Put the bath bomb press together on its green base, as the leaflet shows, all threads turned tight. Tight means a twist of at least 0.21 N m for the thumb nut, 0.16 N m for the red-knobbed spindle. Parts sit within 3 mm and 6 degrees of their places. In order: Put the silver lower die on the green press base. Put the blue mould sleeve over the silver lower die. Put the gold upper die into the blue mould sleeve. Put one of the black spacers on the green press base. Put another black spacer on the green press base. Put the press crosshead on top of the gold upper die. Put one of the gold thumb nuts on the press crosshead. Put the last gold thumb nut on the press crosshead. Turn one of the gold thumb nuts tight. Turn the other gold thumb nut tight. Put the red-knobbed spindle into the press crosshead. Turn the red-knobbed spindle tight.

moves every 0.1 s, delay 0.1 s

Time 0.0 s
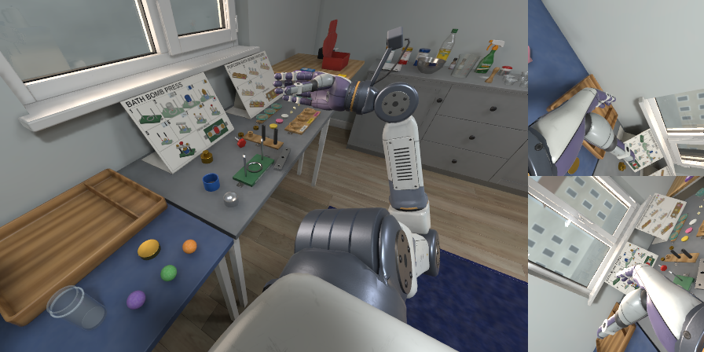C541 R514534367401498487487511599096t515488623i521606624m504606625r487607622l472604602e585604311 L389552285504496600591459495096t515512623i521394624m504394625r487393622l472396602e415615193 E440541

hold
R500498500 L500498500
R500493500e500493500 L500494500e500493500
R500487500e500487499 L500487500e500487500
R500480500e500480500 L500480500e500480500
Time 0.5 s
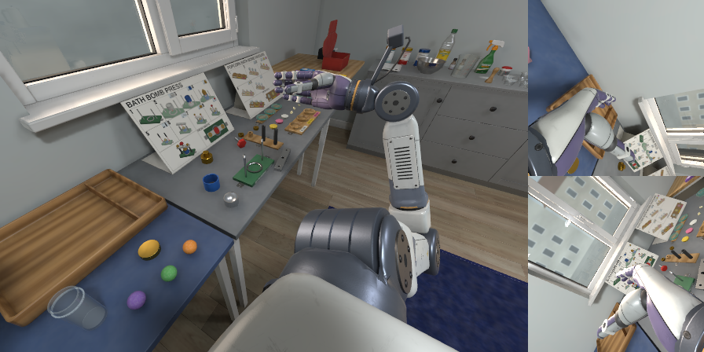C541 R514534367401498487487511599096t515488623i521606624m504606625r487607622l472604602e585604311 L389551285504496600591459495096t515512623i521394624m504394625r487393622l472396602e415614193 E440541

R500476500e500477502 L500475500e498477502
R500473500e501475503 L500473500e498475503
R500474500e501475502 L500474500e498475502
R500476500e500477501 L500476500e499477501
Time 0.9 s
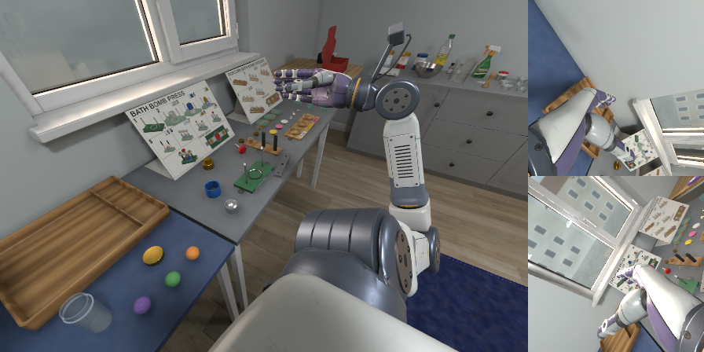C541 R514532367401498487487511599096t515488623i521606624m504606625r487607622l472604602e586603312 L389550285504497600591459495096t515512623i521394624m504394625r487393622l472396602e414613194 E440541

R500477500e500478500 L500477500e500477500
R500478500e500478500 L500478500e500478500
R500479500e500479499 L500479500e501479499
R500479500e500479499 L500479500e501479499
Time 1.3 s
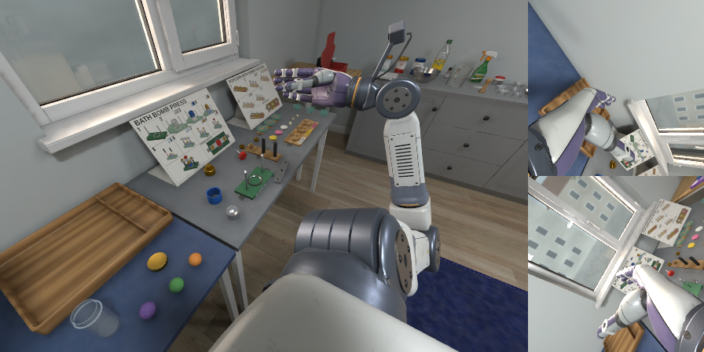C541 R514532367401498487487511599096t515488623i521606624m504606625r487607622l472604602e586603312 L389550285504497600591459495096t515512623i521394624m504394625r487393622l472396602e414613194 E440541

R500479500e500479499 L500479500e501478499
R500478500e500478500 L500477500e500477500
R500478500e500478500 L500477500e500478500
R500478500e500478500 L500478500e501478500
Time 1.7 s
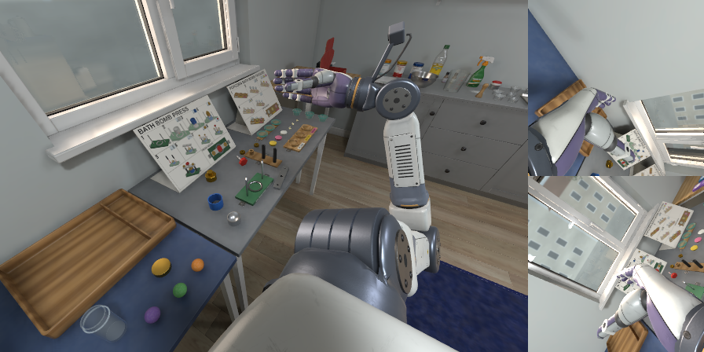C541 R514532367401498487487511599096t515488623i521606624m504606625r487607622l472604602e586603312 L389550285504496600591459495096t515512623i521394624m504394625r487393622l472396602e414613194 E440541

R500477500e500478500 L500478500e500478500
R500479500e500479499 L500480500e501479499
R500484500e499482496 L500484500e503481496
R500492500e499489495 L500491500e504489496
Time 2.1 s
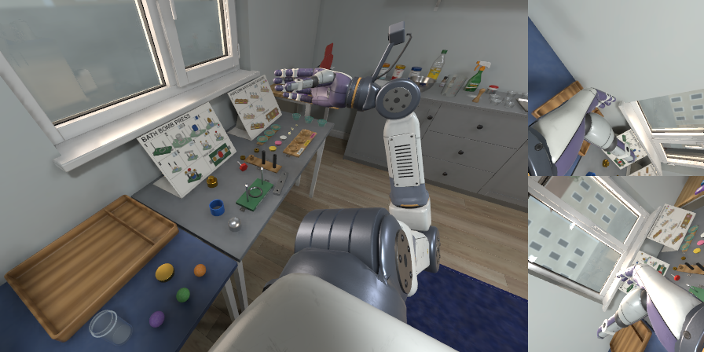C541 R514533367401498487487511599096t515488623i521606624m504606625r487607622l472604602e585604311 L389551285504496600591459495096t515512623i521394624m504394625r487393622l472396602e414614194 E440541

Le502495498
R500499500
hold
hold
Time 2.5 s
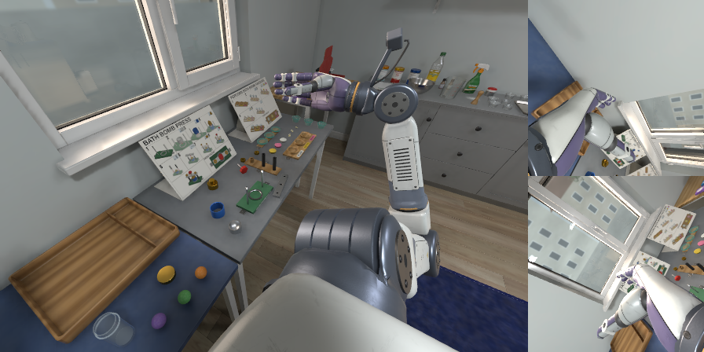C541 R514534367401498487487511599096t515488623i521606624m504606625r487607622l472604602e585604311 L389552285504496600591459495096t515512623i521394624m504394625r487393622l472396602e415615193 E440541

hold
hold
L500500500 B500496500
B500490500
B500483500
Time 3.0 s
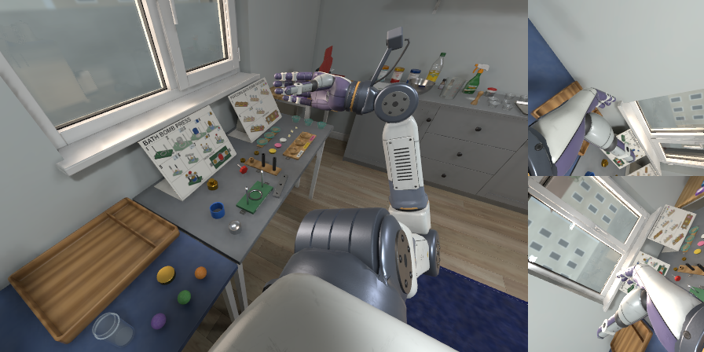C541 R514534367401498487487511599096t515488623i521606624m504606625r487607622l472604602e586604311 L389552285504496600591459494096t515512623i521394624m504394625r487393622l472396602e415615194 E440541

B500476500
B500469500
B500462500
B500456500
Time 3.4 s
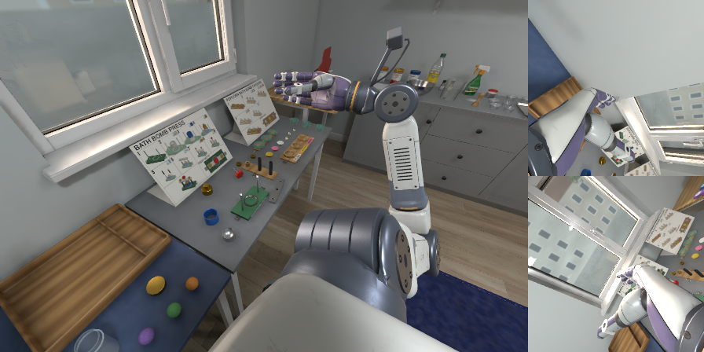C541 R514534367401498487487511599096t515488623i521606624m504606625r487607622l472604602e585604311 L389552285504496600591459494096t515512623i521394624m504394625r487393622l472396602e415615193 E440541

B500451500
B500446500
B500441500
B500437500
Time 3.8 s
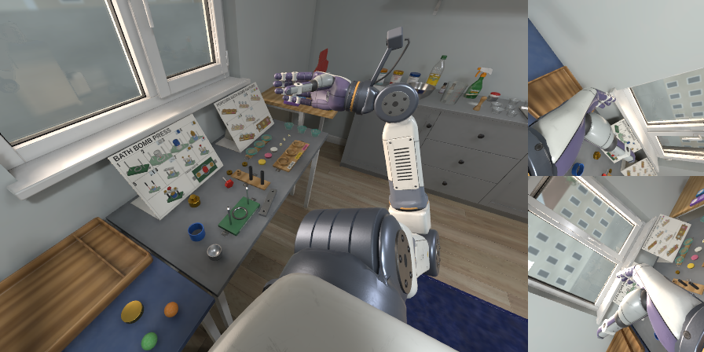C541 R514534367401498487487511599096t515488623i521606624m504606625r487607622l472604602e586604311 L389552285504496600591459495096t515512623i521394624m504394625r487393622l472396602e415615193 E440541

B500434500
B500431500
B500429500
B500428500
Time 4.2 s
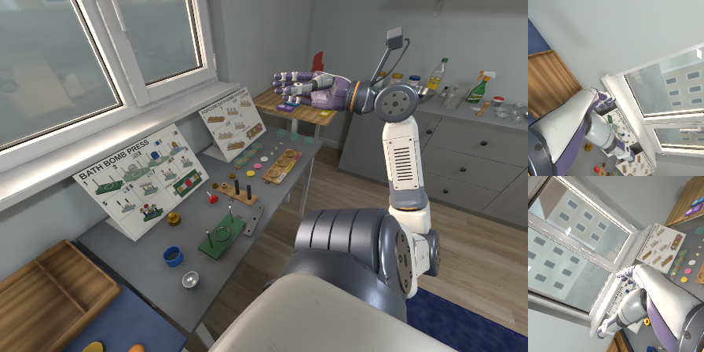C541 R514534367401498487487511599096t515488623i521606624m504606625r487607622l472604602e585604311 L389552285504496600591459495096t515512623i521394624m504394625r487393622l472396602e415615193 E440541

B500427500
B500427500
B500428500
B500430500
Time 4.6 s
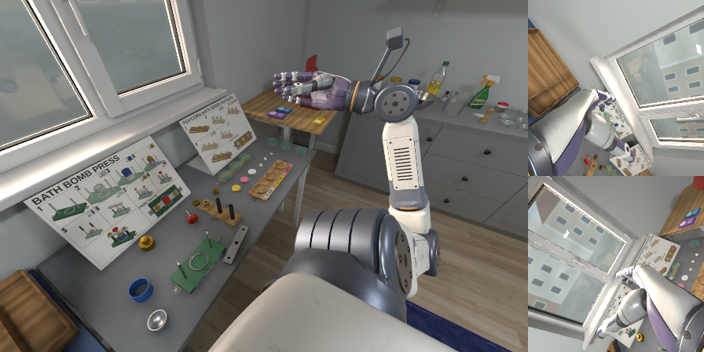C541 R514534367401498487487511599096t515488623i521606624m504606625r487607622l472604602e585604311 L389552285504496600591459495096t515512623i521394624m504394625r487393622l472396602e415615193 E440541

B500433500
B500435500
B500439500
B500443500
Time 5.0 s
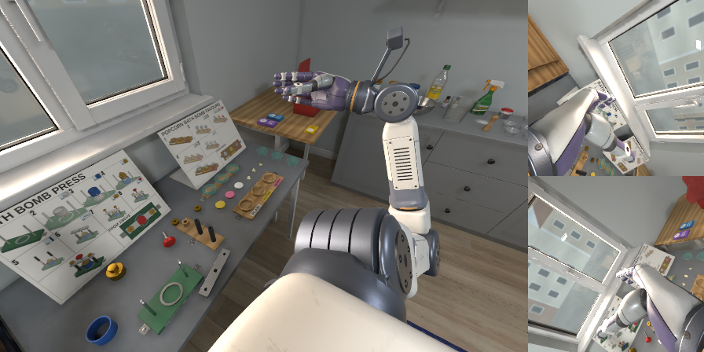C541 R514534367401498487487511598096t515488623i521606624m504606625r487607622l472604602e585604310 L389552285504497600591459495096t515512623i521394624m504394625r487393622l472396602e415615193 E440541

B500447500
B500452500
B500459500
B500465500
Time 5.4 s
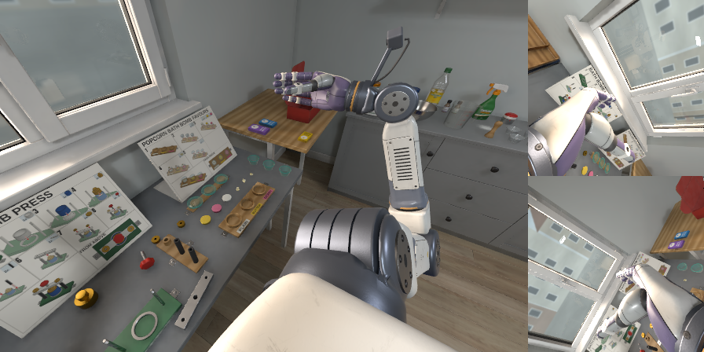C541 R513534367401498487487512598096t515488623i521606624m504606625r487607622l472604602e585604310 L389552285504497600591459495096t515512623i521394624m504394625r487393622l472396602e414615192 E440541

B500471501
B500477501
B500485500
B500492499
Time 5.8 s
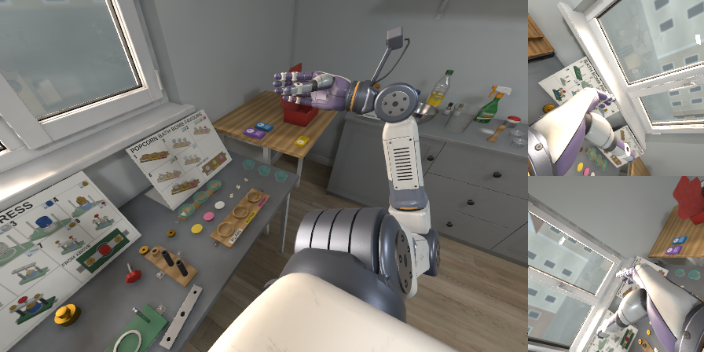C541 R513534367401498487487511598096t515488623i521606624m504606625r487607622l472604602e585604310 L389552285504497600591459495096t515512623i521394624m504394625r487393622l472396602e415615193 E440541

hold
hold
hold
hold
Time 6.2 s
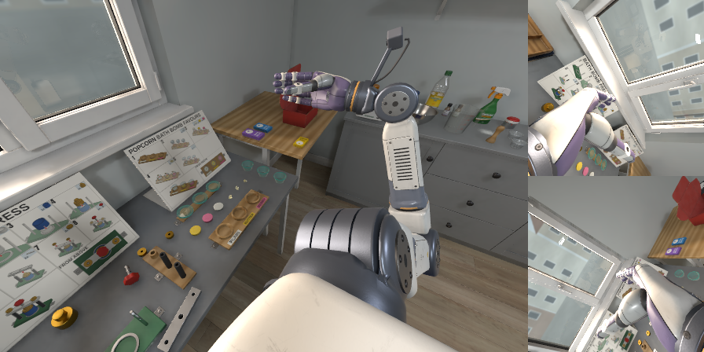C541 R514534367401498487487511599096t515488623i521606624m504606625r487607622l472604602e585604311 L389552285504496600591459495096t515512623i521394624m504394625r487393622l472396602e415615193 E440541

hold
hold
hold
hold
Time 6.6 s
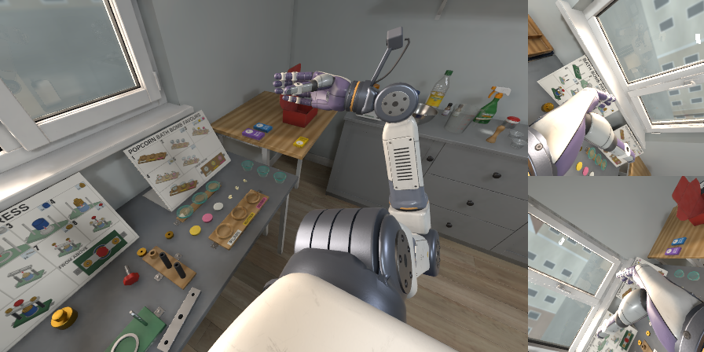C541 R514534367401498487487511599096t515488623i521606624m504606625r487607622l472604602e585604311 L389552285504496600591459495096t515512623i521394624m504394625r487393622l472396602e415615193 E440541

E507502
E529508
E560516
E594526
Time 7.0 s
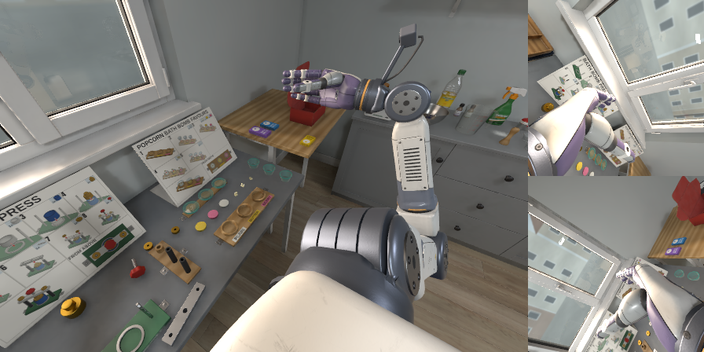C543 R527533366400498497497511599096t515488623i521606624m504606625r487607622l472604602e593604302 L395551296514496599590459486096t515512623i521394624m504394625r487393622l472396602e412614202 E446543

E621533
E637537
E640538
E631535
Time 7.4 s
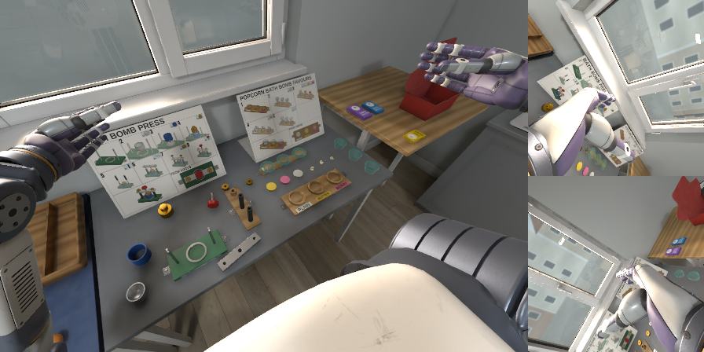C551 R596530336413498549549511587096t515488623i521606624m504606625r487607622l472604602e619601247 L446548344563496577569459441096t515512623i521394624m504394625r487393622l472396602e412611256 E477551

E607529
E573520
hold
hold
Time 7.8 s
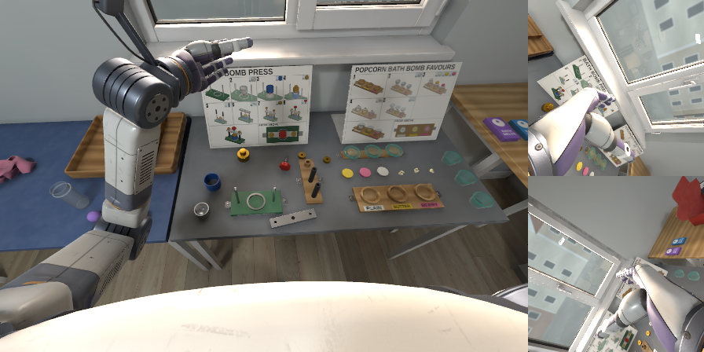C557 R628528295438498578578511562096t515488623i521606624m504606625r487607622l472604602e617599205 L493546359588496548543459419096t515512623i521394624m504394625r487393622l472396602e428609290 E499557

hold
hold
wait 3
L499501500
L497506501500501502500
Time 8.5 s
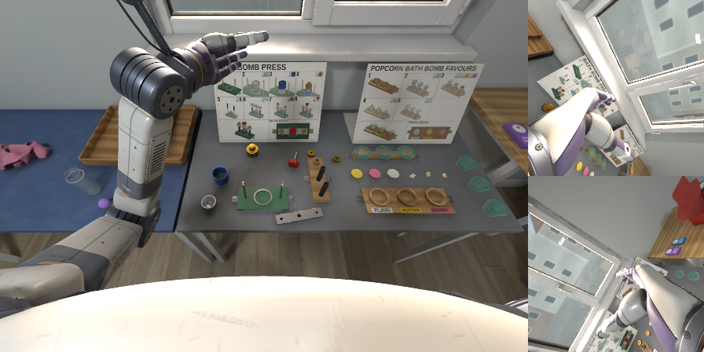C558 R630528293439498579579511561096t515488623i521606624m504606625r487607622l472604602e617598203 L496546359589496546541459419096t515512623i521394624m504394625r487393622l472396602e429609291 E500557

L493516501500502506500e490505491
L487528501500503511500e483508484
L481539500500505515500e476510477
L475548498500507518500e468510469
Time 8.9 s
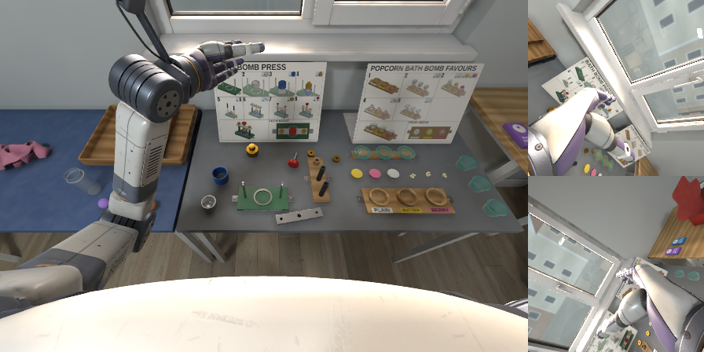C558 R630528293439498579579511561096t515488623i521606624m504606625r487607622l472604602e617598203 L492554360590506544542463417096t515512623i521394624m504394625r487393622l472396602e423611285 E500557

L470556495500510521500e463509463
L466561490501512523500e458505457
L462562484501514524500e456501453
L459561479502515525500e455495451
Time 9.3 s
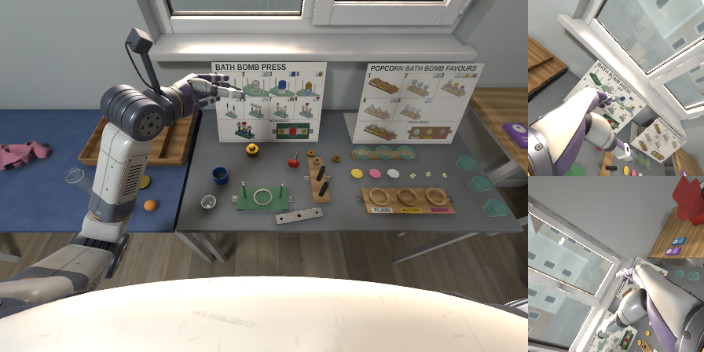C558 R630528293439498579579511561096t515488623i521606624m504606625r487607622l472604602e617598203 L480578356590532531539476411096t515512623i521394624m504394625r487393622l472396602e407614269 E500557

L458559474502516525500e455489451
L458554471503518524500e456483452
L460547469503518522500e459478456
L463539470504518520500e463473461
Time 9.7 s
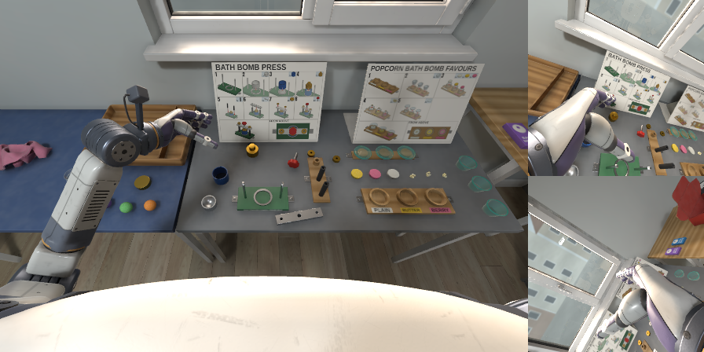C558 R630528293439498579579511561096t515488623i521606624m504606625r487607622l472604602e617598203 L463601345579560513523490403096t515512623i521394624m504394625r487393622l472396602e390608249 E500557

L467531472504517518500e468472467
L471524475504516516500e473472474
L476519478503514513500
L482514483502511510500
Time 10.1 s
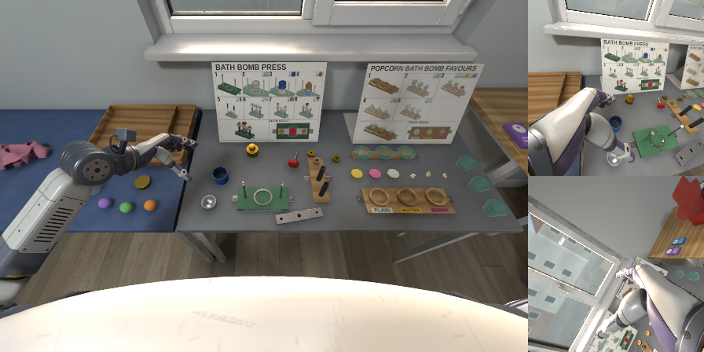C558 R630528293439498579579511561096t515488623i521606624m504606625r487607622l472604602e617598203 L450614334564577500502498400096t515512623i521394624m504394625r487393622l472396602e379597238 E500557

L488509489502508507500
L493505494501506504500
L497502497
hold
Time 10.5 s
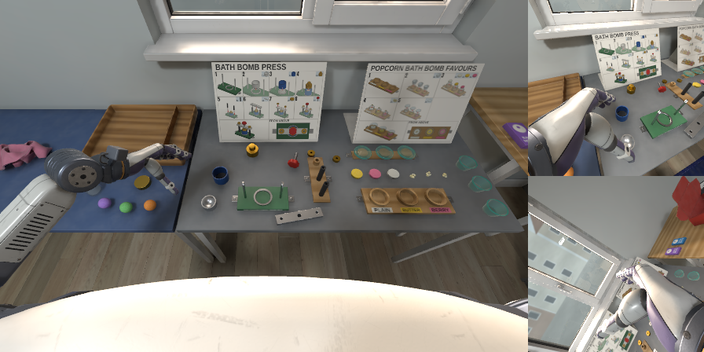C558 R630528293439498579579511561096t515488623i521606624m504606625r487607622l472604602e617598203 L445617329557582495492500400096t515512623i521394624m504394625r487393622l472396602e376592235 E500557

hold
L500500500
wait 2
R499502503
R498504507499499499500
R496508513498497498500
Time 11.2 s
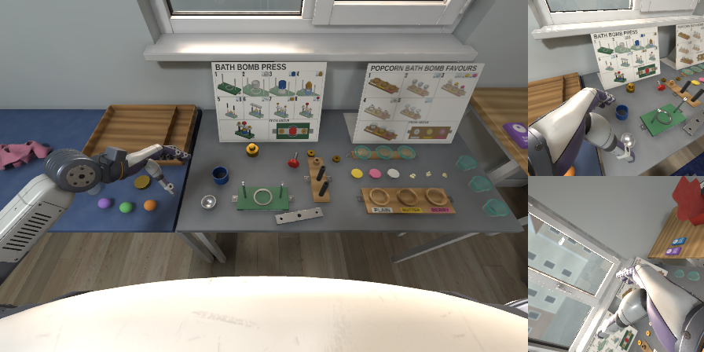C558 R629528294439498579579511561096t515488623i521606624m504606625r487607622l472604602e617598203 L445617329557582495492500400096t515512623i521394624m504394625r487393622l472396602e376592235 E500557

R494512518497496497500e504500508
R492516524497495496500e504502511
R488519529496494494500e505501512
R484523532496492493500e506500513
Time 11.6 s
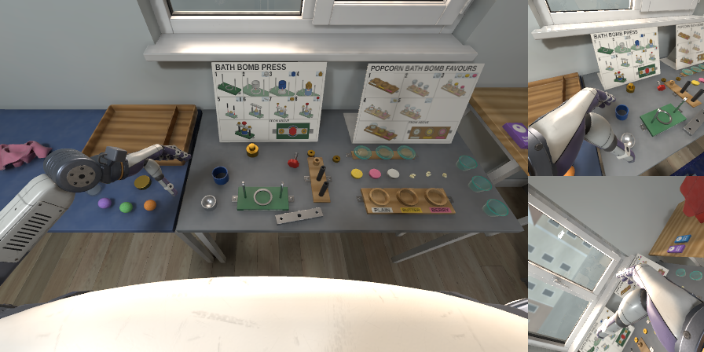C558 R626534301434504575575510565096t515488623i521606624m504606625r487607622l472604602e619599207 L445617329557582495492500400096t515512623i521394624m504394625r487393622l472396602e376592235 E500557

R480527535495491492500e507500514
R477530537494490491500e508500516
R472533539494489490500e508499518
R467537538494488488500e507499518
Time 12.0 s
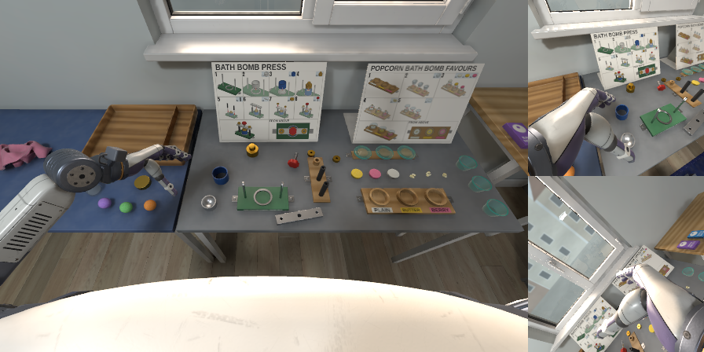C558 R618545315426517565567507574096t515488623i521606624m504606625r487607622l472604602e622599213 L445617329557582495492500400096t515512623i521394624m504394625r487393622l472396602e376592235 E500557

R463540536494487487500e507499518
R460542534494487486500e508498519
R458544530494486486500e508497519
R456546526495485485500e508496518
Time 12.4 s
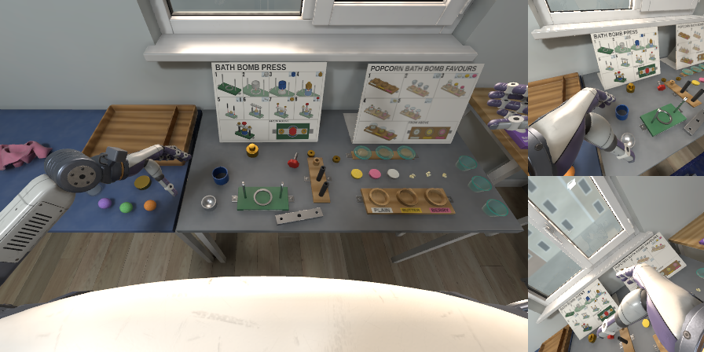C558 R602562329420535549553502585096t515488623i521606624m504606625r487607622l472604602e624598221 L445618329557582495492500400096t515512623i521394624m504394625r487393622l472396602e376592235 E500557

R456547521495485485500e507496517
R456547515496484484500e506496517
R458547510496484484500e506495516
R460547506497484485500e506495515
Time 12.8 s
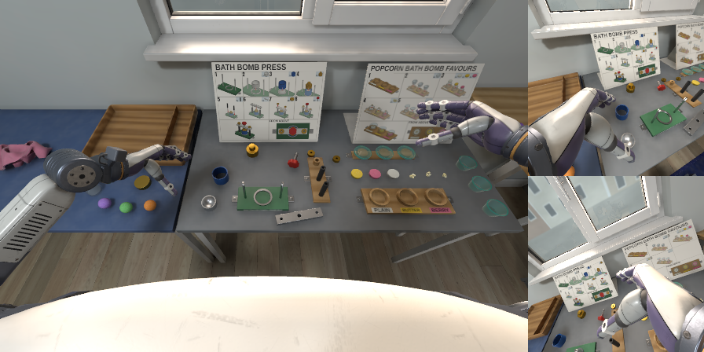C558 R584582336421555529533498594096t515488623i521606624m504606625r487607622l472604602e627596228 L445618329557582495492500400096t515512623i521394624m504394625r487393622l472396602e376592235 E500557

R463546501497485485500e506495514
R467543497497485486500e505495512
R471539494498486487500e504494511
R475536493498487489500e504495509
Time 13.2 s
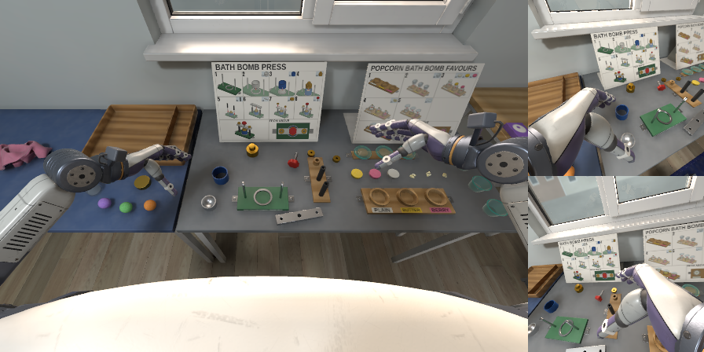C558 R570601335430571510512498599096t515488623i521606624m504606625r487607622l472604602e629594233 L445618329557582495492500400096t515512623i521394624m504394625r487393622l472396602e376592235 E500557

R479532492499489490500e504496508
R484527492499491492500e503496506
R487522492499492493500e503496505
R491517493499493495500e502497504
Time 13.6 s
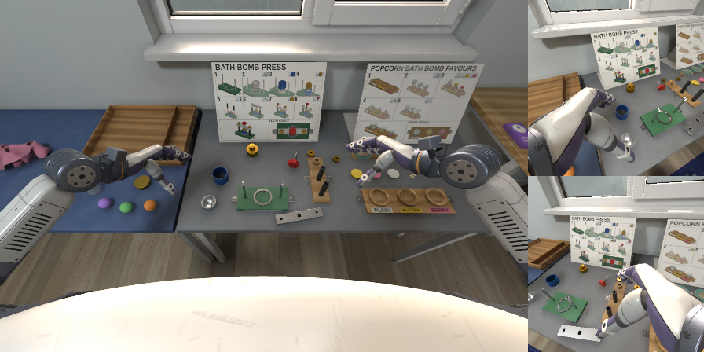C558 R563613332439579499497499600096t515488623i521606624m504606625r487607622l472604602e630593236 L445618329557582495492500400096t515512623i521394624m504394625r487393622l472396602e376592235 E500557

R494512495500495496500e502498503
R497506497
hold
hold
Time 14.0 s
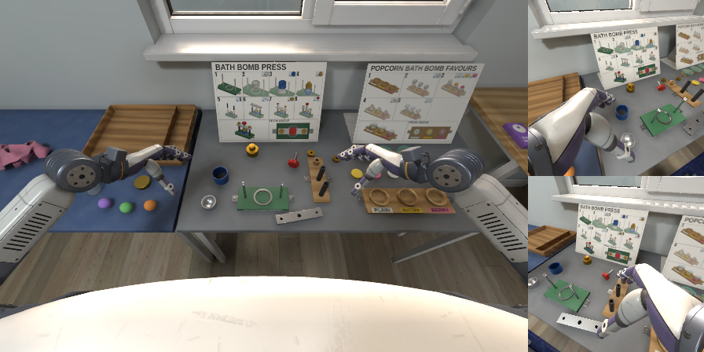C558 R561617330443582495491500600096t515488623i521606624m504606625r487607622l472604602e631592236 L445617329557582495492500400096t515512623i521394624m504394625r487393622l472396602e376592235 E500557

R500500500
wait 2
Lm500503500
Li498500500m500520498r500513502l500503502
Li496500500m500547483r501546492l502524507
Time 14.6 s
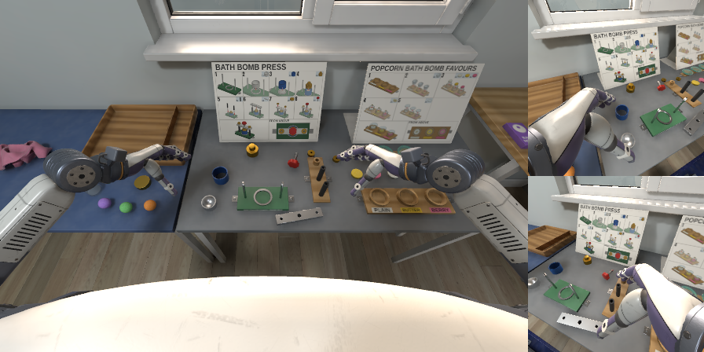C558 R561617330443582495491500600096t515488623i521606624m504606625r487607622l472604602e631592236 L445617329557582495492500400096t515512623i521394624m504396625r487393622l472396602e376592235 E500557

Li495500500m502556459r502561468l506556494
Lm502539454r502549450l507561465
Li498500500m502515467r501520456l504538454
Lr501504476l501509465
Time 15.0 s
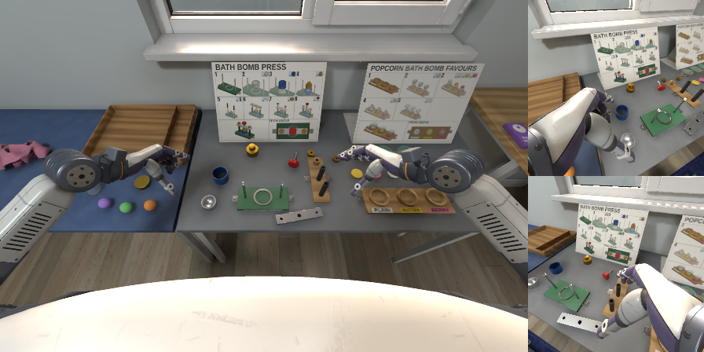C558 R561617330443582495491500600096t515488623i521606624m504606625r487607622l472604602e631592236 L445617329557582495492500400071t515512623i516396624m506455582r490459582l478460584e376592235 E500557

Ll500500488
Lt500498501i500502501r501500496l501499495
L502503500501503503500t500488501i500511501r500500498
L505506500503508506500
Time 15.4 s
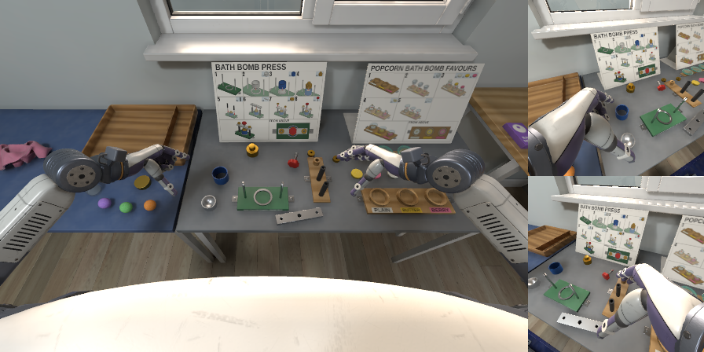C558 R561617330443582495491500600096t515488623i521606624m504606625r487607622l472604602e631592236 L445618329557582495491500400070t515511623i516396624m506456575r490460567l479462561e376592236 E500557

L508509500504512509500t500487501i500514501
L509510500505514511500i500506500
L510511500505515512500t500495499i500506500
L510512500506516512500t500501500
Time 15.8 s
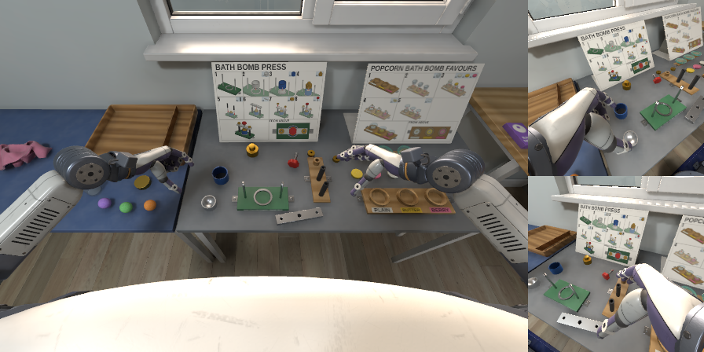C558 R561617330443582495491500600096t515488623i521606624m504606625r487607622l472604602e631592236 L447621329545589491475503403048t515497625i516411626m506456575r490460566l479461560e376592241 E500557

L511512500506516512500t500488500i500515500m500500498r500500498l500500498
L511512500505516512500t500499500i500502500m500500499r500500499l500500499
L510512499505516513500t500487499i500513499m500500498r500500499l500500499
L510514499505516512500t500503499i500493500m500500501r500500501l500500501
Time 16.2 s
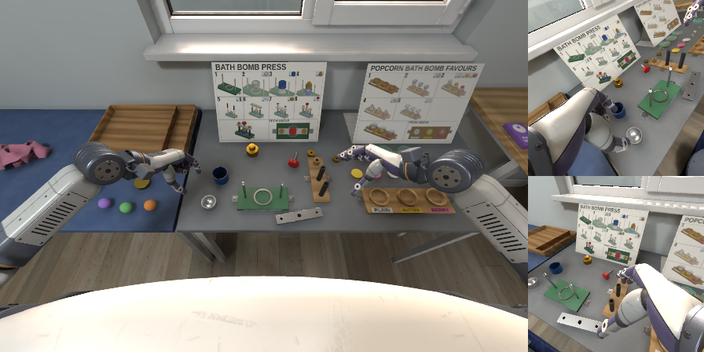C558 R561617330443582495491500600096t515488623i521606624m504606625r487607622l472604602e631592236 L451627329527596490453504412038t515491625i516419626m506456573r490460565l479461559e378594248 E500557

L510520499506515512500
L510527499505514511500
L508535499504511508500
L504542500502506505500
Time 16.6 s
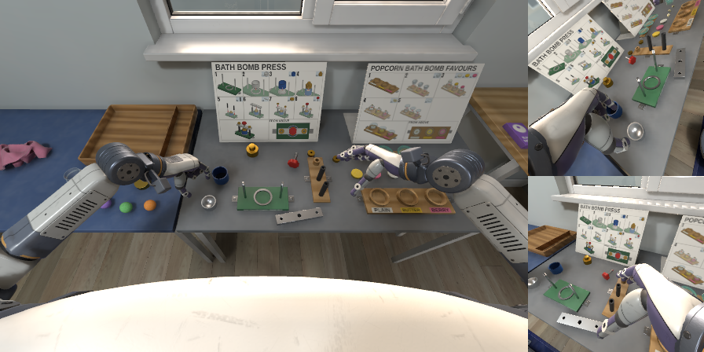C558 R561617330443582495491500600096t515488623i521606624m504606625r487607622l472604602e631592236 L454636329509599493436501423042t515493624i515414626m506456574r490460566l478461560e381598252 E500557

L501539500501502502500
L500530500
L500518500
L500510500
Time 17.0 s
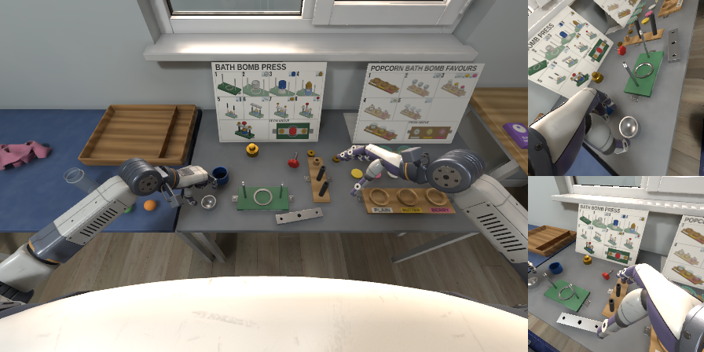C558 R561617330443582495491500600096t515488623i521606624m504606625r487607622l472604602e631592236 L455650329506600494433500426043t515493624i516414626m506456574r490460566l478461560e384601250 E500557

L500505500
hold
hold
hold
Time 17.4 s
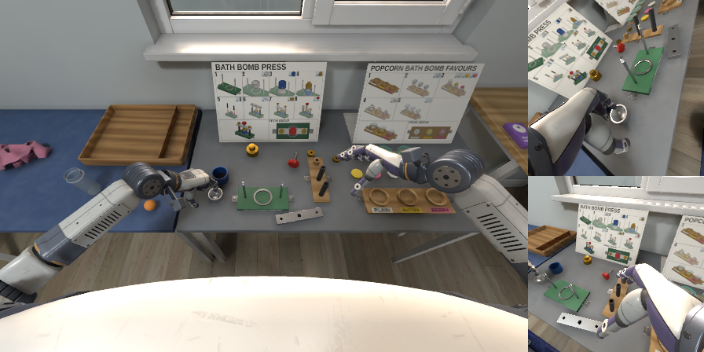C558 R561617330443582495491500600096t515488623i521606624m504606625r487607622l472604602e631592236 L455652329506600494433500426043t515493624i516414626m506456574r490460566l478461560e384602250 E500557

hold
L501496501500501500500
L503494504500502500500
L507496511500504500500
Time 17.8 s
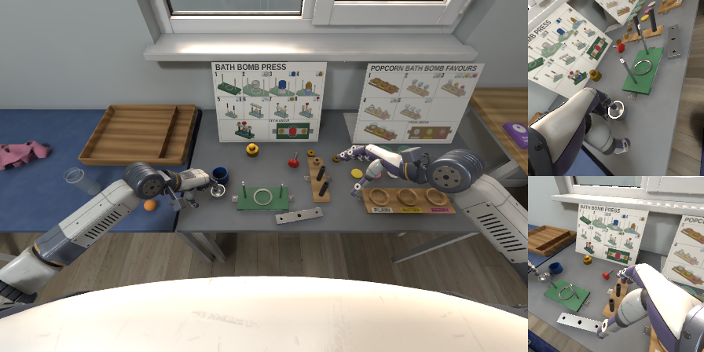C558 R561617330443582495491500600096t515488623i521606624m504606625r487607622l472604602e631592236 L455651329506600494433500426043t515493624i516414626m506456574r490460566l478461560e384602251 E500557

L510502516500506500500
L510504515500506500500
L507503511500505500500
L504501506500503500500
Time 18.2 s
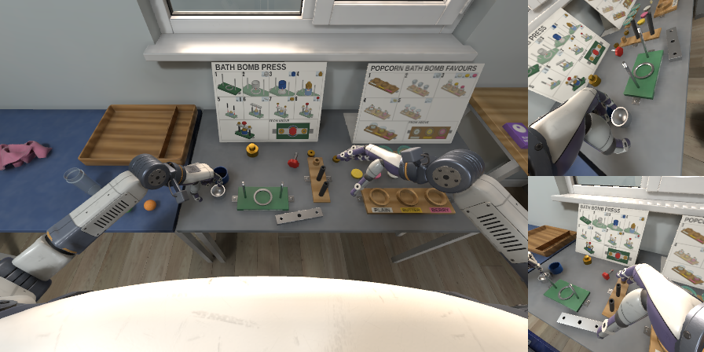C558 R561618330443582495491500600096t515488623i521606624m504606625r487607622l472604602e631592236 L458651334506600494427500431043t515493624i516414626m506456574r490460566l478461560e388604257 E500557

L502501504500502500500
hold
hold
hold
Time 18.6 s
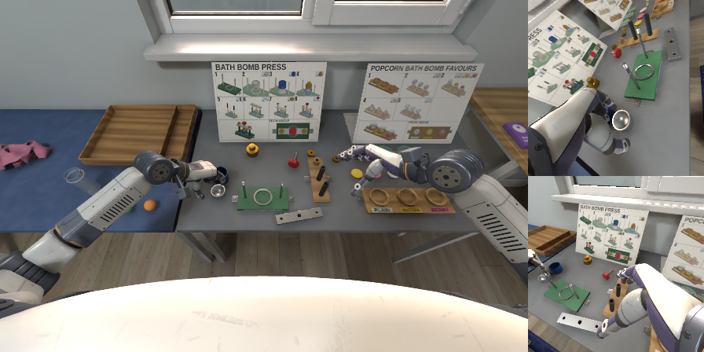C558 R561617330443582495491500600096t515488623i521606624m504606625r487607622l472604602e631592236 L459651336506600493426500433043t515493624i516414626m506456574r490460566l478461560e389604258 E500557

hold
L500496500500503500500
L500493501500507500500
L501494502500512500500
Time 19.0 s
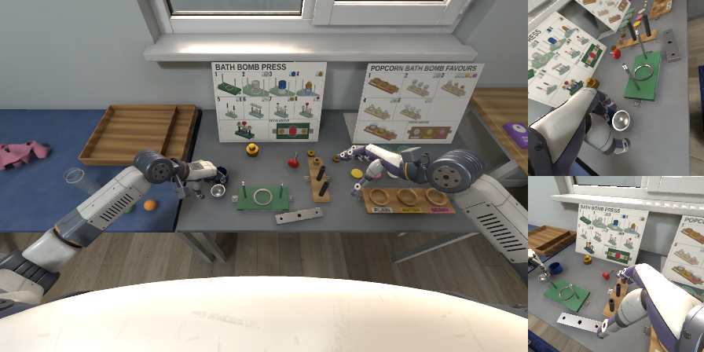C558 R561617330443582495491500600096t515488623i521606624m504606625r487607622l472604602e631592236 L459650336505600493423500436043t515493624i516414626m506456574r490460566l478461560e389603259 E500557

L501498502500516500500
L502501502500519500500
L502501503500520500500
L502501503500520500500
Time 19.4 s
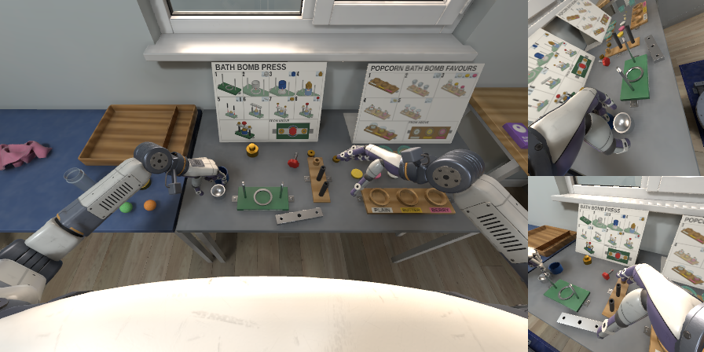C558 R561617330443582495491500600096t515488623i521606624m504606625r487607622l472604602e631592236 L460650336504600492410500457043t515493624i516414626m506456574r490460566l478461560e390602265 E500557

L501501503500520500500
L501501502500520500500
L502501502500520500500
L502501502500520500500
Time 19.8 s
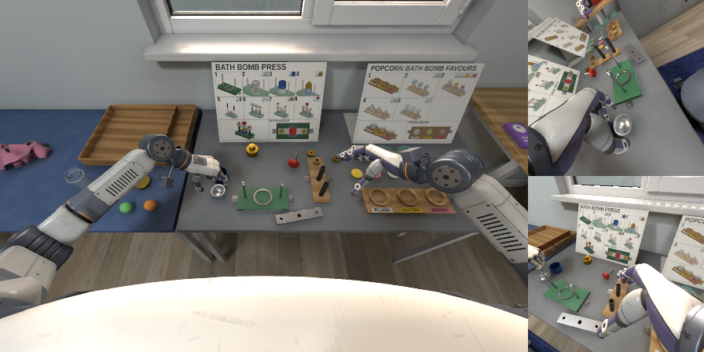C558 R561617330443582495491500600096t515488623i521606624m504606625r487607622l472604602e631592236 L460650337501600492401500483043t515493624i516414626m506456574r490460566l478461560e393601272 E500557

L502501502499520500500
L501501502499519500500
L501501502500520500500
L501501502500520500500
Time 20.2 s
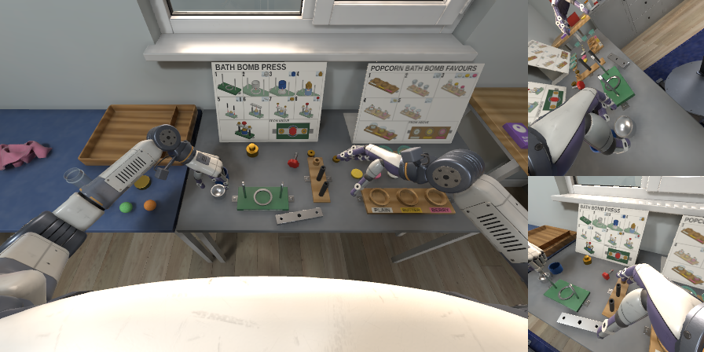C558 R561617330443582495491500600096t515488623i521606624m504606625r487607622l472604602e631592236 L461651338499600491401500511043t515493624i516414626m506456574r490460566l478461560e397601278 E500557

L502501502500520500500
L502501502500519500500
L502501502500519500500
L501501502500518500500
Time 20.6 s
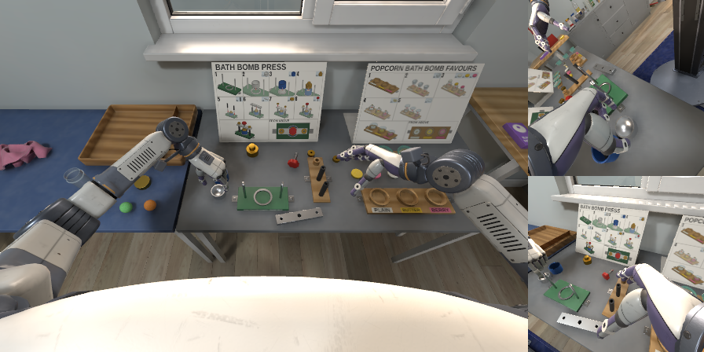C558 R561617330443582495491500600096t515488623i521606624m504606625r487607622l472604602e631592236 L461651339497600492407500537043t515493624i516414626m506456574r490460566l478461560e402599285 E500557

L501501502500515501500
L501501501500510501500
L501500501500506500500
L500500500
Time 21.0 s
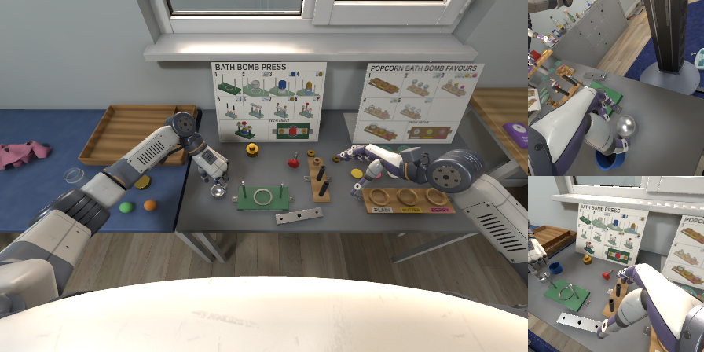C558 R561617330443582495491500600096t515488623i521606624m504606625r487607622l472604602e631592236 L462651340496600493414500552043t515493624i516414626m506456574r490460566l478461560e406598289 E500557

hold
hold
L500506500
L500512500
L500518500
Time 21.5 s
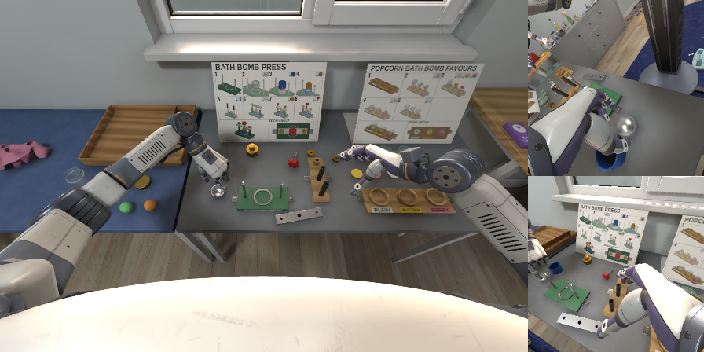C558 R561617330443582495491500600096t515488623i521606624m504606625r487607622l472604602e631592236 L462653340496600493415500552043t515493624i516414626m506456574r490460566l478461560e406599289 E500557

L500519500
L500517500
L500513500
L500508500
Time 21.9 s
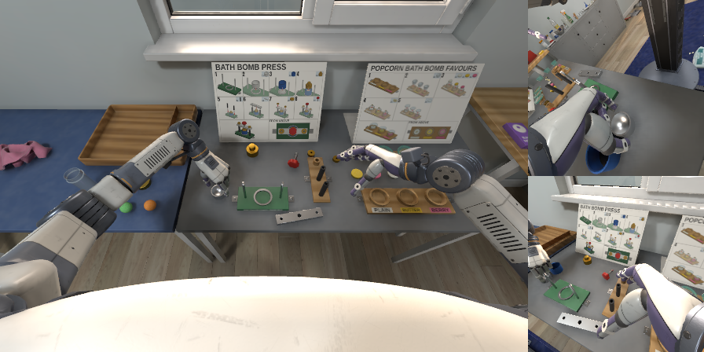C558 R561617330443582495491500600096t515488623i521606624m504606625r487607622l472604602e631592236 L462660340496600493415500552043t515493624i516414626m506456574r490460566l478461560e408601289 E500557

L500505500
hold
hold
hold
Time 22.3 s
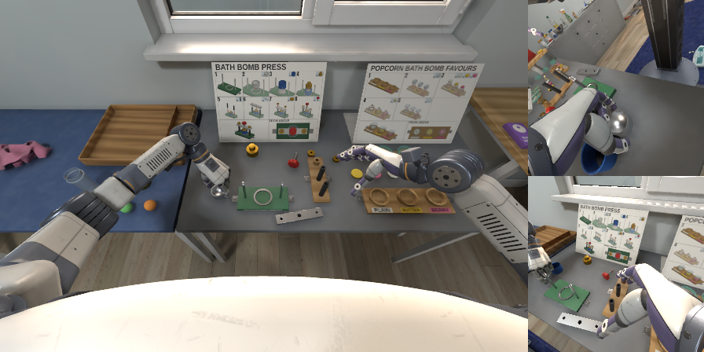C558 R561617330443582495491500600096t515488623i521606624m504606625r487607622l472604602e631592236 L462661340496600493415500552043t515493624i516414626m506456574r490460566l478461560e409601289 E500557

Lt500486500i500511500
hold
Li500511500
Lt500499500i500501500
Lt500496499i500506499m500500498r500500498l501500498
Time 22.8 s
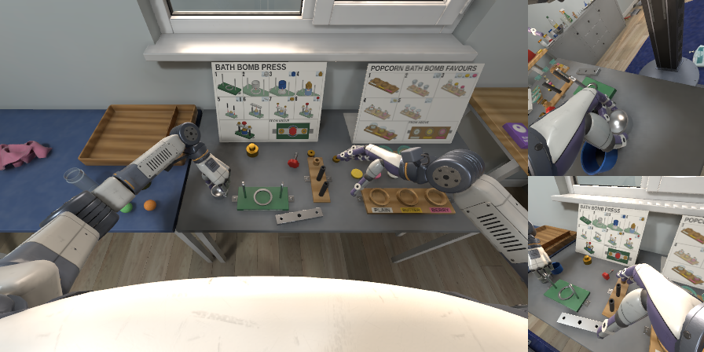C558 R561617330443582495491500600096t515488623i521606624m504606625r487607622l472604602e631592236 L462661340496600493415500552029t515483624i515422626m506456574r490460566l479461560e409601289 E500557

Lt501490498i501511498m500500497r500500497
Lt501489498i501512498m500500497l501500497
Lt501486498i501513498m500500497r500500497l501500497
Lm500500497r500500497
Lm500500497l501500498
Lm500500497r500500497l500500498
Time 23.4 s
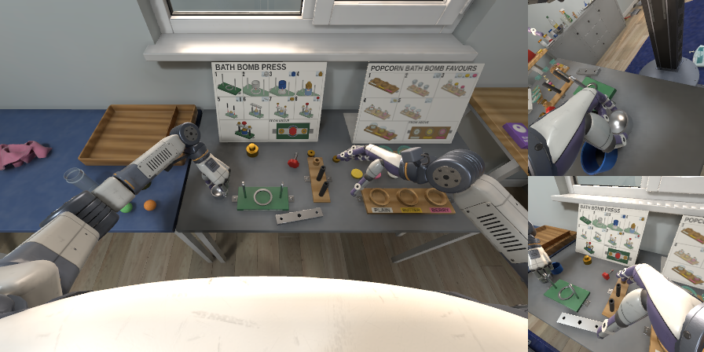C558 R561617330443582495491500600096t515488623i521606624m504606625r487607622l472604602e631592236 L462661340496600493415500552027t515482624i515423625m506456569r490460561l479461556e409601289 E500557

L500498500
L500491500m500500497r500499497l500500498
L500482500
L500468500m500500497r500499498l500499498
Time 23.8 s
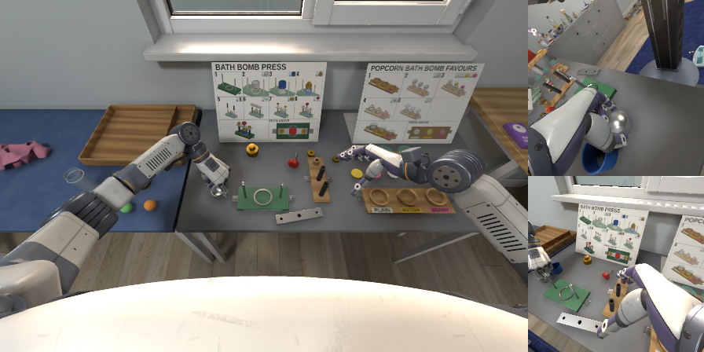C558 R561617330443582495491500600096t515488623i521606624m504606625r487607622l472604602e631592236 L462659340496600493415500552027t515482624i515423625m506456566r490460558l479461553e408600289 E500557

L501457500
L505449499
L512447498499499500500t500487498m500499499r499499499l500499499
L524451497499496501500
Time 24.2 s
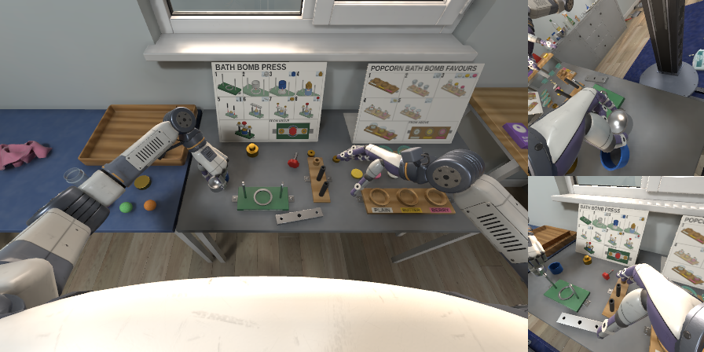C558 R561617330443582495491500600096t515488623i521606624m504606625r487607622l472604602e631592236 L463642339496600493414500552027t515482624i515423625m506456564r490459557l478460552e404596291 E500557

L537459495499495500500e510493513
L547470494500493500500r500498499l500499500
L553478493500492500500
L555487492500492500500
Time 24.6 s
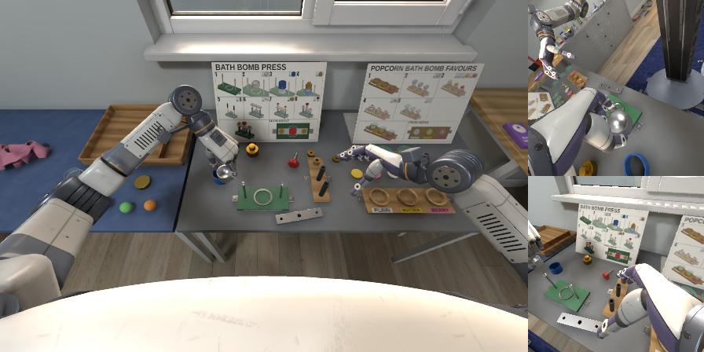C558 R561618330443582495491500600096t515488623i521606624m504606625r487607622l472604602e631592236 L478627338496600493411500545028t514482624i515423625m506455563r490457556l478459551e410595296 E500557

L554494492500492499500
L545510494500494499500
L534526495500495500500
L520539497500497500500
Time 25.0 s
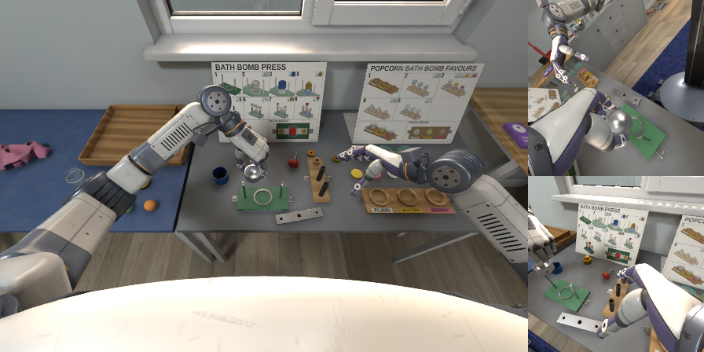C558 R561618330443582495491500600096t515488623i521606624m504606625r487607622l472604602e631592236 L498627335497600492407500536028t514482624i515423625m506455563r490457556l478458551e421599298 E500557

L509545498
L502546499
L500544500
L500535500
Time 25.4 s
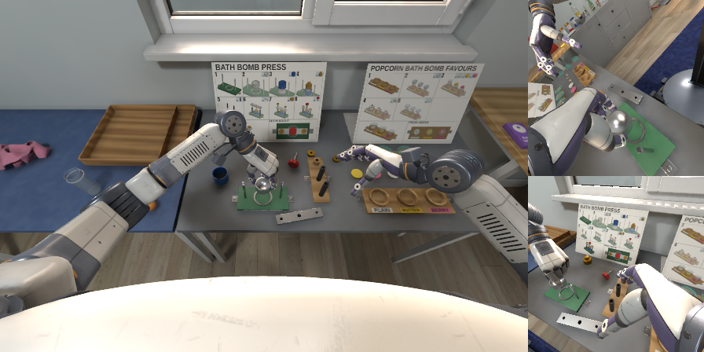C558 R561618330443582495491500600096t515488623i521606624m504606625r487607622l472604602e631592236 L502645334497600492406500534028t514482624i515423625m506455563r490457556l478458551e424604294 E500557

L500525500
L500515500
L499509500
hold
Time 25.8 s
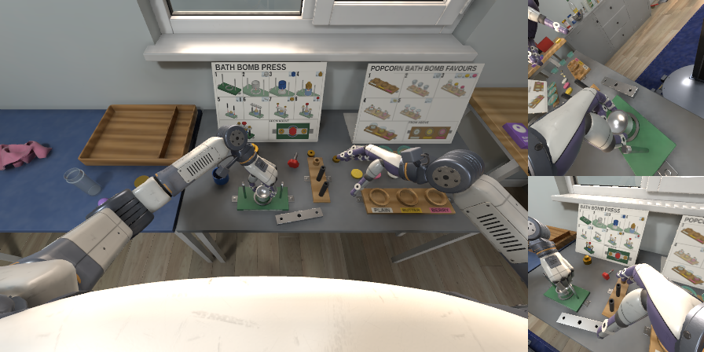C558 R561618330443582495491500600096t515488623i521606624m504606625r487607622l472604602e631592236 L502654334497600492406500534028t514482624i515423625m506455563r490457556l478458551e425606292 E500557

hold
hold
L500500500
L500502500
L500504500
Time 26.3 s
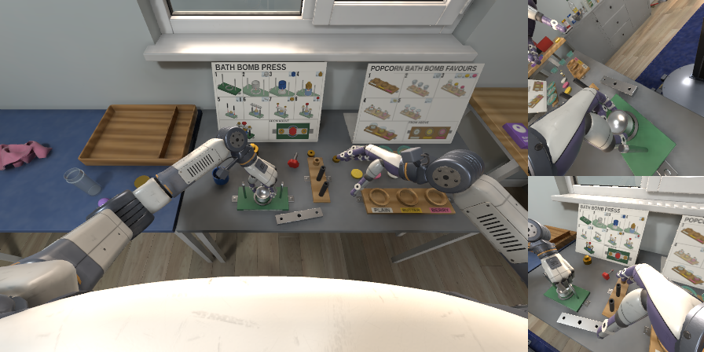C558 R561618330443582495491500600096t515488623i521606624m504606625r487607622l472604602e631592236 L502655334497600492406500534028t514482624i515423625m506455563r490457556l478458551e425606292 E500557

L500505500
L500505500
L500505500
L500504500
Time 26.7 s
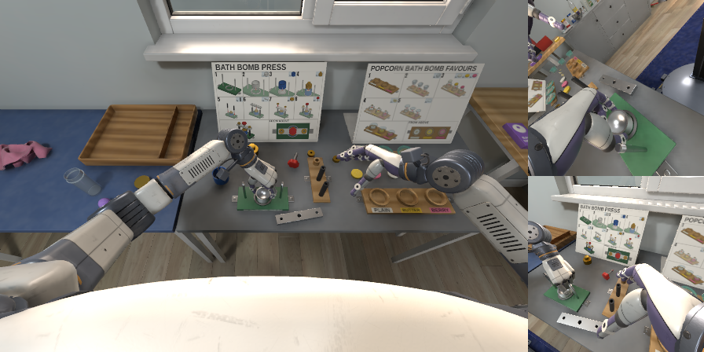C558 R561618330443582495491500600096t515488623i521606624m504606625r487607622l472604602e631592236 L502657334497600492406500534028t514482624i515423625m506455563r490457556l478458551e426607292 E500557

L500504500
hold
hold
hold
L500501500t501493499i501507499
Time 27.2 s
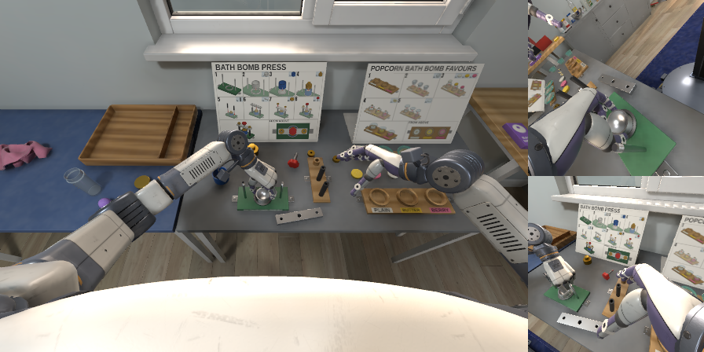C558 R561618330443582495491500600096t515488623i521606624m504606625r487607622l472604602e631592236 L502658334497600492406500534029t515484624i515423625m506455563r490457556l478458551e426607292 E500557

Lt501500500i500501500
Lt500502500i500498500
Lt500504500i500496500
Lt500509500i500491500m500501503r500501502l500500501
Lt500509500m500501507r500504504l500500503
Lt500506500m500502507r500501505l500501504
Li500499500m500500506r500501503l501502506
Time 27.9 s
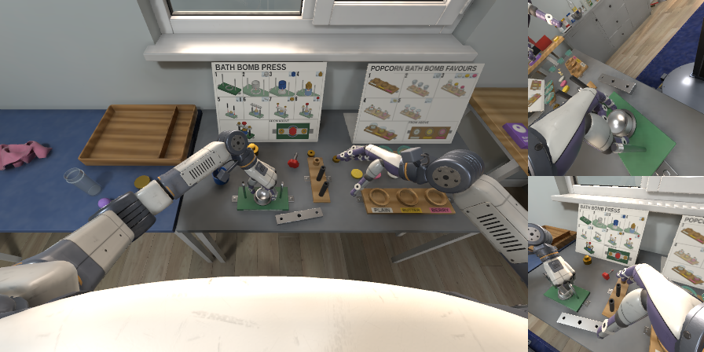C558 R561618330443582495491500600096t515488623i521606624m504606625r487607622l472604602e631592236 L502658334497600492406500534042t515492624i515414625m506456568r490459558l478458553e426607292 E500557

Lm500500505r500499505
hold
L500496500
L500488500m500500501r500500502l501500501
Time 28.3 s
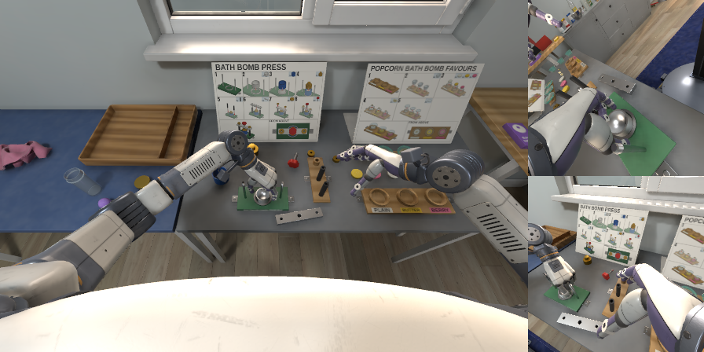C558 R561618330443582495491500600096t515488623i521606624m504606625r487607622l472604602e631592236 L502658334497600492406500534043t515493624i515414625m506457574r490459564l478460558e426607292 E500557

L500475500
L500462500r500501501
L499453501r500501501
L498449501499499500500
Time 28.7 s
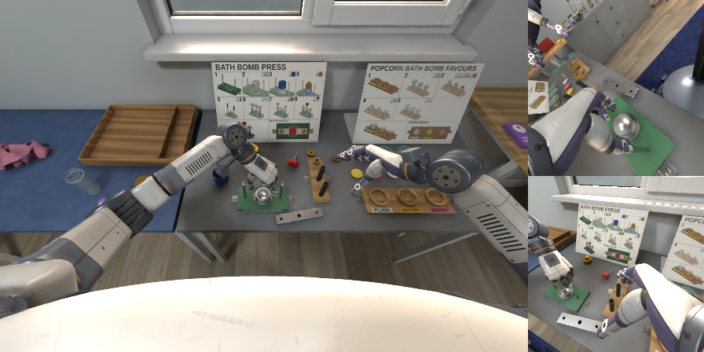C558 R561618330443582495491500600096t515488623i521606624m504606625r487607622l472604602e631592236 L502647334497600492406500534043t515493624i515414625m506457574r490459565l479460559e423604294 E500557

L493457504499495501500t500504500i500496500
L483474509498489500500
L475494514498484500500
L470507516498481500500
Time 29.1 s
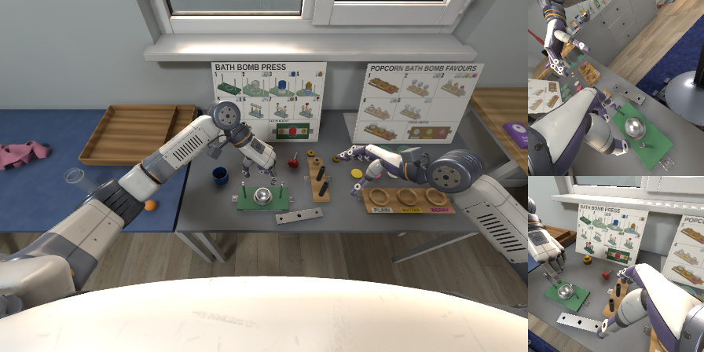C558 R561618330443582495491500600096t515488623i521606624m504606625r487607622l472604602e630592236 L497633337498600491403500525048t514496624i515410625m506457574r490460566l479460559e418601295 E500557

L470513517498480500500e477501486
L470515517498480500500
L470514518498481500500
L470515517498481500500
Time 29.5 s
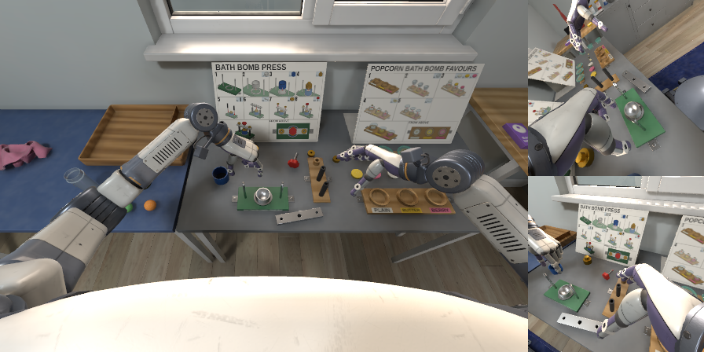C558 R561618330443582495491500600096t515488623i521606624m504606625r487607622l472604602e631592236 L485637343501599487400500497048t514497624i515410625m506457574r490460566l479460559e410601289 E500557

L470515516499480500500
L470515516499480500500
L469514517499480500500
L470514517498481500500
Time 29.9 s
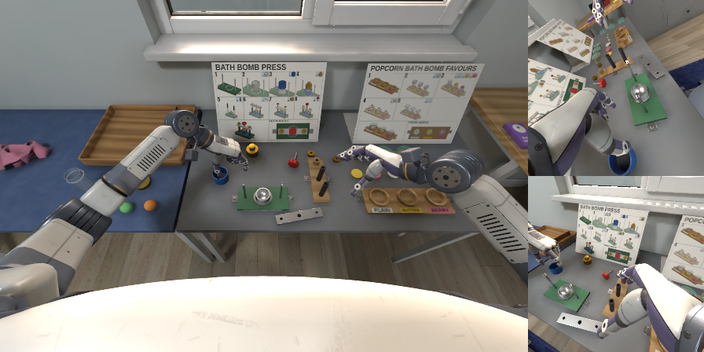C558 R561618330443582495491500600096t515488623i521606624m504606625r487607622l472604602e631592236 L473643350505599486404500470048t514497624i515410625m506457574r490460566l479460559e404602283 E500557

L473513515499482500500
L478511511499486500500
L485507508500490500500
L492504505500494500500
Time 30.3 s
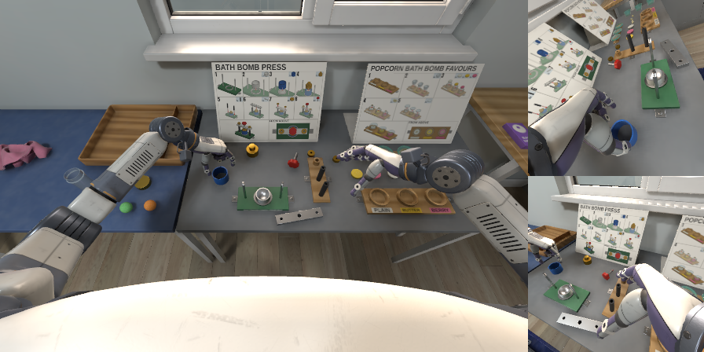C558 R561618330443582495491500600096t515488623i521606624m504606625r487607622l472604602e631592236 L463648355508599485414500450048t514497624i515410625m506457574r490460566l479460559e401603280 E500557

L496502503500497500500
hold
L499500500
hold
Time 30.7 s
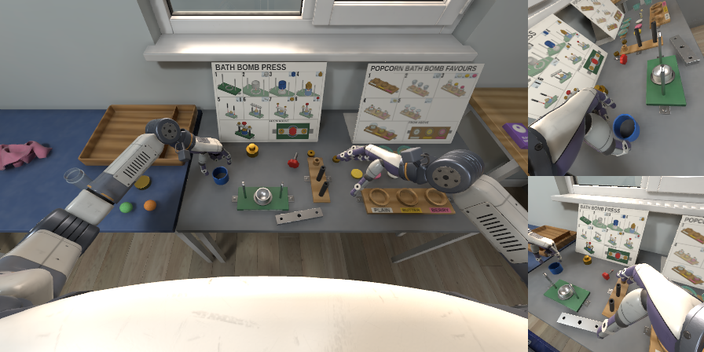C558 R561618330443582495491500600096t515488623i521606624m504606625r487607622l472604602e631592236 L462649356509599485416500446048t514497624i515410625m506457574r490460566l479460559e401603279 E500557

hold
L500506500
L500512500
L501518500
L501519500
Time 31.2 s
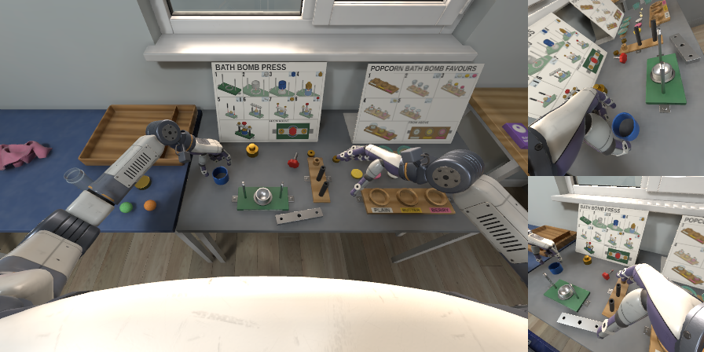C558 R561618330443582495491500600096t515488623i521606624m504606625r487607622l472604602e631592236 L462652356509599485416500446048t514497624i515410625m506457574r490460566l479460559e401604279 E500557

L500517500
L500513500
L500508500
L500505499
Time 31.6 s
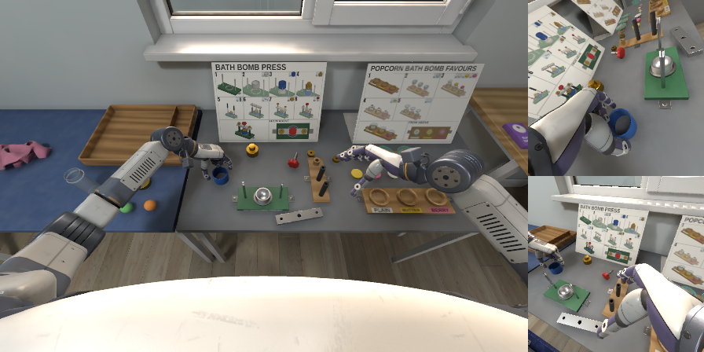C558 R561618330443582495491500600096t515488623i521606624m504606625r487607622l472604602e631592236 L462658356509598485416500446048t514497624i515410625m506457574r490460566l479460559e403605279 E500557

hold
L500501500
hold
Lt500487500i500512500
hold
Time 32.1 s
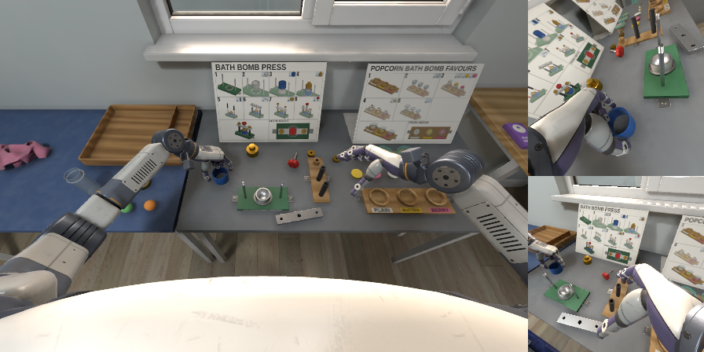C558 R561618330443582495491500600096t515488623i521606624m504606625r487607622l472604602e631592236 L462659356509599485416500446048t514497624i515410625m506457574r490460566l479460559e403606278 E500557

Lt500488500i500511500
Lt501498500i501502500
Lt501494500i501507500m500500497r500500498l500500499
Lt501490499i501511499r500500497l500500497
Lm500500497
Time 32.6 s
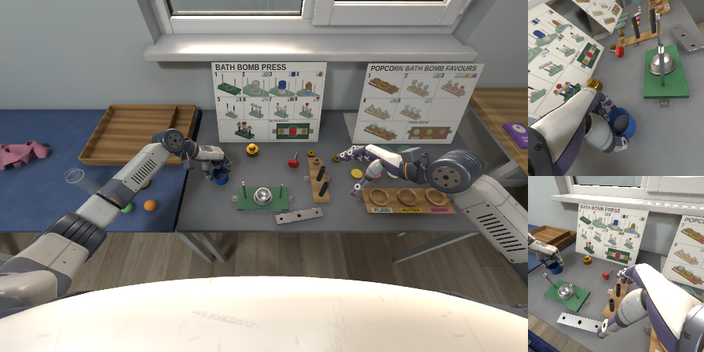C558 R561618330443582495491500600096t515488623i521606624m504606625r487607622l472604602e631592236 L462659356509599485416500446035t515488624i515419626m506457573r490460565l479460559e403606278 E500557

Lt500487499i500512499m500500497r500500497
Li501512499m500500497r500500497l501499498
Lm500500497l501499498
Lm500500497r500500497l500499498
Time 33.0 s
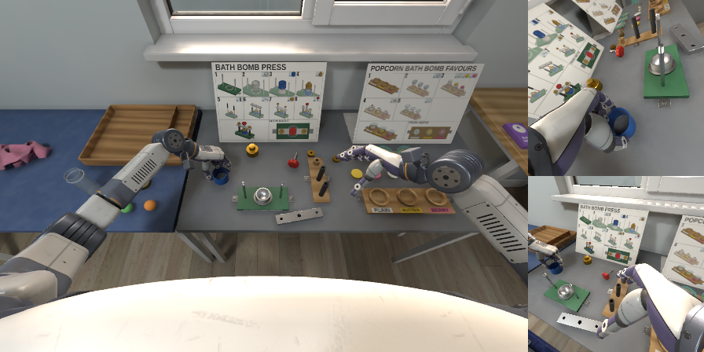C558 R561618330443582495491500600096t515488623i521606624m504606625r487607622l472604602e631592236 L462659356509599485416500446034t515487624i515420626m506456569r490460561l479460555e403606278 E500557

L500498500
L500492500m500500497r500499497l500500498
L500483500
L500470500m500500497l500499498
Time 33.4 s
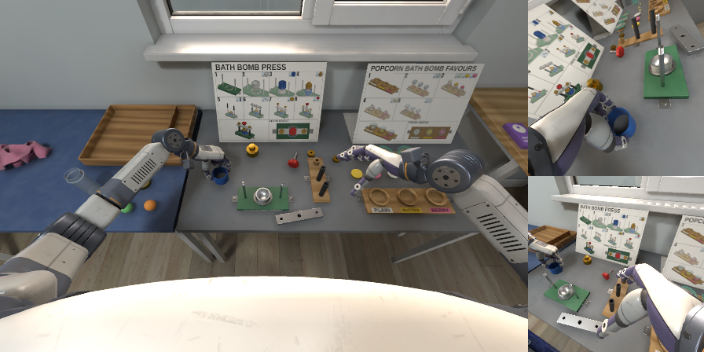C558 R561618330443582495491500600096t515488623i521606624m504606625r487607622l472604602e631592236 L462657356509599485416500446034t515487625i515420626m506456565r490459558l479459553e402605279 E500557

L500459500
L505451497m500499498r499499499
L512450494499499500500
L524456487499497500500
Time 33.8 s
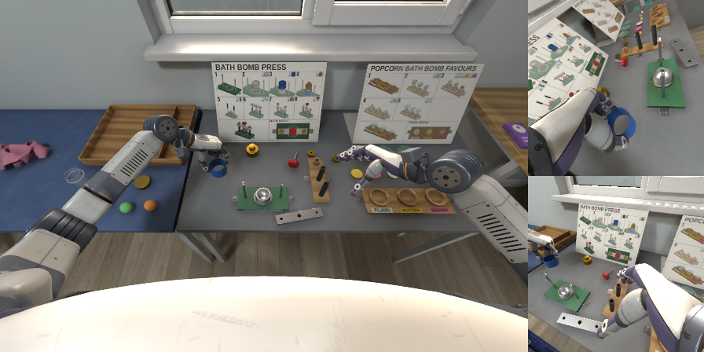C558 R561618330443582495491500600096t515488623i521606624m504606625r487607622l472604602e631592236 L463640356509599486416500446034t515487625i515420626m506456563r490458557l478458552e399600281 E500557

L535464481500496500500m500499500r500499499l500500499
R500500500 L543476476500496500500
L547481474500496500500
L548485474499496500500
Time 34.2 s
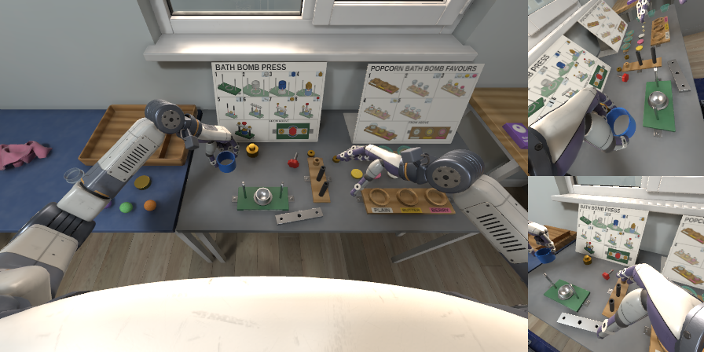C558 R561618330443582495491500600096t515488623i521606624m504606625r487607622l472604602e631592236 L477627348509599486419500442035t515487624i515420626m506455563r490458556l478458551e402601283 E500557

L547487474499496499500
L544496476500496499500
L539507477500496500500
L528523483500497500500
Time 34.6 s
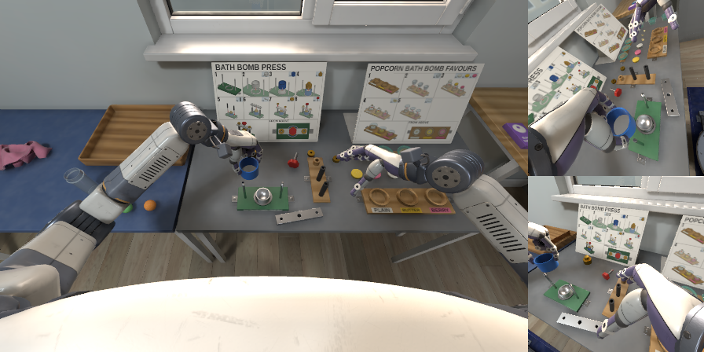C558 R561618330443582495491500600096t515488623i521606624m504606625r487607622l472604602e631592236 L495624338511598486422500437035t515487625i515420626m506455563r490457556l478458551e410606284 E500557

L517536491
L506542497
L501542499
L499533500
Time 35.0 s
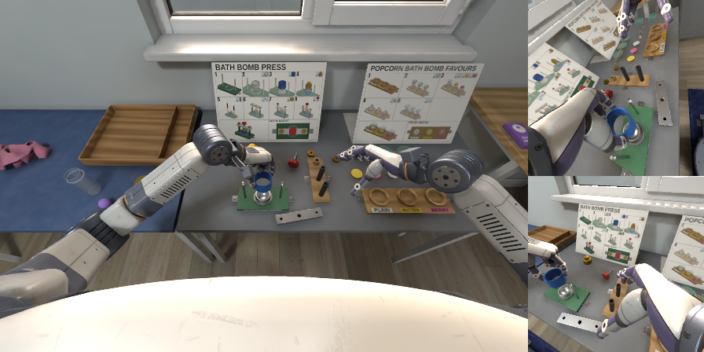C558 R561618330443582495491500600096t515488623i521606624m504606625r487607622l472604602e631592236 L502638334511598486423499436035t515487625i515420626m506455563r490457556l478458551e413611279 E500557

L500523500
L500513500
L500508500
hold
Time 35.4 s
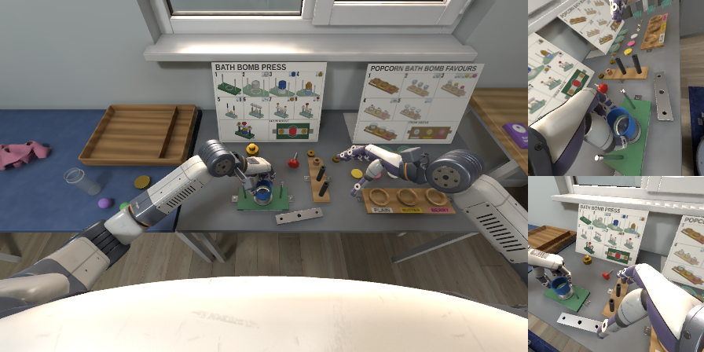C558 R561618330443582495491500600096t515488623i521606624m504606625r487607622l472604602e631592236 L502646334511598486423500436035t515487625i515420626m506455563r490457556l478458551e413613277 E500557

hold
hold
L500501500
L500503500499500500500
L500505500
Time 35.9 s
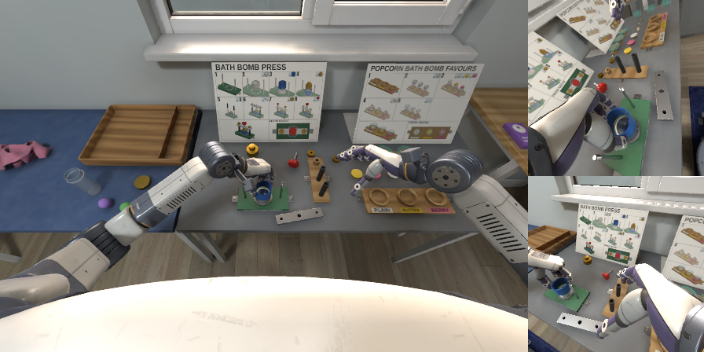C558 R561618330443582495491500600096t515488623i521606624m504606625r487607622l472604602e631592236 L502647334511598486423500436035t515487625i515420626m506455563r490457556l478458551e413613277 E500557

L500505500
L500505500
L500505500
L500506500
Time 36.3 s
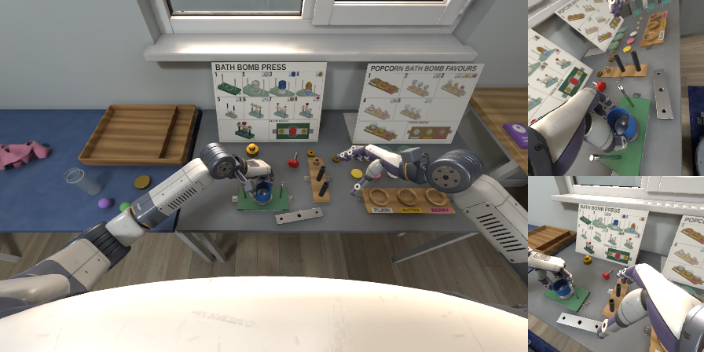C558 R561618330443582495491500600096t515488623i521606624m504606625r487607622l472604602e631592236 L502649334511598486423499436035t515487625i515420626m506455563r490457556l478458551e413613276 E500557

L500506500
L500505500
L500505500
L500505500
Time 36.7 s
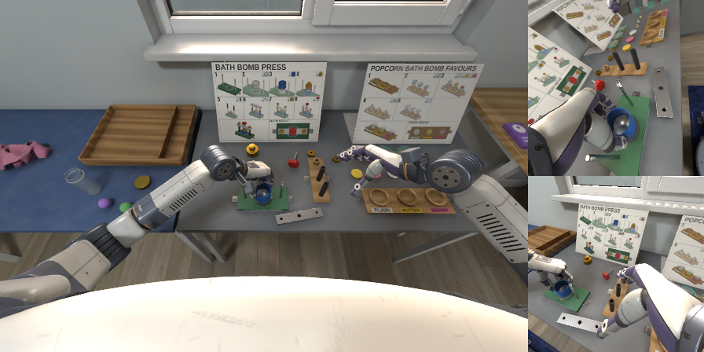C558 R561618330443582495491500600096t515488623i521606624m504606625r487607622l472604602e631592236 L502651335511598486423499436035t515487625i515420626m506455563r490457556l478458551e414614276 E500557

L500506500
L500505500
L500505500
hold
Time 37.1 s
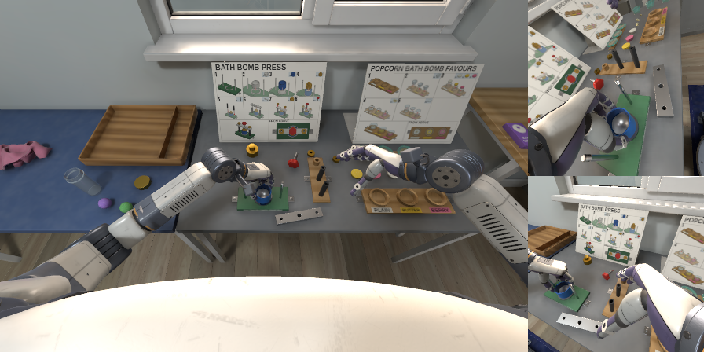C558 R561618330443582495491500600096t515488623i521606624m504606625r487607622l472604602e631592236 L502654335511598486423499436035t515487625i515420626m506455563r490457556l478458551e414614275 E500557

hold
L500501500
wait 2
Lt500494500i500506500
Lt500501500i500501500
Lt500502500i500498500
Lt500504500i500496500
Lt500509500i500491500m500501503r500501502l500501501
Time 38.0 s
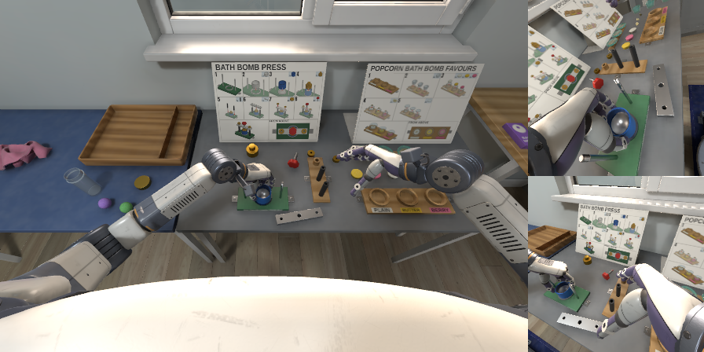C558 R561618330443582495491500600096t515488623i521606624m504606625r487607622l472604602e631592236 L502654335511598486423499436038t515490625i515417626m506455563r490457556l478458551e414614275 E500557

Li500492500m500501506r500503503l501503503
Lt500505500r500502506l500501504
Lm500500506r500501504l501501503
L500495500m500500505r500500503l501500506
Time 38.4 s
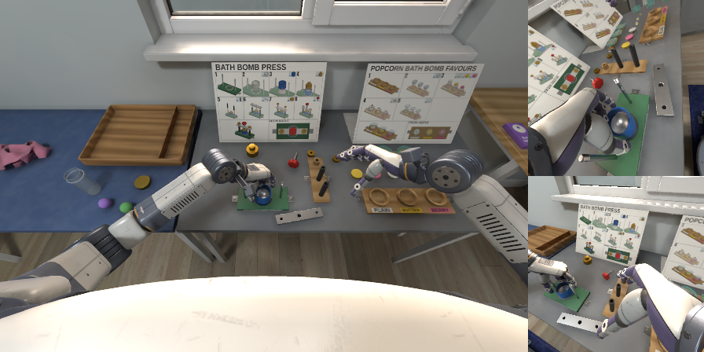C558 R561618330443582495491500600096t515488623i521606624m504606625r487607622l472604602e631592236 L502654335511598486423499436049t515497625i515409626m506456569r490460561l478460554e414614275 E500557

L500488500m500501505r500500502
L500478501500499500500r500500502
L499468504500497499500r500500502
L497469510500493498500t501490500i500510500r500500503
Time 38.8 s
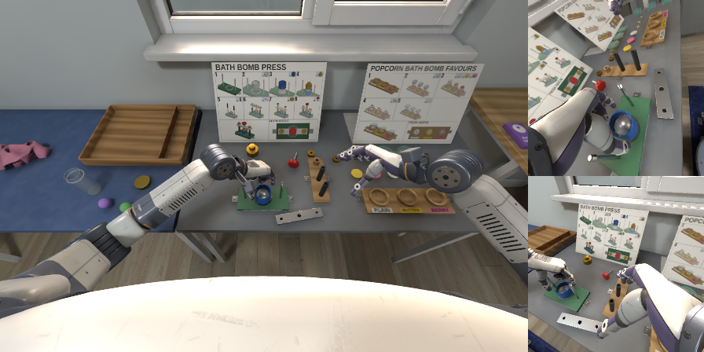C558 R561618330443582495491500600096t515488623i521606624m504606625r487607622l472604602e631592236 L502646335512598486424500434049t514497625i515409626m506457574r490460564l479461559e413613277 E500557

L495478517499487497500
L494490522499483496500t500490500i500510500
L494497524499481495500t500491500i500509500
L494502524499481495500i500505500
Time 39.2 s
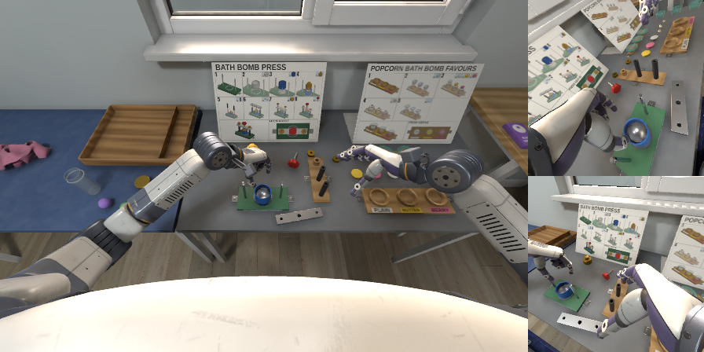C558 R561618330443582495491500600096t515488623i521606624m504606625r487607622l472604602e631592236 L500640343520597488440502420031t515486625i515422626m506457574r490460566l479460559e414613277 E500557

L494502524499481495500t500498500i500504500
L493502524500481495500t500502500
L494503524500481495500t500497499i500506499r500500499
L493503525500480495500t500498500i500501500r500499500
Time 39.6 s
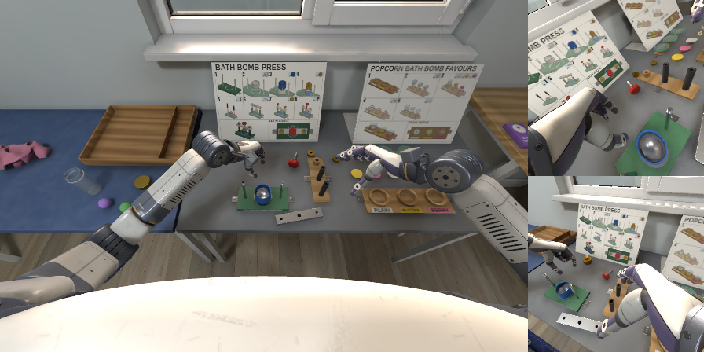C558 R561618330443582495491500600096t515488623i521606624m504606625r487607622l472604602e631592236 L497641353529595493463505407026t515483625i515426626m506457574r490460566l479460559e418616275 E500557

L494502524500480495500
L494502523500481495500i500498500r500500501
L494502523499481496500
L494503524499481496500
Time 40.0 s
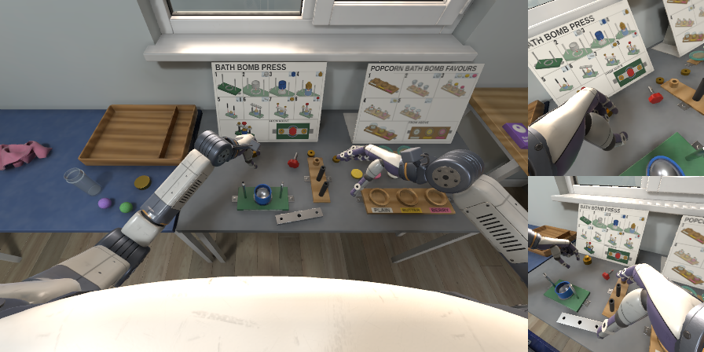C558 R561618330443582495491500600096t515488623i521606624m504606625r487607622l472604602e631592236 L495642363536593501490506401025t515481625i515426625m506457574r490460566l479460559e425619274 E500557

L494503524500481495500
L495503524500481495500
L495502523500481496500e516500506
L495502523499481496500e510497510
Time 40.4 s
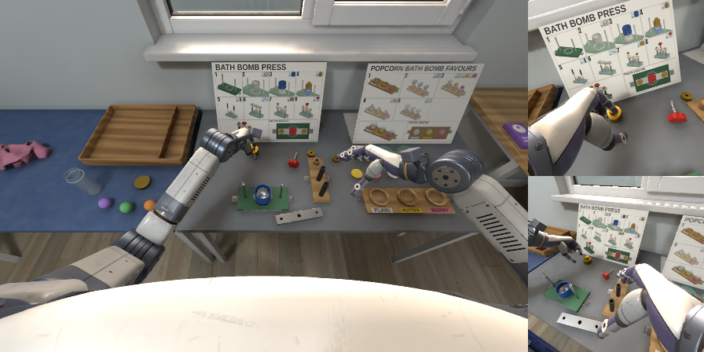C558 R561618330443582495491500600096t515488623i521606624m504606625r487607622l472604602e631592236 L493643373541591511516504401025t515481625i515426625m506457574r490460566l479460559e432620276 E500557

L494502523500481495500e507494513
L494503524500481495500e508494514
L494502524500480495500e509492516
L496504520499483496500e508493514
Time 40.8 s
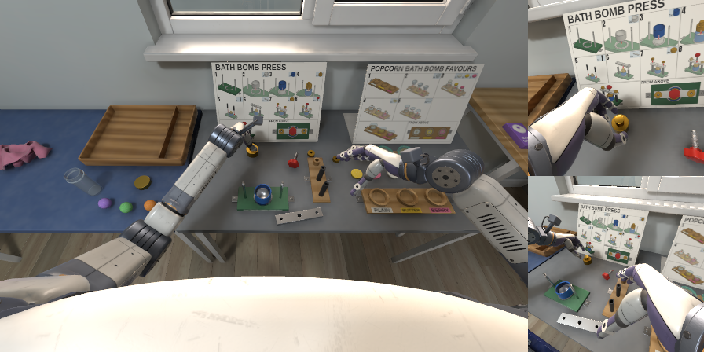C558 R561618330443582495491500600096t515488623i521606624m504606625r487607622l472604602e631592236 L491644383543588521542502409025t515481625i515426625m506457574r490460566l479460559e435617281 E500557

L497506514500488498500e505494510
L498509508500494499500e503497506
L499507503e501499502
L499505501500499500500
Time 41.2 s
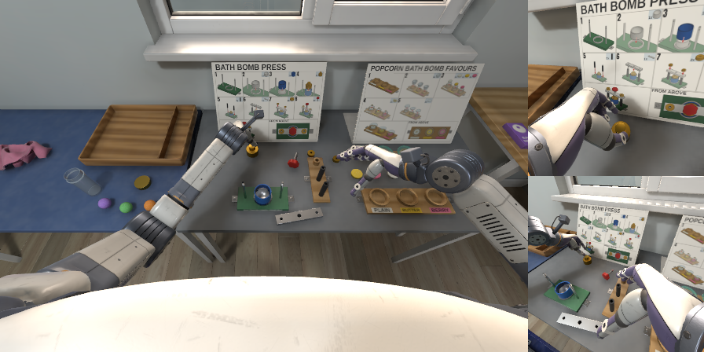C558 R561618330443582495491500600096t515488623i521606624m504606625r487607622l472604602e631592236 L490647387542587526552500414025t515481625i515426625m506457574r490460566l479460559e436616284 E500557

hold
hold
hold
L500506500
L500512500
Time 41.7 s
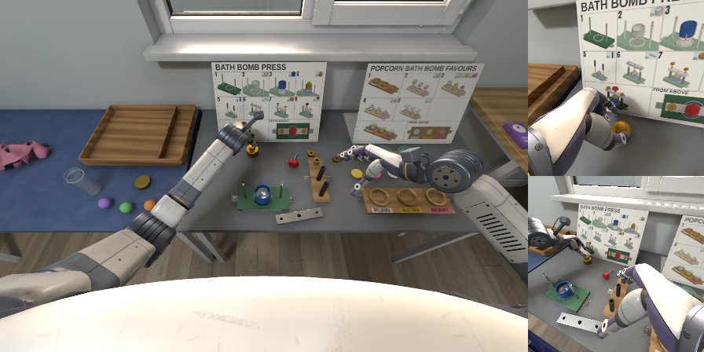C558 R561618330443582495491500600096t515488623i521606624m504606625r487607622l472604602e631592236 L490647387542587526552500415025t515481625i515426625m506457574r490460566l479460559e437616284 E500557

L500518499
L501519499
L500516500
L500512500
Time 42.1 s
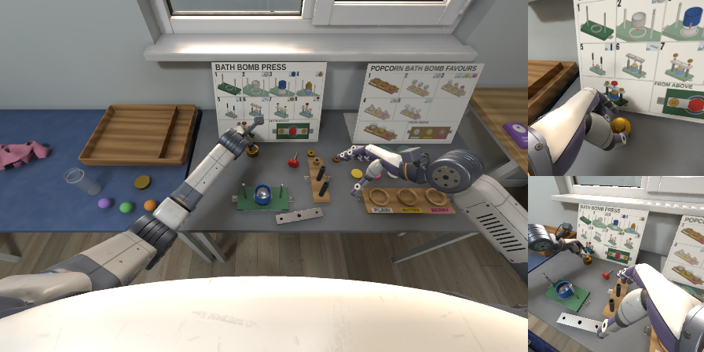C558 R561618330443582495491500600096t515488623i521606624m504606625r487607622l472604602e631592236 L490654387542587526552500415025t515481625i515426625m506457574r490460566l479460559e438617282 E500557

L500508500
L500505500
hold
hold
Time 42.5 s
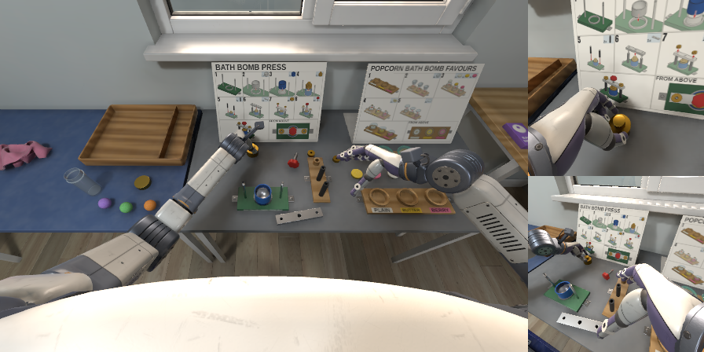C558 R561618330443582495491500600096t515488623i521606624m504606625r487607622l472604602e631592236 L490657387542587526552500415025t515481625i515426625m506457574r490460566l479460559e438617282 E500557

L500500500t500493500i500506500
Lt500487500i500512500
Lt500487500i500512500
Lt500496499i500503499
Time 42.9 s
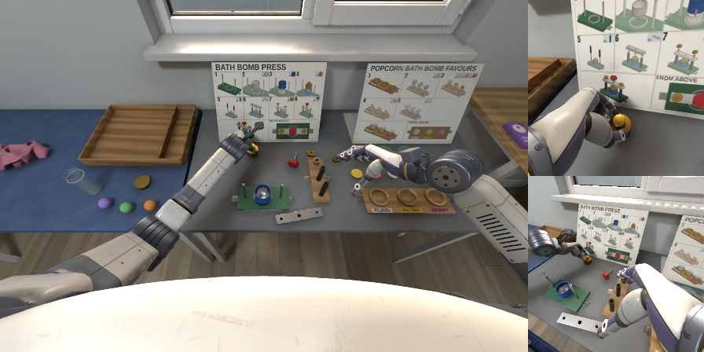C558 R561618330443582495491500600096t515488623i521606624m504606625r487607622l472604602e631592236 L490657387542587526552500415011t515472625i515434626m506457574r490460566l479460559e438617282 E500557

Lt501494498i501506498m500500499r500500498l500500499
Lt501488496i502512496m500500497r500500497l500500497
Lt501486496i502513496
Lt501486496i502514496m500500497r500500497
Lm500500497r500500497l501499498
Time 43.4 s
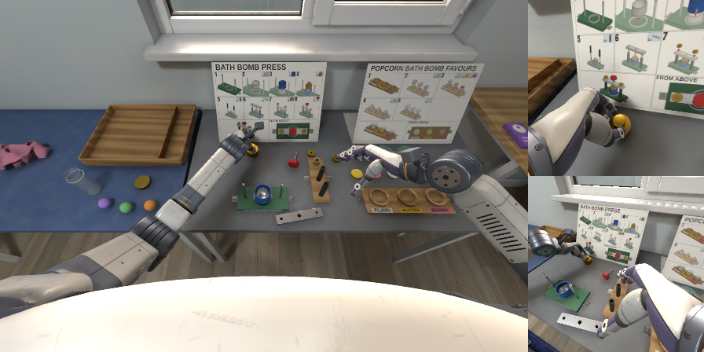C558 R561618330443582495491500600096t515488623i521606624m504606625r487607622l472604602e631592236 L490657387542587526552500415009t515470624i516435625m506457571r490460563l479460557e438617282 E500557

Lm500500497l501499498
Lm500500497r500500497l501499498
Lm500500497l500500498
L500495500m500500497r500499497l500500498
L500488500
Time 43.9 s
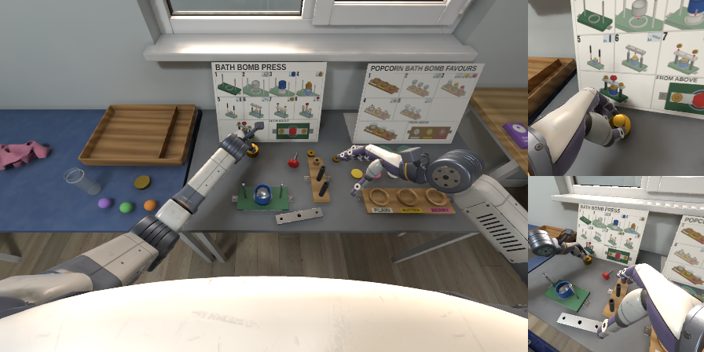C558 R561618330443582495491500600096t515488623i521606624m504606625r487607622l472604602e631592236 L490657387542587526552500415009t515470624i516435625m506457566r490460559l479459553e438617282 E500557

L501481494500504500500m500499497r500499498l500499498
L503479485500510500500e480499496
L504482475500515500500t502487496r499499498e472500492
L505486470500518499500e470500490
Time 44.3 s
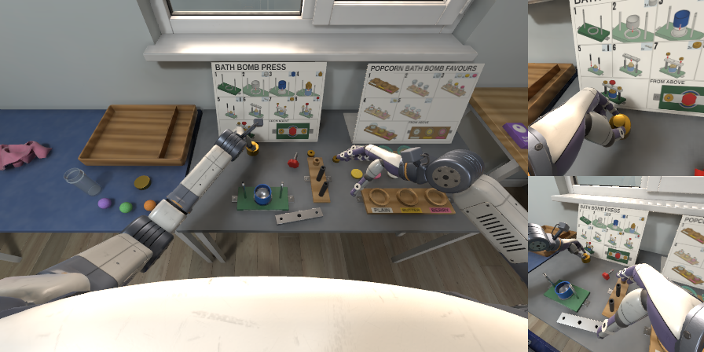C558 R561618330443582495491500600096t515488623i521606624m504606625r487607622l472604602e631592236 L491649382545587521542501409010t515470624i516435625m506456563r490459557l478459552e432617281 E500557

L506489467500519499500e470499489
L507489467500520500500m500499499r500498499l500500499
L507489467500521500500
L507489467500521500500
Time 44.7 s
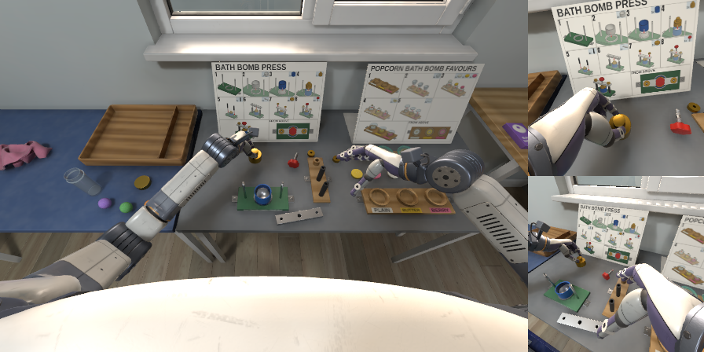C558 R561618330443582495491500600096t515488623i521606624m504606625r487607622l472604602e631592236 L494645368549587509517501401010t515470624i516435625m506455562r490457556l478458551e421616276 E500557

L507490467499521500500
L507490467499520500500
L507489468500520500500
L507489468500521499500
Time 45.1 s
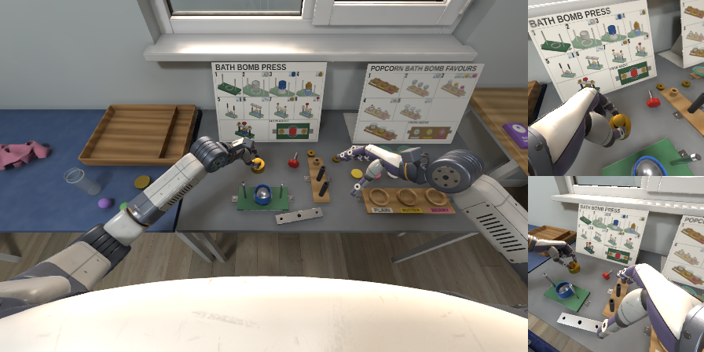C558 R561618330443582495491500600096t515488623i521606624m504606625r487607622l472604602e631592236 L497641354549587495489501401010t515470624i516435625m506455562r490457555l478458551e411613275 E500557

L507489468500521499500
L507489468499520500500
L507491468500519500500
L507493470500518500500
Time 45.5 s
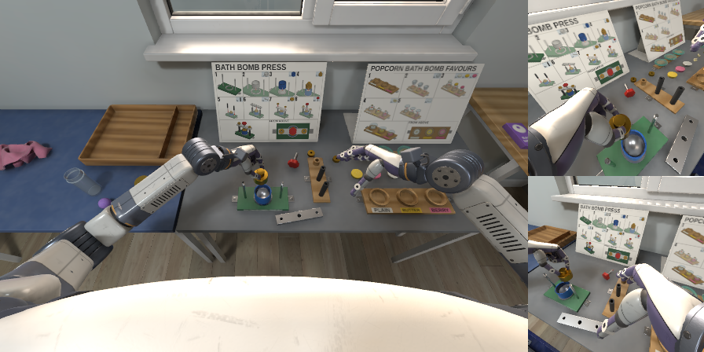C558 R561618330443582495491500600096t515488623i521606624m504606625r487607622l472604602e631592236 L500637341546587482462501407010t515470624i516435625m506455562r490457555l478458551e404609275 E500557

L505500477499514500500
L503508488499508500500
L501513496
L500510499
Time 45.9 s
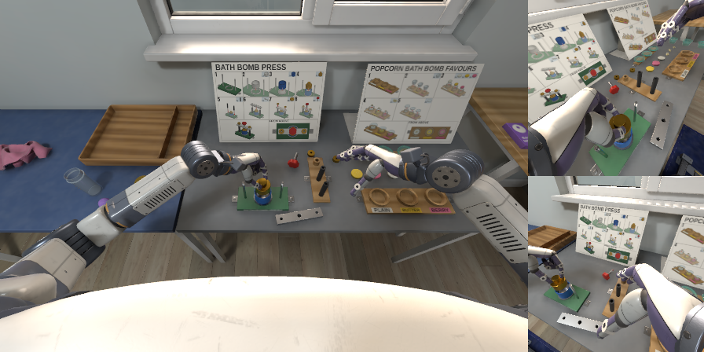C558 R561618330443582495491500600096t515488623i521606624m504606625r487607622l472604602e631592236 L501639334543587476451500413010t515470624i516435625m506455562r490457555l478458551e403608275 E500557

L500505500
hold
hold
hold
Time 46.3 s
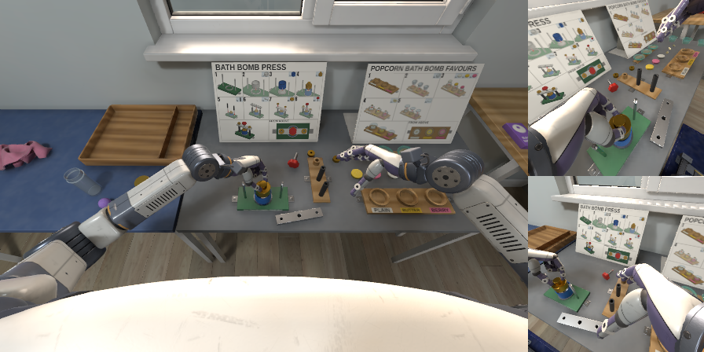C558 R561618330443582495491500600096t515488623i521606624m504606625r487607622l472604602e631592236 L501640334543587476451500413010t515470624i516435625m506455562r490457555l478458551e403608274 E500557

L500501501
L499503501501500499500
L499505500
L499506500
L500505500
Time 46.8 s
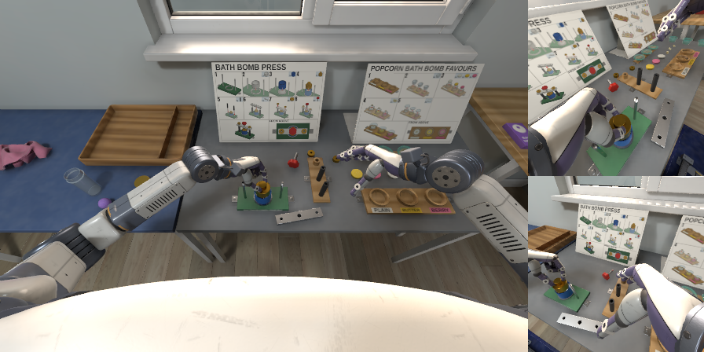C558 R561618330443582495491500600096t515488623i521606624m504606625r487607622l472604602e631592236 L501642335544587476451501413010t515470624i516435625m506455562r490457555l478458551e403609273 E500557

L500505500
L500506500
L500506500
L500506500
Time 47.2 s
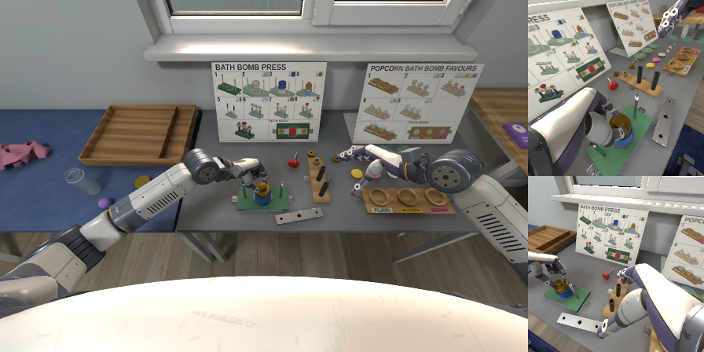C558 R561618330443582495491500600096t515488623i521606624m504606625r487607622l472604602e631592236 L501645335544587476450501413010t515470624i516435625m506455562r490457555l478458551e403609273 E500557

L500506500
L500505500
L500504500
L500503500
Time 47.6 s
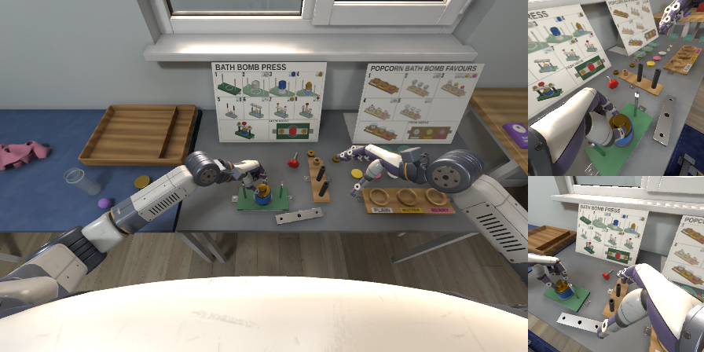C558 R561618330443582495491500600096t515488623i521606624m504606625r487607622l472604602e631592236 L501647335544587476451501413010t515470624i516435625m506455562r490457555l478458551e403610272 E500557

hold
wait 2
Ri499500500m500493500r500499500
Ri497500500m500467494r500480501l501492504
Ri495500500m501445473r501448487l503463506
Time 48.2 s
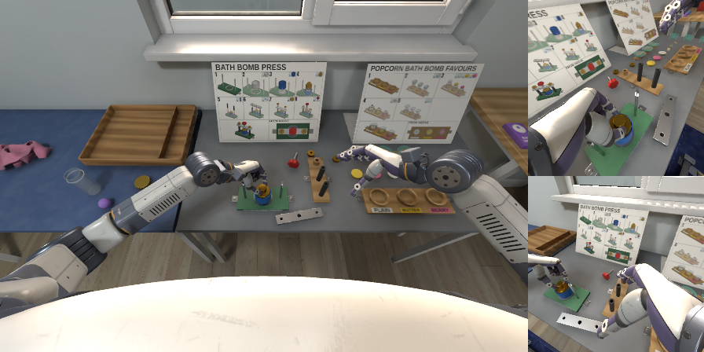C558 R561618330443582495491500600096t515488623i521606624m504602625r487606622l472604602e631592236 L501647335544587476451501413010t515470624i516435625m506455562r490457555l478458551e404610272 E500557

Ri495500500m502449457r502437457l507439486
Rm502472461r502458447l506447460
Rm501491478r502486461l505473456
Rm500497492r501499487l501496474
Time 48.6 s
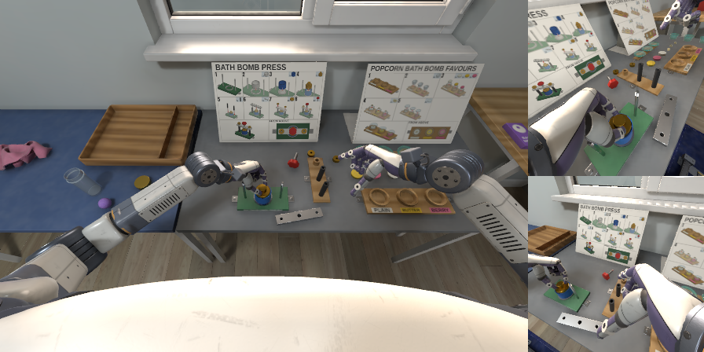C558 R561618330443582495491500600072t515488623i515605624m506544582r489540576l479539579e631592236 L501647335544587476451501413010t515470624i516435625m506455562r490457555l478458551e404610272 E500557

Rm500500494r500500498l500500491
Rr500500498
Rr500500498l500500498
Rr500500498l500500498
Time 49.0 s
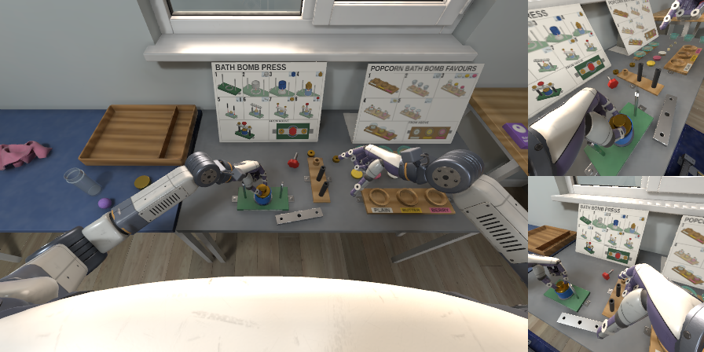C558 R561618330443582495491500600072t515488623i515605624m506544574r490540568l479539562e631592236 L501647335544587476451501413010t516470624i516435625m506455562r490457555l478458551e404610272 E500557

Rr500500498
Rl500500498
Lt501493498i501507498
Lt500499500i500501500
Lt500502500i500498500
Lt500504500i500496500
Lt500509500i500492500m500501502r500501502l500501501
Li500492500m500501506r500502504l500501503
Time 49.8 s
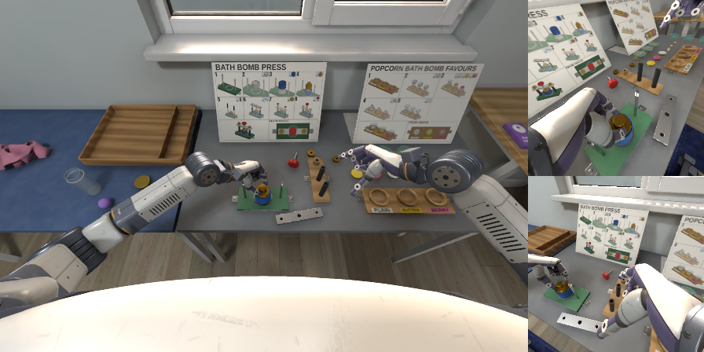C558 R561618330443582495491500600072t515488623i515605624m506544574r490540566l478539560e631592236 L501647335544587476451501413017t515475624i516430625m506455563r490457556l478459551e404610272 E500557

Li500495500r500503505l501502506
Lm500500506r500502506
R499503502t500510502i500484502 L500497500m500500506r500501503l501500502
R497508504499501499500t500512502i500483502 L500490500r500500502l500500502
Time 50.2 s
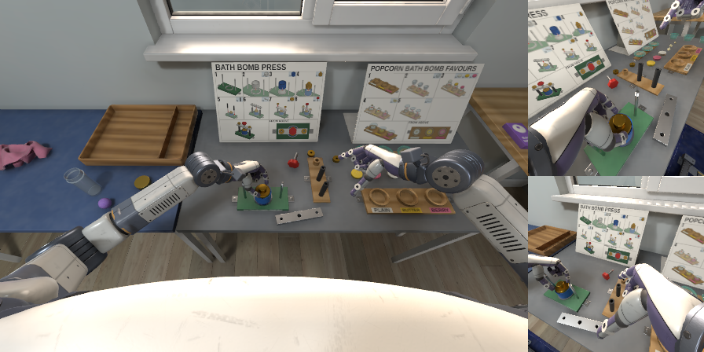C558 R560618330443582495491500600068t515490624i515602625m506544574r490540566l478539560e631592236 L501647335544587476451501413025t515481624i515425625m506456570r490460562l479461556e404610272 E500557

R494514508499503497500t500513501i500485501 L495483499500499500500m500501504r500500502
R492520512500504496500t500510500i500489500 L485478498500497499500
R490523514500505496500t500509500i500489500 L472477497500494499500r500500502l500500502e474486490
R490525514500505496500t500510500i500489500 L460478496499491498500r500500502
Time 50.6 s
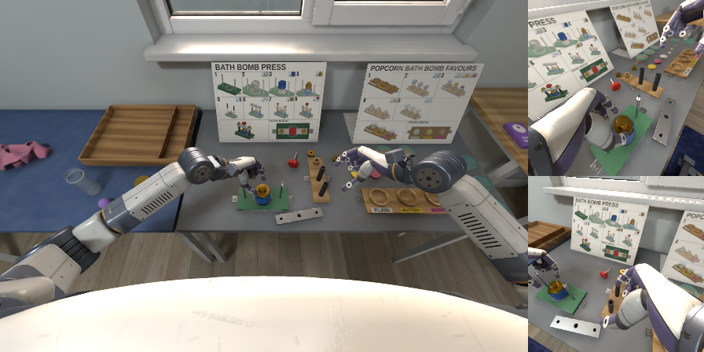C558 R558625334446584497496501600043t515505625i515582626m506544574r490540566l478539560e626598240 L495639334545586478454502411024t515481624i515425625m506457574r490460564l478461558e398606271 E500557

R490526512500504496500t500510500i500489500 L452479495499490498500
R493527508500503496500t500509500i500494500 L450480494498489498500l501500501
R496524505t500509500i500495500 L451480494498489498500
R499521502t500509500 L450480495499489498500
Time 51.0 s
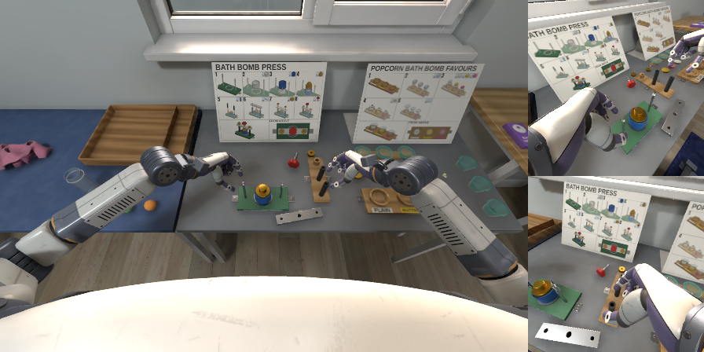C558 R555636338450587499500501600027t515516625i515573626m506544574r490540566l478539560e620605242 L476631332550585484468501405024t515481624i515425625m506457574r490460566l479461560e383597260 E500557

R500515500t500505499i500490498l500500499 L450479495499490498500
R500509500t500503499i500498499 L450479494499490498500
R500504500t500502500 L454481495499490497500
Ri500504501l501500500 L459483495499491498500
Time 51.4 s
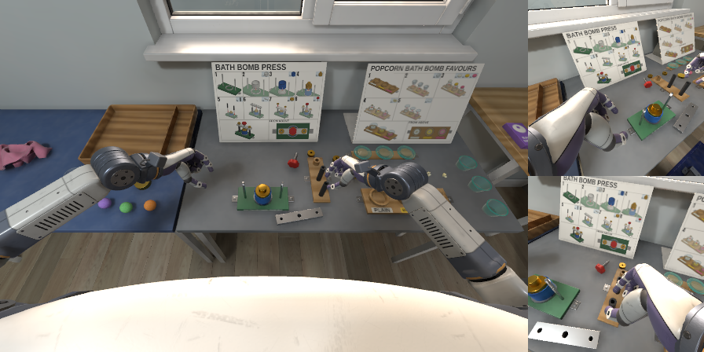C558 R555640338450587499500501600019t515522624i515568625m506544574r490540566l478539559e619606241 L457622330555583491482501402024t515481624i515425625m506457574r490460566l479461560e370580249 E500557

L467486497499493499500
L477490498499495499500
L485494499499496499500
L491497499
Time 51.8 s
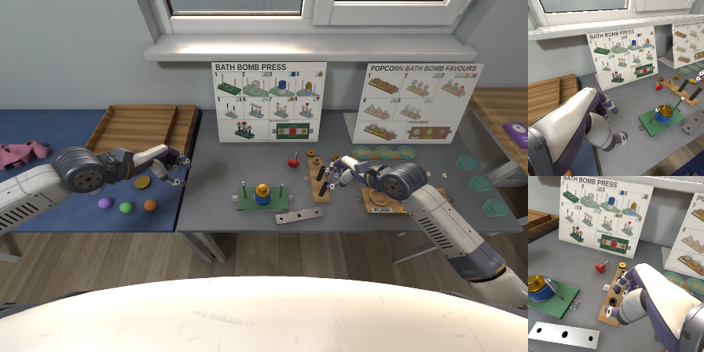C558 R555640338450587499500501600019t515523625i516571626m506544574r490540566l479539559e619606241 L446618329557582495491500400024t515481624i515425625m506457574r490460566l479461560e365567244 E500557

L495498499
hold
L499500500
hold
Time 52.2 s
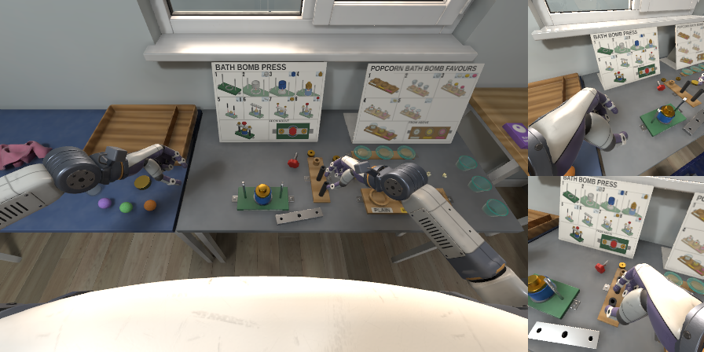C558 R555640338450587499500501600019t515523625i516571626m506544574r490540566l479539559e619606241 L445617329557582495491500400024t515481624i515425625m506457574r490460566l479461560e364565243 E500557

hold
R500506501501500500500
R500512501
R500518500
R500519500500501500500
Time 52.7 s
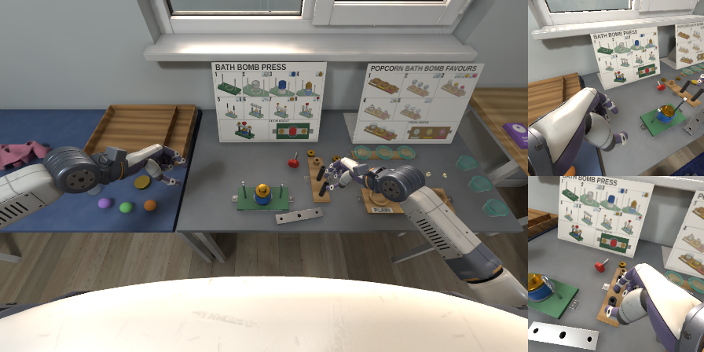C558 R555644338450587500500500600019t515523625i516571626m506544574r490540566l479539559e618607240 L445617329557582495491500400024t515481624i515425625m506457574r490460566l479461560e364565243 E500557

R500517500
R499512500
R500508500
R500505500
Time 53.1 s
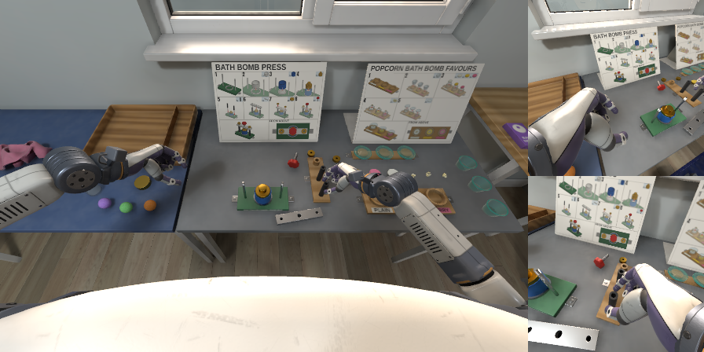C558 R555649338450587500501500600019t515523625i516571626m506544574r490540566l479539559e616609240 L445617329557582495491500400024t515481624i515425625m506457574r490460566l479461560e364565243 E500557

R500502500
hold
hold
Rt499513500i500488500
hold
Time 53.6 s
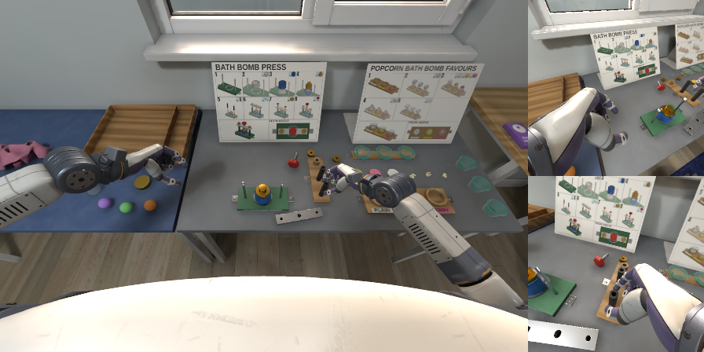C558 R555650338450587500501500600018t515524625i516570626m506544574r490540566l479539559e616609239 L445617329557582495491500400024t515481624i515425625m506457574r490460566l479461560e364565243 E500557

Rt500510500
Rt501506498i501494498m500500499r500500499l500500499
Rt501508497i501492497m500500497r500500497l500500498
Rl501500497
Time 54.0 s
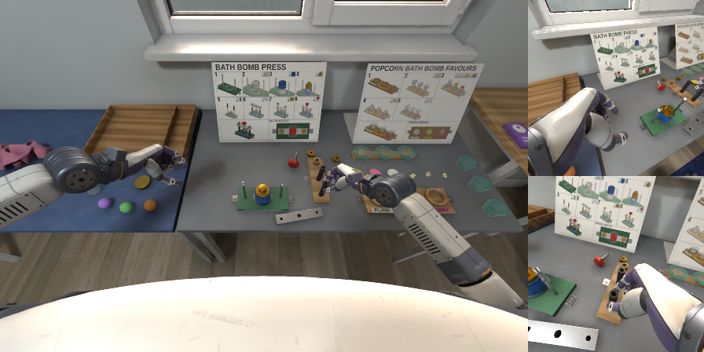C558 R555650338450587500501500600004t515533625i516561626m506544574r490540566l479539559e616609239 L445617329557582495491500400024t515481624i515425625m506457574r490460566l479461560e364565243 E500557

Rt501510498i501491498m500500497r500500497
Rm500500497r500500497l501501497
Rm500500497r500500497
hold
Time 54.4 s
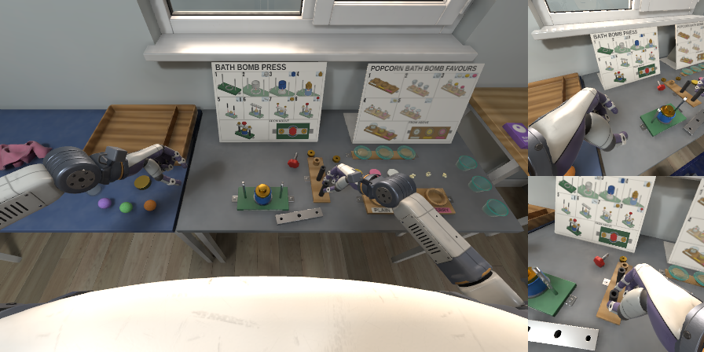C558 R555650338450587500501500600004t515533625i515561626m506544570r490540562l479539555e616609239 L445617329557582495491500400024t515481624i515425625m506457574r490460566l479461560e364565243 E500557

Rm500500497r500501497l500500498
R500499500
R500492500
R500482500m500500497r499501499l500501499
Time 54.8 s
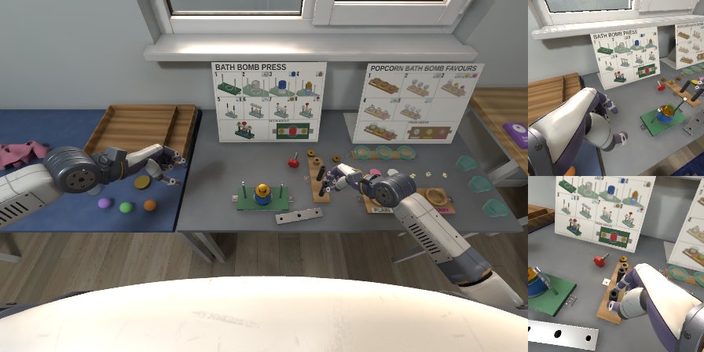C558 R555649338450587500501500600004t515533625i515561626m506544567r491540559l479540553e616609239 L445617329557582495491500400024t515481624i515425625m506457574r490460566l479461560e364565243 E500557

R500469500
R499459500
R496451500500498500500r500502499
R489449500500496500500
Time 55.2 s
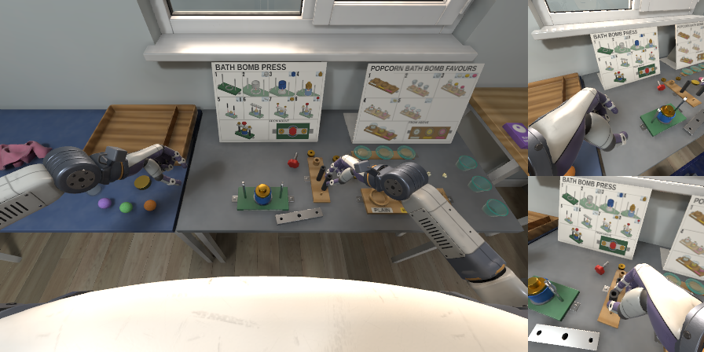C558 R554634338450587500501500600004t515534625i515561626m506544564r490541558l479541552e620605243 L445617329557582495491500400024t515481624i515425625m506457574r490460566l479461560e364565243 E500557

R475455499500492500500
R461467499500488500500
R450481499500485500500
R445491499500484500500
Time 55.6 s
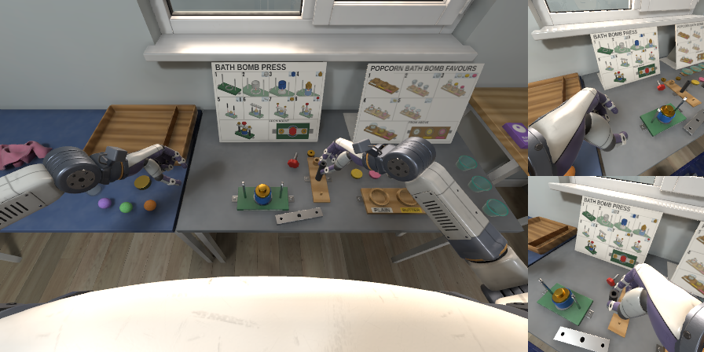C558 R541620338451587493486500599004t515534625i515561626m506544564r490543557l479541552e617606255 L445617329557582495491500400024t515481624i515425625m506457574r490460566l479461560e364565243 E500557

R442496498500483500500
R442497498500483500500
R443498498500483500500
R443498499500483501500
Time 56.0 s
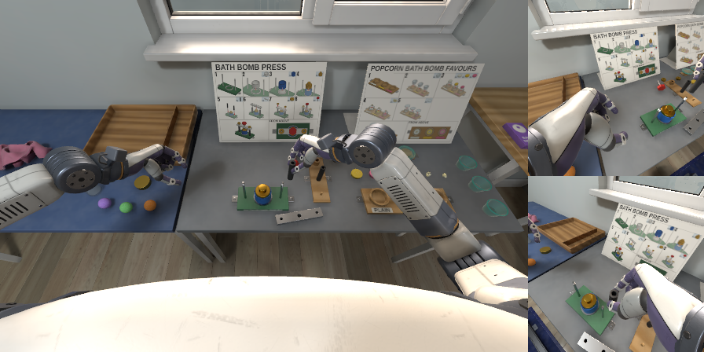C558 R518618336454587482463500593004t515534625i515561626m506544564r490543557l479541552e604610270 L445617329557582495491500400024t515481624i515425625m506457574r490460566l479461560e364565243 E500557

R443498499500483501500
R443498498500483500500
R447498498500484500500
R455499499500487500500
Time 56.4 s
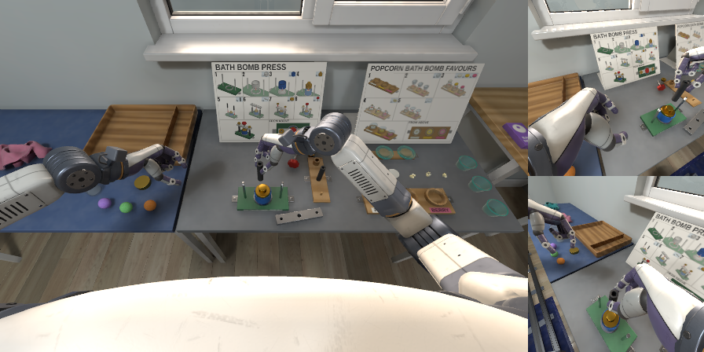C558 R495618335460587471443500582004t515534625i515561626m506544564r490543557l479541552e589611283 L445617329557582495491500400024t515481624i515425625m506457574r490460566l479461560e364565243 E500557

R469502499500491500500
R483506499500495500500
R494507500
R499506500
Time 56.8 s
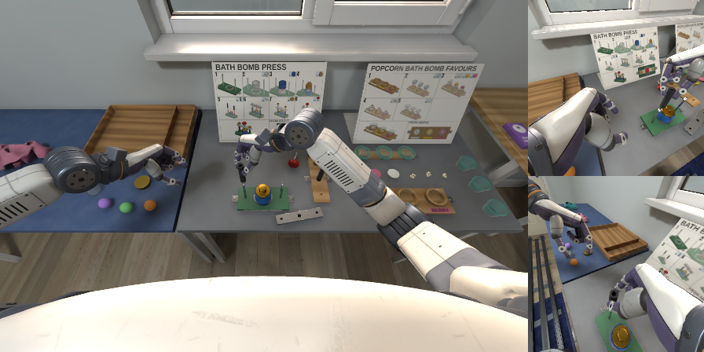C558 R487620335463587467435501576004t515534625i515561626m506544564r490543557l479541552e582611287 L445617329557582495491500400024t515481624i515425625m506457574r490460566l479461560e364565243 E500557

hold
hold
Rt500509497
hold
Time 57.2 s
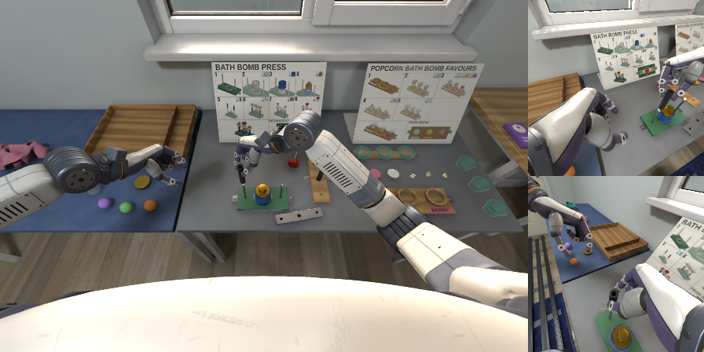C558 R487620335462587468435500576004t515534625i515561626m506544564r490543557l479541552e582611287 L445617329557582495491500400024t515481624i515425625m506457574r490460566l479461560e364565243 E500557

hold
R500501500
R501503500501500501500
R501505500
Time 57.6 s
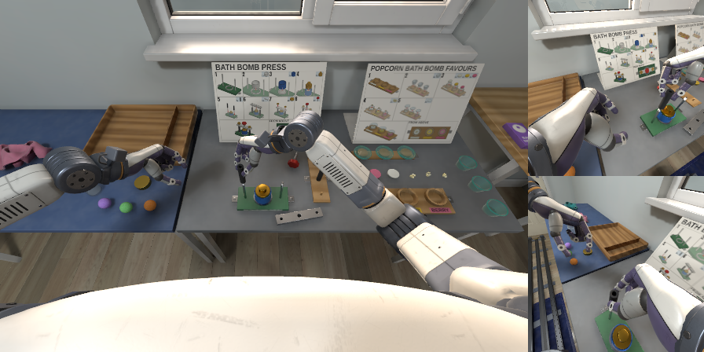C558 R487621335462587468435500576004t514534625i515561626m506544564r490543557l479541552e583611286 L445617329557582495491500400024t515481624i515425625m506457574r490460566l479461560e364565243 E500557

R501505500
R500504500
R500504500
R500505500
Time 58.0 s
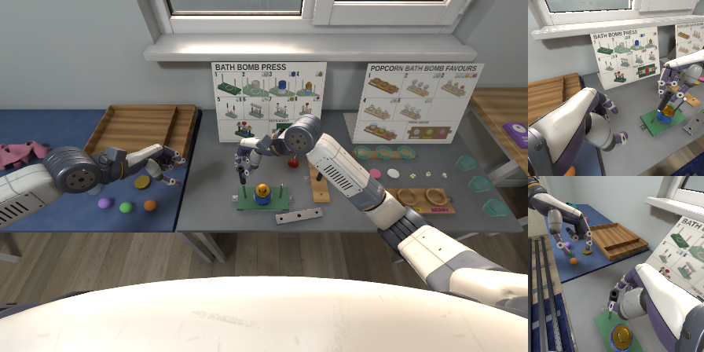C558 R487623335461587469435499576004t514534625i515561626m506544564r490543557l479541552e583612285 L445617329557582495491500400024t515481624i515425625m506457574r490460566l479461560e364565243 E500557

R500504500
R500503500
hold
hold
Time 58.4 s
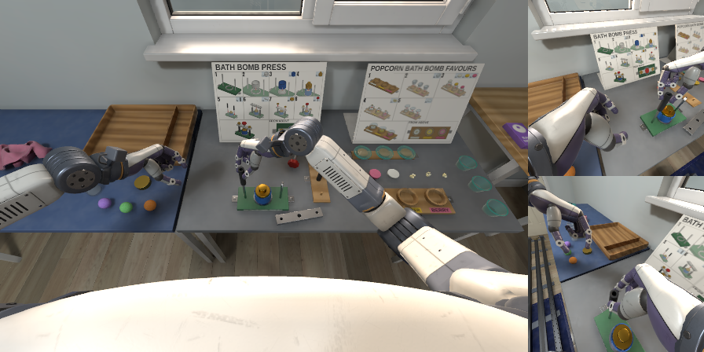C558 R487624335461587469435499576004t514534625i515561626m506544564r490543557l479541552e583612285 L445617329557582495491500400024t515481624i515425625m506457574r490460566l479461560e364565243 E500557

hold
R500508500
R500517500
R500528500
R500534500
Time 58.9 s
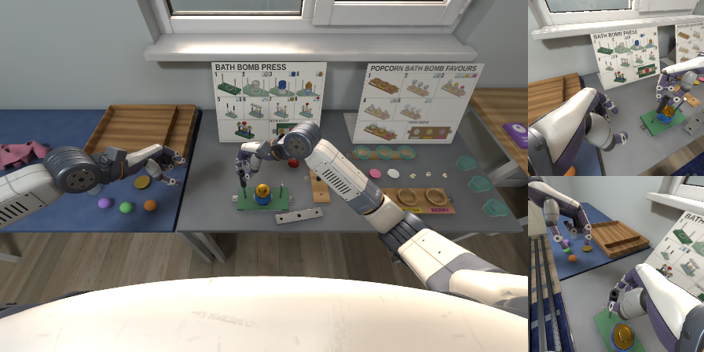C558 R487630335462587468435499576004t514534625i515561626m506544564r490543557l479541552e583614282 L445617329557582495491500400024t515481624i515425625m506457574r490460566l479461560e364565243 E500557

R500538500
R500537500
R500531500
R500523500501500500500
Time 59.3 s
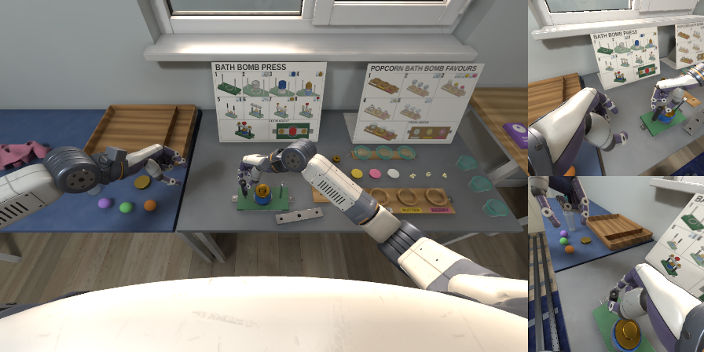C558 R487644335462587468435499576004t514534625i515561626m506544564r490543557l479541552e582617278 L445617329557582495491500400024t515481624i515425625m506457574r490460566l479461560e364565243 E500557

R500514500
R500509500
hold
hold
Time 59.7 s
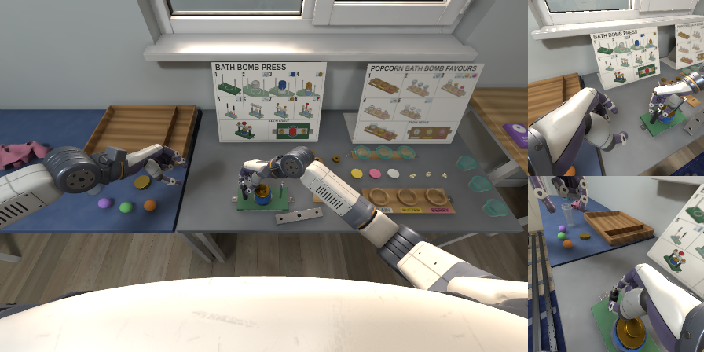C558 R487648335461587469435499576004t514534625i515561626m506544564r490543557l479541552e582617277 L445617329557582495491500400024t515481624i515425625m506457574r490460566l479461560e364565243 E500557

hold
Rt501504499i501495499
Rt501500500i500499500
Rt500498500i500502500
Rt500496500i500504500
Rt500490499i499510499m500500502r500500502l500500502
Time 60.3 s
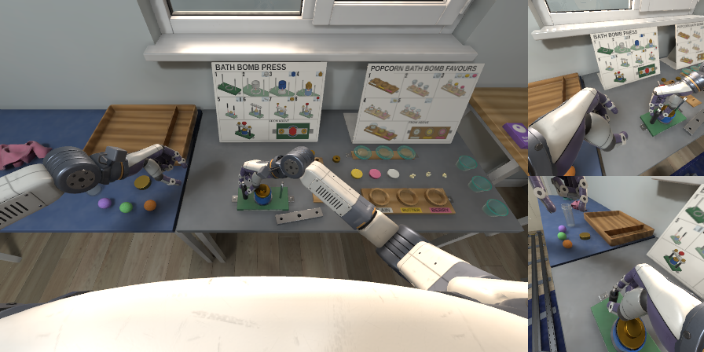C558 R487648335461587469435499576008t514531625i515563626m506544564r490543557l479541552e582617277 L445617329557582495491500400024t515481624i515425625m506457574r490460566l479461560e364565243 E500557

Rm500498504r500498504l501498503
Rt501494500i500505500m500499507r500499504l500499505
Ri500501500r500498506l500499504
R500496500i500499500m500500504l500500503
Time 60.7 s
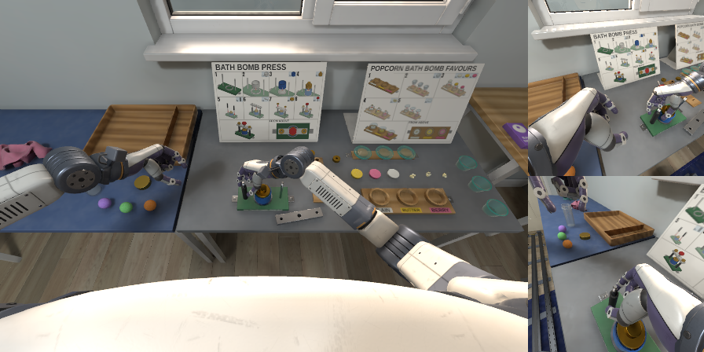C558 R487648335461587469435499576020t515522625i515571626m506543570r490541562l478539557e582617277 L445617329557582495491500400024t515481624i515425625m506457574r490460566l479461560e364565243 E500557

R500488500t500501500
R500476500m500500502r500500502l500500502
R500464500m500500502r500500501
R506458501500501500500m500501502
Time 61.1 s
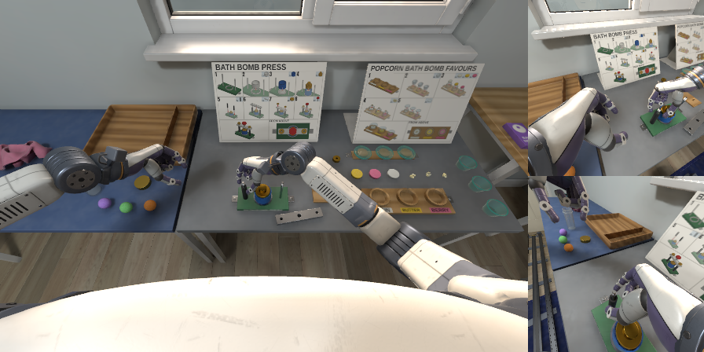C558 R487640335461587469435498576018t515523625i515571626m506543573r490540566l478539559e583616279 L445617329557582495491500400024t515481624i515425625m506457574r490460566l479461560e364565243 E500557

R515458504499503501500l501500500
R528468508499506501500
R541485511499509501500
R551500513499511502500
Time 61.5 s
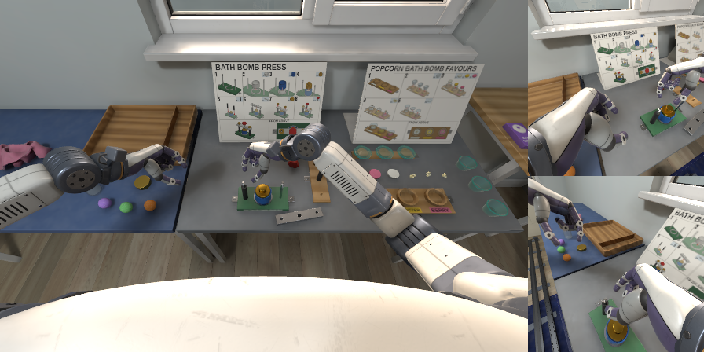C558 R497627338458586472442498581019t515523625i515571626m506543574r490540566l479539559e590613280 L445617329557582495491500400024t515481624i515425625m506457574r490460566l479461560e364565243 E500557

R554507514498512502500
R554509515498512502500
R554510515499512502500
R553511515499512502500
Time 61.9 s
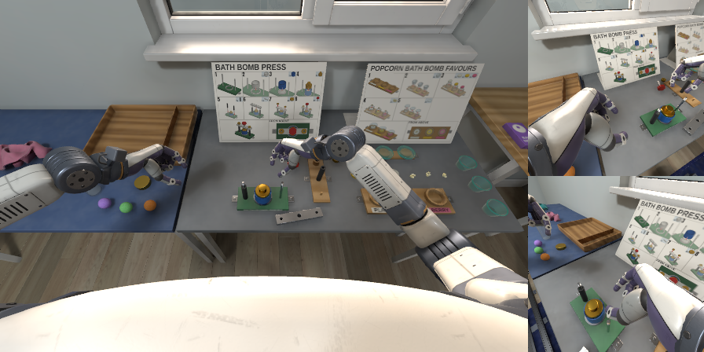C558 R518630344451584478456498590019t515523625i515571626m506543574r490540566l479539559e603611270 L445617329557582495491500400024t515481624i515425625m506457574r490460566l479461560e364565243 E500557

R554510514499512501500
R554510515499512501500
R554510515499512502500
R551510514499511502500
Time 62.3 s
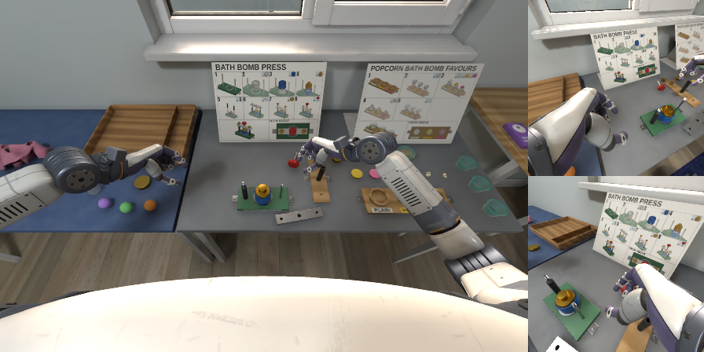C558 R539634350446583485472499596019t515523625i515571626m506543574r490540566l479539559e612607263 L445617329557582495491500400024t515481624i515425625m506457574r490460566l479461560e364565243 E500557

R546509512499510501500
R536509509499508501500
R521510506
R510510503500502500500
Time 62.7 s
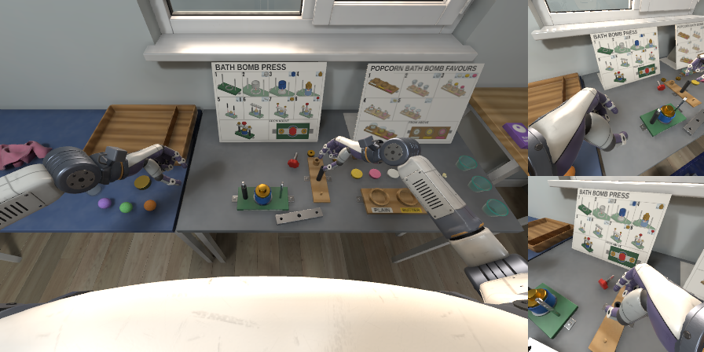C558 R554638354443582490482500598019t515523625i515571626m506543574r490540566l479539559e616605259 L445617329557582495491500400024t515481624i515425625m506457574r490460566l479461560e364565243 E500557

R503507501500501500500
R500505500
hold
hold
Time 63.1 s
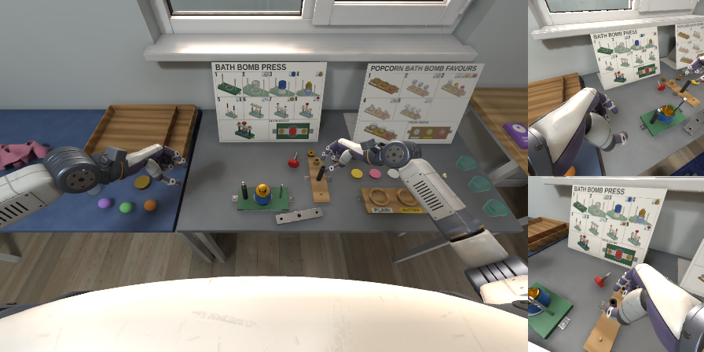C558 R555640355443582490483500599019t515523625i515571626m506543574r490540566l479539559e616606258 L445617329557582495491500400024t515481624i515425625m506457574r490460566l479461560e364565243 E500557

hold
R500505500
R500512500
R500518500
R500520500
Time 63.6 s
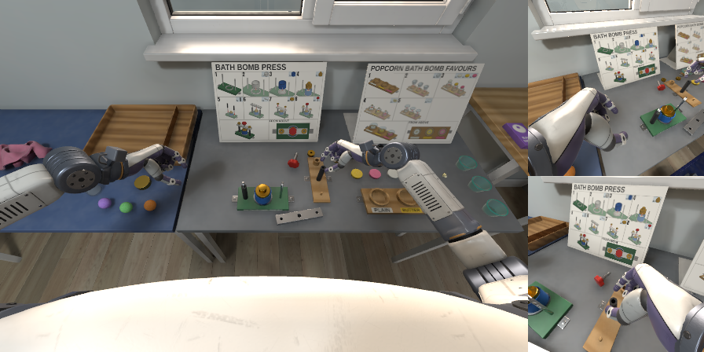C558 R555643355443582490483500599019t515523625i515571626m506543574r490540566l479539559e615607258 L445617329557582495491500400024t515481624i515425625m506457574r490460566l479461560e364565243 E500557

R500516500
R500512500
R500507500
R500505500
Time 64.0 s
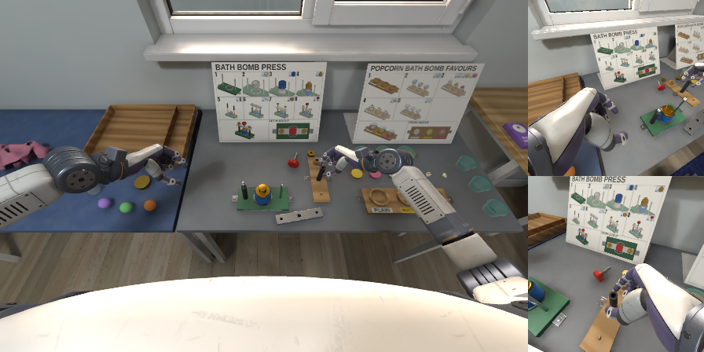C558 R555649355443582490483500599019t515523625i515571626m506543574r490540566l479539559e613608257 L445617329557582495491500400024t515481624i515425625m506457574r490460566l479461560e364565243 E500557

hold
hold
hold
Rt500512500i501487500
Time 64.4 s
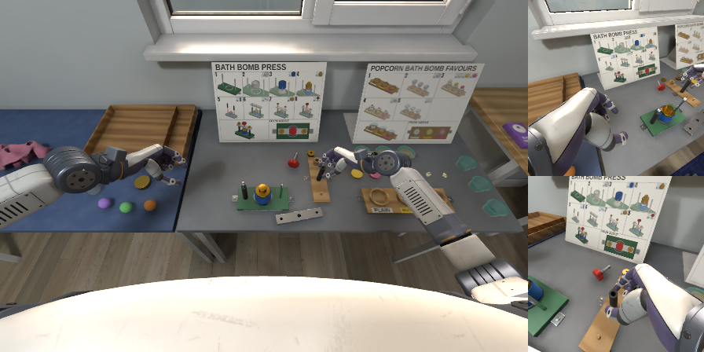C558 R555650355443582490483500599019t515523625i515571626m506543574r490540566l479539559e613609257 L445617329557582495491500400024t515481624i515425625m506457574r490460566l479461560e364565243 E500557

hold
Rt500512500
Rt501505498i501494498m500500499r500500499
Rt501507497i501492497m500500497r500500497l500500497
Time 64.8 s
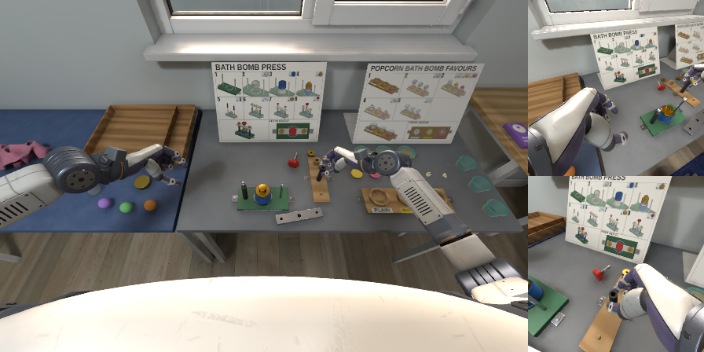C558 R555650355443582490483500599005t515532625i516561626m506544574r490540566l479539559e613609257 L445617329557582495491500400024t515481624i515425625m506457574r490460566l479461560e364565243 E500557

hold
Rt501509498i501491498m500500497r500500497
Rm500500497r500500497l501501498
Rm500500497l501501498
Rm500500497r500500497l500501498
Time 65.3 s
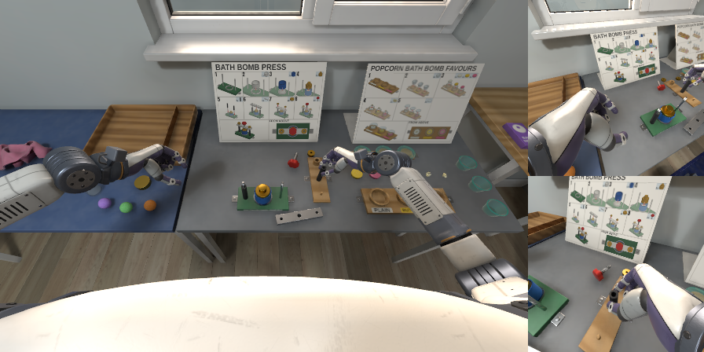C558 R555650355443582490483500599004t515532625i516560626m506544569r490540561l479540555e613609257 L445617329557582495491500400024t515481624i515425625m506457574r490460566l479461560e364565243 E500557

hold
R500499500m500500497r500501498l500500498
R500493500
R499484499
R493475496500498500500m500501498r499501499l500501499
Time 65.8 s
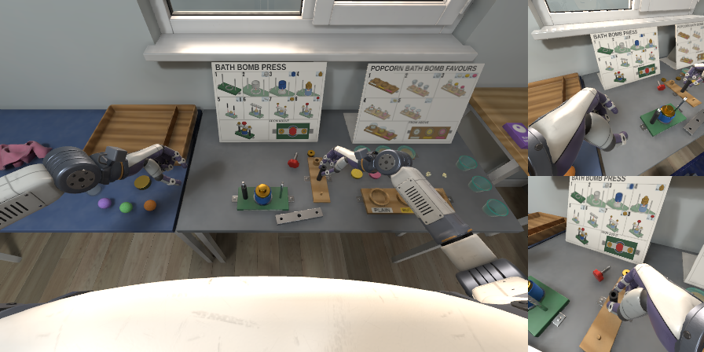C558 R555647354443582490483500599005t515532625i516560626m507544566r490541559l479540553e614608257 L445617329557582495491500400024t515481624i515425625m506457574r490460566l479461560e364565243 E500557

R483470492500495500500
R471470486500492500500
R463471481500490500500
R458472479500489500500
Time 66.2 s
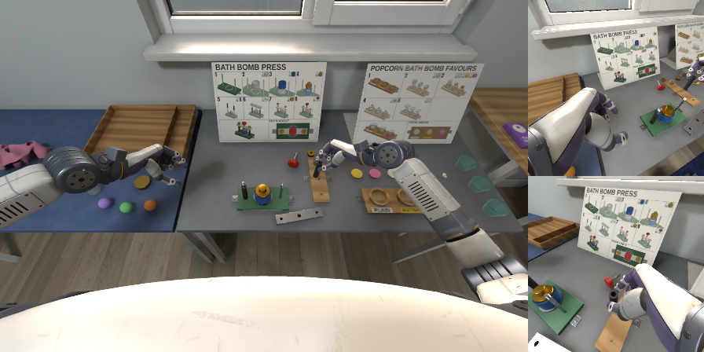C558 R545635349445582485474500597005t515532625i516560626m507545564r490542558l478541552e615606259 L445617329557582495491500400024t515481624i515425625m506457574r490460566l479461560e364565243 E500557

R457471478500488500500e490503513
R457472478500488500500
R458472479499488501500
R461474481499489501500
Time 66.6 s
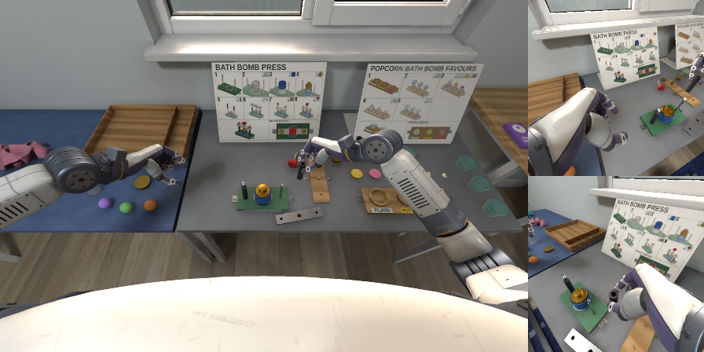C558 R528624340448582477459500591005t515532625i516560626m507545564r490542558l478541552e611608265 L445617329557582495491500400024t515481624i515425625m506457574r490460566l479461560e364565243 E500557

R466478484500490500500
R477490489500494500500
R488499494500497500500
R496505497
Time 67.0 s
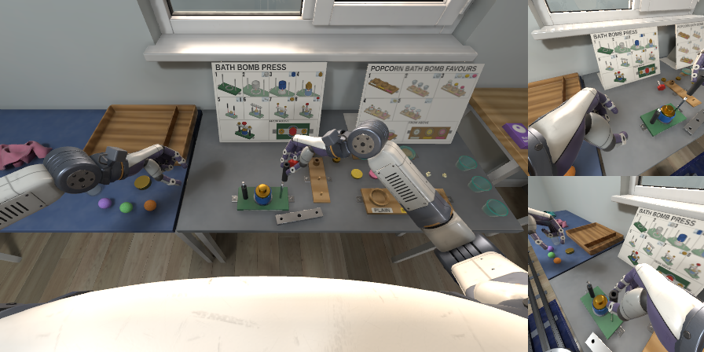C558 R518619335450582472450500587005t515532625i516560626m507545564r490542558l478541552e607608270 L445618329557582495491500400024t515481624i515425625m506457574r490460566l479461560e364565243 E500557

R499505499500499501500
hold
hold
hold
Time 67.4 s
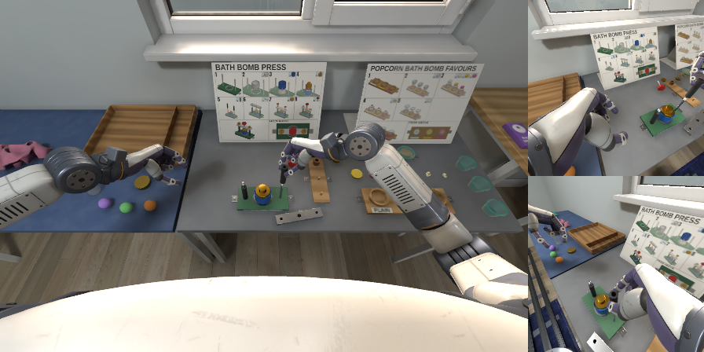C558 R518620335450582471450500586005t515532625i516560626m507545564r490542558l478541552e607609269 L445617329557582495491500400024t515481624i515425625m506457574r490460566l479461560e364565243 E500557

R501501500
R500502500
R500504500501500500500
R499505500
R500505500
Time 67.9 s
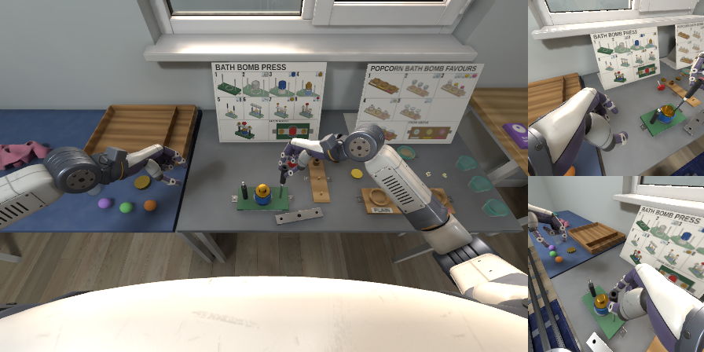C558 R518622335450582472450499586005t515532625i516560626m507545564r490542558l478541552e606609269 L445617329557582495491500400024t515481624i515425625m506457574r490460566l479461560e364565243 E500557

R500504501
R500504500
R500504500
R500504500
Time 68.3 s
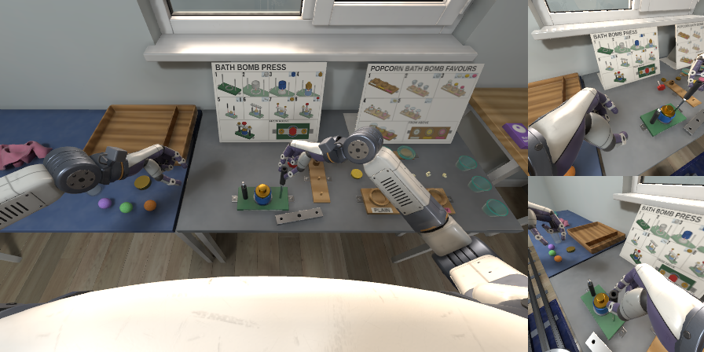C558 R518624335450582472450499586005t515532625i516560626m507545564r490542558l478541552e606610268 L445617329557582495491500400024t515481624i515425625m506457574r490460566l479461560e364565243 E500557

hold
hold
hold
R500508500
R500518500
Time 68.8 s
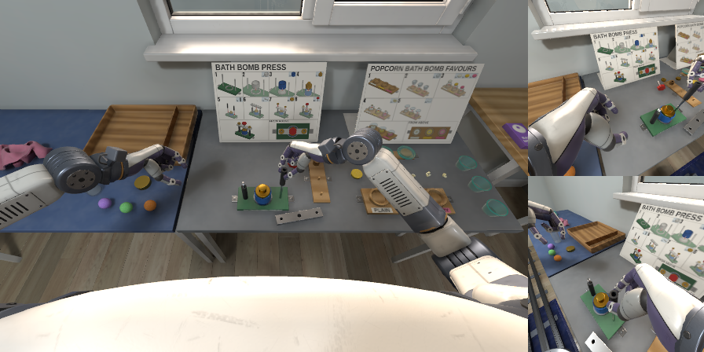C558 R518624335450582472450499586005t515532625i516560626m507545564r490542558l478541552e606610268 L445617329557582495491500400024t515481624i515425625m506457574r490460566l479461560e364565243 E500557

R500529500
R500534500
R500538499
R500537499
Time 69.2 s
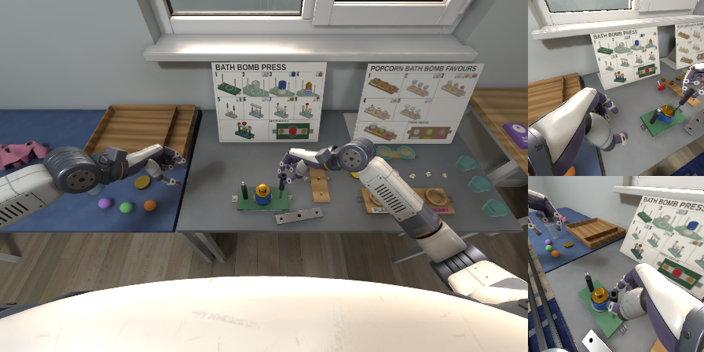C558 R518636335450582472450499586005t515532625i516560626m507545564r490542558l478541552e605613264 L445617329557582495491500400024t515481624i515425625m506457574r490460566l479461560e364565243 E500557

R500531500
R500523500
R500514500
R500508500
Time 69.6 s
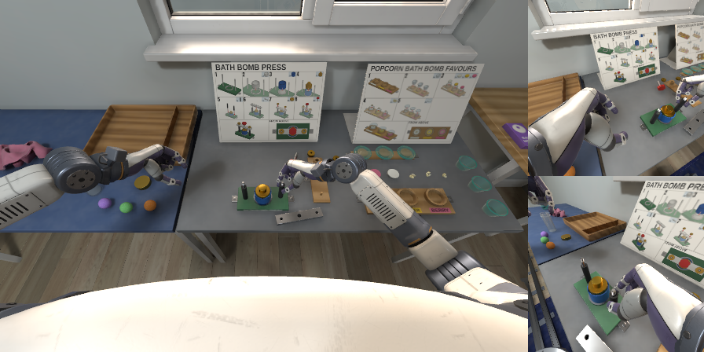C558 R518647335450582472449499586005t515532625i516560626m507545564r490542558l478541552e603615261 L445617329557582495491500400024t515481624i515425625m506457574r490460566l479461560e364565243 E500557

hold
R500501500
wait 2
Rt500507498i501494498m500499501r500501499
Rt499496501i500507501m500495509r500501500
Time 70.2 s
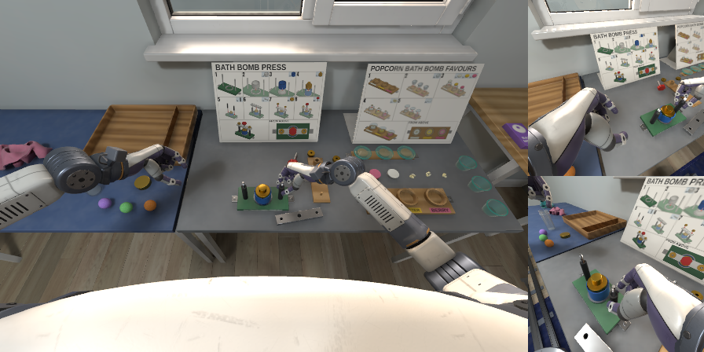C558 R518649335450582472450499586005t515532625i516560626m507545564r490542558l478541552e603615261 L445617329557582495491500400024t515481624i515425625m506457574r490460566l479461560e364565243 E500557

Rt500482502i503526502m498506537r500500502l500500501
Rt499467501i506538500m497540557r501497503l501499504
Rt501462497i507535497m498562548r500498506l500499503
Rt501473497i506521496m501555523r500500504l501498505
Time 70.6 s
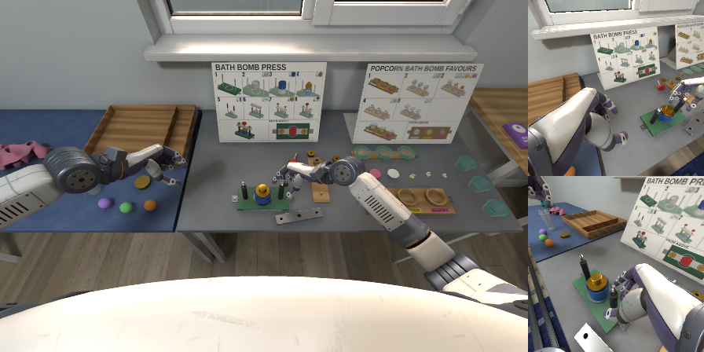C558 R518649335450582472450499586068t515503626i521596627m503576622r490540561l479540555e603615261 L445617329557582495491500400024t515481624i515425625m506457574r490460566l479461560e364565243 E500557

Rt500485497i503510497m503529503r500500504l500499504
Ri501504499m502510499l501499503
Rr500500502l500500502
Rt500499500
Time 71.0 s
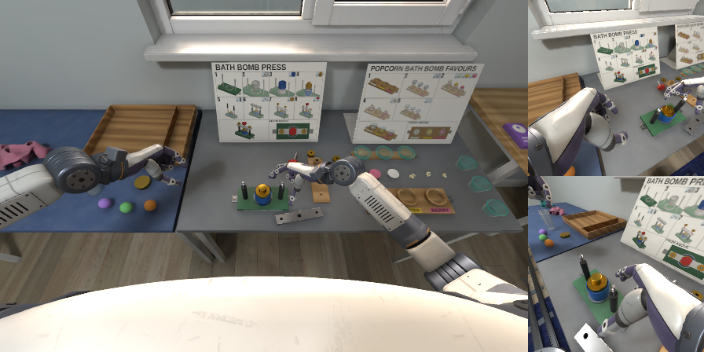C558 R518649335450582472450499586096t515488623i524606624m506606625r490540565l479539559e603615261 L445617329557582495491500400024t515481624i515425625m506457574r490460566l479461560e364565243 E500557

R500496500
R500488500
R501476500501500499500
R501465499501501499500
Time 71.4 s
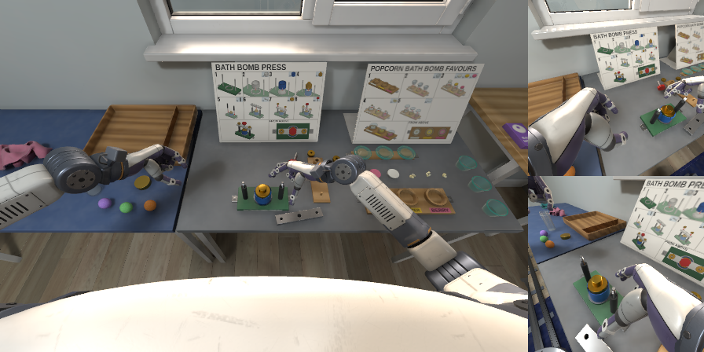C558 R518644335450582472450498586096t515488623i524606624m506606625r490540566l478539560e604614262 L445617329557582495491500400024t515481624i515425625m506457574r490460566l479461560e364565243 E500557

R504462495501503496500t500513501i500488501m500488500
R508466488503506491500
R512476483504508487500t500514501i500487500m500488500
R514487480505510485500i500489500m500488500
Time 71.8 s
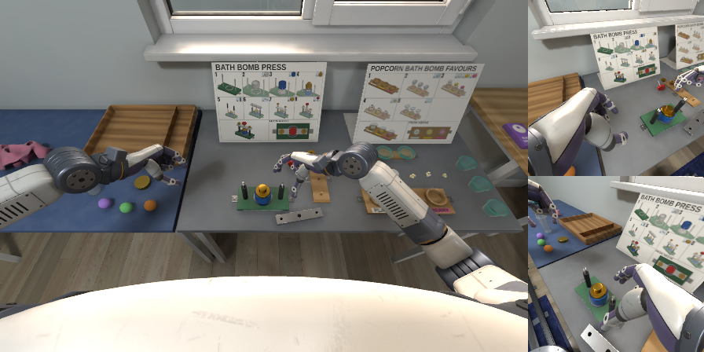C558 R521631331458588479456500590077t515502626i524593625m506594625r490540566l478539560e608610262 L445617329557582495491500400024t515481624i515425625m506457574r490460566l479461560e364565243 E500557

R515495479505510484500t500505499i500488500m500488500
R514499479505510484500t500510500i500488500m500488500
R514503480505510485500t500511500i500490500m500489500
R514508480505511485500t500510500i500495500m500495500
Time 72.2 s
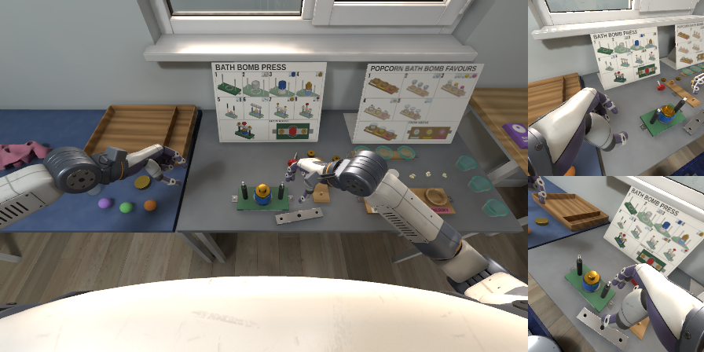C558 R528630323475597491470501595052t515511625i524578625m506579625r490540566l478539560e611610257 L445617329557582495491500400024t515481624i515425625m506457574r490460566l479461560e364565243 E500557

R512517482504509486500t500503500i500499500m500499500
R510529485503507488500t500502500i500497500m500497500r500500499l500500499
R507538491502505492500t500503500i500498500m500498500r500500501
R503543495r500499500
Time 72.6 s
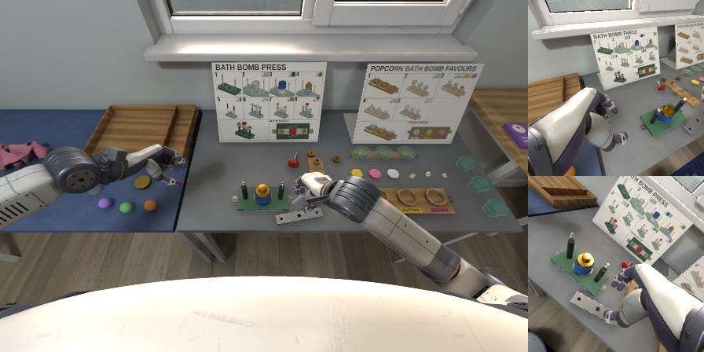C558 R532641318490599498481500598044t515516625i523575625m506575625r490540565l478539559e610613250 L445617329557582495491500400024t515481624i515425625m506457574r490460566l479461560e364565243 E500557

R501538499t501508499i500496499m500496499r500500498l501500498
R500529500t500501500i500501500m500499500r499500500l501500501
R500518500i500501500r500500501
R500510500m500502500
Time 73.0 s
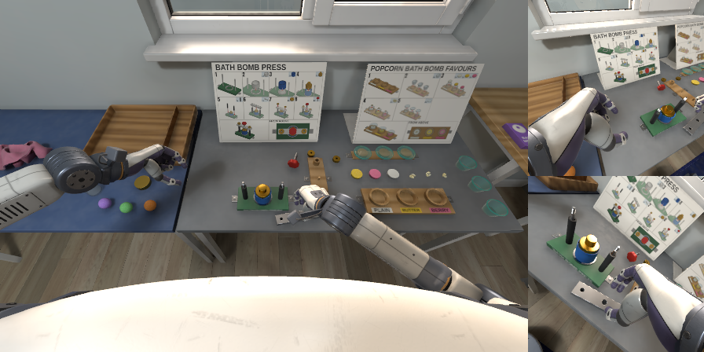C558 R533653317491600498481500598039t515520625i523574625m506574625r490540566l479539559e609614245 L445617329557582495491500400024t515481624i515425625m506457574r490460566l479461560e364565243 E500557

R500505500t500499500m500501500
R500502500
hold
hold
R500506500
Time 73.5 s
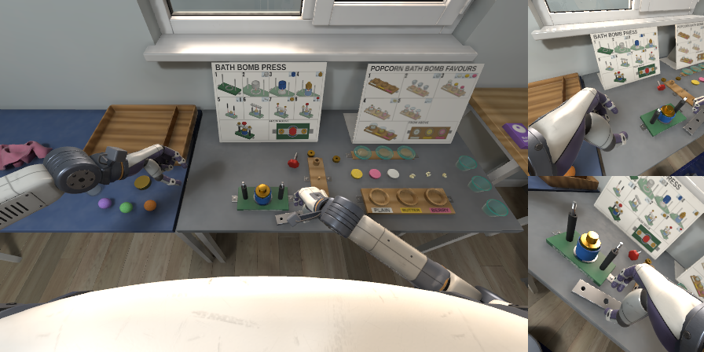C558 R533654317491600498481500598041t515519625i524575625m506575625r490540566l479539560e609614245 L445617329557582495491500400024t515481624i515425625m506457574r490460566l479461560e364565243 E500557

R500512500
R500518500
R500519500
R500517500
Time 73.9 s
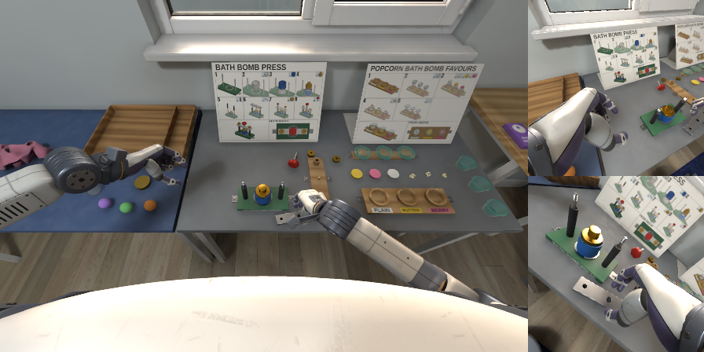C558 R533660318491600498481500598041t515519625i524575625m506575625r490540566l479539560e608615243 L445617329557582495491500400024t515481624i515425625m506457574r490460566l479461560e364565243 E500557

R500512500
R500508500
R500505500
hold
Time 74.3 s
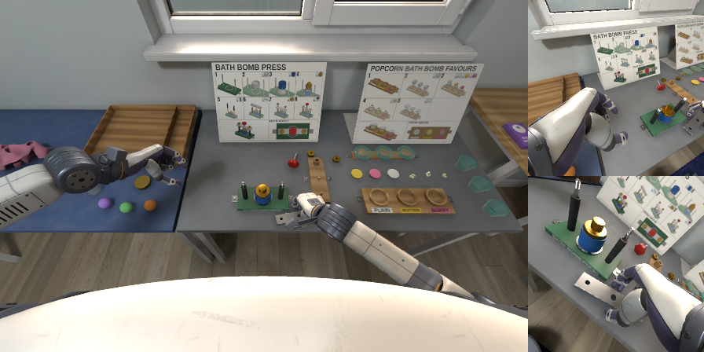C558 R533664317491600498481500598041t515519625i524575625m506575625r490540566l479539560e607616242 L445617329557582495491500400024t515481624i515425625m506457574r490460566l479461560e364565243 E500557

hold
Rt500507500i500495500m500495500
Rt500503499i500499500m500500501
Rt500508499i500497500m500497500r500500498l500500499
Rt501513497i500494499m500494498r500500497l500500497
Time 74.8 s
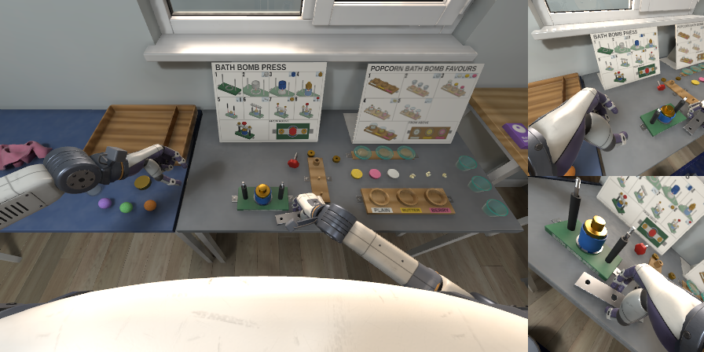C558 R533664317491600498481500598034t515523624i524572625m506572625r490540566l479539560e607616242 L445617329557582495491500400024t515481624i515425625m506457574r490460566l479461560e364565243 E500557

Rt501517496i499491498m500492497r500500497
Rm500493498r500500497l501500497
Rt501514497i499493499m500493499r500500497l501501497
Rr500500497
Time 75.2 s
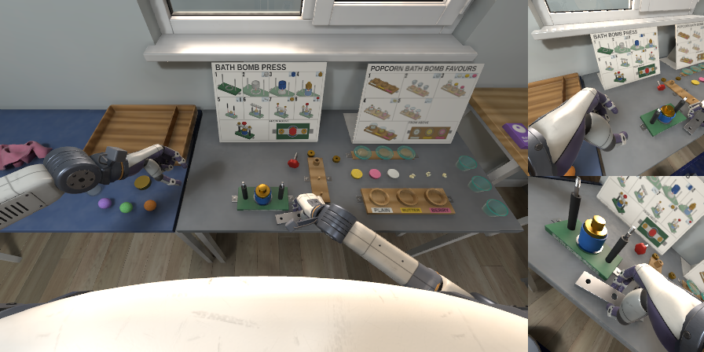C558 R533664317491600498481500598027t515527624i523570625m506570624r490540562l479539556e607616242 L445617329557582495491500400024t515481624i515425625m506457574r490460566l479461560e364565243 E500557

Rr500500497l500500498
Rt501514496i499493498r500500497l500500498
hold
Rm499493498r500501498l500501498
R500496500
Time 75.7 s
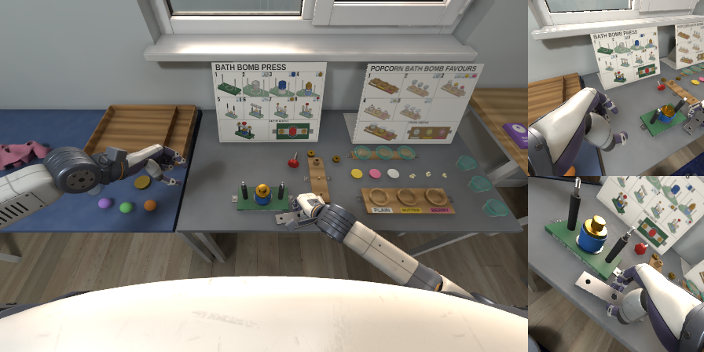C558 R533664317491600498481500598027t515527624i523570625m507570625r490540558l479540553e607616242 L445617329557582495491500400024t515481624i515425625m506457574r490460566l479461560e364565243 E500557

R500487500
R500473500r499501499l500501499e505496508
R500460500e506495513
R498450501e503496517
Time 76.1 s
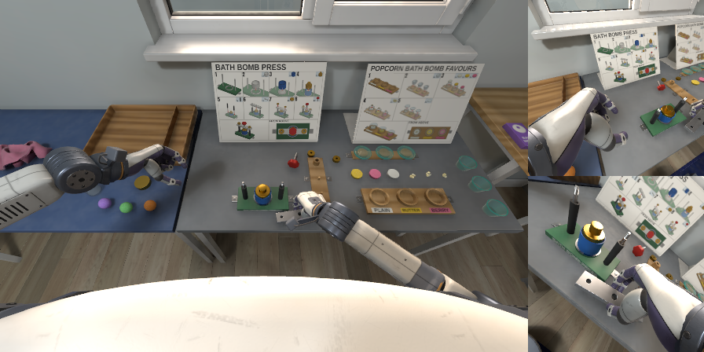C558 R533657317491600498481500598027t515527624i523570625m506570625r490541557l478541552e609614245 L445617329557582495491500400024t515481624i515425625m506457574r490460566l479461560e364565243 E500557

R495444503500501499500r500502499e496499523
R486445507500502499500e482505532
R473454514500504500500e464513541
R461467521500506500500e449517545
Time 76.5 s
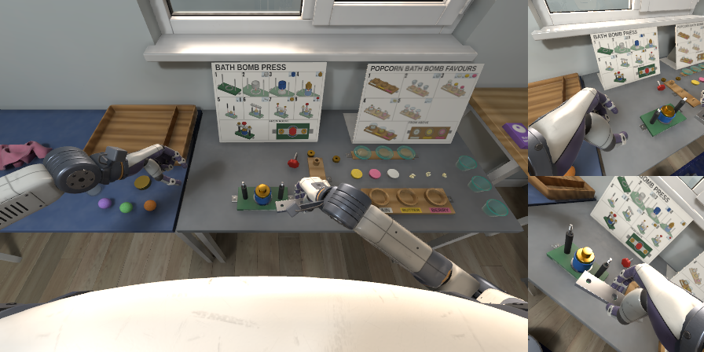C558 R529637319492600499484500599027t515527624i523570625m506570625r490543556l478542551e602616256 L445617329557582495491500400024t515481624i515425625m506457574r490460566l479461560e364565243 E500557

R452482526500508500500e439516544
R450493527500509500500e440510537
R452498526500509500500
R462500521500507500500
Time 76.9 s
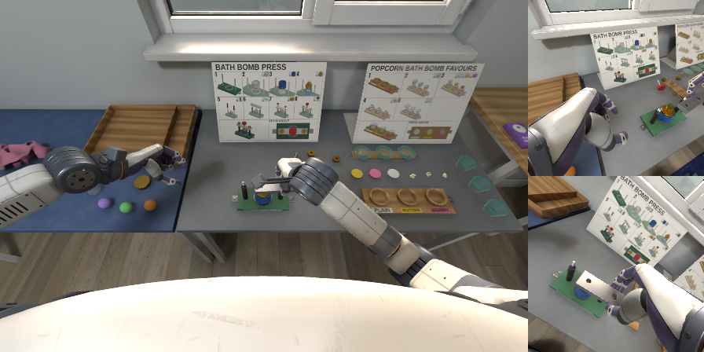C558 R511630329491600499495500600027t515527624i523570625m506570625r490543556l478542551e579621271 L445617329557582495491500400024t515481624i515425625m506457574r490460566l479461560e364565243 E500557

R475505513500504500500
R488507506
R496507502
R500504500
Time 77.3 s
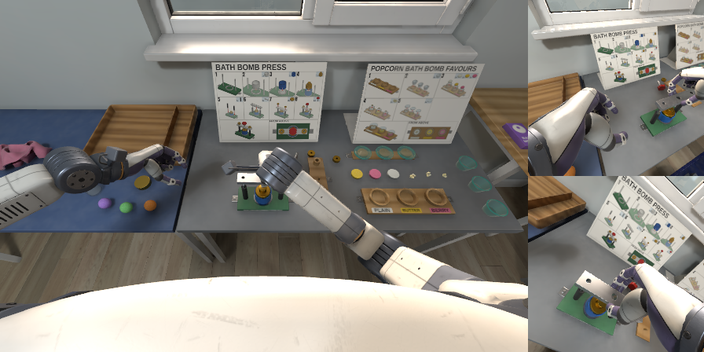C558 R502632334492600499500501600027t515527624i523570625m506570625r490543556l478542551e572621274 L445618329557582495491500400024t515481624i515425625m506457574r490460566l479461560e364565243 E500557

hold
R500500500
hold
hold
R500501500
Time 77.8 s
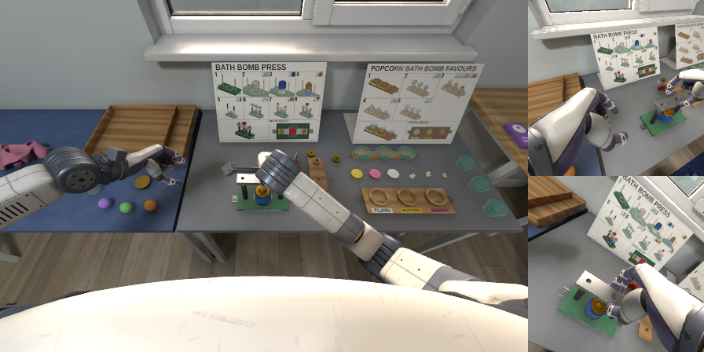C558 R502633334491600500500500600027t515527624i523570625m506570625r490543556l478542551e572621274 L445617329557582495491500400024t515481624i515425625m506457574r490460566l479461560e364565243 E500557

R500503499500499499500
R500505499500499498500
R500505500
R500505500
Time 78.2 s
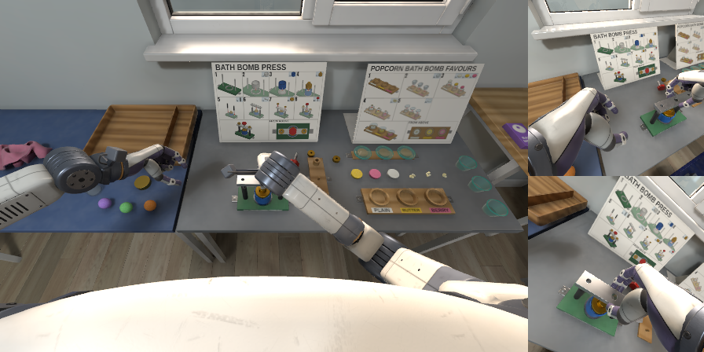C558 R502635334493600500499500600027t515527624i523570625m506570625r490543556l478542551e572621273 L445617329557582495491500400024t515481624i515425625m506457574r490460566l479461560e364565243 E500557

R500505500
R500505500t500514496i500493499
R500505500
R500505500
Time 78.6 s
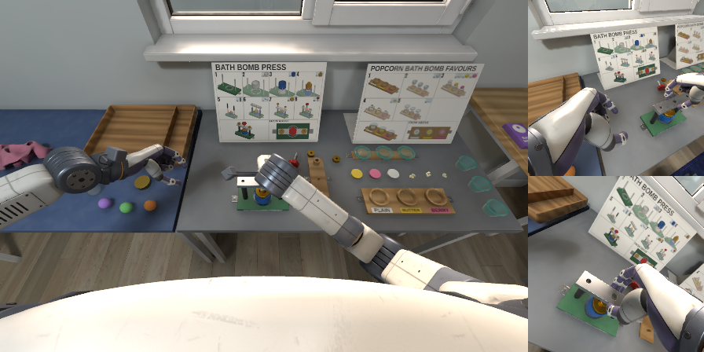C558 R502637334493600500499500600027t515528624i523570625m506570625r490543556l478542551e573622272 L445617329557582495491500400024t515481624i515425625m506457574r490460566l479461560e364565243 E500557

R500505500
R500505500
R500505500
R500505500
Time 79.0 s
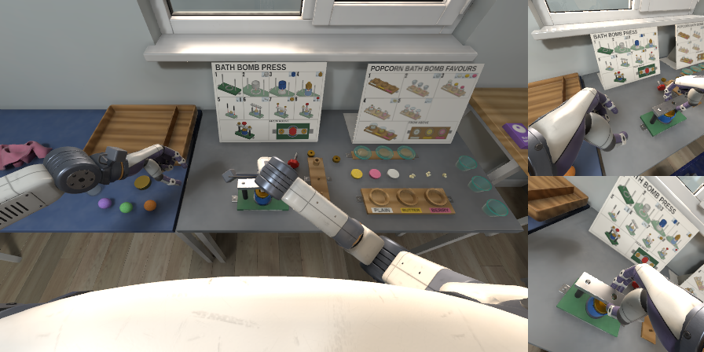C558 R502639334493600500499500600027t515528624i524570625m506570625r490543556l478542551e573622272 L445617329557582495491500400024t515481624i515425625m506457574r490460566l479461560e364565243 E500557

R501506500
R500505500
R500504500
R500503500
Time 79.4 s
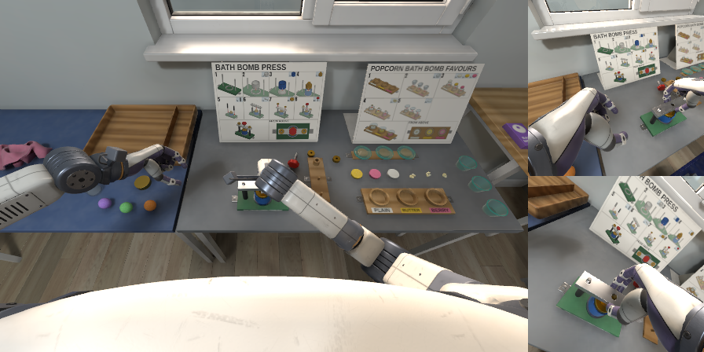C558 R502641334493600500499500600027t515527624i524570625m506570625r490543556l478542551e573623271 L445617329557582495491500400024t515481624i515425625m506457574r490460566l479461560e364565243 E500557

hold
hold
R500500500
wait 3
R500499500
hold
hold
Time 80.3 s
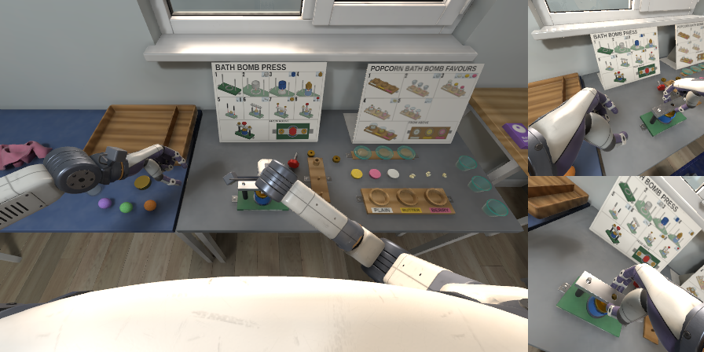C558 R502641334493600500499500600027t515527624i524570625m506570625r490543556l478542551e574623270 L445617329557582495491500400024t515481624i515425625m506457574r490460566l479461560e364565243 E500557

hold
R500500500t500513496
Rt500506499i500497500m500497499
Rt500499500i500501500m500501500
Rt500498500i500502500m500503500
Rt500496500i500504500m500504500
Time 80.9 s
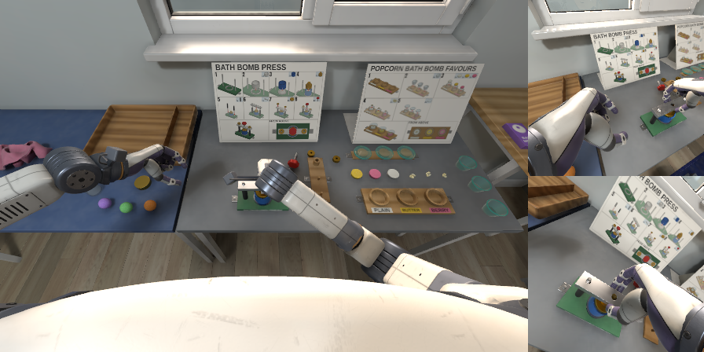C558 R502641334493600500499500600030t515525624i524571626m506571625r490543556l478542551e574623270 L445617329557582495491500400024t515481624i515425625m506457574r490460566l479461560e364565243 E500557

Rt500496500i500504500m500504500
Rt500496500m500502500
Rt500496500r500498504l500498504
Rr500499504l500499503
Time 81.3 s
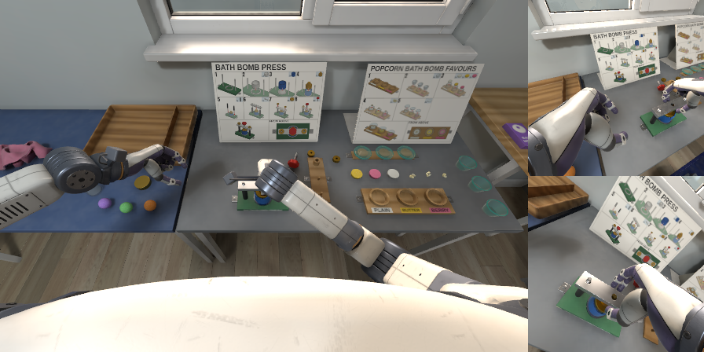C558 R502641334493600500499500600038t515521624i524575626m506575625r490542557l478541552e574623271 L445617329557582495491500400024t515481624i515425625m506457574r490460566l479461560e364565243 E500557

R500496500r500498507l501498506
R500489500
R500478500r500499505l501499504
R502467501500499500500r500500502
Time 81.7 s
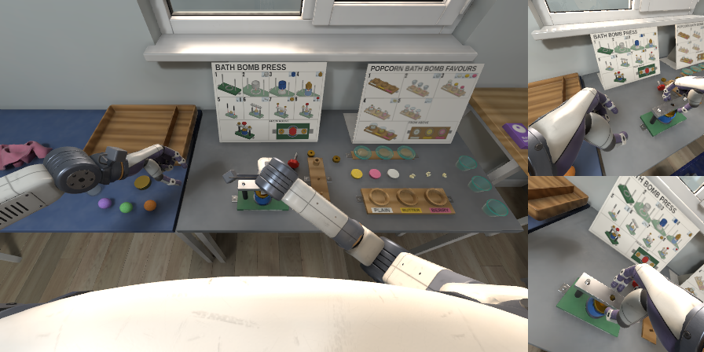C558 R502637334493600500499500600040t515520624i524575626m506575625r490540564l479539558e573622272 L445617329557582495491500400024t515481624i515425625m506457574r490460566l479461560e364565243 E500557

R511469507500496499500r500500502
R523480515500491499500l500500501
R536497522500486499500
R544508526500483499500
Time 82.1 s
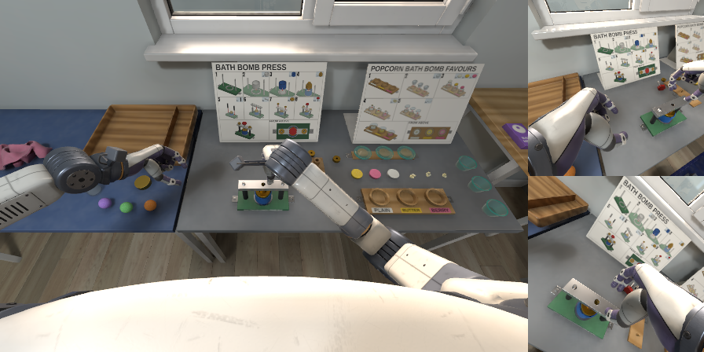C558 R510629339494600499487500599040t515519624i524575626m506575625r490540566l479539559e580618276 L445618329557582495491500400024t515481624i515425625m506457574r490460566l479461560e364565243 E500557

R547515527501482499500
R547517528501482499500
R546517527501482500500e544479496
R546517528501483500500
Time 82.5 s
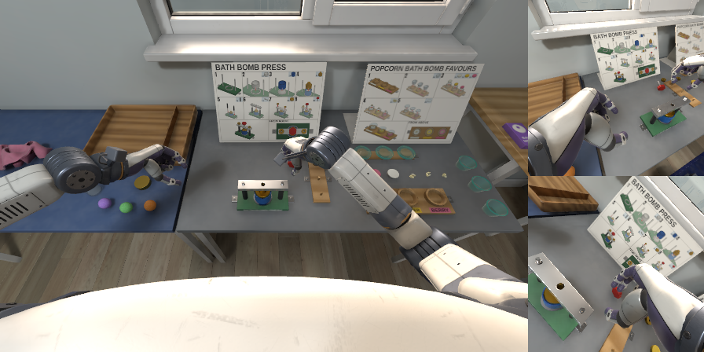C558 R528635350496600499463500593040t515519624i524575626m506575625r490540566l479539560e598612275 L445617329557582495491500400024t515481624i515425625m506457574r490460566l479461560e364565243 E500557

R547517528501483499500
R547518528501482499500
R546517527501482499500
R547517528501482499500
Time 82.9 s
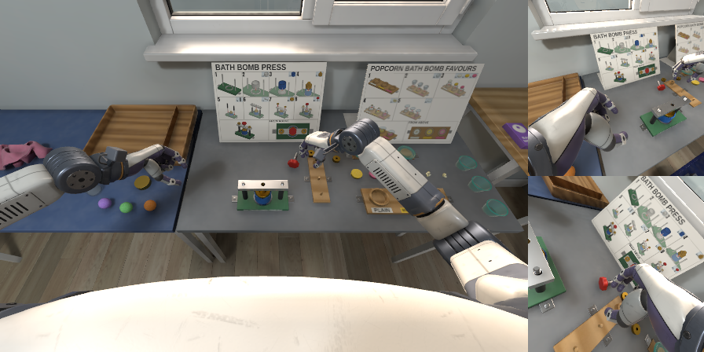C558 R547642361498600499442500581040t515519624i524575626m506575625r490540566l479539560e609603276 L445617329557582495491500400024t515481624i515425625m506457574r490460566l479461560e364565243 E500557

R547517528501482499500
R546518527501482499500
R544517526501483499500
R540515524501484499500
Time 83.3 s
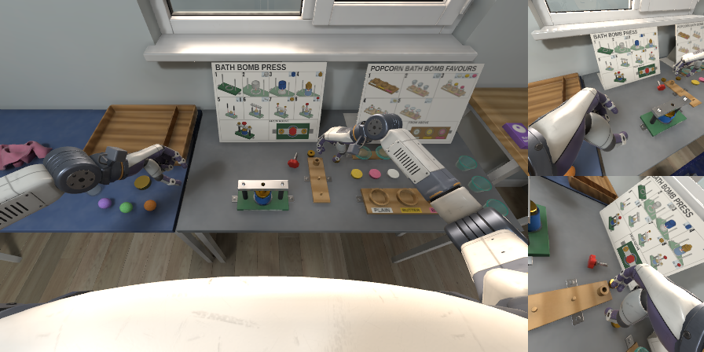C558 R565649372499600499424500565040t515519624i524575626m506575625r490540566l479539560e610598281 L445617329557582495491500400024t515481624i515425625m506457574r490460566l479461560e364565243 E500557

R531512518501487499500
R520510512501491499500
R511508506
R505506503
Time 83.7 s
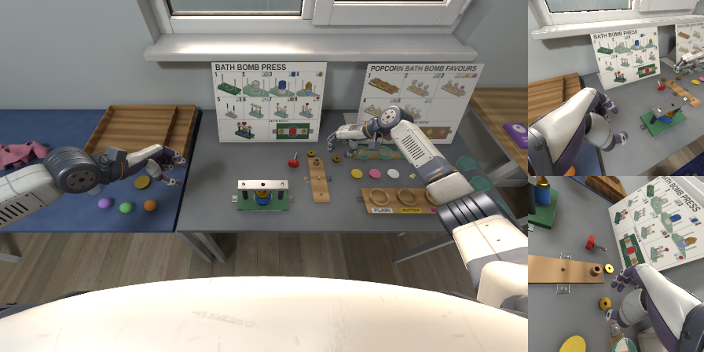C558 R575653378500600500416500554040t515519624i524575626m506575625r490540566l479539560e606596287 L445617329557582495491500400024t515481624i515425625m506457574r490460566l479461560e364565243 E500557

R501504500
R500502500500500500500
hold
hold
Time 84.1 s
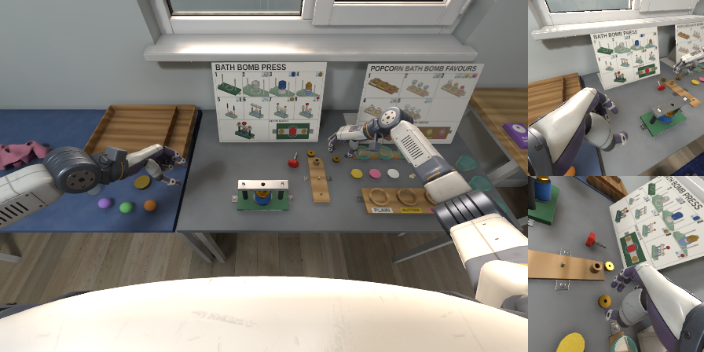C558 R575654378500600500416500554040t515519624i524575626m506575625r490540566l479539560e606596288 L445617329557582495491500400024t515481624i515425625m506457574r490460566l479461560e364565243 E500557

R500501500
R500506500
R500512500
R500517500
R499519500
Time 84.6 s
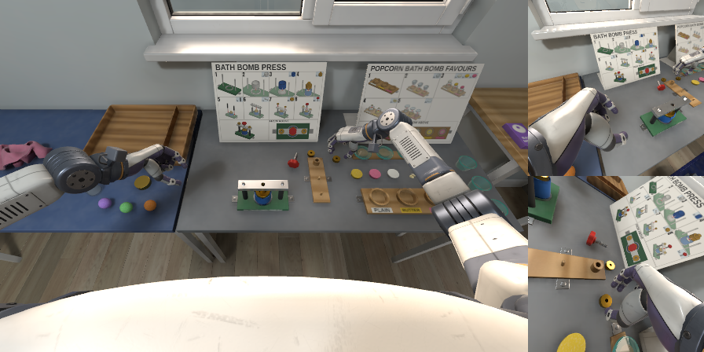C558 R575657378500600500416500554040t515519624i524575626m506575625r490540566l479539560e604597288 L445617329557582495491500400024t515481624i515425625m506457574r490460566l479461560e364565243 E500557

R499517500
R500512500
R500507500
R500505500
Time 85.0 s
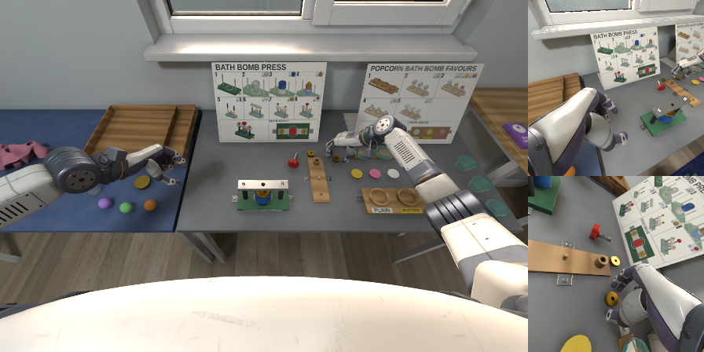C558 R575663378500600500416500554040t515519624i524575626m506575625r490540566l479539560e602598289 L445617329557582495491500400024t515481624i515425625m506457574r490460566l479461560e364565243 E500557

hold
hold
hold
Rt500511501i500488500m501488500
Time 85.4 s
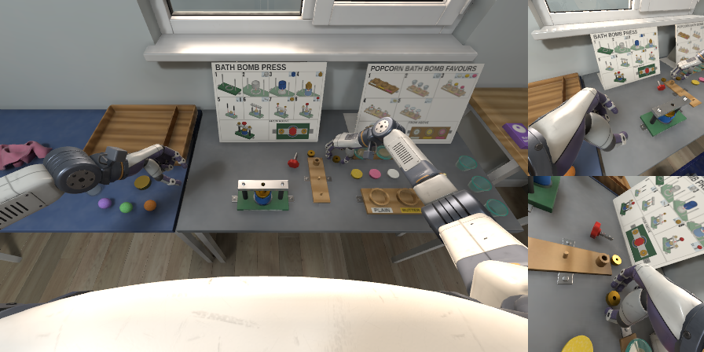C558 R575664378500600500416500554040t515519624i524575626m506575625r490540566l479539560e601599289 L445617329557582495491500400024t515481624i515425625m506457574r490460566l479461560e364565243 E500557

hold
Rt500505500i500494500m500495500
Rt501504499i499499499m500499499r500500499l500500499
Rt501508497i499498499m499497498r500500497l500500498
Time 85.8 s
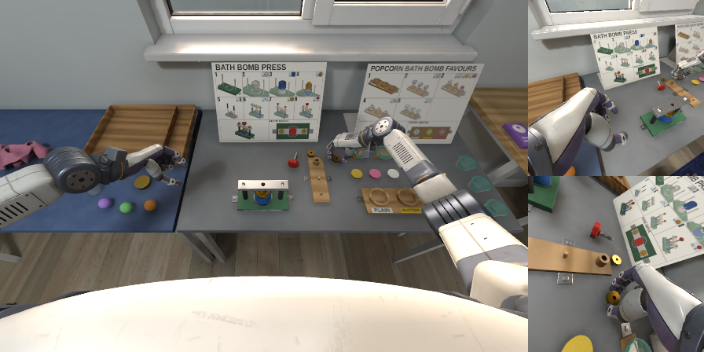C558 R575664378500600500416500554025t515526625i524566626m506567626r490540566l479539559e601599289 L445617329557582495491500400024t515481624i515425625m506457574r490460566l479461560e364565243 E500557

Rt501511497i499496499m500495498l501500497
Rt501509498r500500497
Rt500510498i500493498m500493498r500500497l501501497
Rr500500497
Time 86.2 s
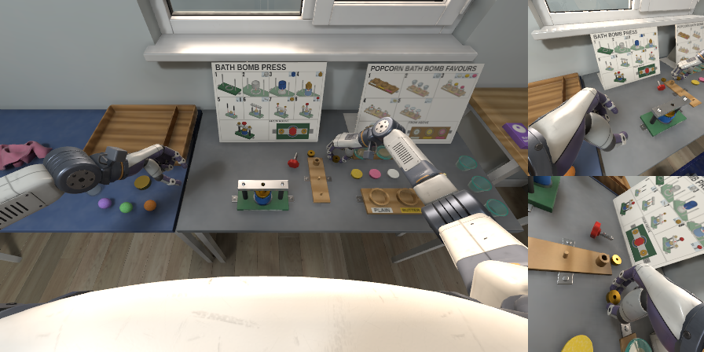C558 R575664378500600500416500554023t515528624i524566625m506566625r490540562l479539556e601599289 L445617329557582495491500400024t515481624i515425625m506457574r490460566l479461560e364565243 E500557

Rr500500497l500500498
Rt500507499i499497500m500496499r500500497l500500498
R500499500t501508498l500500498
R500492500r500501498l500501498
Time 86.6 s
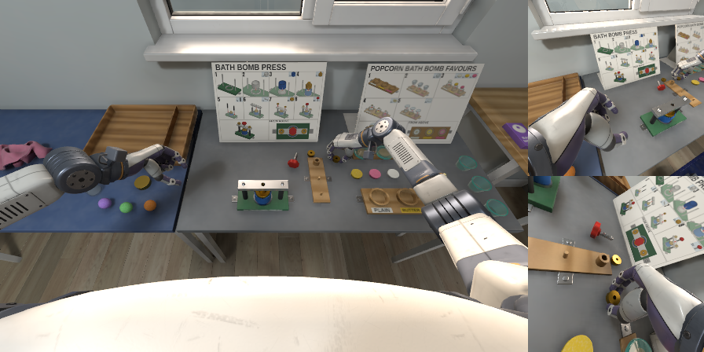C558 R575664378500600500416500554023t515527625i524565626m506566625r490540559l479540553e601599289 L445617329557582495491500400024t515481624i515425625m506457574r490460566l479461560e364565243 E500557

R499484498500499500500
R491479493500494500500
R483479487500488500500t500507498r499501499l500501499
R476482482500484500500
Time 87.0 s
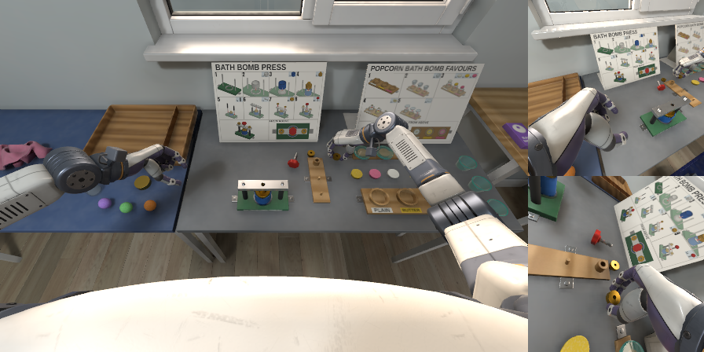C558 R572657376500600500412500547023t515527624i524566626m506566625r490541557l479541552e604598287 L445617329557582495491500400024t515481624i515425625m506457574r490460566l479461560e364565243 E500557

R472484480500482500500
R471486479499481500500t500509498i500496498r500502499
R471486478499480500500t500510498i499495498m500495498
R471486478499480500500t501511498m500494498
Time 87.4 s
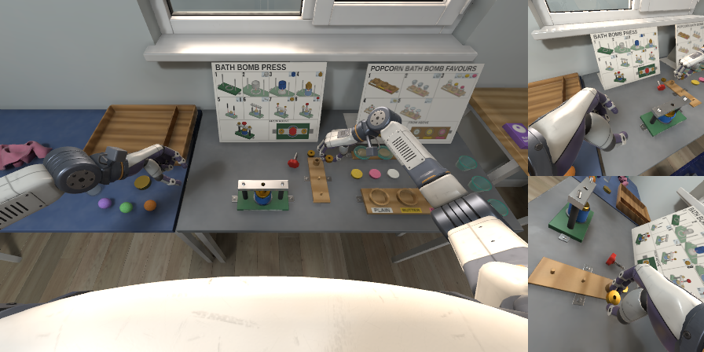C558 R560651367501600500403500523023t514528624i524565625m506566625r490543556l478541551e605598287 L445617329557582495491500400024t515481624i515425625m506457574r490460566l479461560e364565243 E500557

R471485479500480501500t501509498i499496499m500495498
R471485478500480501500t501510498
R471486478499481500500t501511497i500495499m499494498
R470486478499481500500
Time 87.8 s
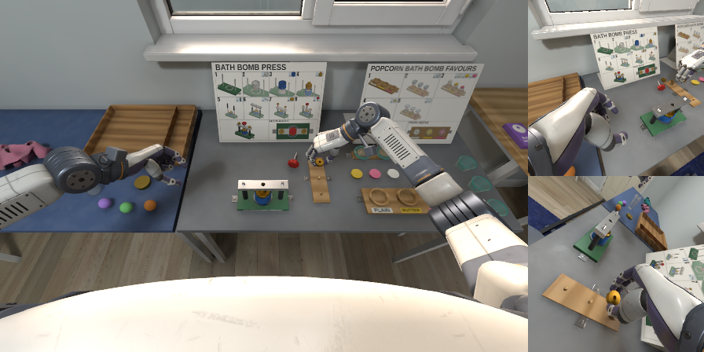C558 R549645358500600501400500495023t514528624i524565625m506566625r490543556l478541551e603597288 L445617329557582495491500400024t515481624i515425625m506457574r490460566l479461560e364565243 E500557

R471486479499481500500
R472486479500480500500
R471486479500480500500
R470486478500480501500t500507498i499497499m500496498
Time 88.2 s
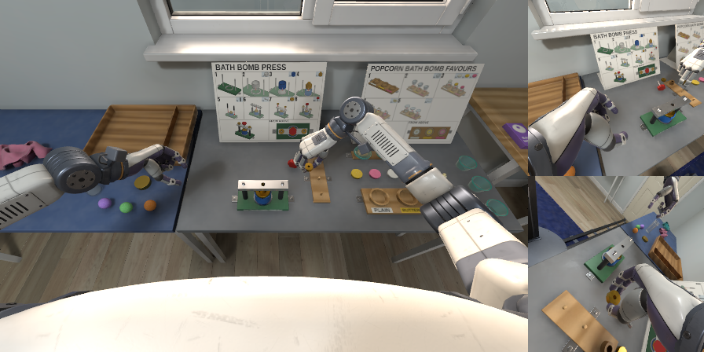C558 R537639350500600501405501468022t514528624i524565625m506566625r490543556l478541551e600597291 L445617329557582495491500400024t515481624i515425625m506457574r490460566l479461560e364565243 E500557

R471486478499481500500i499496499
R471485478499481500500e487496512
R471485478500481500500
R471486479500481500500
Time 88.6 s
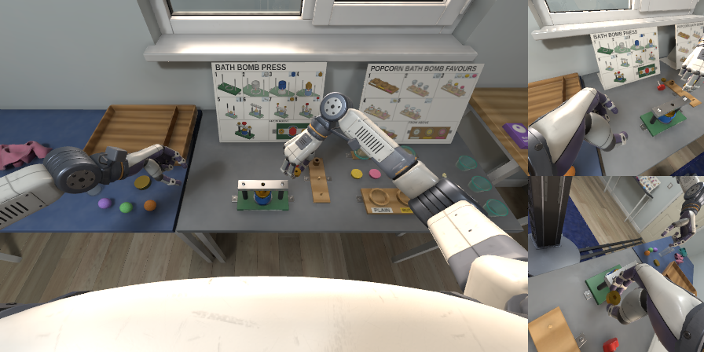C558 R526634341500600501417500444023t514527624i524565625m506566625r490543556l478541551e595596296 L445617329557582495491500400024t515481624i515425625m506457574r490460566l479461560e364565243 E500557

R473488480499482500500
R480495485499486500500
R489501492500492500500
R496505496
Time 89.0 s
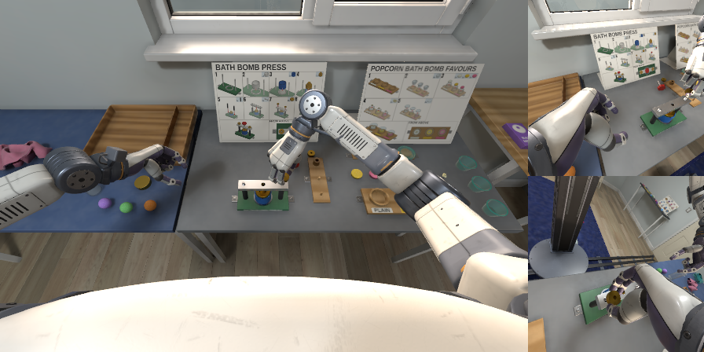C558 R518631335500600500429501429023t514527624i524565625m506566625r490543556l478541551e589596299 L445618329557582495491500400024t515481624i515425625m506457574r490460566l479461560e364565243 E500557

R499505499
hold
hold
R500500500
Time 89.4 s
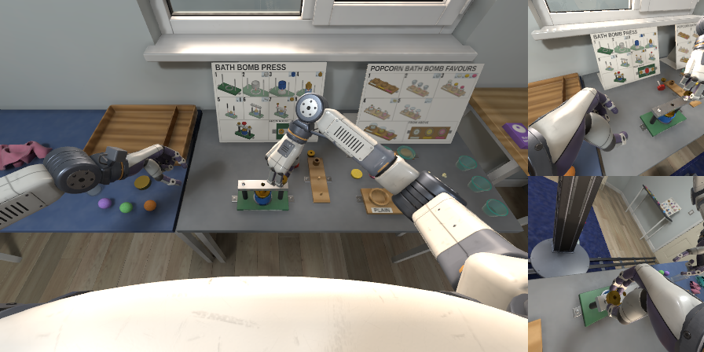C558 R517633334500600500430500429023t514527624i524565625m506566625r490543556l478541551e588597299 L445618329557582495491500400024t515481624i515425625m506457574r490460566l479461560e364565243 E500557

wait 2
R500501500
R501503500499500500500
R501505500
R501505500
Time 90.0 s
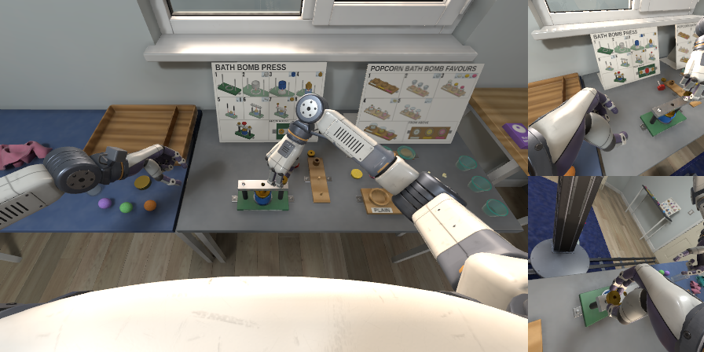C558 R517634334500600500430500429023t514527624i524565625m506566625r490543556l478541551e588597299 L445618329557582495491500400024t515481624i515425625m506457574r490460566l479461560e364565243 E500557

R500505500
R500505500
R500505500
R500505500
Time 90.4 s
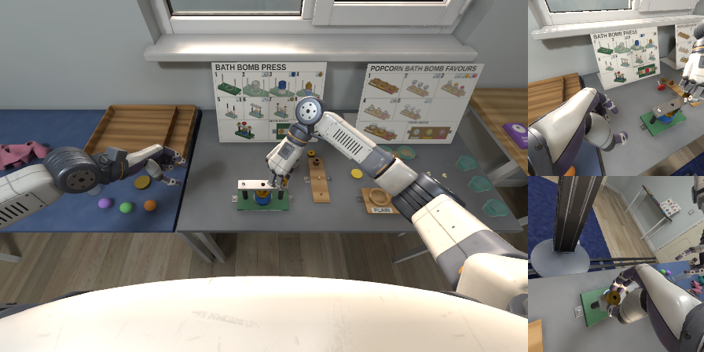C558 R517636334500600500430500429023t514527624i524565625m506566625r490543556l478541551e588598298 L445618329557582495491500400024t515481624i515425625m506457574r490460566l479461560e364565243 E500557

hold
R500502500
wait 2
Rt501504500i500498500m500498500
Rt500501500i500501500m500500501
Rt500498500i500502500m500502500
Rt500496500i500504500m500504500
Rt500492500i500509500m500508500r500499502l500499502
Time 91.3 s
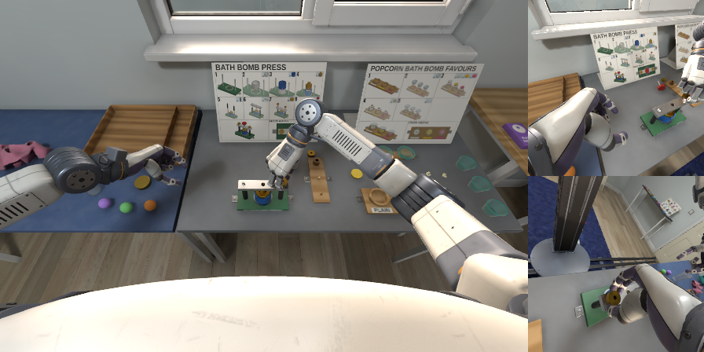C558 R517637334500600500430500429026t514526624i524566625m506567625r490543556l478541551e588598298 L445618329557582495491500400024t515481624i515425625m506457574r490460566l479461560e364565243 E500557

Rt501493500m500508500r500498505l500499504
Rt501496500m500505500r500499504l500499503
Rr500497504l501499505
Rr500498504
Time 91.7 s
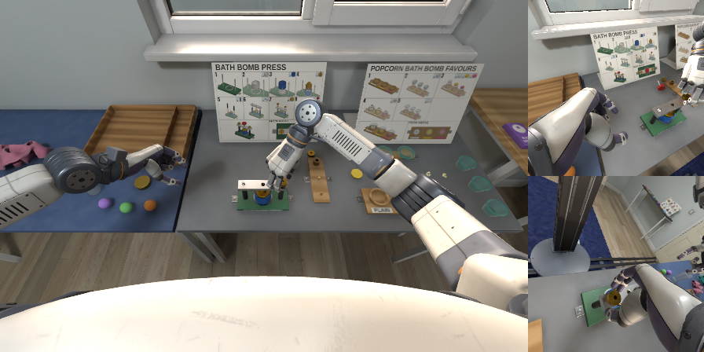C558 R517637334500600500430500429041t515519624i524575625m506575625r490542560l478540555e588598298 L445617329557582495491500400024t515481624i515425625m506457574r490460566l479461560e364565243 E500557

Rl501499504
R500495500r500500502l500500502
R500487500r500500502
R502478503500501500500
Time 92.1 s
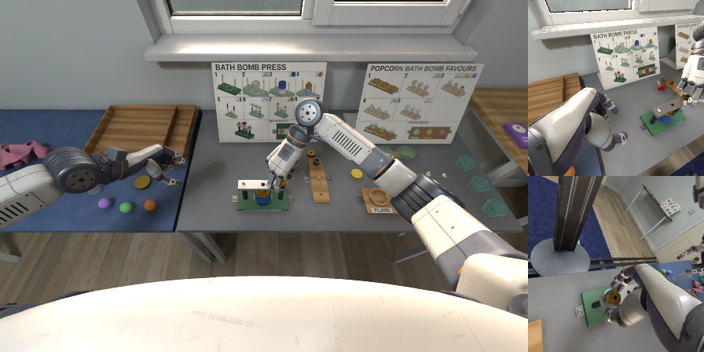C558 R517636334500600499430500429041t515519624i524575625m506575625r490540564l479539559e588597298 L445617329557582495491500400024t515481624i515425625m506457574r490460566l479461560e364565243 E500557

R505473507501504500500r500501501
R511478517501509500500r500501501
R518492528501514500500
R524503537502518501500
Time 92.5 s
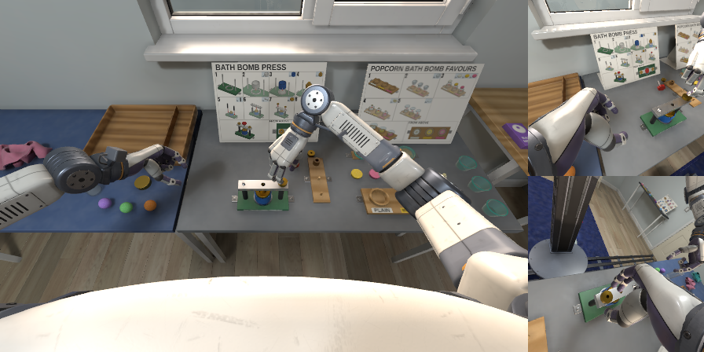C558 R520627339500600501424501435041t515519624i524575625m506575625r490540566l478539559e591594300 L445617329557582495491500400024t515481624i515425625m506457574r490460566l479461560e364565243 E500557

R527509540502520501500
R527510540502520501500
R527510540502521500500
R526509540503521500500
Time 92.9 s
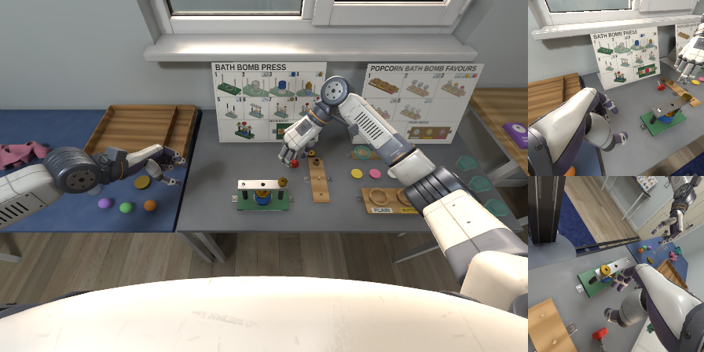C558 R531630355499600503409501458041t515519624i524575625m506575625r490540566l478539559e593592299 L445617329557582495491500400024t515481624i515425625m506457574r490460566l479461560e364565243 E500557

R526510540503520501500
R526510539503520501500
R526510539503520500500
R526513539503520500500
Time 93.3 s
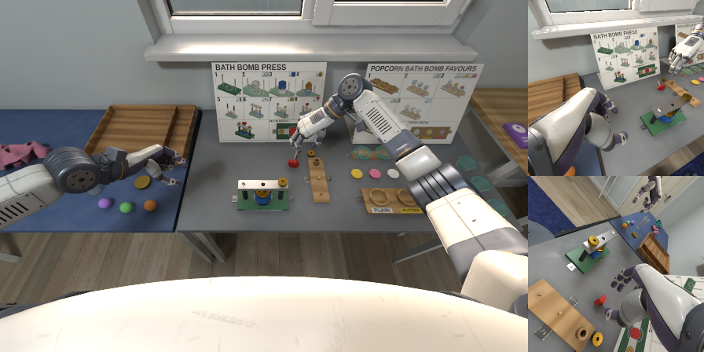C558 R541634370500600506401500485041t515519624i524575625m506575625r490540566l478539559e594591300 L445617329557582495491500400024t515481624i515425625m506457574r490460566l479461560e364565243 E500557

R524518537503519500500
R519526529502515500500
R510535518502509500500
R504537508
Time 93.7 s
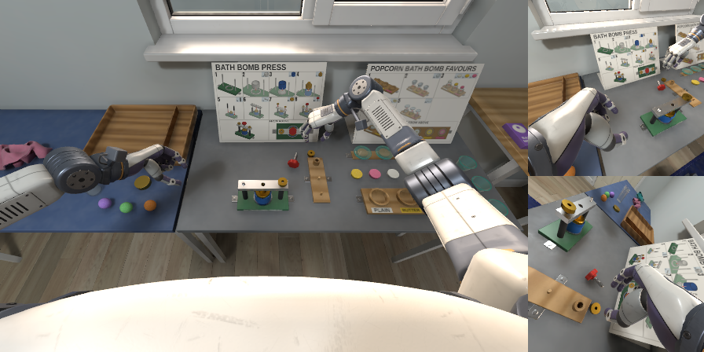C558 R550642384501600508400500508041t515519624i524575625m506575625r490540566l478539559e589590303 L445618329557582495491500400024t515481624i515425625m506457574r490460566l479461560e364565243 E500557

R500530502
R500520501
R499512500
R500506500
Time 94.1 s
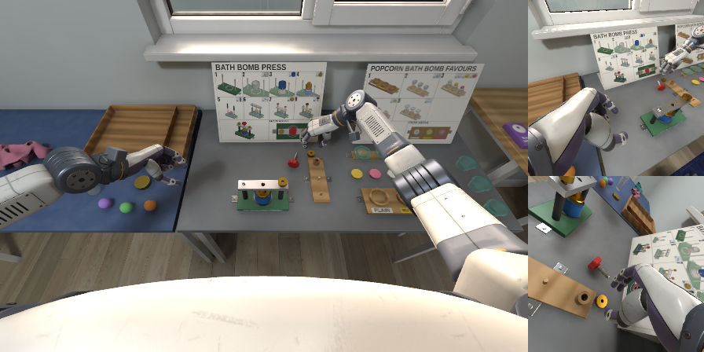C558 R550653385501600509400500510041t515519624i524575625m506575625r490540566l478539559e586592303 L445617329557582495491500400024t515481624i515425625m506457574r490460566l479461560e364565243 E500557

hold
hold
hold
R500506500
R500512499
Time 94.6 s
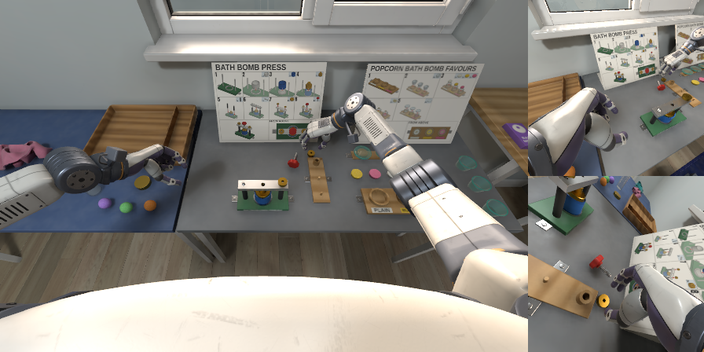C558 R550654385501600509400500510041t515519624i524575625m506575625r490540566l478539559e585592303 L445617329557582495491500400024t515481624i515425625m506457574r490460566l479461560e364565243 E500557

R500517500
R500519500
R499517500
R499513500
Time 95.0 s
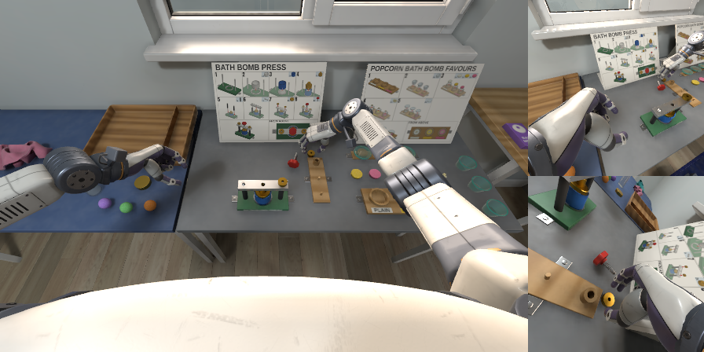C558 R551661385501600509400500510041t515519624i524575625m506575625r490540566l478539559e582593304 L445618329557582495491500400024t515481624i515425625m506457574r490460566l479461560e364565243 E500557

R500508500
R501504500
R500502500
hold
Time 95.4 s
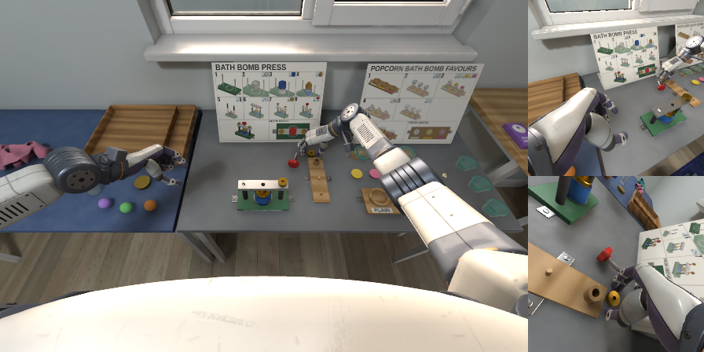C558 R550664385501600509400500510041t515519624i524575625m506575625r490540566l478539559e580593305 L445618329557582495491500400024t515481624i515425625m506457574r490460566l479461560e364565243 E500557

hold
Rt500506500i500494500m500494500
Rt500512500i500488500m500488500
Rt500512500i500488500m501488500
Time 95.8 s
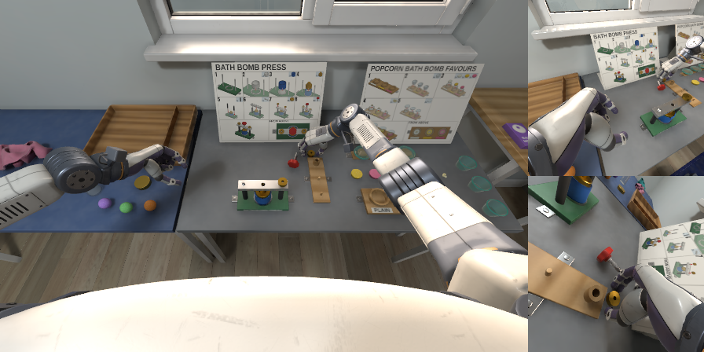C558 R550664385501600509400500510030t515524624i524569625m506570625r490540566l478539559e580593305 L445617329557582495491500400024t515481624i515425625m506457574r490460566l479461560e364565243 E500557

Rt500504499i499498499m500498499r500500499
Rt501506498i499500499m500499498r500500497l501500498
Rt501510497i499499499m500497498
Rt501509498r500500497l501500497
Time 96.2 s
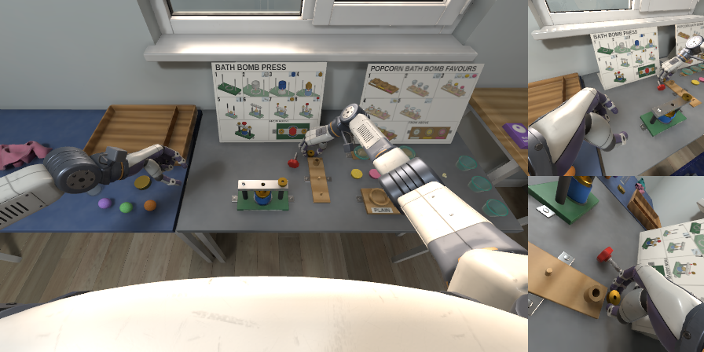C558 R550664385501600509400500510024t515528624i524567625m506567625r490540564l479539558e580593305 L445618329557582495491500400024t515481624i515425625m506457574r490460566l479461560e364565243 E500557

Rt500509498i499495499m500494498r500500497
Ri499494499l501500498
Rr500500497l500500498
Rl500500498
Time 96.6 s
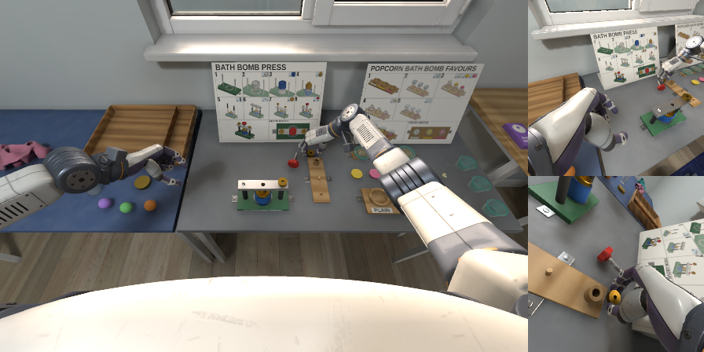C558 R550664385501600509400500510023t515528624i523566625m506567625r490540560l479539555e580593305 L445617329557582495491500400024t515481624i515425625m506457574r490460566l479461560e364565243 E500557

Rt501507498i500496499m500495499r500500497l500500498
R500495500t501506499i500497499m500496499r500501497l500501498
R500487500
R499476499t500506499l500501499e517498496
R496465497r499501499l500501499
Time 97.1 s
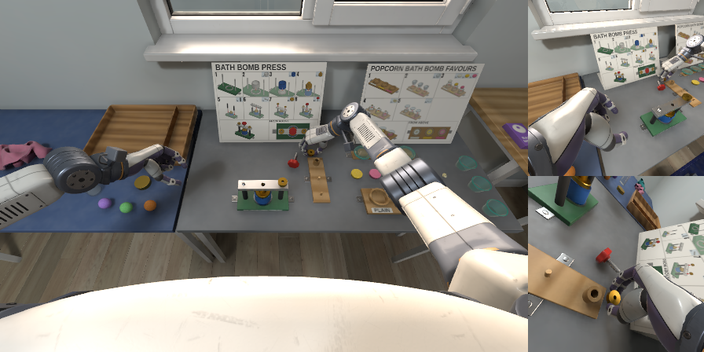C558 R550661385501600509400500510023t515528624i524566625m506567625r490541557l479540552e583593304 L445618329557582495491500400024t515481624i515425625m506457574r490460566l479461560e364565243 E500557

R486462489500497500500
R472469478500494500500
R462479469499492500500t501507499r500502499
R456483465499491501500i500498500
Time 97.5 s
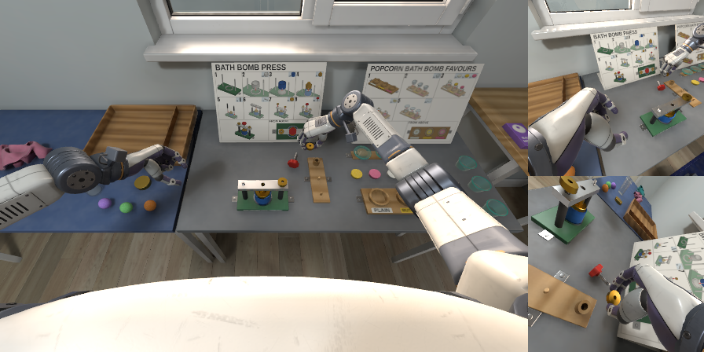C558 R543648379501600509400501505023t515528624i524566625m506567625r490542557l478541552e590595299 L445618329557582495491500400024t515481624i515425625m506457574r490460566l479461560e364565243 E500557

R455485464500491501500t501508498
R455486464500491500500t501509497i499497499m500495498
R455486464500491500500t500510497i499495498
R455486465499491500500i499495499l500501499
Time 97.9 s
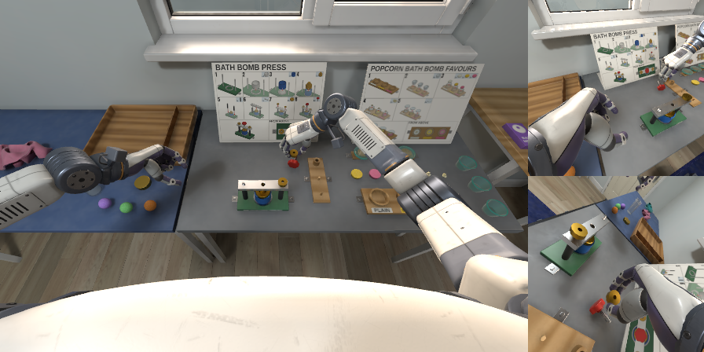C558 R525642365500600509400501492023t515528624i524566625m506567625r490543556l478541551e590599296 L445618329557582495491500400024t515481624i515425625m506457574r490460566l479461560e364565243 E500557

R455486465499491501500
R454486464499490501500t501508499i500497500e488503503
R455486465500491500500t501506499i500498499m500496499
R456486465500491500500
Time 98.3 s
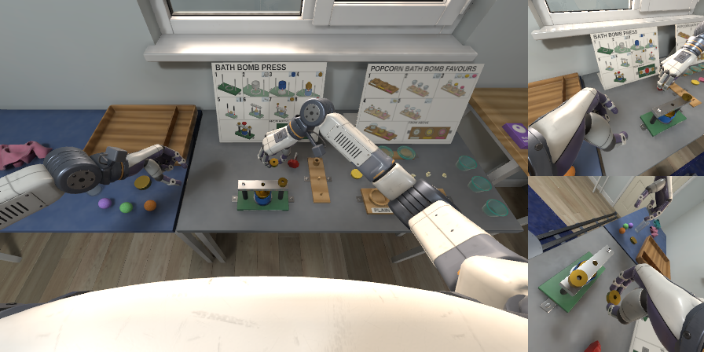C558 R507636350498600509402500479023t515528624i524566625m506567625r490543556l478542551e585600297 L445618329557582495491500400024t515481624i515425625m506457574r490460566l479461560e364565243 E500557

R457486466500491500500
R460487468500492500500t500507498
R467492475500493500500
R479499484
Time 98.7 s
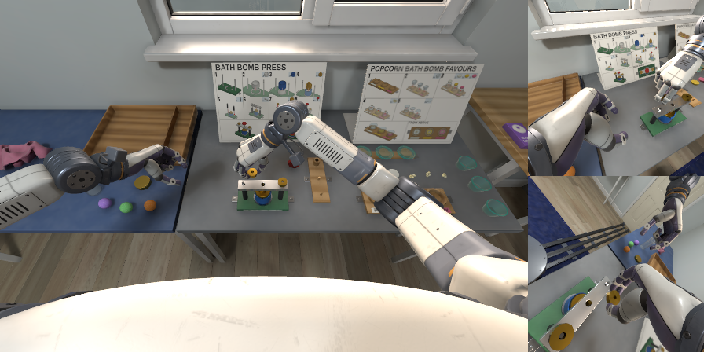C558 R490631337498600509405501468023t515528624i524566625m506567625r490543556l478542551e577601299 L445618329557582495491500400024t515481624i515425625m506457574r490460566l479461560e364565243 E500557

R490504492
R497506497499499501500
R500505499
hold
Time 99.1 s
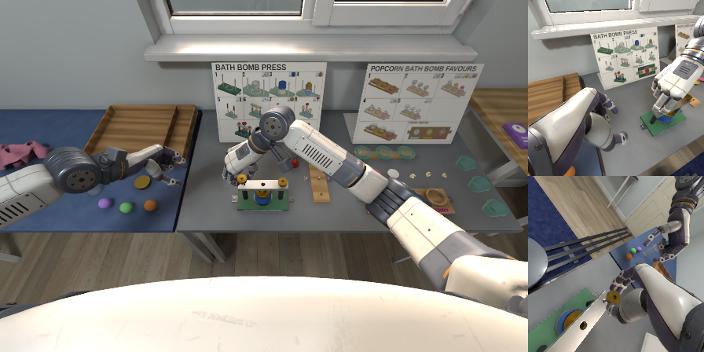C558 R486632334497600509406500465023t515528624i524566625m506567625r490543556l478542551e575602298 L445618329557582495491500400024t515481624i515425625m506457574r490460566l479461560e364565243 E500557

hold
hold
hold
R501502501
R501504501500500499500
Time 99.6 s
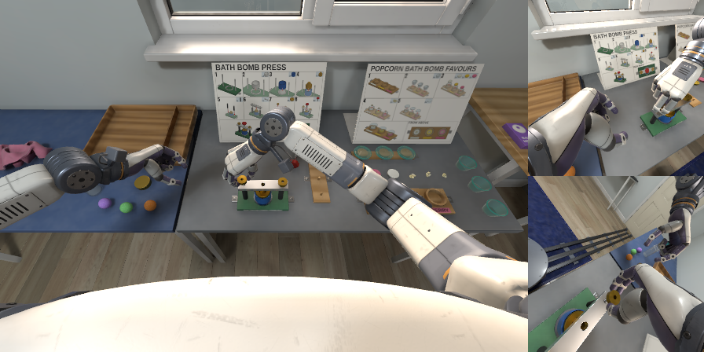C558 R486633334497600508406500465023t515528624i524566625m506567625r490543556l478542551e575603298 L445618329557582495491500400024t515481624i515425625m506457574r490460566l479461560e364565243 E500557

R501505501
R500505501
R500505500
R500505500
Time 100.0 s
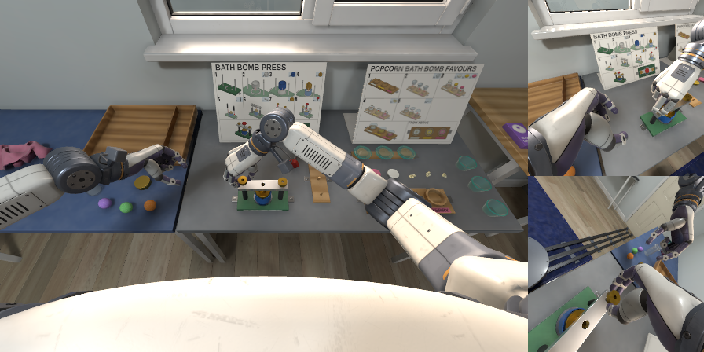C558 R487635334498600508406501465023t515528624i524566625m506567625r490543556l478542551e575603298 L445618329557582495491500400024t515481624i515425625m506457574r490460566l479461560e364565243 E500557

R500504500
R500504500
R500502500
hold
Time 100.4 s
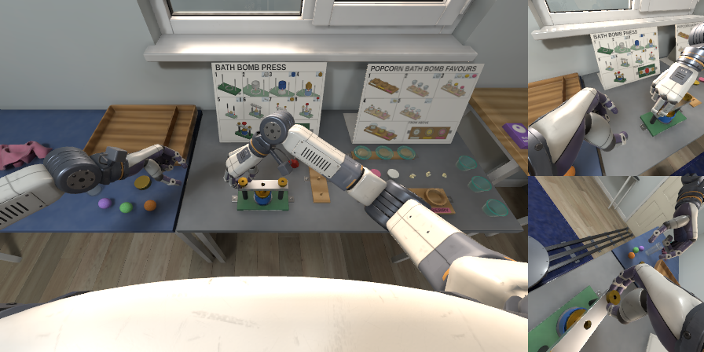C558 R487637334498600508406501465023t515528624i524566625m506567625r490543556l478542551e575603297 L445618329557582495491500400024t515481624i515425625m506457574r490460566l479461560e364565243 E500557

hold
Lt500501501i500499501
Lt499507502i501491502m499499512
Lt499518501i504480501m498487533
Lt500526499i506477499m499456547
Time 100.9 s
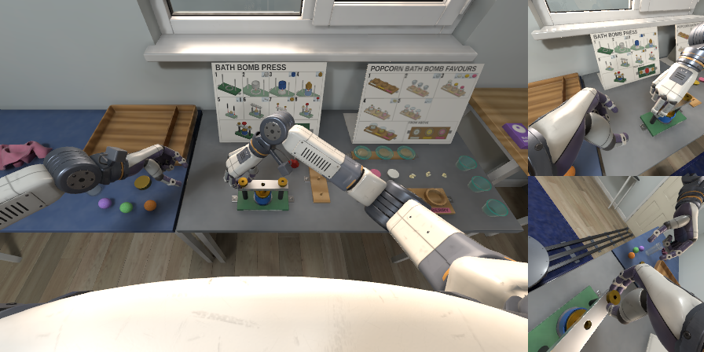C558 R487637334498600508406501465023t515528624i524566625m506567625r490543556l478542551e575603298 L445618329557582495491500400037t515488626i517416627m506456589r490460566l479461560e364565243 E500557

Lt501524497i506479497m501442537
Li505488498m502452516
Li503494499m501475502
Lm500491499
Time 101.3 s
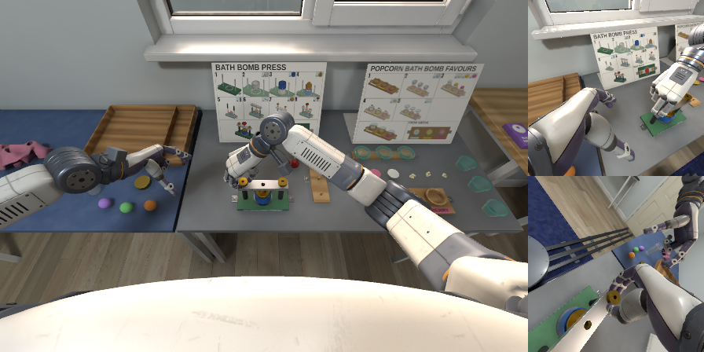C558 R487637334498600508406501465023t515528624i524566625m506567625r490543556l478542551e575603298 L445618329557582495491500400096t515512623i524394624m506397625r490460566l479461560e364565243 E500557

hold
Rt501503499i500499500m500498499
Rt500499500i500499500m500499500
Rt500498500i500502500m500502500
Rt500496500i500504500m500504500
Rt500492500i500508500m500508500r500499502l500499501
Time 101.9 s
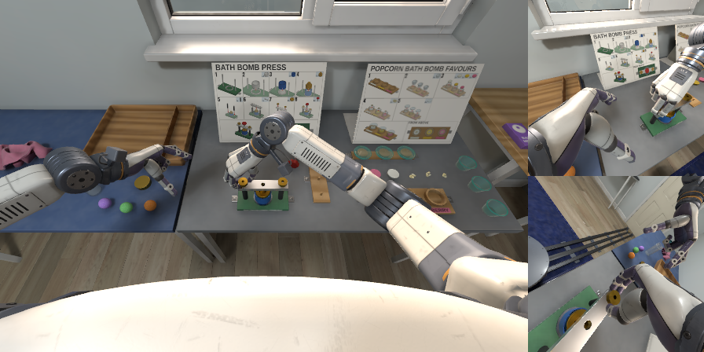C558 R487637334498600508406501465027t515526624i524568625m506569625r490543556l478542551e575603298 L445618329557582495491500400096t515512623i524394624m506394625r490460566l479461560e364565243 E500557

Rr500498505l501497503
Ri499504500m500504500r500499504l501498506
Rr500497504l501499504
R500496500r500498504l500500502 L504501500500499501500t500489501i500512501m500513500
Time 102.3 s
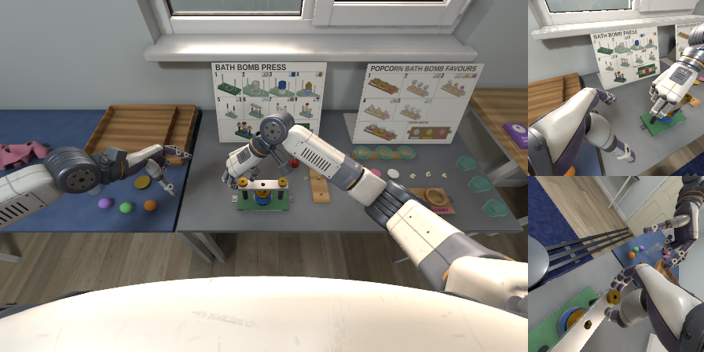C558 R487637334498600508406501465041t515519624i524574625m506575625r490541561l479540556e575603297 L445618329557582495491500400096t515512623i524394624m506394625r490460566l479461560e364565243 E500557

R500489500l500500502 L511504501500497504500
R506484500500498500500 L521508502499495508500t499485501i500512500m500513500
R517484500499493500500r500500502 L530511503498492512500t499488500i500510499m500512500
R530488501497488499500l500500502 L537512504498490515500t500487500i500512500m500512500
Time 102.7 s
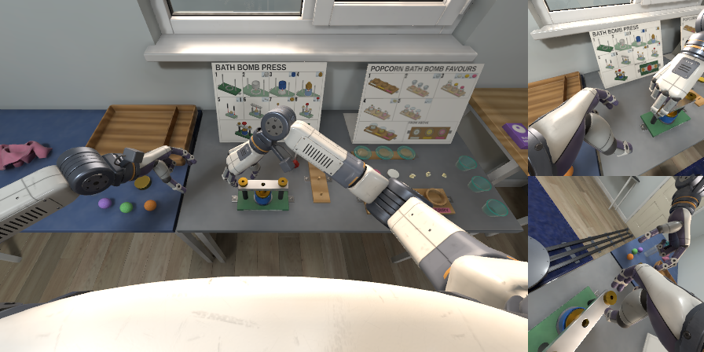C558 R489631334497600508408501462041t515519624i523574625m506575625r490540564l478540557e577602299 L452621330549587497498498400071t515496624i524410625m506410625r490460566l479461560e369578247 E500557

R540494501497484498500r500500502 L540512505499490516500t500487500i500512500m500512500
R545498501496482498500r500501501 L541513505499490517500t500494500i500507500
R546500501496481498500 L540513505498490517500t500496500i500502500m500501500l500500499
R543502501496482498500l501499501 L541513504498490517500t500498500i500504500m500504500l500501500
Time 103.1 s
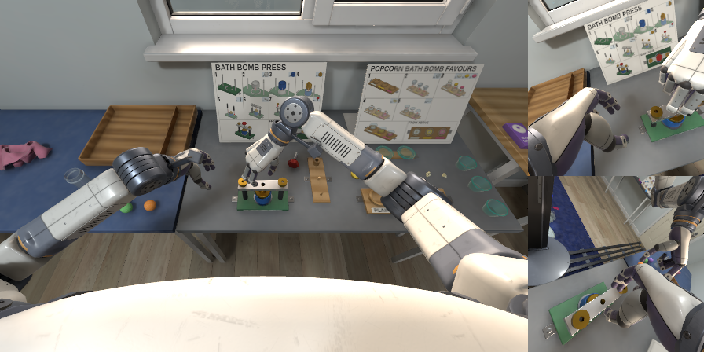C558 R506630334499600503419501441041t515519624i523574625m506575625r490540566l478540559e585597300 L466626332529596501513497401049t515486624i524421625m506421625r490460566l479461560e388602262 E500557

R537507501497485498500 L540514504498490516500t500497500
R526511500498489499500 L540515504498490516500t500501500i500501500m500501500
R513515500 L539514504498490516500t500494500i500502500m500502500r500500499l500499499
R503514499 L531513503499492513500t500498500i500501500m500501500r500500501l500499500
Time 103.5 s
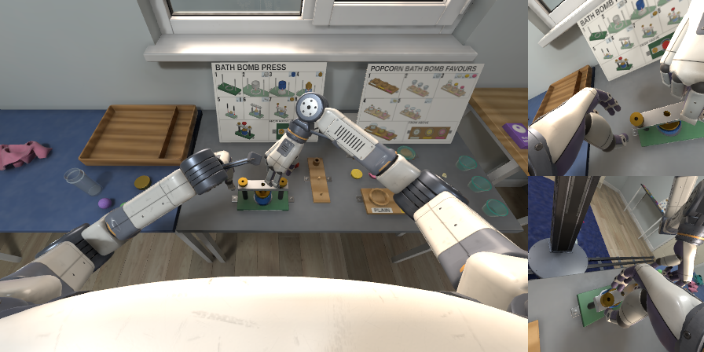C558 R517634334499600500430500429041t515519624i523574625m506575625r490540566l479539560e589596299 L481632334508600500527498404045t515484624i524424625m506423625r490460566l479461559e412612277 E500557

R500510499500500499500 L519512501499496508500t500495500i500503500m500503500r500500499e528504515
R499505500 L508511500500498504500t500501500i500501500m500501500r500500501e511501506
L502508500t500501500
L500505500t500501500i500499500m500499500
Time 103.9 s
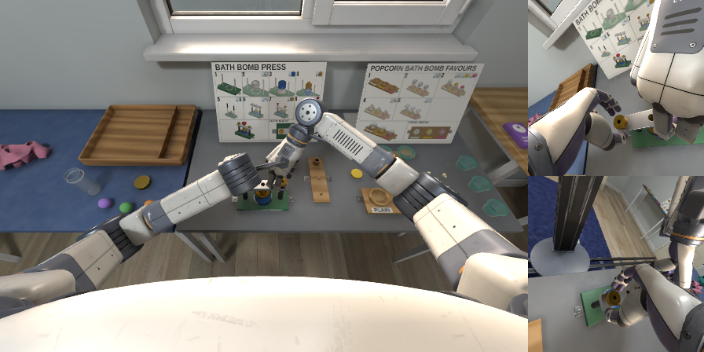C558 R517636334500600500430500429041t515519624i523574625m506575625r490540566l479539560e589597298 L486636334500600500532500405040t515481625i524426625m506426625r490460566l479461560e420613281 E500557

hold
hold
hold
Rt500505500i500495500m500494500 L500500500t500494500i500506500m500506500
Rt500501500i500500501m500499500 Lt500498500i500501500m500501500
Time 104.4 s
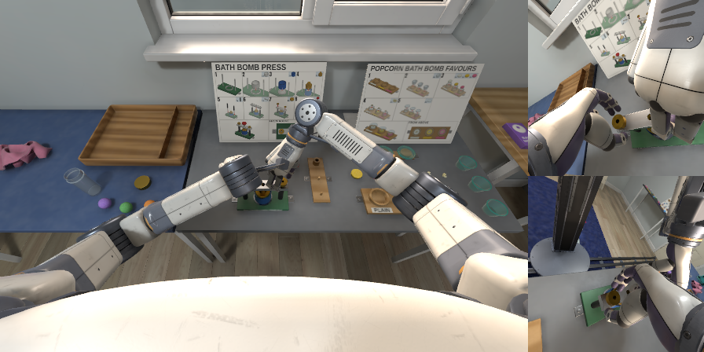C558 R517636334500600500430500429041t515519624i523574625m506575625r490540566l479539560e588597298 L486636334500600500531500405041t515481625i524425625m506425625r490460566l479461560e420613281 E500557

Rt500506500i500498500m500498500r500500499l500500499 Lt500493499i500503500m500503500r500500498l500500499
Rt500503500i500495500m500495500r500500501 Lt500495500i500505500m500505500r500500499l501500500
Rt500503500m500495500 Li500505500m500505500
Rt500503500m500495500r500500501 Lt500497500i500505500m500505500r500500501
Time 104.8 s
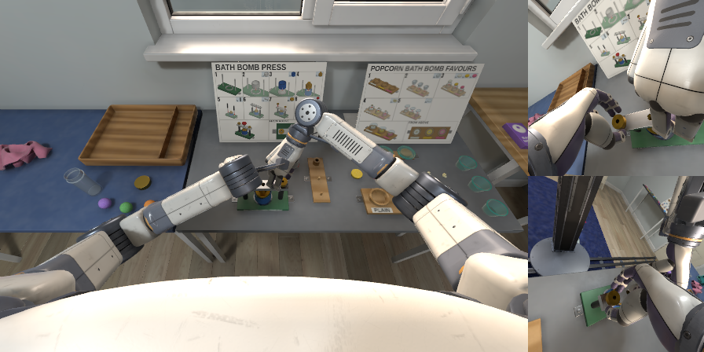C558 R517636334500600500430500429031t515524624i523569625m506570625r490540566l479539559e588597298 L486636334500600500531500405028t515474624i524431625m506431625r490460565l479461559e420613281 E500557

Rt500503500i500496500m500496500 Lt500499500i500501500m501500500
Rt500503500 Lt500495498i499502499m500501499r500500499l500500499
Rt500499500i501500500m500499500 Lt501491498i499504499m500503499r500500497l500500497
Rt500503499i500499499m500498499r500500499 Lt501490498m500504499
Rt501508498i499497499m500496498r500500497l500501498 Lt501490498i500505499m500504499r500500497l501500497
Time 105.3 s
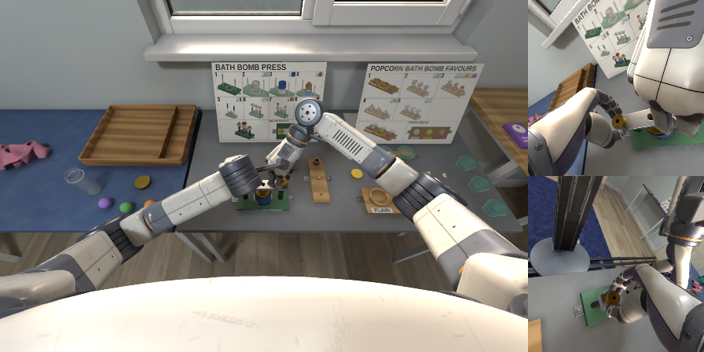C558 R517636334500600500430500429026t515525624i524566625m506566626r490540566l479539559e589597298 L486636334500600500531500405024t515472624i523433625m506433625r490460564l479461558e420613281 E500557

Rt501509498i499496499l501500497 Li500506499m500505499r500500497l501500498
Rt500506499r500500497l501501497 Lt501490498l500500498
R500500500500502500500t500506499r500500497l501501498 L500500501500502500500r500500497l500500498
R500499500500505500500r500500497l500500498 L500500500500505500500l500500498
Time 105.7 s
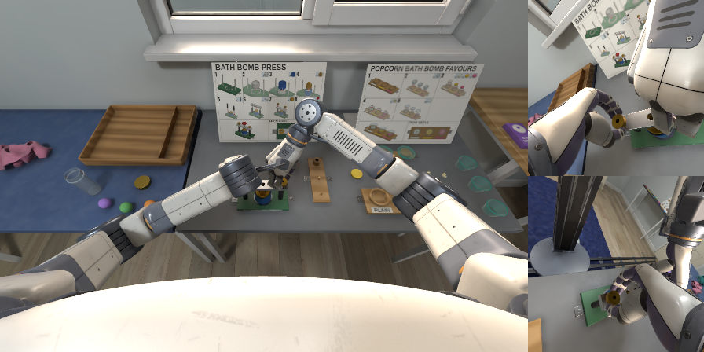C558 R517636334500600500429500429023t515527624i524565625m507565625r490540563l479540556e589597298 L486636334500600500531500405023t515472624i524434625m506434625r490460561l479460555e420613281 E500557

R500499500500511500500t500507499r500500497l500500498 L500500500500511500500t501489497r500499497l500499498
R500500500500518500500i500496499m500496499r500500497l500500498 L500500500500518500500
R500500500500530500500t501508498l500501498 L500500500500531500500
R500500500500542500500m499495499r500501497l500501498 L500500500500542500500t500490498i499504499r499499499l500499498
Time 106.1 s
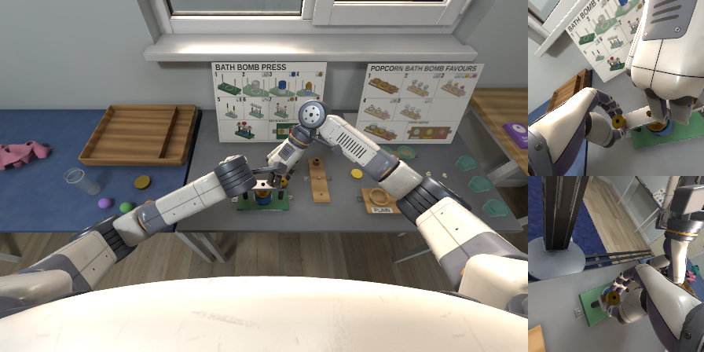C558 R517636334500600500417501444023t514527624i524565625m507565625r490540559l479540554e593599294 L486636334500600500513500401022t516472624i524435625m506434625r490460558l479460553e412610280 E500557

R500500500500552500500t502509498i499496499l500501498 L500500500500552500500t500492498m500503499e452468501
R500500500500557501500i499495499 L500500500499557500500t500490498r500499499
R500500500500556501500t502510498m500495498r499501499l500501499 L500500500499557499500t500489497m500504498r500499499
R500500499500554501500 L500500500499554499500i499505498e474460513
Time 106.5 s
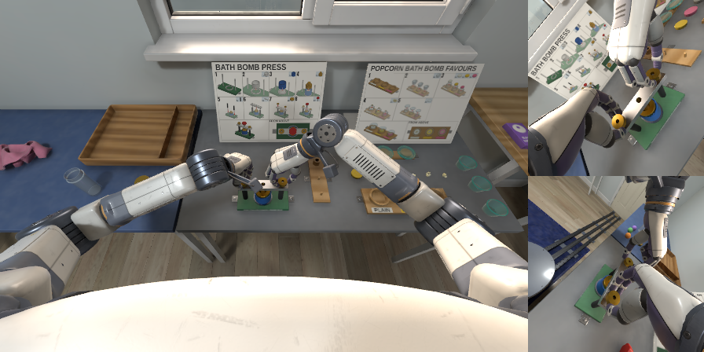C558 R517636334501600500401501512022t515527624i524565625m506565625r490541557l478541551e602605281 L486636334498600500444499417022t516472624i524434625m506434625r490459557l478459551e396597282 E500557

R500500499500552500500r500501499 L500500500500552498500r500499499
R500500500500551500500r500502499e484525475 L500500500500551499500i499505499r500499499
R500500500501552500500m500494498 L500500500500551499500
R500500500500553499500 L500500500499552500500
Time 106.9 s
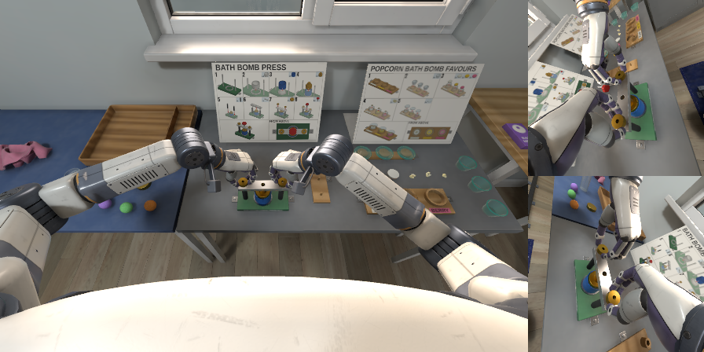C558 R517636334500600500432500574022t515527624i524565625m506565625r490543556l478542551e597614271 L486637334499600501404499474022t515472624i524434625m506434625r490457556l478459551e393585289 E500557

R500500500500554499500 L501500500499553499500
R500500500500552499500 L501500500499552499500
R500500499500548499500 L501500500500548499500
R500500499500539499500 L501500499500539500500
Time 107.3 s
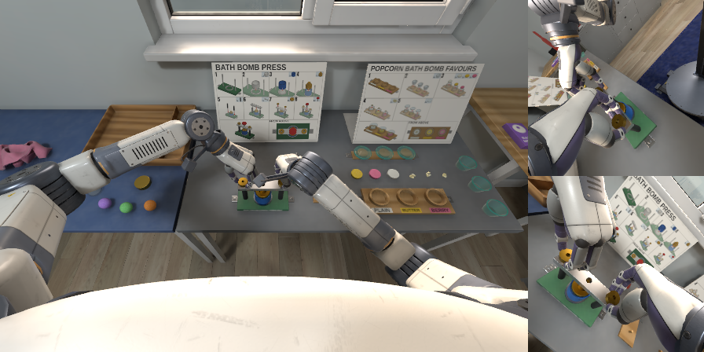C558 R517636334499600500497500600022t515527624i524565625m506565625r490543556l478542551e579623266 L486636334500600500410500543022t515472624i524434625m506434625r490457556l478459551e404584299 E500557

R500500499499527499500t501508498i499496499m500497499 L501500499500528501500t500493498i500504499m500503499
Rt500502500i500499500m500499500 Lt500498500i500501500m500501500
R500500500500501499500t500499500i500501500m500501500 L501500499500502501500t500501500i500498500m500498500
R500500499500494499500t500496500i500503500m500503500 L500500499500494500500t500503500i500496500m500496500
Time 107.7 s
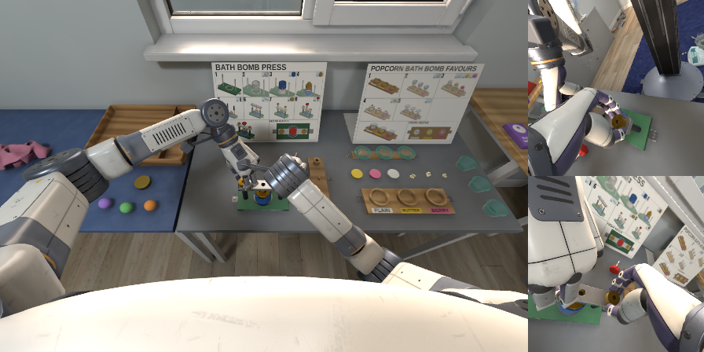C558 R517636334500600500529500596024t515526624i524565625m506565625r490543556l478542551e571625266 L486636334500600500428500569024t515473624i524434625m506434625r490457556l478459551e409583303 E500557

R500500499500489500500t500495500i500506500m500506500 L500500500500488500500t500505500i500493500m500494500r500500501
R499500500500478500500t500493500i499509500m500509500r500500503l500500503e525494503 L500500500500478500500t500507500i500493500m500494500r500503503l501502503
R500501500500466500500t500496500m500506500r500498506l501498505 L500500500500466500500t500505500r500502506l500502505
R500500500500454500500i500503500r500496505l500499503 L499500499500454500500r500501504l500501504e468501476
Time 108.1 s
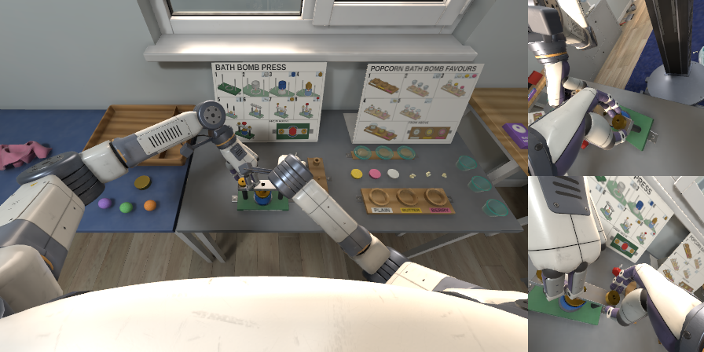C558 R517636334500600500507500600037t515520624i524573625m506573625r490543558l478542552e580623267 L486636334500600500414500551037t515479624i524427625m506428625r490459558l479460552e403585298 E500557

R500500499499446500500r500498505l501498505 L499500500500447500500m500499501r500500503l500500502
R500499500500443500500r500501503 L500500499500444500500r500500502l500500503e474511469
R501500500500444501500r500501503 L501500499501445499500l500499503e489532463
R501500500499443501500r500500502l500500502 L502500500501444499500r500500502l500500503e506551457
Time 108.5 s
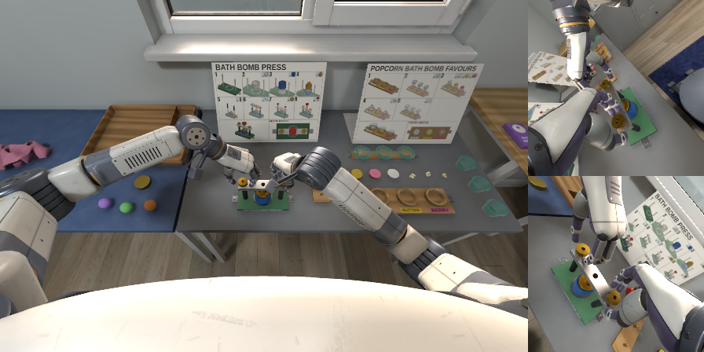C558 R517636334502600500439501579040t515519624i524574625m506574625r490541564l479539558e599612273 L486637334499600499402499482040t515481624i524426625m506426626r490460562l478461557e394590287 E500557

R501499500499442501500e518471528 L500500501501442500500r500500502e519553462
R500499501499441501500r500499501 L499500501500439500500r500500502
R500500501499440502500 L499500501501438501500r500500502
R500499501499442501500 L500500501501441501500l501500501
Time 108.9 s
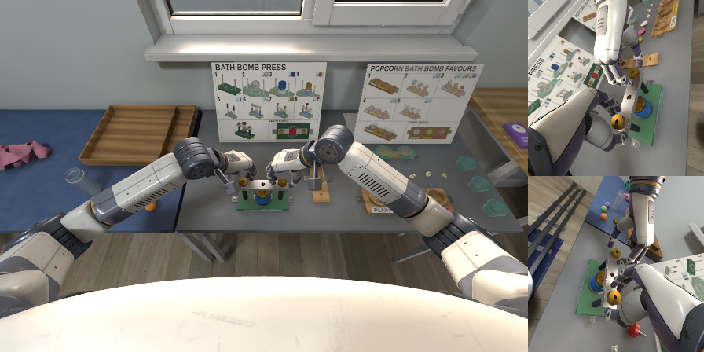C558 R517636334502600500401501512040t515519624i524574625m506574625r490540566l479539559e602602285 L486636334501600499445499417040t515481624i524426625m506426626r490460565l478461559e403608275 E500557

R500499501499445501500t500504500i499496500m500496500 L500500501501445501500t500496500i500504500m500504500
R499499500499452501500t500510500i499495500m500495500 L500499500500453501500t500490500i500505500m500506500
R499499500499463501500t500505500i500495500m500495500 L500500499500463501500t500495500i500505500m500506500
R500500500500475500500t500504500i500495500m500495500 L500500499500475501500t500496500i500505500m500506500
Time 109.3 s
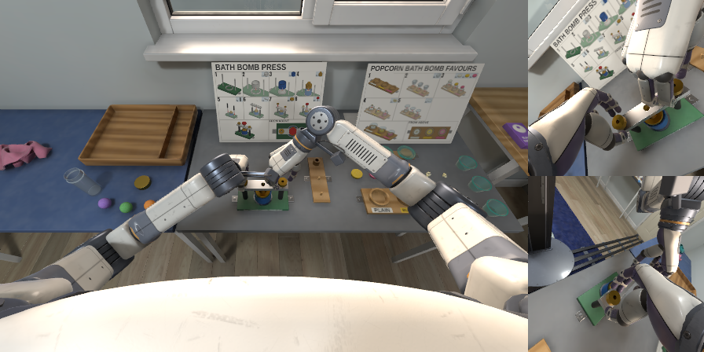C558 R517636334500600500417500444030t515525624i523570625m506570625r490540566l479539559e593597296 L486636334501600500511500401030t515475624i524430625m506430626r490460566l479461560e421618273 E500557

R500500500500484500500t500499500i500495500m500495500 L500500499500484501500t500501500i500505500
Rt500504499i500498499m500498499 L500500500t500497499i500501499m500502499
R500500500500501499500t501509498i500497499m500497498r500501498l500500498 L500501500500501501500t500492498i499502499m500503498r500500498l500500498
R500500500500510499500t501511498r500500497l501500497 L500501500500509501500r500500497
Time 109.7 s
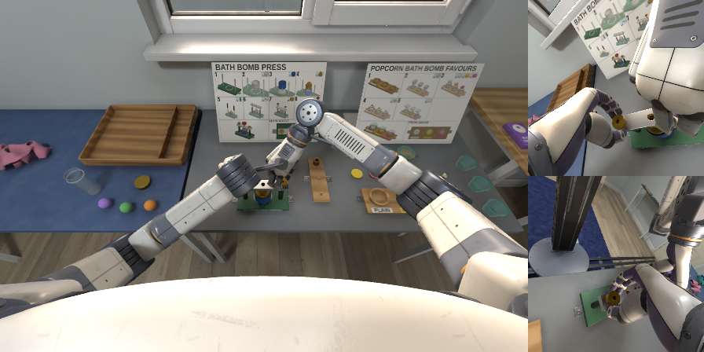C558 R517636334500600500429500430025t515526624i524566625m506566625r490540566l479539559e590595299 L486636334501600500530500405025t515474624i524433625m506434626r490460566l479461560e425620273 E500557

R500500500500517500500i499497499m500497499r500500497 L500500500500516501500t500494499l500500497
R500500500500528500500i499496499m500496499r500500497l501501497 L500500500500528500500t500494499i500502500m500503499r500500497e469487502
R499500500500540500500r500500497 L500500500500541500500t500493499r500500497l501500498
R499500500500551500500t501509498r500500497l500500498 L500500500500551500500t500492498i500503499m500504499l501499498
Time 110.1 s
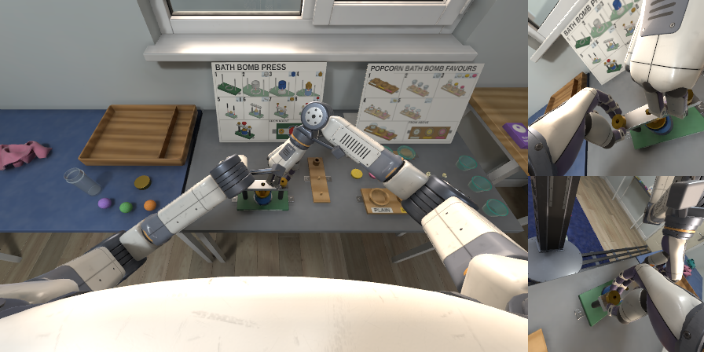C558 R517636334501600500412501453023t515528624i524566625m506566625r490540562l479540556e596598293 L486636334500600500502500400024t515473624i523434625m506434625r490460562l479460557e414615273 E500557

R500500499500556501500t501510498r500500497l500500498 L500500500500556500500t500491498r500500497l501499498
R500500500500559501500t501511497i499496499m500496499l500500498e519517464 L500500500499559499500t500490498i500504499m500505499l500500498
R500500500500558501500r500501497l500501498 L500500500499558499500r500499497l500500498
R499500500501556500500i499495499l500501498 L500500500500557498500m500506498l500500498e478463523
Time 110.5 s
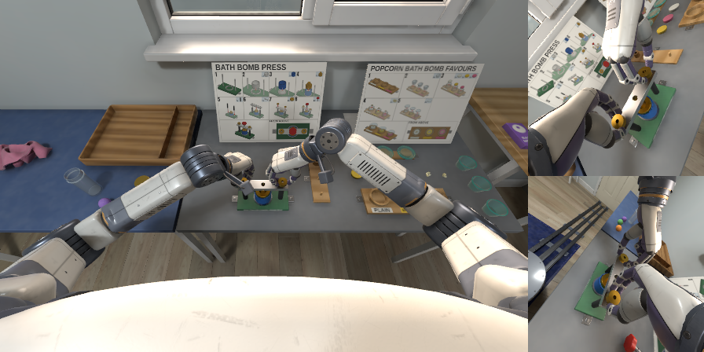C558 R517636334500600499404501528023t514528624i524566625m506566625r490540559l479540553e604605279 L486636334499600500432499427023t515472624i524434625m506434625r491460559l479460554e398602278 E500557

R499500500501556500500e482527474 L500500500500556498500
R499500500500557500500t502510498m499495498r499501499l500501499 L500500500499556499500i499504499r499499499l500499498
R500500501500558500500 L500500500499558500500
R500500501500557499500 L501500500499558499500
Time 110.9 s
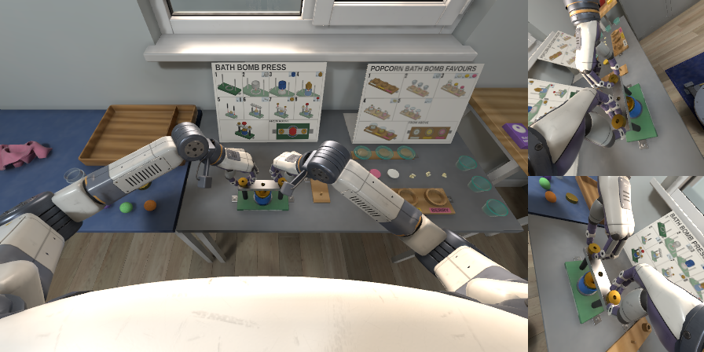C558 R517637334499600500450500587023t514528624i523566625m506566625r490541557l478542551e594616270 L486637334499600500400499495022t515472624i524434625m506434625r490458557l479459552e398592289 E500557

R500500501500554499500r500502499 L501500500500554499500r500499499
R500500500500546499500 L501500500500545499500
R500500500500536499500 L500500500500535500500
R500500500500521498500t501506499i500498500m500498500r500499500 L500499499500521500500t500495499i500502500m500502499
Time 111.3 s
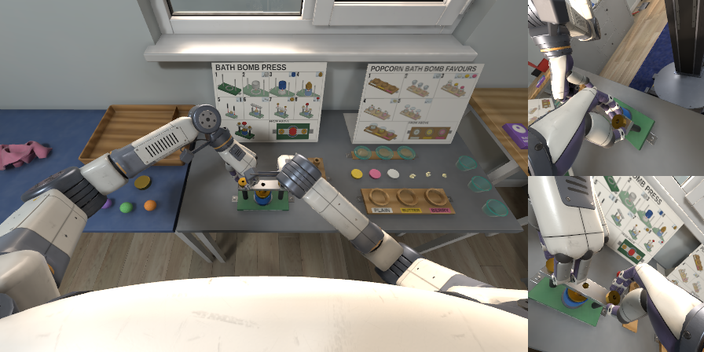C558 R517637334499600500517500599023t515528624i523565625m506565625r490543556l478542551e575624267 L486637334500600500420500560022t516472624i524434625m506435625r490458556l478459551e409589299 E500557

R500500500499508498500t500499500i500499500m500499500 L500500499500508500500t499500500i500499500m500500501
R500500500499500499500t500498500i500502500m500502500 L500500499500500500500t500502500i500498500m500498500
Rt500496500i500504500m500504500 Lt500504500i500496500m500496500
Rt500493500i500508500m500508500r500499502l500499501 Lt500507500i500493500m500491499r500501502l500501501
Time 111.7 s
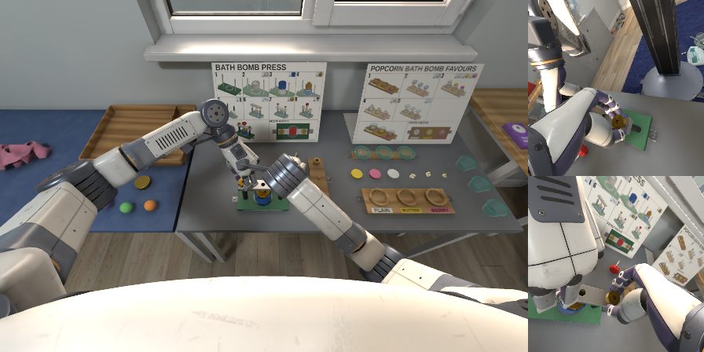C558 R517637334500600500528500596026t515525625i524567625m506567625r490542556l478542551e573624268 L486637334501600500427500568026t515475625i524433625m506433626r490458556l478459551e411589300 E500557

Rr500499504l500500503 Lt500507500r500503503l500502505
Rl500499504 L500500501t500504500m500496500r500502506l500501504
Rm501501500r500499506l501497504 Lr500501504l500501503
R500500500500497500500t501500500l501498505 L500500500500496500500r500500503l500500502
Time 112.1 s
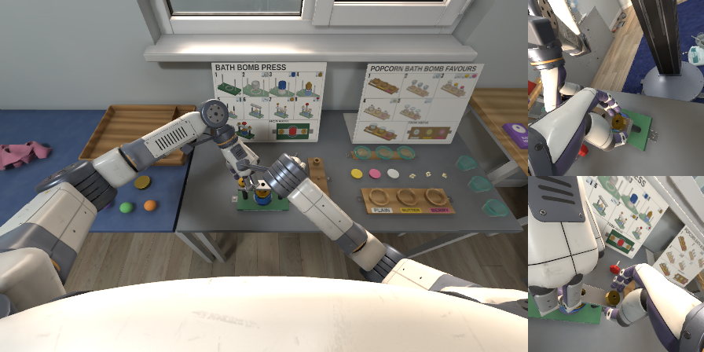C558 R517637334500600500527500596039t514519625i524574625m506574625r490541560l478541554e573624268 L486637334500600500427500568040t515481624i524427625m506426625r490460561l478460555e411589300 E500557

R500500500500481500500r500500504e523495502 L500500500500481500500i500499500r500500502
R501500500500463500500r500500502 L500500500500463500500r500500502l501500502
R501500499500448500500r500500502l500500501 L500500500500449500500r500500502
R500500499500443500500l500500501 L500500500500443500500r500500502l501500502
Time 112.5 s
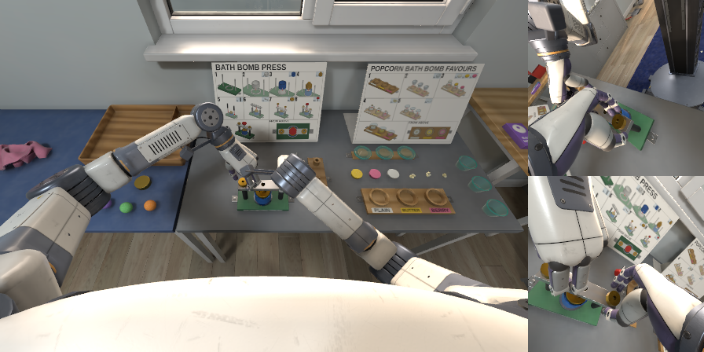C558 R517637334501600500495500600039t515519625i524574625m507574625r490540565l479539559e586620269 L486637334500600500408500540040t515481624i524426625m506426625r490460563l478461557e403591293 E500557

R500499499500441501500 L500500499500441500500r500500502l500500502e475513466
R500499500500442501500 L501499500500443499500e491529462
R501499501499442501500 L501499500501443499500e504537463
R501499501499443501500 L500500500501442500500
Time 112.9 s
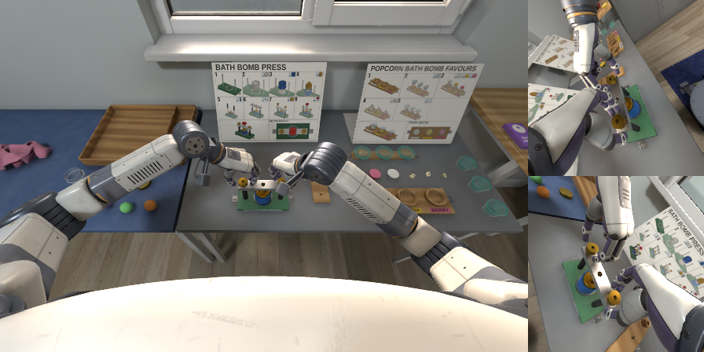C558 R517637334502600500424501565039t515519625i524574625m507574625r490540566l478539559e603608277 L486637334500600499407500463040t515481624i524426625m506426625r490460566l478461559e398601279 E500557

R501499501499442502500 L500500500501441500500
R500500500499441502500 L500500501501440500500
R500500501499442501500 L501499501501442500500
R499499500499444501500t500504500i500497500m500497500 L501499500500445501500t500496500i500502500m500503500
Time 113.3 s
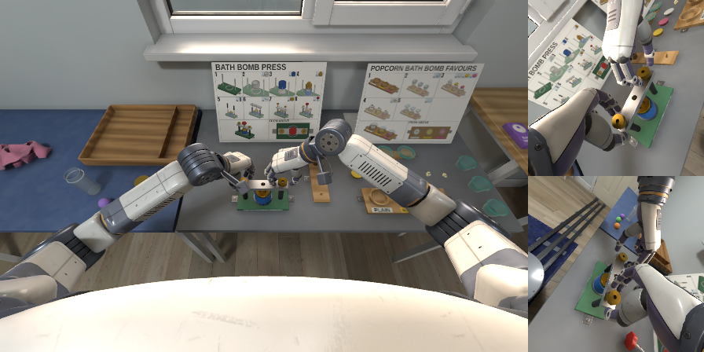C558 R517636334501600500400501492039t515519625i524574625m507574625r490540566l478539559e601598289 L486636334501600500462500407040t515481624i524426625m506426625r490460566l478461559e409613272 E500557

R499499500499452501500t500506500i500495500m500490500 L500500500500453501500t500495500i500510500m500505500
R499499500499463501500i500495500m500496500 L500500500500462501500t500495500
R499500500500475500500t500505500i500495500m500495500 L500500499500474501500t500495500i500504500m500505500
R500500500500485500500t500505500i500495500m500497500 L501500499500484501500t500496500i500502500m500505500
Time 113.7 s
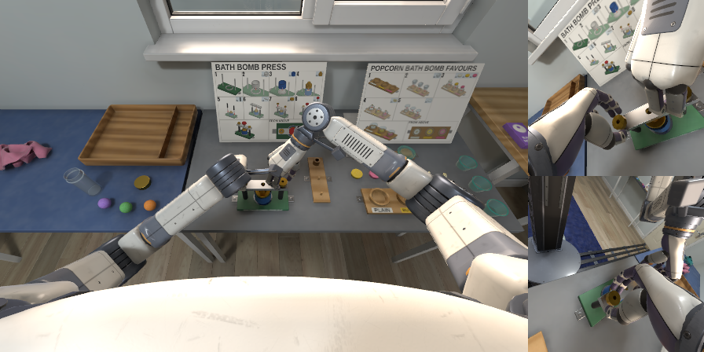C558 R517636334500600500423500436028t515525625i524569625m507568625r490540566l478539559e592595299 L486636334501600500522500402029t515476624i524434625m506431625r490460566l478461559e426621271 E500557

Rt500501500i500499500m500499500 L500500500500494501500t500496500i500499500
R500500500500501500500t500505498i500499499m500499499r500500499l501500499 L500500500500501501500t500498499i500501500m500500499
R500500500500509500500t500509497i499498499m499497498r500500497l501500497 L500500500500509501500t500494498i499503499m500501499r500499498l501500499
R500500500500516500500 L500500500500516500500t501491497i499504499m500503498r500500497l501500497
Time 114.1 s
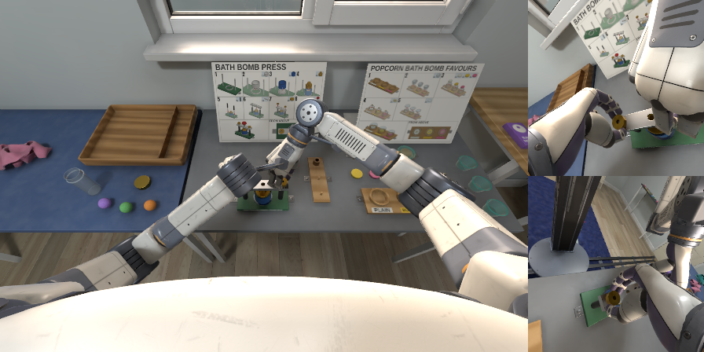C558 R517636334500600500427500431025t515526624i524566625m507567625r490540565l479539559e592595299 L486636334500600500528500404025t515474624i524434625m506434625r490460566l478461559e426621271 E500557

R499500500500528500500t501509498i499496499m500495498r500500497l501500497 L500500500500528500500m500503499
R499500500500540500500t501506499i500497499m500496499r500500497l501500498 L500500500500541500500t500491498i500505499m500504499r500500497l501500497e456482502
R499499500500551500500l500500498 L500500500500551500500t500490498r500500497l500500498
R500500500500556500500t501507499i500498500r500500497l500500498 L500500500500556499500l500500498
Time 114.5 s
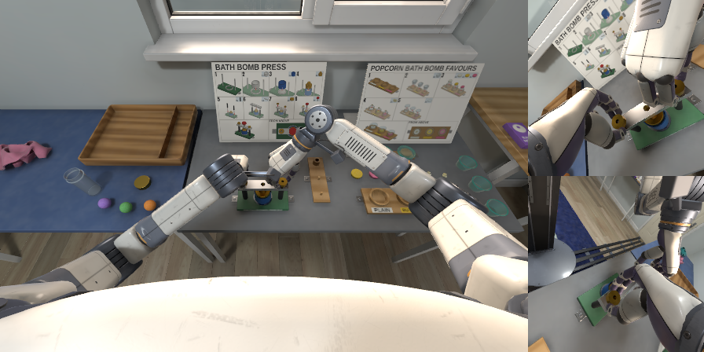C558 R517636334500600500405500469024t515527624i524566625m506566624r490540561l479539555e600598290 L486636334499600500485500401023t516473624i524435625m506434624r490460562l479461556e411615272 E500557

R500500500500559500500l500500498e519516465 L500500500500559499500r500500497l500500498
R500500500500559500500t501509498i499497500r500501497l500501498 L500500500500560499500l500499498
R500500500501559500500t501509498i499496499m500496499l500501498 L500500500499559499500
R500500500501559500500t501510498m500495499e482529474 L500500501499559499500t500491498r500499498l500499498
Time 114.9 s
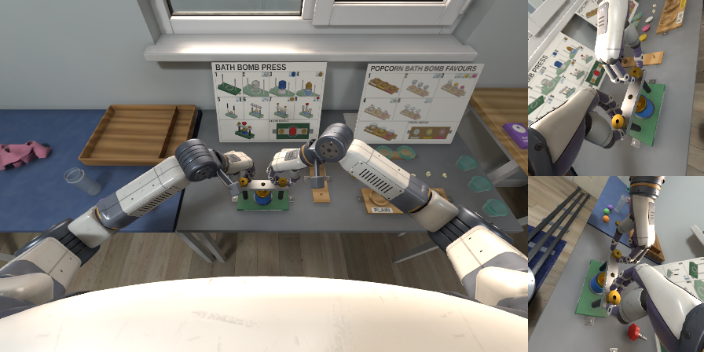C558 R517636334501600499411501546023t515527624i524566625m506566625r490540558l479540553e605605278 L486637334499600500418499443023t516472624i524435625m506434625r490460559l479460553e398601279 E500557

R500500500501559500500t501511498i499495499m500494499r499501499l500501499 L500500501499559499500e508481529
R500500500500559500500m500494498l500501499 L500500500499559499500
R500500501500558500500 L500500500499557499500i499505499r499499499l500499499
R500500501500553499500r500501499l500501499 L500500500499553499500
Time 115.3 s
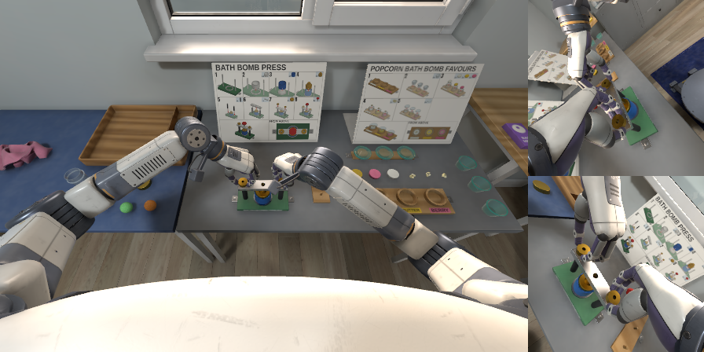C558 R517637334499600500472500596023t515528625i523566625m506566625r490541557l478541552e589618270 L486637334499600500402499519023t516472624i524435625m506434625r491459557l479459552e403595291 E500557

R500500500500543499500 L501500500500543500500
R500500500500532499500t501510498m500495499 L501500500500532500500t500492498r500499499
R500500499499519499500t500505499i500498499m500498499 L500499500500518500500t500496499i500502499m500502499
R500500500499506499500t500499500i500501500m500501500r500499501l500499500 L500500500500505500500t500501500i500499500m500499500r500501500
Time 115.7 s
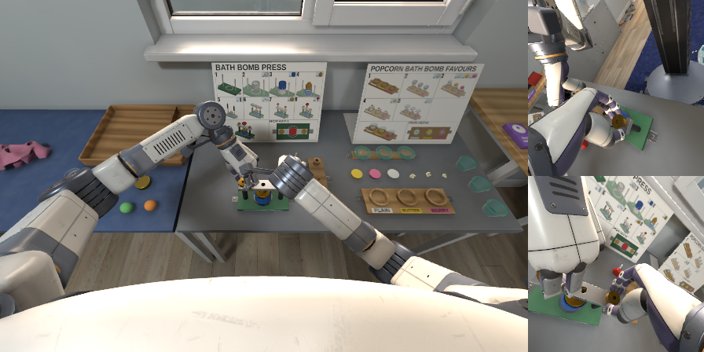C558 R517637334499600501526499596023t515527625i523565625m506565625r490542556l478542551e574623269 L486637334500600500426500567023t516473624i524435625m506434625r490458556l478458551e412592299 E500557

R500500500499496499500t500497500i500503500m500502500 L500500500500496501500t500502500i500497500m500497500r500501501
R500500499500491499500t500496500i500505500m500504500 L500499500500491500500t500504500i500495500m500495500
R500500499500482499500t500492500i500508500m500508500r500499502l500500502e522495503 L501500500500482500500t500507500i500492500m500493500r500500503l500501501
R500501500500471500500t500494500i500506500l501499503 L500500500500471500500i500494500r500501503l501502505
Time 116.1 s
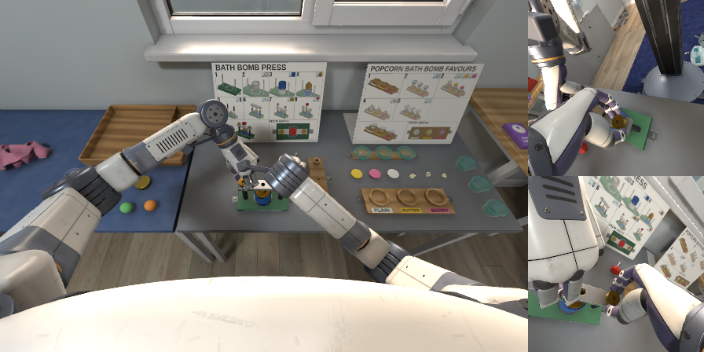C558 R517637334500600500521500598030t515523625i524569625m506569625r490541557l478541551e578622270 L486637334500600500422500563030t516476624i524431625m506430625r490459557l478458551e410593297 E500557

R501501500500457500500t500497500r500499506l501498504 L499501500500458500500r500499505l500501504
R500500500499447500500r500500504l501499504 L500500500500448500500r500500505l500501503
R500500499499443500500r500500503 L500500499500443500500t499500500l500500502
R500499500500442501500r500500502l500500502 L501500499500442499500r500501503e482516466
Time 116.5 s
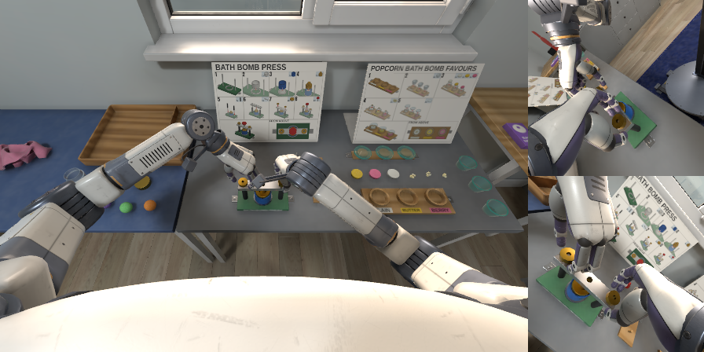C558 R517637334501600500462501592040t515519625i524574625m506574625r490540562l478539556e596614273 L486637334499600500400499508040t516481624i524426625m506426625r490459563l478460556e399596286 E500557

R501500500500441502500r500500502l500500502 L500500500501442499500r500500502l500500502e496526465
R501499501499441501500r500500502 L500500500501441500500r500500502
R501499501499440501500r500500502l500500502 L501499500501439500500l500500502
R500499501499440501500r500500502 L501499501501439500500
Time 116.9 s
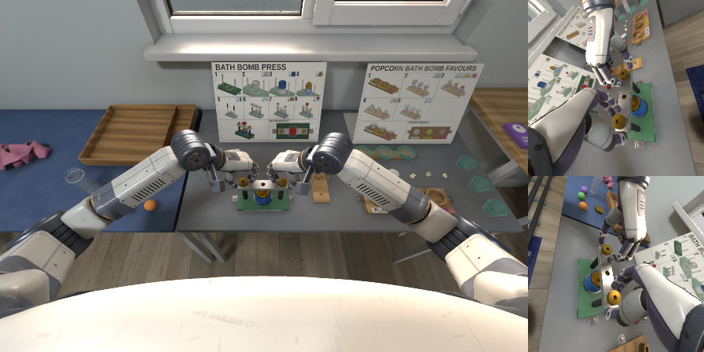C558 R517637334502600500407502536040t515519625i524574625m506574625r490540565l478540558e605601283 L486637334500600499426499433039t515481624i524426625m506426625r490459565l478460558e401607274 E500557

R500500500499441501500 L500500500501441500500l501500501
R499499500499443501500t500503500i500499500m500499500l501500501 L500500500500443501500i500501500l501501501
R499499500499451501500t500506500i500490500m500490500 L500500500500452501500t500493500i500507500m501507500
R499499500499460501500t500506500m500495500 L500500500500461501500t501496500i499502500m500501500
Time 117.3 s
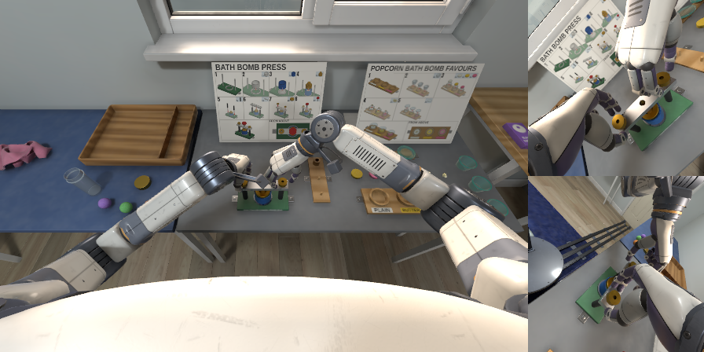C558 R517636334501600501409501459038t515521625i524574625m506574625r490540566l479539559e597595295 L486636334501600500496500400039t515480624i524426625m506426625r490460566l479461559e419619270 E500557

R500500500499472500500t500506500i500495500m500495500 L500500499500472502500t500496500i500504500m500504500
R500500500499483500500t500503500 L501500499500482502500t500497500i500504500m500504500
R500500500500491500500t500504498i500498499m500497499r500500499l500500499 L501500499500491501500m500504500
Rt500508498i500496499m500496499r500500497l500500497 L500501500t500497500i500504500m500504500
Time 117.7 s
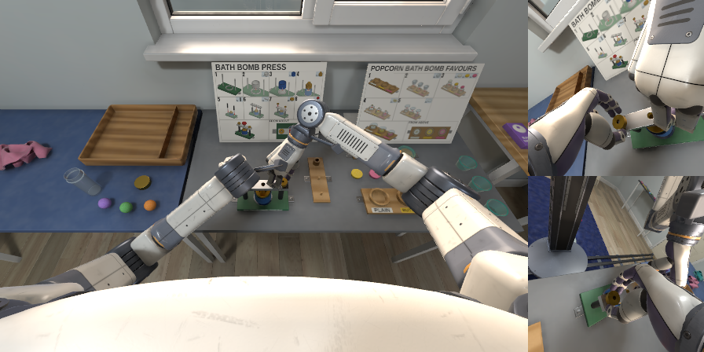C558 R517636334500600500428500430026t515526625i524567625m506567625r490540566l479539560e591593300 L486636334500600500530500405028t515475624i524432625m506432625r490460566l479461559e429622270 E500557

Lt500499500m500503500
Ri499496500m500496499r500500497l501500497 Lt500497500m500501500
Rt501508498m500496499r500500497l501501498 Lt501492498i499503499m500502499r500500497l500499498
Rt501509498i499496499r500500497l501501498 Lt501489497i499504498m500503498l501500497
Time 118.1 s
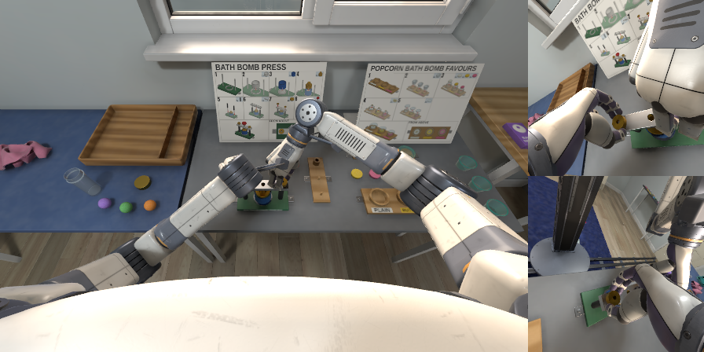C558 R517636334500600500430500429023t515527624i524565625m506566625r490540563l479539556e591593300 L486636334500600500531500405025t515474624i524434625m506434625r490460566l479461559e429622270 E500557

R499500500500502500500t501510498i500495499m500495499r500500497l500500498 L500500500500502500500i499504499r500500497l501500497
R499500500500506500500r500500497l500500498 L500500500500506500500t501489498i499506499m500505499r500500497l501500498
R499500500500512500500l500500498 L500500500500512500500r500500497l500500498
R500500500500519500500t501511497r500501497l500501498 L500500500500519500500t500490498r500500497l500500498
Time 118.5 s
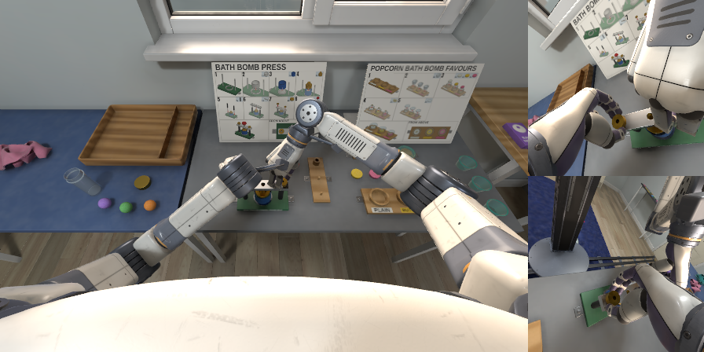C558 R517636334500600500426500433023t515527624i524564625m507565625r490540559l479540554e592594299 L486636334500600500526500404023t515472624i523434625m506434625r490460562l479461556e426621270 E500557

R500500500500532500500t501510498l500501498 L500500500500531500500r500500497l500500498
R500500500500544500500i499497499 L500500500500544500500
R500500500500552500500t501509498r499501499l500501499 L500500500499553500500r500499497l500499498
R500500500500557500500m500497499 L500500500499557500500
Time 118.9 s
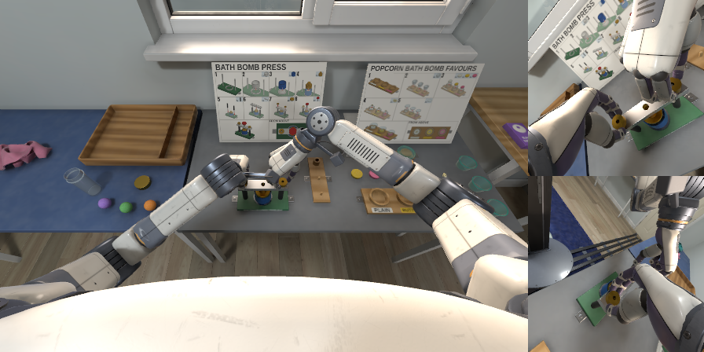C558 R517636334500600500403500474023t515527624i524564625m507565625r490541557l479541551e602597290 L486636334499600500479500402023t515473624i523435625m506434625r490460559l479461554e411615271 E500557

R500500500500558500500r499502499 L500500500500558499500
R500500500500558500500e506520470 L499500500500559498500r499499499l500499499
R500500500500558500500 L499500500499558499500
R500500500500559500500t501510498i499495499m499495498 L500500500499558499500
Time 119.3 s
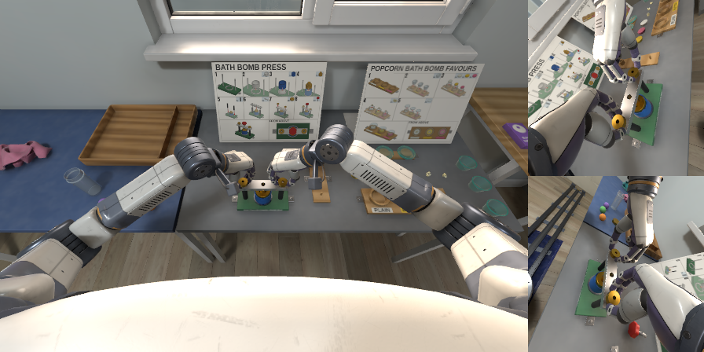C558 R517636334501600500414501550023t515527624i524565625m507566626r490543556l478542551e605604278 L486636334499600500415499447023t515472624i523435625m506434625r490459557l478459552e398602279 E500557

R500500500501559500500 L500501500499558499500r500499499l500499499
R500500500501559500500 L500500500499559499500
R500500500500556499500m500495498 L500500500499556499500
R500500500500551499500 L500500500500551499500
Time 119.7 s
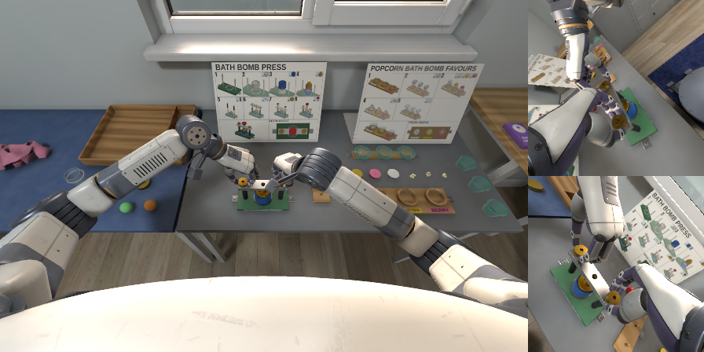C558 R517636334499600500476500597023t515527624i524565626m506565625r490543556l478542551e590617272 L486637334500600500403500524023t515473624i523435625m506434625r490458556l478458551e405595292 E500557

R500500500500541499500t501508498m500496498 L500500500500540500500
R500500499500530499500t501507499i499497499m500497499 L500500500500530500500t500492498i500504499m500504499r500499500
R500500499499515499500t500503500i500499500m500499500 Lt500497499i500502499m500502499r500499500
R500500499499503499500t500499500i500501500m500501500 L501500500500503500500t500501500i500499500m500499500r500501500
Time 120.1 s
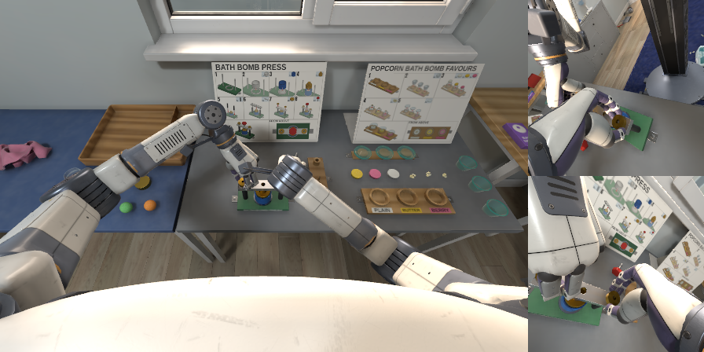C558 R517636334499600501527499596023t515527625i524565626m506566625r490543556l478542551e576622271 L486637334501600500427501568023t515473624i524435625m506434625r490457556l478458551e413592299 E500557

R500500500499495499500t500497500i500503500m500503500 L500500500500495501500t500503500i500497500m500497500r500501500
R500500500500490499500t500495500i500505500m500505500 L500500500500490501500t500504500i500495500m500495500
R500500500500480500500t500492500i500510500m500508500r500498503l500500502 L500500500500480500500t500508500i500491500m500492500r500501502l500501501
R501501499500468500500t500495500i500507500m500506500r500498506l501498505 L500500500500468500500t500505500i500494500m500494500r500501506l501502505
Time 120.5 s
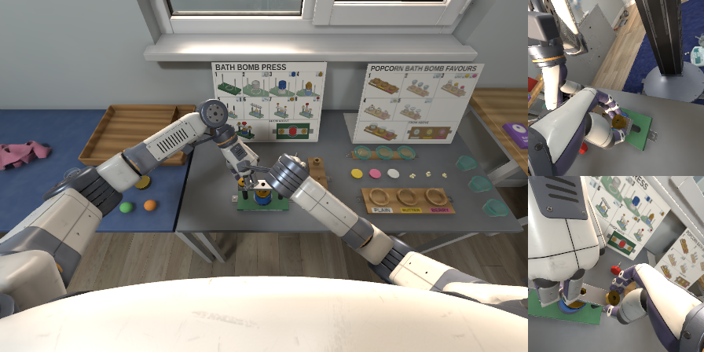C558 R517636334500600500519500598031t515523625i524569626m506570625r490543556l478542551e580621271 L486637334500600500422500562031t515477624i524431625m506430625r490458556l478458551e410593297 E500557

R501500500500455500500r500498506l500499503e548480504 L499500500501455500500r500501505l500502504
R500500500500447500500r500500503l501498505 L500500499501446500500l501501506
R500499500499442500500r500500502 L500500499500442500500r500500502
R500500499499442501500r500500502 L501500500500443499500r500500502l501501504
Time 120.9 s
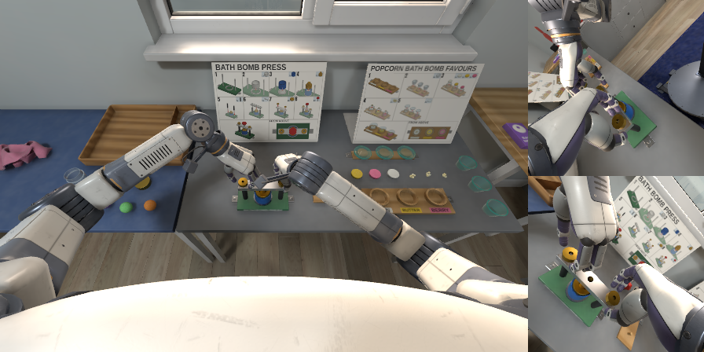C558 R517637334501600500458500591040t515519625i524575626m506575625r490540562l478540556e599611274 L486637334499600500400499503040t515481624i524426625m506426625r490459561l478460557e399597285 E500557

R501499500499442501500i500499500l500500502 L501500500501443499500r500500502l500500502
R501500500499443501500r500500502 L500500500501443500500r500500502l500500501e507526474
R501499501500442502500r500500502 L500499500501442500500r500500502
R500499501499441502500 L501500500501440500500r500500502
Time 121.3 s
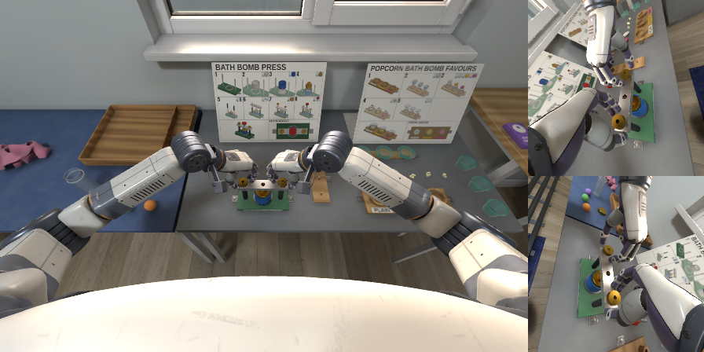C558 R517637334502600500406502533040t515519625i524574626m506575625r490540565l478539559e607599284 L486637334500600499427499431040t515481624i524426625m506425625r490459564l479461559e401606275 E500557

R500499501499441501500 L501500501501441501500
R499499501499443501500t500504500i500496500m500497500 L500500501500444501500t500498500i500502500m500502500
R499500501499452501500t500506500i500494500m500495500 L500499500500452501500t500490500i500505500m500510500
R499499500499461501500t500506500i500493500m500495500 L500500499500461501500m500507500
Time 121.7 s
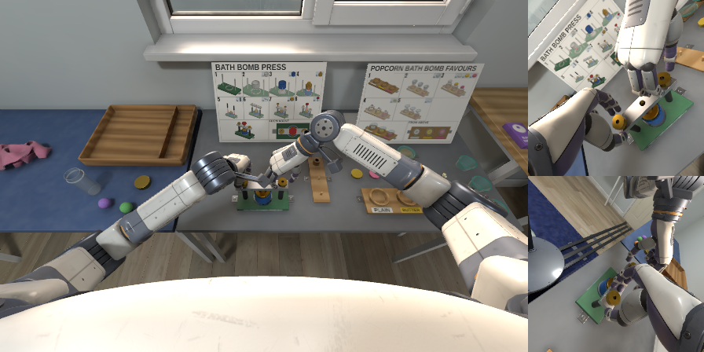C558 R517636334500600501409500458037t515521625i524572626m506573625r490540566l478539559e597594296 L486637334501600499496500400038t515480624i524427625m506427625r490459566l479461559e418618271 E500557

R499500499499473500500t500506500i500494500m500495500 L500500499500473501500t500496500i500505500m500505500
R500499500500483500500t500505500m500495500 L500500500500483502500t501502500i500505500m500503500
R500500500t500503499i499498499m500499499 Lt501499500i499500500m500501500
R500500500500501499500t501507498i499497499m500499499r500500499l501500499 L501501500500500501500t501494499i500501500m500502499
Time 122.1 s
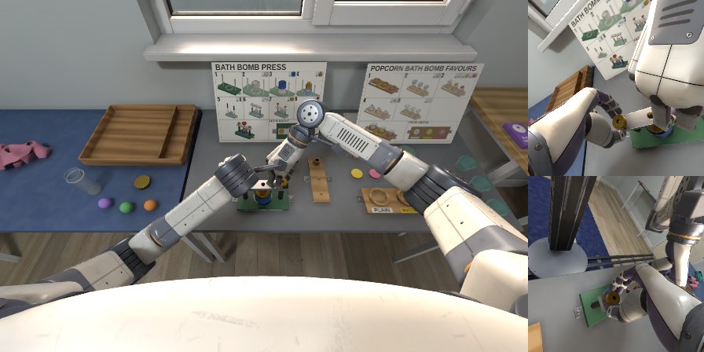C558 R517636334500600500429500430025t515526625i524566626m506567625r490540566l478539559e592592301 L486636334500600500530500405026t515475624i524433625m506434625r490459566l479461559e428621271 E500557

R499500500500509499500t501510497i499494498m500497498r500500497l501500497 L500500499500508500500t501490498i500502499m500503498r500500497l500500497e489496502
R499500500500515500500t501511497 L500500499500516500500t501493498i500502499m500502499l501500497
R500500500500526500500t501511497i499493498m500496499r500500497 L500500501500527500500t500494499i500502499m500504499r500500497
R500500500500539500500r500500497l501500498 L500500501500539500500t499493499i499503500m500505499r500500497l501499498
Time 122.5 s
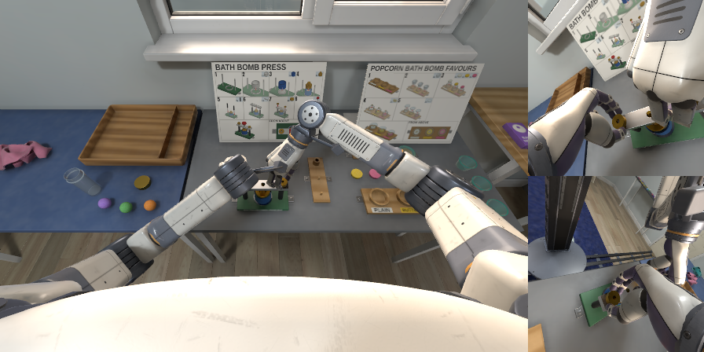C558 R517637334500600500420500441023t515527624i524565625m506566624r490540563l479540557e596593297 L486637334500600500516500401024t516472624i524433625m506434625r490459563l479461557e421619272 E500557

R500500500500550500500l500500498 L500500500500550500500l500500498
R500500500500556500500r500500497l500500498 L500500500500556500500t500490498r500500497l500500498
R500500500501558500500r500501497l500500498 L500500500499559499500t500489497i500503499m500505498r500500497l500500498
R500500500501559501500e512516469 L500500500499559499500i500504499m500506498l500499498
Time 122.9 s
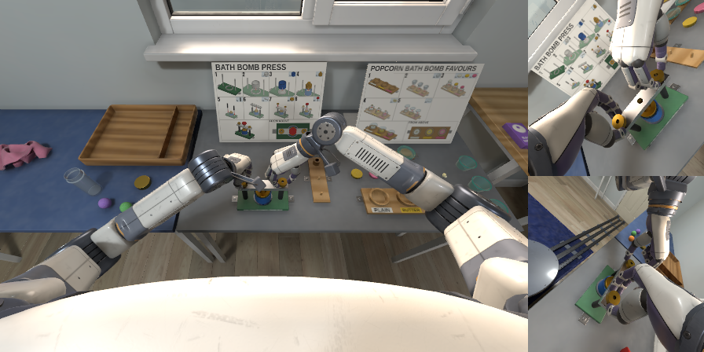C558 R517637334501600500400501505023t515527624i524565625m506566624r490540560l479540554e606597286 L486637334499600500450499413023t515473624i523434625m506434625r490459560l479460554e403608275 E500557

R500500500501558501500r500501498l500501498 L500500500499558499500r500499498l500499498
R500500500500558501500 L500500500500557499500r499499498l500499498
R500500500500558500500 L500500500499557498500
R500500501500560499500r500501499l500501499 L500500500499559499500
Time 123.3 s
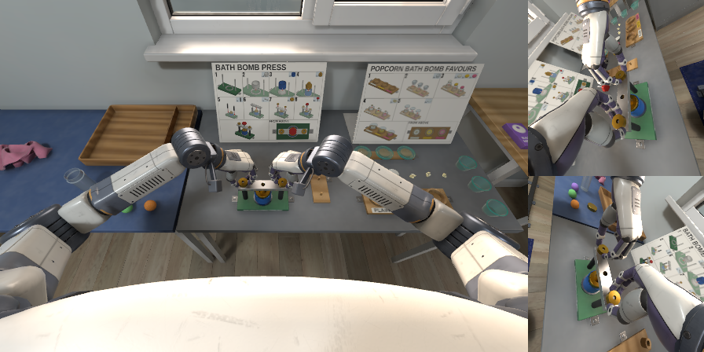C558 R517637334500600500434500575023t514528624i524565625m506566625r490541557l478541552e603608276 L486637334499600500403499475023t515472624i524434625m506434625r490459557l478459552e398596284 E500557

R500500501500558499500 L500500500499558499500r500499499l500499499
R500500500500553499500 L501500500500553499500
R500500500500545499500r500501499 L501500500500545499500
R500500500500535499500 L501500499500535500500
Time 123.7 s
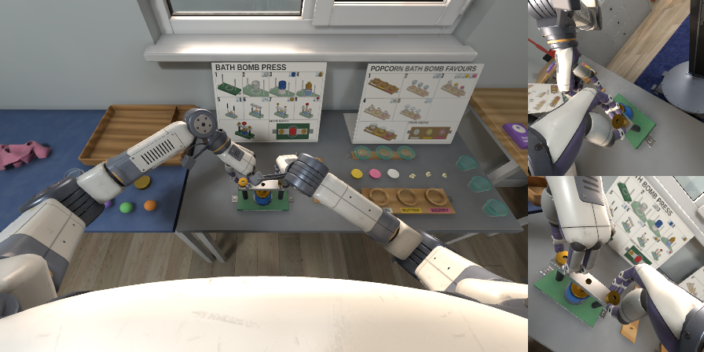C558 R517637334499600500504500600023t515527624i524565625m506566625r490542557l478541551e584619273 L486637334500600500413500549023t515472624i524434625m506435625r490458556l478458551e408592296 E500557

R500500500500522499500t501506499i500497499m500498499 L500500499500522500500t500495499i500502499m500503499
R500500500499508499500t501500500i500501500m500500501r500499500 L500500500500507501500t500499500i500499500m500499500
R500499499499498499500t500498500i500503500m500502500 L500500500500497501500t500502500i500497500m500497500
R500500499499492499500t500496500i500504500m500504500 L500500500500492500500t500504500i500496500m500496500
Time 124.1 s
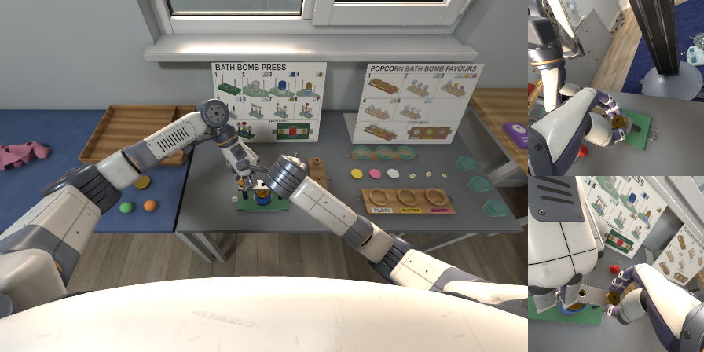C558 R517637334499600500528500596025t514526624i524566625m506566625r490542556l478541551e578621273 L486637334500600500427500569025t515473624i524433625m506434625r490458556l478458551e412591299 E500557

R500500499500492499500t500493500i500508500m500508500r500499502l500499501 L500500499500493500500t500507500i500493500m500492500r500501502l500501501
Rt500494500m500506500r500499503l501497503 L500500500500496500500t500506500r500503503l501503503
R500500500r499501505l501498505 Lm500496500r500501506l500501504
Rm500501500r500500506 Lr500501504l500501503
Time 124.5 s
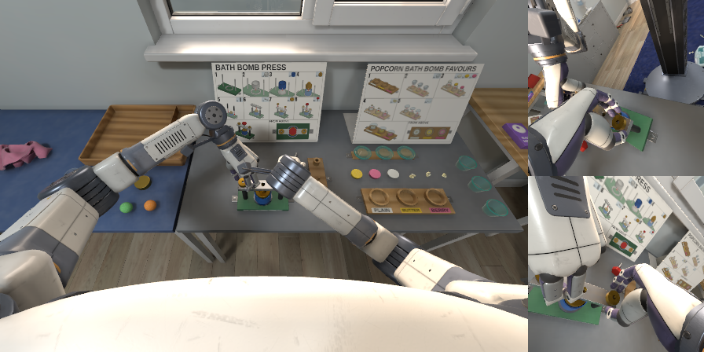C558 R517637334500600500521500598039t514520624i524573625m506573625r490541559l478539553e580620273 L486637334500600500422500563038t515480624i524427625m506426625r490460558l478460553e410592298 E500557

Rt501500500 Lr500500503l500499504
R500500500500497500500r500499504l500500502 L500500500500497500500r500500502l501501504
R500501500500485500500 L500500500500485500500r500500502l501501504
R501501500500470500500r500500502l500500502e534487502 L500500500500469500500r500500502
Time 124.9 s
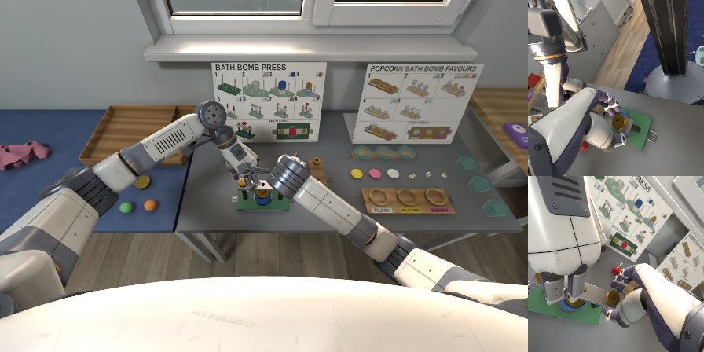C558 R517637334500600500517500598040t515519624i524574625m506574625r490540564l479539557e582619273 L486637334500600500420500560040t515481624i524426625m506426625r490460563l478460558e409592297 E500557

R501500500500455500500 L500500499500455500500r500500502
R500499500499445500500l501500502 L500499499500446500500r500500502
R500499499499441501500 L500500499500442500500
R500499500500441501500 L500500500501442500500e488522464
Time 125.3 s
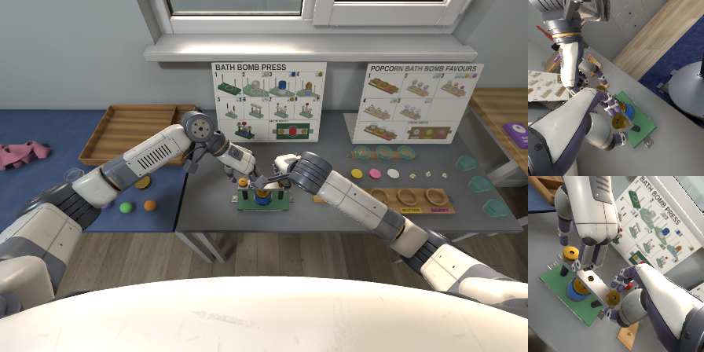C558 R517637334502600500456501590039t515519624i524574625m506574625r490540566l479539559e600609276 L486637334499600499400499501040t515481624i524426625m506426625r490460565l479461559e398595286 E500557

R501500500500442502500 L500500500501442500500
R501500501499443502500 L501499500501443499500e512532471
R500499501499443501500 L501499500501443500500
R500499501499443501500 L501500500501443500500
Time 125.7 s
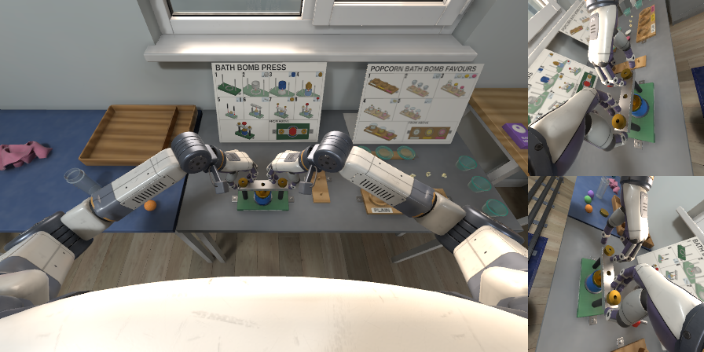C558 R517637334501600500405501531039t515519624i524574625m506574625r490540566l479539560e607597285 L486637334500600499429500430040t515481624i524426625m506426625r490460566l479461559e402607274 E500557

R499499500499444501500 L500500501501443501500
R499499500499446501500t500502500i499498500m500498500 L500500501500445501500t500497500i500502500m500502500
R499499500499453501500t500504500i500495500m500496500 L500500500500453501500t500495500i500510500m500505500
R500499500499461501500t500505500i499498500m500498500r500500499l500500499 L501500499500462501500t500495500i500507500
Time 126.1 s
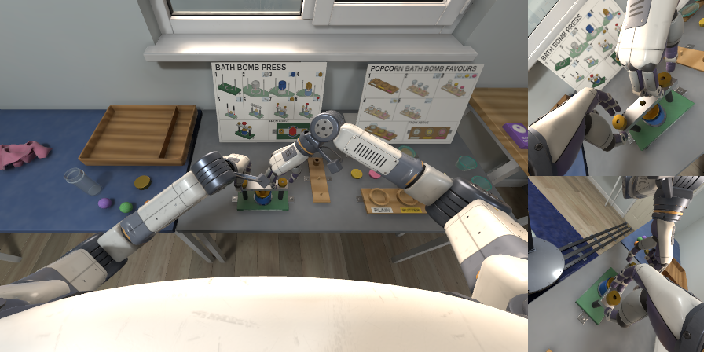C558 R517637334500600500409500458038t515520624i524573625m506573625r490540566l479539560e598592297 L486637334501600499497500400037t515480624i524427625m506427625r490460566l479461559e419619270 E500557

R500500500500473500500i500495500m500496500r499500500l499500500 L500500499500473501500t500495500i500505500m500505500
R499500500500483500500t500504500i500495500m500496500l499500500 L501501499500483501500t500496500i500503500m500505500
Rt500503500m500496500r500500501l500500501 Lt500496500m500505500
R500500500500501499500t500504500i500496500m500496500l501500500 L500500500500501501500t500499500i500501500m500500499
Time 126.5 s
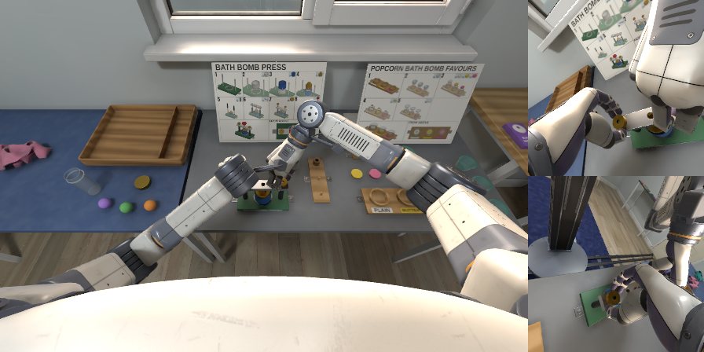C558 R517637334499600500429500430027t515525624i524567625m506568625r490540566l478539560e592591301 L486637334501600500530500405026t515474625i524434626m506433625r490460566l479461559e428622270 E500557

R500500500500509499500t500502500i500499500m501500500 L500500500500508501500t500495499i499502499m500501499r500499499l500500499
R500500500500515500500t500506498i499498499m500499499r500500498l501500498 L500500500500515501500t501491497i499504498m500503498r500500497l501500497
R500500500500527500500t501510497i499496498m500497498r500500497l501500497 L500500500500527500500i499504499m500503499e470489502
R500500499500539500500 L500500500500539500500t500492498i500505499m500504499r500500497
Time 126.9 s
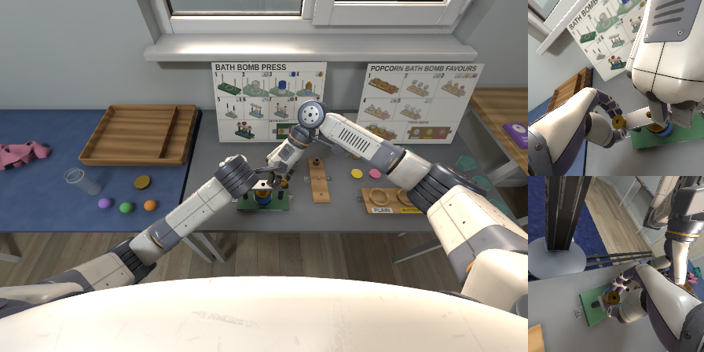C558 R517637334500600500420500441025t514526624i524566625m506567625r490540565l479539559e596592298 L486637334500600500517500401024t516473624i524435625m506434624r490460564l479461558e422620270 E500557

R500500499500550500500t502510498i500494499m500496499r500500497l501500497 L499500500500550500500t500491498r500500497l501500497
R500500499500556500500r500500497 L500500500499556500500t499490498i499506499m500504499
R500499499501558501500t503510498i499495499l500500498e520518465 L500500500499559499500t499489498r500500497
R500500500501558501500r500500497l500500498e507527464 L500500500499558499500r500499497l500500498
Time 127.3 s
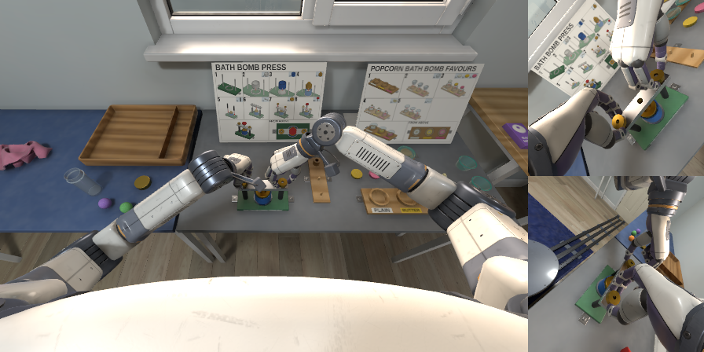C558 R517637334501600499400501506023t514527624i524565625m507567624r490540562l480539555e607596286 L486637334498600500450499414023t516473624i524435625m506434624r490460561l480461554e403609274 E500557

R500500500501558500500 L499500500500558499500
R500500500500558500500m499495499r500500497l500501498 L499500500500558499500r500499498l500499498
R500500500501559500500e471535479 L499500500499558499500
R500500501501559500500 L500500501499558499500
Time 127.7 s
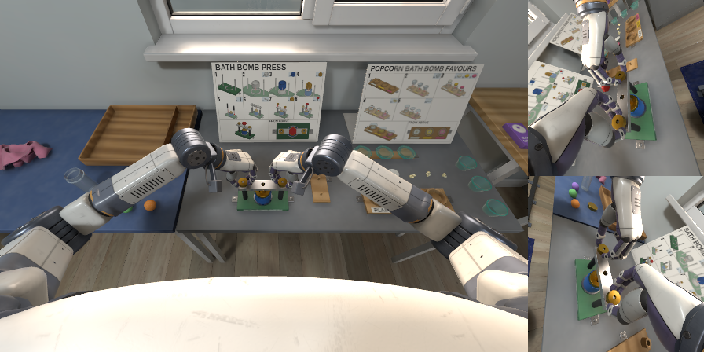C558 R517637334500600499434501575023t515528624i524566625m506567625r490540559l479540553e602609276 L486637334499600501403499476023t515472624i523435626m506434625r491459558l479460552e398597284 E500557

R500500501501558499500r500501498l500501499 L500500501499558499500r499499499l500499499
R500500500500554499500 L500500500499554499500
R500500500500545499500 L500500500499545499500
R500500500500535499500r499501499l500501499 L501500500499535500500r500499499l500499499
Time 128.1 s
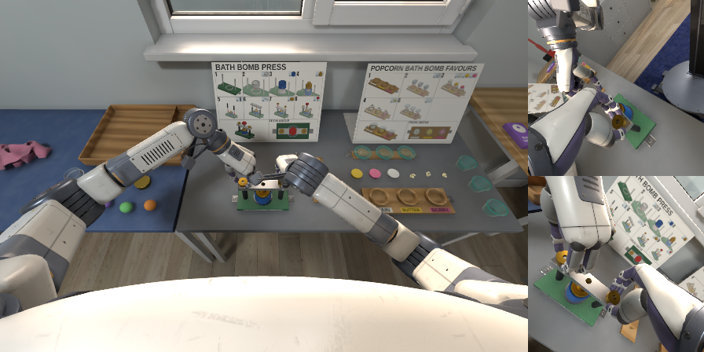C558 R517637334499600500504500600023t515528624i524566625m506566625r491541557l478541552e583620272 L486637334500600500413500548023t515472624i523435626m506434625r490458557l479459551e408593296 E500557

R500500500500522499500t501505499i500497499m500498499r500501500 L501500500500522500500t500495499i500503499m500503499
R500500500500508499500t500501500i500501500m500501500r500500501l500500501 L501500500500508501500t500499500i500499500m500500501r500501500l500501500
R500500500500498499500t500498500i500502500m500502500r500499501l500499501 L500500500500498501500t500502500i500498500m500498500r500501501l500501501
R500500500500492499500t500496500i500504500m500504500r500499500 L500500500500492500500t500504500i500496500m500495500
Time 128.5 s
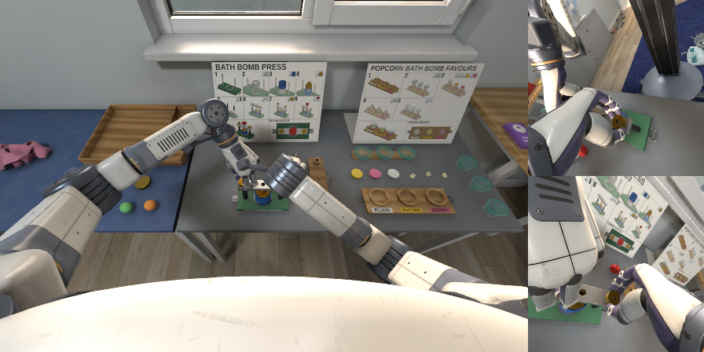C558 R517637334500600500528500596025t515527624i524566625m506567625r490541557l478541552e577621272 L486637334500600500427500569025t515474625i524434626m506433625r490459556l478459551e412592299 E500557

R500500500500484500500t500493500i500507500m500507500r500500502l500500501e519493502 L500500500500484500500t500507500i500491500m500491500r500501502l501500502
R500500500500473500500r500498503l501499504 L500500500500473500500i500493500m500494500r500501504l500500503
R500500500500461500500r500499506l501499503 L500500500500461500500r500501504l500501503
R500500499500449500500m501501500r500500504 L500500500500449500500r500500506l500501505
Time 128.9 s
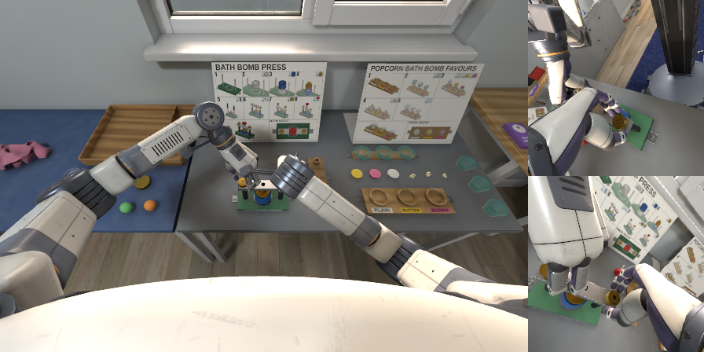C558 R517637334501600500501500600038t515520624i524573625m506574625r490540560l478540554e587618272 L486637334500600500411500546039t515480625i524426626m506426625r490460560l478460554e406594293 E500557

R500500500500443501500r500500503l500500502 L500500499500443500500l501501504
R501499500500442501500r500500502 L500500499500442499500l501500504e480516465
R501499500499442501500r500500502 L501500499501443499500r500500502e495527463
R501499500499442501500l500500502 L500500500501442500500l500500501
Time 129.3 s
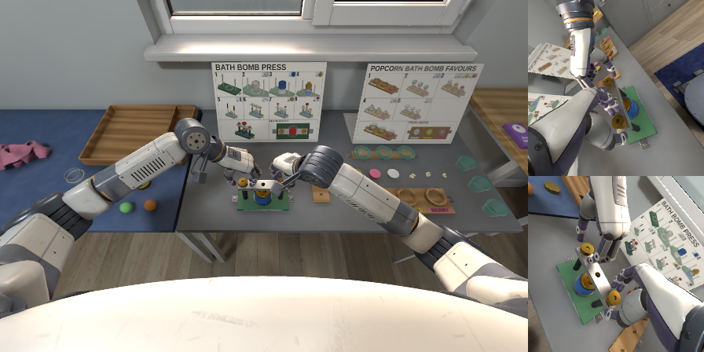C558 R517637334502600500431501573039t515519624i524574625m507574625r491539564l478540557e605605278 L486637334500600499404499472040t515481625i524426626m506426625r490460565l479461559e398600280 E500557

R500499501499443502500r500500502 L500500500501442500500e519533473
R500499501499442502500r500501501 L500500501501442500500
R500499501499443501500l500500501 L501500501501443500500
R500499501500444501500l501499501 L500499501500444501500
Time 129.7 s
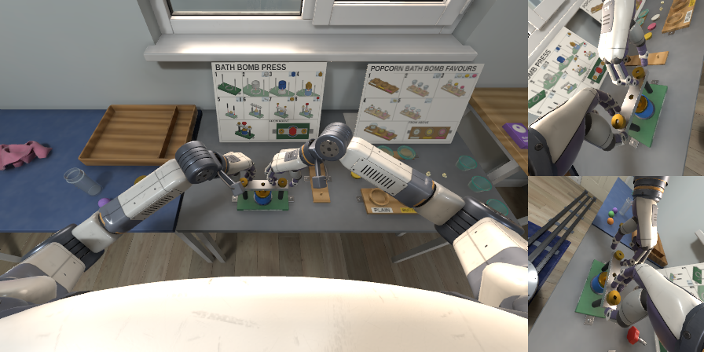C558 R517637334501600500400501503039t515519624i524574625m507574625r491540566l478540559e605595289 L486637334501600499452500412040t515481625i524426626m506426625r490460566l478461559e408613271 E500557

R499500500499448501500t500508500i500492500m500492500 L500499500500448501500t500494500i500505500m500508500
R499500500499457501500t500503500i500499500m500499500 L500500500500457501500m500510500
R499499500499467500500t500501500i500499500m500499500 L501501499500467501500i500506500m500504500
R500500500500479500500t500503500i500496500m500495500 L500500499500478502500t500495500i500506500m500504500
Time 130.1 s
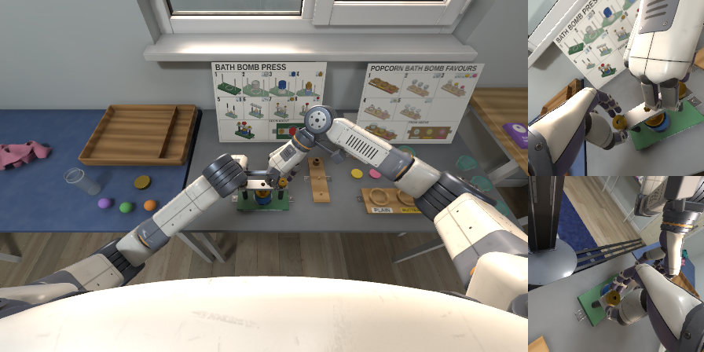C558 R517637334500600500419500441032t515524624i524570625m507570625r491540566l479539559e594592299 L486637334501600500516500401029t515476625i524430626m506434625r490460566l478461559e426622269 E500557

R500500500500488500500i500496500m500495500 L500500499500488502500t500495500
Ri500496500m500495500 L500500500500495501500t500497499i500502499m500502499
Rt500504500i500497500m500499500 Lt500493498i499503499m500503499r500500499l500500499
Rt500503500i500499500m500498500 Lt501489497i499504498m500505498r500500497l501500497
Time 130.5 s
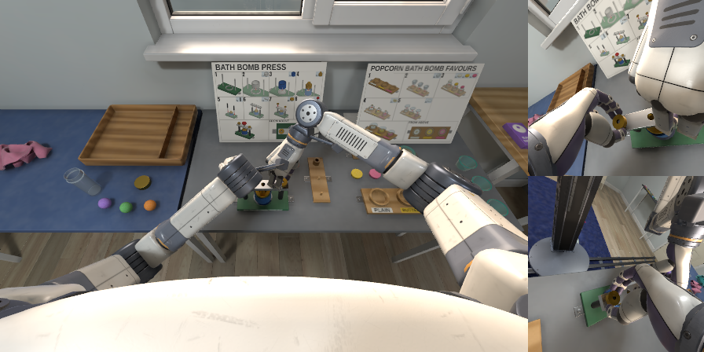C558 R517637334499600500429500429026t515526624i524567625m507567625r491541566l479539559e592591301 L486637334500600500531500405025t515474625i524434625m506434625r490460566l478461559e430622269 E500557

Rt500507498i499497499m500496498r499500498l500501498
Rt501510497i499496499m499494498r499500497l500500497 Lt501489497i500505499m500505498r500500497
R500500500500501500500 L500500500500501500500r500500497l501500498
R499500500500503500500t501511498i500495499m500494498r500500497l501500497 L500500500500503500500l500500498
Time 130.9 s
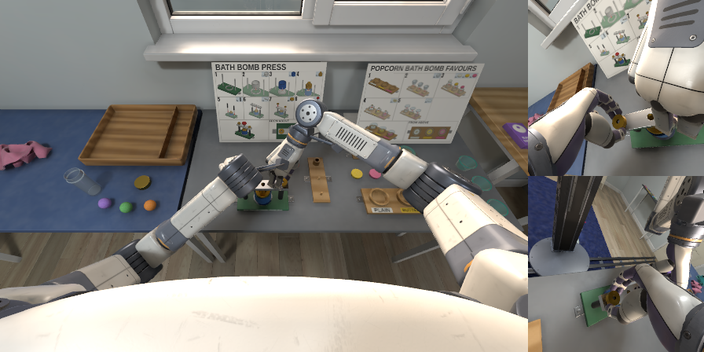C558 R517637334500600500429500429023t515527624i523565625m506566625r490540563l479539557e592591301 L486637334500600500531500405023t515473624i524435625m506435625r490460562l479461556e430622269 E500557

R499500500500509500500r500500497 L500500500500509500500i499505499r500500497l500500498
R500500500500515500500l501501498 L500500500500515500500r500500497l500500498
R500500500500527500500r500501497l500500498 L500500500500527500500e469489502
R500500500500539500500 L500500500500539500500r500499498l500499498
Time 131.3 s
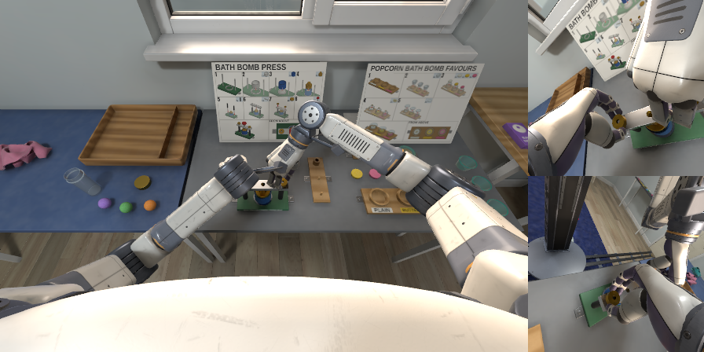C558 R517637334500600500419500441023t515527624i524565625m507565625r490540560l479540555e596593298 L486637334500600500517500401023t515473624i524435625m506435625r490460559l479461554e423621269 E500557

R500500500500550500500t501511497r500501497l500500498 L500500500500550500500
R500500500500556500500 L500500500499556500500
R500500499500558500500e521515467 L500500500499559499500r499499499l500499499
R500500499500557500500r500501498l500501499e506526465 L500500500499558499500
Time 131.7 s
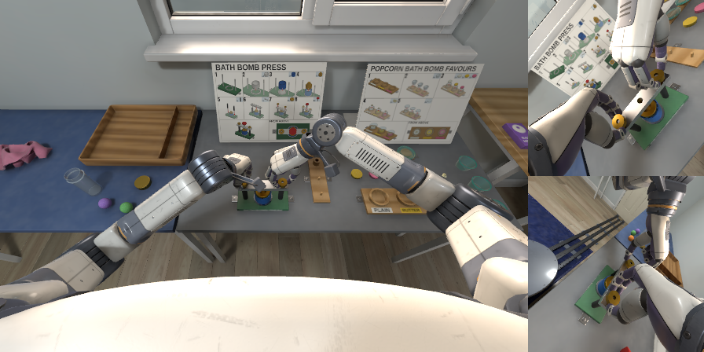C558 R517637334501600500400501506023t514527624i524565625m507566625r490541557l479540552e607597286 L486637334498600500450499414023t515473624i524435625m506435625r490459557l479460552e404610273 E500557

R500500500500558500500 L500500499500558499500
R500500500501559500500e481534472 L500500499499559499500r500498499l500499499
R500500500501560500500t503510498r500501499l500501499 L500500500499560499500
R500500500501561500500 L500500500499561499500e518486533
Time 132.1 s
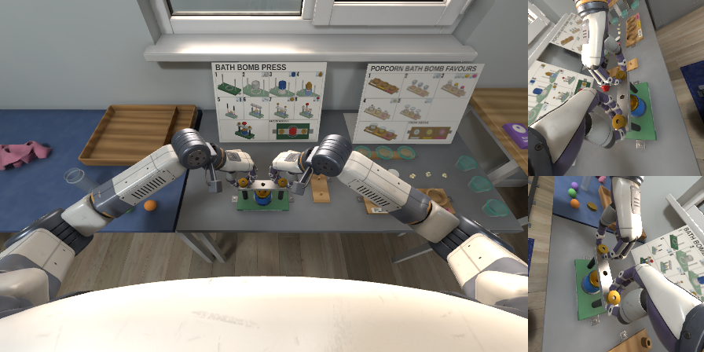C558 R517637334500600500435500576023t514528624i524565625m507566625r490542556l478541551e601610274 L486637334499600500403499477023t515472624i524435625m506435625r490458556l478458551e399598284 E500557

R500500500500558500500 L500500500499557499500
R500500500500554499500 L500500499499554499500
R500500500500544499500 L500500499500544499500
R500500499500534498500 L500500499500534500500t501490498
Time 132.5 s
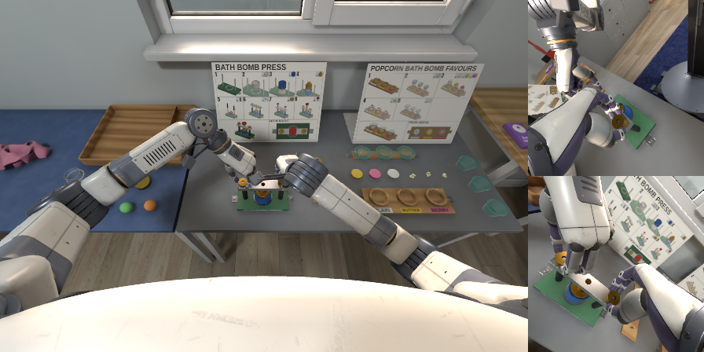C558 R517637334499600500505500600023t515527624i524565625m507565625r490543555l478542551e582621270 L486637334500600500414500551023t515473624i524435625m506435625r490457556l478458551e409594296 E500557

R500500499499520499500t501505499i499498500m500498500 L500499499500519500500t500495499i500502499m500502499
R499500500499507499500t500499500i500501500m500501500 L500499500500506501500t501500500i500499500m500499500
R500500500499497499500t500497500i500502500m500503500 L500500500500497501500t500502500i500497500m500497500
R500500499500492499500t500496500i500504500m500505500 L500500500500492500500t500504500i500495500m500496500
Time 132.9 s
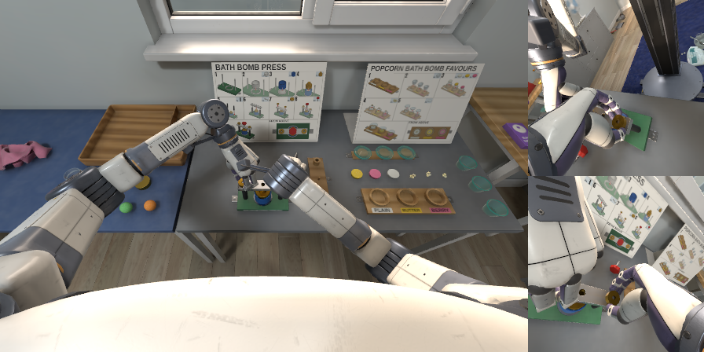C558 R517637334500600500528500596025t514526624i524565625m507566625r490543555l478542551e576622270 L486637334500600500427500568025t515474624i524434625m506434625r490457556l478458551e413593298 E500557

R500500499500484500500t500493500i500509500m500508500r500498502l500499502e520494502 L500500500500483500500t500507500i500492500m500493500r500501502l500501502
R499500499500472500500t500495500i500507500m500506500r500499503l500499503 L500500500500472500500i500494500r500501504l500501503
R500500500500459500500r500498507l501498506 L500500500500459500500t500503500r500503505l501502506
R500500500500448500500l500500504 L500500500500448500500m500498500r500501506l501501503
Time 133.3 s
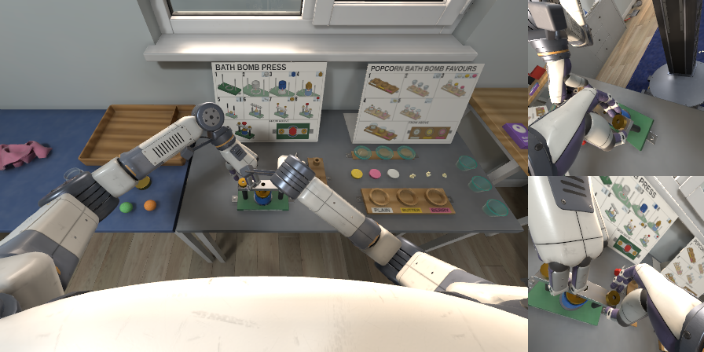C558 R517637334500600500499500600039t514520624i524574625m507574625r490541558l478540553e587618271 L486637334500600500411500545038t515480624i524426625m506427625r490458559l478459553e406596292 E500557

R501500500500443500500l500500502 L500500499501443500500r500500504
R501500500499442501500r500500502l500500502 L500500499501443500500r500499503l500500502
R501500500499442501500r500500502 L500500500501442499500r500500502
R501499501499442501500r500500502 L501499501501442499500r500500502
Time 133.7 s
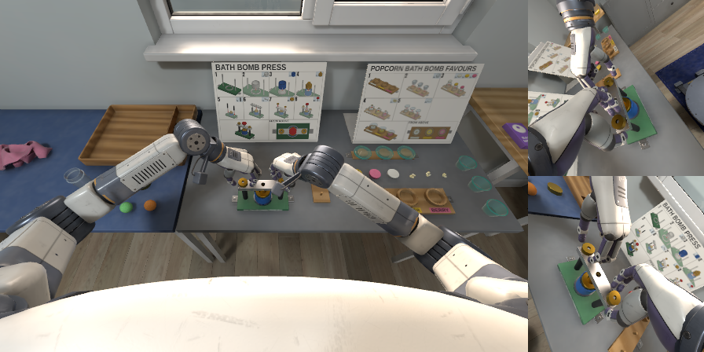C558 R517637334501600500430501571040t514519624i524574625m507574625r490540563l478540557e604606277 L486637334499600499405499470039t515480624i524426625m506426625r490459564l478460557e398600280 E500557

R500499501500442501500i499500500r500500502l501500502 L501499500501442500500l500500502
R500499501499442501500 L501499500501442500500r500501501
R500500500499441501500 L500500500501441500500
R500499501499443501500l500499501 L500500501501443501500l501501501
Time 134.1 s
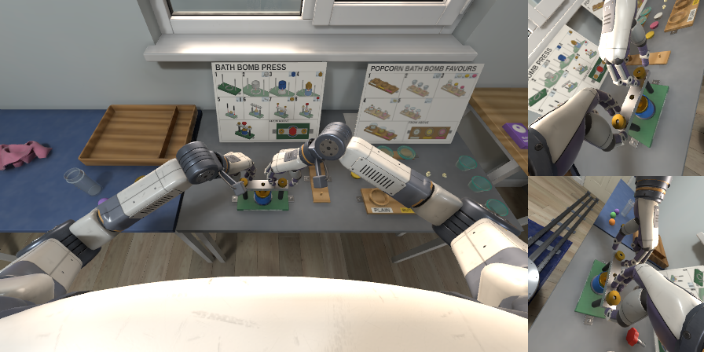C558 R517637334502600500400502500040t514519624i523574625m507574625r490540565l479540559e604596289 L486637334500600499455500411039t515480624i524426625m506426625r490460566l478460559e407612272 E500557

R499499501499449501500t501505500i500490500m500490500 L500500501500449501500t500490500i500510500m500510500
R499499500499458501500 L501500500500458501500t500496500i500501500m500501500
R499500499499469500500t500505500i500495500m500495500 L500500499500469501500i500502500m500502500
R500500500499480500500t500504500i500497500m500497500 L500500499500480502500i500502500m500502500
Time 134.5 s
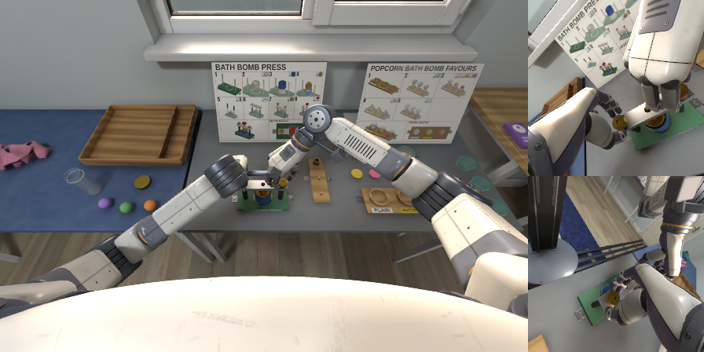C558 R517637334500600500421500439028t515523624i523566625m507566625r490540566l479539560e593593299 L486637334501600500518500402030t515475624i524430625m506430625r490460566l479461560e424620271 E500557

R500500500500490500500t500504500m499500500 L500500500500491501500t501496500l500500499
R500500500500499500500t500505500 L501501500500499501500t501491498i499506499m500505499r500500498l500500498
R500500500500506500500t500503499m500498499 L501500500500506501500t500496500i500503500m500504500r500499500l500500501
R500500500500513500500t500507498i500496498m500496498r500500498l500501498 L500500500500513501500t500499500i500501500m501500500l500500501
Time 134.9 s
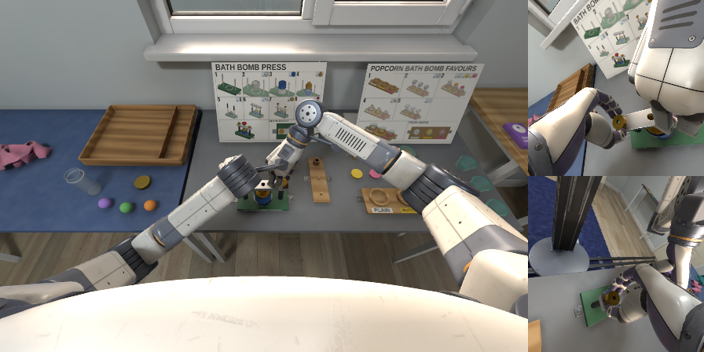C558 R517637334500600500428500431025t515526625i524565626m506566626r490540566l479539560e592592300 L486637334500600500529500404024t515473624i523434625m506433625r490460565l479461558e426621271 E500557

R500500500500523500500t501507498r500500497l501500497 L500500500500523500500t500495499i500503499m500502499r500499499l500500499
R500500500500536500500i499496499m500496499l501500497 L500500500499535500500t501490497i499505498m500504498r500500497
R500500500500547500500t502508498i499496499m500496499r500500497l501501497 L500500500499547500500l501500497e451477504
R500500500500554500500i499495499r500500497l501500497 L499500500500555499500t500490498i499505499r500500497l501499497
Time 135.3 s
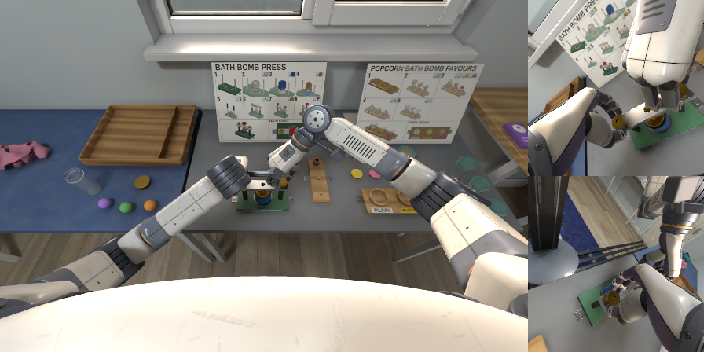C558 R517637334500600500407500462023t514527624i524565625m506565625r490540563l479539557e600595293 L486637334499600500492499400024t516473624i524434625m506434624r490459564l479461558e414616272 E500557

R500500500500558500500t502509498i499494499m500495499l500500498 L499500500500559499500m500504499r500500497
R500500499500558500500t502510498r500500497l500500498e516515469 L499500500500558499500t499490498l500500498
R500500499501558500500t502511498l500500498 L499500500500558499500r500500497l500500498
R500501499501557500500t503511498m500494498r500501497l500501498 L499500501499557499500
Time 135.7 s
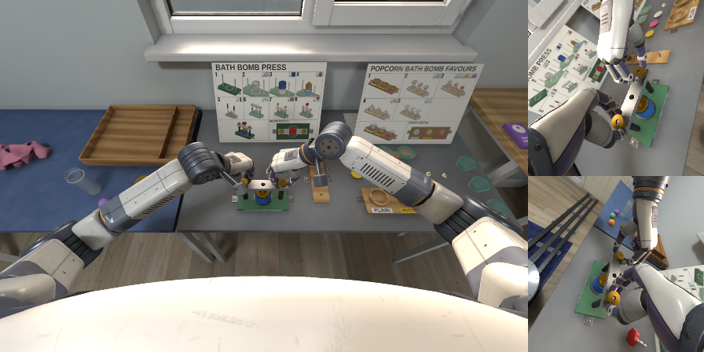C558 R517637334501600499408501539022t514527624i524564625m506565625r491540559l479540554e607601281 L486637334499600500424499435023t516473624i523434625m506434625r490460560l479460555e398602278 E500557

R500500500501557500500i499494498l500501498 L499500501499557499500r500499497l500499498e502479528
R500500500500559500500 L500500501499559499500
R500501500500560500500t503509498r499501499l500501499 L500500500499560499500
R500500500500555499500t503508498m500495498l500501499 L500500501499555499500r499499499l500499498
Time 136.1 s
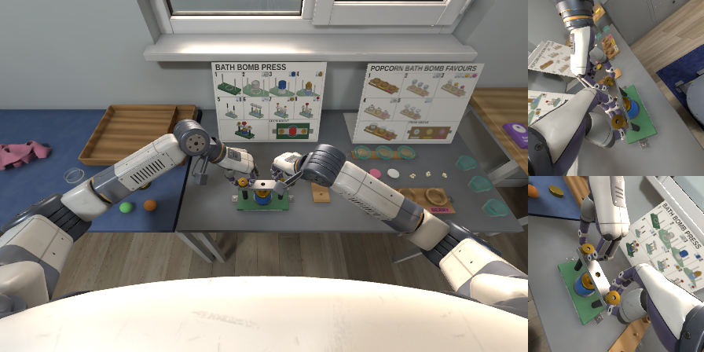C558 R517637334499600500463500593022t515527624i524564625m506565625r491541557l479541552e595613274 L486637334499600500400499509023t516473624i523434625m506434625r490459557l479459553e402595290 E500557

R500500499500548499500r499501499 L501499500500549499500
R500500499500538499500t502510497r500502499 L501499500500538499500
R499500499500526499500t501507499i499496499m500497499r500501500 L501499500499526500500t499494498i500504499m500503499
Rt500502500i500499500m500499500r500499500 Lt500498500i500501500m500501500l500500501
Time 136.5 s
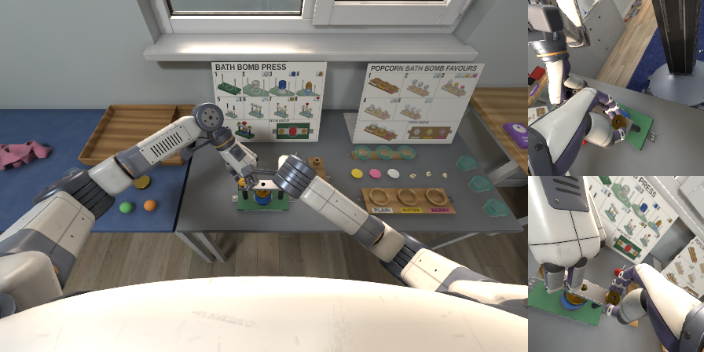C558 R517637334499600500523500597022t515527624i524564625m507564625r490543556l478542551e579620272 L486637334500600500423500564023t516473624i523434625m506434625r490458557l478459551e411592299 E500557

R499500499499500498500t500498500i500502500m500502500 L501500500500501500500t500501500i500498500m500498500
R500500499500494499500t501496500i500504500m500503500r500499500 L501500500500494500500t500503500i500496500m500496500
R500500499500492499500t501493500i500507500m500507500r500500501l500499501 L500500500500492500500t499506500i500493500m500493500r500501501
Ri500508500m500509500r500499502l501498503 Lt499506500i500494500r501502503l500500501
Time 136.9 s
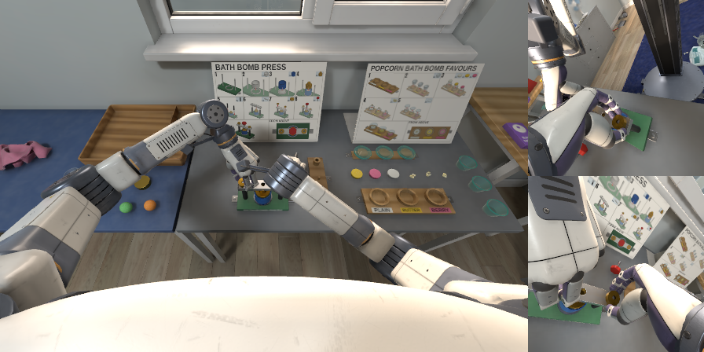C558 R517637334500600500524500597028t515524624i524567625m507567625r490541556l478542551e580620273 L486637334500600500424500565029t516476624i524431625m506431625r490458557l478459552e411592298 E500557

Rm500506500r500499506l501498505 Li500496500m500496500r500501506l501503503
Rr500499504l500499503 Lr500501505l501501503
Rl500500502 Li500499500l501502504
R500500500500499500500r500501504l500500502 L500500500500499500500r500500502l500500505
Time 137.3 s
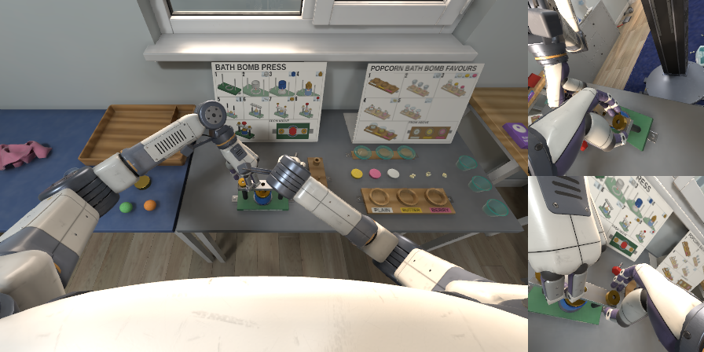C558 R517637334500600500521500598040t515519624i524574625m507575625r490540561l478539555e580620273 L486637334500600500422500563039t515481624i524426625m506426625r490460562l478460555e411592298 E500557

R500500500500489500500r500500504 L500500499500489500500r500500502
R500500501500474500500r500501503 L500500499500474500500r500500502l500500502
R501500501500459500500r500500502l500500502 L499500499500459500500r500500502l501500501
R500500500499448501500e552473505 L500500500500448500500
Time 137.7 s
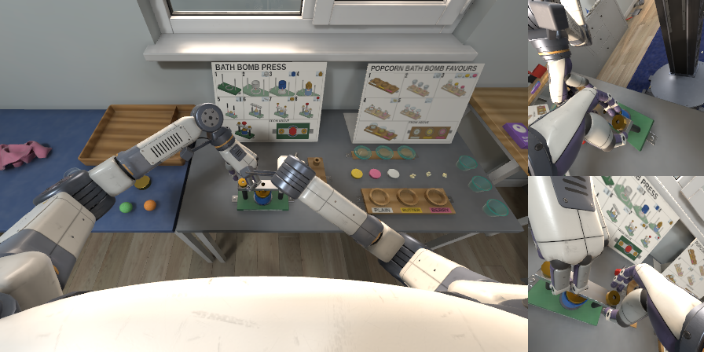C558 R517637334501600500498500600041t515519624i524575625m507575625r490541565l478539557e589617273 L486637334500600500410500543040t515481624i524426625m506426625r490460565l478461559e405594292 E500557

R500500499499443501500 L500500500500443500500
R501499500500442501500l501500501 L501500500501442500500e483515467
R501499500500442501500 L501500500501443500500e497526466
R501499500500442501500 L500499500501443500500
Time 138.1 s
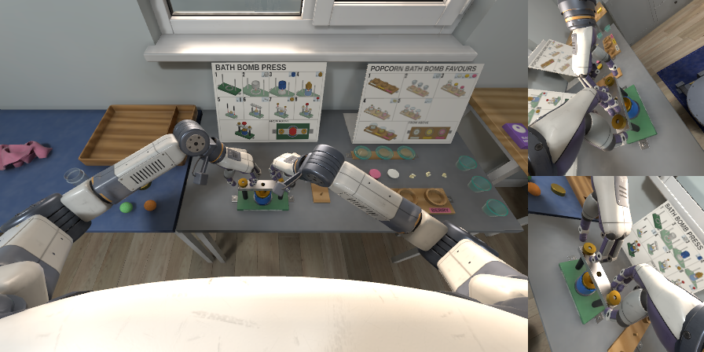C558 R517637334501600500429501570041t515519624i524575625m507575625r490540566l479539559e606603279 L486637334499600499405499468040t515481624i524426625m506426625r490460566l479461560e398600280 E500557

R500499501499443501500 L500499500501442500500
R500500501499443501500e491483528 L500500501501442500500
R499499501499443501500 L501500501501443500500
R499500500499445501500 L500500501501445501500
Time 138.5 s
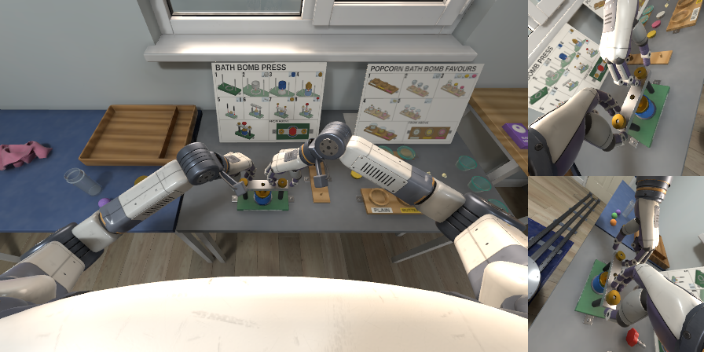C558 R517638334501600500400501499041t515519624i524575625m507575625r490540566l479539559e604595290 L486637334500600499456500410040t515481624i524426625m506426625r490460566l479461560e408613272 E500557

R499499501499450501500t500511500i500495500m500495500 L500499500500450501500t500490500i500510500m500510500
R500499500499458501500 L501500499500458501500t500496500i500501500m500501500
R500499500499470500500t500505500i500495500m500495500 L501500499500469501500i500502500m500502500
R500500500500481500500t500499500i500495500m500495500 L500501499500480501500t500496500i500504500m500504500
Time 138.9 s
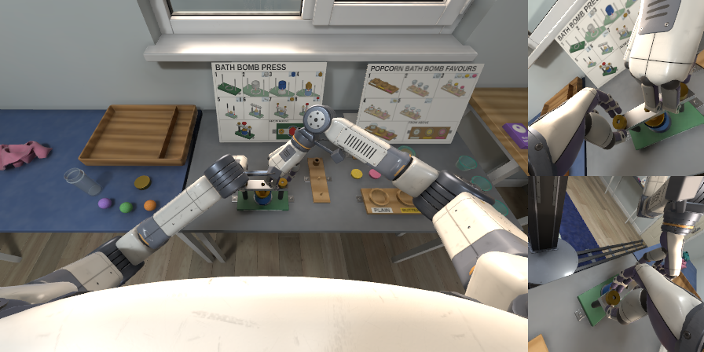C558 R517637334500600500421500439028t516527625i524570625m507570625r490540566l479539559e594592299 L486637334501600500518500402030t515476624i524430625m506430625r490460566l479461560e425621270 E500557

R499500500500490500500i500495500m500495500 L500500500500490501500t500496500i500505500m500504500
R499500500500498500500t500506499i499498500m500498500 L500500500500499501500t500496500i500505500m500504500
R500500500500506499500t500511498i499498499m500498499r500500497l500500498 L500500500500506501500i500501500m500500499
R500500500500513499500t501514497i499496499m500497498 L500500500500513501500t501494498i499502499m500502499r500500498l500500499
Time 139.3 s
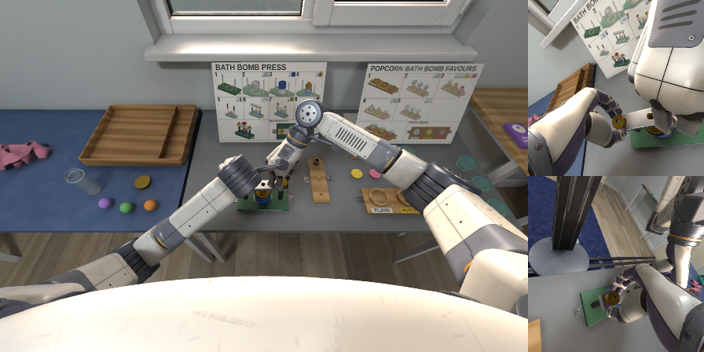C558 R517637334500600500428500431025t515526625i524566626m507566626r490540566l479539559e593592300 L486637334500600500529500404025t515474625i524433626m506433625r490460566l479461560e427622270 E500557

R500500499500523500500t501512497i499495498r500500497l501500497 L500500500500523500500t501489497i499505498m500504498r500500497l500500497
R499500499500536500500t502512497i499494498m499495498r500500497 L500500500500536500500m500504499
R500500499500547500500r500500497l501501498 L499500500500547500500t500490498i500505499m500504499r500500497l501500497
R500500499500555500500r500500497l500500498 L499500500500555500500r500500497
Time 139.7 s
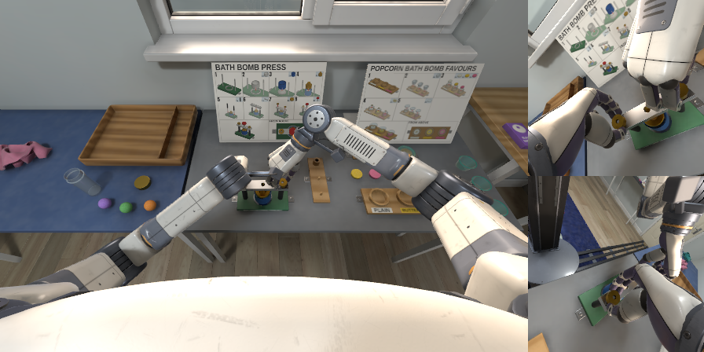C558 R517637334501600500408501462023t514528624i523566625m506566625r490540562l479539556e601594293 L486637334499600500492500400023t516472624i523434625m506434624r490460563l479461557e414617270 E500557

R499500500500558501500r500500497l500500498 L500500500499559499500l501499498
R499500500501559501500e512522465 L500500500499559499500m500504499r500500497l500500498
R499500500501558501500r500501497l500501498 L500500500499558499500t499490497l500500498
R499500500501558500500e487533471 L500500500500558499500
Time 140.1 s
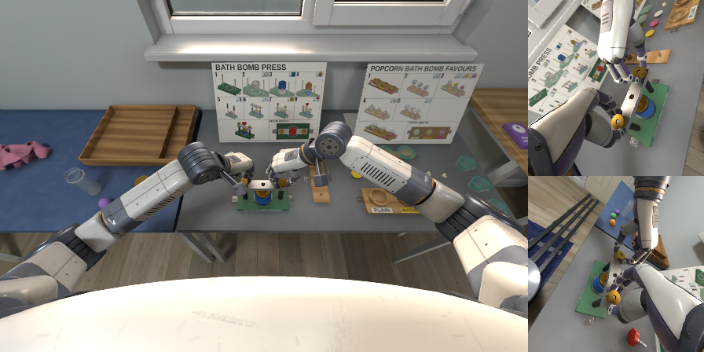C558 R517637334501600500408501538022t514528624i523566625m506566625r490540559l479540554e607602280 L486637334498600500424499435023t516472624i524435625m506434625r490460560l479460554e399603277 E500557

R499500500501558500500 L500500501499558498500r500499498l500499498
R499500500501560500500r499501499l500501499 L500500501499559499500
R500500501501559500500 L500500500499558499500
R500500501500555500500 L500499500499554499500r500499499l500499499
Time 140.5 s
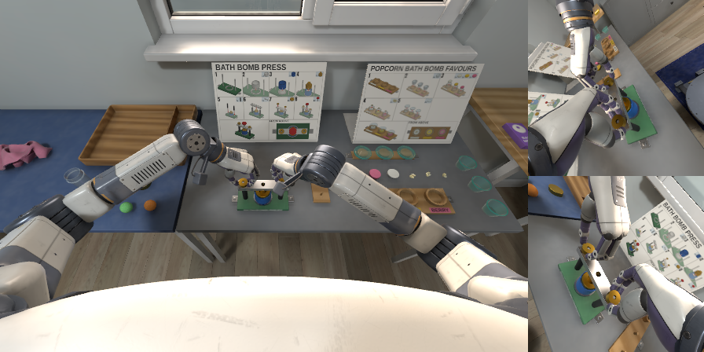C558 R517637334500600500463500593022t514528624i523566625m506566625r490542557l479541552e594615273 L486637334499600500400499510022t516472624i524435625m506434625r490459557l479460552e402595289 E500557

R500499501500548499500t503512497r500501499l500501499 L501499500499548499500
R500500500500538499500 L501499500499538500500
R500500500501526499500t502508498i500497499m500497499 L501500500500526500500t499494498i499503499m500503499
Rt500502500i500499500m500499500l500499501 L501499500500512500500t500498500i500501500m500501500
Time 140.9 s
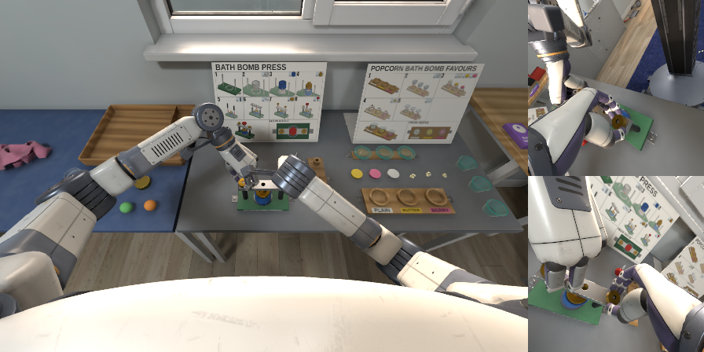C558 R517637334499600500522501598022t515528624i523566625m506566625r490542556l478542551e578622271 L486637334500600500424500564022t516472624i524435625m506434625r490459557l478459551e412592298 E500557

R500499500500501499500t500498500i500502500m500502500r500499501 L501499499500500501500t500501500i500498500m500498500
R500499501500494499500t500496500i500504500m500504500 L500500500500493501500t500503500i500496500m500496500
R500500500500488500500t500492500i500507500m500507500r500499501e515495503 L500500500500487500500t500506500i500492500m500492500r500501501l500501501
R500500500500477500500t500492499r500500503l500500502 L500500500500477500500t500506500r500501504l501502503
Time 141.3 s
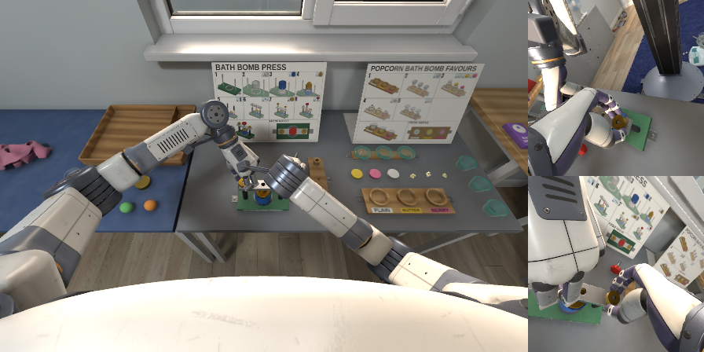C558 R517637334500600500523500597029t514525625i524569625m506569625r490541557l478541552e579621271 L486637334500600500424500565028t516475624i524432625m506432625r490459557l478459551e411593298 E500557

R501500500500464500500t501495499r500499504l501497503 L500500499500464500500l501502506
R501500500500452500500t501499500l501498505 L500500500500452500500t499502500r500500507
R500500500500444500500m501501500r500499506l500500503 L499501500500444500500
R500500500500441500500l501500503 L500500500501442500500l500500502
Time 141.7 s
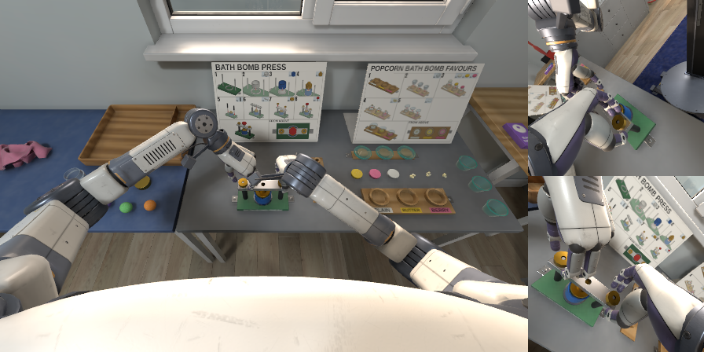C558 R517637334501600500471500596040t515519624i524574625m506574625r490540561l478539556e596613273 L486637334499600499402499517039t515480624i524426625m506426625r491460563l479461557e401596288 E500557

R500500500499441501500r500500504 L501500499501442500500r499500502l500500502e489521465
R501500500499442501500l500500502 L501500500501443499500e504531465
R501499501499443502500l500500502 L500500500501443499500
R501499501499443502500 L499500500501442500500
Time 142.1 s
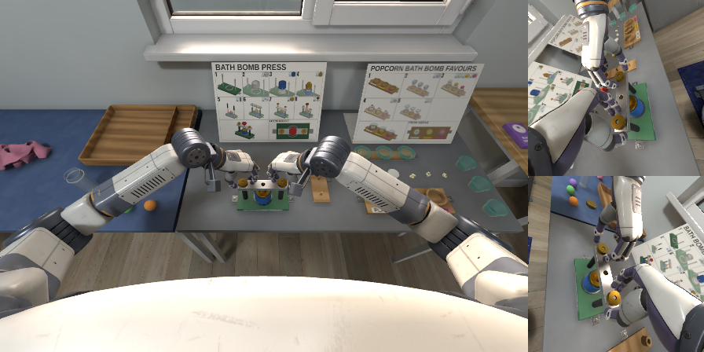C558 R517638334502600500411502546039t515519624i524574625m507574625r490540566l479539559e607600282 L486637334500600499418500442039t515481624i524426625m506426625r490460566l479461559e400606275 E500557

R500499501499443501500 L500499501501442501500
R500499501500443501500 L501500501500443501500
R499499501500446501500t500505500i500496500m500496500 L500500501500446501500t500495500i500504500m500504500
R499499500499454501500i500490500m500490500 L500500500500454501500t500490500m500510500
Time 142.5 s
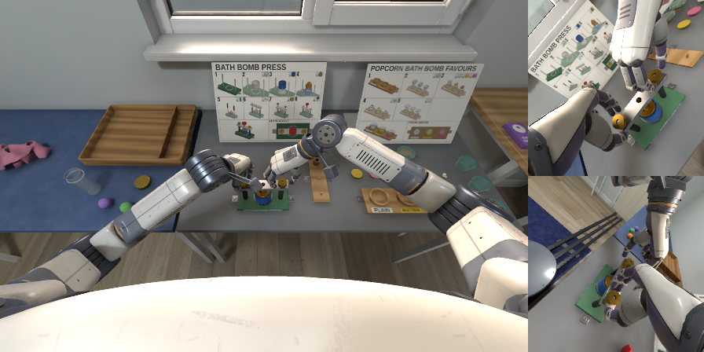C558 R517637334501600501404501471039t515520624i524574625m507574625r490540566l479539560e600594294 L486637334501600499483500402039t515481624i524426625m506426625r490460566l479461559e417618269 E500557

R499500499499464500500t500505500m500495500 L500500499500463501500t500495500i500505500m500506500
R500500500499475500500t500504500i500496500m500495500 L500500499500475501500t500496500i500505500m500504500
R500500500500485500500t500504500i500501500m500497500 L500500499500485501500t500502500m500502500
R500499500500493500500t500504500 L500501500500493501500t501500500i499500500m501500500
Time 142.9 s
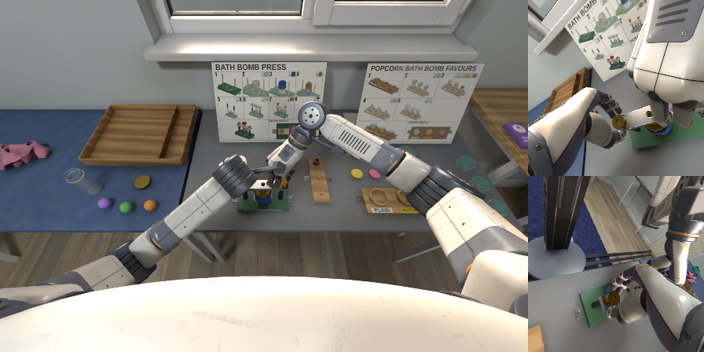C558 R517637334500600500427500432026t515525625i524566625m507567625r490540566l479539560e592592301 L486637334501600500528500404026t515474624i524433625m506433625r490460566l479461559e429622269 E500557

R500500500t500503499i499498500m500499499l500500499 Lt501495499i499501499m500502499r500500499
Rt500507498i499495499m499497498r500500498l500500498 Lt501490498i499503499m500503499r500500497l501500497
Rt500509497i499494499m499496498r500500497l501500497 Lm500504499
Rt500506498i500496499m500497499r500500497 Li500504499m500504499r500500497
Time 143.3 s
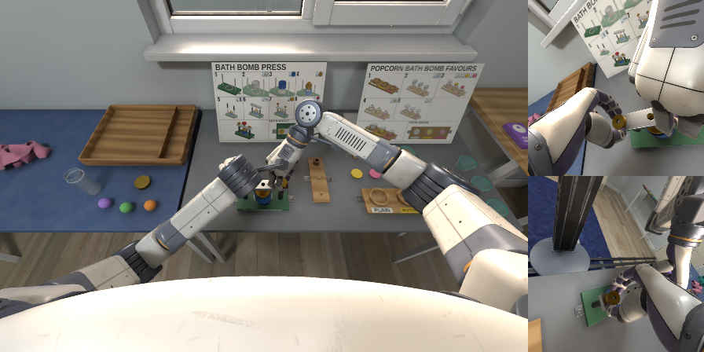C558 R517637334500600500430500429024t516527624i523565625m506566625r490540565l478539558e592592301 L486637334500600500531500405024t515473624i523433625m506434625r490460564l479461558e430623269 E500557

R500500500500501500500t500511497i500494498m500494498r500500497l501501497 L500499500500501501500t501485496i499508498m500508497r500500497l500500498
R499500500500503500500t501518495i499491497m500491497r500500497 L500499500500503500500t502475491i499512496m499512495l500500498
R500499500500507500500t501521494i498490497m500490497r500500497l500500498 L500499500500507500500t503472489i498513496m499513494r500500497l501499498
R500499500500513500500r500500497l500500498 L500499500500513500500i498514496m499514494r500499497l501499498
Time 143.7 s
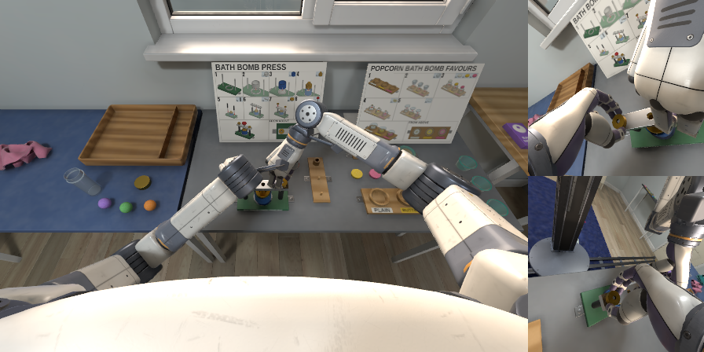C558 R517637334500600500428500431022t515527624i524564625m506564624r490540561l479540555e592592300 L486637334500600500529500404021t515472624i524434624m506436624r490460561l479461555e428622269 E500557

R500499500500523500500t502520494m500492497l500500498 L500499501500523500500m500513495l500499498
R499500500500535500500t502518495i499491498r500501497l500501498 L500500501500535500500t502474490r500499497l500500498
R500500500500546500500t502516495i499492498m499493497l500501498 L500500501500546500500t501476492i499512497m500511496l500499498e451478505
R500500500500555500500t502515496i499493498 L501500500500555499500t501479493i499510497m500510496r500499498
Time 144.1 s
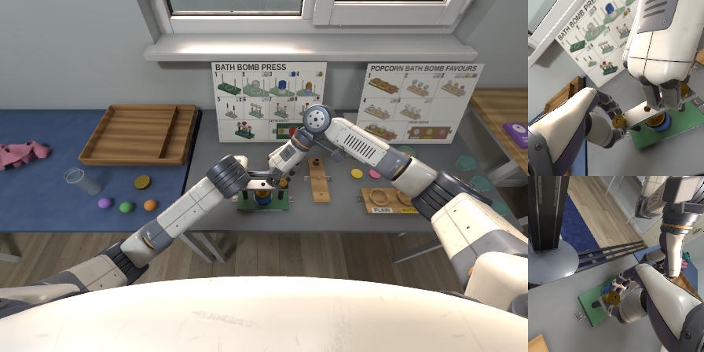C558 R517637334500600500408500462022t515527624i524564625m507565625r490541558l479540553e601595293 L486637334499600500492500400021t516471624i523435625m506436624r490459558l479460552e415618270 E500557

R500500500500558500500t502514497m499494498r499501499l500501499 L501500500500558499500t500481494i499508498m500508497r500499499l500499499
R500500500500558500500t502515496l500501499e510524465 L500500500499558499500t500485496i499506499m501506498r500499499
R500500500501558500500t502517495i499492498m500493497r500501499e496532465 L500500500499558499500t500488497i499505499m501505498r500498499
R500500500501559500500r500502499 L500500500499559499500e488472526
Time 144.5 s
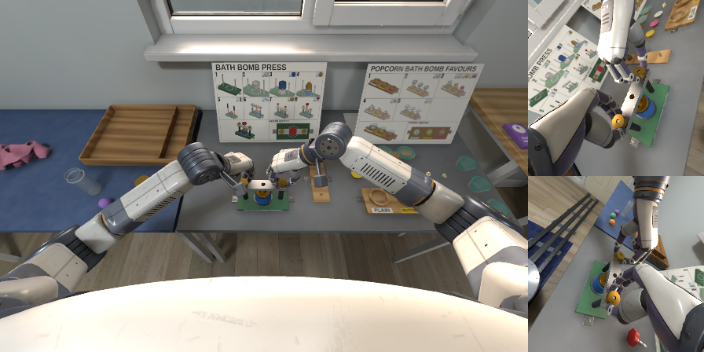C558 R517637334501600499408501538022t515527624i524564625m506565625r490542557l478542551e606603280 L486637334499600500424499435022t515472624i524435625m506435625r490458556l478459551e399604277 E500557

R500500500500560500500t502516495 L500500499499560499500t500489497
R500500500500560500500t502515496 L500500499499560499500t500487497
R500500500500559500500 L500500500499558499500t500486496i499506498m500507497
R500500500500555499500 L500500499500554499500t501484496i499507498
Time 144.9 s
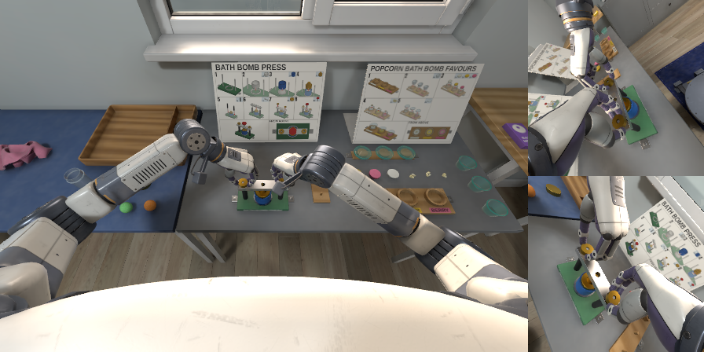C558 R517637334499600500464500593022t515528624i524564625m506565625r490543556l478542551e593616271 L486637334499600500401499511022t515472624i524434625m506435625r490457556l478459551e403596289 E500557

R500500500500548499500t502514496i498493498m500494498 L501500499500548500500
R500500500500537498500 L501500499500537500500t501483495i499508498m500508497
R500500499500525498500t502509498i499496499m500496499 L500499499500525500500t500490498i499505499m500505499
Rt501502500i500499500m500499500 Lt499498500i500501500m500501500
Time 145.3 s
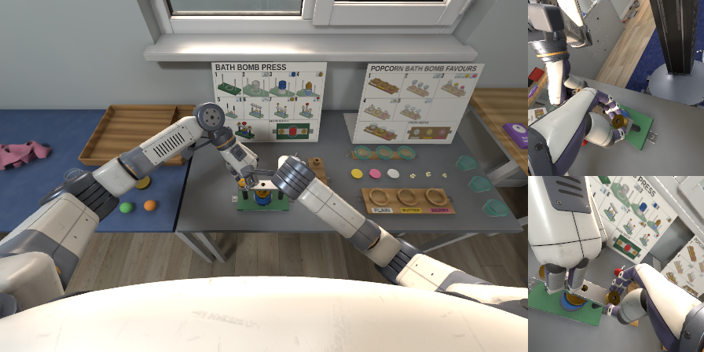C558 R517637334499600501523500597022t514527624i524564625m506565625r490543556l478542551e577622270 L486637334500600500424500565022t516472624i524435625m506436625r490457556l478459551e412593298 E500557

R500500499499501499500t500499500i501502500m500502500 L500500499500500500500t499502500i500498500m500498500
R500500499499495500500t500497500i500504500m500504500 L500500499500494501500t499503500i500496500m500496500
R500500499500490500500t501493500i500509500m500508500r500499501l500499501 L500500500500489500500t500507500i500492500m500492500r500501501l500501501
R500500500500481500500t501493500i499509500m500508500r500499502 L500500500500481500500t500507499m500492500r500501502l501502503
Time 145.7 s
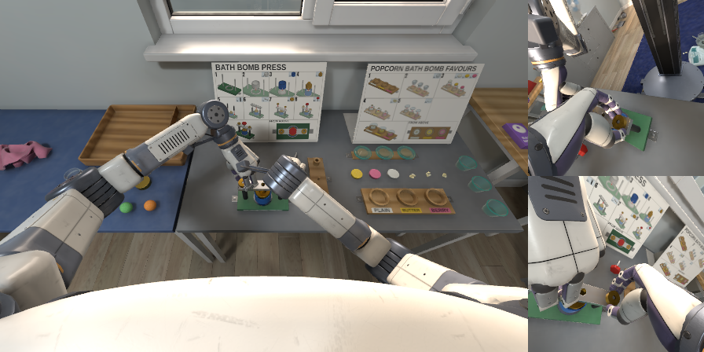C558 R517637334500600500525500597028t514525624i524567625m506568625r490543556l478542551e577622270 L486637334500600500425500566028t515475625i524432625m506432625r490457556l478459551e412594298 E500557

R500500500500471500500t501496500i500506500m500505500r500498506l501498505 L500500500500472500500t500505500r500502506l501502505
R500500500500462500500i500502500r500499504l501499504 L500500500500463500500m500498500r500501504
R500500499500457500500r500499507e545479506 L500500500500457500500r500501507
R501500500499454500500r500499505l501499503 L500500500500454500500t500499500r500501505l500500502
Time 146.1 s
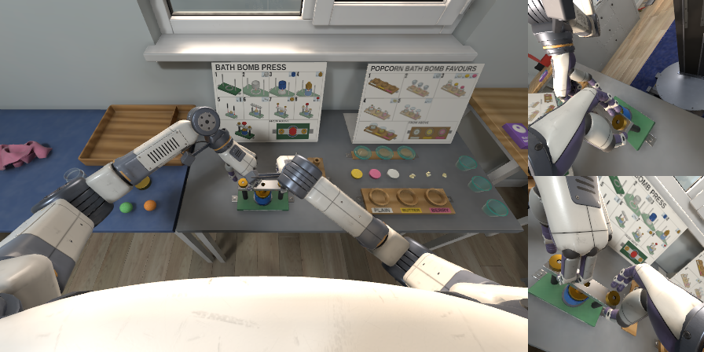C558 R517637334501600500483500599040t515519624i524575625m506574625r490541561l479540555e591617271 L486637334499600500404500530040t515482624i524426625m506426625r490459561l479461556e404597289 E500557

R500500500499454501500r500499503 L500500500501454500500r500501503
R500500500499453501500r500500502l500499503 L500500500501454500500r500500502l500500502
R500500500500454501500 L500500500501454499500l500500502
R501500500500454501500 L500500500500454499500
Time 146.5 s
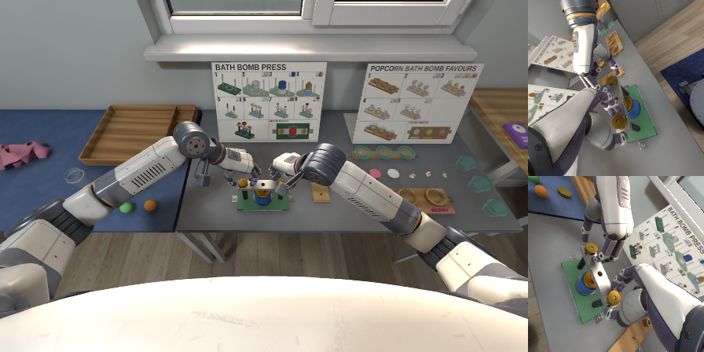C558 R517637334501600500428501569040t515519624i524575625m506574625r490540566l479539558e604606277 L486637334499600500405499467040t515481624i524426625m506426625r490460566l479461558e398600280 E500557

R501500501500454501500 L501500500500454499500
R500500501499456501500 L501500500500456500500
R500499501499461501500t500509500i499490500m500491500 L500500500500460501500t500495500i500505500m500509500
R499500500499468501500t500507499i499496499m500497499r500500499 L500500500500468501500m500510500
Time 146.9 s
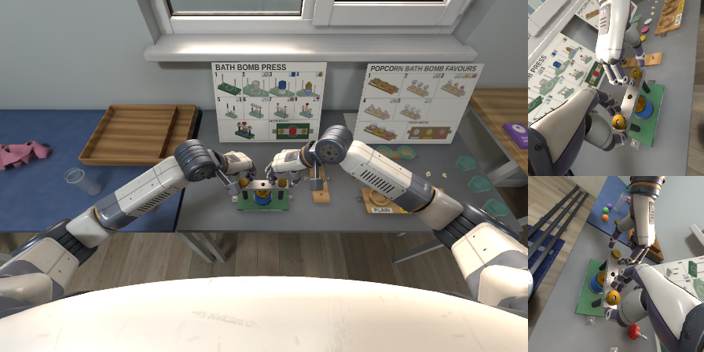C558 R517638334501600500401501515040t515520624i524574625m506574625r490540566l478538559e605598286 L486637334500600500441500419039t515481624i524426625m506426625r490459566l478461559e403609273 E500557

R499500500500476501500t500501500i500497500m500498500r500499500 L500500500500476501500t500495500i500505500m500505500
R500500499500485500500t500503500i500496500m500496500r500499500 L500500500500485501500t500496500i500505500m500503500
R500499500500491500500t500498501i500497501m500496501r500500501 L500500499500492500500t500496500i500505500m500499500
R500500500t500498500i500495500m500495500 L500501499500496500500t500496500
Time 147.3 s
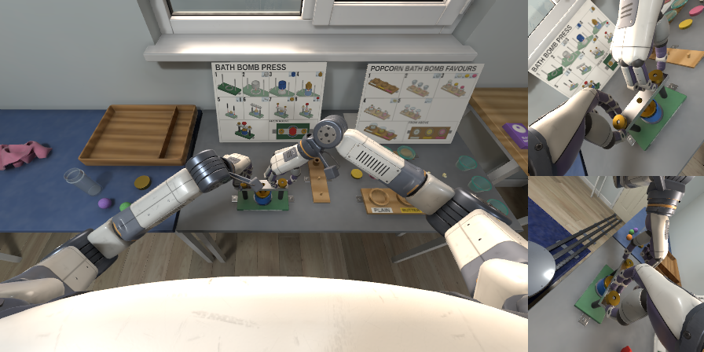C558 R517637334500600500401500486028t515525624i524567625m506568625r490540566l478538559e603596290 L486637334500600500468500405026t515475625i524433625m506434625r490459566l478461559e409613272 E500557

Rt500509498i499496499m500497499r500501499 Lt501490498i499504499m500505498r500500499
Rt502523493i499490496m500492496r500500497l501501498 Lt502477492i498511496m499512495r500500497l500499498
Rt503534487i498485494m499486493 Lt504466486i497517494m499518493l501500497
Rt504536485i498483494m499485493r500500497l501501497 Lt504465484i498518493m499517492r500500497l501499497
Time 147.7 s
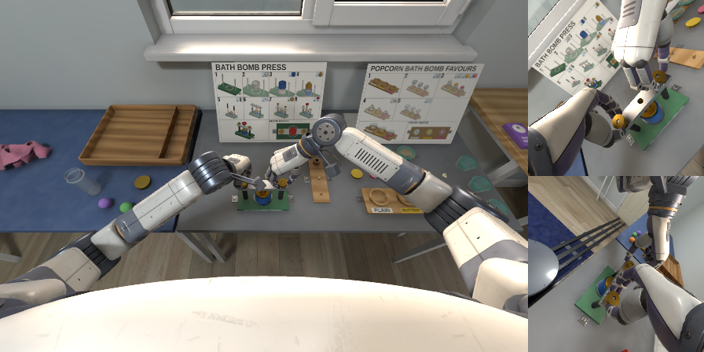C558 R517637334500600500401500483022t515527624i524565625m506565624r490540565l479539558e603597290 L486637334500600500470500404021t515472624i523435625m506435624r491459564l478460558e409614271 E500557

R499500500500503500500t504536485i497482494m499483493r500500497 L500499500500503500500t505464484i498519493m499518493r499500497l501499498
R499499500500509500500r500500497l500500498 L500499501500509500500l500500498
R499499500500517500500r500500497l500500498 L500500501500518500500m500518492r500500497l500500498
R500500500500528500500t506536484r500500497l500500498 L500500500500528500500l500500498
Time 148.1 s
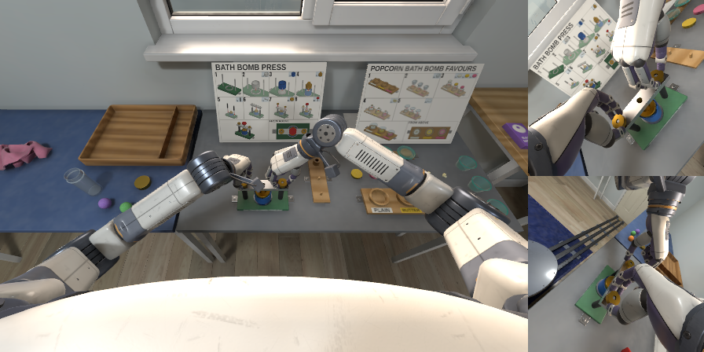C558 R517637334500600500400500491021t514528624i524564625m506564624r490540561l479540555e604597288 L486637334500600500463500407020t516471624i525436625m504437625r490459561l479460555e406612272 E500557

R500500501500536500500 L501500500500536500500t502464484m501516493r500499497l500499498
R500500501500540500500r500501497l500501498 L501500500500540500500
R500500501500537500500 L501500500500536499500t501465484r500499497l500499498
R500500501501529500500 L501500499500528499500
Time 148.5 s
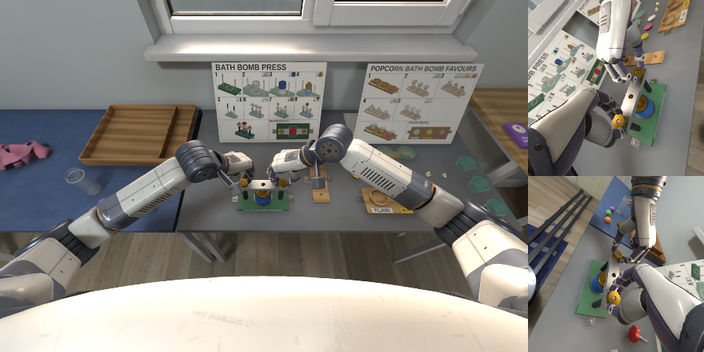C558 R517637334500600499408500538021t514528624i524563625m506565625r490541558l479540553e607601281 L486637334499600500424499435020t517471624i525436625m506437625r490459558l478459553e398603277 E500557

R501500502501519500500m499483492r499501499l500501499 L501500499500519499500t500466485i496517494m500515493r500499498
hold
R502500502500504500500 Lt498467486i497518494r499499499
Rr500501499 L501500499499501500500
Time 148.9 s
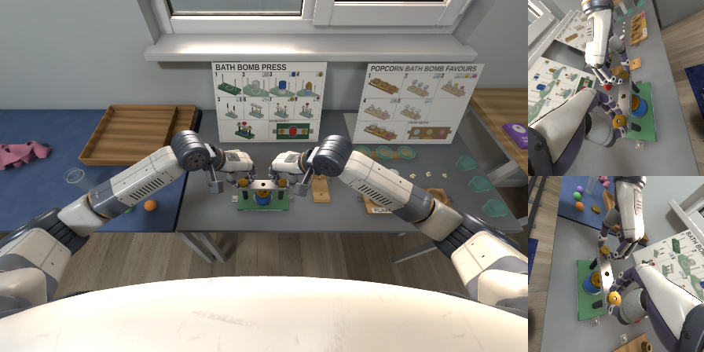C558 R517637334500600500418500558020t513528624i524563625m505565625r490542557l478541552e607603279 L486637334500600501412500453020t519471624i523435625m505437625r490458556l478459551e397600279 E500557

hold
Lt496467485r500499500
L501500499500501500500
R501500501500503499500 L501500499500507500500
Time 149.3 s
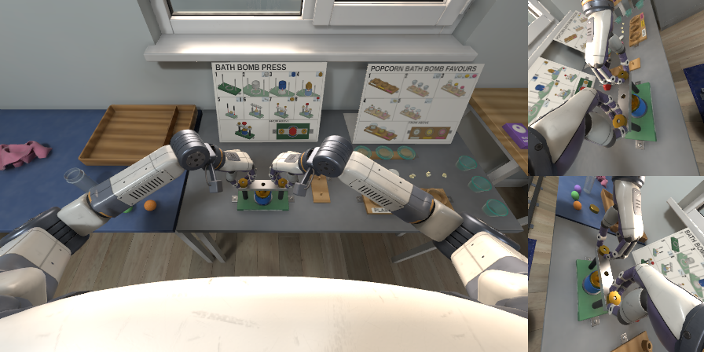C558 R517637334499600500419500559020t513528624i524563625m504564625r490542556l478542551e607603278 L486637334500600500411500454020t519471624i524435625m505437625r490457556l478459551e397600279 E500557

R501500501500508499500 L501500499500515501500t495468486m500514494
R501500502500515500500 L501500499500520501500
R501500502500520500500 L501500499500521500500
R501500502500523499500t510535484r500501499 L501500499500521500500
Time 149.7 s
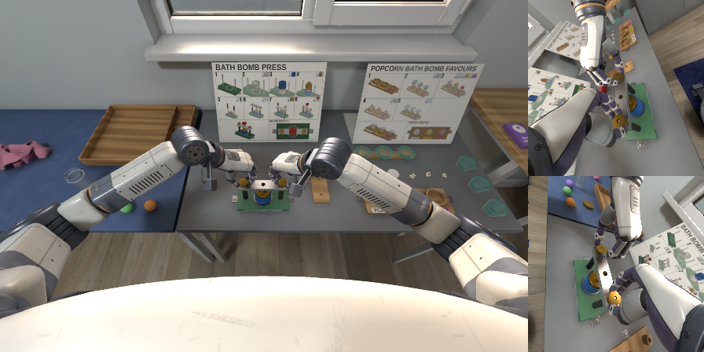C558 R517637334499600500428500569020t511529623i524562625m504564624r490542556l478542551e605606276 L486637334500600500404500472020t519471624i523434625m505437625r490457556l478459551e397598282 E500557

R501500501500523499500 L501500499499521500500t494467486
R501500501500519499500 L501500498499516500500
R500500500500494500500 L500500499500495500500
hold
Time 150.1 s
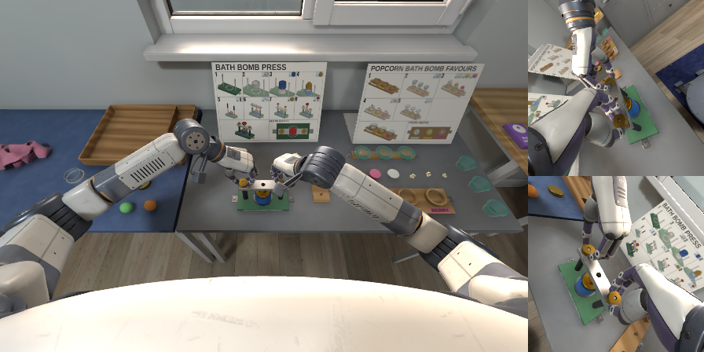C558 R517637334500600500447500585019t510529623i524562625m505564624r490543556l478542551e602609274 L486637335500600500400500493019t513471624i523434626m505438625r490457556l478459551e398597284 E500557

Rt513535484
hold
Lt502469487i497520493
R500500500500502500500 Lt501481493i498512496m500508496
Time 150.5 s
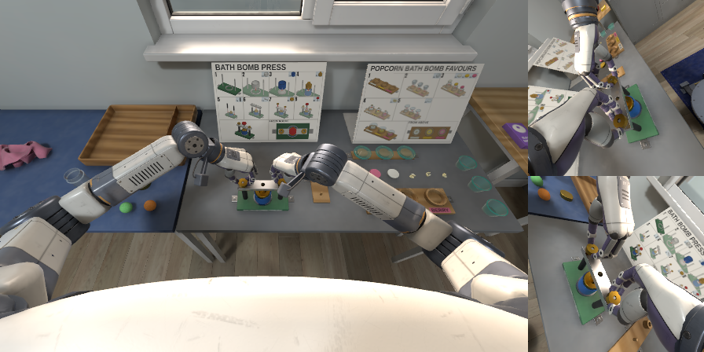C558 R517637334500600500438500579020t514528624i524563625m504564624r490543556l478542551e603608275 L486637335500600501401500483019t511470624i524434625m505438625r490457556l478459551e398597283 E500557

R500500500500506499500 Lt500497499i500502499m500502499
R500500500500512499500 Lt500502500i500498500m500498500
R501500500500518499500 L500500499t500503500i500496500m500496500
R500500500500499500500 L500500500500500500500t500507500i500493500m500491500r500501501l500501501
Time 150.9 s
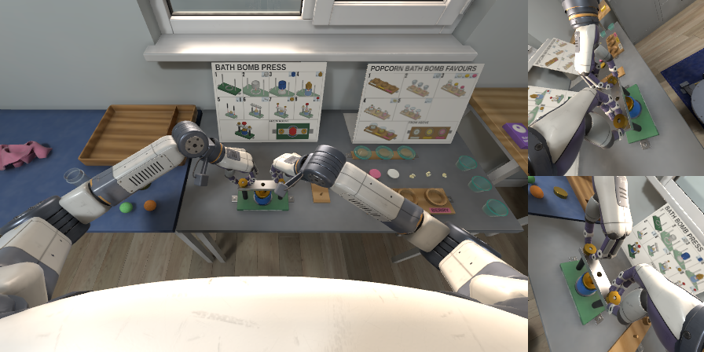C558 R517637334500600500447500585020t514529623i524563625m504564624r490543556l478542551e600610274 L486637335500600501401500484023t511473624i524432625m505436625r490457556l478459551e398597283 E500557

R500500500 Lt502510500i500491500m501489500r500500503l500501504
Lt503507501i500496500r500501504l500501503
Rt508534485i497482493 Lm501497500r500501503l501501506
Lt502500500r500503504
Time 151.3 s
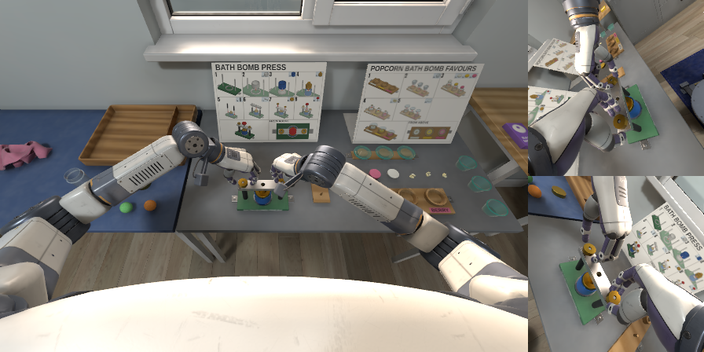C558 R517637334500600500443500582020t515529623i524563625m504564624r490543556l478542551e601609275 L486637335500600501401500484042t513482624i524425625m506425625r490458560l478460554e397597283 E500557

Lt501499500r500502504l501501504
R500500500500507500500 Lr500502503
R500499501500514500500i496481492 Lr500500502
R500499501500519500500 Lr500500502
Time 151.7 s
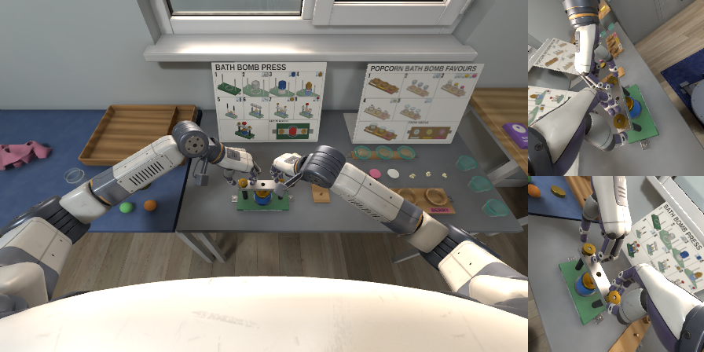C558 R517637334500600500448500585020t515529623i525563625m504565624r490543556l478542551e600611274 L486637335500600501401500484040t514481624i524425625m506426625r490461564l479461559e398597283 E500557

R500500501500521500500
R501499501500522499500t511535484i497482493m501483492
R501499501500521499500
R501500501500515500500
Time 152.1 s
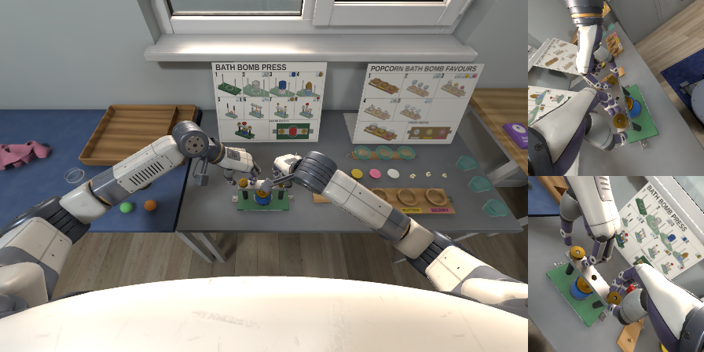C558 R517637334500600500472500596020t511529623i524562625m506565625r490543556l478542551e593615273 L486637335500600501401500484040t515481624i524425625m506426625r490460565l479461559e398597284 E500557

R501499500500508500500
hold
Rt515534485
hold
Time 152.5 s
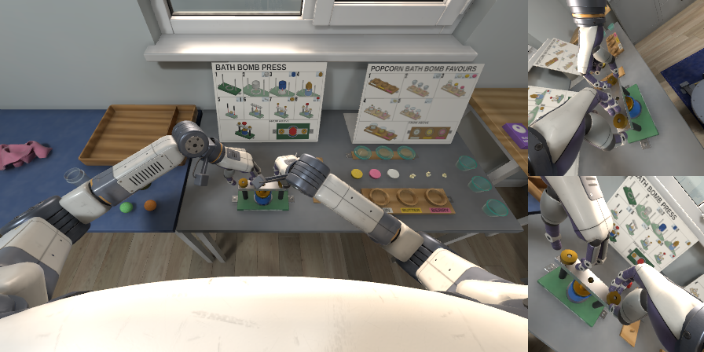C558 R517637334500600500482500598020t510529623i525562624m507566625r490543556l478542551e591616272 L486637335500600501401500484040t515481624i524425625m506426625r490460565l479461559e398597283 E500557

R500500500500500500500t517534485
hold
hold
hold
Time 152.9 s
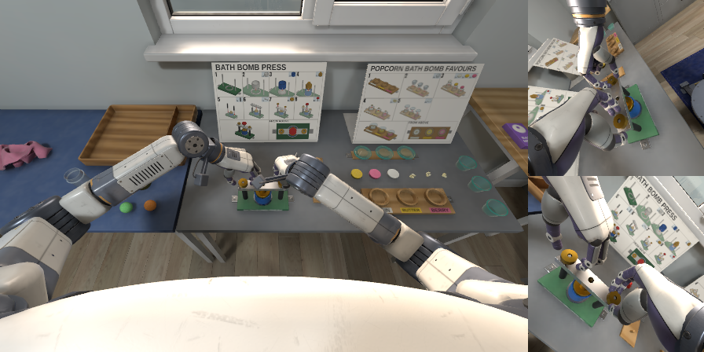C558 R517637334500600500481500598020t511529623i525562624m507566625r490543556l478542551e591616272 L486637335500600501401500484040t515481624i524425625m506426625r490460565l479461559e398597284 E500557

Rt513525491i496488495m499487494
Rt504508499i499496499m500496499
Rt491496500i501502500m500501500
Rt487491501i502505501m500504501
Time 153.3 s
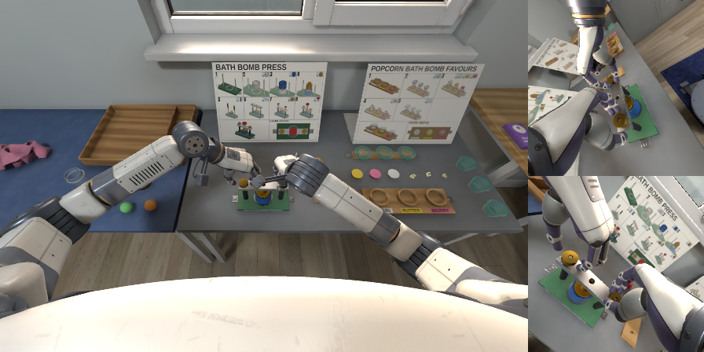C558 R516637334500600500481500598017t523532623i524561624m507567625r490543556l478542551e591616272 L486637335500600501401501484040t515481624i524425625m506426625r490460565l479461559e398597283 E500557

Rt490490500i501507500m500505500r500500501
Rt494489500i500512501m500510500r500499502l500499504
Rt499492501i499512501m500506500r500498506l500499503
Rt502497501i498507501m500502500r500499504l501498506
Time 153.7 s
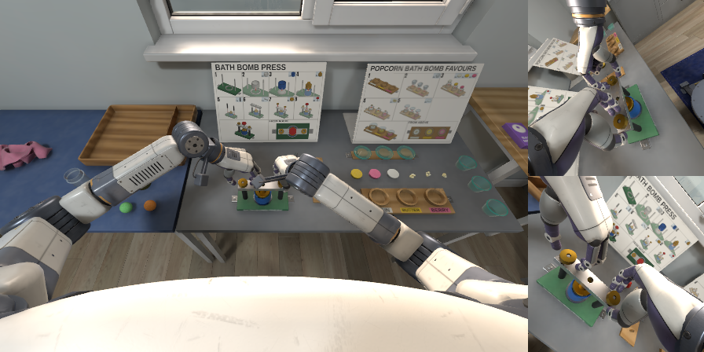C558 R517637334500600500482500598041t512518624i525574625m507576625r490542558l478541554e591616272 L486637335500600501401500484040t515481624i524425625m506426625r490460565l479461559e398597283 E500557

Ri499501500r500499507l501499504
Rr500499505l500500503
Rl500500502
R500500500
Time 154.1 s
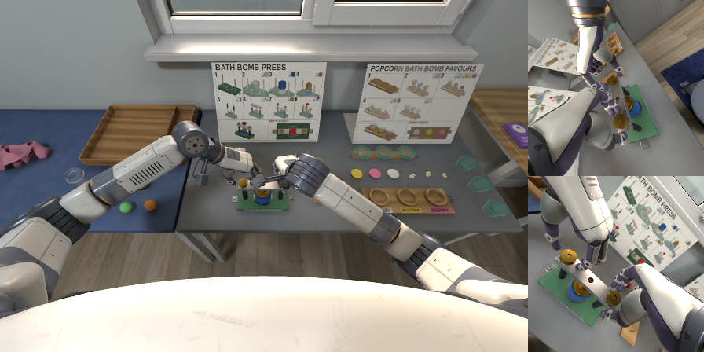C558 R517637334500600500482500598041t514519624i524575625m507574625r490540565l478539559e591616272 L486637335500600501401500484040t515481624i524425625m506426625r490460565l479461559e398597284 E500557

Rr500500501
hold
R501495500 L500495500
R501487501 L500488500
R503482506502496499500 L496482500499496499500
R505483512504490497500 L489482499497491497500
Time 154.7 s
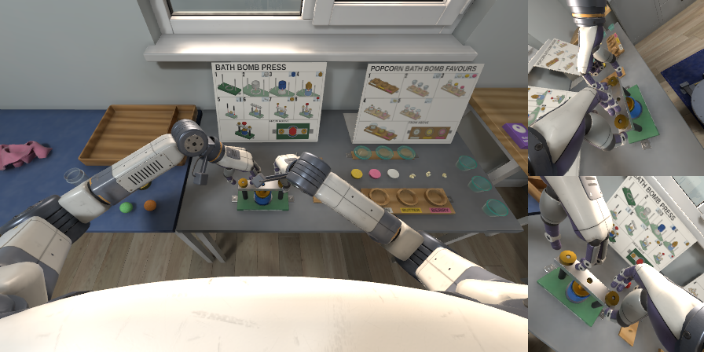C558 R517634334500600500481500598041t514519624i524575625m507574625r490540566l478539559e591615274 L486634335500600501401501483040t515481624i524425625m506426625r490460565l479461559e397596284 E500557

R507488518506485496500l500500501 L483485498495487495500
R508493520507483496500 L481490498494485494500
R509496521508482496500 L480493498494483493500
R509497521508482496500 L480494498494483493500
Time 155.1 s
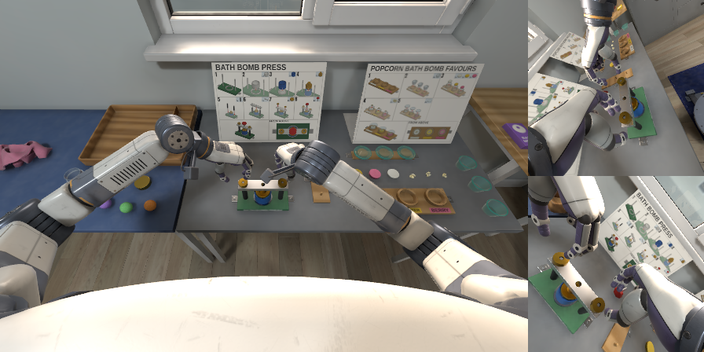C558 R520630342504599509461493592041t514519624i524575625m507574625r490540566l478539560e598610278 L480629334508600495406506465040t515481624i524425625m506426625r490460565l479461559e390594277 E500557

R509497521508482497500 L480494498494483493500
R509497521508482497500 L480494498494483494500
R509497521508482496500 L480494498493483494500
R509497521508481496500 L480494498493483494500
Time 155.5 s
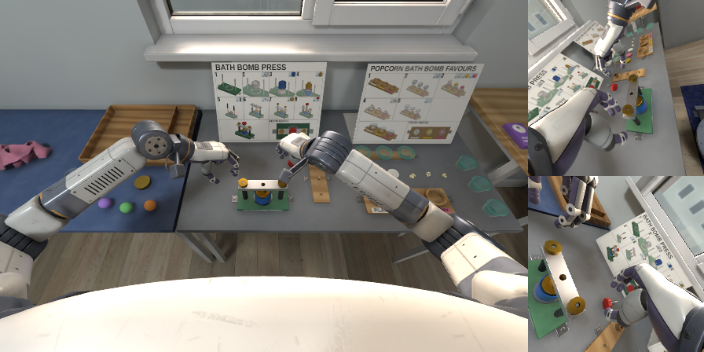C558 R524629351506598521439486578041t514519624i524575625m507574625r490540566l478539560e605603280 L472626333519598490418510443040t515481624i524425625m506426625r490460565l479461559e383591269 E500557

R509498521507481496500 L480495498494483493500
R510498521507482497500 L479495497494483493500
R509497521508482497500 L479494497494483494500
R510497521508482496500 L480494497494483494500
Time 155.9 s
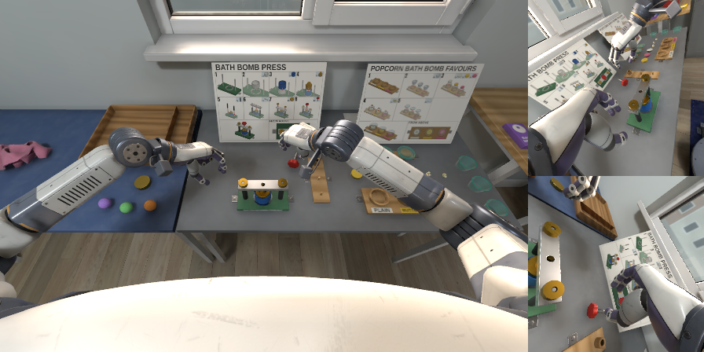C558 R527627360504594533420483558041t514519624i524575625m507574625r490540566l478539560e611596282 L464624332531594487435511425040t515481624i524425625m506426625r490460565l479461559e376587260 E500557

R509497520507483496500 L481495498494483494500
R508498518506484497500 L480495497494483493500
R506498514505488498500 L479494497494483493500
R504499509504492498500 L479494497494483494500
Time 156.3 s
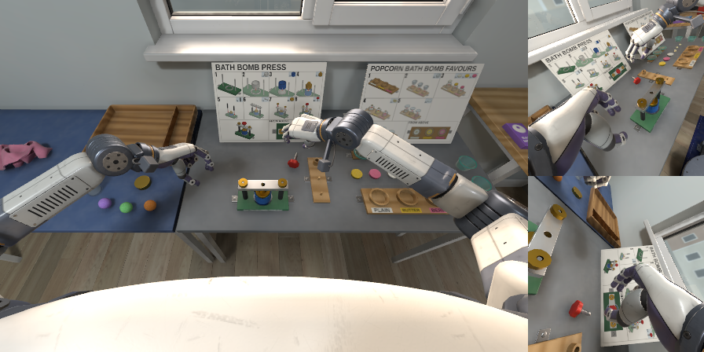C558 R530626367500591542409483537041t514519624i524575625m507574625r490540566l478539560e613590285 L457621331542590488456509411040t515481624i524425625m506426625r490460565l479461559e370580251 E500557

R502499504502496499500 L480494497494483494500
L480495497494483494500
L482495497494484494500
L484495497495487495500
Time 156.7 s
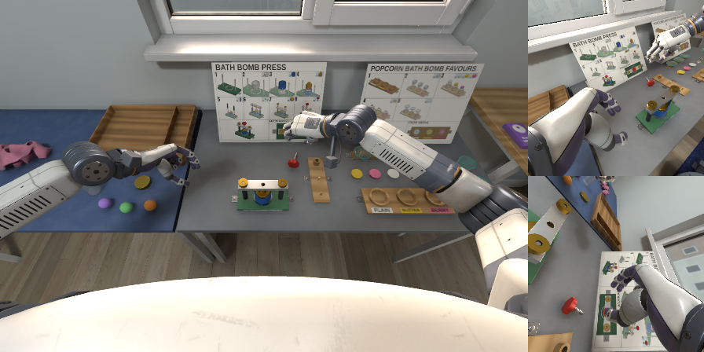C558 R531626369499590544407483531041t514519624i524575625m507574625r490540566l478539560e614589286 L449619330552585492478504402040t515481624i524425625m506426625r490460565l479461559e366571245 E500557

L488496498496490496500
L492498499498494497500
L496500500499497498500
hold
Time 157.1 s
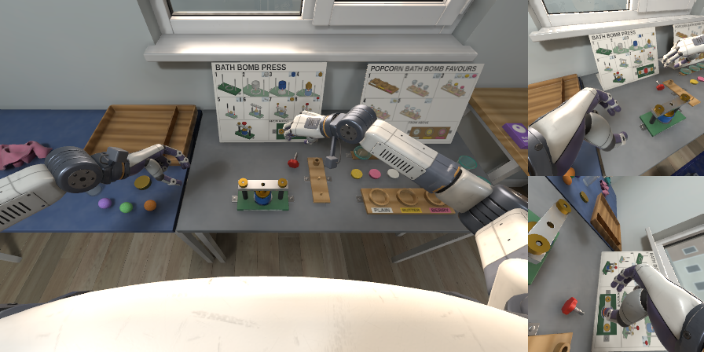C558 R531626369499590544407483532041t514519624i524575625m507574625r490540566l478539560e614589286 L445617329557582495491501400040t515481624i524425625m506426625r490460565l479461559e364565243 E500557

L500500500
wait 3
Rt501496501i499505501m499495498
Rt500487502i496516502m498479485
Rt500476500i494524500m499473469
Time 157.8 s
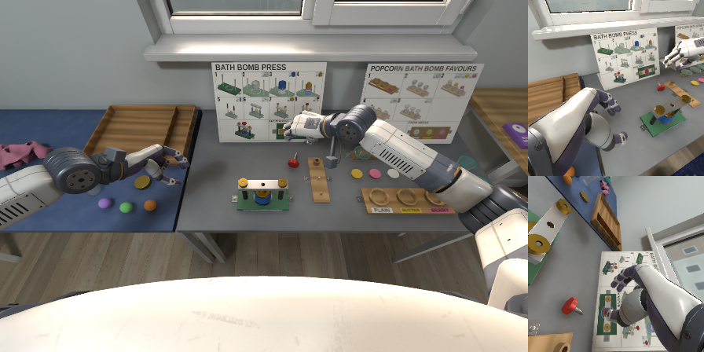C558 R531626369499590544407483532043t515517625i524578626m506571624r490540566l478539560e614589286 L445617329558582495491500400040t515481624i524425625m506426625r490460565l479461559e364565243 E500557

Rt500474498i493523498m501477456
Ri495515497m501489469
Ri497507498
Rm500499494
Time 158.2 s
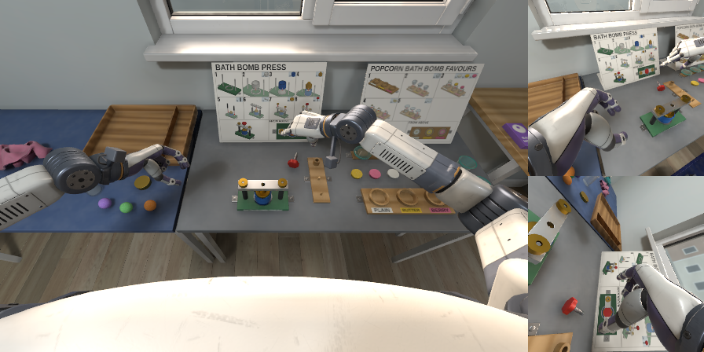C558 R531626369499590544407483532069t515490623i516604624m506543579r490540566l478539560e614589286 L445617329558582495491500400040t515481624i524425625m506426625r490460565l479461559e364565243 E500557

Rm500500495
R500502500t500512501i499494501
R500509500t500517501i499488501
R500518500t500515501i500488501
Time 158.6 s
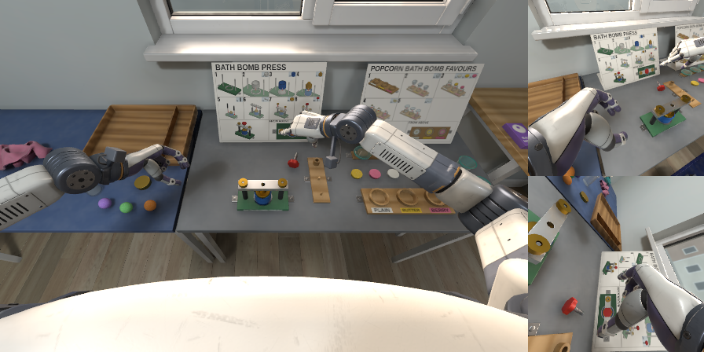C558 R531626369499590544407483532061t515495624i515600626m506543574r490540566l478539560e614589286 L445617329558582495491500400040t515481624i524425625m506426625r490460565l479461559e364565243 E500557

R501530500t500512500
R501538500i500492499
R500542500t500507500i500491500
R499539500t500507500i500497500l501500499
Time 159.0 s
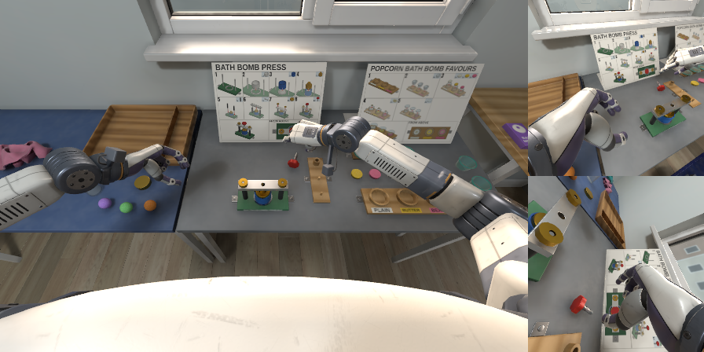C558 R531639369499590544407483532040t515510624i515587626m506543574r490540566l478539560e611594284 L445617329558582495491500400040t515481624i524425625m506426625r490460565l479461559e364565243 E500557

R500531500t501521497i501485499m500500498r500500498l501500498
R500521500t500505500i500494500m501500500r500500499l501500500
R500512500t501516497i502478496m500500498r500500498l500500498
R500507500t500489501i500506500m500500501r500500501l500500501
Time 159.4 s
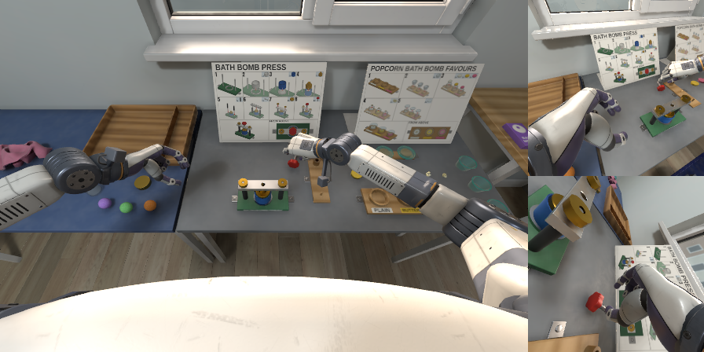C558 R531650369499590544407483532021t515523623i515575625m506543573r490540565l479539559e609597283 L445617329558582495491500400040t515481624i524425625m506426625r490460565l479461559e364565243 E500557

R500503500i499508500
hold
hold
hold
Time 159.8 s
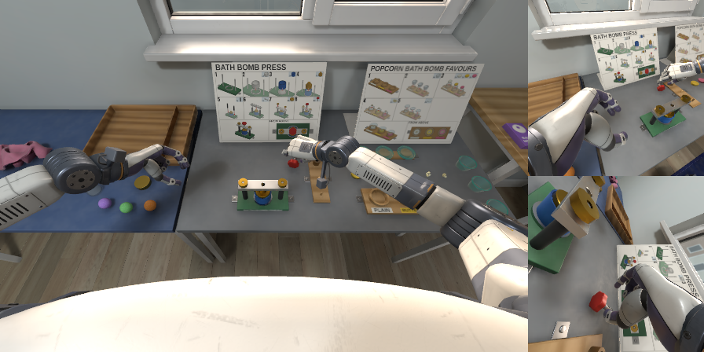C558 R531651369499590544407483532033t515514624i515580625m506543574r490540566l479539559e609598283 L445617329558582495491500400040t515481624i524425625m506426625r490460565l479461559e364565243 E500557

R501501500
R501506500
R500512500
R499517500
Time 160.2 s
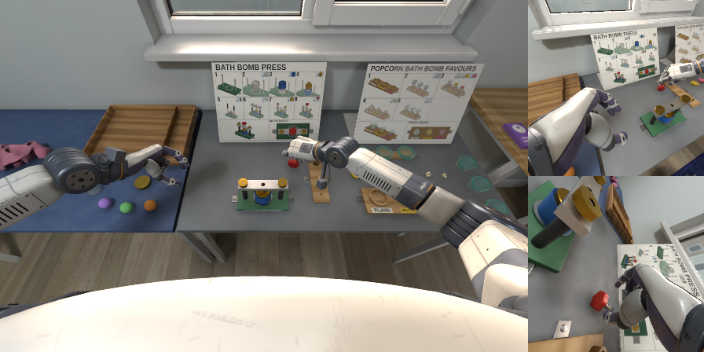C558 R531654369499590544407483532033t515513624i515580625m506543574r490540566l479539559e608598283 L445617329558582495491500400040t515481624i524425625m506426625r490460565l479461559e364565243 E500557

R500519500
R500517500
R500512500
R500508500
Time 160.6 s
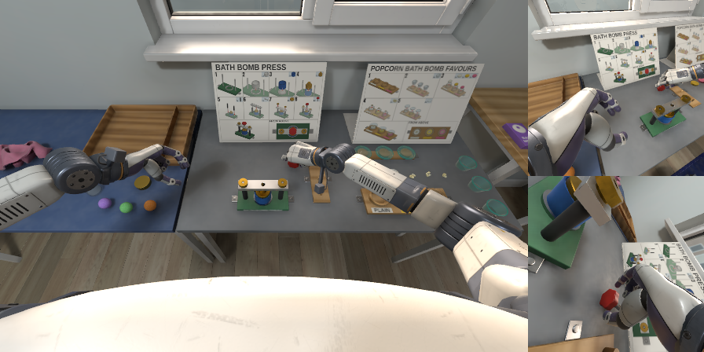C558 R531660369499590544407483532033t515513624i515580625m506543574r490540566l479539559e606600283 L445617329558582495491500400040t515481624i524425625m506426625r490460565l479461559e364565243 E500557

R500505500
R500503499
hold
Rt500507500i500494500
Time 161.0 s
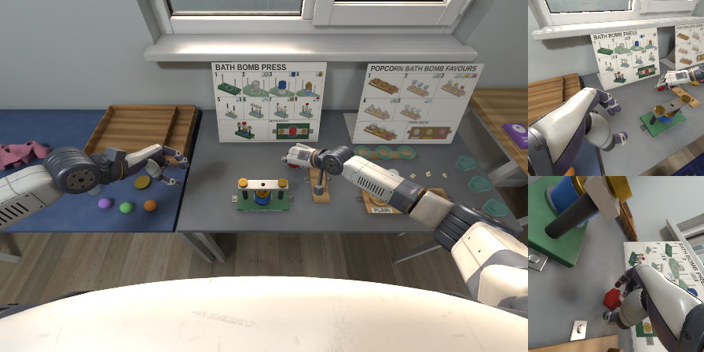C558 R531662369499590544407483532033t515513624i515580625m506543574r490540566l479539559e606600282 L445617329558582495491500400040t515481624i524425625m506426625r490460565l479461559e364565243 E500557

Rt500503500i501498500
Rt500507500i501494500m500500499r500500499l500500499
Ri500496500m500500501r499500500l500499500
hold
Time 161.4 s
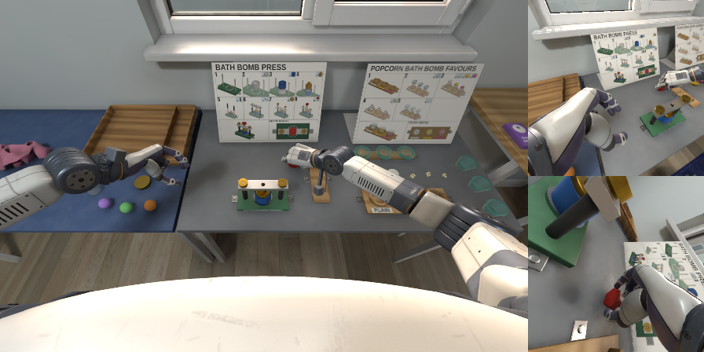C558 R531661369499590544407483532024t515520624i515575625m506543573r490540565l479539559e606600282 L445617329558582495491500400040t515481624i524425625m506426625r490460565l479461559e364565243 E500557

Rt500503500i500496500r500500501l500500501
Rt500504500i500496500
Rt500501500i500499500
Rt500506499i500494499m500500498r500500498l501500498
Rt500511498i501489498m500500497r500500497
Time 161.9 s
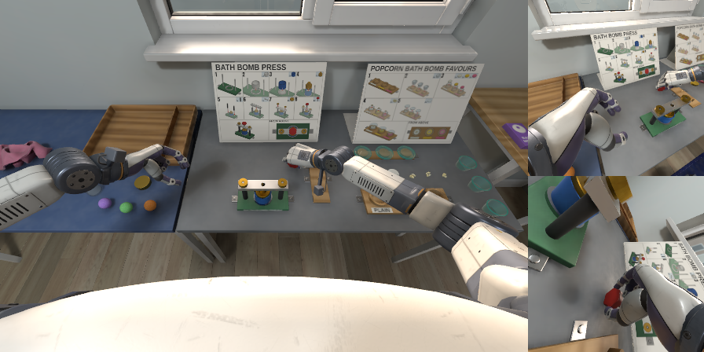C558 R531661369499590544407483532022t515521624i515573625m506543574r490540566l479539560e606600282 L445617329558582495491500400040t515481624i524425625m506426625r490460565l479461559e364565243 E500557

Rt500512498i501488498m500500497l501500497
Rt501513497i502487497m500500497r500500497l501500497
Rm500500497r500500497
Rm500500497r500500497l500500498
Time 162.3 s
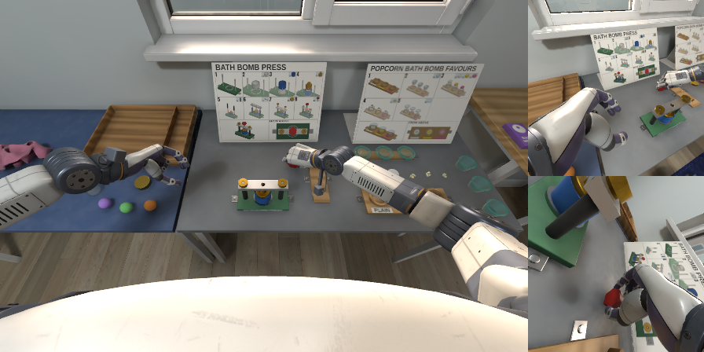C558 R531661369499590544407483532020t515522624i516572625m506543570r490540562l479539556e606600282 L445617329558582495491500400040t515481624i524425625m506426625r490460565l479461559e364565243 E500557

Rm500500497r500500497l500500498
hold
R500496500m500500497r500501497l500501498
R500488500
R500476500499500501500m500500497l500501498
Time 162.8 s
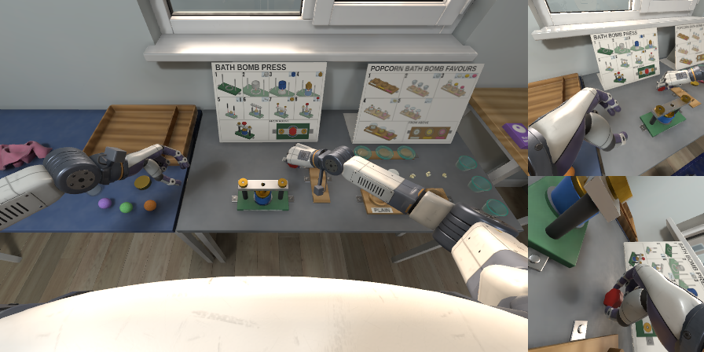C558 R531661369499590544407483532020t515522624i516572625m506543566r490540558l479540553e607600282 L445617329558582495491500400040t515481624i524425625m506426625r490460565l479461559e364565242 E500557

R499466498497500502500m500501498r499501498
R496464496493501504500
R492469492488502507500
R490477489485503509500m500501499r500502499l500501499
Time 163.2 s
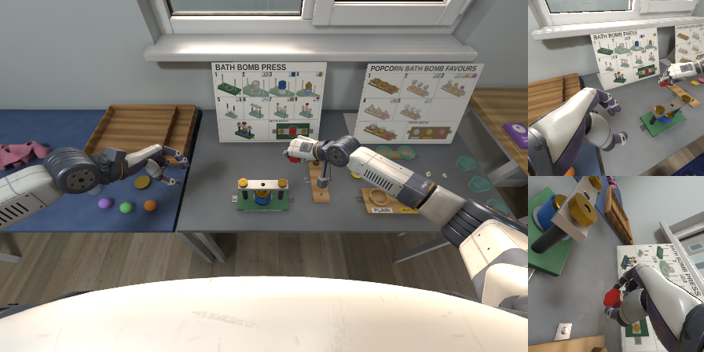C558 R530648368496592538408482534021t515522624i516572625m506544564r490541557l478540552e610596284 L445617329558582495491500400040t515481624i524425625m506426625r490460565l479461559e364565243 E500557

R490483489484503509500
R490487489483503509500
R489488489483503510500e499495506
R489488489483503510500
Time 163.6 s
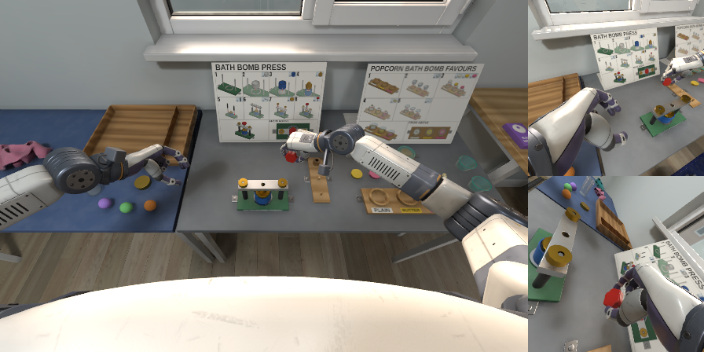C558 R525642362485597517412479542021t515522624i516572625m506545563r490543556l478541551e610594286 L445617329558582495491500400040t515481624i524425625m506426625r490460565l479461559e364565243 E500557

R490489489483503509500
R490490488483503509500
R490489489483504510500
R490489488483504510500
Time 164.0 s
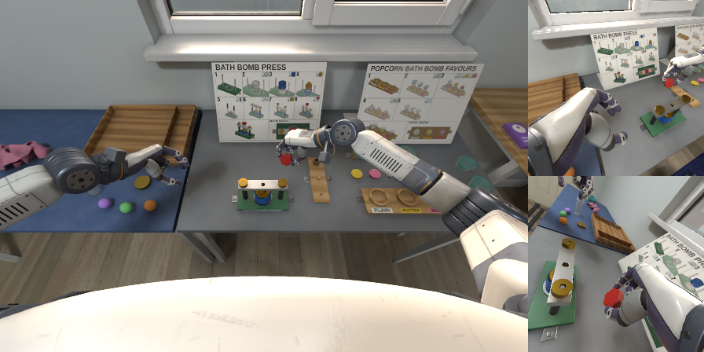C558 R521637357472596495417478551021t515522624i516572625m506545563r490543556l478541551e608594287 L445617329558582495491500400040t515481624i524425625m506426625r490460565l479461559e364565243 E500557

R490490488483503510500
R490490488483503510500
R490490488483503510500
R490491488483503509500t502513498i501488498
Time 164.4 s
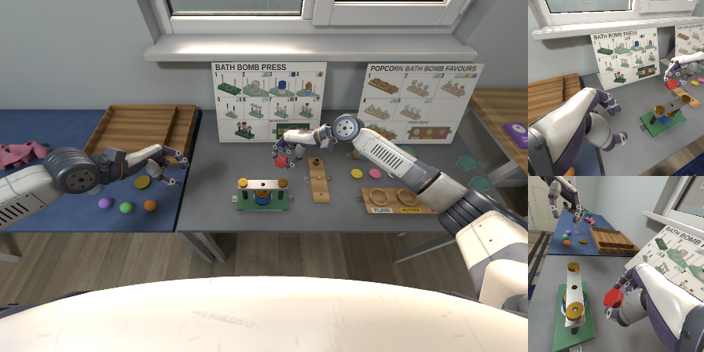C558 R516633351459587475422480560021t515522624i516572625m506545563r490543556l478541551e607595287 L445617329558582495491500400040t515481624i524425625m506426625r490460565l479461559e364565243 E500557

R490491488484503509500
R490491488484503510500
R490491488483503510500
R490490488483503510500
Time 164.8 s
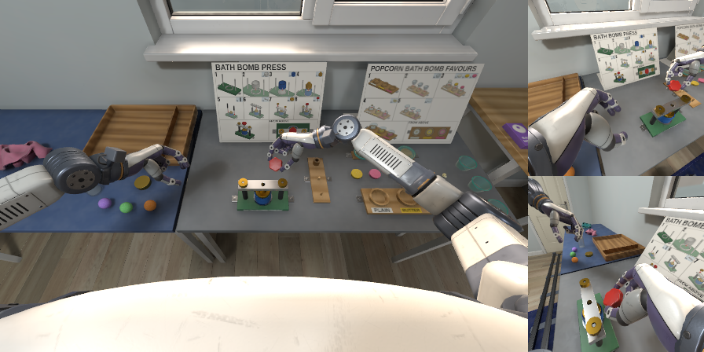C558 R512629346446573458427485567021t516522624i515572625m506545563r490543556l478541551e605598286 L445617329558582495491500400040t515481624i524425625m506426625r490460565l479461559e364565243 E500557

R490490488483503509500
R490491487483503509500
R489492487483503510500
R489493487484504510500e499507493
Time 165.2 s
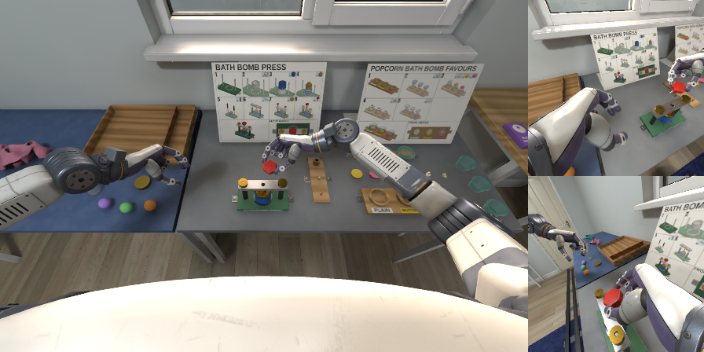C558 R507624340436554446432493573021t516522624i515572625m506545563r490543556l478541551e604601284 L445617329558582495491500400040t515481624i524425625m506426625r490460565l479461559e364565243 E500557

R490495487484503509500
R492500490487502507500
R495508494493501505500
R498511498497501502500
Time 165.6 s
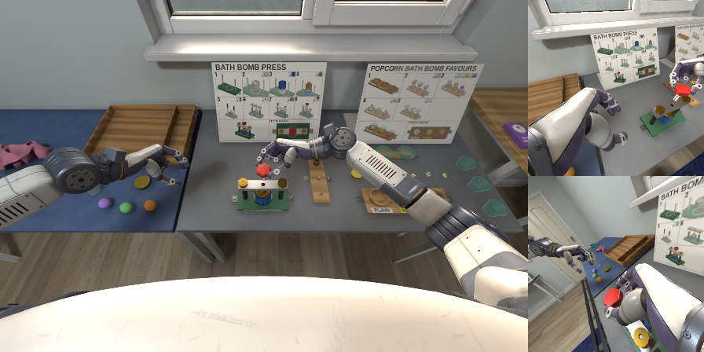C558 R503622335429535439435500576021t516522624i515572625m506545563r490543556l478541551e603604281 L445617329558582495491500400040t515481624i524425625m506426625r490460565l479461559e364565243 E500557

R500509500
R500505500
hold
hold
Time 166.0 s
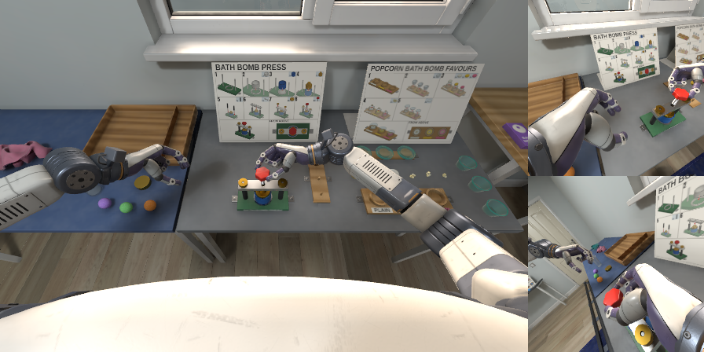C558 R503625335428534439435500576021t516522624i515572625m506545563r490543556l478541551e602605281 L445617329558582495491500400040t515481624i524425625m506426625r490460565l479461559e364565243 E500557

hold
R501501500
R501503501501500500500
R501505501
R500506501
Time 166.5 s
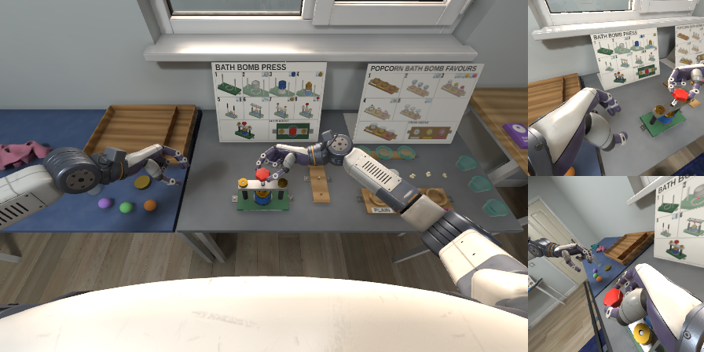C558 R503626335428534440435500576021t516522624i515572625m506545563r490543556l478541551e602605280 L445617329558582495491500400040t515481624i524425625m506426625r490460565l479461559e364565243 E500557

R500506500
R500505500
hold
R500501500
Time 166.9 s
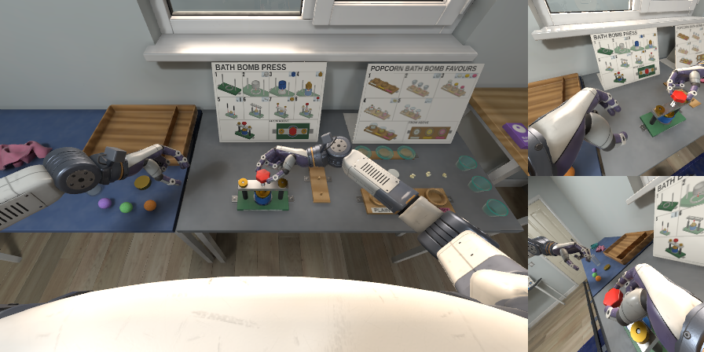C558 R503628336428534440435499576021t516522624i516572625m506545563r490543556l478541551e601606280 L445617329558582495491500400040t515481624i524425625m506426625r490460565l479461559e364565243 E500557

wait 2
R500501500t500507499i500493499
Rt499500500i499500500
Rt500498500i500502500
Rt500496500i500504500
Rt500491500i501508500m500499503r500499502l500499501
Rt499492500i500507500m500499507r500497503l501497503
Rt499495500i500504500m500498507r500499505l501498505
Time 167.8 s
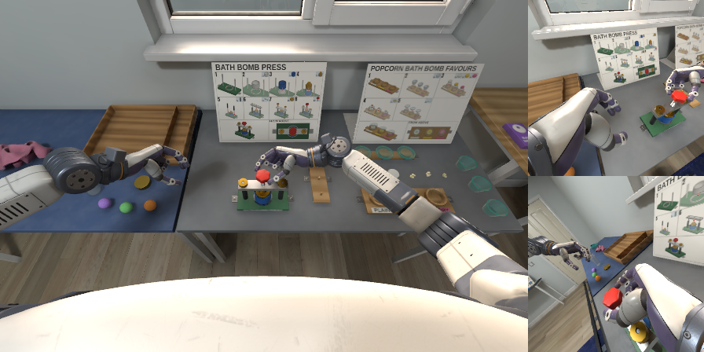C558 R503629335428535440435500576033t516514625i516580626m506544566r490542557l478540552e601606280 L445617329558582495491500400040t515481624i524425625m506426625r490460565l479461559e364565243 E500557

Rm500500506r500499503
R500496500m500500505r500501505 L505500500500499502500t500507500i500494500m500494500
R500488500r500499505l500501503 L513501501500499504500
R508483499501502497500l500500504 L527501502500498508500
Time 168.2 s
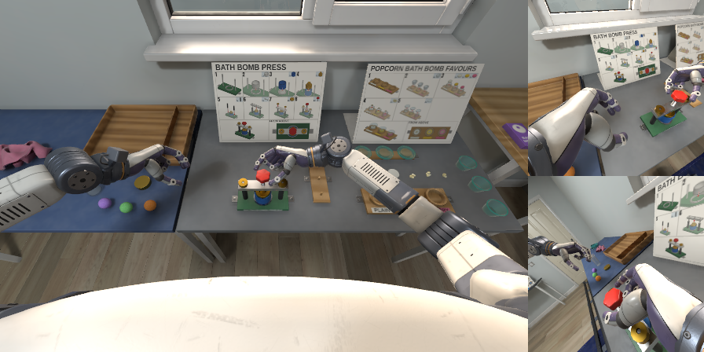C558 R503627335428534440435500576035t515512625i515581626m506543573r490541563l479539556e602606280 L447618329556583496492500400049t514485624i524421625m506421625r490460565l479461559e365569243 E500557

R520482497503506494500m500500501r500500502l500500502 L540501503500497512500m500498500
R533486496504510491500r500500501l500500501 L551500505500496515500
R542490494505512489500l501500501 L558501505500496517500
R546494494505513487500e545467475 L562501505500496519500
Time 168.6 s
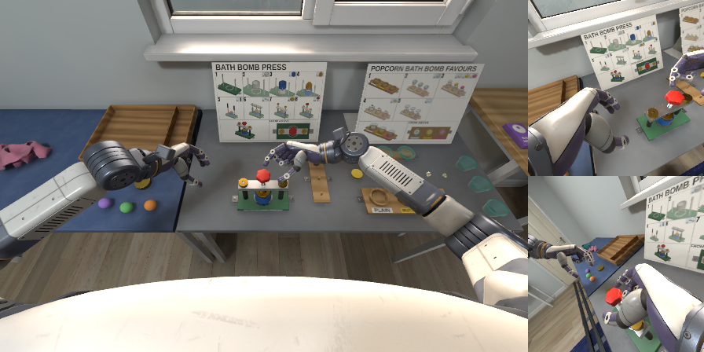C558 R514621334426546450445502583035t515512625i515581626m506543574r490540566l478539559e615598275 L465619331539592497497499400053t514488624i524420625m506419625r490460565l479461559e380593258 E500557

R547495493505514487500e543463474 L562501505500496519500
R546494493505514487500e539461472 L563501506500496519500
R546494492505513487500e535460471 L563502505500496519500
R546494493505513487500 L558504504501497518500
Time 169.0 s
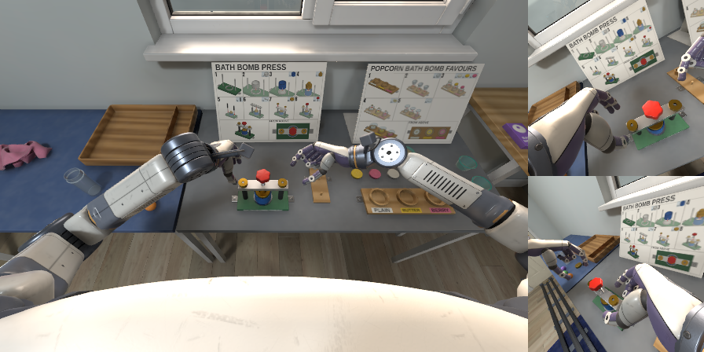C558 R533620332428562468463505593035t515512625i515581626m506543574r490540566l479539560e631583264 L488619333515599499503499400053t514488624i524420625m506419625r490460565l479461559e410606283 E500557

R546495493505514487500 L548509503501497515500
R544495493505513487500 L531514502500498510500e539499518
R542495493506513487500 L515518500
R535495494505511489500 L503517500500500502500
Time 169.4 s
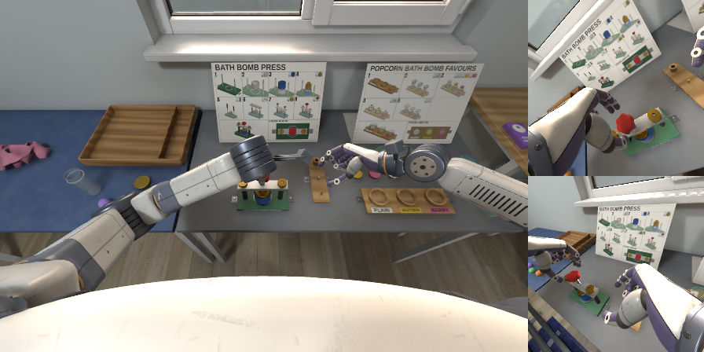C558 R551619330437576486481502598035t515512625i515581626m506543574r490540566l479539560e640566252 L502624334500600500506500400053t514488624i524420625m506419625r490460565l479461559e427607292 E500557

R526496496503508492500 L499512500
R518498498502505495500 L500506500
R511500499501503497500
R505500499
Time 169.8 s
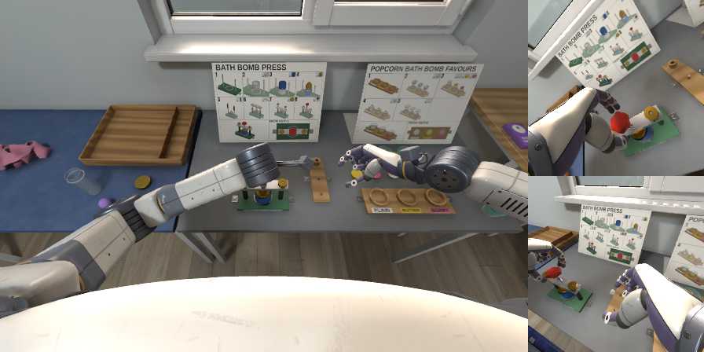C558 R560618330442582494490500600035t515512625i515581626m506543574r490540566l479539560e643558247 L502628334499600500506500400053t514488624i524420625m506419625r490460565l479461559e427608291 E500557

R502500500500501499500
hold
R500500500
L500501500
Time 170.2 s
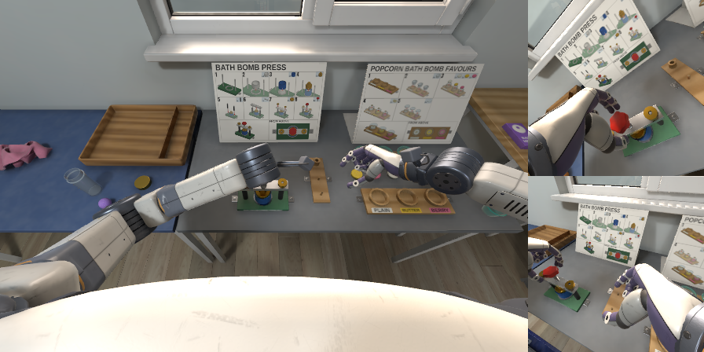C558 R561618330443582495491500600035t515512625i515581626m506543574r490540566l479539560e643558247 L502627334499600500506500400053t514488624i524420625m506419625r490460565l479461559e427608291 E500557

Lt501493500i500506500m500506500
Lt501497500i500501500m500501500
Lt501493500i500503500m500503500r500499499l500500499
Lt500496500i500505500m500505500r500499501l500500501
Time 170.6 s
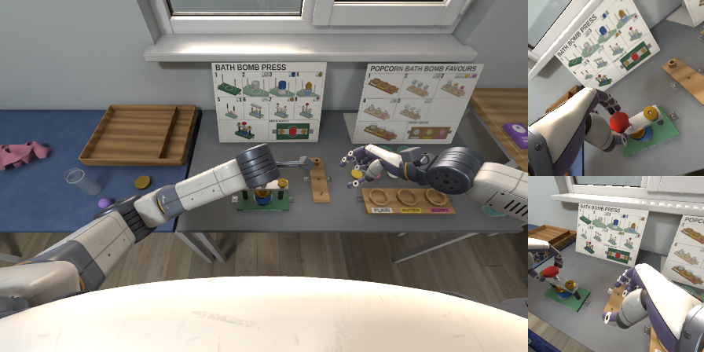C558 R561618329443582495491500600035t515512625i515581626m506543574r490540566l479539560e643558247 L502628334499600500506500400046t515483624i524422625m506422625r490460565l479461559e427608291 E500557

Li500505500m500505500
Lt499496500i500505500m500505500r500500501l500500501
Lt500499500i500501500m500501500
Lt500495499i500503499m500502499r500500499l500500499
Lt501491498i500505499m500504499r500500497l501500497
Lt501489498m500505499
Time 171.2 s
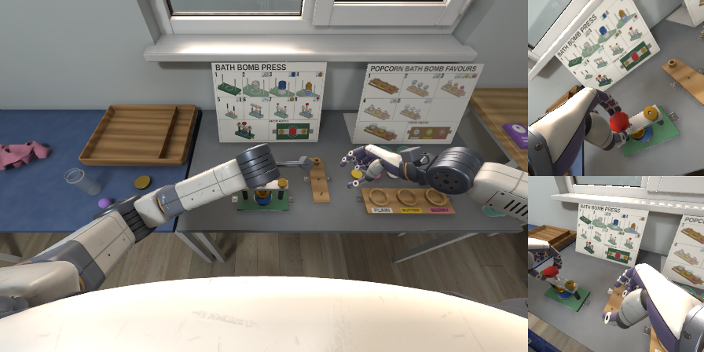C558 R561618330443582495491500600035t515512625i515581626m506543574r490540566l479539560e643558247 L502628334499600500506500400035t515478624i524428625m506428625r490460565l478461559e427608291 E500557

Li499505499r500500497l501499497
L500499500500502500500t500489498i499506499m500505499r500500497l501499497
L500499500500505500500i499507499
L500500500500511499500r500500497l500500498
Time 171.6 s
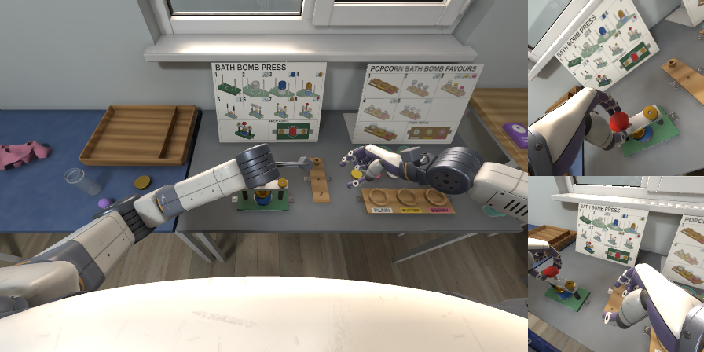C558 R561618329443582495491500600035t515512625i515581626m506543574r490540566l479539560e643558247 L502628334499600500503500400034t515478624i524428625m506429625r490460561l479460555e426608291 E500557

L500500500500518499500
L500500500500531500500t501489498r500499497l500500498
L500500500500542500500
L500500500499552500500e458473504
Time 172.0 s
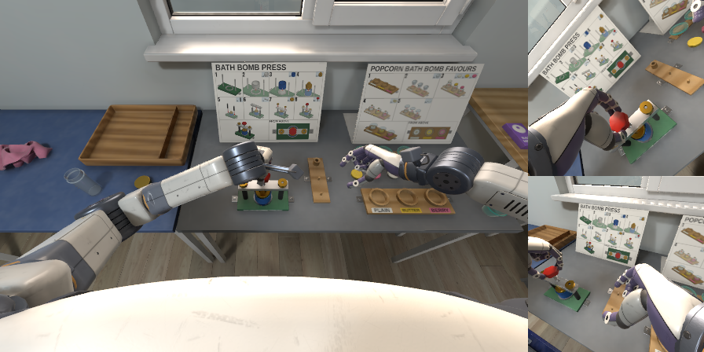C558 R561618330443582495491500600035t515512625i515581626m506543574r490540566l479539560e643558247 L502628334499600500465500406034t515478624i524429625m506429625r490459558l479460553e416604291 E500557

L500500500499557499500r499499498l500499498
L500500500499557499500
L500500499500555499500e482468514
L500500499500553499500r500498499l500499499
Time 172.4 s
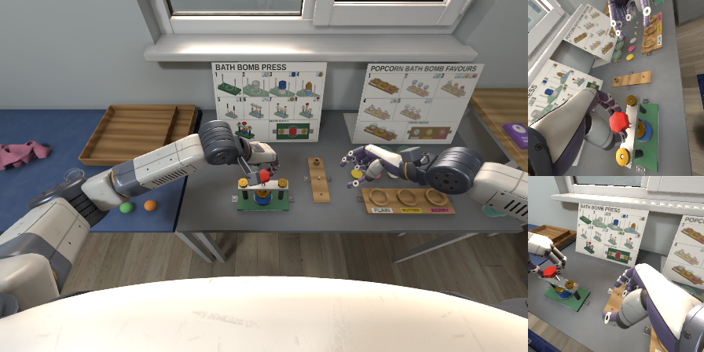C558 R561618329443582495491500600035t515512625i515581626m506543574r490540566l479539560e643558247 L502628334499600500410499457034t515478624i524429625m506429625r490458556l478459551e405591295 E500557

L500500500499552499500
L500500500499553499500
L500500500499557500500
L500500499499558500500
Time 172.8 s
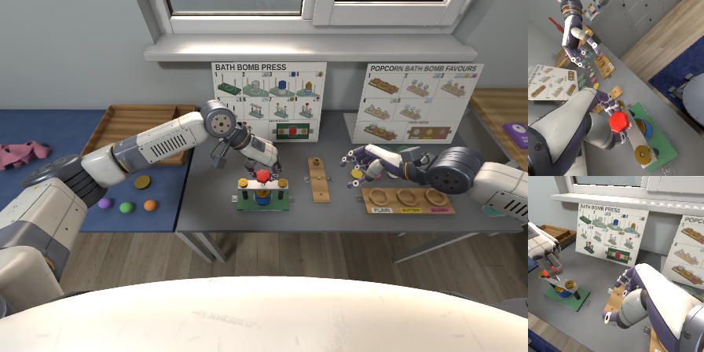C558 R561618330443582495491500600035t515512625i515581626m506543574r490540566l479539560e643558247 L502628334499600500404499529034t515478624i524428625m506428625r490457556l478458551e411585303 E500557

L500500499499554500500
L500500499500545499500
L500500499500535499500e528487516
L500500499500523500500t500494499i500503499m500503499
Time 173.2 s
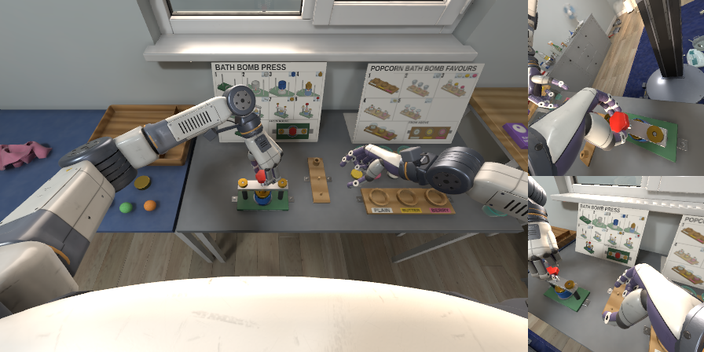C558 R561618329443582495491500600035t515512625i515581626m506543574r490540566l479539560e643558247 L502628334500600500441501581034t515478624i524429625m506429625r490457556l478458551e424581311 E500557

L500500500500509501500t500499500i500499500m500499500
L500500500500499501500t500502500i500498500m500498500
L500500500500492500500t500503500i500496500m500496500
L500500500500485500500t500508500i500492500m500492500r500501502l500501501
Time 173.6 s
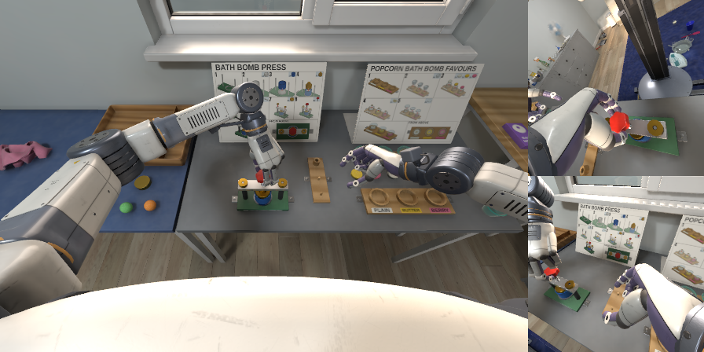C558 R561618330443582495491500600035t515512625i515581626m506543574r490540566l479539560e643558247 L502628334500600499444500583039t515481624i524427625m506427625r490457556l478458551e426580312 E500557

L499500500500474500500t500508500r500502504l500501504
L500500500501462500500t500505500r500504505l501502506
L499500500501450500500t500501500r500502506l500500504e459506480
L499499500500444500500r500500504l500500502
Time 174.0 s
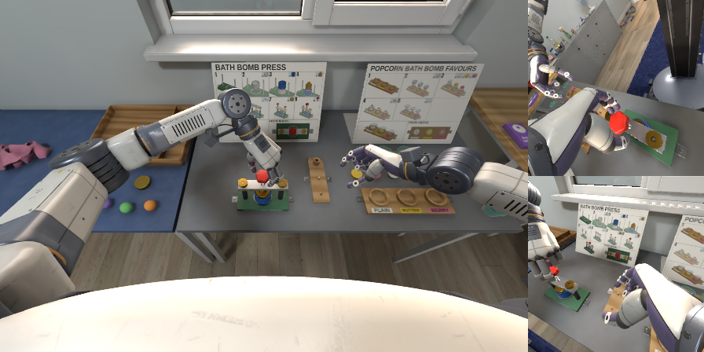C558 R561618329443582495491500600035t515512625i515581626m506543574r490540566l479539560e643558247 L502628334499600500412499547052t515488624i524420625m506420625r490460561l478460556e414582306 E500557

L500500499500442499500r500499503l500500502e465510475
L501500499501442499500r500500502e480530469
L501500499501443499500r500500502e496545465
L500500500501442500500r500500502l501500501
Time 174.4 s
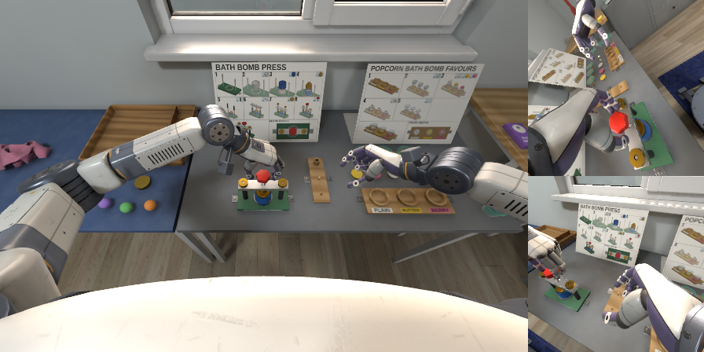C558 R561617329443582495491500600035t515512625i515581626m506543574r490540566l479539560e643558247 L502628334499600499404499471052t515487624i524420625m506420625r490460565l478460558e406592295 E500557

L500499501501441500500e517534480
L501499501501440500500l500500501
L501500501501442500500l500501501
L501500500501447501500t500491500i500508500m500508500e539520501
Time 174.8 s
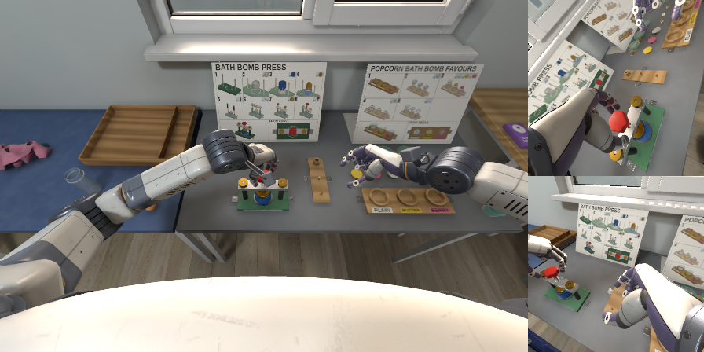C558 R561617330443582495491500600035t515512625i515581626m506543574r490540566l479539560e643558247 L502628334501600499455500411052t515487624i524420625m506420625r490460566l478460559e415605288 E500557

L500499500500457501500t500497500i500501500m500501500
L500499500500467501500t500499500i500501500m500501500
L500500500500478501500t500496500i500505500m500505500
L500501500500488502500t500496500i500505500m500505500
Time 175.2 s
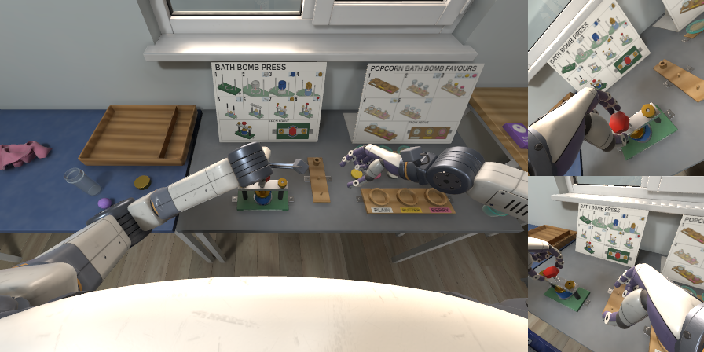C558 R561617329443582495491500600035t515512625i515581626m506543574r490540566l479539560e643558247 L502628334501600500501500400044t515483625i524424625m506424625r490460566l478461559e426610289 E500557

L500500500500497501500t500495500i500505500m500505500
L500500500500504501500t500499500i500501500m500501500
L500500500500512500500t501495499i500502499m500502499r500500499
L500500500500521500500t501491498i499504499m500504498r500500497l501500497
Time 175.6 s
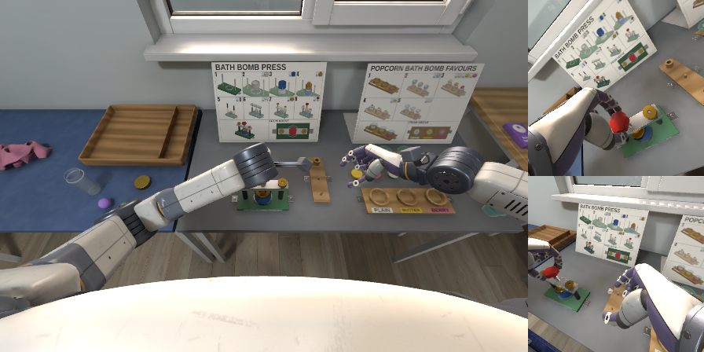C558 R561617329443582495491500600035t515512625i515581626m506543574r490540566l479539560e643558247 L502628334500600500498500400036t515479625i524428625m506427625r490460566l478461559e426609289 E500557

L500500500500533500500t500490498i499505499m500505498e467485502
L500500500500544500500t500489498i499506499m500506499r500500497
L499500500500554500500t499490498r500500497l501499498
L499500500500558499500l501499498
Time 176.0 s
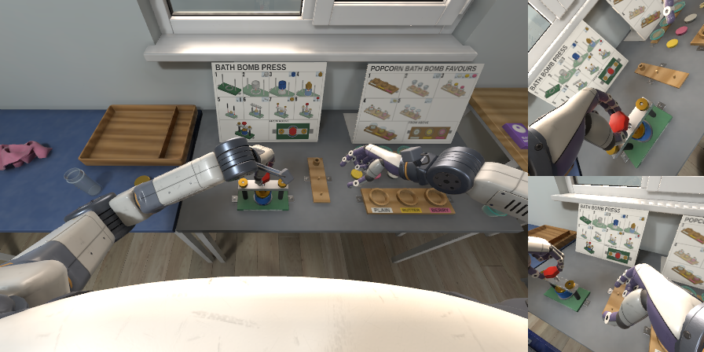C558 R561617330443582495491500600035t515512625i515581626m506543574r490540566l479539560e643558247 L502628334499600500445499417034t516478624i523428625m506428625r490460562l479461556e412602290 E500557

L500501500499558499500r500500497l500500498
L500500500499555499500r500500497l500500498e484467518
L500500500499555499500
L499500501499555499500r500499497l500499498
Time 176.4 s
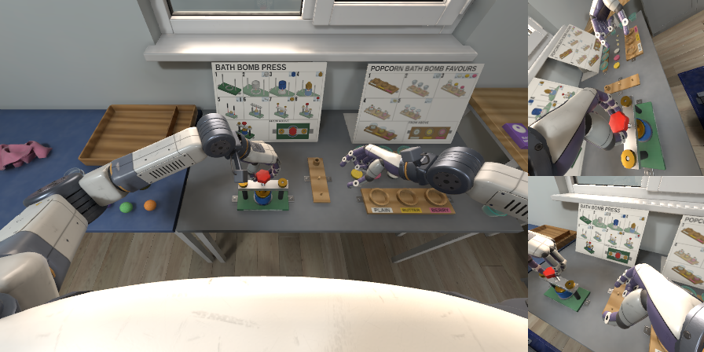C558 R561617329443582495491500600035t515512625i515581626m506543574r490540566l479539560e643558247 L502628334499600500402499479034t515478624i523429625m506428625r490460559l479460553e405590297 E500557

L500500501499557499500
L500500500499558499500
L500500500499556499500t499490498r499499499l500499499
L501500500499551500500
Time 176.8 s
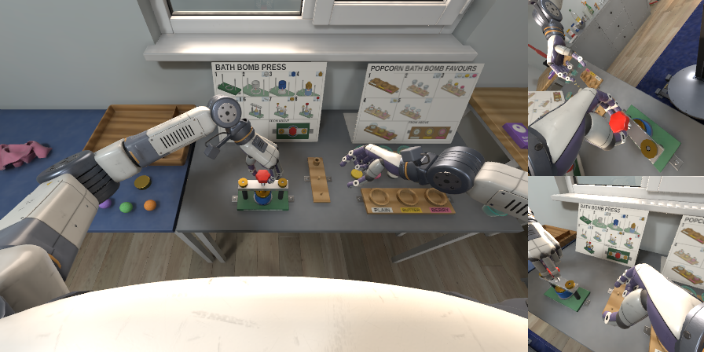C558 R561617329443582495491500600035t515512625i515581626m506543574r490540566l479539560e643558247 L502628334500600500416500554034t515478624i523429625m506428625r490459557l479459552e416585306 E500557

L501500500500542500500e534485520
L501500500500532500500t499491499i500504500m500504499r500499499
L500500500500518500500t499496500i500502500m500502500
L500500500500505501500t500501500i500499500m500499500r500501500
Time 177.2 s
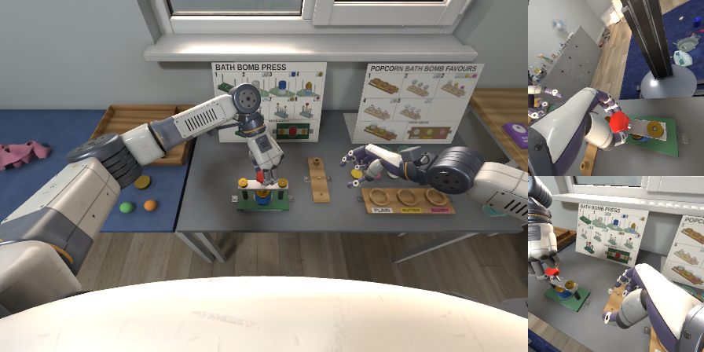C558 R561617330443582495491500600035t515512625i515581626m506543574r490540566l479539560e643558247 L502628334501600500447500585035t516479625i524429625m506429625r490458556l478458551e426581311 E500557

Lt500502500i500497500m500497500r500501501
Lt500504500i500495500m500495500
Lt500508500i500492500m500492500r500500502l500501503
Lt500506500i500494500r500501506
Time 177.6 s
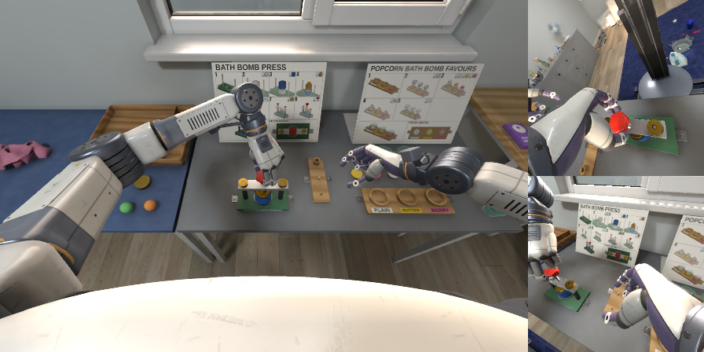C558 R561617329443582495491500600035t515512625i515581626m506543574r490540566l479539560e643558247 L502628334500600500447500585044t516483625i524423625m506423626r490459557l478459552e426581311 E500557

Ll501503504
Lm500499500l501501504
L500500499499492500500r500500502l501501504
L500500499500475500500r500500502
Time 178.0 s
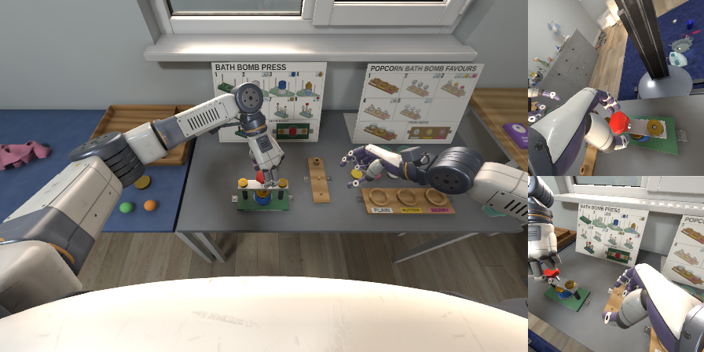C558 R561618329443582495491500600035t515512625i515581626m506543574r490540566l479539560e643558247 L502628334500600500444500583052t516486625i524420625m506419625r490460563l479461557e426581311 E500557

L500500500500458500500r500500502l500500502e465508484
L499500500500447500500r500500502
L499500500500442500500t499500500l500500501
L500499499501441499500r500500501e464512473
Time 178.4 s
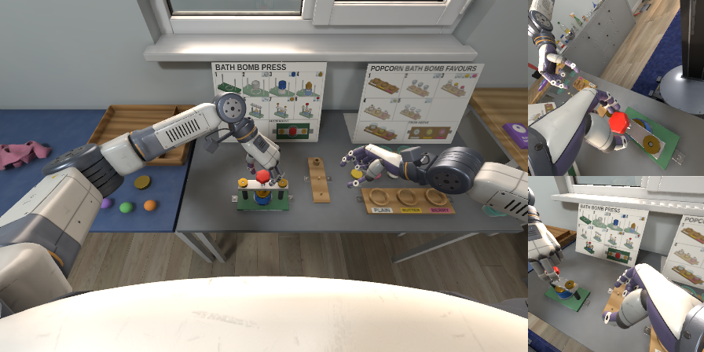C558 R561617329443582495491500600035t515512625i515581626m506543574r490540566l479539560e643558247 L502629334499600499405499531052t515487625i524420625m506419625r490460565l479461559e412584304 E500557

L502499499501442499500e479529468
L501500499501443499500e497545464
L500500500500442500500e508544468
L500500501501441500500
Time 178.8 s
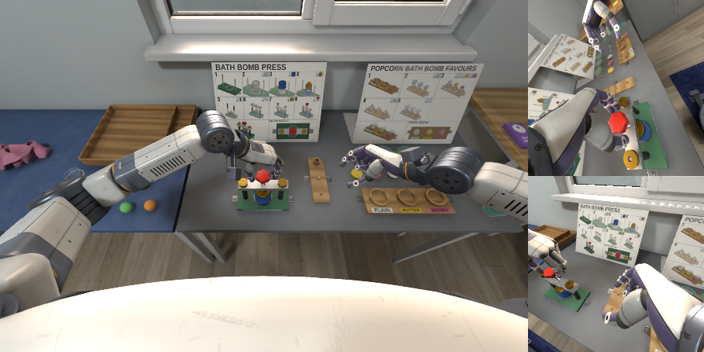C558 R561617330443582495491500600035t515512625i515581626m506543574r490540566l479539560e643558247 L502628334499600499411499454052t515487625i524420625m506419625r490460566l479461559e407598291 E500557

L501499501501440500500
L501500500501442500500
L501499500501446501500t500495500i500505500m500507500e539521499
L500499500501456501500m500510500
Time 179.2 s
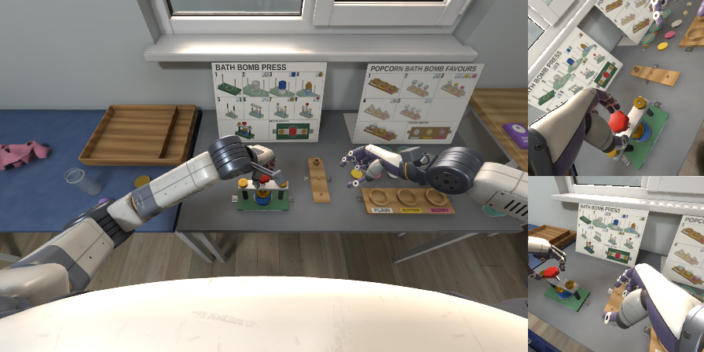C558 R561618330443582495491500600035t515512625i515581626m506543574r490540566l479539560e643558247 L502629334501600499469499405050t515486625i524421625m506421626r490460566l479461559e419609287 E500557

L500499501501466501500t500495500i500505500m500505500
L500500500500477501500t500496500i500505500m500505500
L500500500500487501500t500496500i500505500
L500500500500496501500t500496500
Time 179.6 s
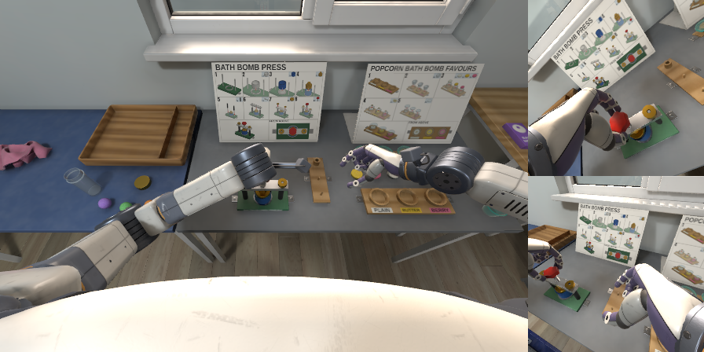C558 R561617329443582495491500600035t515512625i515581626m506543574r490540566l479539560e643558247 L502628334501600500504500400037t515480625i524427625m506428626r490460566l479461559e429612287 E500557

L500501499500503501500i500501500m500502499
L500500499500511501500t501494498i499502499m500504498r500500498l500500498
L500500499500520500500t501490498i499504499m500506498r500500497l501500497e479491503
L500500500500532500500i499505499
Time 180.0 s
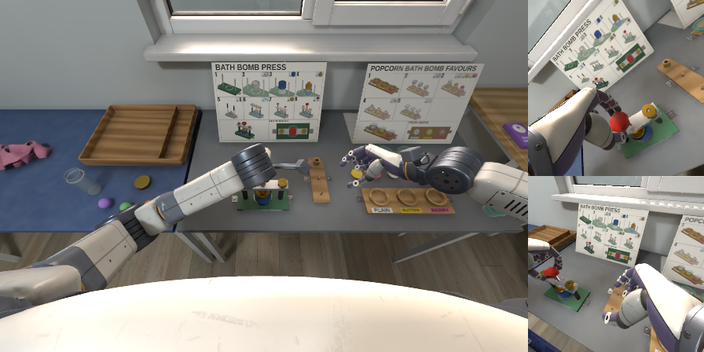C558 R561617329443582495491500600035t515512625i515581626m506543574r490540566l479539560e643558247 L502628334500600500491500400035t516478624i523428625m506428625r490460564l479461558e425611287 E500557

L500500500499543500500t500490498i500506499m500507498r500500497l501499497
L500500500499553500500i500506499r500500497
L500501499499558499500t499490498l500500498
L500500499499559498500r500500497l500500498
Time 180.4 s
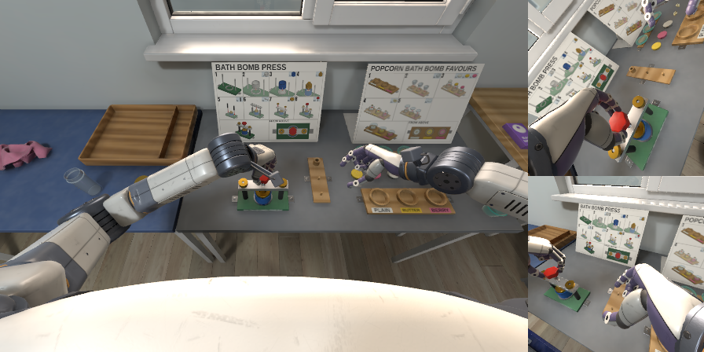C558 R561617329443582495491500600035t515512625i515581626m506543574r490540566l479539560e643558247 L502628334498600500430499429034t515478624i524428625m506429625r490460561l479460555e410601290 E500557

L500500499499557498500
L500500500499557499500r500499497l500499498
L500500500500557499500
L500500500500558499500
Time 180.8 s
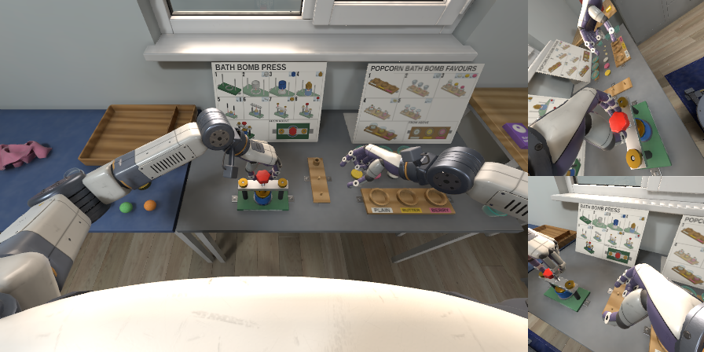C558 R561617329443582495491500600035t515512625i515581626m506543574r490540566l479539560e643558247 L502628334499600500400499499034t515478624i524429625m506429625r490459558l479460552e408591297 E500557

L500500500499559499500t501490498r500499499l500499499
L500500499499556500500
L500500499499551500500
L500500499500540500500r499499499l500499499
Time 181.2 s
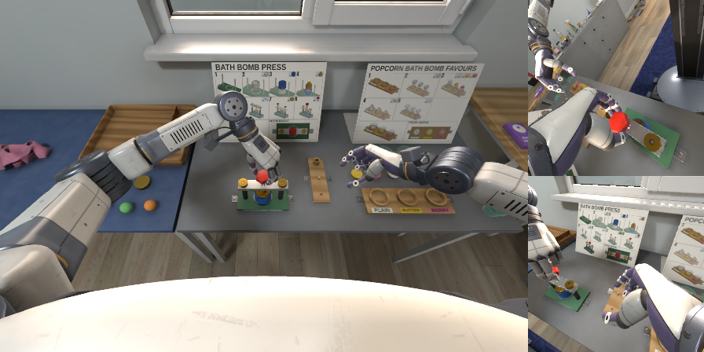C558 R561618329443582495491500600035t515512625i515581626m506543574r490540566l479539560e643558247 L502629334500600500427500569034t515478624i524429625m506429625r490458557l478459552e421586307 E500557

L500500499500530500500t500492499i499504500m500505499
L500500500500516500500t500497500i500501500m500502500r500499500
L500500500500503500500t500501500i500499500m500499500r501501501l500501501
L500500500500495500500t500502500i500496500m500496500
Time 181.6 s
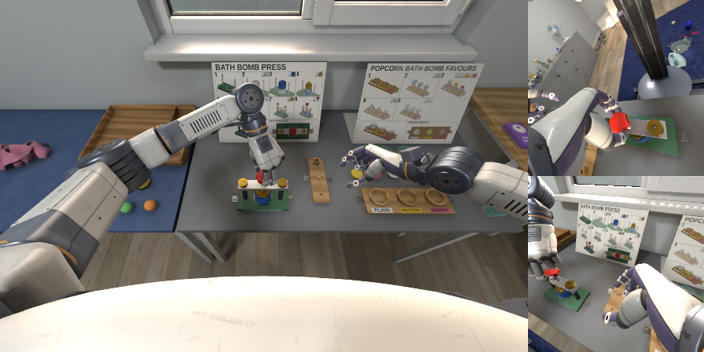C558 R560617330443582495491500600035t515512625i515581626m506543574r490540566l479539560e643558247 L502629334500600500448500585036t515480624i524429625m506429625r490458557l478458551e428584310 E500557

L500500500500490500500t500504500i500495500m500494500
L500500500500480500500t500507500i500492500m500491500r500500503l501502502
L500500500500468500500t500506500m500494500r499501503l501502503
L499501500500455500500t500503500l501501505
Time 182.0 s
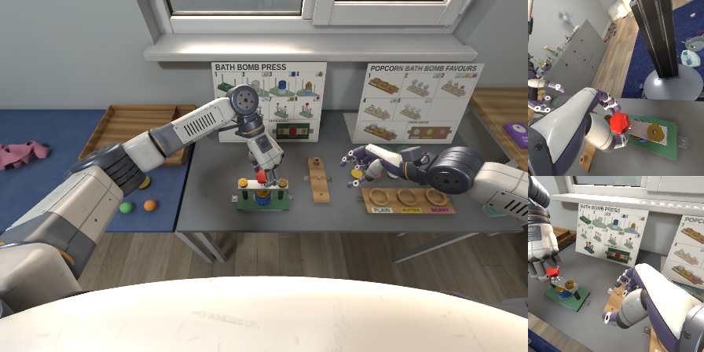C558 R560617329443582495491500600035t515512625i515581626m506543574r490540566l479539560e643558247 L502629334500600499427500569050t515486624i524421625m506420625r491459559l479461553e422587307 E500557

L499500500500446500500r500501505l500500504
L499500500501442500500r500500505l500500503
L500499499501442500500
L501499499501443499500r500500502l500500502e484521473
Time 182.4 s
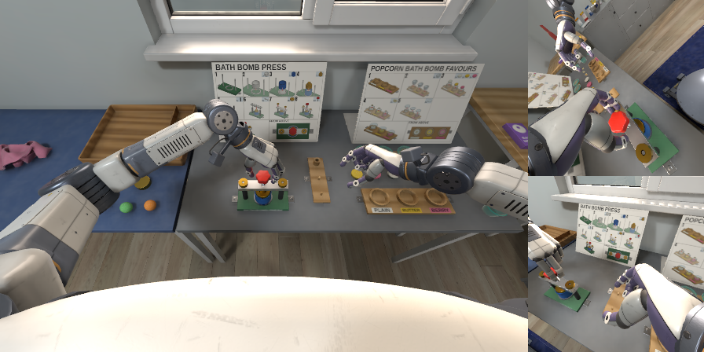C558 R561617330443582495491500600035t515512625i515581626m506543574r490540566l479539560e643558247 L502629334499600499400499500052t515487624i524420625m506420625r490460565l478461558e409592297 E500557

L501500500500442499500
L501500500500442500500r500500501e509530478
L501500500501440501500
L501500500501442501500
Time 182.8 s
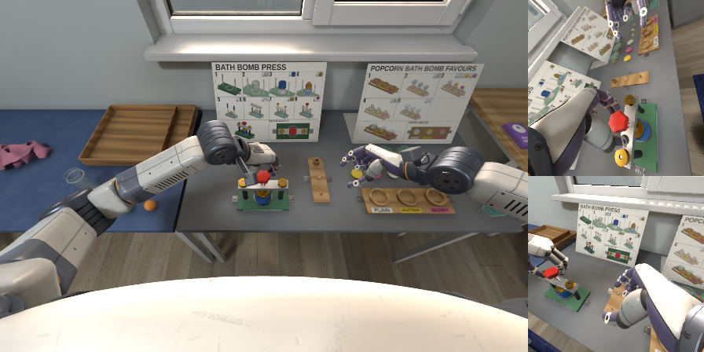C558 R561617330443582495491500600035t515512625i515581626m506543574r490540566l479539560e643558247 L502629334500600499431499428052t515487624i524420625m506420625r490460566l478461559e411603288 E500557

L501500500501445500500t500497500i500502500m500502500e537522497
L500499501501452501500t500495500i500505500m500505500
L500499501501462501500t500495500
L500500500500473501500t500495500i500505500m500505500
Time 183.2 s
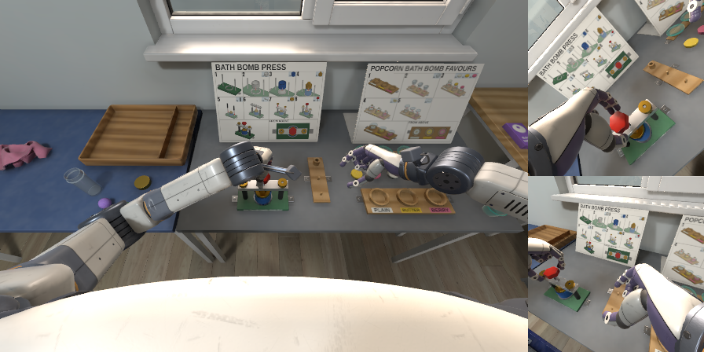C558 R561617329443582495491500600035t515512625i515581626m506543574r490540566l479539560e643558247 L502628334501600500490500401044t515483624i524424625m506424625r490460566l478461559e424610287 E500557

L500501499500483501500t500496500i500505500m500505500
L500501499500492501500t500496500i500505500m500505500e509500503
L500500500500497501500t500501500i500501500m500501500
Lt500496499i500501499m500502499r500500499
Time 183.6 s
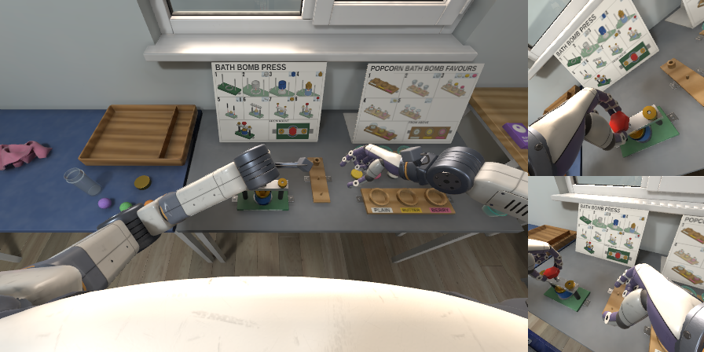C558 R561617329443582495491500600035t515512625i515581626m506543574r490540566l479539560e643558247 L502628334500600500506500400037t515480625i524428626m506427626r490460566l478461559e429611287 E500557

Lt501492498i499503499m500504498r500500497l501500498
Lt501489498i499505499m500505498
L500500500500501500500r500500497l501499497
L500500500500503500500i499506500m500506499r500500497
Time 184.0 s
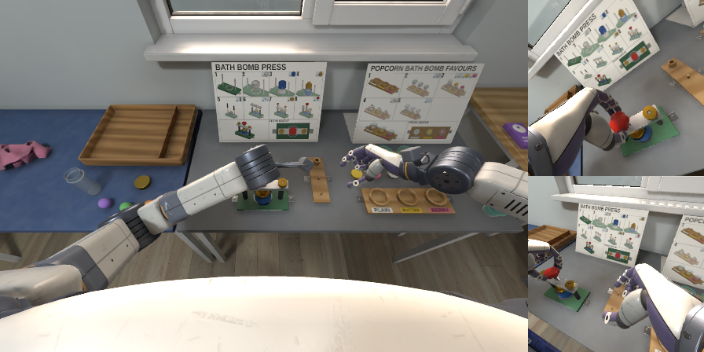C558 R561617330443582495491500600035t515512625i515581626m506543574r490540566l479539560e643558247 L502628334500600500506500400035t515478624i524428625m506428625r490460563l479460557e429611288 E500557

L500500500500506500500t501490498i499506499l501500498
L500500500500512500500r500500497l500500498
L500501500500520500500l500500498
L500501499499533500500
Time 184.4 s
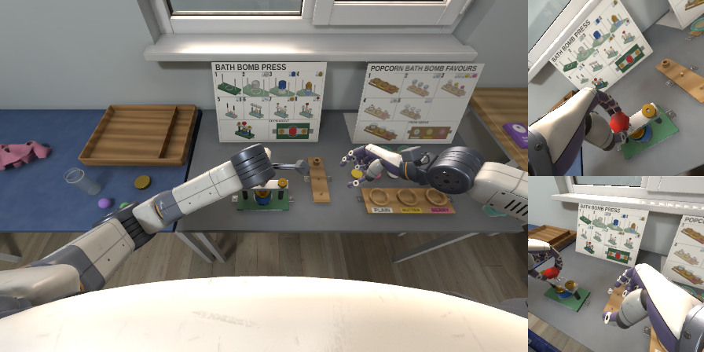C558 R561617330443582495491500600035t515512625i515581626m506543574r490540566l479539560e643558247 L502628334500600500490500401034t516478624i523429625m506429625r490460560l479460554e424610288 E500557

L500501499499545500500t499490498i500505499r500499497l500499498
L500501499500554500500
L500501499500558499500
L500501500499559499500r499499499l500499498
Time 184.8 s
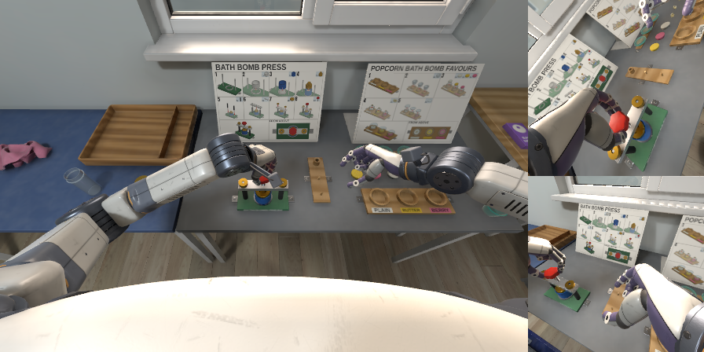C558 R561617329443582495491500600035t515512625i515581626m506543574r490540566l479539560e643558247 L502629334499600500428499430034t515478624i524429625m506429625r490459557l479459552e410601290 E500557

L500501500499557499500e483465520
L500501500499556499500
L500501500499555499500r500498499
L500501500499557499500
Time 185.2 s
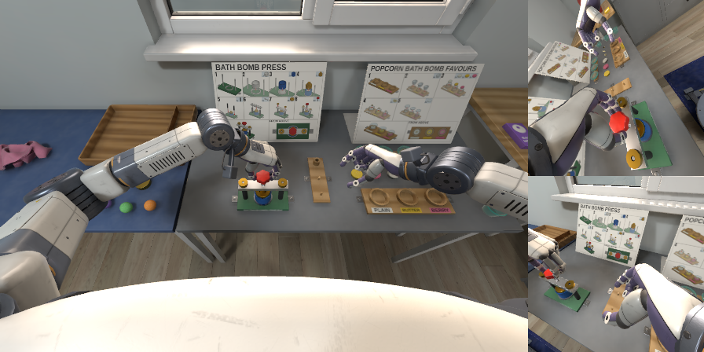C558 R561617330443582495491500600035t515512625i515581626m506543574r490540566l479539560e643558247 L502629334499600500400499500034t514478624i524429625m506429625r490458556l478458551e408590298 E500557

L500501500499558500500
L500501500500556500500
L500500500500551499500
L500500499500540499500e531486519
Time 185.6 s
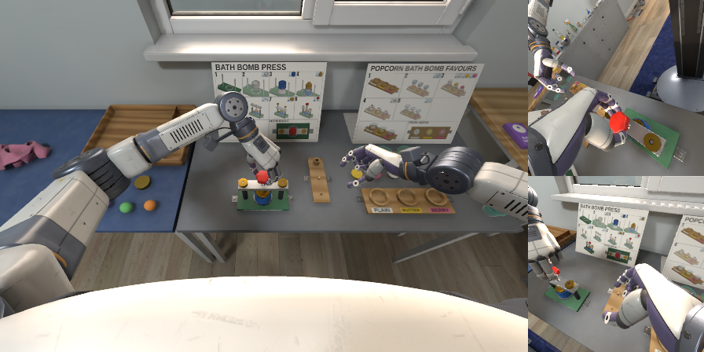C558 R561618329443582495491500600035t515512625i515581626m506543574r490540566l479539560e643558247 L502629334500600500427500569034t514478624i524429625m506429625r490457556l478458551e421585307 E500557

L500500499500530500500t501492499i499504500m500504499
Lt500496500i500501500m500501500
L500500500500503501500t500501500i500499500m500499500
L500500500500495501500t500502500i500496500m500496500
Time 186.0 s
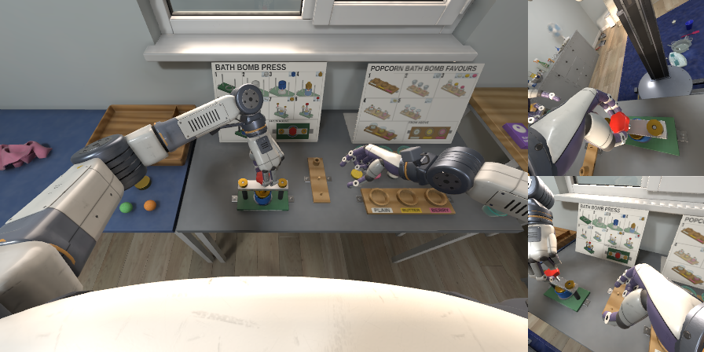C558 R560617329443582495491500600035t515512625i515581626m506543574r490540566l479539560e643558247 L502629334500600500447500585036t515480624i524429625m506429625r490457556l478458551e427582311 E500557

L500501500500490500500t500504500i500495500m500495500
L500501500500480500500t500507500i500492500m500492500r500501502l500501501
L500500500500468500500r500502506l501502505
L500500500500456500500t500503500r500502504l500502504e464507482
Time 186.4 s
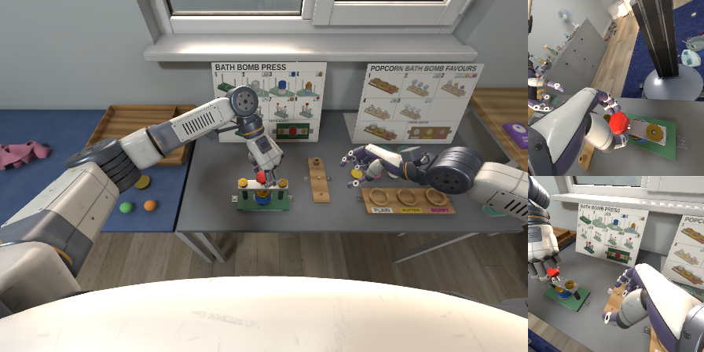C558 R561618329443582495491500600035t515512625i515581626m506543574r490540566l479539560e643558247 L502629334499600500427500569050t515486624i524421625m506421625r490458558l478459552e421584308 E500557

L499500500501446500500r500503504l501502506
L499500500501441500500m501500500r500502504
L501499499500440499500l501500504e474525468
L501499499500441499500l500500502e491541463
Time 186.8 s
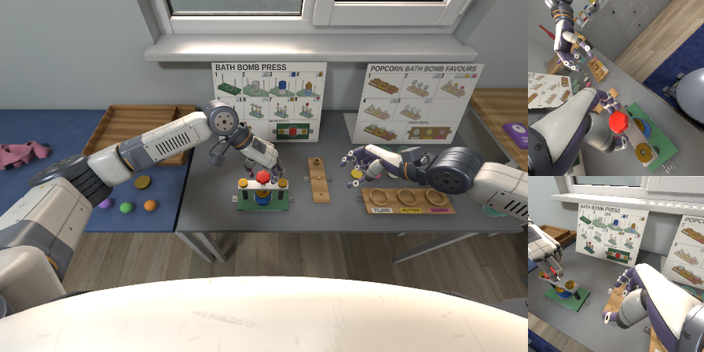C558 R561618330443582495491500600035t515512625i515581626m506543574r490540566l479539560e643558247 L502629334499600499400499499052t515487624i524420625m506420625r490461564l479461558e407589298 E500557

L500500499501441500500r500499502
L500500501501440500500e511534476
L501500501501440500500
L501500501501441500500
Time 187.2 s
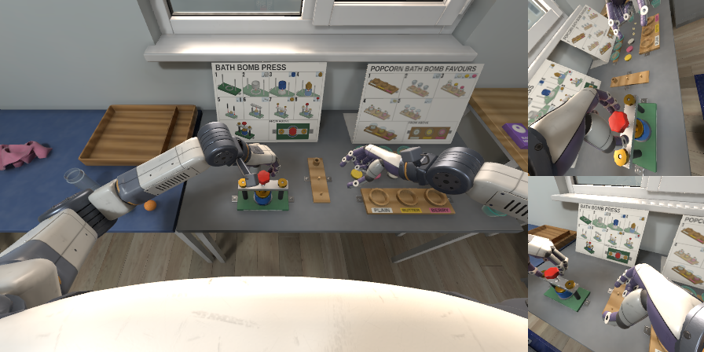C558 R561617330443582495491500600035t515512625i515581626m506543574r490540566l479539560e643558247 L502629334500600498432499427052t515487624i524420625m507420625r490460565l478461559e411603288 E500557

L501499501501444501500t500496500i500503500m500504500
L500499500501453501500t500495500i500510500m500505500
L500499500501462501500i500505500m500505500
L500500500501474502500t500496500i500505500m500505500
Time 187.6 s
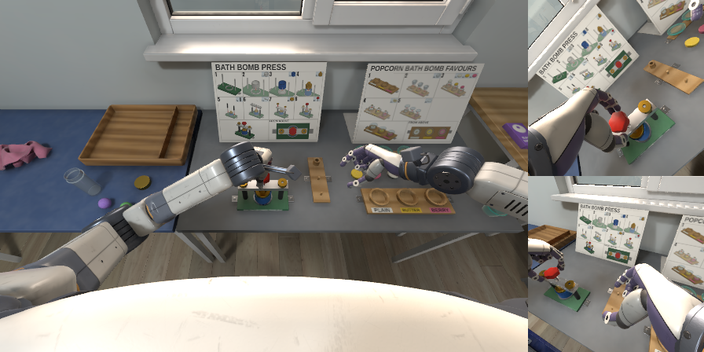C558 R561617330443582495491500600035t515512625i515581626m506543574r490540566l479539560e643558247 L502629334501600500491500400042t515483624i524427625m507424625r490460566l478461559e425612285 E500557

L500501500500484502500t500496500i500503500m500505500
L500500500500494501500t500496500
L500500500500501500500t500496500i499500500m500501500
L500500499500509500500i499502499m500502499
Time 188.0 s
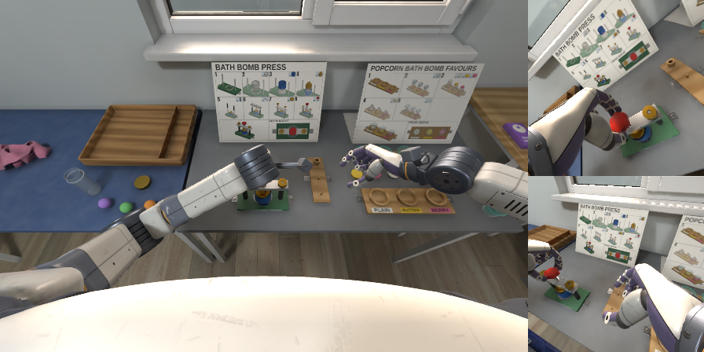C558 R561617329443582495491500600035t515512625i515581626m506543574r490540566l479539560e643558247 L502629334500600500503500400037t515480624i524428625m507428626r490460566l478461559e430613285 E500557

L500500499500516500500t501493499i499504499m499504499r500499498l500499498
L500500500500528500500t501490498i500507499m499506498r500500497l501500497
L500501500500540500500l501499497e462482504
L500501500500550500500t500490498i500508499m500507498r500500497l501499498
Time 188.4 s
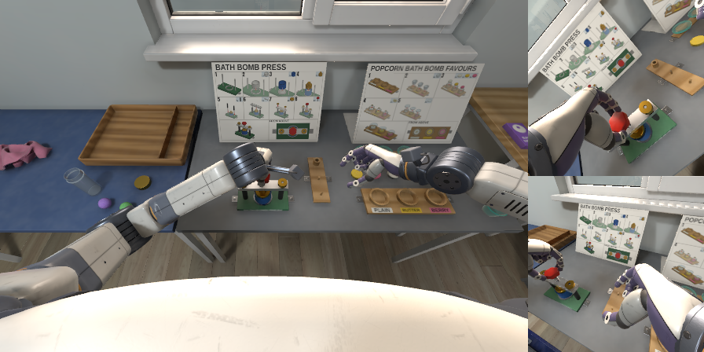C558 R561617330443582495491500600035t515512625i515581626m506543574r490540566l479539560e643558247 L502629334499600500468500405034t515478624i524429625m506429625r490460563l479461557e420610286 E500557

L500501499499557500500t500489498i499507499r500500497l501499498
L500501499499559499500l500500498
L499500500499558499500r500500497l500500498
L499500500499557499500
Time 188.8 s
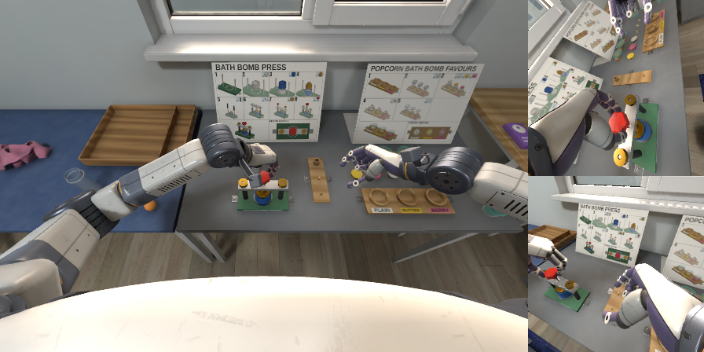C558 R561618329443582495491500600035t515512625i515581626m506543574r490540566l479539560e643558247 L502629334499600500410499456034t515478624i524429625m506429625r490460560l479460554e408598291 E500557

L500501500499557499500r500499497l500499498
L500501500499558499500e520486523
L500501500499559499500
L500500500499558499500t500489498m501506499r499499499l500499498
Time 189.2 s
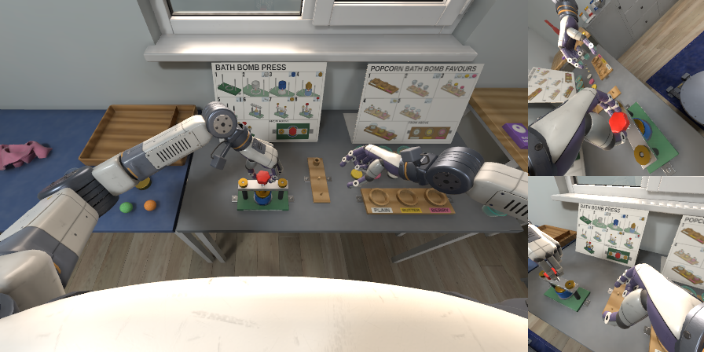C558 R561618330443582495491500600035t515512625i515581626m506543574r490540566l479539560e643558247 L502630334499600500406500533034t515478624i524429625m506429625r490459557l479459552e414591301 E500557

L500500500500553499500
L500500500500544500500
L500500499500534500500t499491498i499505499m500505499r500499499
L500500499500519500500t500495499i500502499m500502499
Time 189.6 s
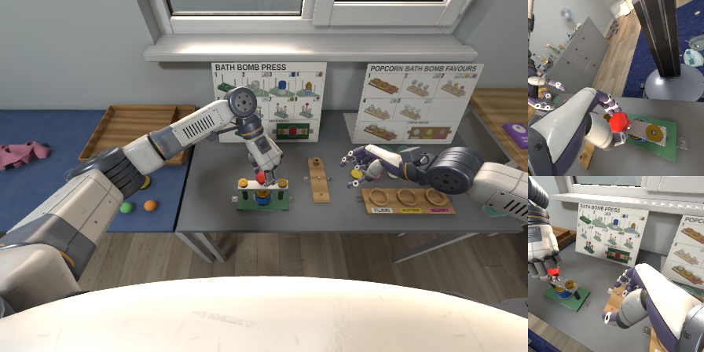C558 R561618329443582495491500600035t515512625i515581626m506543574r490540566l479539560e643558247 L502630334500600500443500582034t515479624i524430625m506429625r490458556l478458551e427586309 E500557

L500500500500506500500t500499500i500499500m500499500r500501500
L500500500500497500500t500502500i500497500m500497500r500501501
L500500500500492500500t500504500i500495500m500495500
L500500500500492500500t500508500i500491500m500491500r500501502l500501501
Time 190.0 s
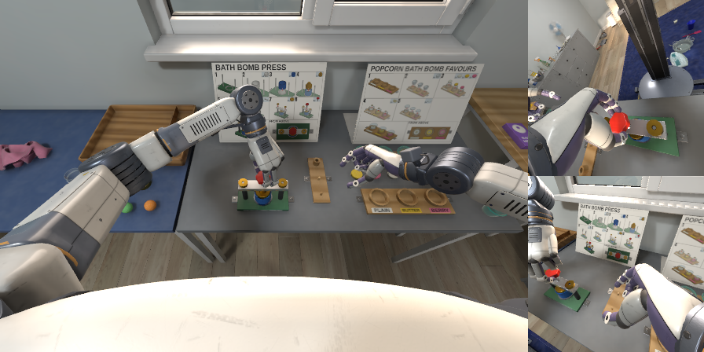C558 R561618330443582495491500600035t515512625i515581626m506543574r490540566l479539560e643558247 L502630334500600499444501583040t514482624i524427625m506426625r490459557l478458551e427586309 E500557

Lm500493500r500499504l501502505
Lt500504500i500496500r500501505l500502504
Ll500500504
Lt500499500r500500502l500501504
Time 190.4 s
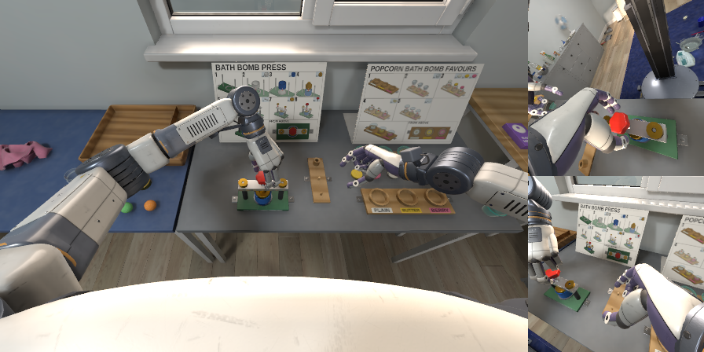C558 R561618329443582495491500600035t515512625i515581626m506543574r490540566l479539560e643558247 L502630334500600499441501581053t514488624i524420625m506419626r490460561l478460555e427587308 E500557

L500500500500497500500r500500502l501501504
L500500500500484500500r500500502
L500501500500468501500r500501503
L499501500500453501500r500500502l500500501
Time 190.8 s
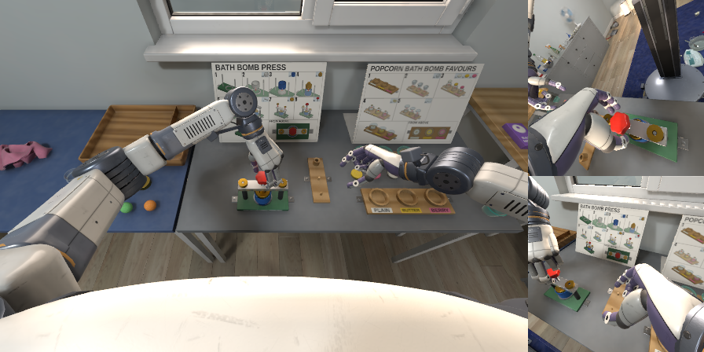C558 R560618329443582495491500600035t515512625i515581626m506543574r490540566l479539560e643558247 L502630334499600499425500566052t514487624i524420625m506419626r490460564l479461559e422589306 E500557

L499500500501445500500r500500502e460511475
L499500499501442500500
L500499499501442499500e472513474
L501499499501443499500e487526470
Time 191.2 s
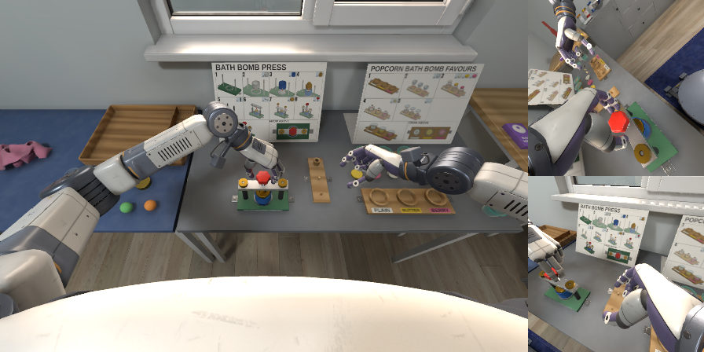C558 R561618329443582495491500600035t515512625i515581626m506543574r490540566l479539560e643558247 L502630334499600499400499495052t515487624i524420625m506419626r490460566l478461560e409593296 E500557

L501500500501443499500
L501500500500441500500
L501500500501440500500
L501500500501442500500
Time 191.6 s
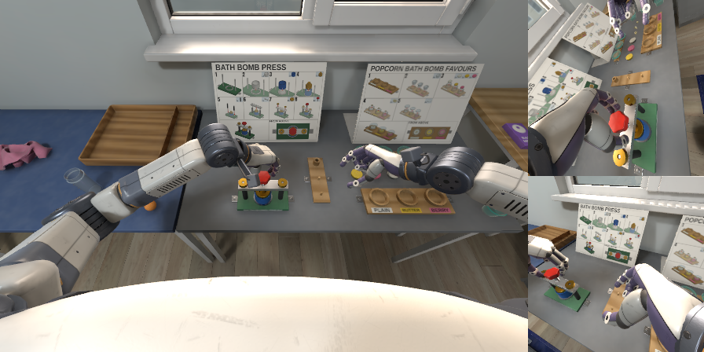C558 R561617330443582495491500600035t515512625i515581626m506543574r490540566l479539560e643558247 L502630334500600499433499425052t515487624i524420625m506419626r490460566l478461560e412604287 E500557

L500500501501445501500t500495500i500505500m500505500
L500499501500454501500i500510500
L500500500500464501500t500495500i500505500m500505500
L500500500500476501500t500496500i500505500m500505500
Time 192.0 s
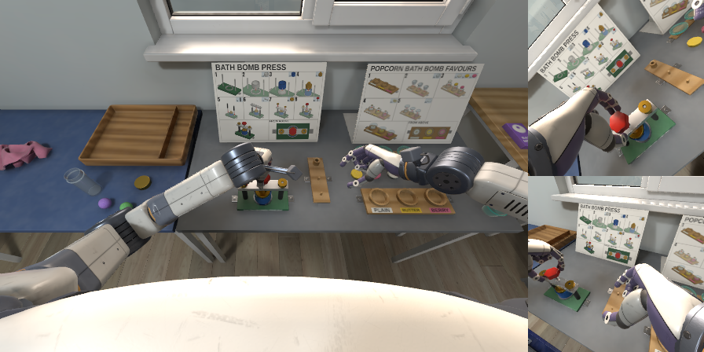C558 R561618330443582495491500600035t515512625i515581626m506543574r490540566l479539560e643558247 L502629334501600499492499400041t515482625i524427625m506424625r490460566l478461560e426613284 E500557

L500500500500485502500t500496500i499500500m500505500
L500500500500495502500t500496500m500504500
L500501499500502501500t501498499i500502499m500501499
L500501500500510500500t501494499i500504500m500503499r500500498l501499498
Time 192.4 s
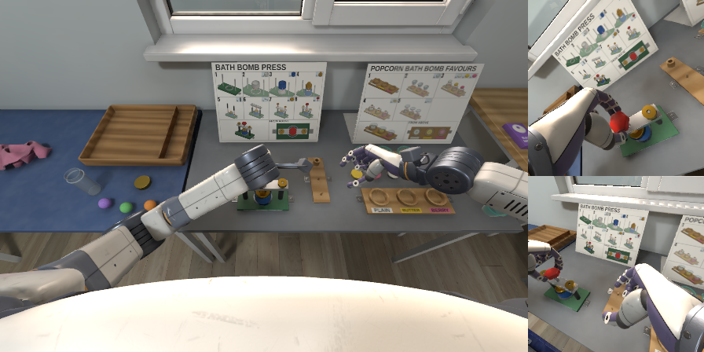C558 R561618329443582495491500600035t515512625i515581626m506543574r490540566l479539560e643558247 L502629334500600500503500400036t515479625i523427625m506428626r490460566l478461560e430614284 E500557

L500501500500517500500t501490498i500506499m500505498r500500497
L500500500500529500500l501500497
L500500500500541500500t500493499m500504499r500500497l500500497
L500501500500552500500t500492499m500505499r500500497
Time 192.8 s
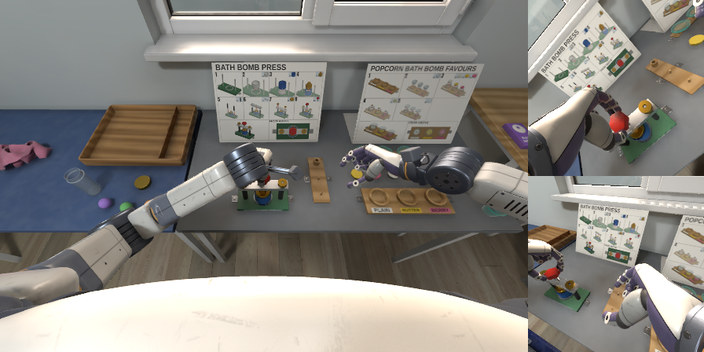C558 R561618330443582495491500600035t515512625i515581626m506543574r490540566l479539560e643558247 L502630334499600500467499406034t515478624i524429625m506428625r490460563l479461556e421611285 E500557

L500501499500558499500t500491498i499506499r500500497l500500498
L499500499499559499500t500489498m500505499r500500497l501499498
L500500500499558499500l501499498
L500501500499557499500r500499497l500499498
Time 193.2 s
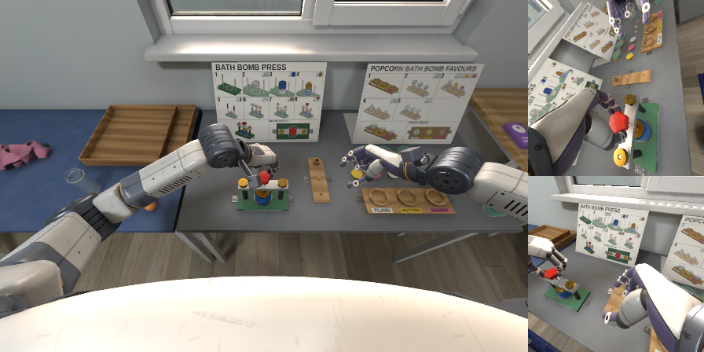C558 R561618329443582495491500600035t515512625i515581626m506543574r490540566l479539560e643558247 L502630334499600500410499457034t515478624i524429625m506428625r490460559l479460554e408599290 E500557

L500501500499558499500l500500498
L500501500499559499500
L500501500499559499500r499499499l500499499
L500500500499557499500
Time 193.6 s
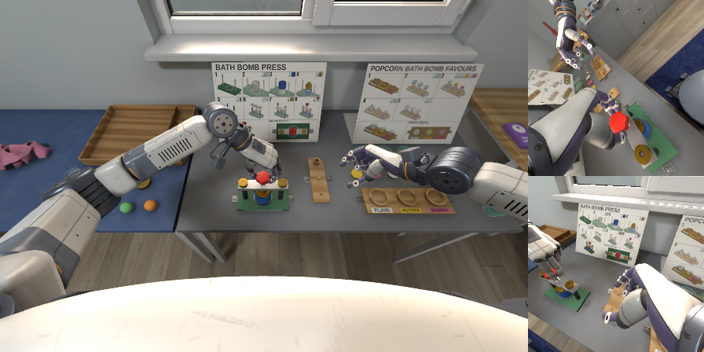C558 R561618330443582495491500600035t515512625i515581626m506543574r490540566l479539560e643558247 L502630334499600500406500535034t515478624i524429625m506429625r490459557l479459552e414591301 E500557

L500500500500552500500
L501500499500542500500r500498499
L501500499500532500500t500492499i500505499m500504499r500499499l500500499
L500500499500519500500t500496500i500502500m500502500
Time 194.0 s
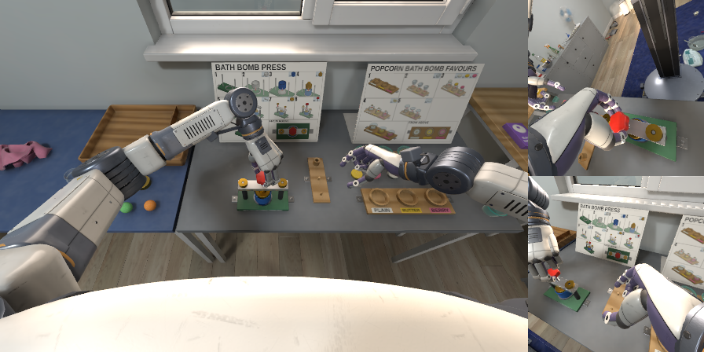C558 R561618329443582495491500600035t515512625i515581626m506543574r490540566l479539560e643558247 L502630334500600500443500582034t515479624i524429625m506429625r490457556l478458551e427587308 E500557

L500500500500506500500t500500499i500499500m500499500r500501501l500500501
L500500500500496500500t500502500i500497500m500497500r500501501l500500501
L500500500500491500500t500504500i500495500m500495500
L500500500500482500500t500507500i500492500m500492500r500501502l500500501
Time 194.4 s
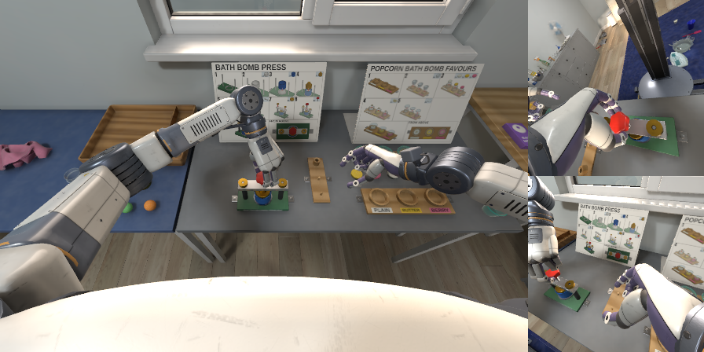C558 R561617330443582495491500600035t515512625i515581626m506543574r490540566l479539560e643558247 L502630334500600500444500583040t515481624i524426625m506426625r490459557l478458552e428587309 E500557

L500500500500470500500r500500504l501502505
L500501500500457500500r500501503l501501504
L499500500501447500500t500501500r500499504
L499500500501442500500r500501505l501501503
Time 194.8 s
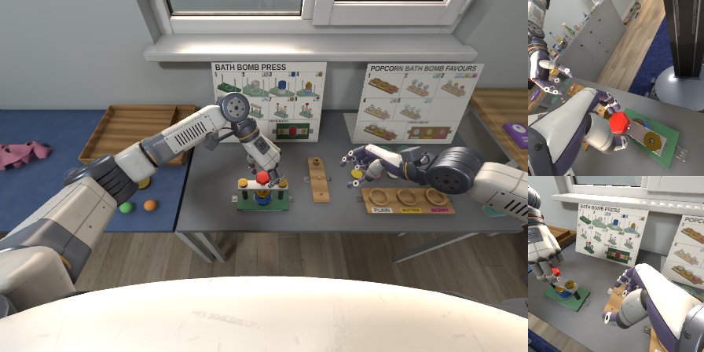C558 R561618329443582495491500600035t515512625i515581626m506543574r490540566l479539560e643558247 L502630334499600500409499542052t515487624i524420625m506420625r490459561l478460556e416591301 E500557

L500499499500442500500
L501500499500442499500r500501503l500501503
L501500500501443499500
L500500500501443500500r500500501l500500501
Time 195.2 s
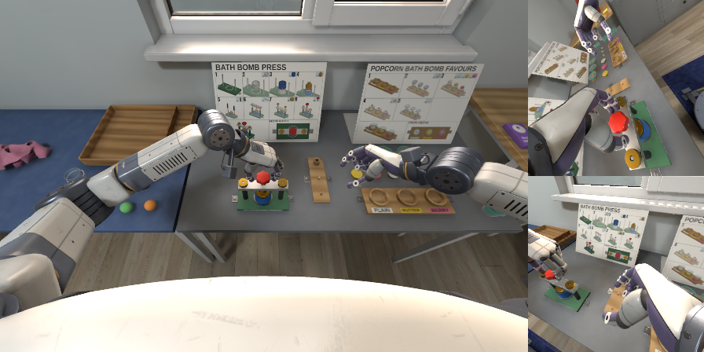C558 R561618330443582495491500600035t515512625i515581626m506543574r490540566l479539560e643558247 L502630334499600499407499464052t515487624i524420625m506420625r490460565l478461559e407597292 E500557

L501499500501442500500
L501500500501441500500
L501500501501443501500
L500499501501451501500t500495500i500505500m500505500
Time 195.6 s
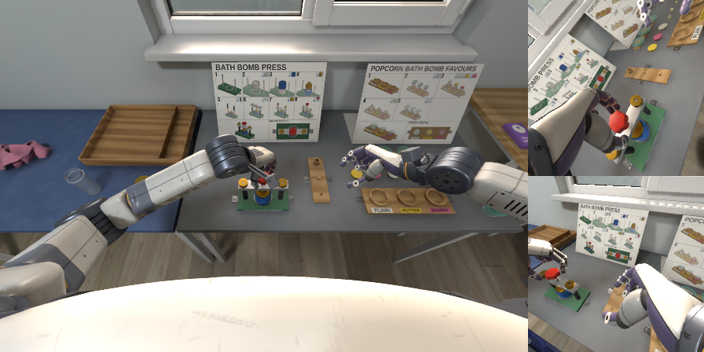C558 R561617330443582495491500600035t515512625i515581626m506543574r490540566l479539560e643558247 L502630334501600499460499408052t515487624i524420625m506420625r490460566l479461559e417608287 E500557

L500499500501460501500
L500500500500470501500t500495500i500505500m500505500
L500501500500481501500t500496500i500505500m500505500
L500501500500490502500t500496500i500505500m500505500
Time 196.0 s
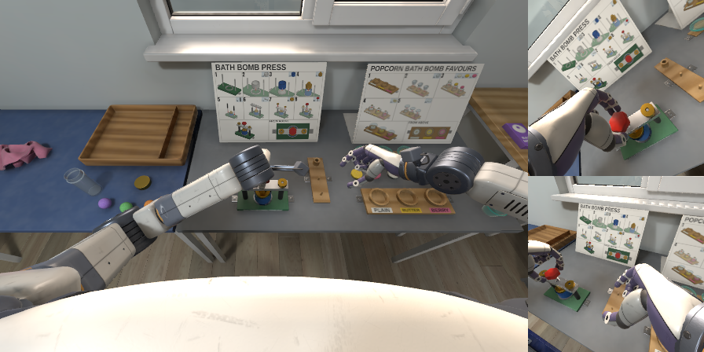C558 R561618330443582495491500600035t515512625i515581626m506543574r490540566l479539560e643558247 L502630334501600500502500400040t515481624i524426625m506426625r490460566l479461559e428613285 E500557

Lt500496500
Lt500501500i500501500m500501500
Lt500496499i499502499m500502499r500500499
Lt501492498i499504499m500504498r500500497l500500498
Lt501489498i499506499m500506498l501500497
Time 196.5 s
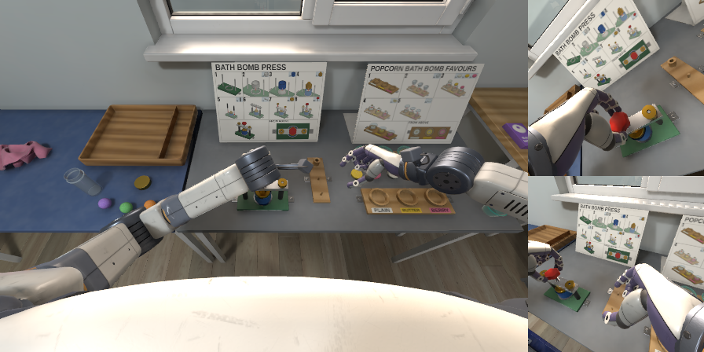C558 R561618329443582495491500600035t515512625i515581626m506543574r490540566l479539560e643558247 L502630334499600500506500400036t515479624i524428625m506428625r490460566l479461559e430613285 E500557

L500500499500502500500r500500497
L500500500500505500500i499506499m500506499r500500497l501499497
L500500500500511499500r500500497
L500500500500518499500r500500497l500500498
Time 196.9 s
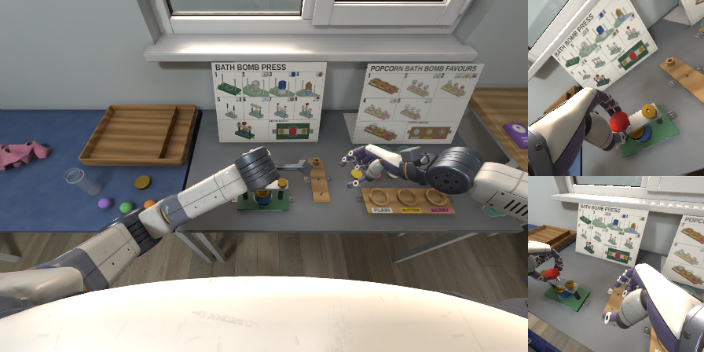C558 R561618329443582495491500600035t515512625i515581626m506543574r490540566l479539560e643558247 L502630334499600500501500400034t515478624i523428625m506429625r490460561l479460556e428613285 E500557

L500500499500530500500i500506499r500500497l500500498
L500500499500542500500e461480505
L500500499499552500500t499490498r500499498l500499498
L500501499499557500500
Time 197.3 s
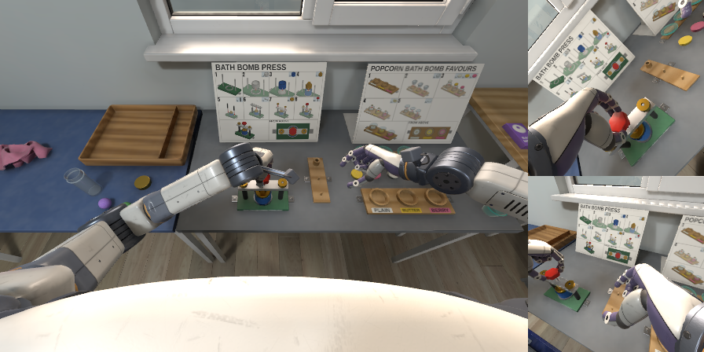C558 R561618329443582495491500600035t515512625i515581626m506543574r490540566l479539560e643558247 L502630334499600500457500410034t515478624i524429625m506429625r490460558l479460553e414606287 E500557

L500501499499559499500
L500500499499558499500r500499499l500499499
L500500500499558499500
L500500500499558499500
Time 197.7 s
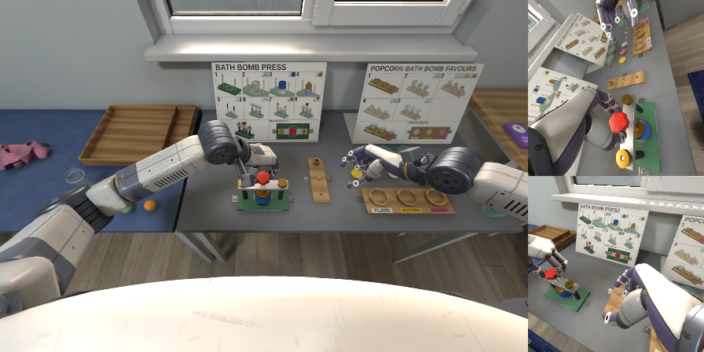C558 R561618329443582495491500600035t515512625i515581626m506543574r490540566l479539560e643558247 L502630334499600500405499468034t514478624i524429625m506429625r490459557l478459552e407594294 E500557

L500500500499558499500t501491498r499499499
L500500500499559499500
L500500500499556499500
L500500499500552500500
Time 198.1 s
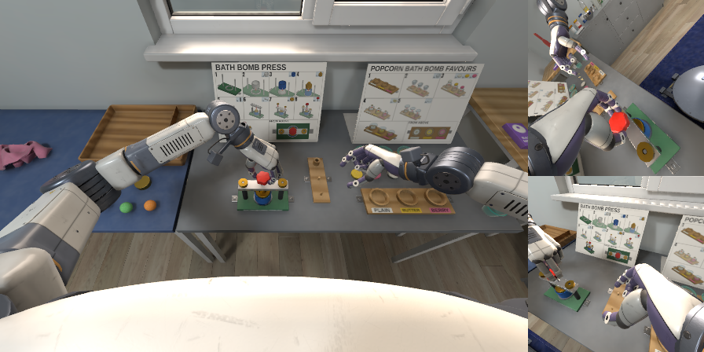C558 R561618329443582495491500600035t515512625i515581626m506543574r490540566l479539560e643558247 L502630334500600500411500546034t514478624i524429625m506429625r490458556l478458551e418588304 E500557

L500500499500542500500
L500500499500532500500t501491499i499504499m500504499r500499499
L500500500500517500500t500496500i500501500m500501500
L500500500500504500500t500501500i500499500m500499500r500501500
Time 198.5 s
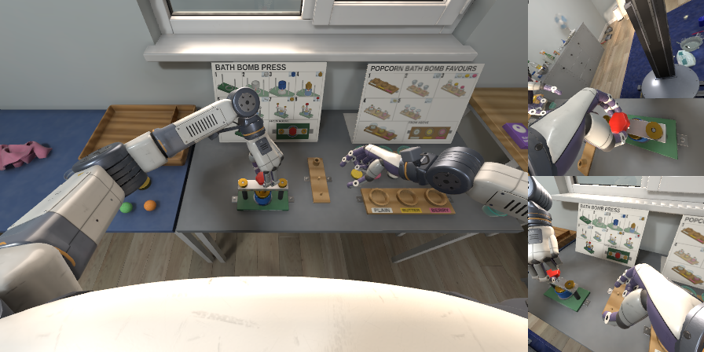C558 R560618329443582495491500600035t515512625i515581626m506543574r490540566l479539560e643558247 L502630334500600500447500585034t515479624i524430625m506430625r490458556l478458551e428585310 E500557

L500500500500495500500t500502500i500497500m500497500r500501500
L500500500500490500500t500504500i500495500m500495500
L500500500500481500500t500507500i500491500m500491500r500501502l500501501
L500500500500470500500i500493500r500501506l501502505
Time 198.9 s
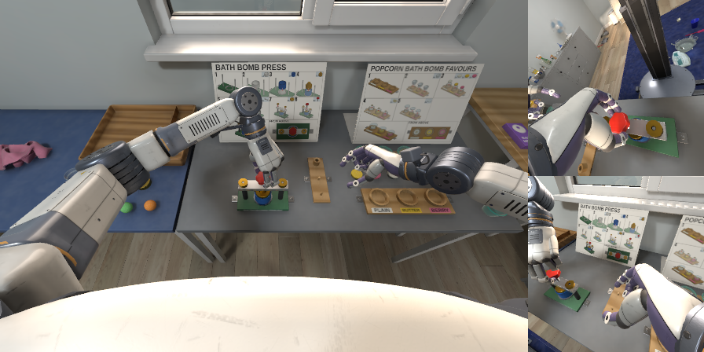C558 R561618330443582495491500600035t515512625i515581626m506543574r490540566l479539560e643558247 L502630334500600500441500580042t515483624i524426625m506425625r490458556l478459551e425586308 E500557

L499500500500457501500t500503500r500500505l500501504
L499500500500446500500r500500503
L499500500501442500500m501500500r500500502l500500502
L500500499501442500500r500500502
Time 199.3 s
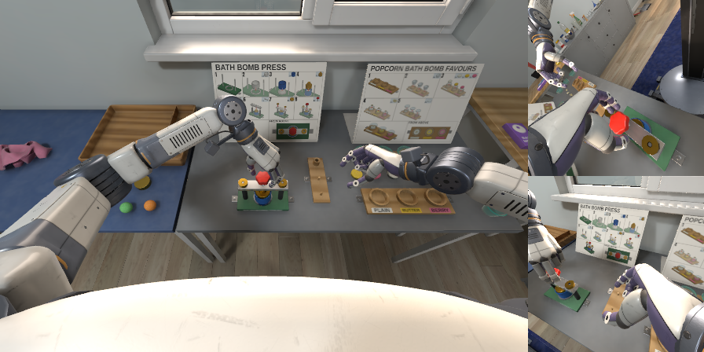C558 R561618329443582495491500600035t515512625i515581626m506543574r490540566l479539560e643558247 L502631334499600499405499531052t515487624i524420625m506419625r490459561l478460556e412591299 E500557

L501500499501443499500r500500502e483523471
L501500500501442499500r500500502l500500502
L500500500501442500500r500500502e508530476
L501499500501441500500r500500502
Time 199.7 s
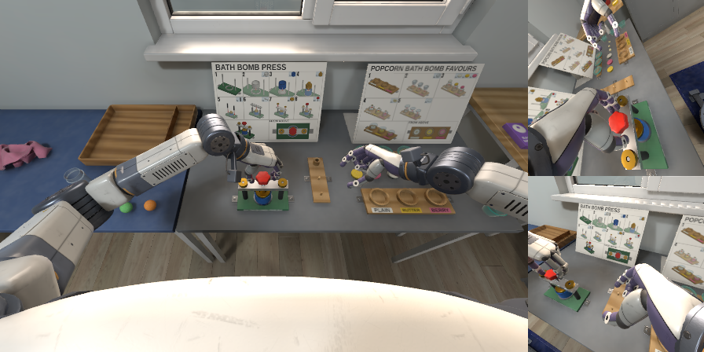C558 R561617330443582495491500600035t515512625i515581626m506543574r490540566l479539560e643558247 L502630334500600499411499454052t515487624i524420625m507419625r490459564l478460558e408600289 E500557

L501499500501441500500l501500501
L501499501501444500500t500499500i500501500m500501500l501501501
L500500501501451501500t500494500i500507500m500507500
L500500500500461501500t500495500i500502500m500503500
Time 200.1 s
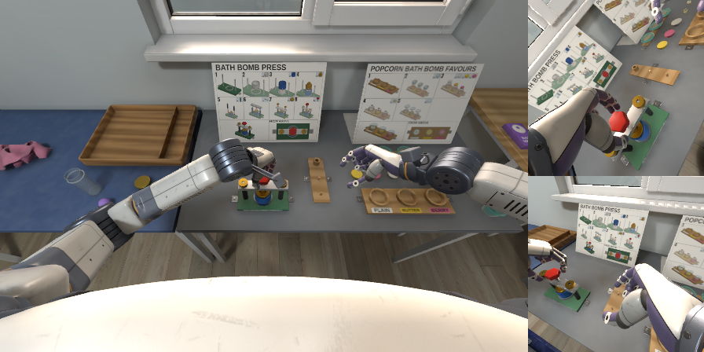C558 R561618330443582495491500600035t515512625i515581626m506543574r490540566l479539560e643558247 L502630334501600500469500405051t515486624i524420625m507420625r490459566l479461559e422611284 E500557

L500500500500472501500t500495500i500505500m500505500
L500500500500482501500t500496500i500505500m500505500
Li500505500
L500501499500500501500t500496500i500504500m500504500
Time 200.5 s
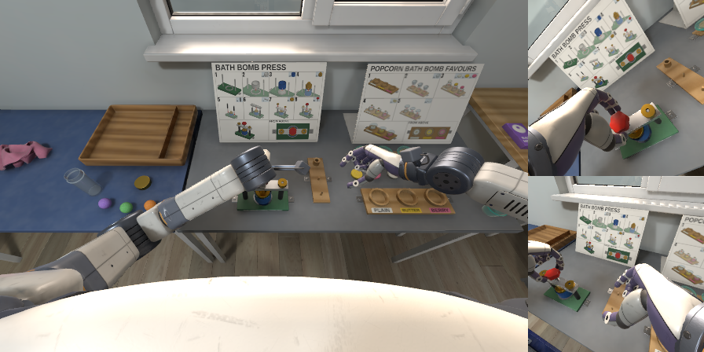C558 R561618330443582495491500600035t515512625i515581626m506543574r490540566l479539560e643558247 L502630334501600500504500400038t515480624i524427625m507427626r490459566l479461560e430615284 E500557

L500501500500507501500t500499500i500501500m500501500
L500501499500514501500t501495499i499503499m500503498r500500499l500500499e485494504
L500501499499526501500t501490498i499505499m499505498r500500497l501500497
L500500500499539500500
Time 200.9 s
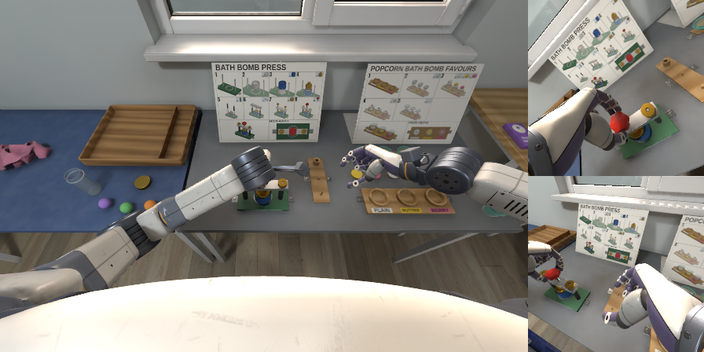C558 R561618329443582495491500600035t515512625i515581626m506543574r490540566l479539560e643558247 L502630334500600500492500400036t516478624i524428625m507428625r490459565l479461559e425612285 E500557

L500500500500549499500t500491498i500507499m500507499r500500497l501499497
L500500499500555499500r500500497l501500497
L500500499500558499500t499490498
L500500499499558499500r500500497l500500498
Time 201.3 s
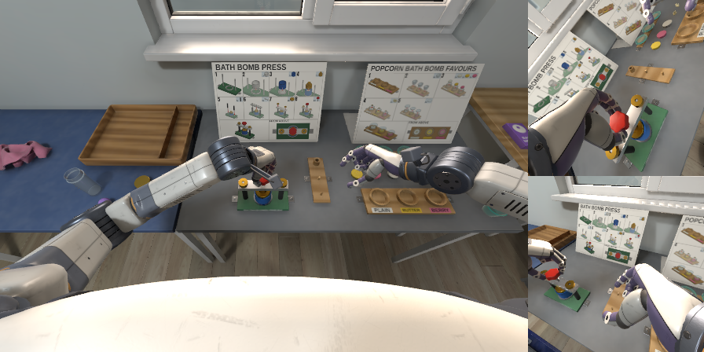C558 R561617329443582495491500600035t515512625i515581626m506543574r490540566l479539560e643558247 L502630334499600500430499428034t516478624i524428625m506428625r490460561l479461555e410602288 E500557

L500500500499558499500
L500500500499558499500r500499497l500499498
L500500500499558499500
L500500500499559499500
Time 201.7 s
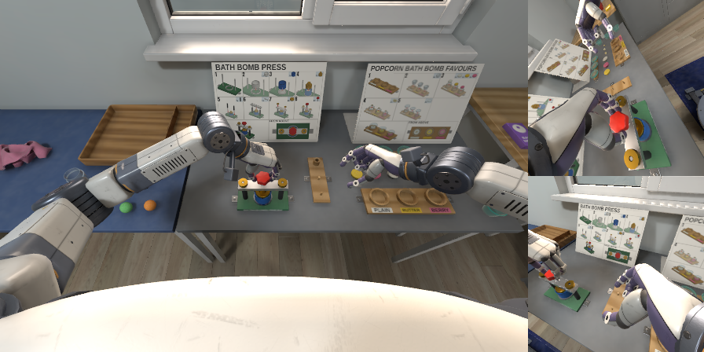C558 R561617330443582495491500600035t515512625i515581626m506543574r490540566l479539560e643558247 L502631334499600500400499499034t514478624i524429625m506429625r490459558l479460553e410592297 E500557

L500500500499558499500t501490498i499505499r499499498l500499499
L500500499500554499500
L500500499500547500500
L500500499500536500500r500498499l500499499
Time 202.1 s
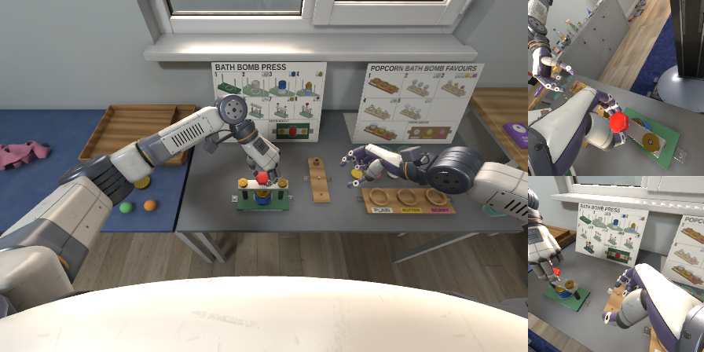C558 R561617329443582495491500600035t515512625i515581626m506543574r490540566l479539560e643558247 L502631334500600500427500569034t515478624i524429625m506429625r490458556l478459552e423587307 E500557

L500500500500523500500t500494499i500502499m500503499r500499500
L500500500500509500500t500499500i500499500m500499500r500501500l500500501
L500500499500498501500t500502500i500498500m500498500l500501501
L500500499500492501500t500504500i500496500m500496500r500501500
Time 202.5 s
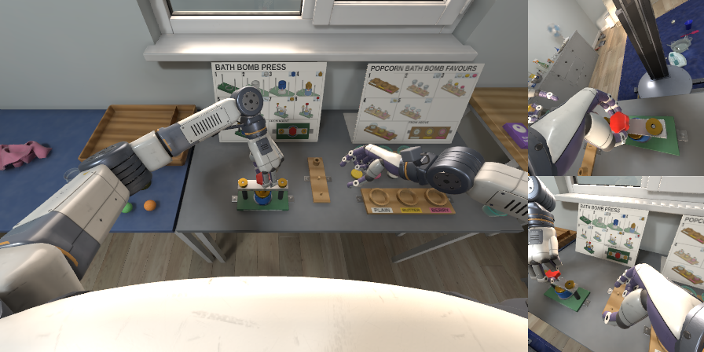C558 R561617329443582495491500600035t515512625i515581626m506543574r490540566l479539560e643558247 L502631334500600500448500585036t515480624i524429625m506428625r490458556l478458551e428586309 E500557

L500500500500492500500t500507500i500492500m500491500r500500502l500500501
Lt500507500r500501504l501501504
Lt500504500i500495500m500495500r500501503l501501503
Lr500501506l501503504
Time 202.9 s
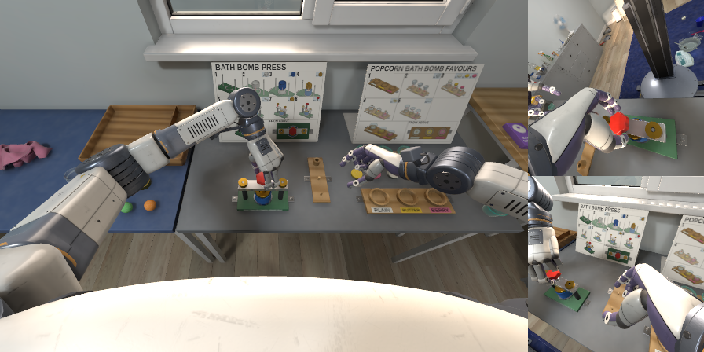C558 R561617330443582495491500600035t515512625i515581626m506543574r490540566l479539560e643558247 L502631334500600499441500581051t515487624i524421625m506420625r490459559l478460554e427587308 E500557

Ll501502503
L500500500500498500500r500500504
L500500500500486500500r500500502l500500502
L500500500500471500500r500500502
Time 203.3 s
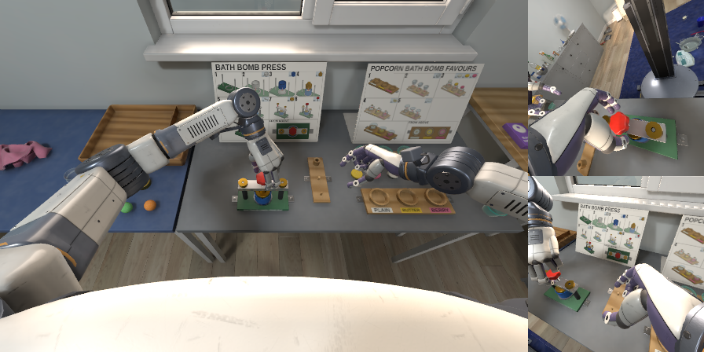C558 R561617329443582495491500600035t515512625i515581626m506543574r490540566l479539560e643558247 L502631334500600500439500579052t515487624i524420625m506419625r490460564l479462558e425587308 E500557

L499500500500456500500l500499501
L499500500501446500500
L499500500501443500500l500499501
L500500499500442500500
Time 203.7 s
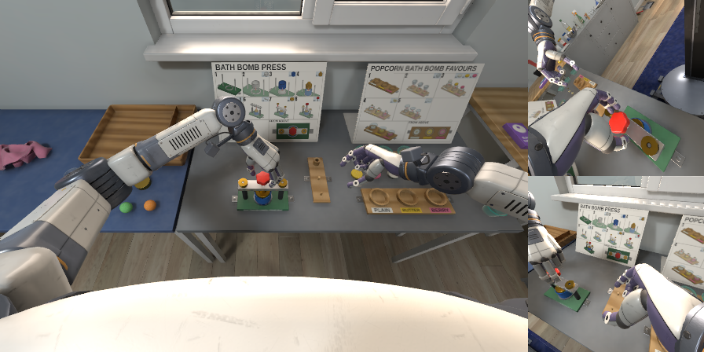C558 R561617329443582495491500600035t515512625i515581626m506543574r490540566l479539560e643558247 L502631334499600500404499529052t515487624i524420625m506419625r490460566l479461559e412592298 E500557

L501500499500443499500e484522471
L501500500501443499500
L501500500501441500500e510531475
L500499500501441500500
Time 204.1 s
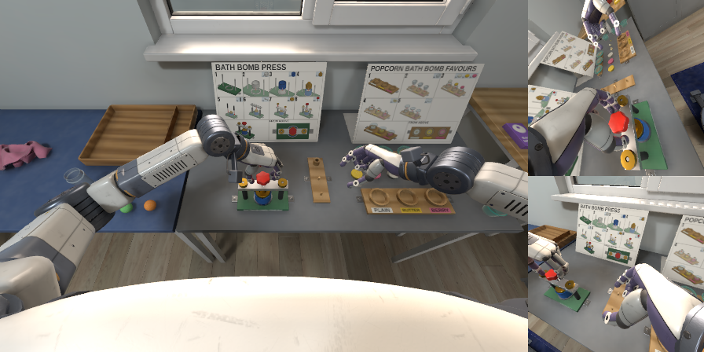C558 R561617330443582495491500600035t515512625i515581626m506543574r490540566l479539560e643558247 L502631334500600499412499452052t515487624i524420625m506419625r490460566l478461560e409601288 E500557

L501500500501442500500
L500500501501444501500t500497500i500502500m500503500
L501500500500452501500i500503501m500504500
L501500500500462501500t500494500i500502500m500503499r500500499l501500499
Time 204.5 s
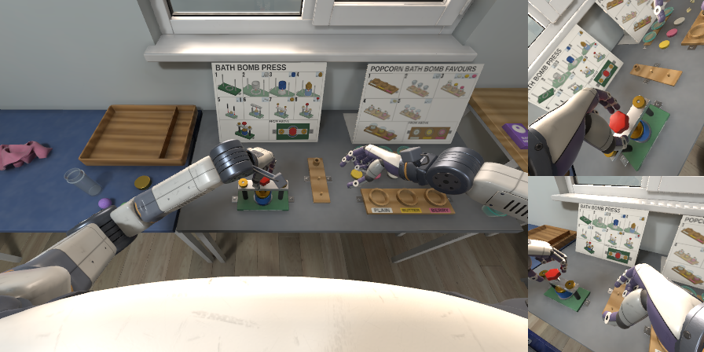C558 R561618330443582495491500600035t515512625i515581626m506543574r490540566l479539560e643558247 L502631334501600500471500404050t515486624i524421625m506421625r490460566l478461560e423613283 E500557

L500500500500474501500i500505500m500505500r500499500l501500500
L500501499500483501500t500496500i500505500m500505500
Lt500496500i500505500r500500501
L500501500500500501500i500504500m500504500
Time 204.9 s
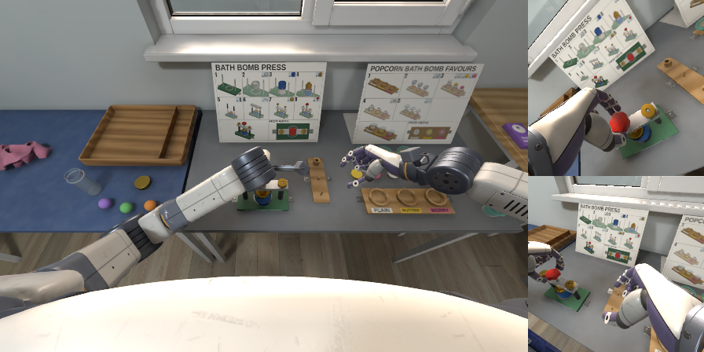C558 R561618330443582495491500600035t515512625i515581626m506543574r490540566l479539560e643558247 L502631334501600500505500400039t515481624i524426625m506427625r490459566l479461560e431616282 E500557

L500500500500509501500t500497500m500501500
L500500500500516501500m500501500r500500499e483494504
L500500500500527500500t500494499i499503499m500503499r500500498l500500498
L499501500500539500500t501490498i499505499m500506498r500500497
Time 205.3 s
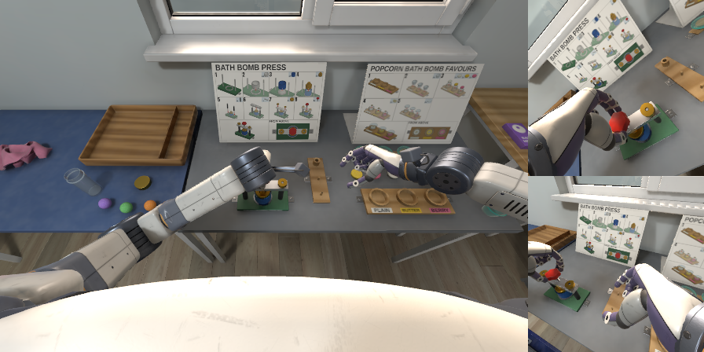C558 R561618329443582495491500600035t515512625i515581626m506543574r490540566l479539560e643558247 L502631334500600500490500401036t515479624i524428625m506427626r490460566l479461560e425613284 E500557

L499500500499550500500r500500497l501500497
L499500500499557500500t500489498i500506499m500506498r500500497
L499500500499559499500t499490498r500500497l501500497
L500500500500558499500m500506499r500500497
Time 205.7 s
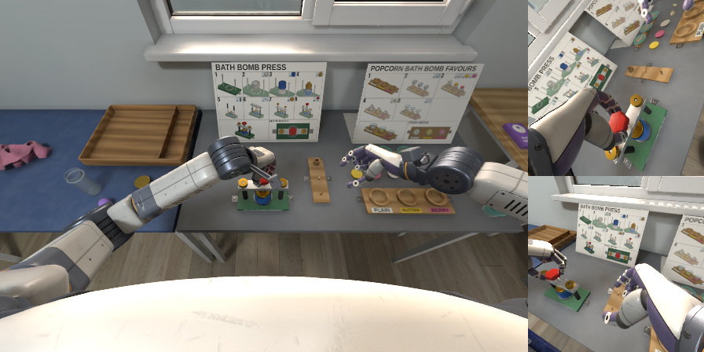C558 R561617330443582495491500600035t515512625i515581626m506543574r490540566l479539560e643558247 L502631334498600499429499430034t516478624i524429625m506428625r490460562l479461556e410603288 E500557

L500500500500557499500i499506499r500500497l500500498
L500500500499558499500r500500497l500500498
L499500500499558499500
L500500500499560499500r500499498l500499498
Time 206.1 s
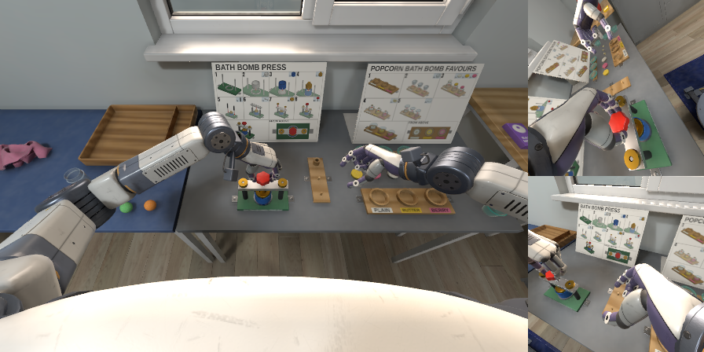C558 R561617330443582495491500600035t515512625i515581626m506543574r490540566l479539560e643558247 L502631334499600500400499501034t515478624i524429625m506428625r490460559l479461553e411593297 E500557

L500500500499558499500
L500500500499553499500
L500500500499545500500r499499499l500499499
L501500500500535500500
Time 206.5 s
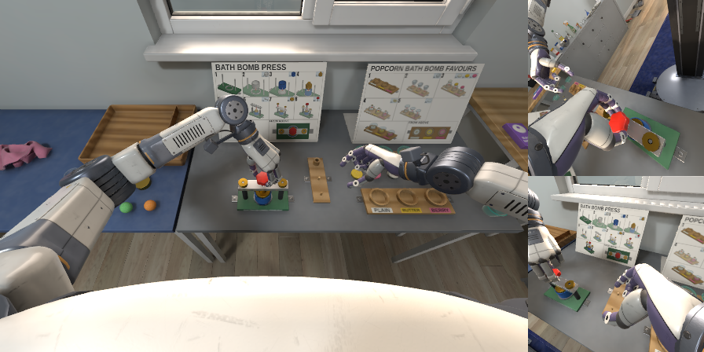C558 R561618329443582495491500600035t515512625i515581626m506543574r490540566l479539560e643558247 L502631334500600500428500570034t515478624i524429625m506429625r490459557l479460552e424588307 E500557

L501500500500521501500t500495499i500503499m500503499
Lt499500500i500499500m500499500r501501501l500501501
L500500500500498500500t500502500i500497500m500497500
L500500500500492500500t499504500i500496500m500495500
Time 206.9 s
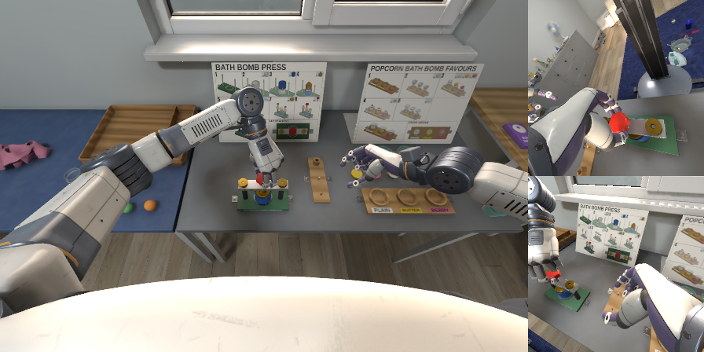C558 R561617330443582495491500600035t515512625i515581626m506543574r490540566l479539560e643558247 L502631334500600500448500585036t516480624i524428625m506428625r490460557l478459552e428587309 E500557

L500500500500484500500t499507500i500492500m500492500r500500502l500500502
L500500500500473500500t499507500r499500503l501502503
L500500500500460500500t500504500r499501503l501501505
L499500500500449500500r499499504
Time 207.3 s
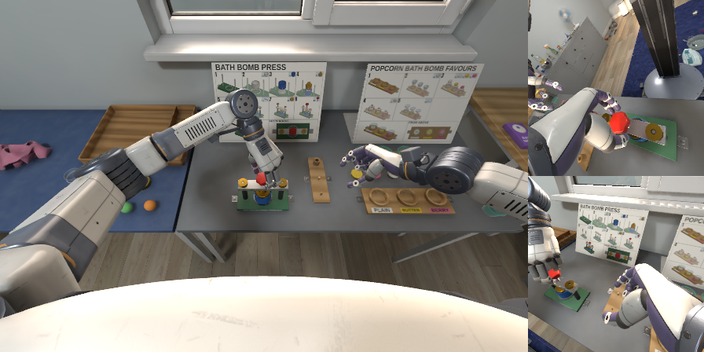C558 R561618329443582495491500600035t515512625i515581626m506543574r490540566l479539560e643558247 L502631334500600500426500568051t515487624i524421625m506420625r490460560l479461555e421590304 E500557

L499500499500443500500r500499504
L499500499500441500500l500500502
L501500499501443499500r500500502l500500502
L501499500501444499500r500500502e492526471
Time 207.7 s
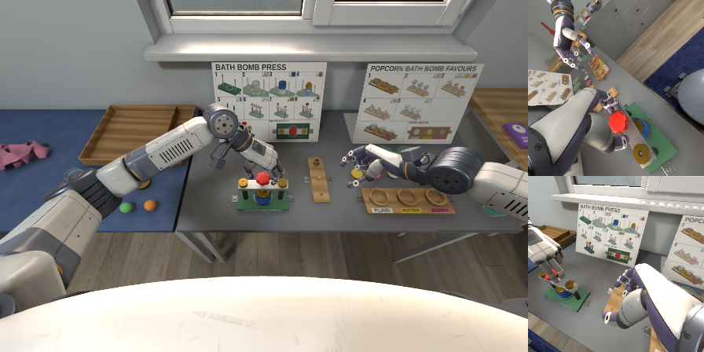C558 R561617330443582495491500600035t515512625i515581626m506543574r490540566l479539560e643558247 L502631334499600499400499497052t515487624i524420625m506420625r490459564l479461558e408595294 E500557

L501500500501442500500
L501500500500441500500
L501499501501441500500
L501500500501443500500
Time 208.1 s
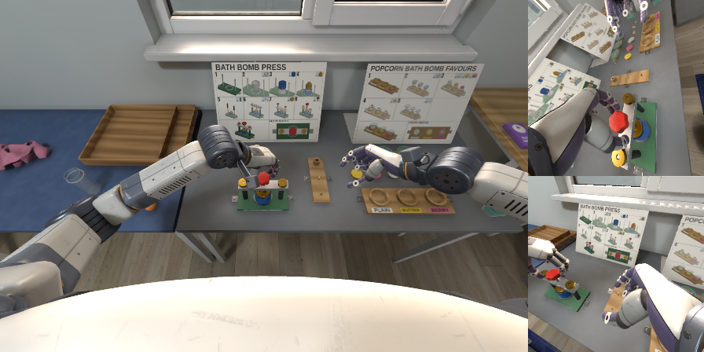C558 R561617330443582495491500600035t515512625i515581626m506543574r490540566l479539560e643558247 L502631334500600499432499427052t515487624i524420625m506420625r490460566l479461560e413607285 E500557

L500500500501448501500t500490500i500505500m500505500
L500500500500457501500
L500500500500469502500t500495500i500505500m500505500
L500501500500480502500t500497500i500505500m500505500
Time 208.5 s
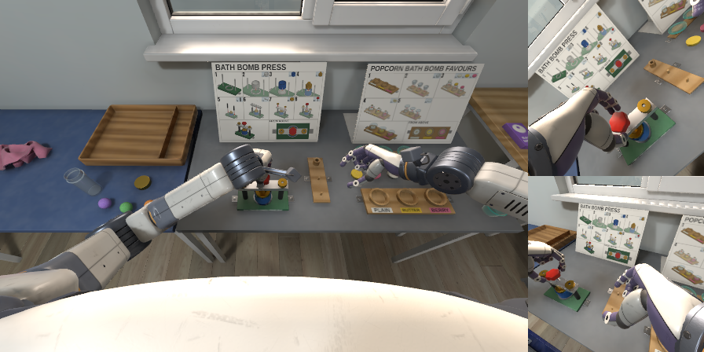C558 R561617330443582495491500600035t515512625i515581626m506543574r490540566l479539560e643558247 L502631334501600500491500400040t515479624i524424625m506424625r490459566l479461560e428615282 E500557

L500501500500489501500t500502500i500504500m500505500
L500501500500495501500t500500499i500499500m500501500
Lt500495499i499500500m500501499r500500499l500500499
L500500499t501490499i499503500m500503499r500500497l500500497
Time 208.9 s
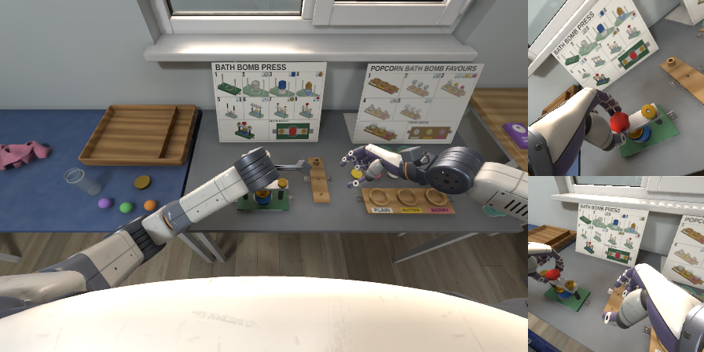C558 R561617330443582495491500600035t515512625i515581626m506543574r490540566l479539560e643558247 L502631334500600500506500400038t515480624i524427625m506427625r490459566l479461560e432616282 E500557

Lm500503499l501500497
Lt501491499i500504499m500504499r500500497
Lt502481495i499509498m500509497r500500497l501499498
Lt503470490i499515496m500515495l500500498
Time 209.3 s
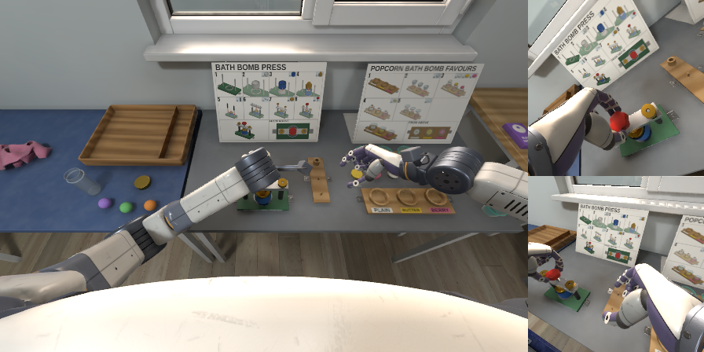C558 R561617330443582495491500600035t515512625i515581626m506543574r490540566l479539560e643558247 L502631334500600500506500400034t515477624i524428625m506428625r490460562l479461556e432616282 E500557

L501500500500504500500t503469489i498516496m500515494r500500497l500500498
L501500501500509500500t503466488i498519495m499518494r500500497l500500498
L501500501500522500500t503466487l500499498
L500500501500535500500t504463485i498520494m500519493r500499498l500499498
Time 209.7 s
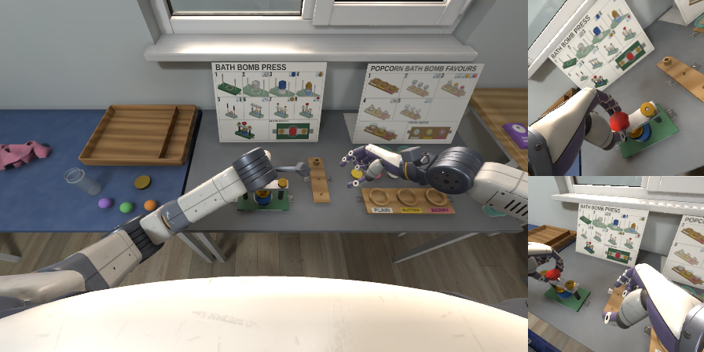C558 R561617330443582495491500600035t515512625i515581626m506543574r490540566l479539560e643558247 L502631334499600500492500400032t515476624i524429625m505429625r490460559l479460553e428615283 E500557

L500500500500543499500r500499498l500499498
L500500500500545499500i498519495m500518493
L501500500500546499500t504463486r499499499l500499499
L501500500500545499500t504465486i497518495m499517493r499499499
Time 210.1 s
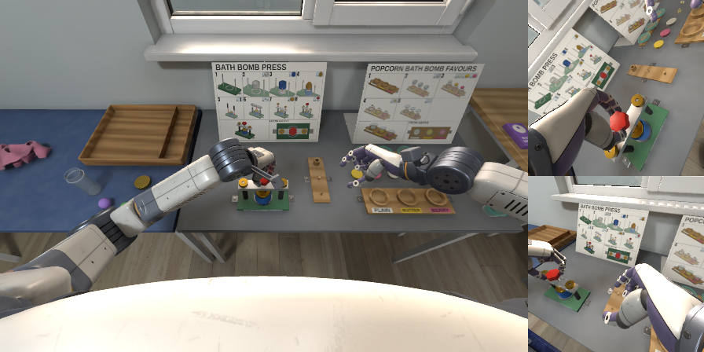C558 R561617329443582495491500600035t515512625i515581626m506543574r490540566l479539560e643558247 L502631334499600500436500423032t515476624i524429625m506429625r490459557l478459551e414607285 E500557

L501500500499545499500t504466487i498517495m500516494
L501500500499545500500t504468489i498516496m500515495r500499499
L501500499500539499500t504469489
L501500499500530499500t503470490i498515496m500514495
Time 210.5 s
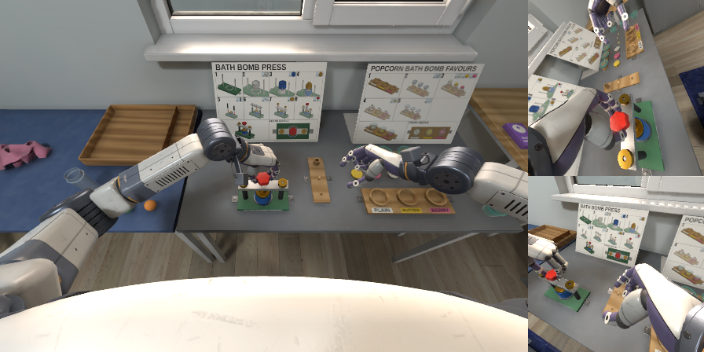C558 R561617329443582495491500600035t515512625i515581626m506543574r490540566l479539560e643558247 L502631334499600500404499472032t515477624i524429625m505430625r490458556l478458551e408598291 E500557

L501500499500525499500
L501500499500523500500t503471490i498514496m500513495
L501500499500523500500
L501500499500523500500
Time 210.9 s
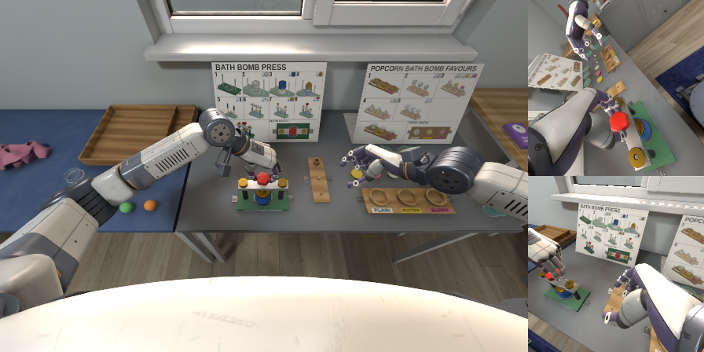C558 R561617329443582495491500600035t515512625i515581626m506543574r490540566l479539560e643558247 L502631334500600500400500505032t516477624i524429625m505430625r490457556l478458551e410595295 E500557

L501500499499523500500t502469489i498516496m500514495
L501500498499523500500t501467488i498517495m501515494
L501500498500523500500
L500500498500522500500
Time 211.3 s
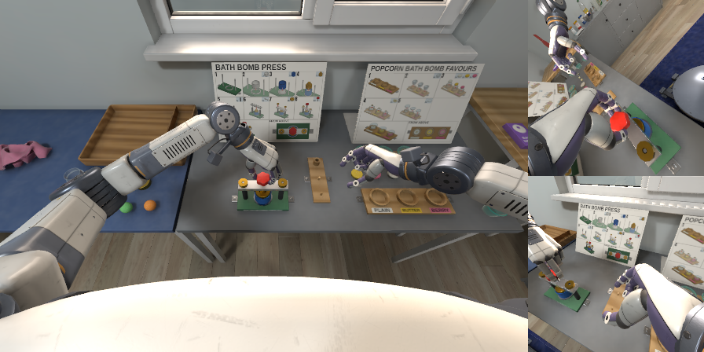C558 R561617329443582495491500600035t515512625i515581626m506543574r490540566l479539560e643558247 L502631334500600500406500535032t518477624i523429625m506430625r490457556l478458551e415593299 E500557

L500500498500518500500m500515495
L500500498500513500500t498466487
L500500499500500500500
hold
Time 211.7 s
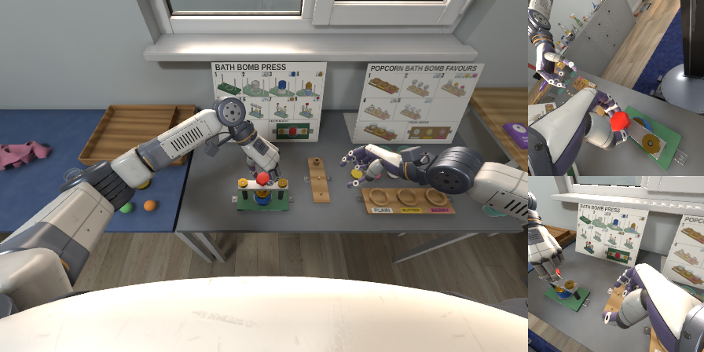C558 R561618329443582495491500600035t515512625i515581626m506543574r490540566l479539560e643558247 L502631335501600500413500549032t519477624i523429625m506431625r490457556l478458551e418592302 E500557

hold
Lt497466487
hold
hold
L500500499500504500500t496467488i499516496m500514495
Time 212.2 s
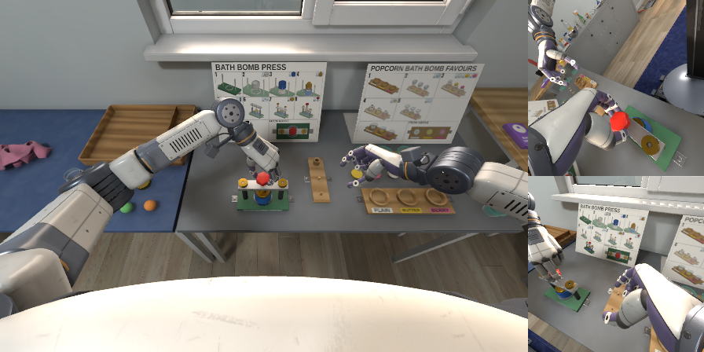C558 R561617329443582495491500600035t515512625i515581626m506543574r490540566l479539560e643558247 L502631335500600500411500547032t518477624i523429625m506430625r490457556l478458551e418592301 E500557

L500500498500509501500
L500500498500510501500t495467488
L500500498
Lt494468488m501513495
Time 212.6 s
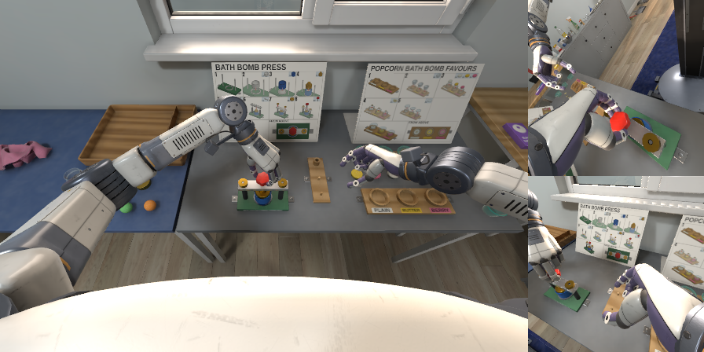C558 R561618329443582495491500600035t515512625i515581626m506543574r490540566l479539560e643558247 L502631334500600500416500554032t518477624i523429625m505431625r490457556l478458551e419592302 E500557

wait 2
Lt496477494i500511498m501510497
Lt499493498i500503499m500503499
Lt500501500i500499500m500499500
Lt500503500i499496500m500497500
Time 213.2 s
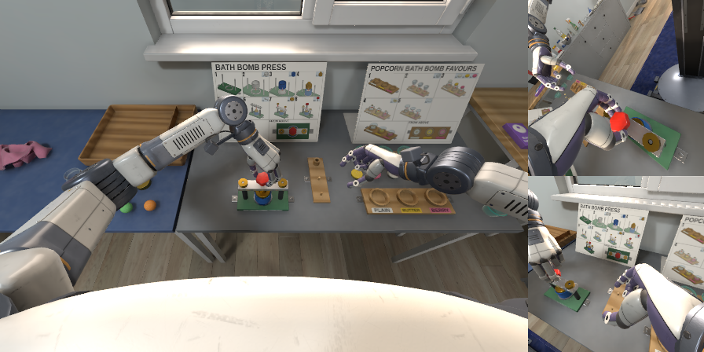C558 R561617329443582495491500600035t515512625i515581626m506543574r490540566l479539560e643558247 L502631334500600500416500555034t517478624i524429625m505430625r490457556l478458551e419592303 E500557

Lt500505500i499494500m500495500r500500501
Lt499510500i500490500m500489500r500502503l500501504
Lt499508500i501494500m501492500r500502506l500501503
Lt499504500r500501504l501502506
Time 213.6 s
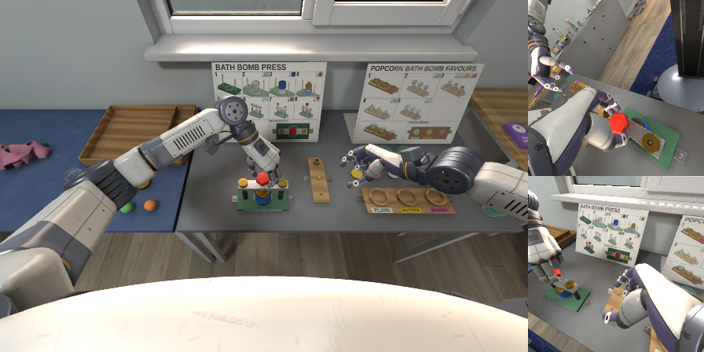C558 R561617330443582495491500600035t515512625i515581626m506543574r490540566l479539560e643558247 L502631334500600500417500555050t516486624i523421625m505421625r490459558l478459553e419592303 E500557

Lt499500500m501500500l501501504
Lt499499500r500500502l500500503
Ll500500502
Lr500500502
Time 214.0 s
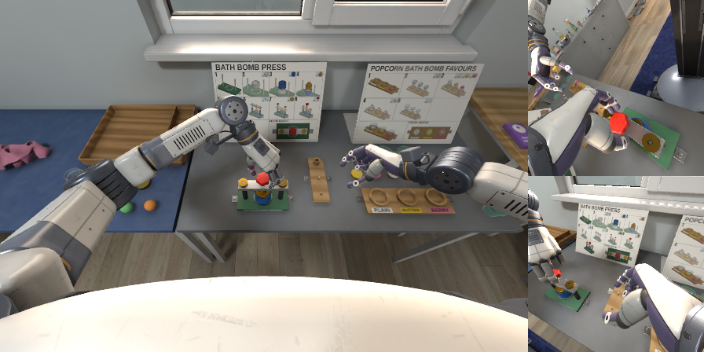C558 R561617330443582495491500600035t515512625i515581626m506543574r490540566l479539560e643558247 L502631334500600500417500555053t515487624i524419625m507420625r490459563l478461559e419592303 E500557

Lr500500502
Lr500500502l501500501
Lr500500502
Rt500499500i500501500
Rt500487500i500513500 L500495500
Rt500476498i500521499 L499487500t500501500i500499500m500499500
Rt500478498i500519499 L494482500498496500500t500513500i500487500m500487500
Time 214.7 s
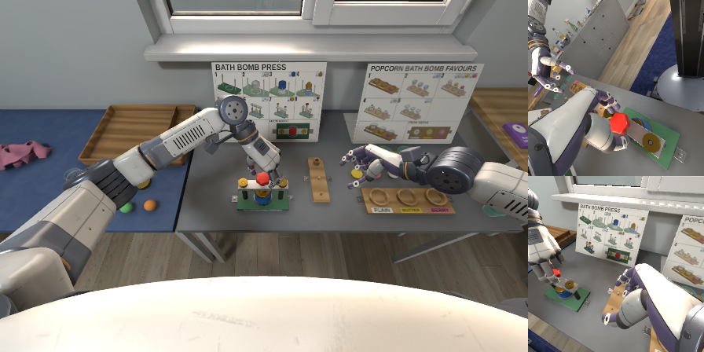C558 R561617329443582495491500600052t515501625i515593626m506543574r490540566l479539560e643558247 L502629334500600500417499555053t515488624i524419625m507420625r490459565l479461560e419591303 E500557

Ri500512498 L486484499496490499500t500523499i500479500m500475500
Ri500505499 L478489499495484499500t500522499i500481500m500477500
L474493498494481499500
L473495498494481499500i500495499
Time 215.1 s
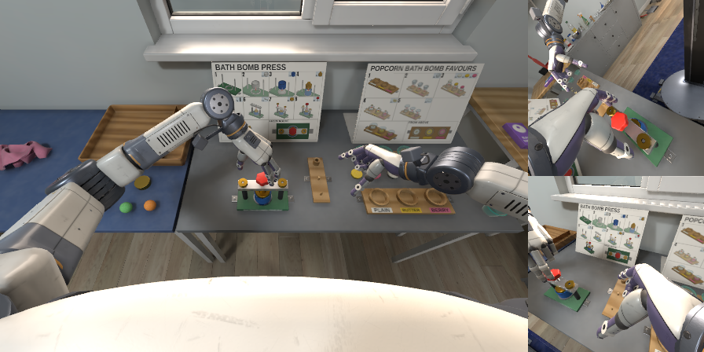C558 R561617330443582495491500600072t515488623i515605624m506543574r490540566l479539560e643558247 L495624334501600494408503538096t515511623i524397625m507395626r490459565l479461560e411590299 E500557

L473497498493481499500
L473497499493481499500
L473497499493480499500
L473497499494481499500
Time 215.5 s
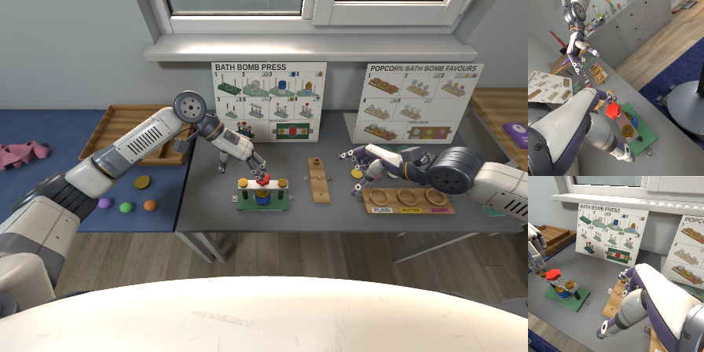C558 R561617329443582495491500600071t515487623i515605624m506543574r490540566l479539560e643558247 L484622333506599486401507512096t515512623i524395624m507394626r490459565l479461560e399591291 E500557

L473497498494481499500
L474496499494481499500e473492478
L474496499494481499500
L473497498494481499500
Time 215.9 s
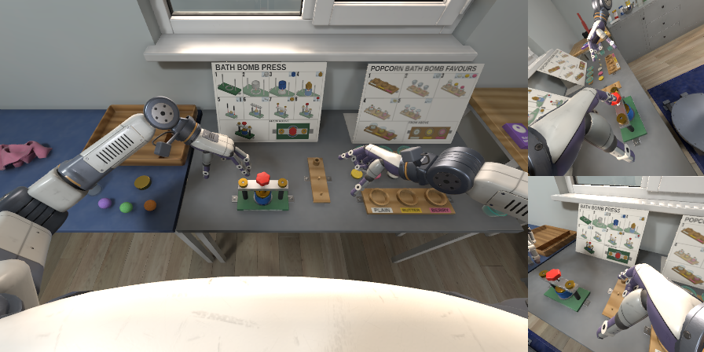C558 R561617330443582495491500600071t515487623i515605624m506543574r490540566l479539560e643558247 L473621332512597480402509485096t515512623i524395624m507394626r490459565l479461560e389588282 E500557

L473497498493481499500
L473497498493481499500
L473497498494481499500
L473497498494481499500
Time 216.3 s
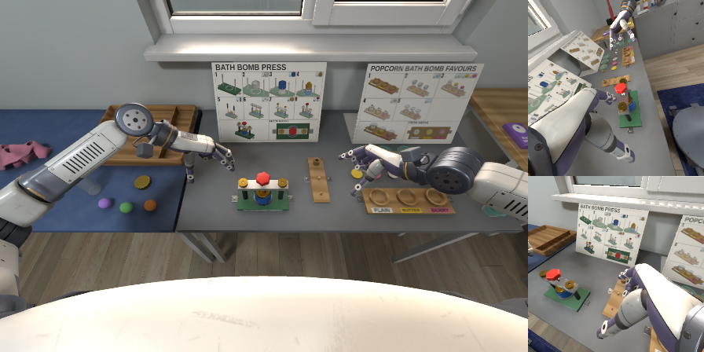C558 R561617329443582495491500600071t515487623i515605624m506543574r490540566l479539560e643558247 L463620331519595476409507459096t515512623i524395624m507394626r490459565l479461560e380584272 E500557

L473496498494481499500
L473497498494481499500
L473497498494481500500
L475497498494482500500
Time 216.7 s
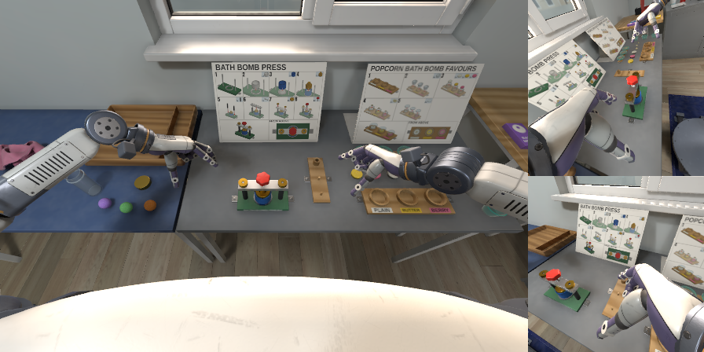C558 R561617330443582495491500600071t515487623i515605624m506543574r490540566l479539560e643558247 L452618330527593474424504436096t515512623i524395624m507394626r490459565l479461560e372578262 E500557

L477497499494484499500
L483498499496488499500
L489499499498492500500
L495499499499496500500
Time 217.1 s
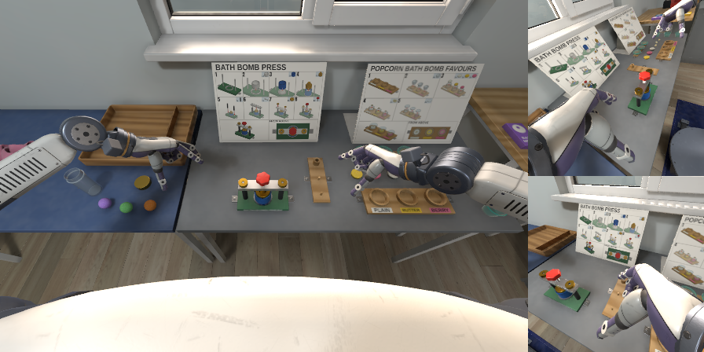C558 R561617330443582495491500600071t515487623i515605624m506543574r490540566l479539560e643558247 L445617329532591474436500423096t515512623i524395624m507394626r490459565l479461560e368572256 E500557

hold
hold
hold
hold
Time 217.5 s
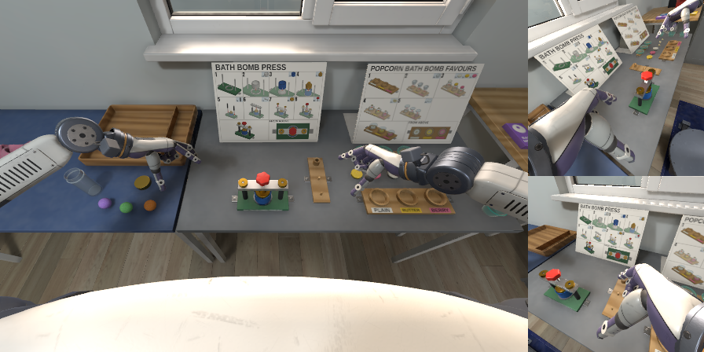C558 R561618329443582495491500600071t515487623i515605624m506543574r490540566l479539560e643558247 L445617329533591474438500422096t515512623i524395624m507394626r490459565l479461560e368571255 E500557

hold
hold
hold
hold
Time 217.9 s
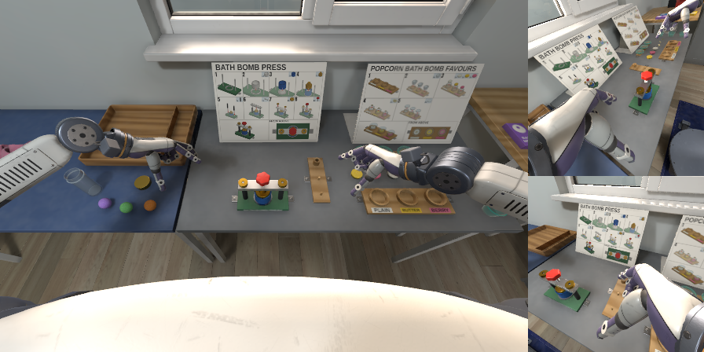C558 R561617330443582495491500600071t515487623i515605624m506543574r490540566l479539560e643558247 L445617329533591474437500422096t515512623i524395624m507394626r490459565l479461560e368571256 E500557

hold
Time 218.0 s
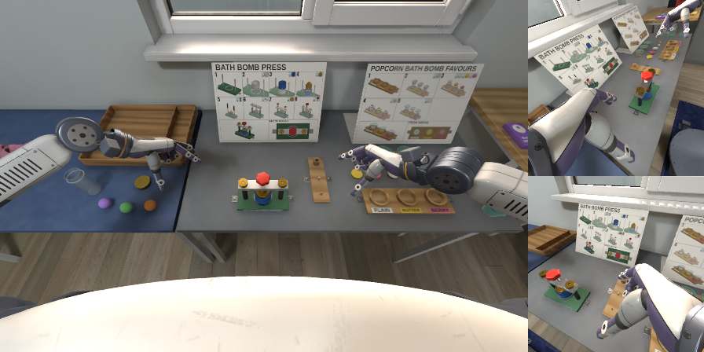C558 R561617330443582495491500600071t515487623i515605624m506543574r490540566l479539560e643558247 L445617329533591474437500422096t515512623i524395624m507394626r490459565l479461560e368571256 E500557

hold
hold
hold
hold
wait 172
done
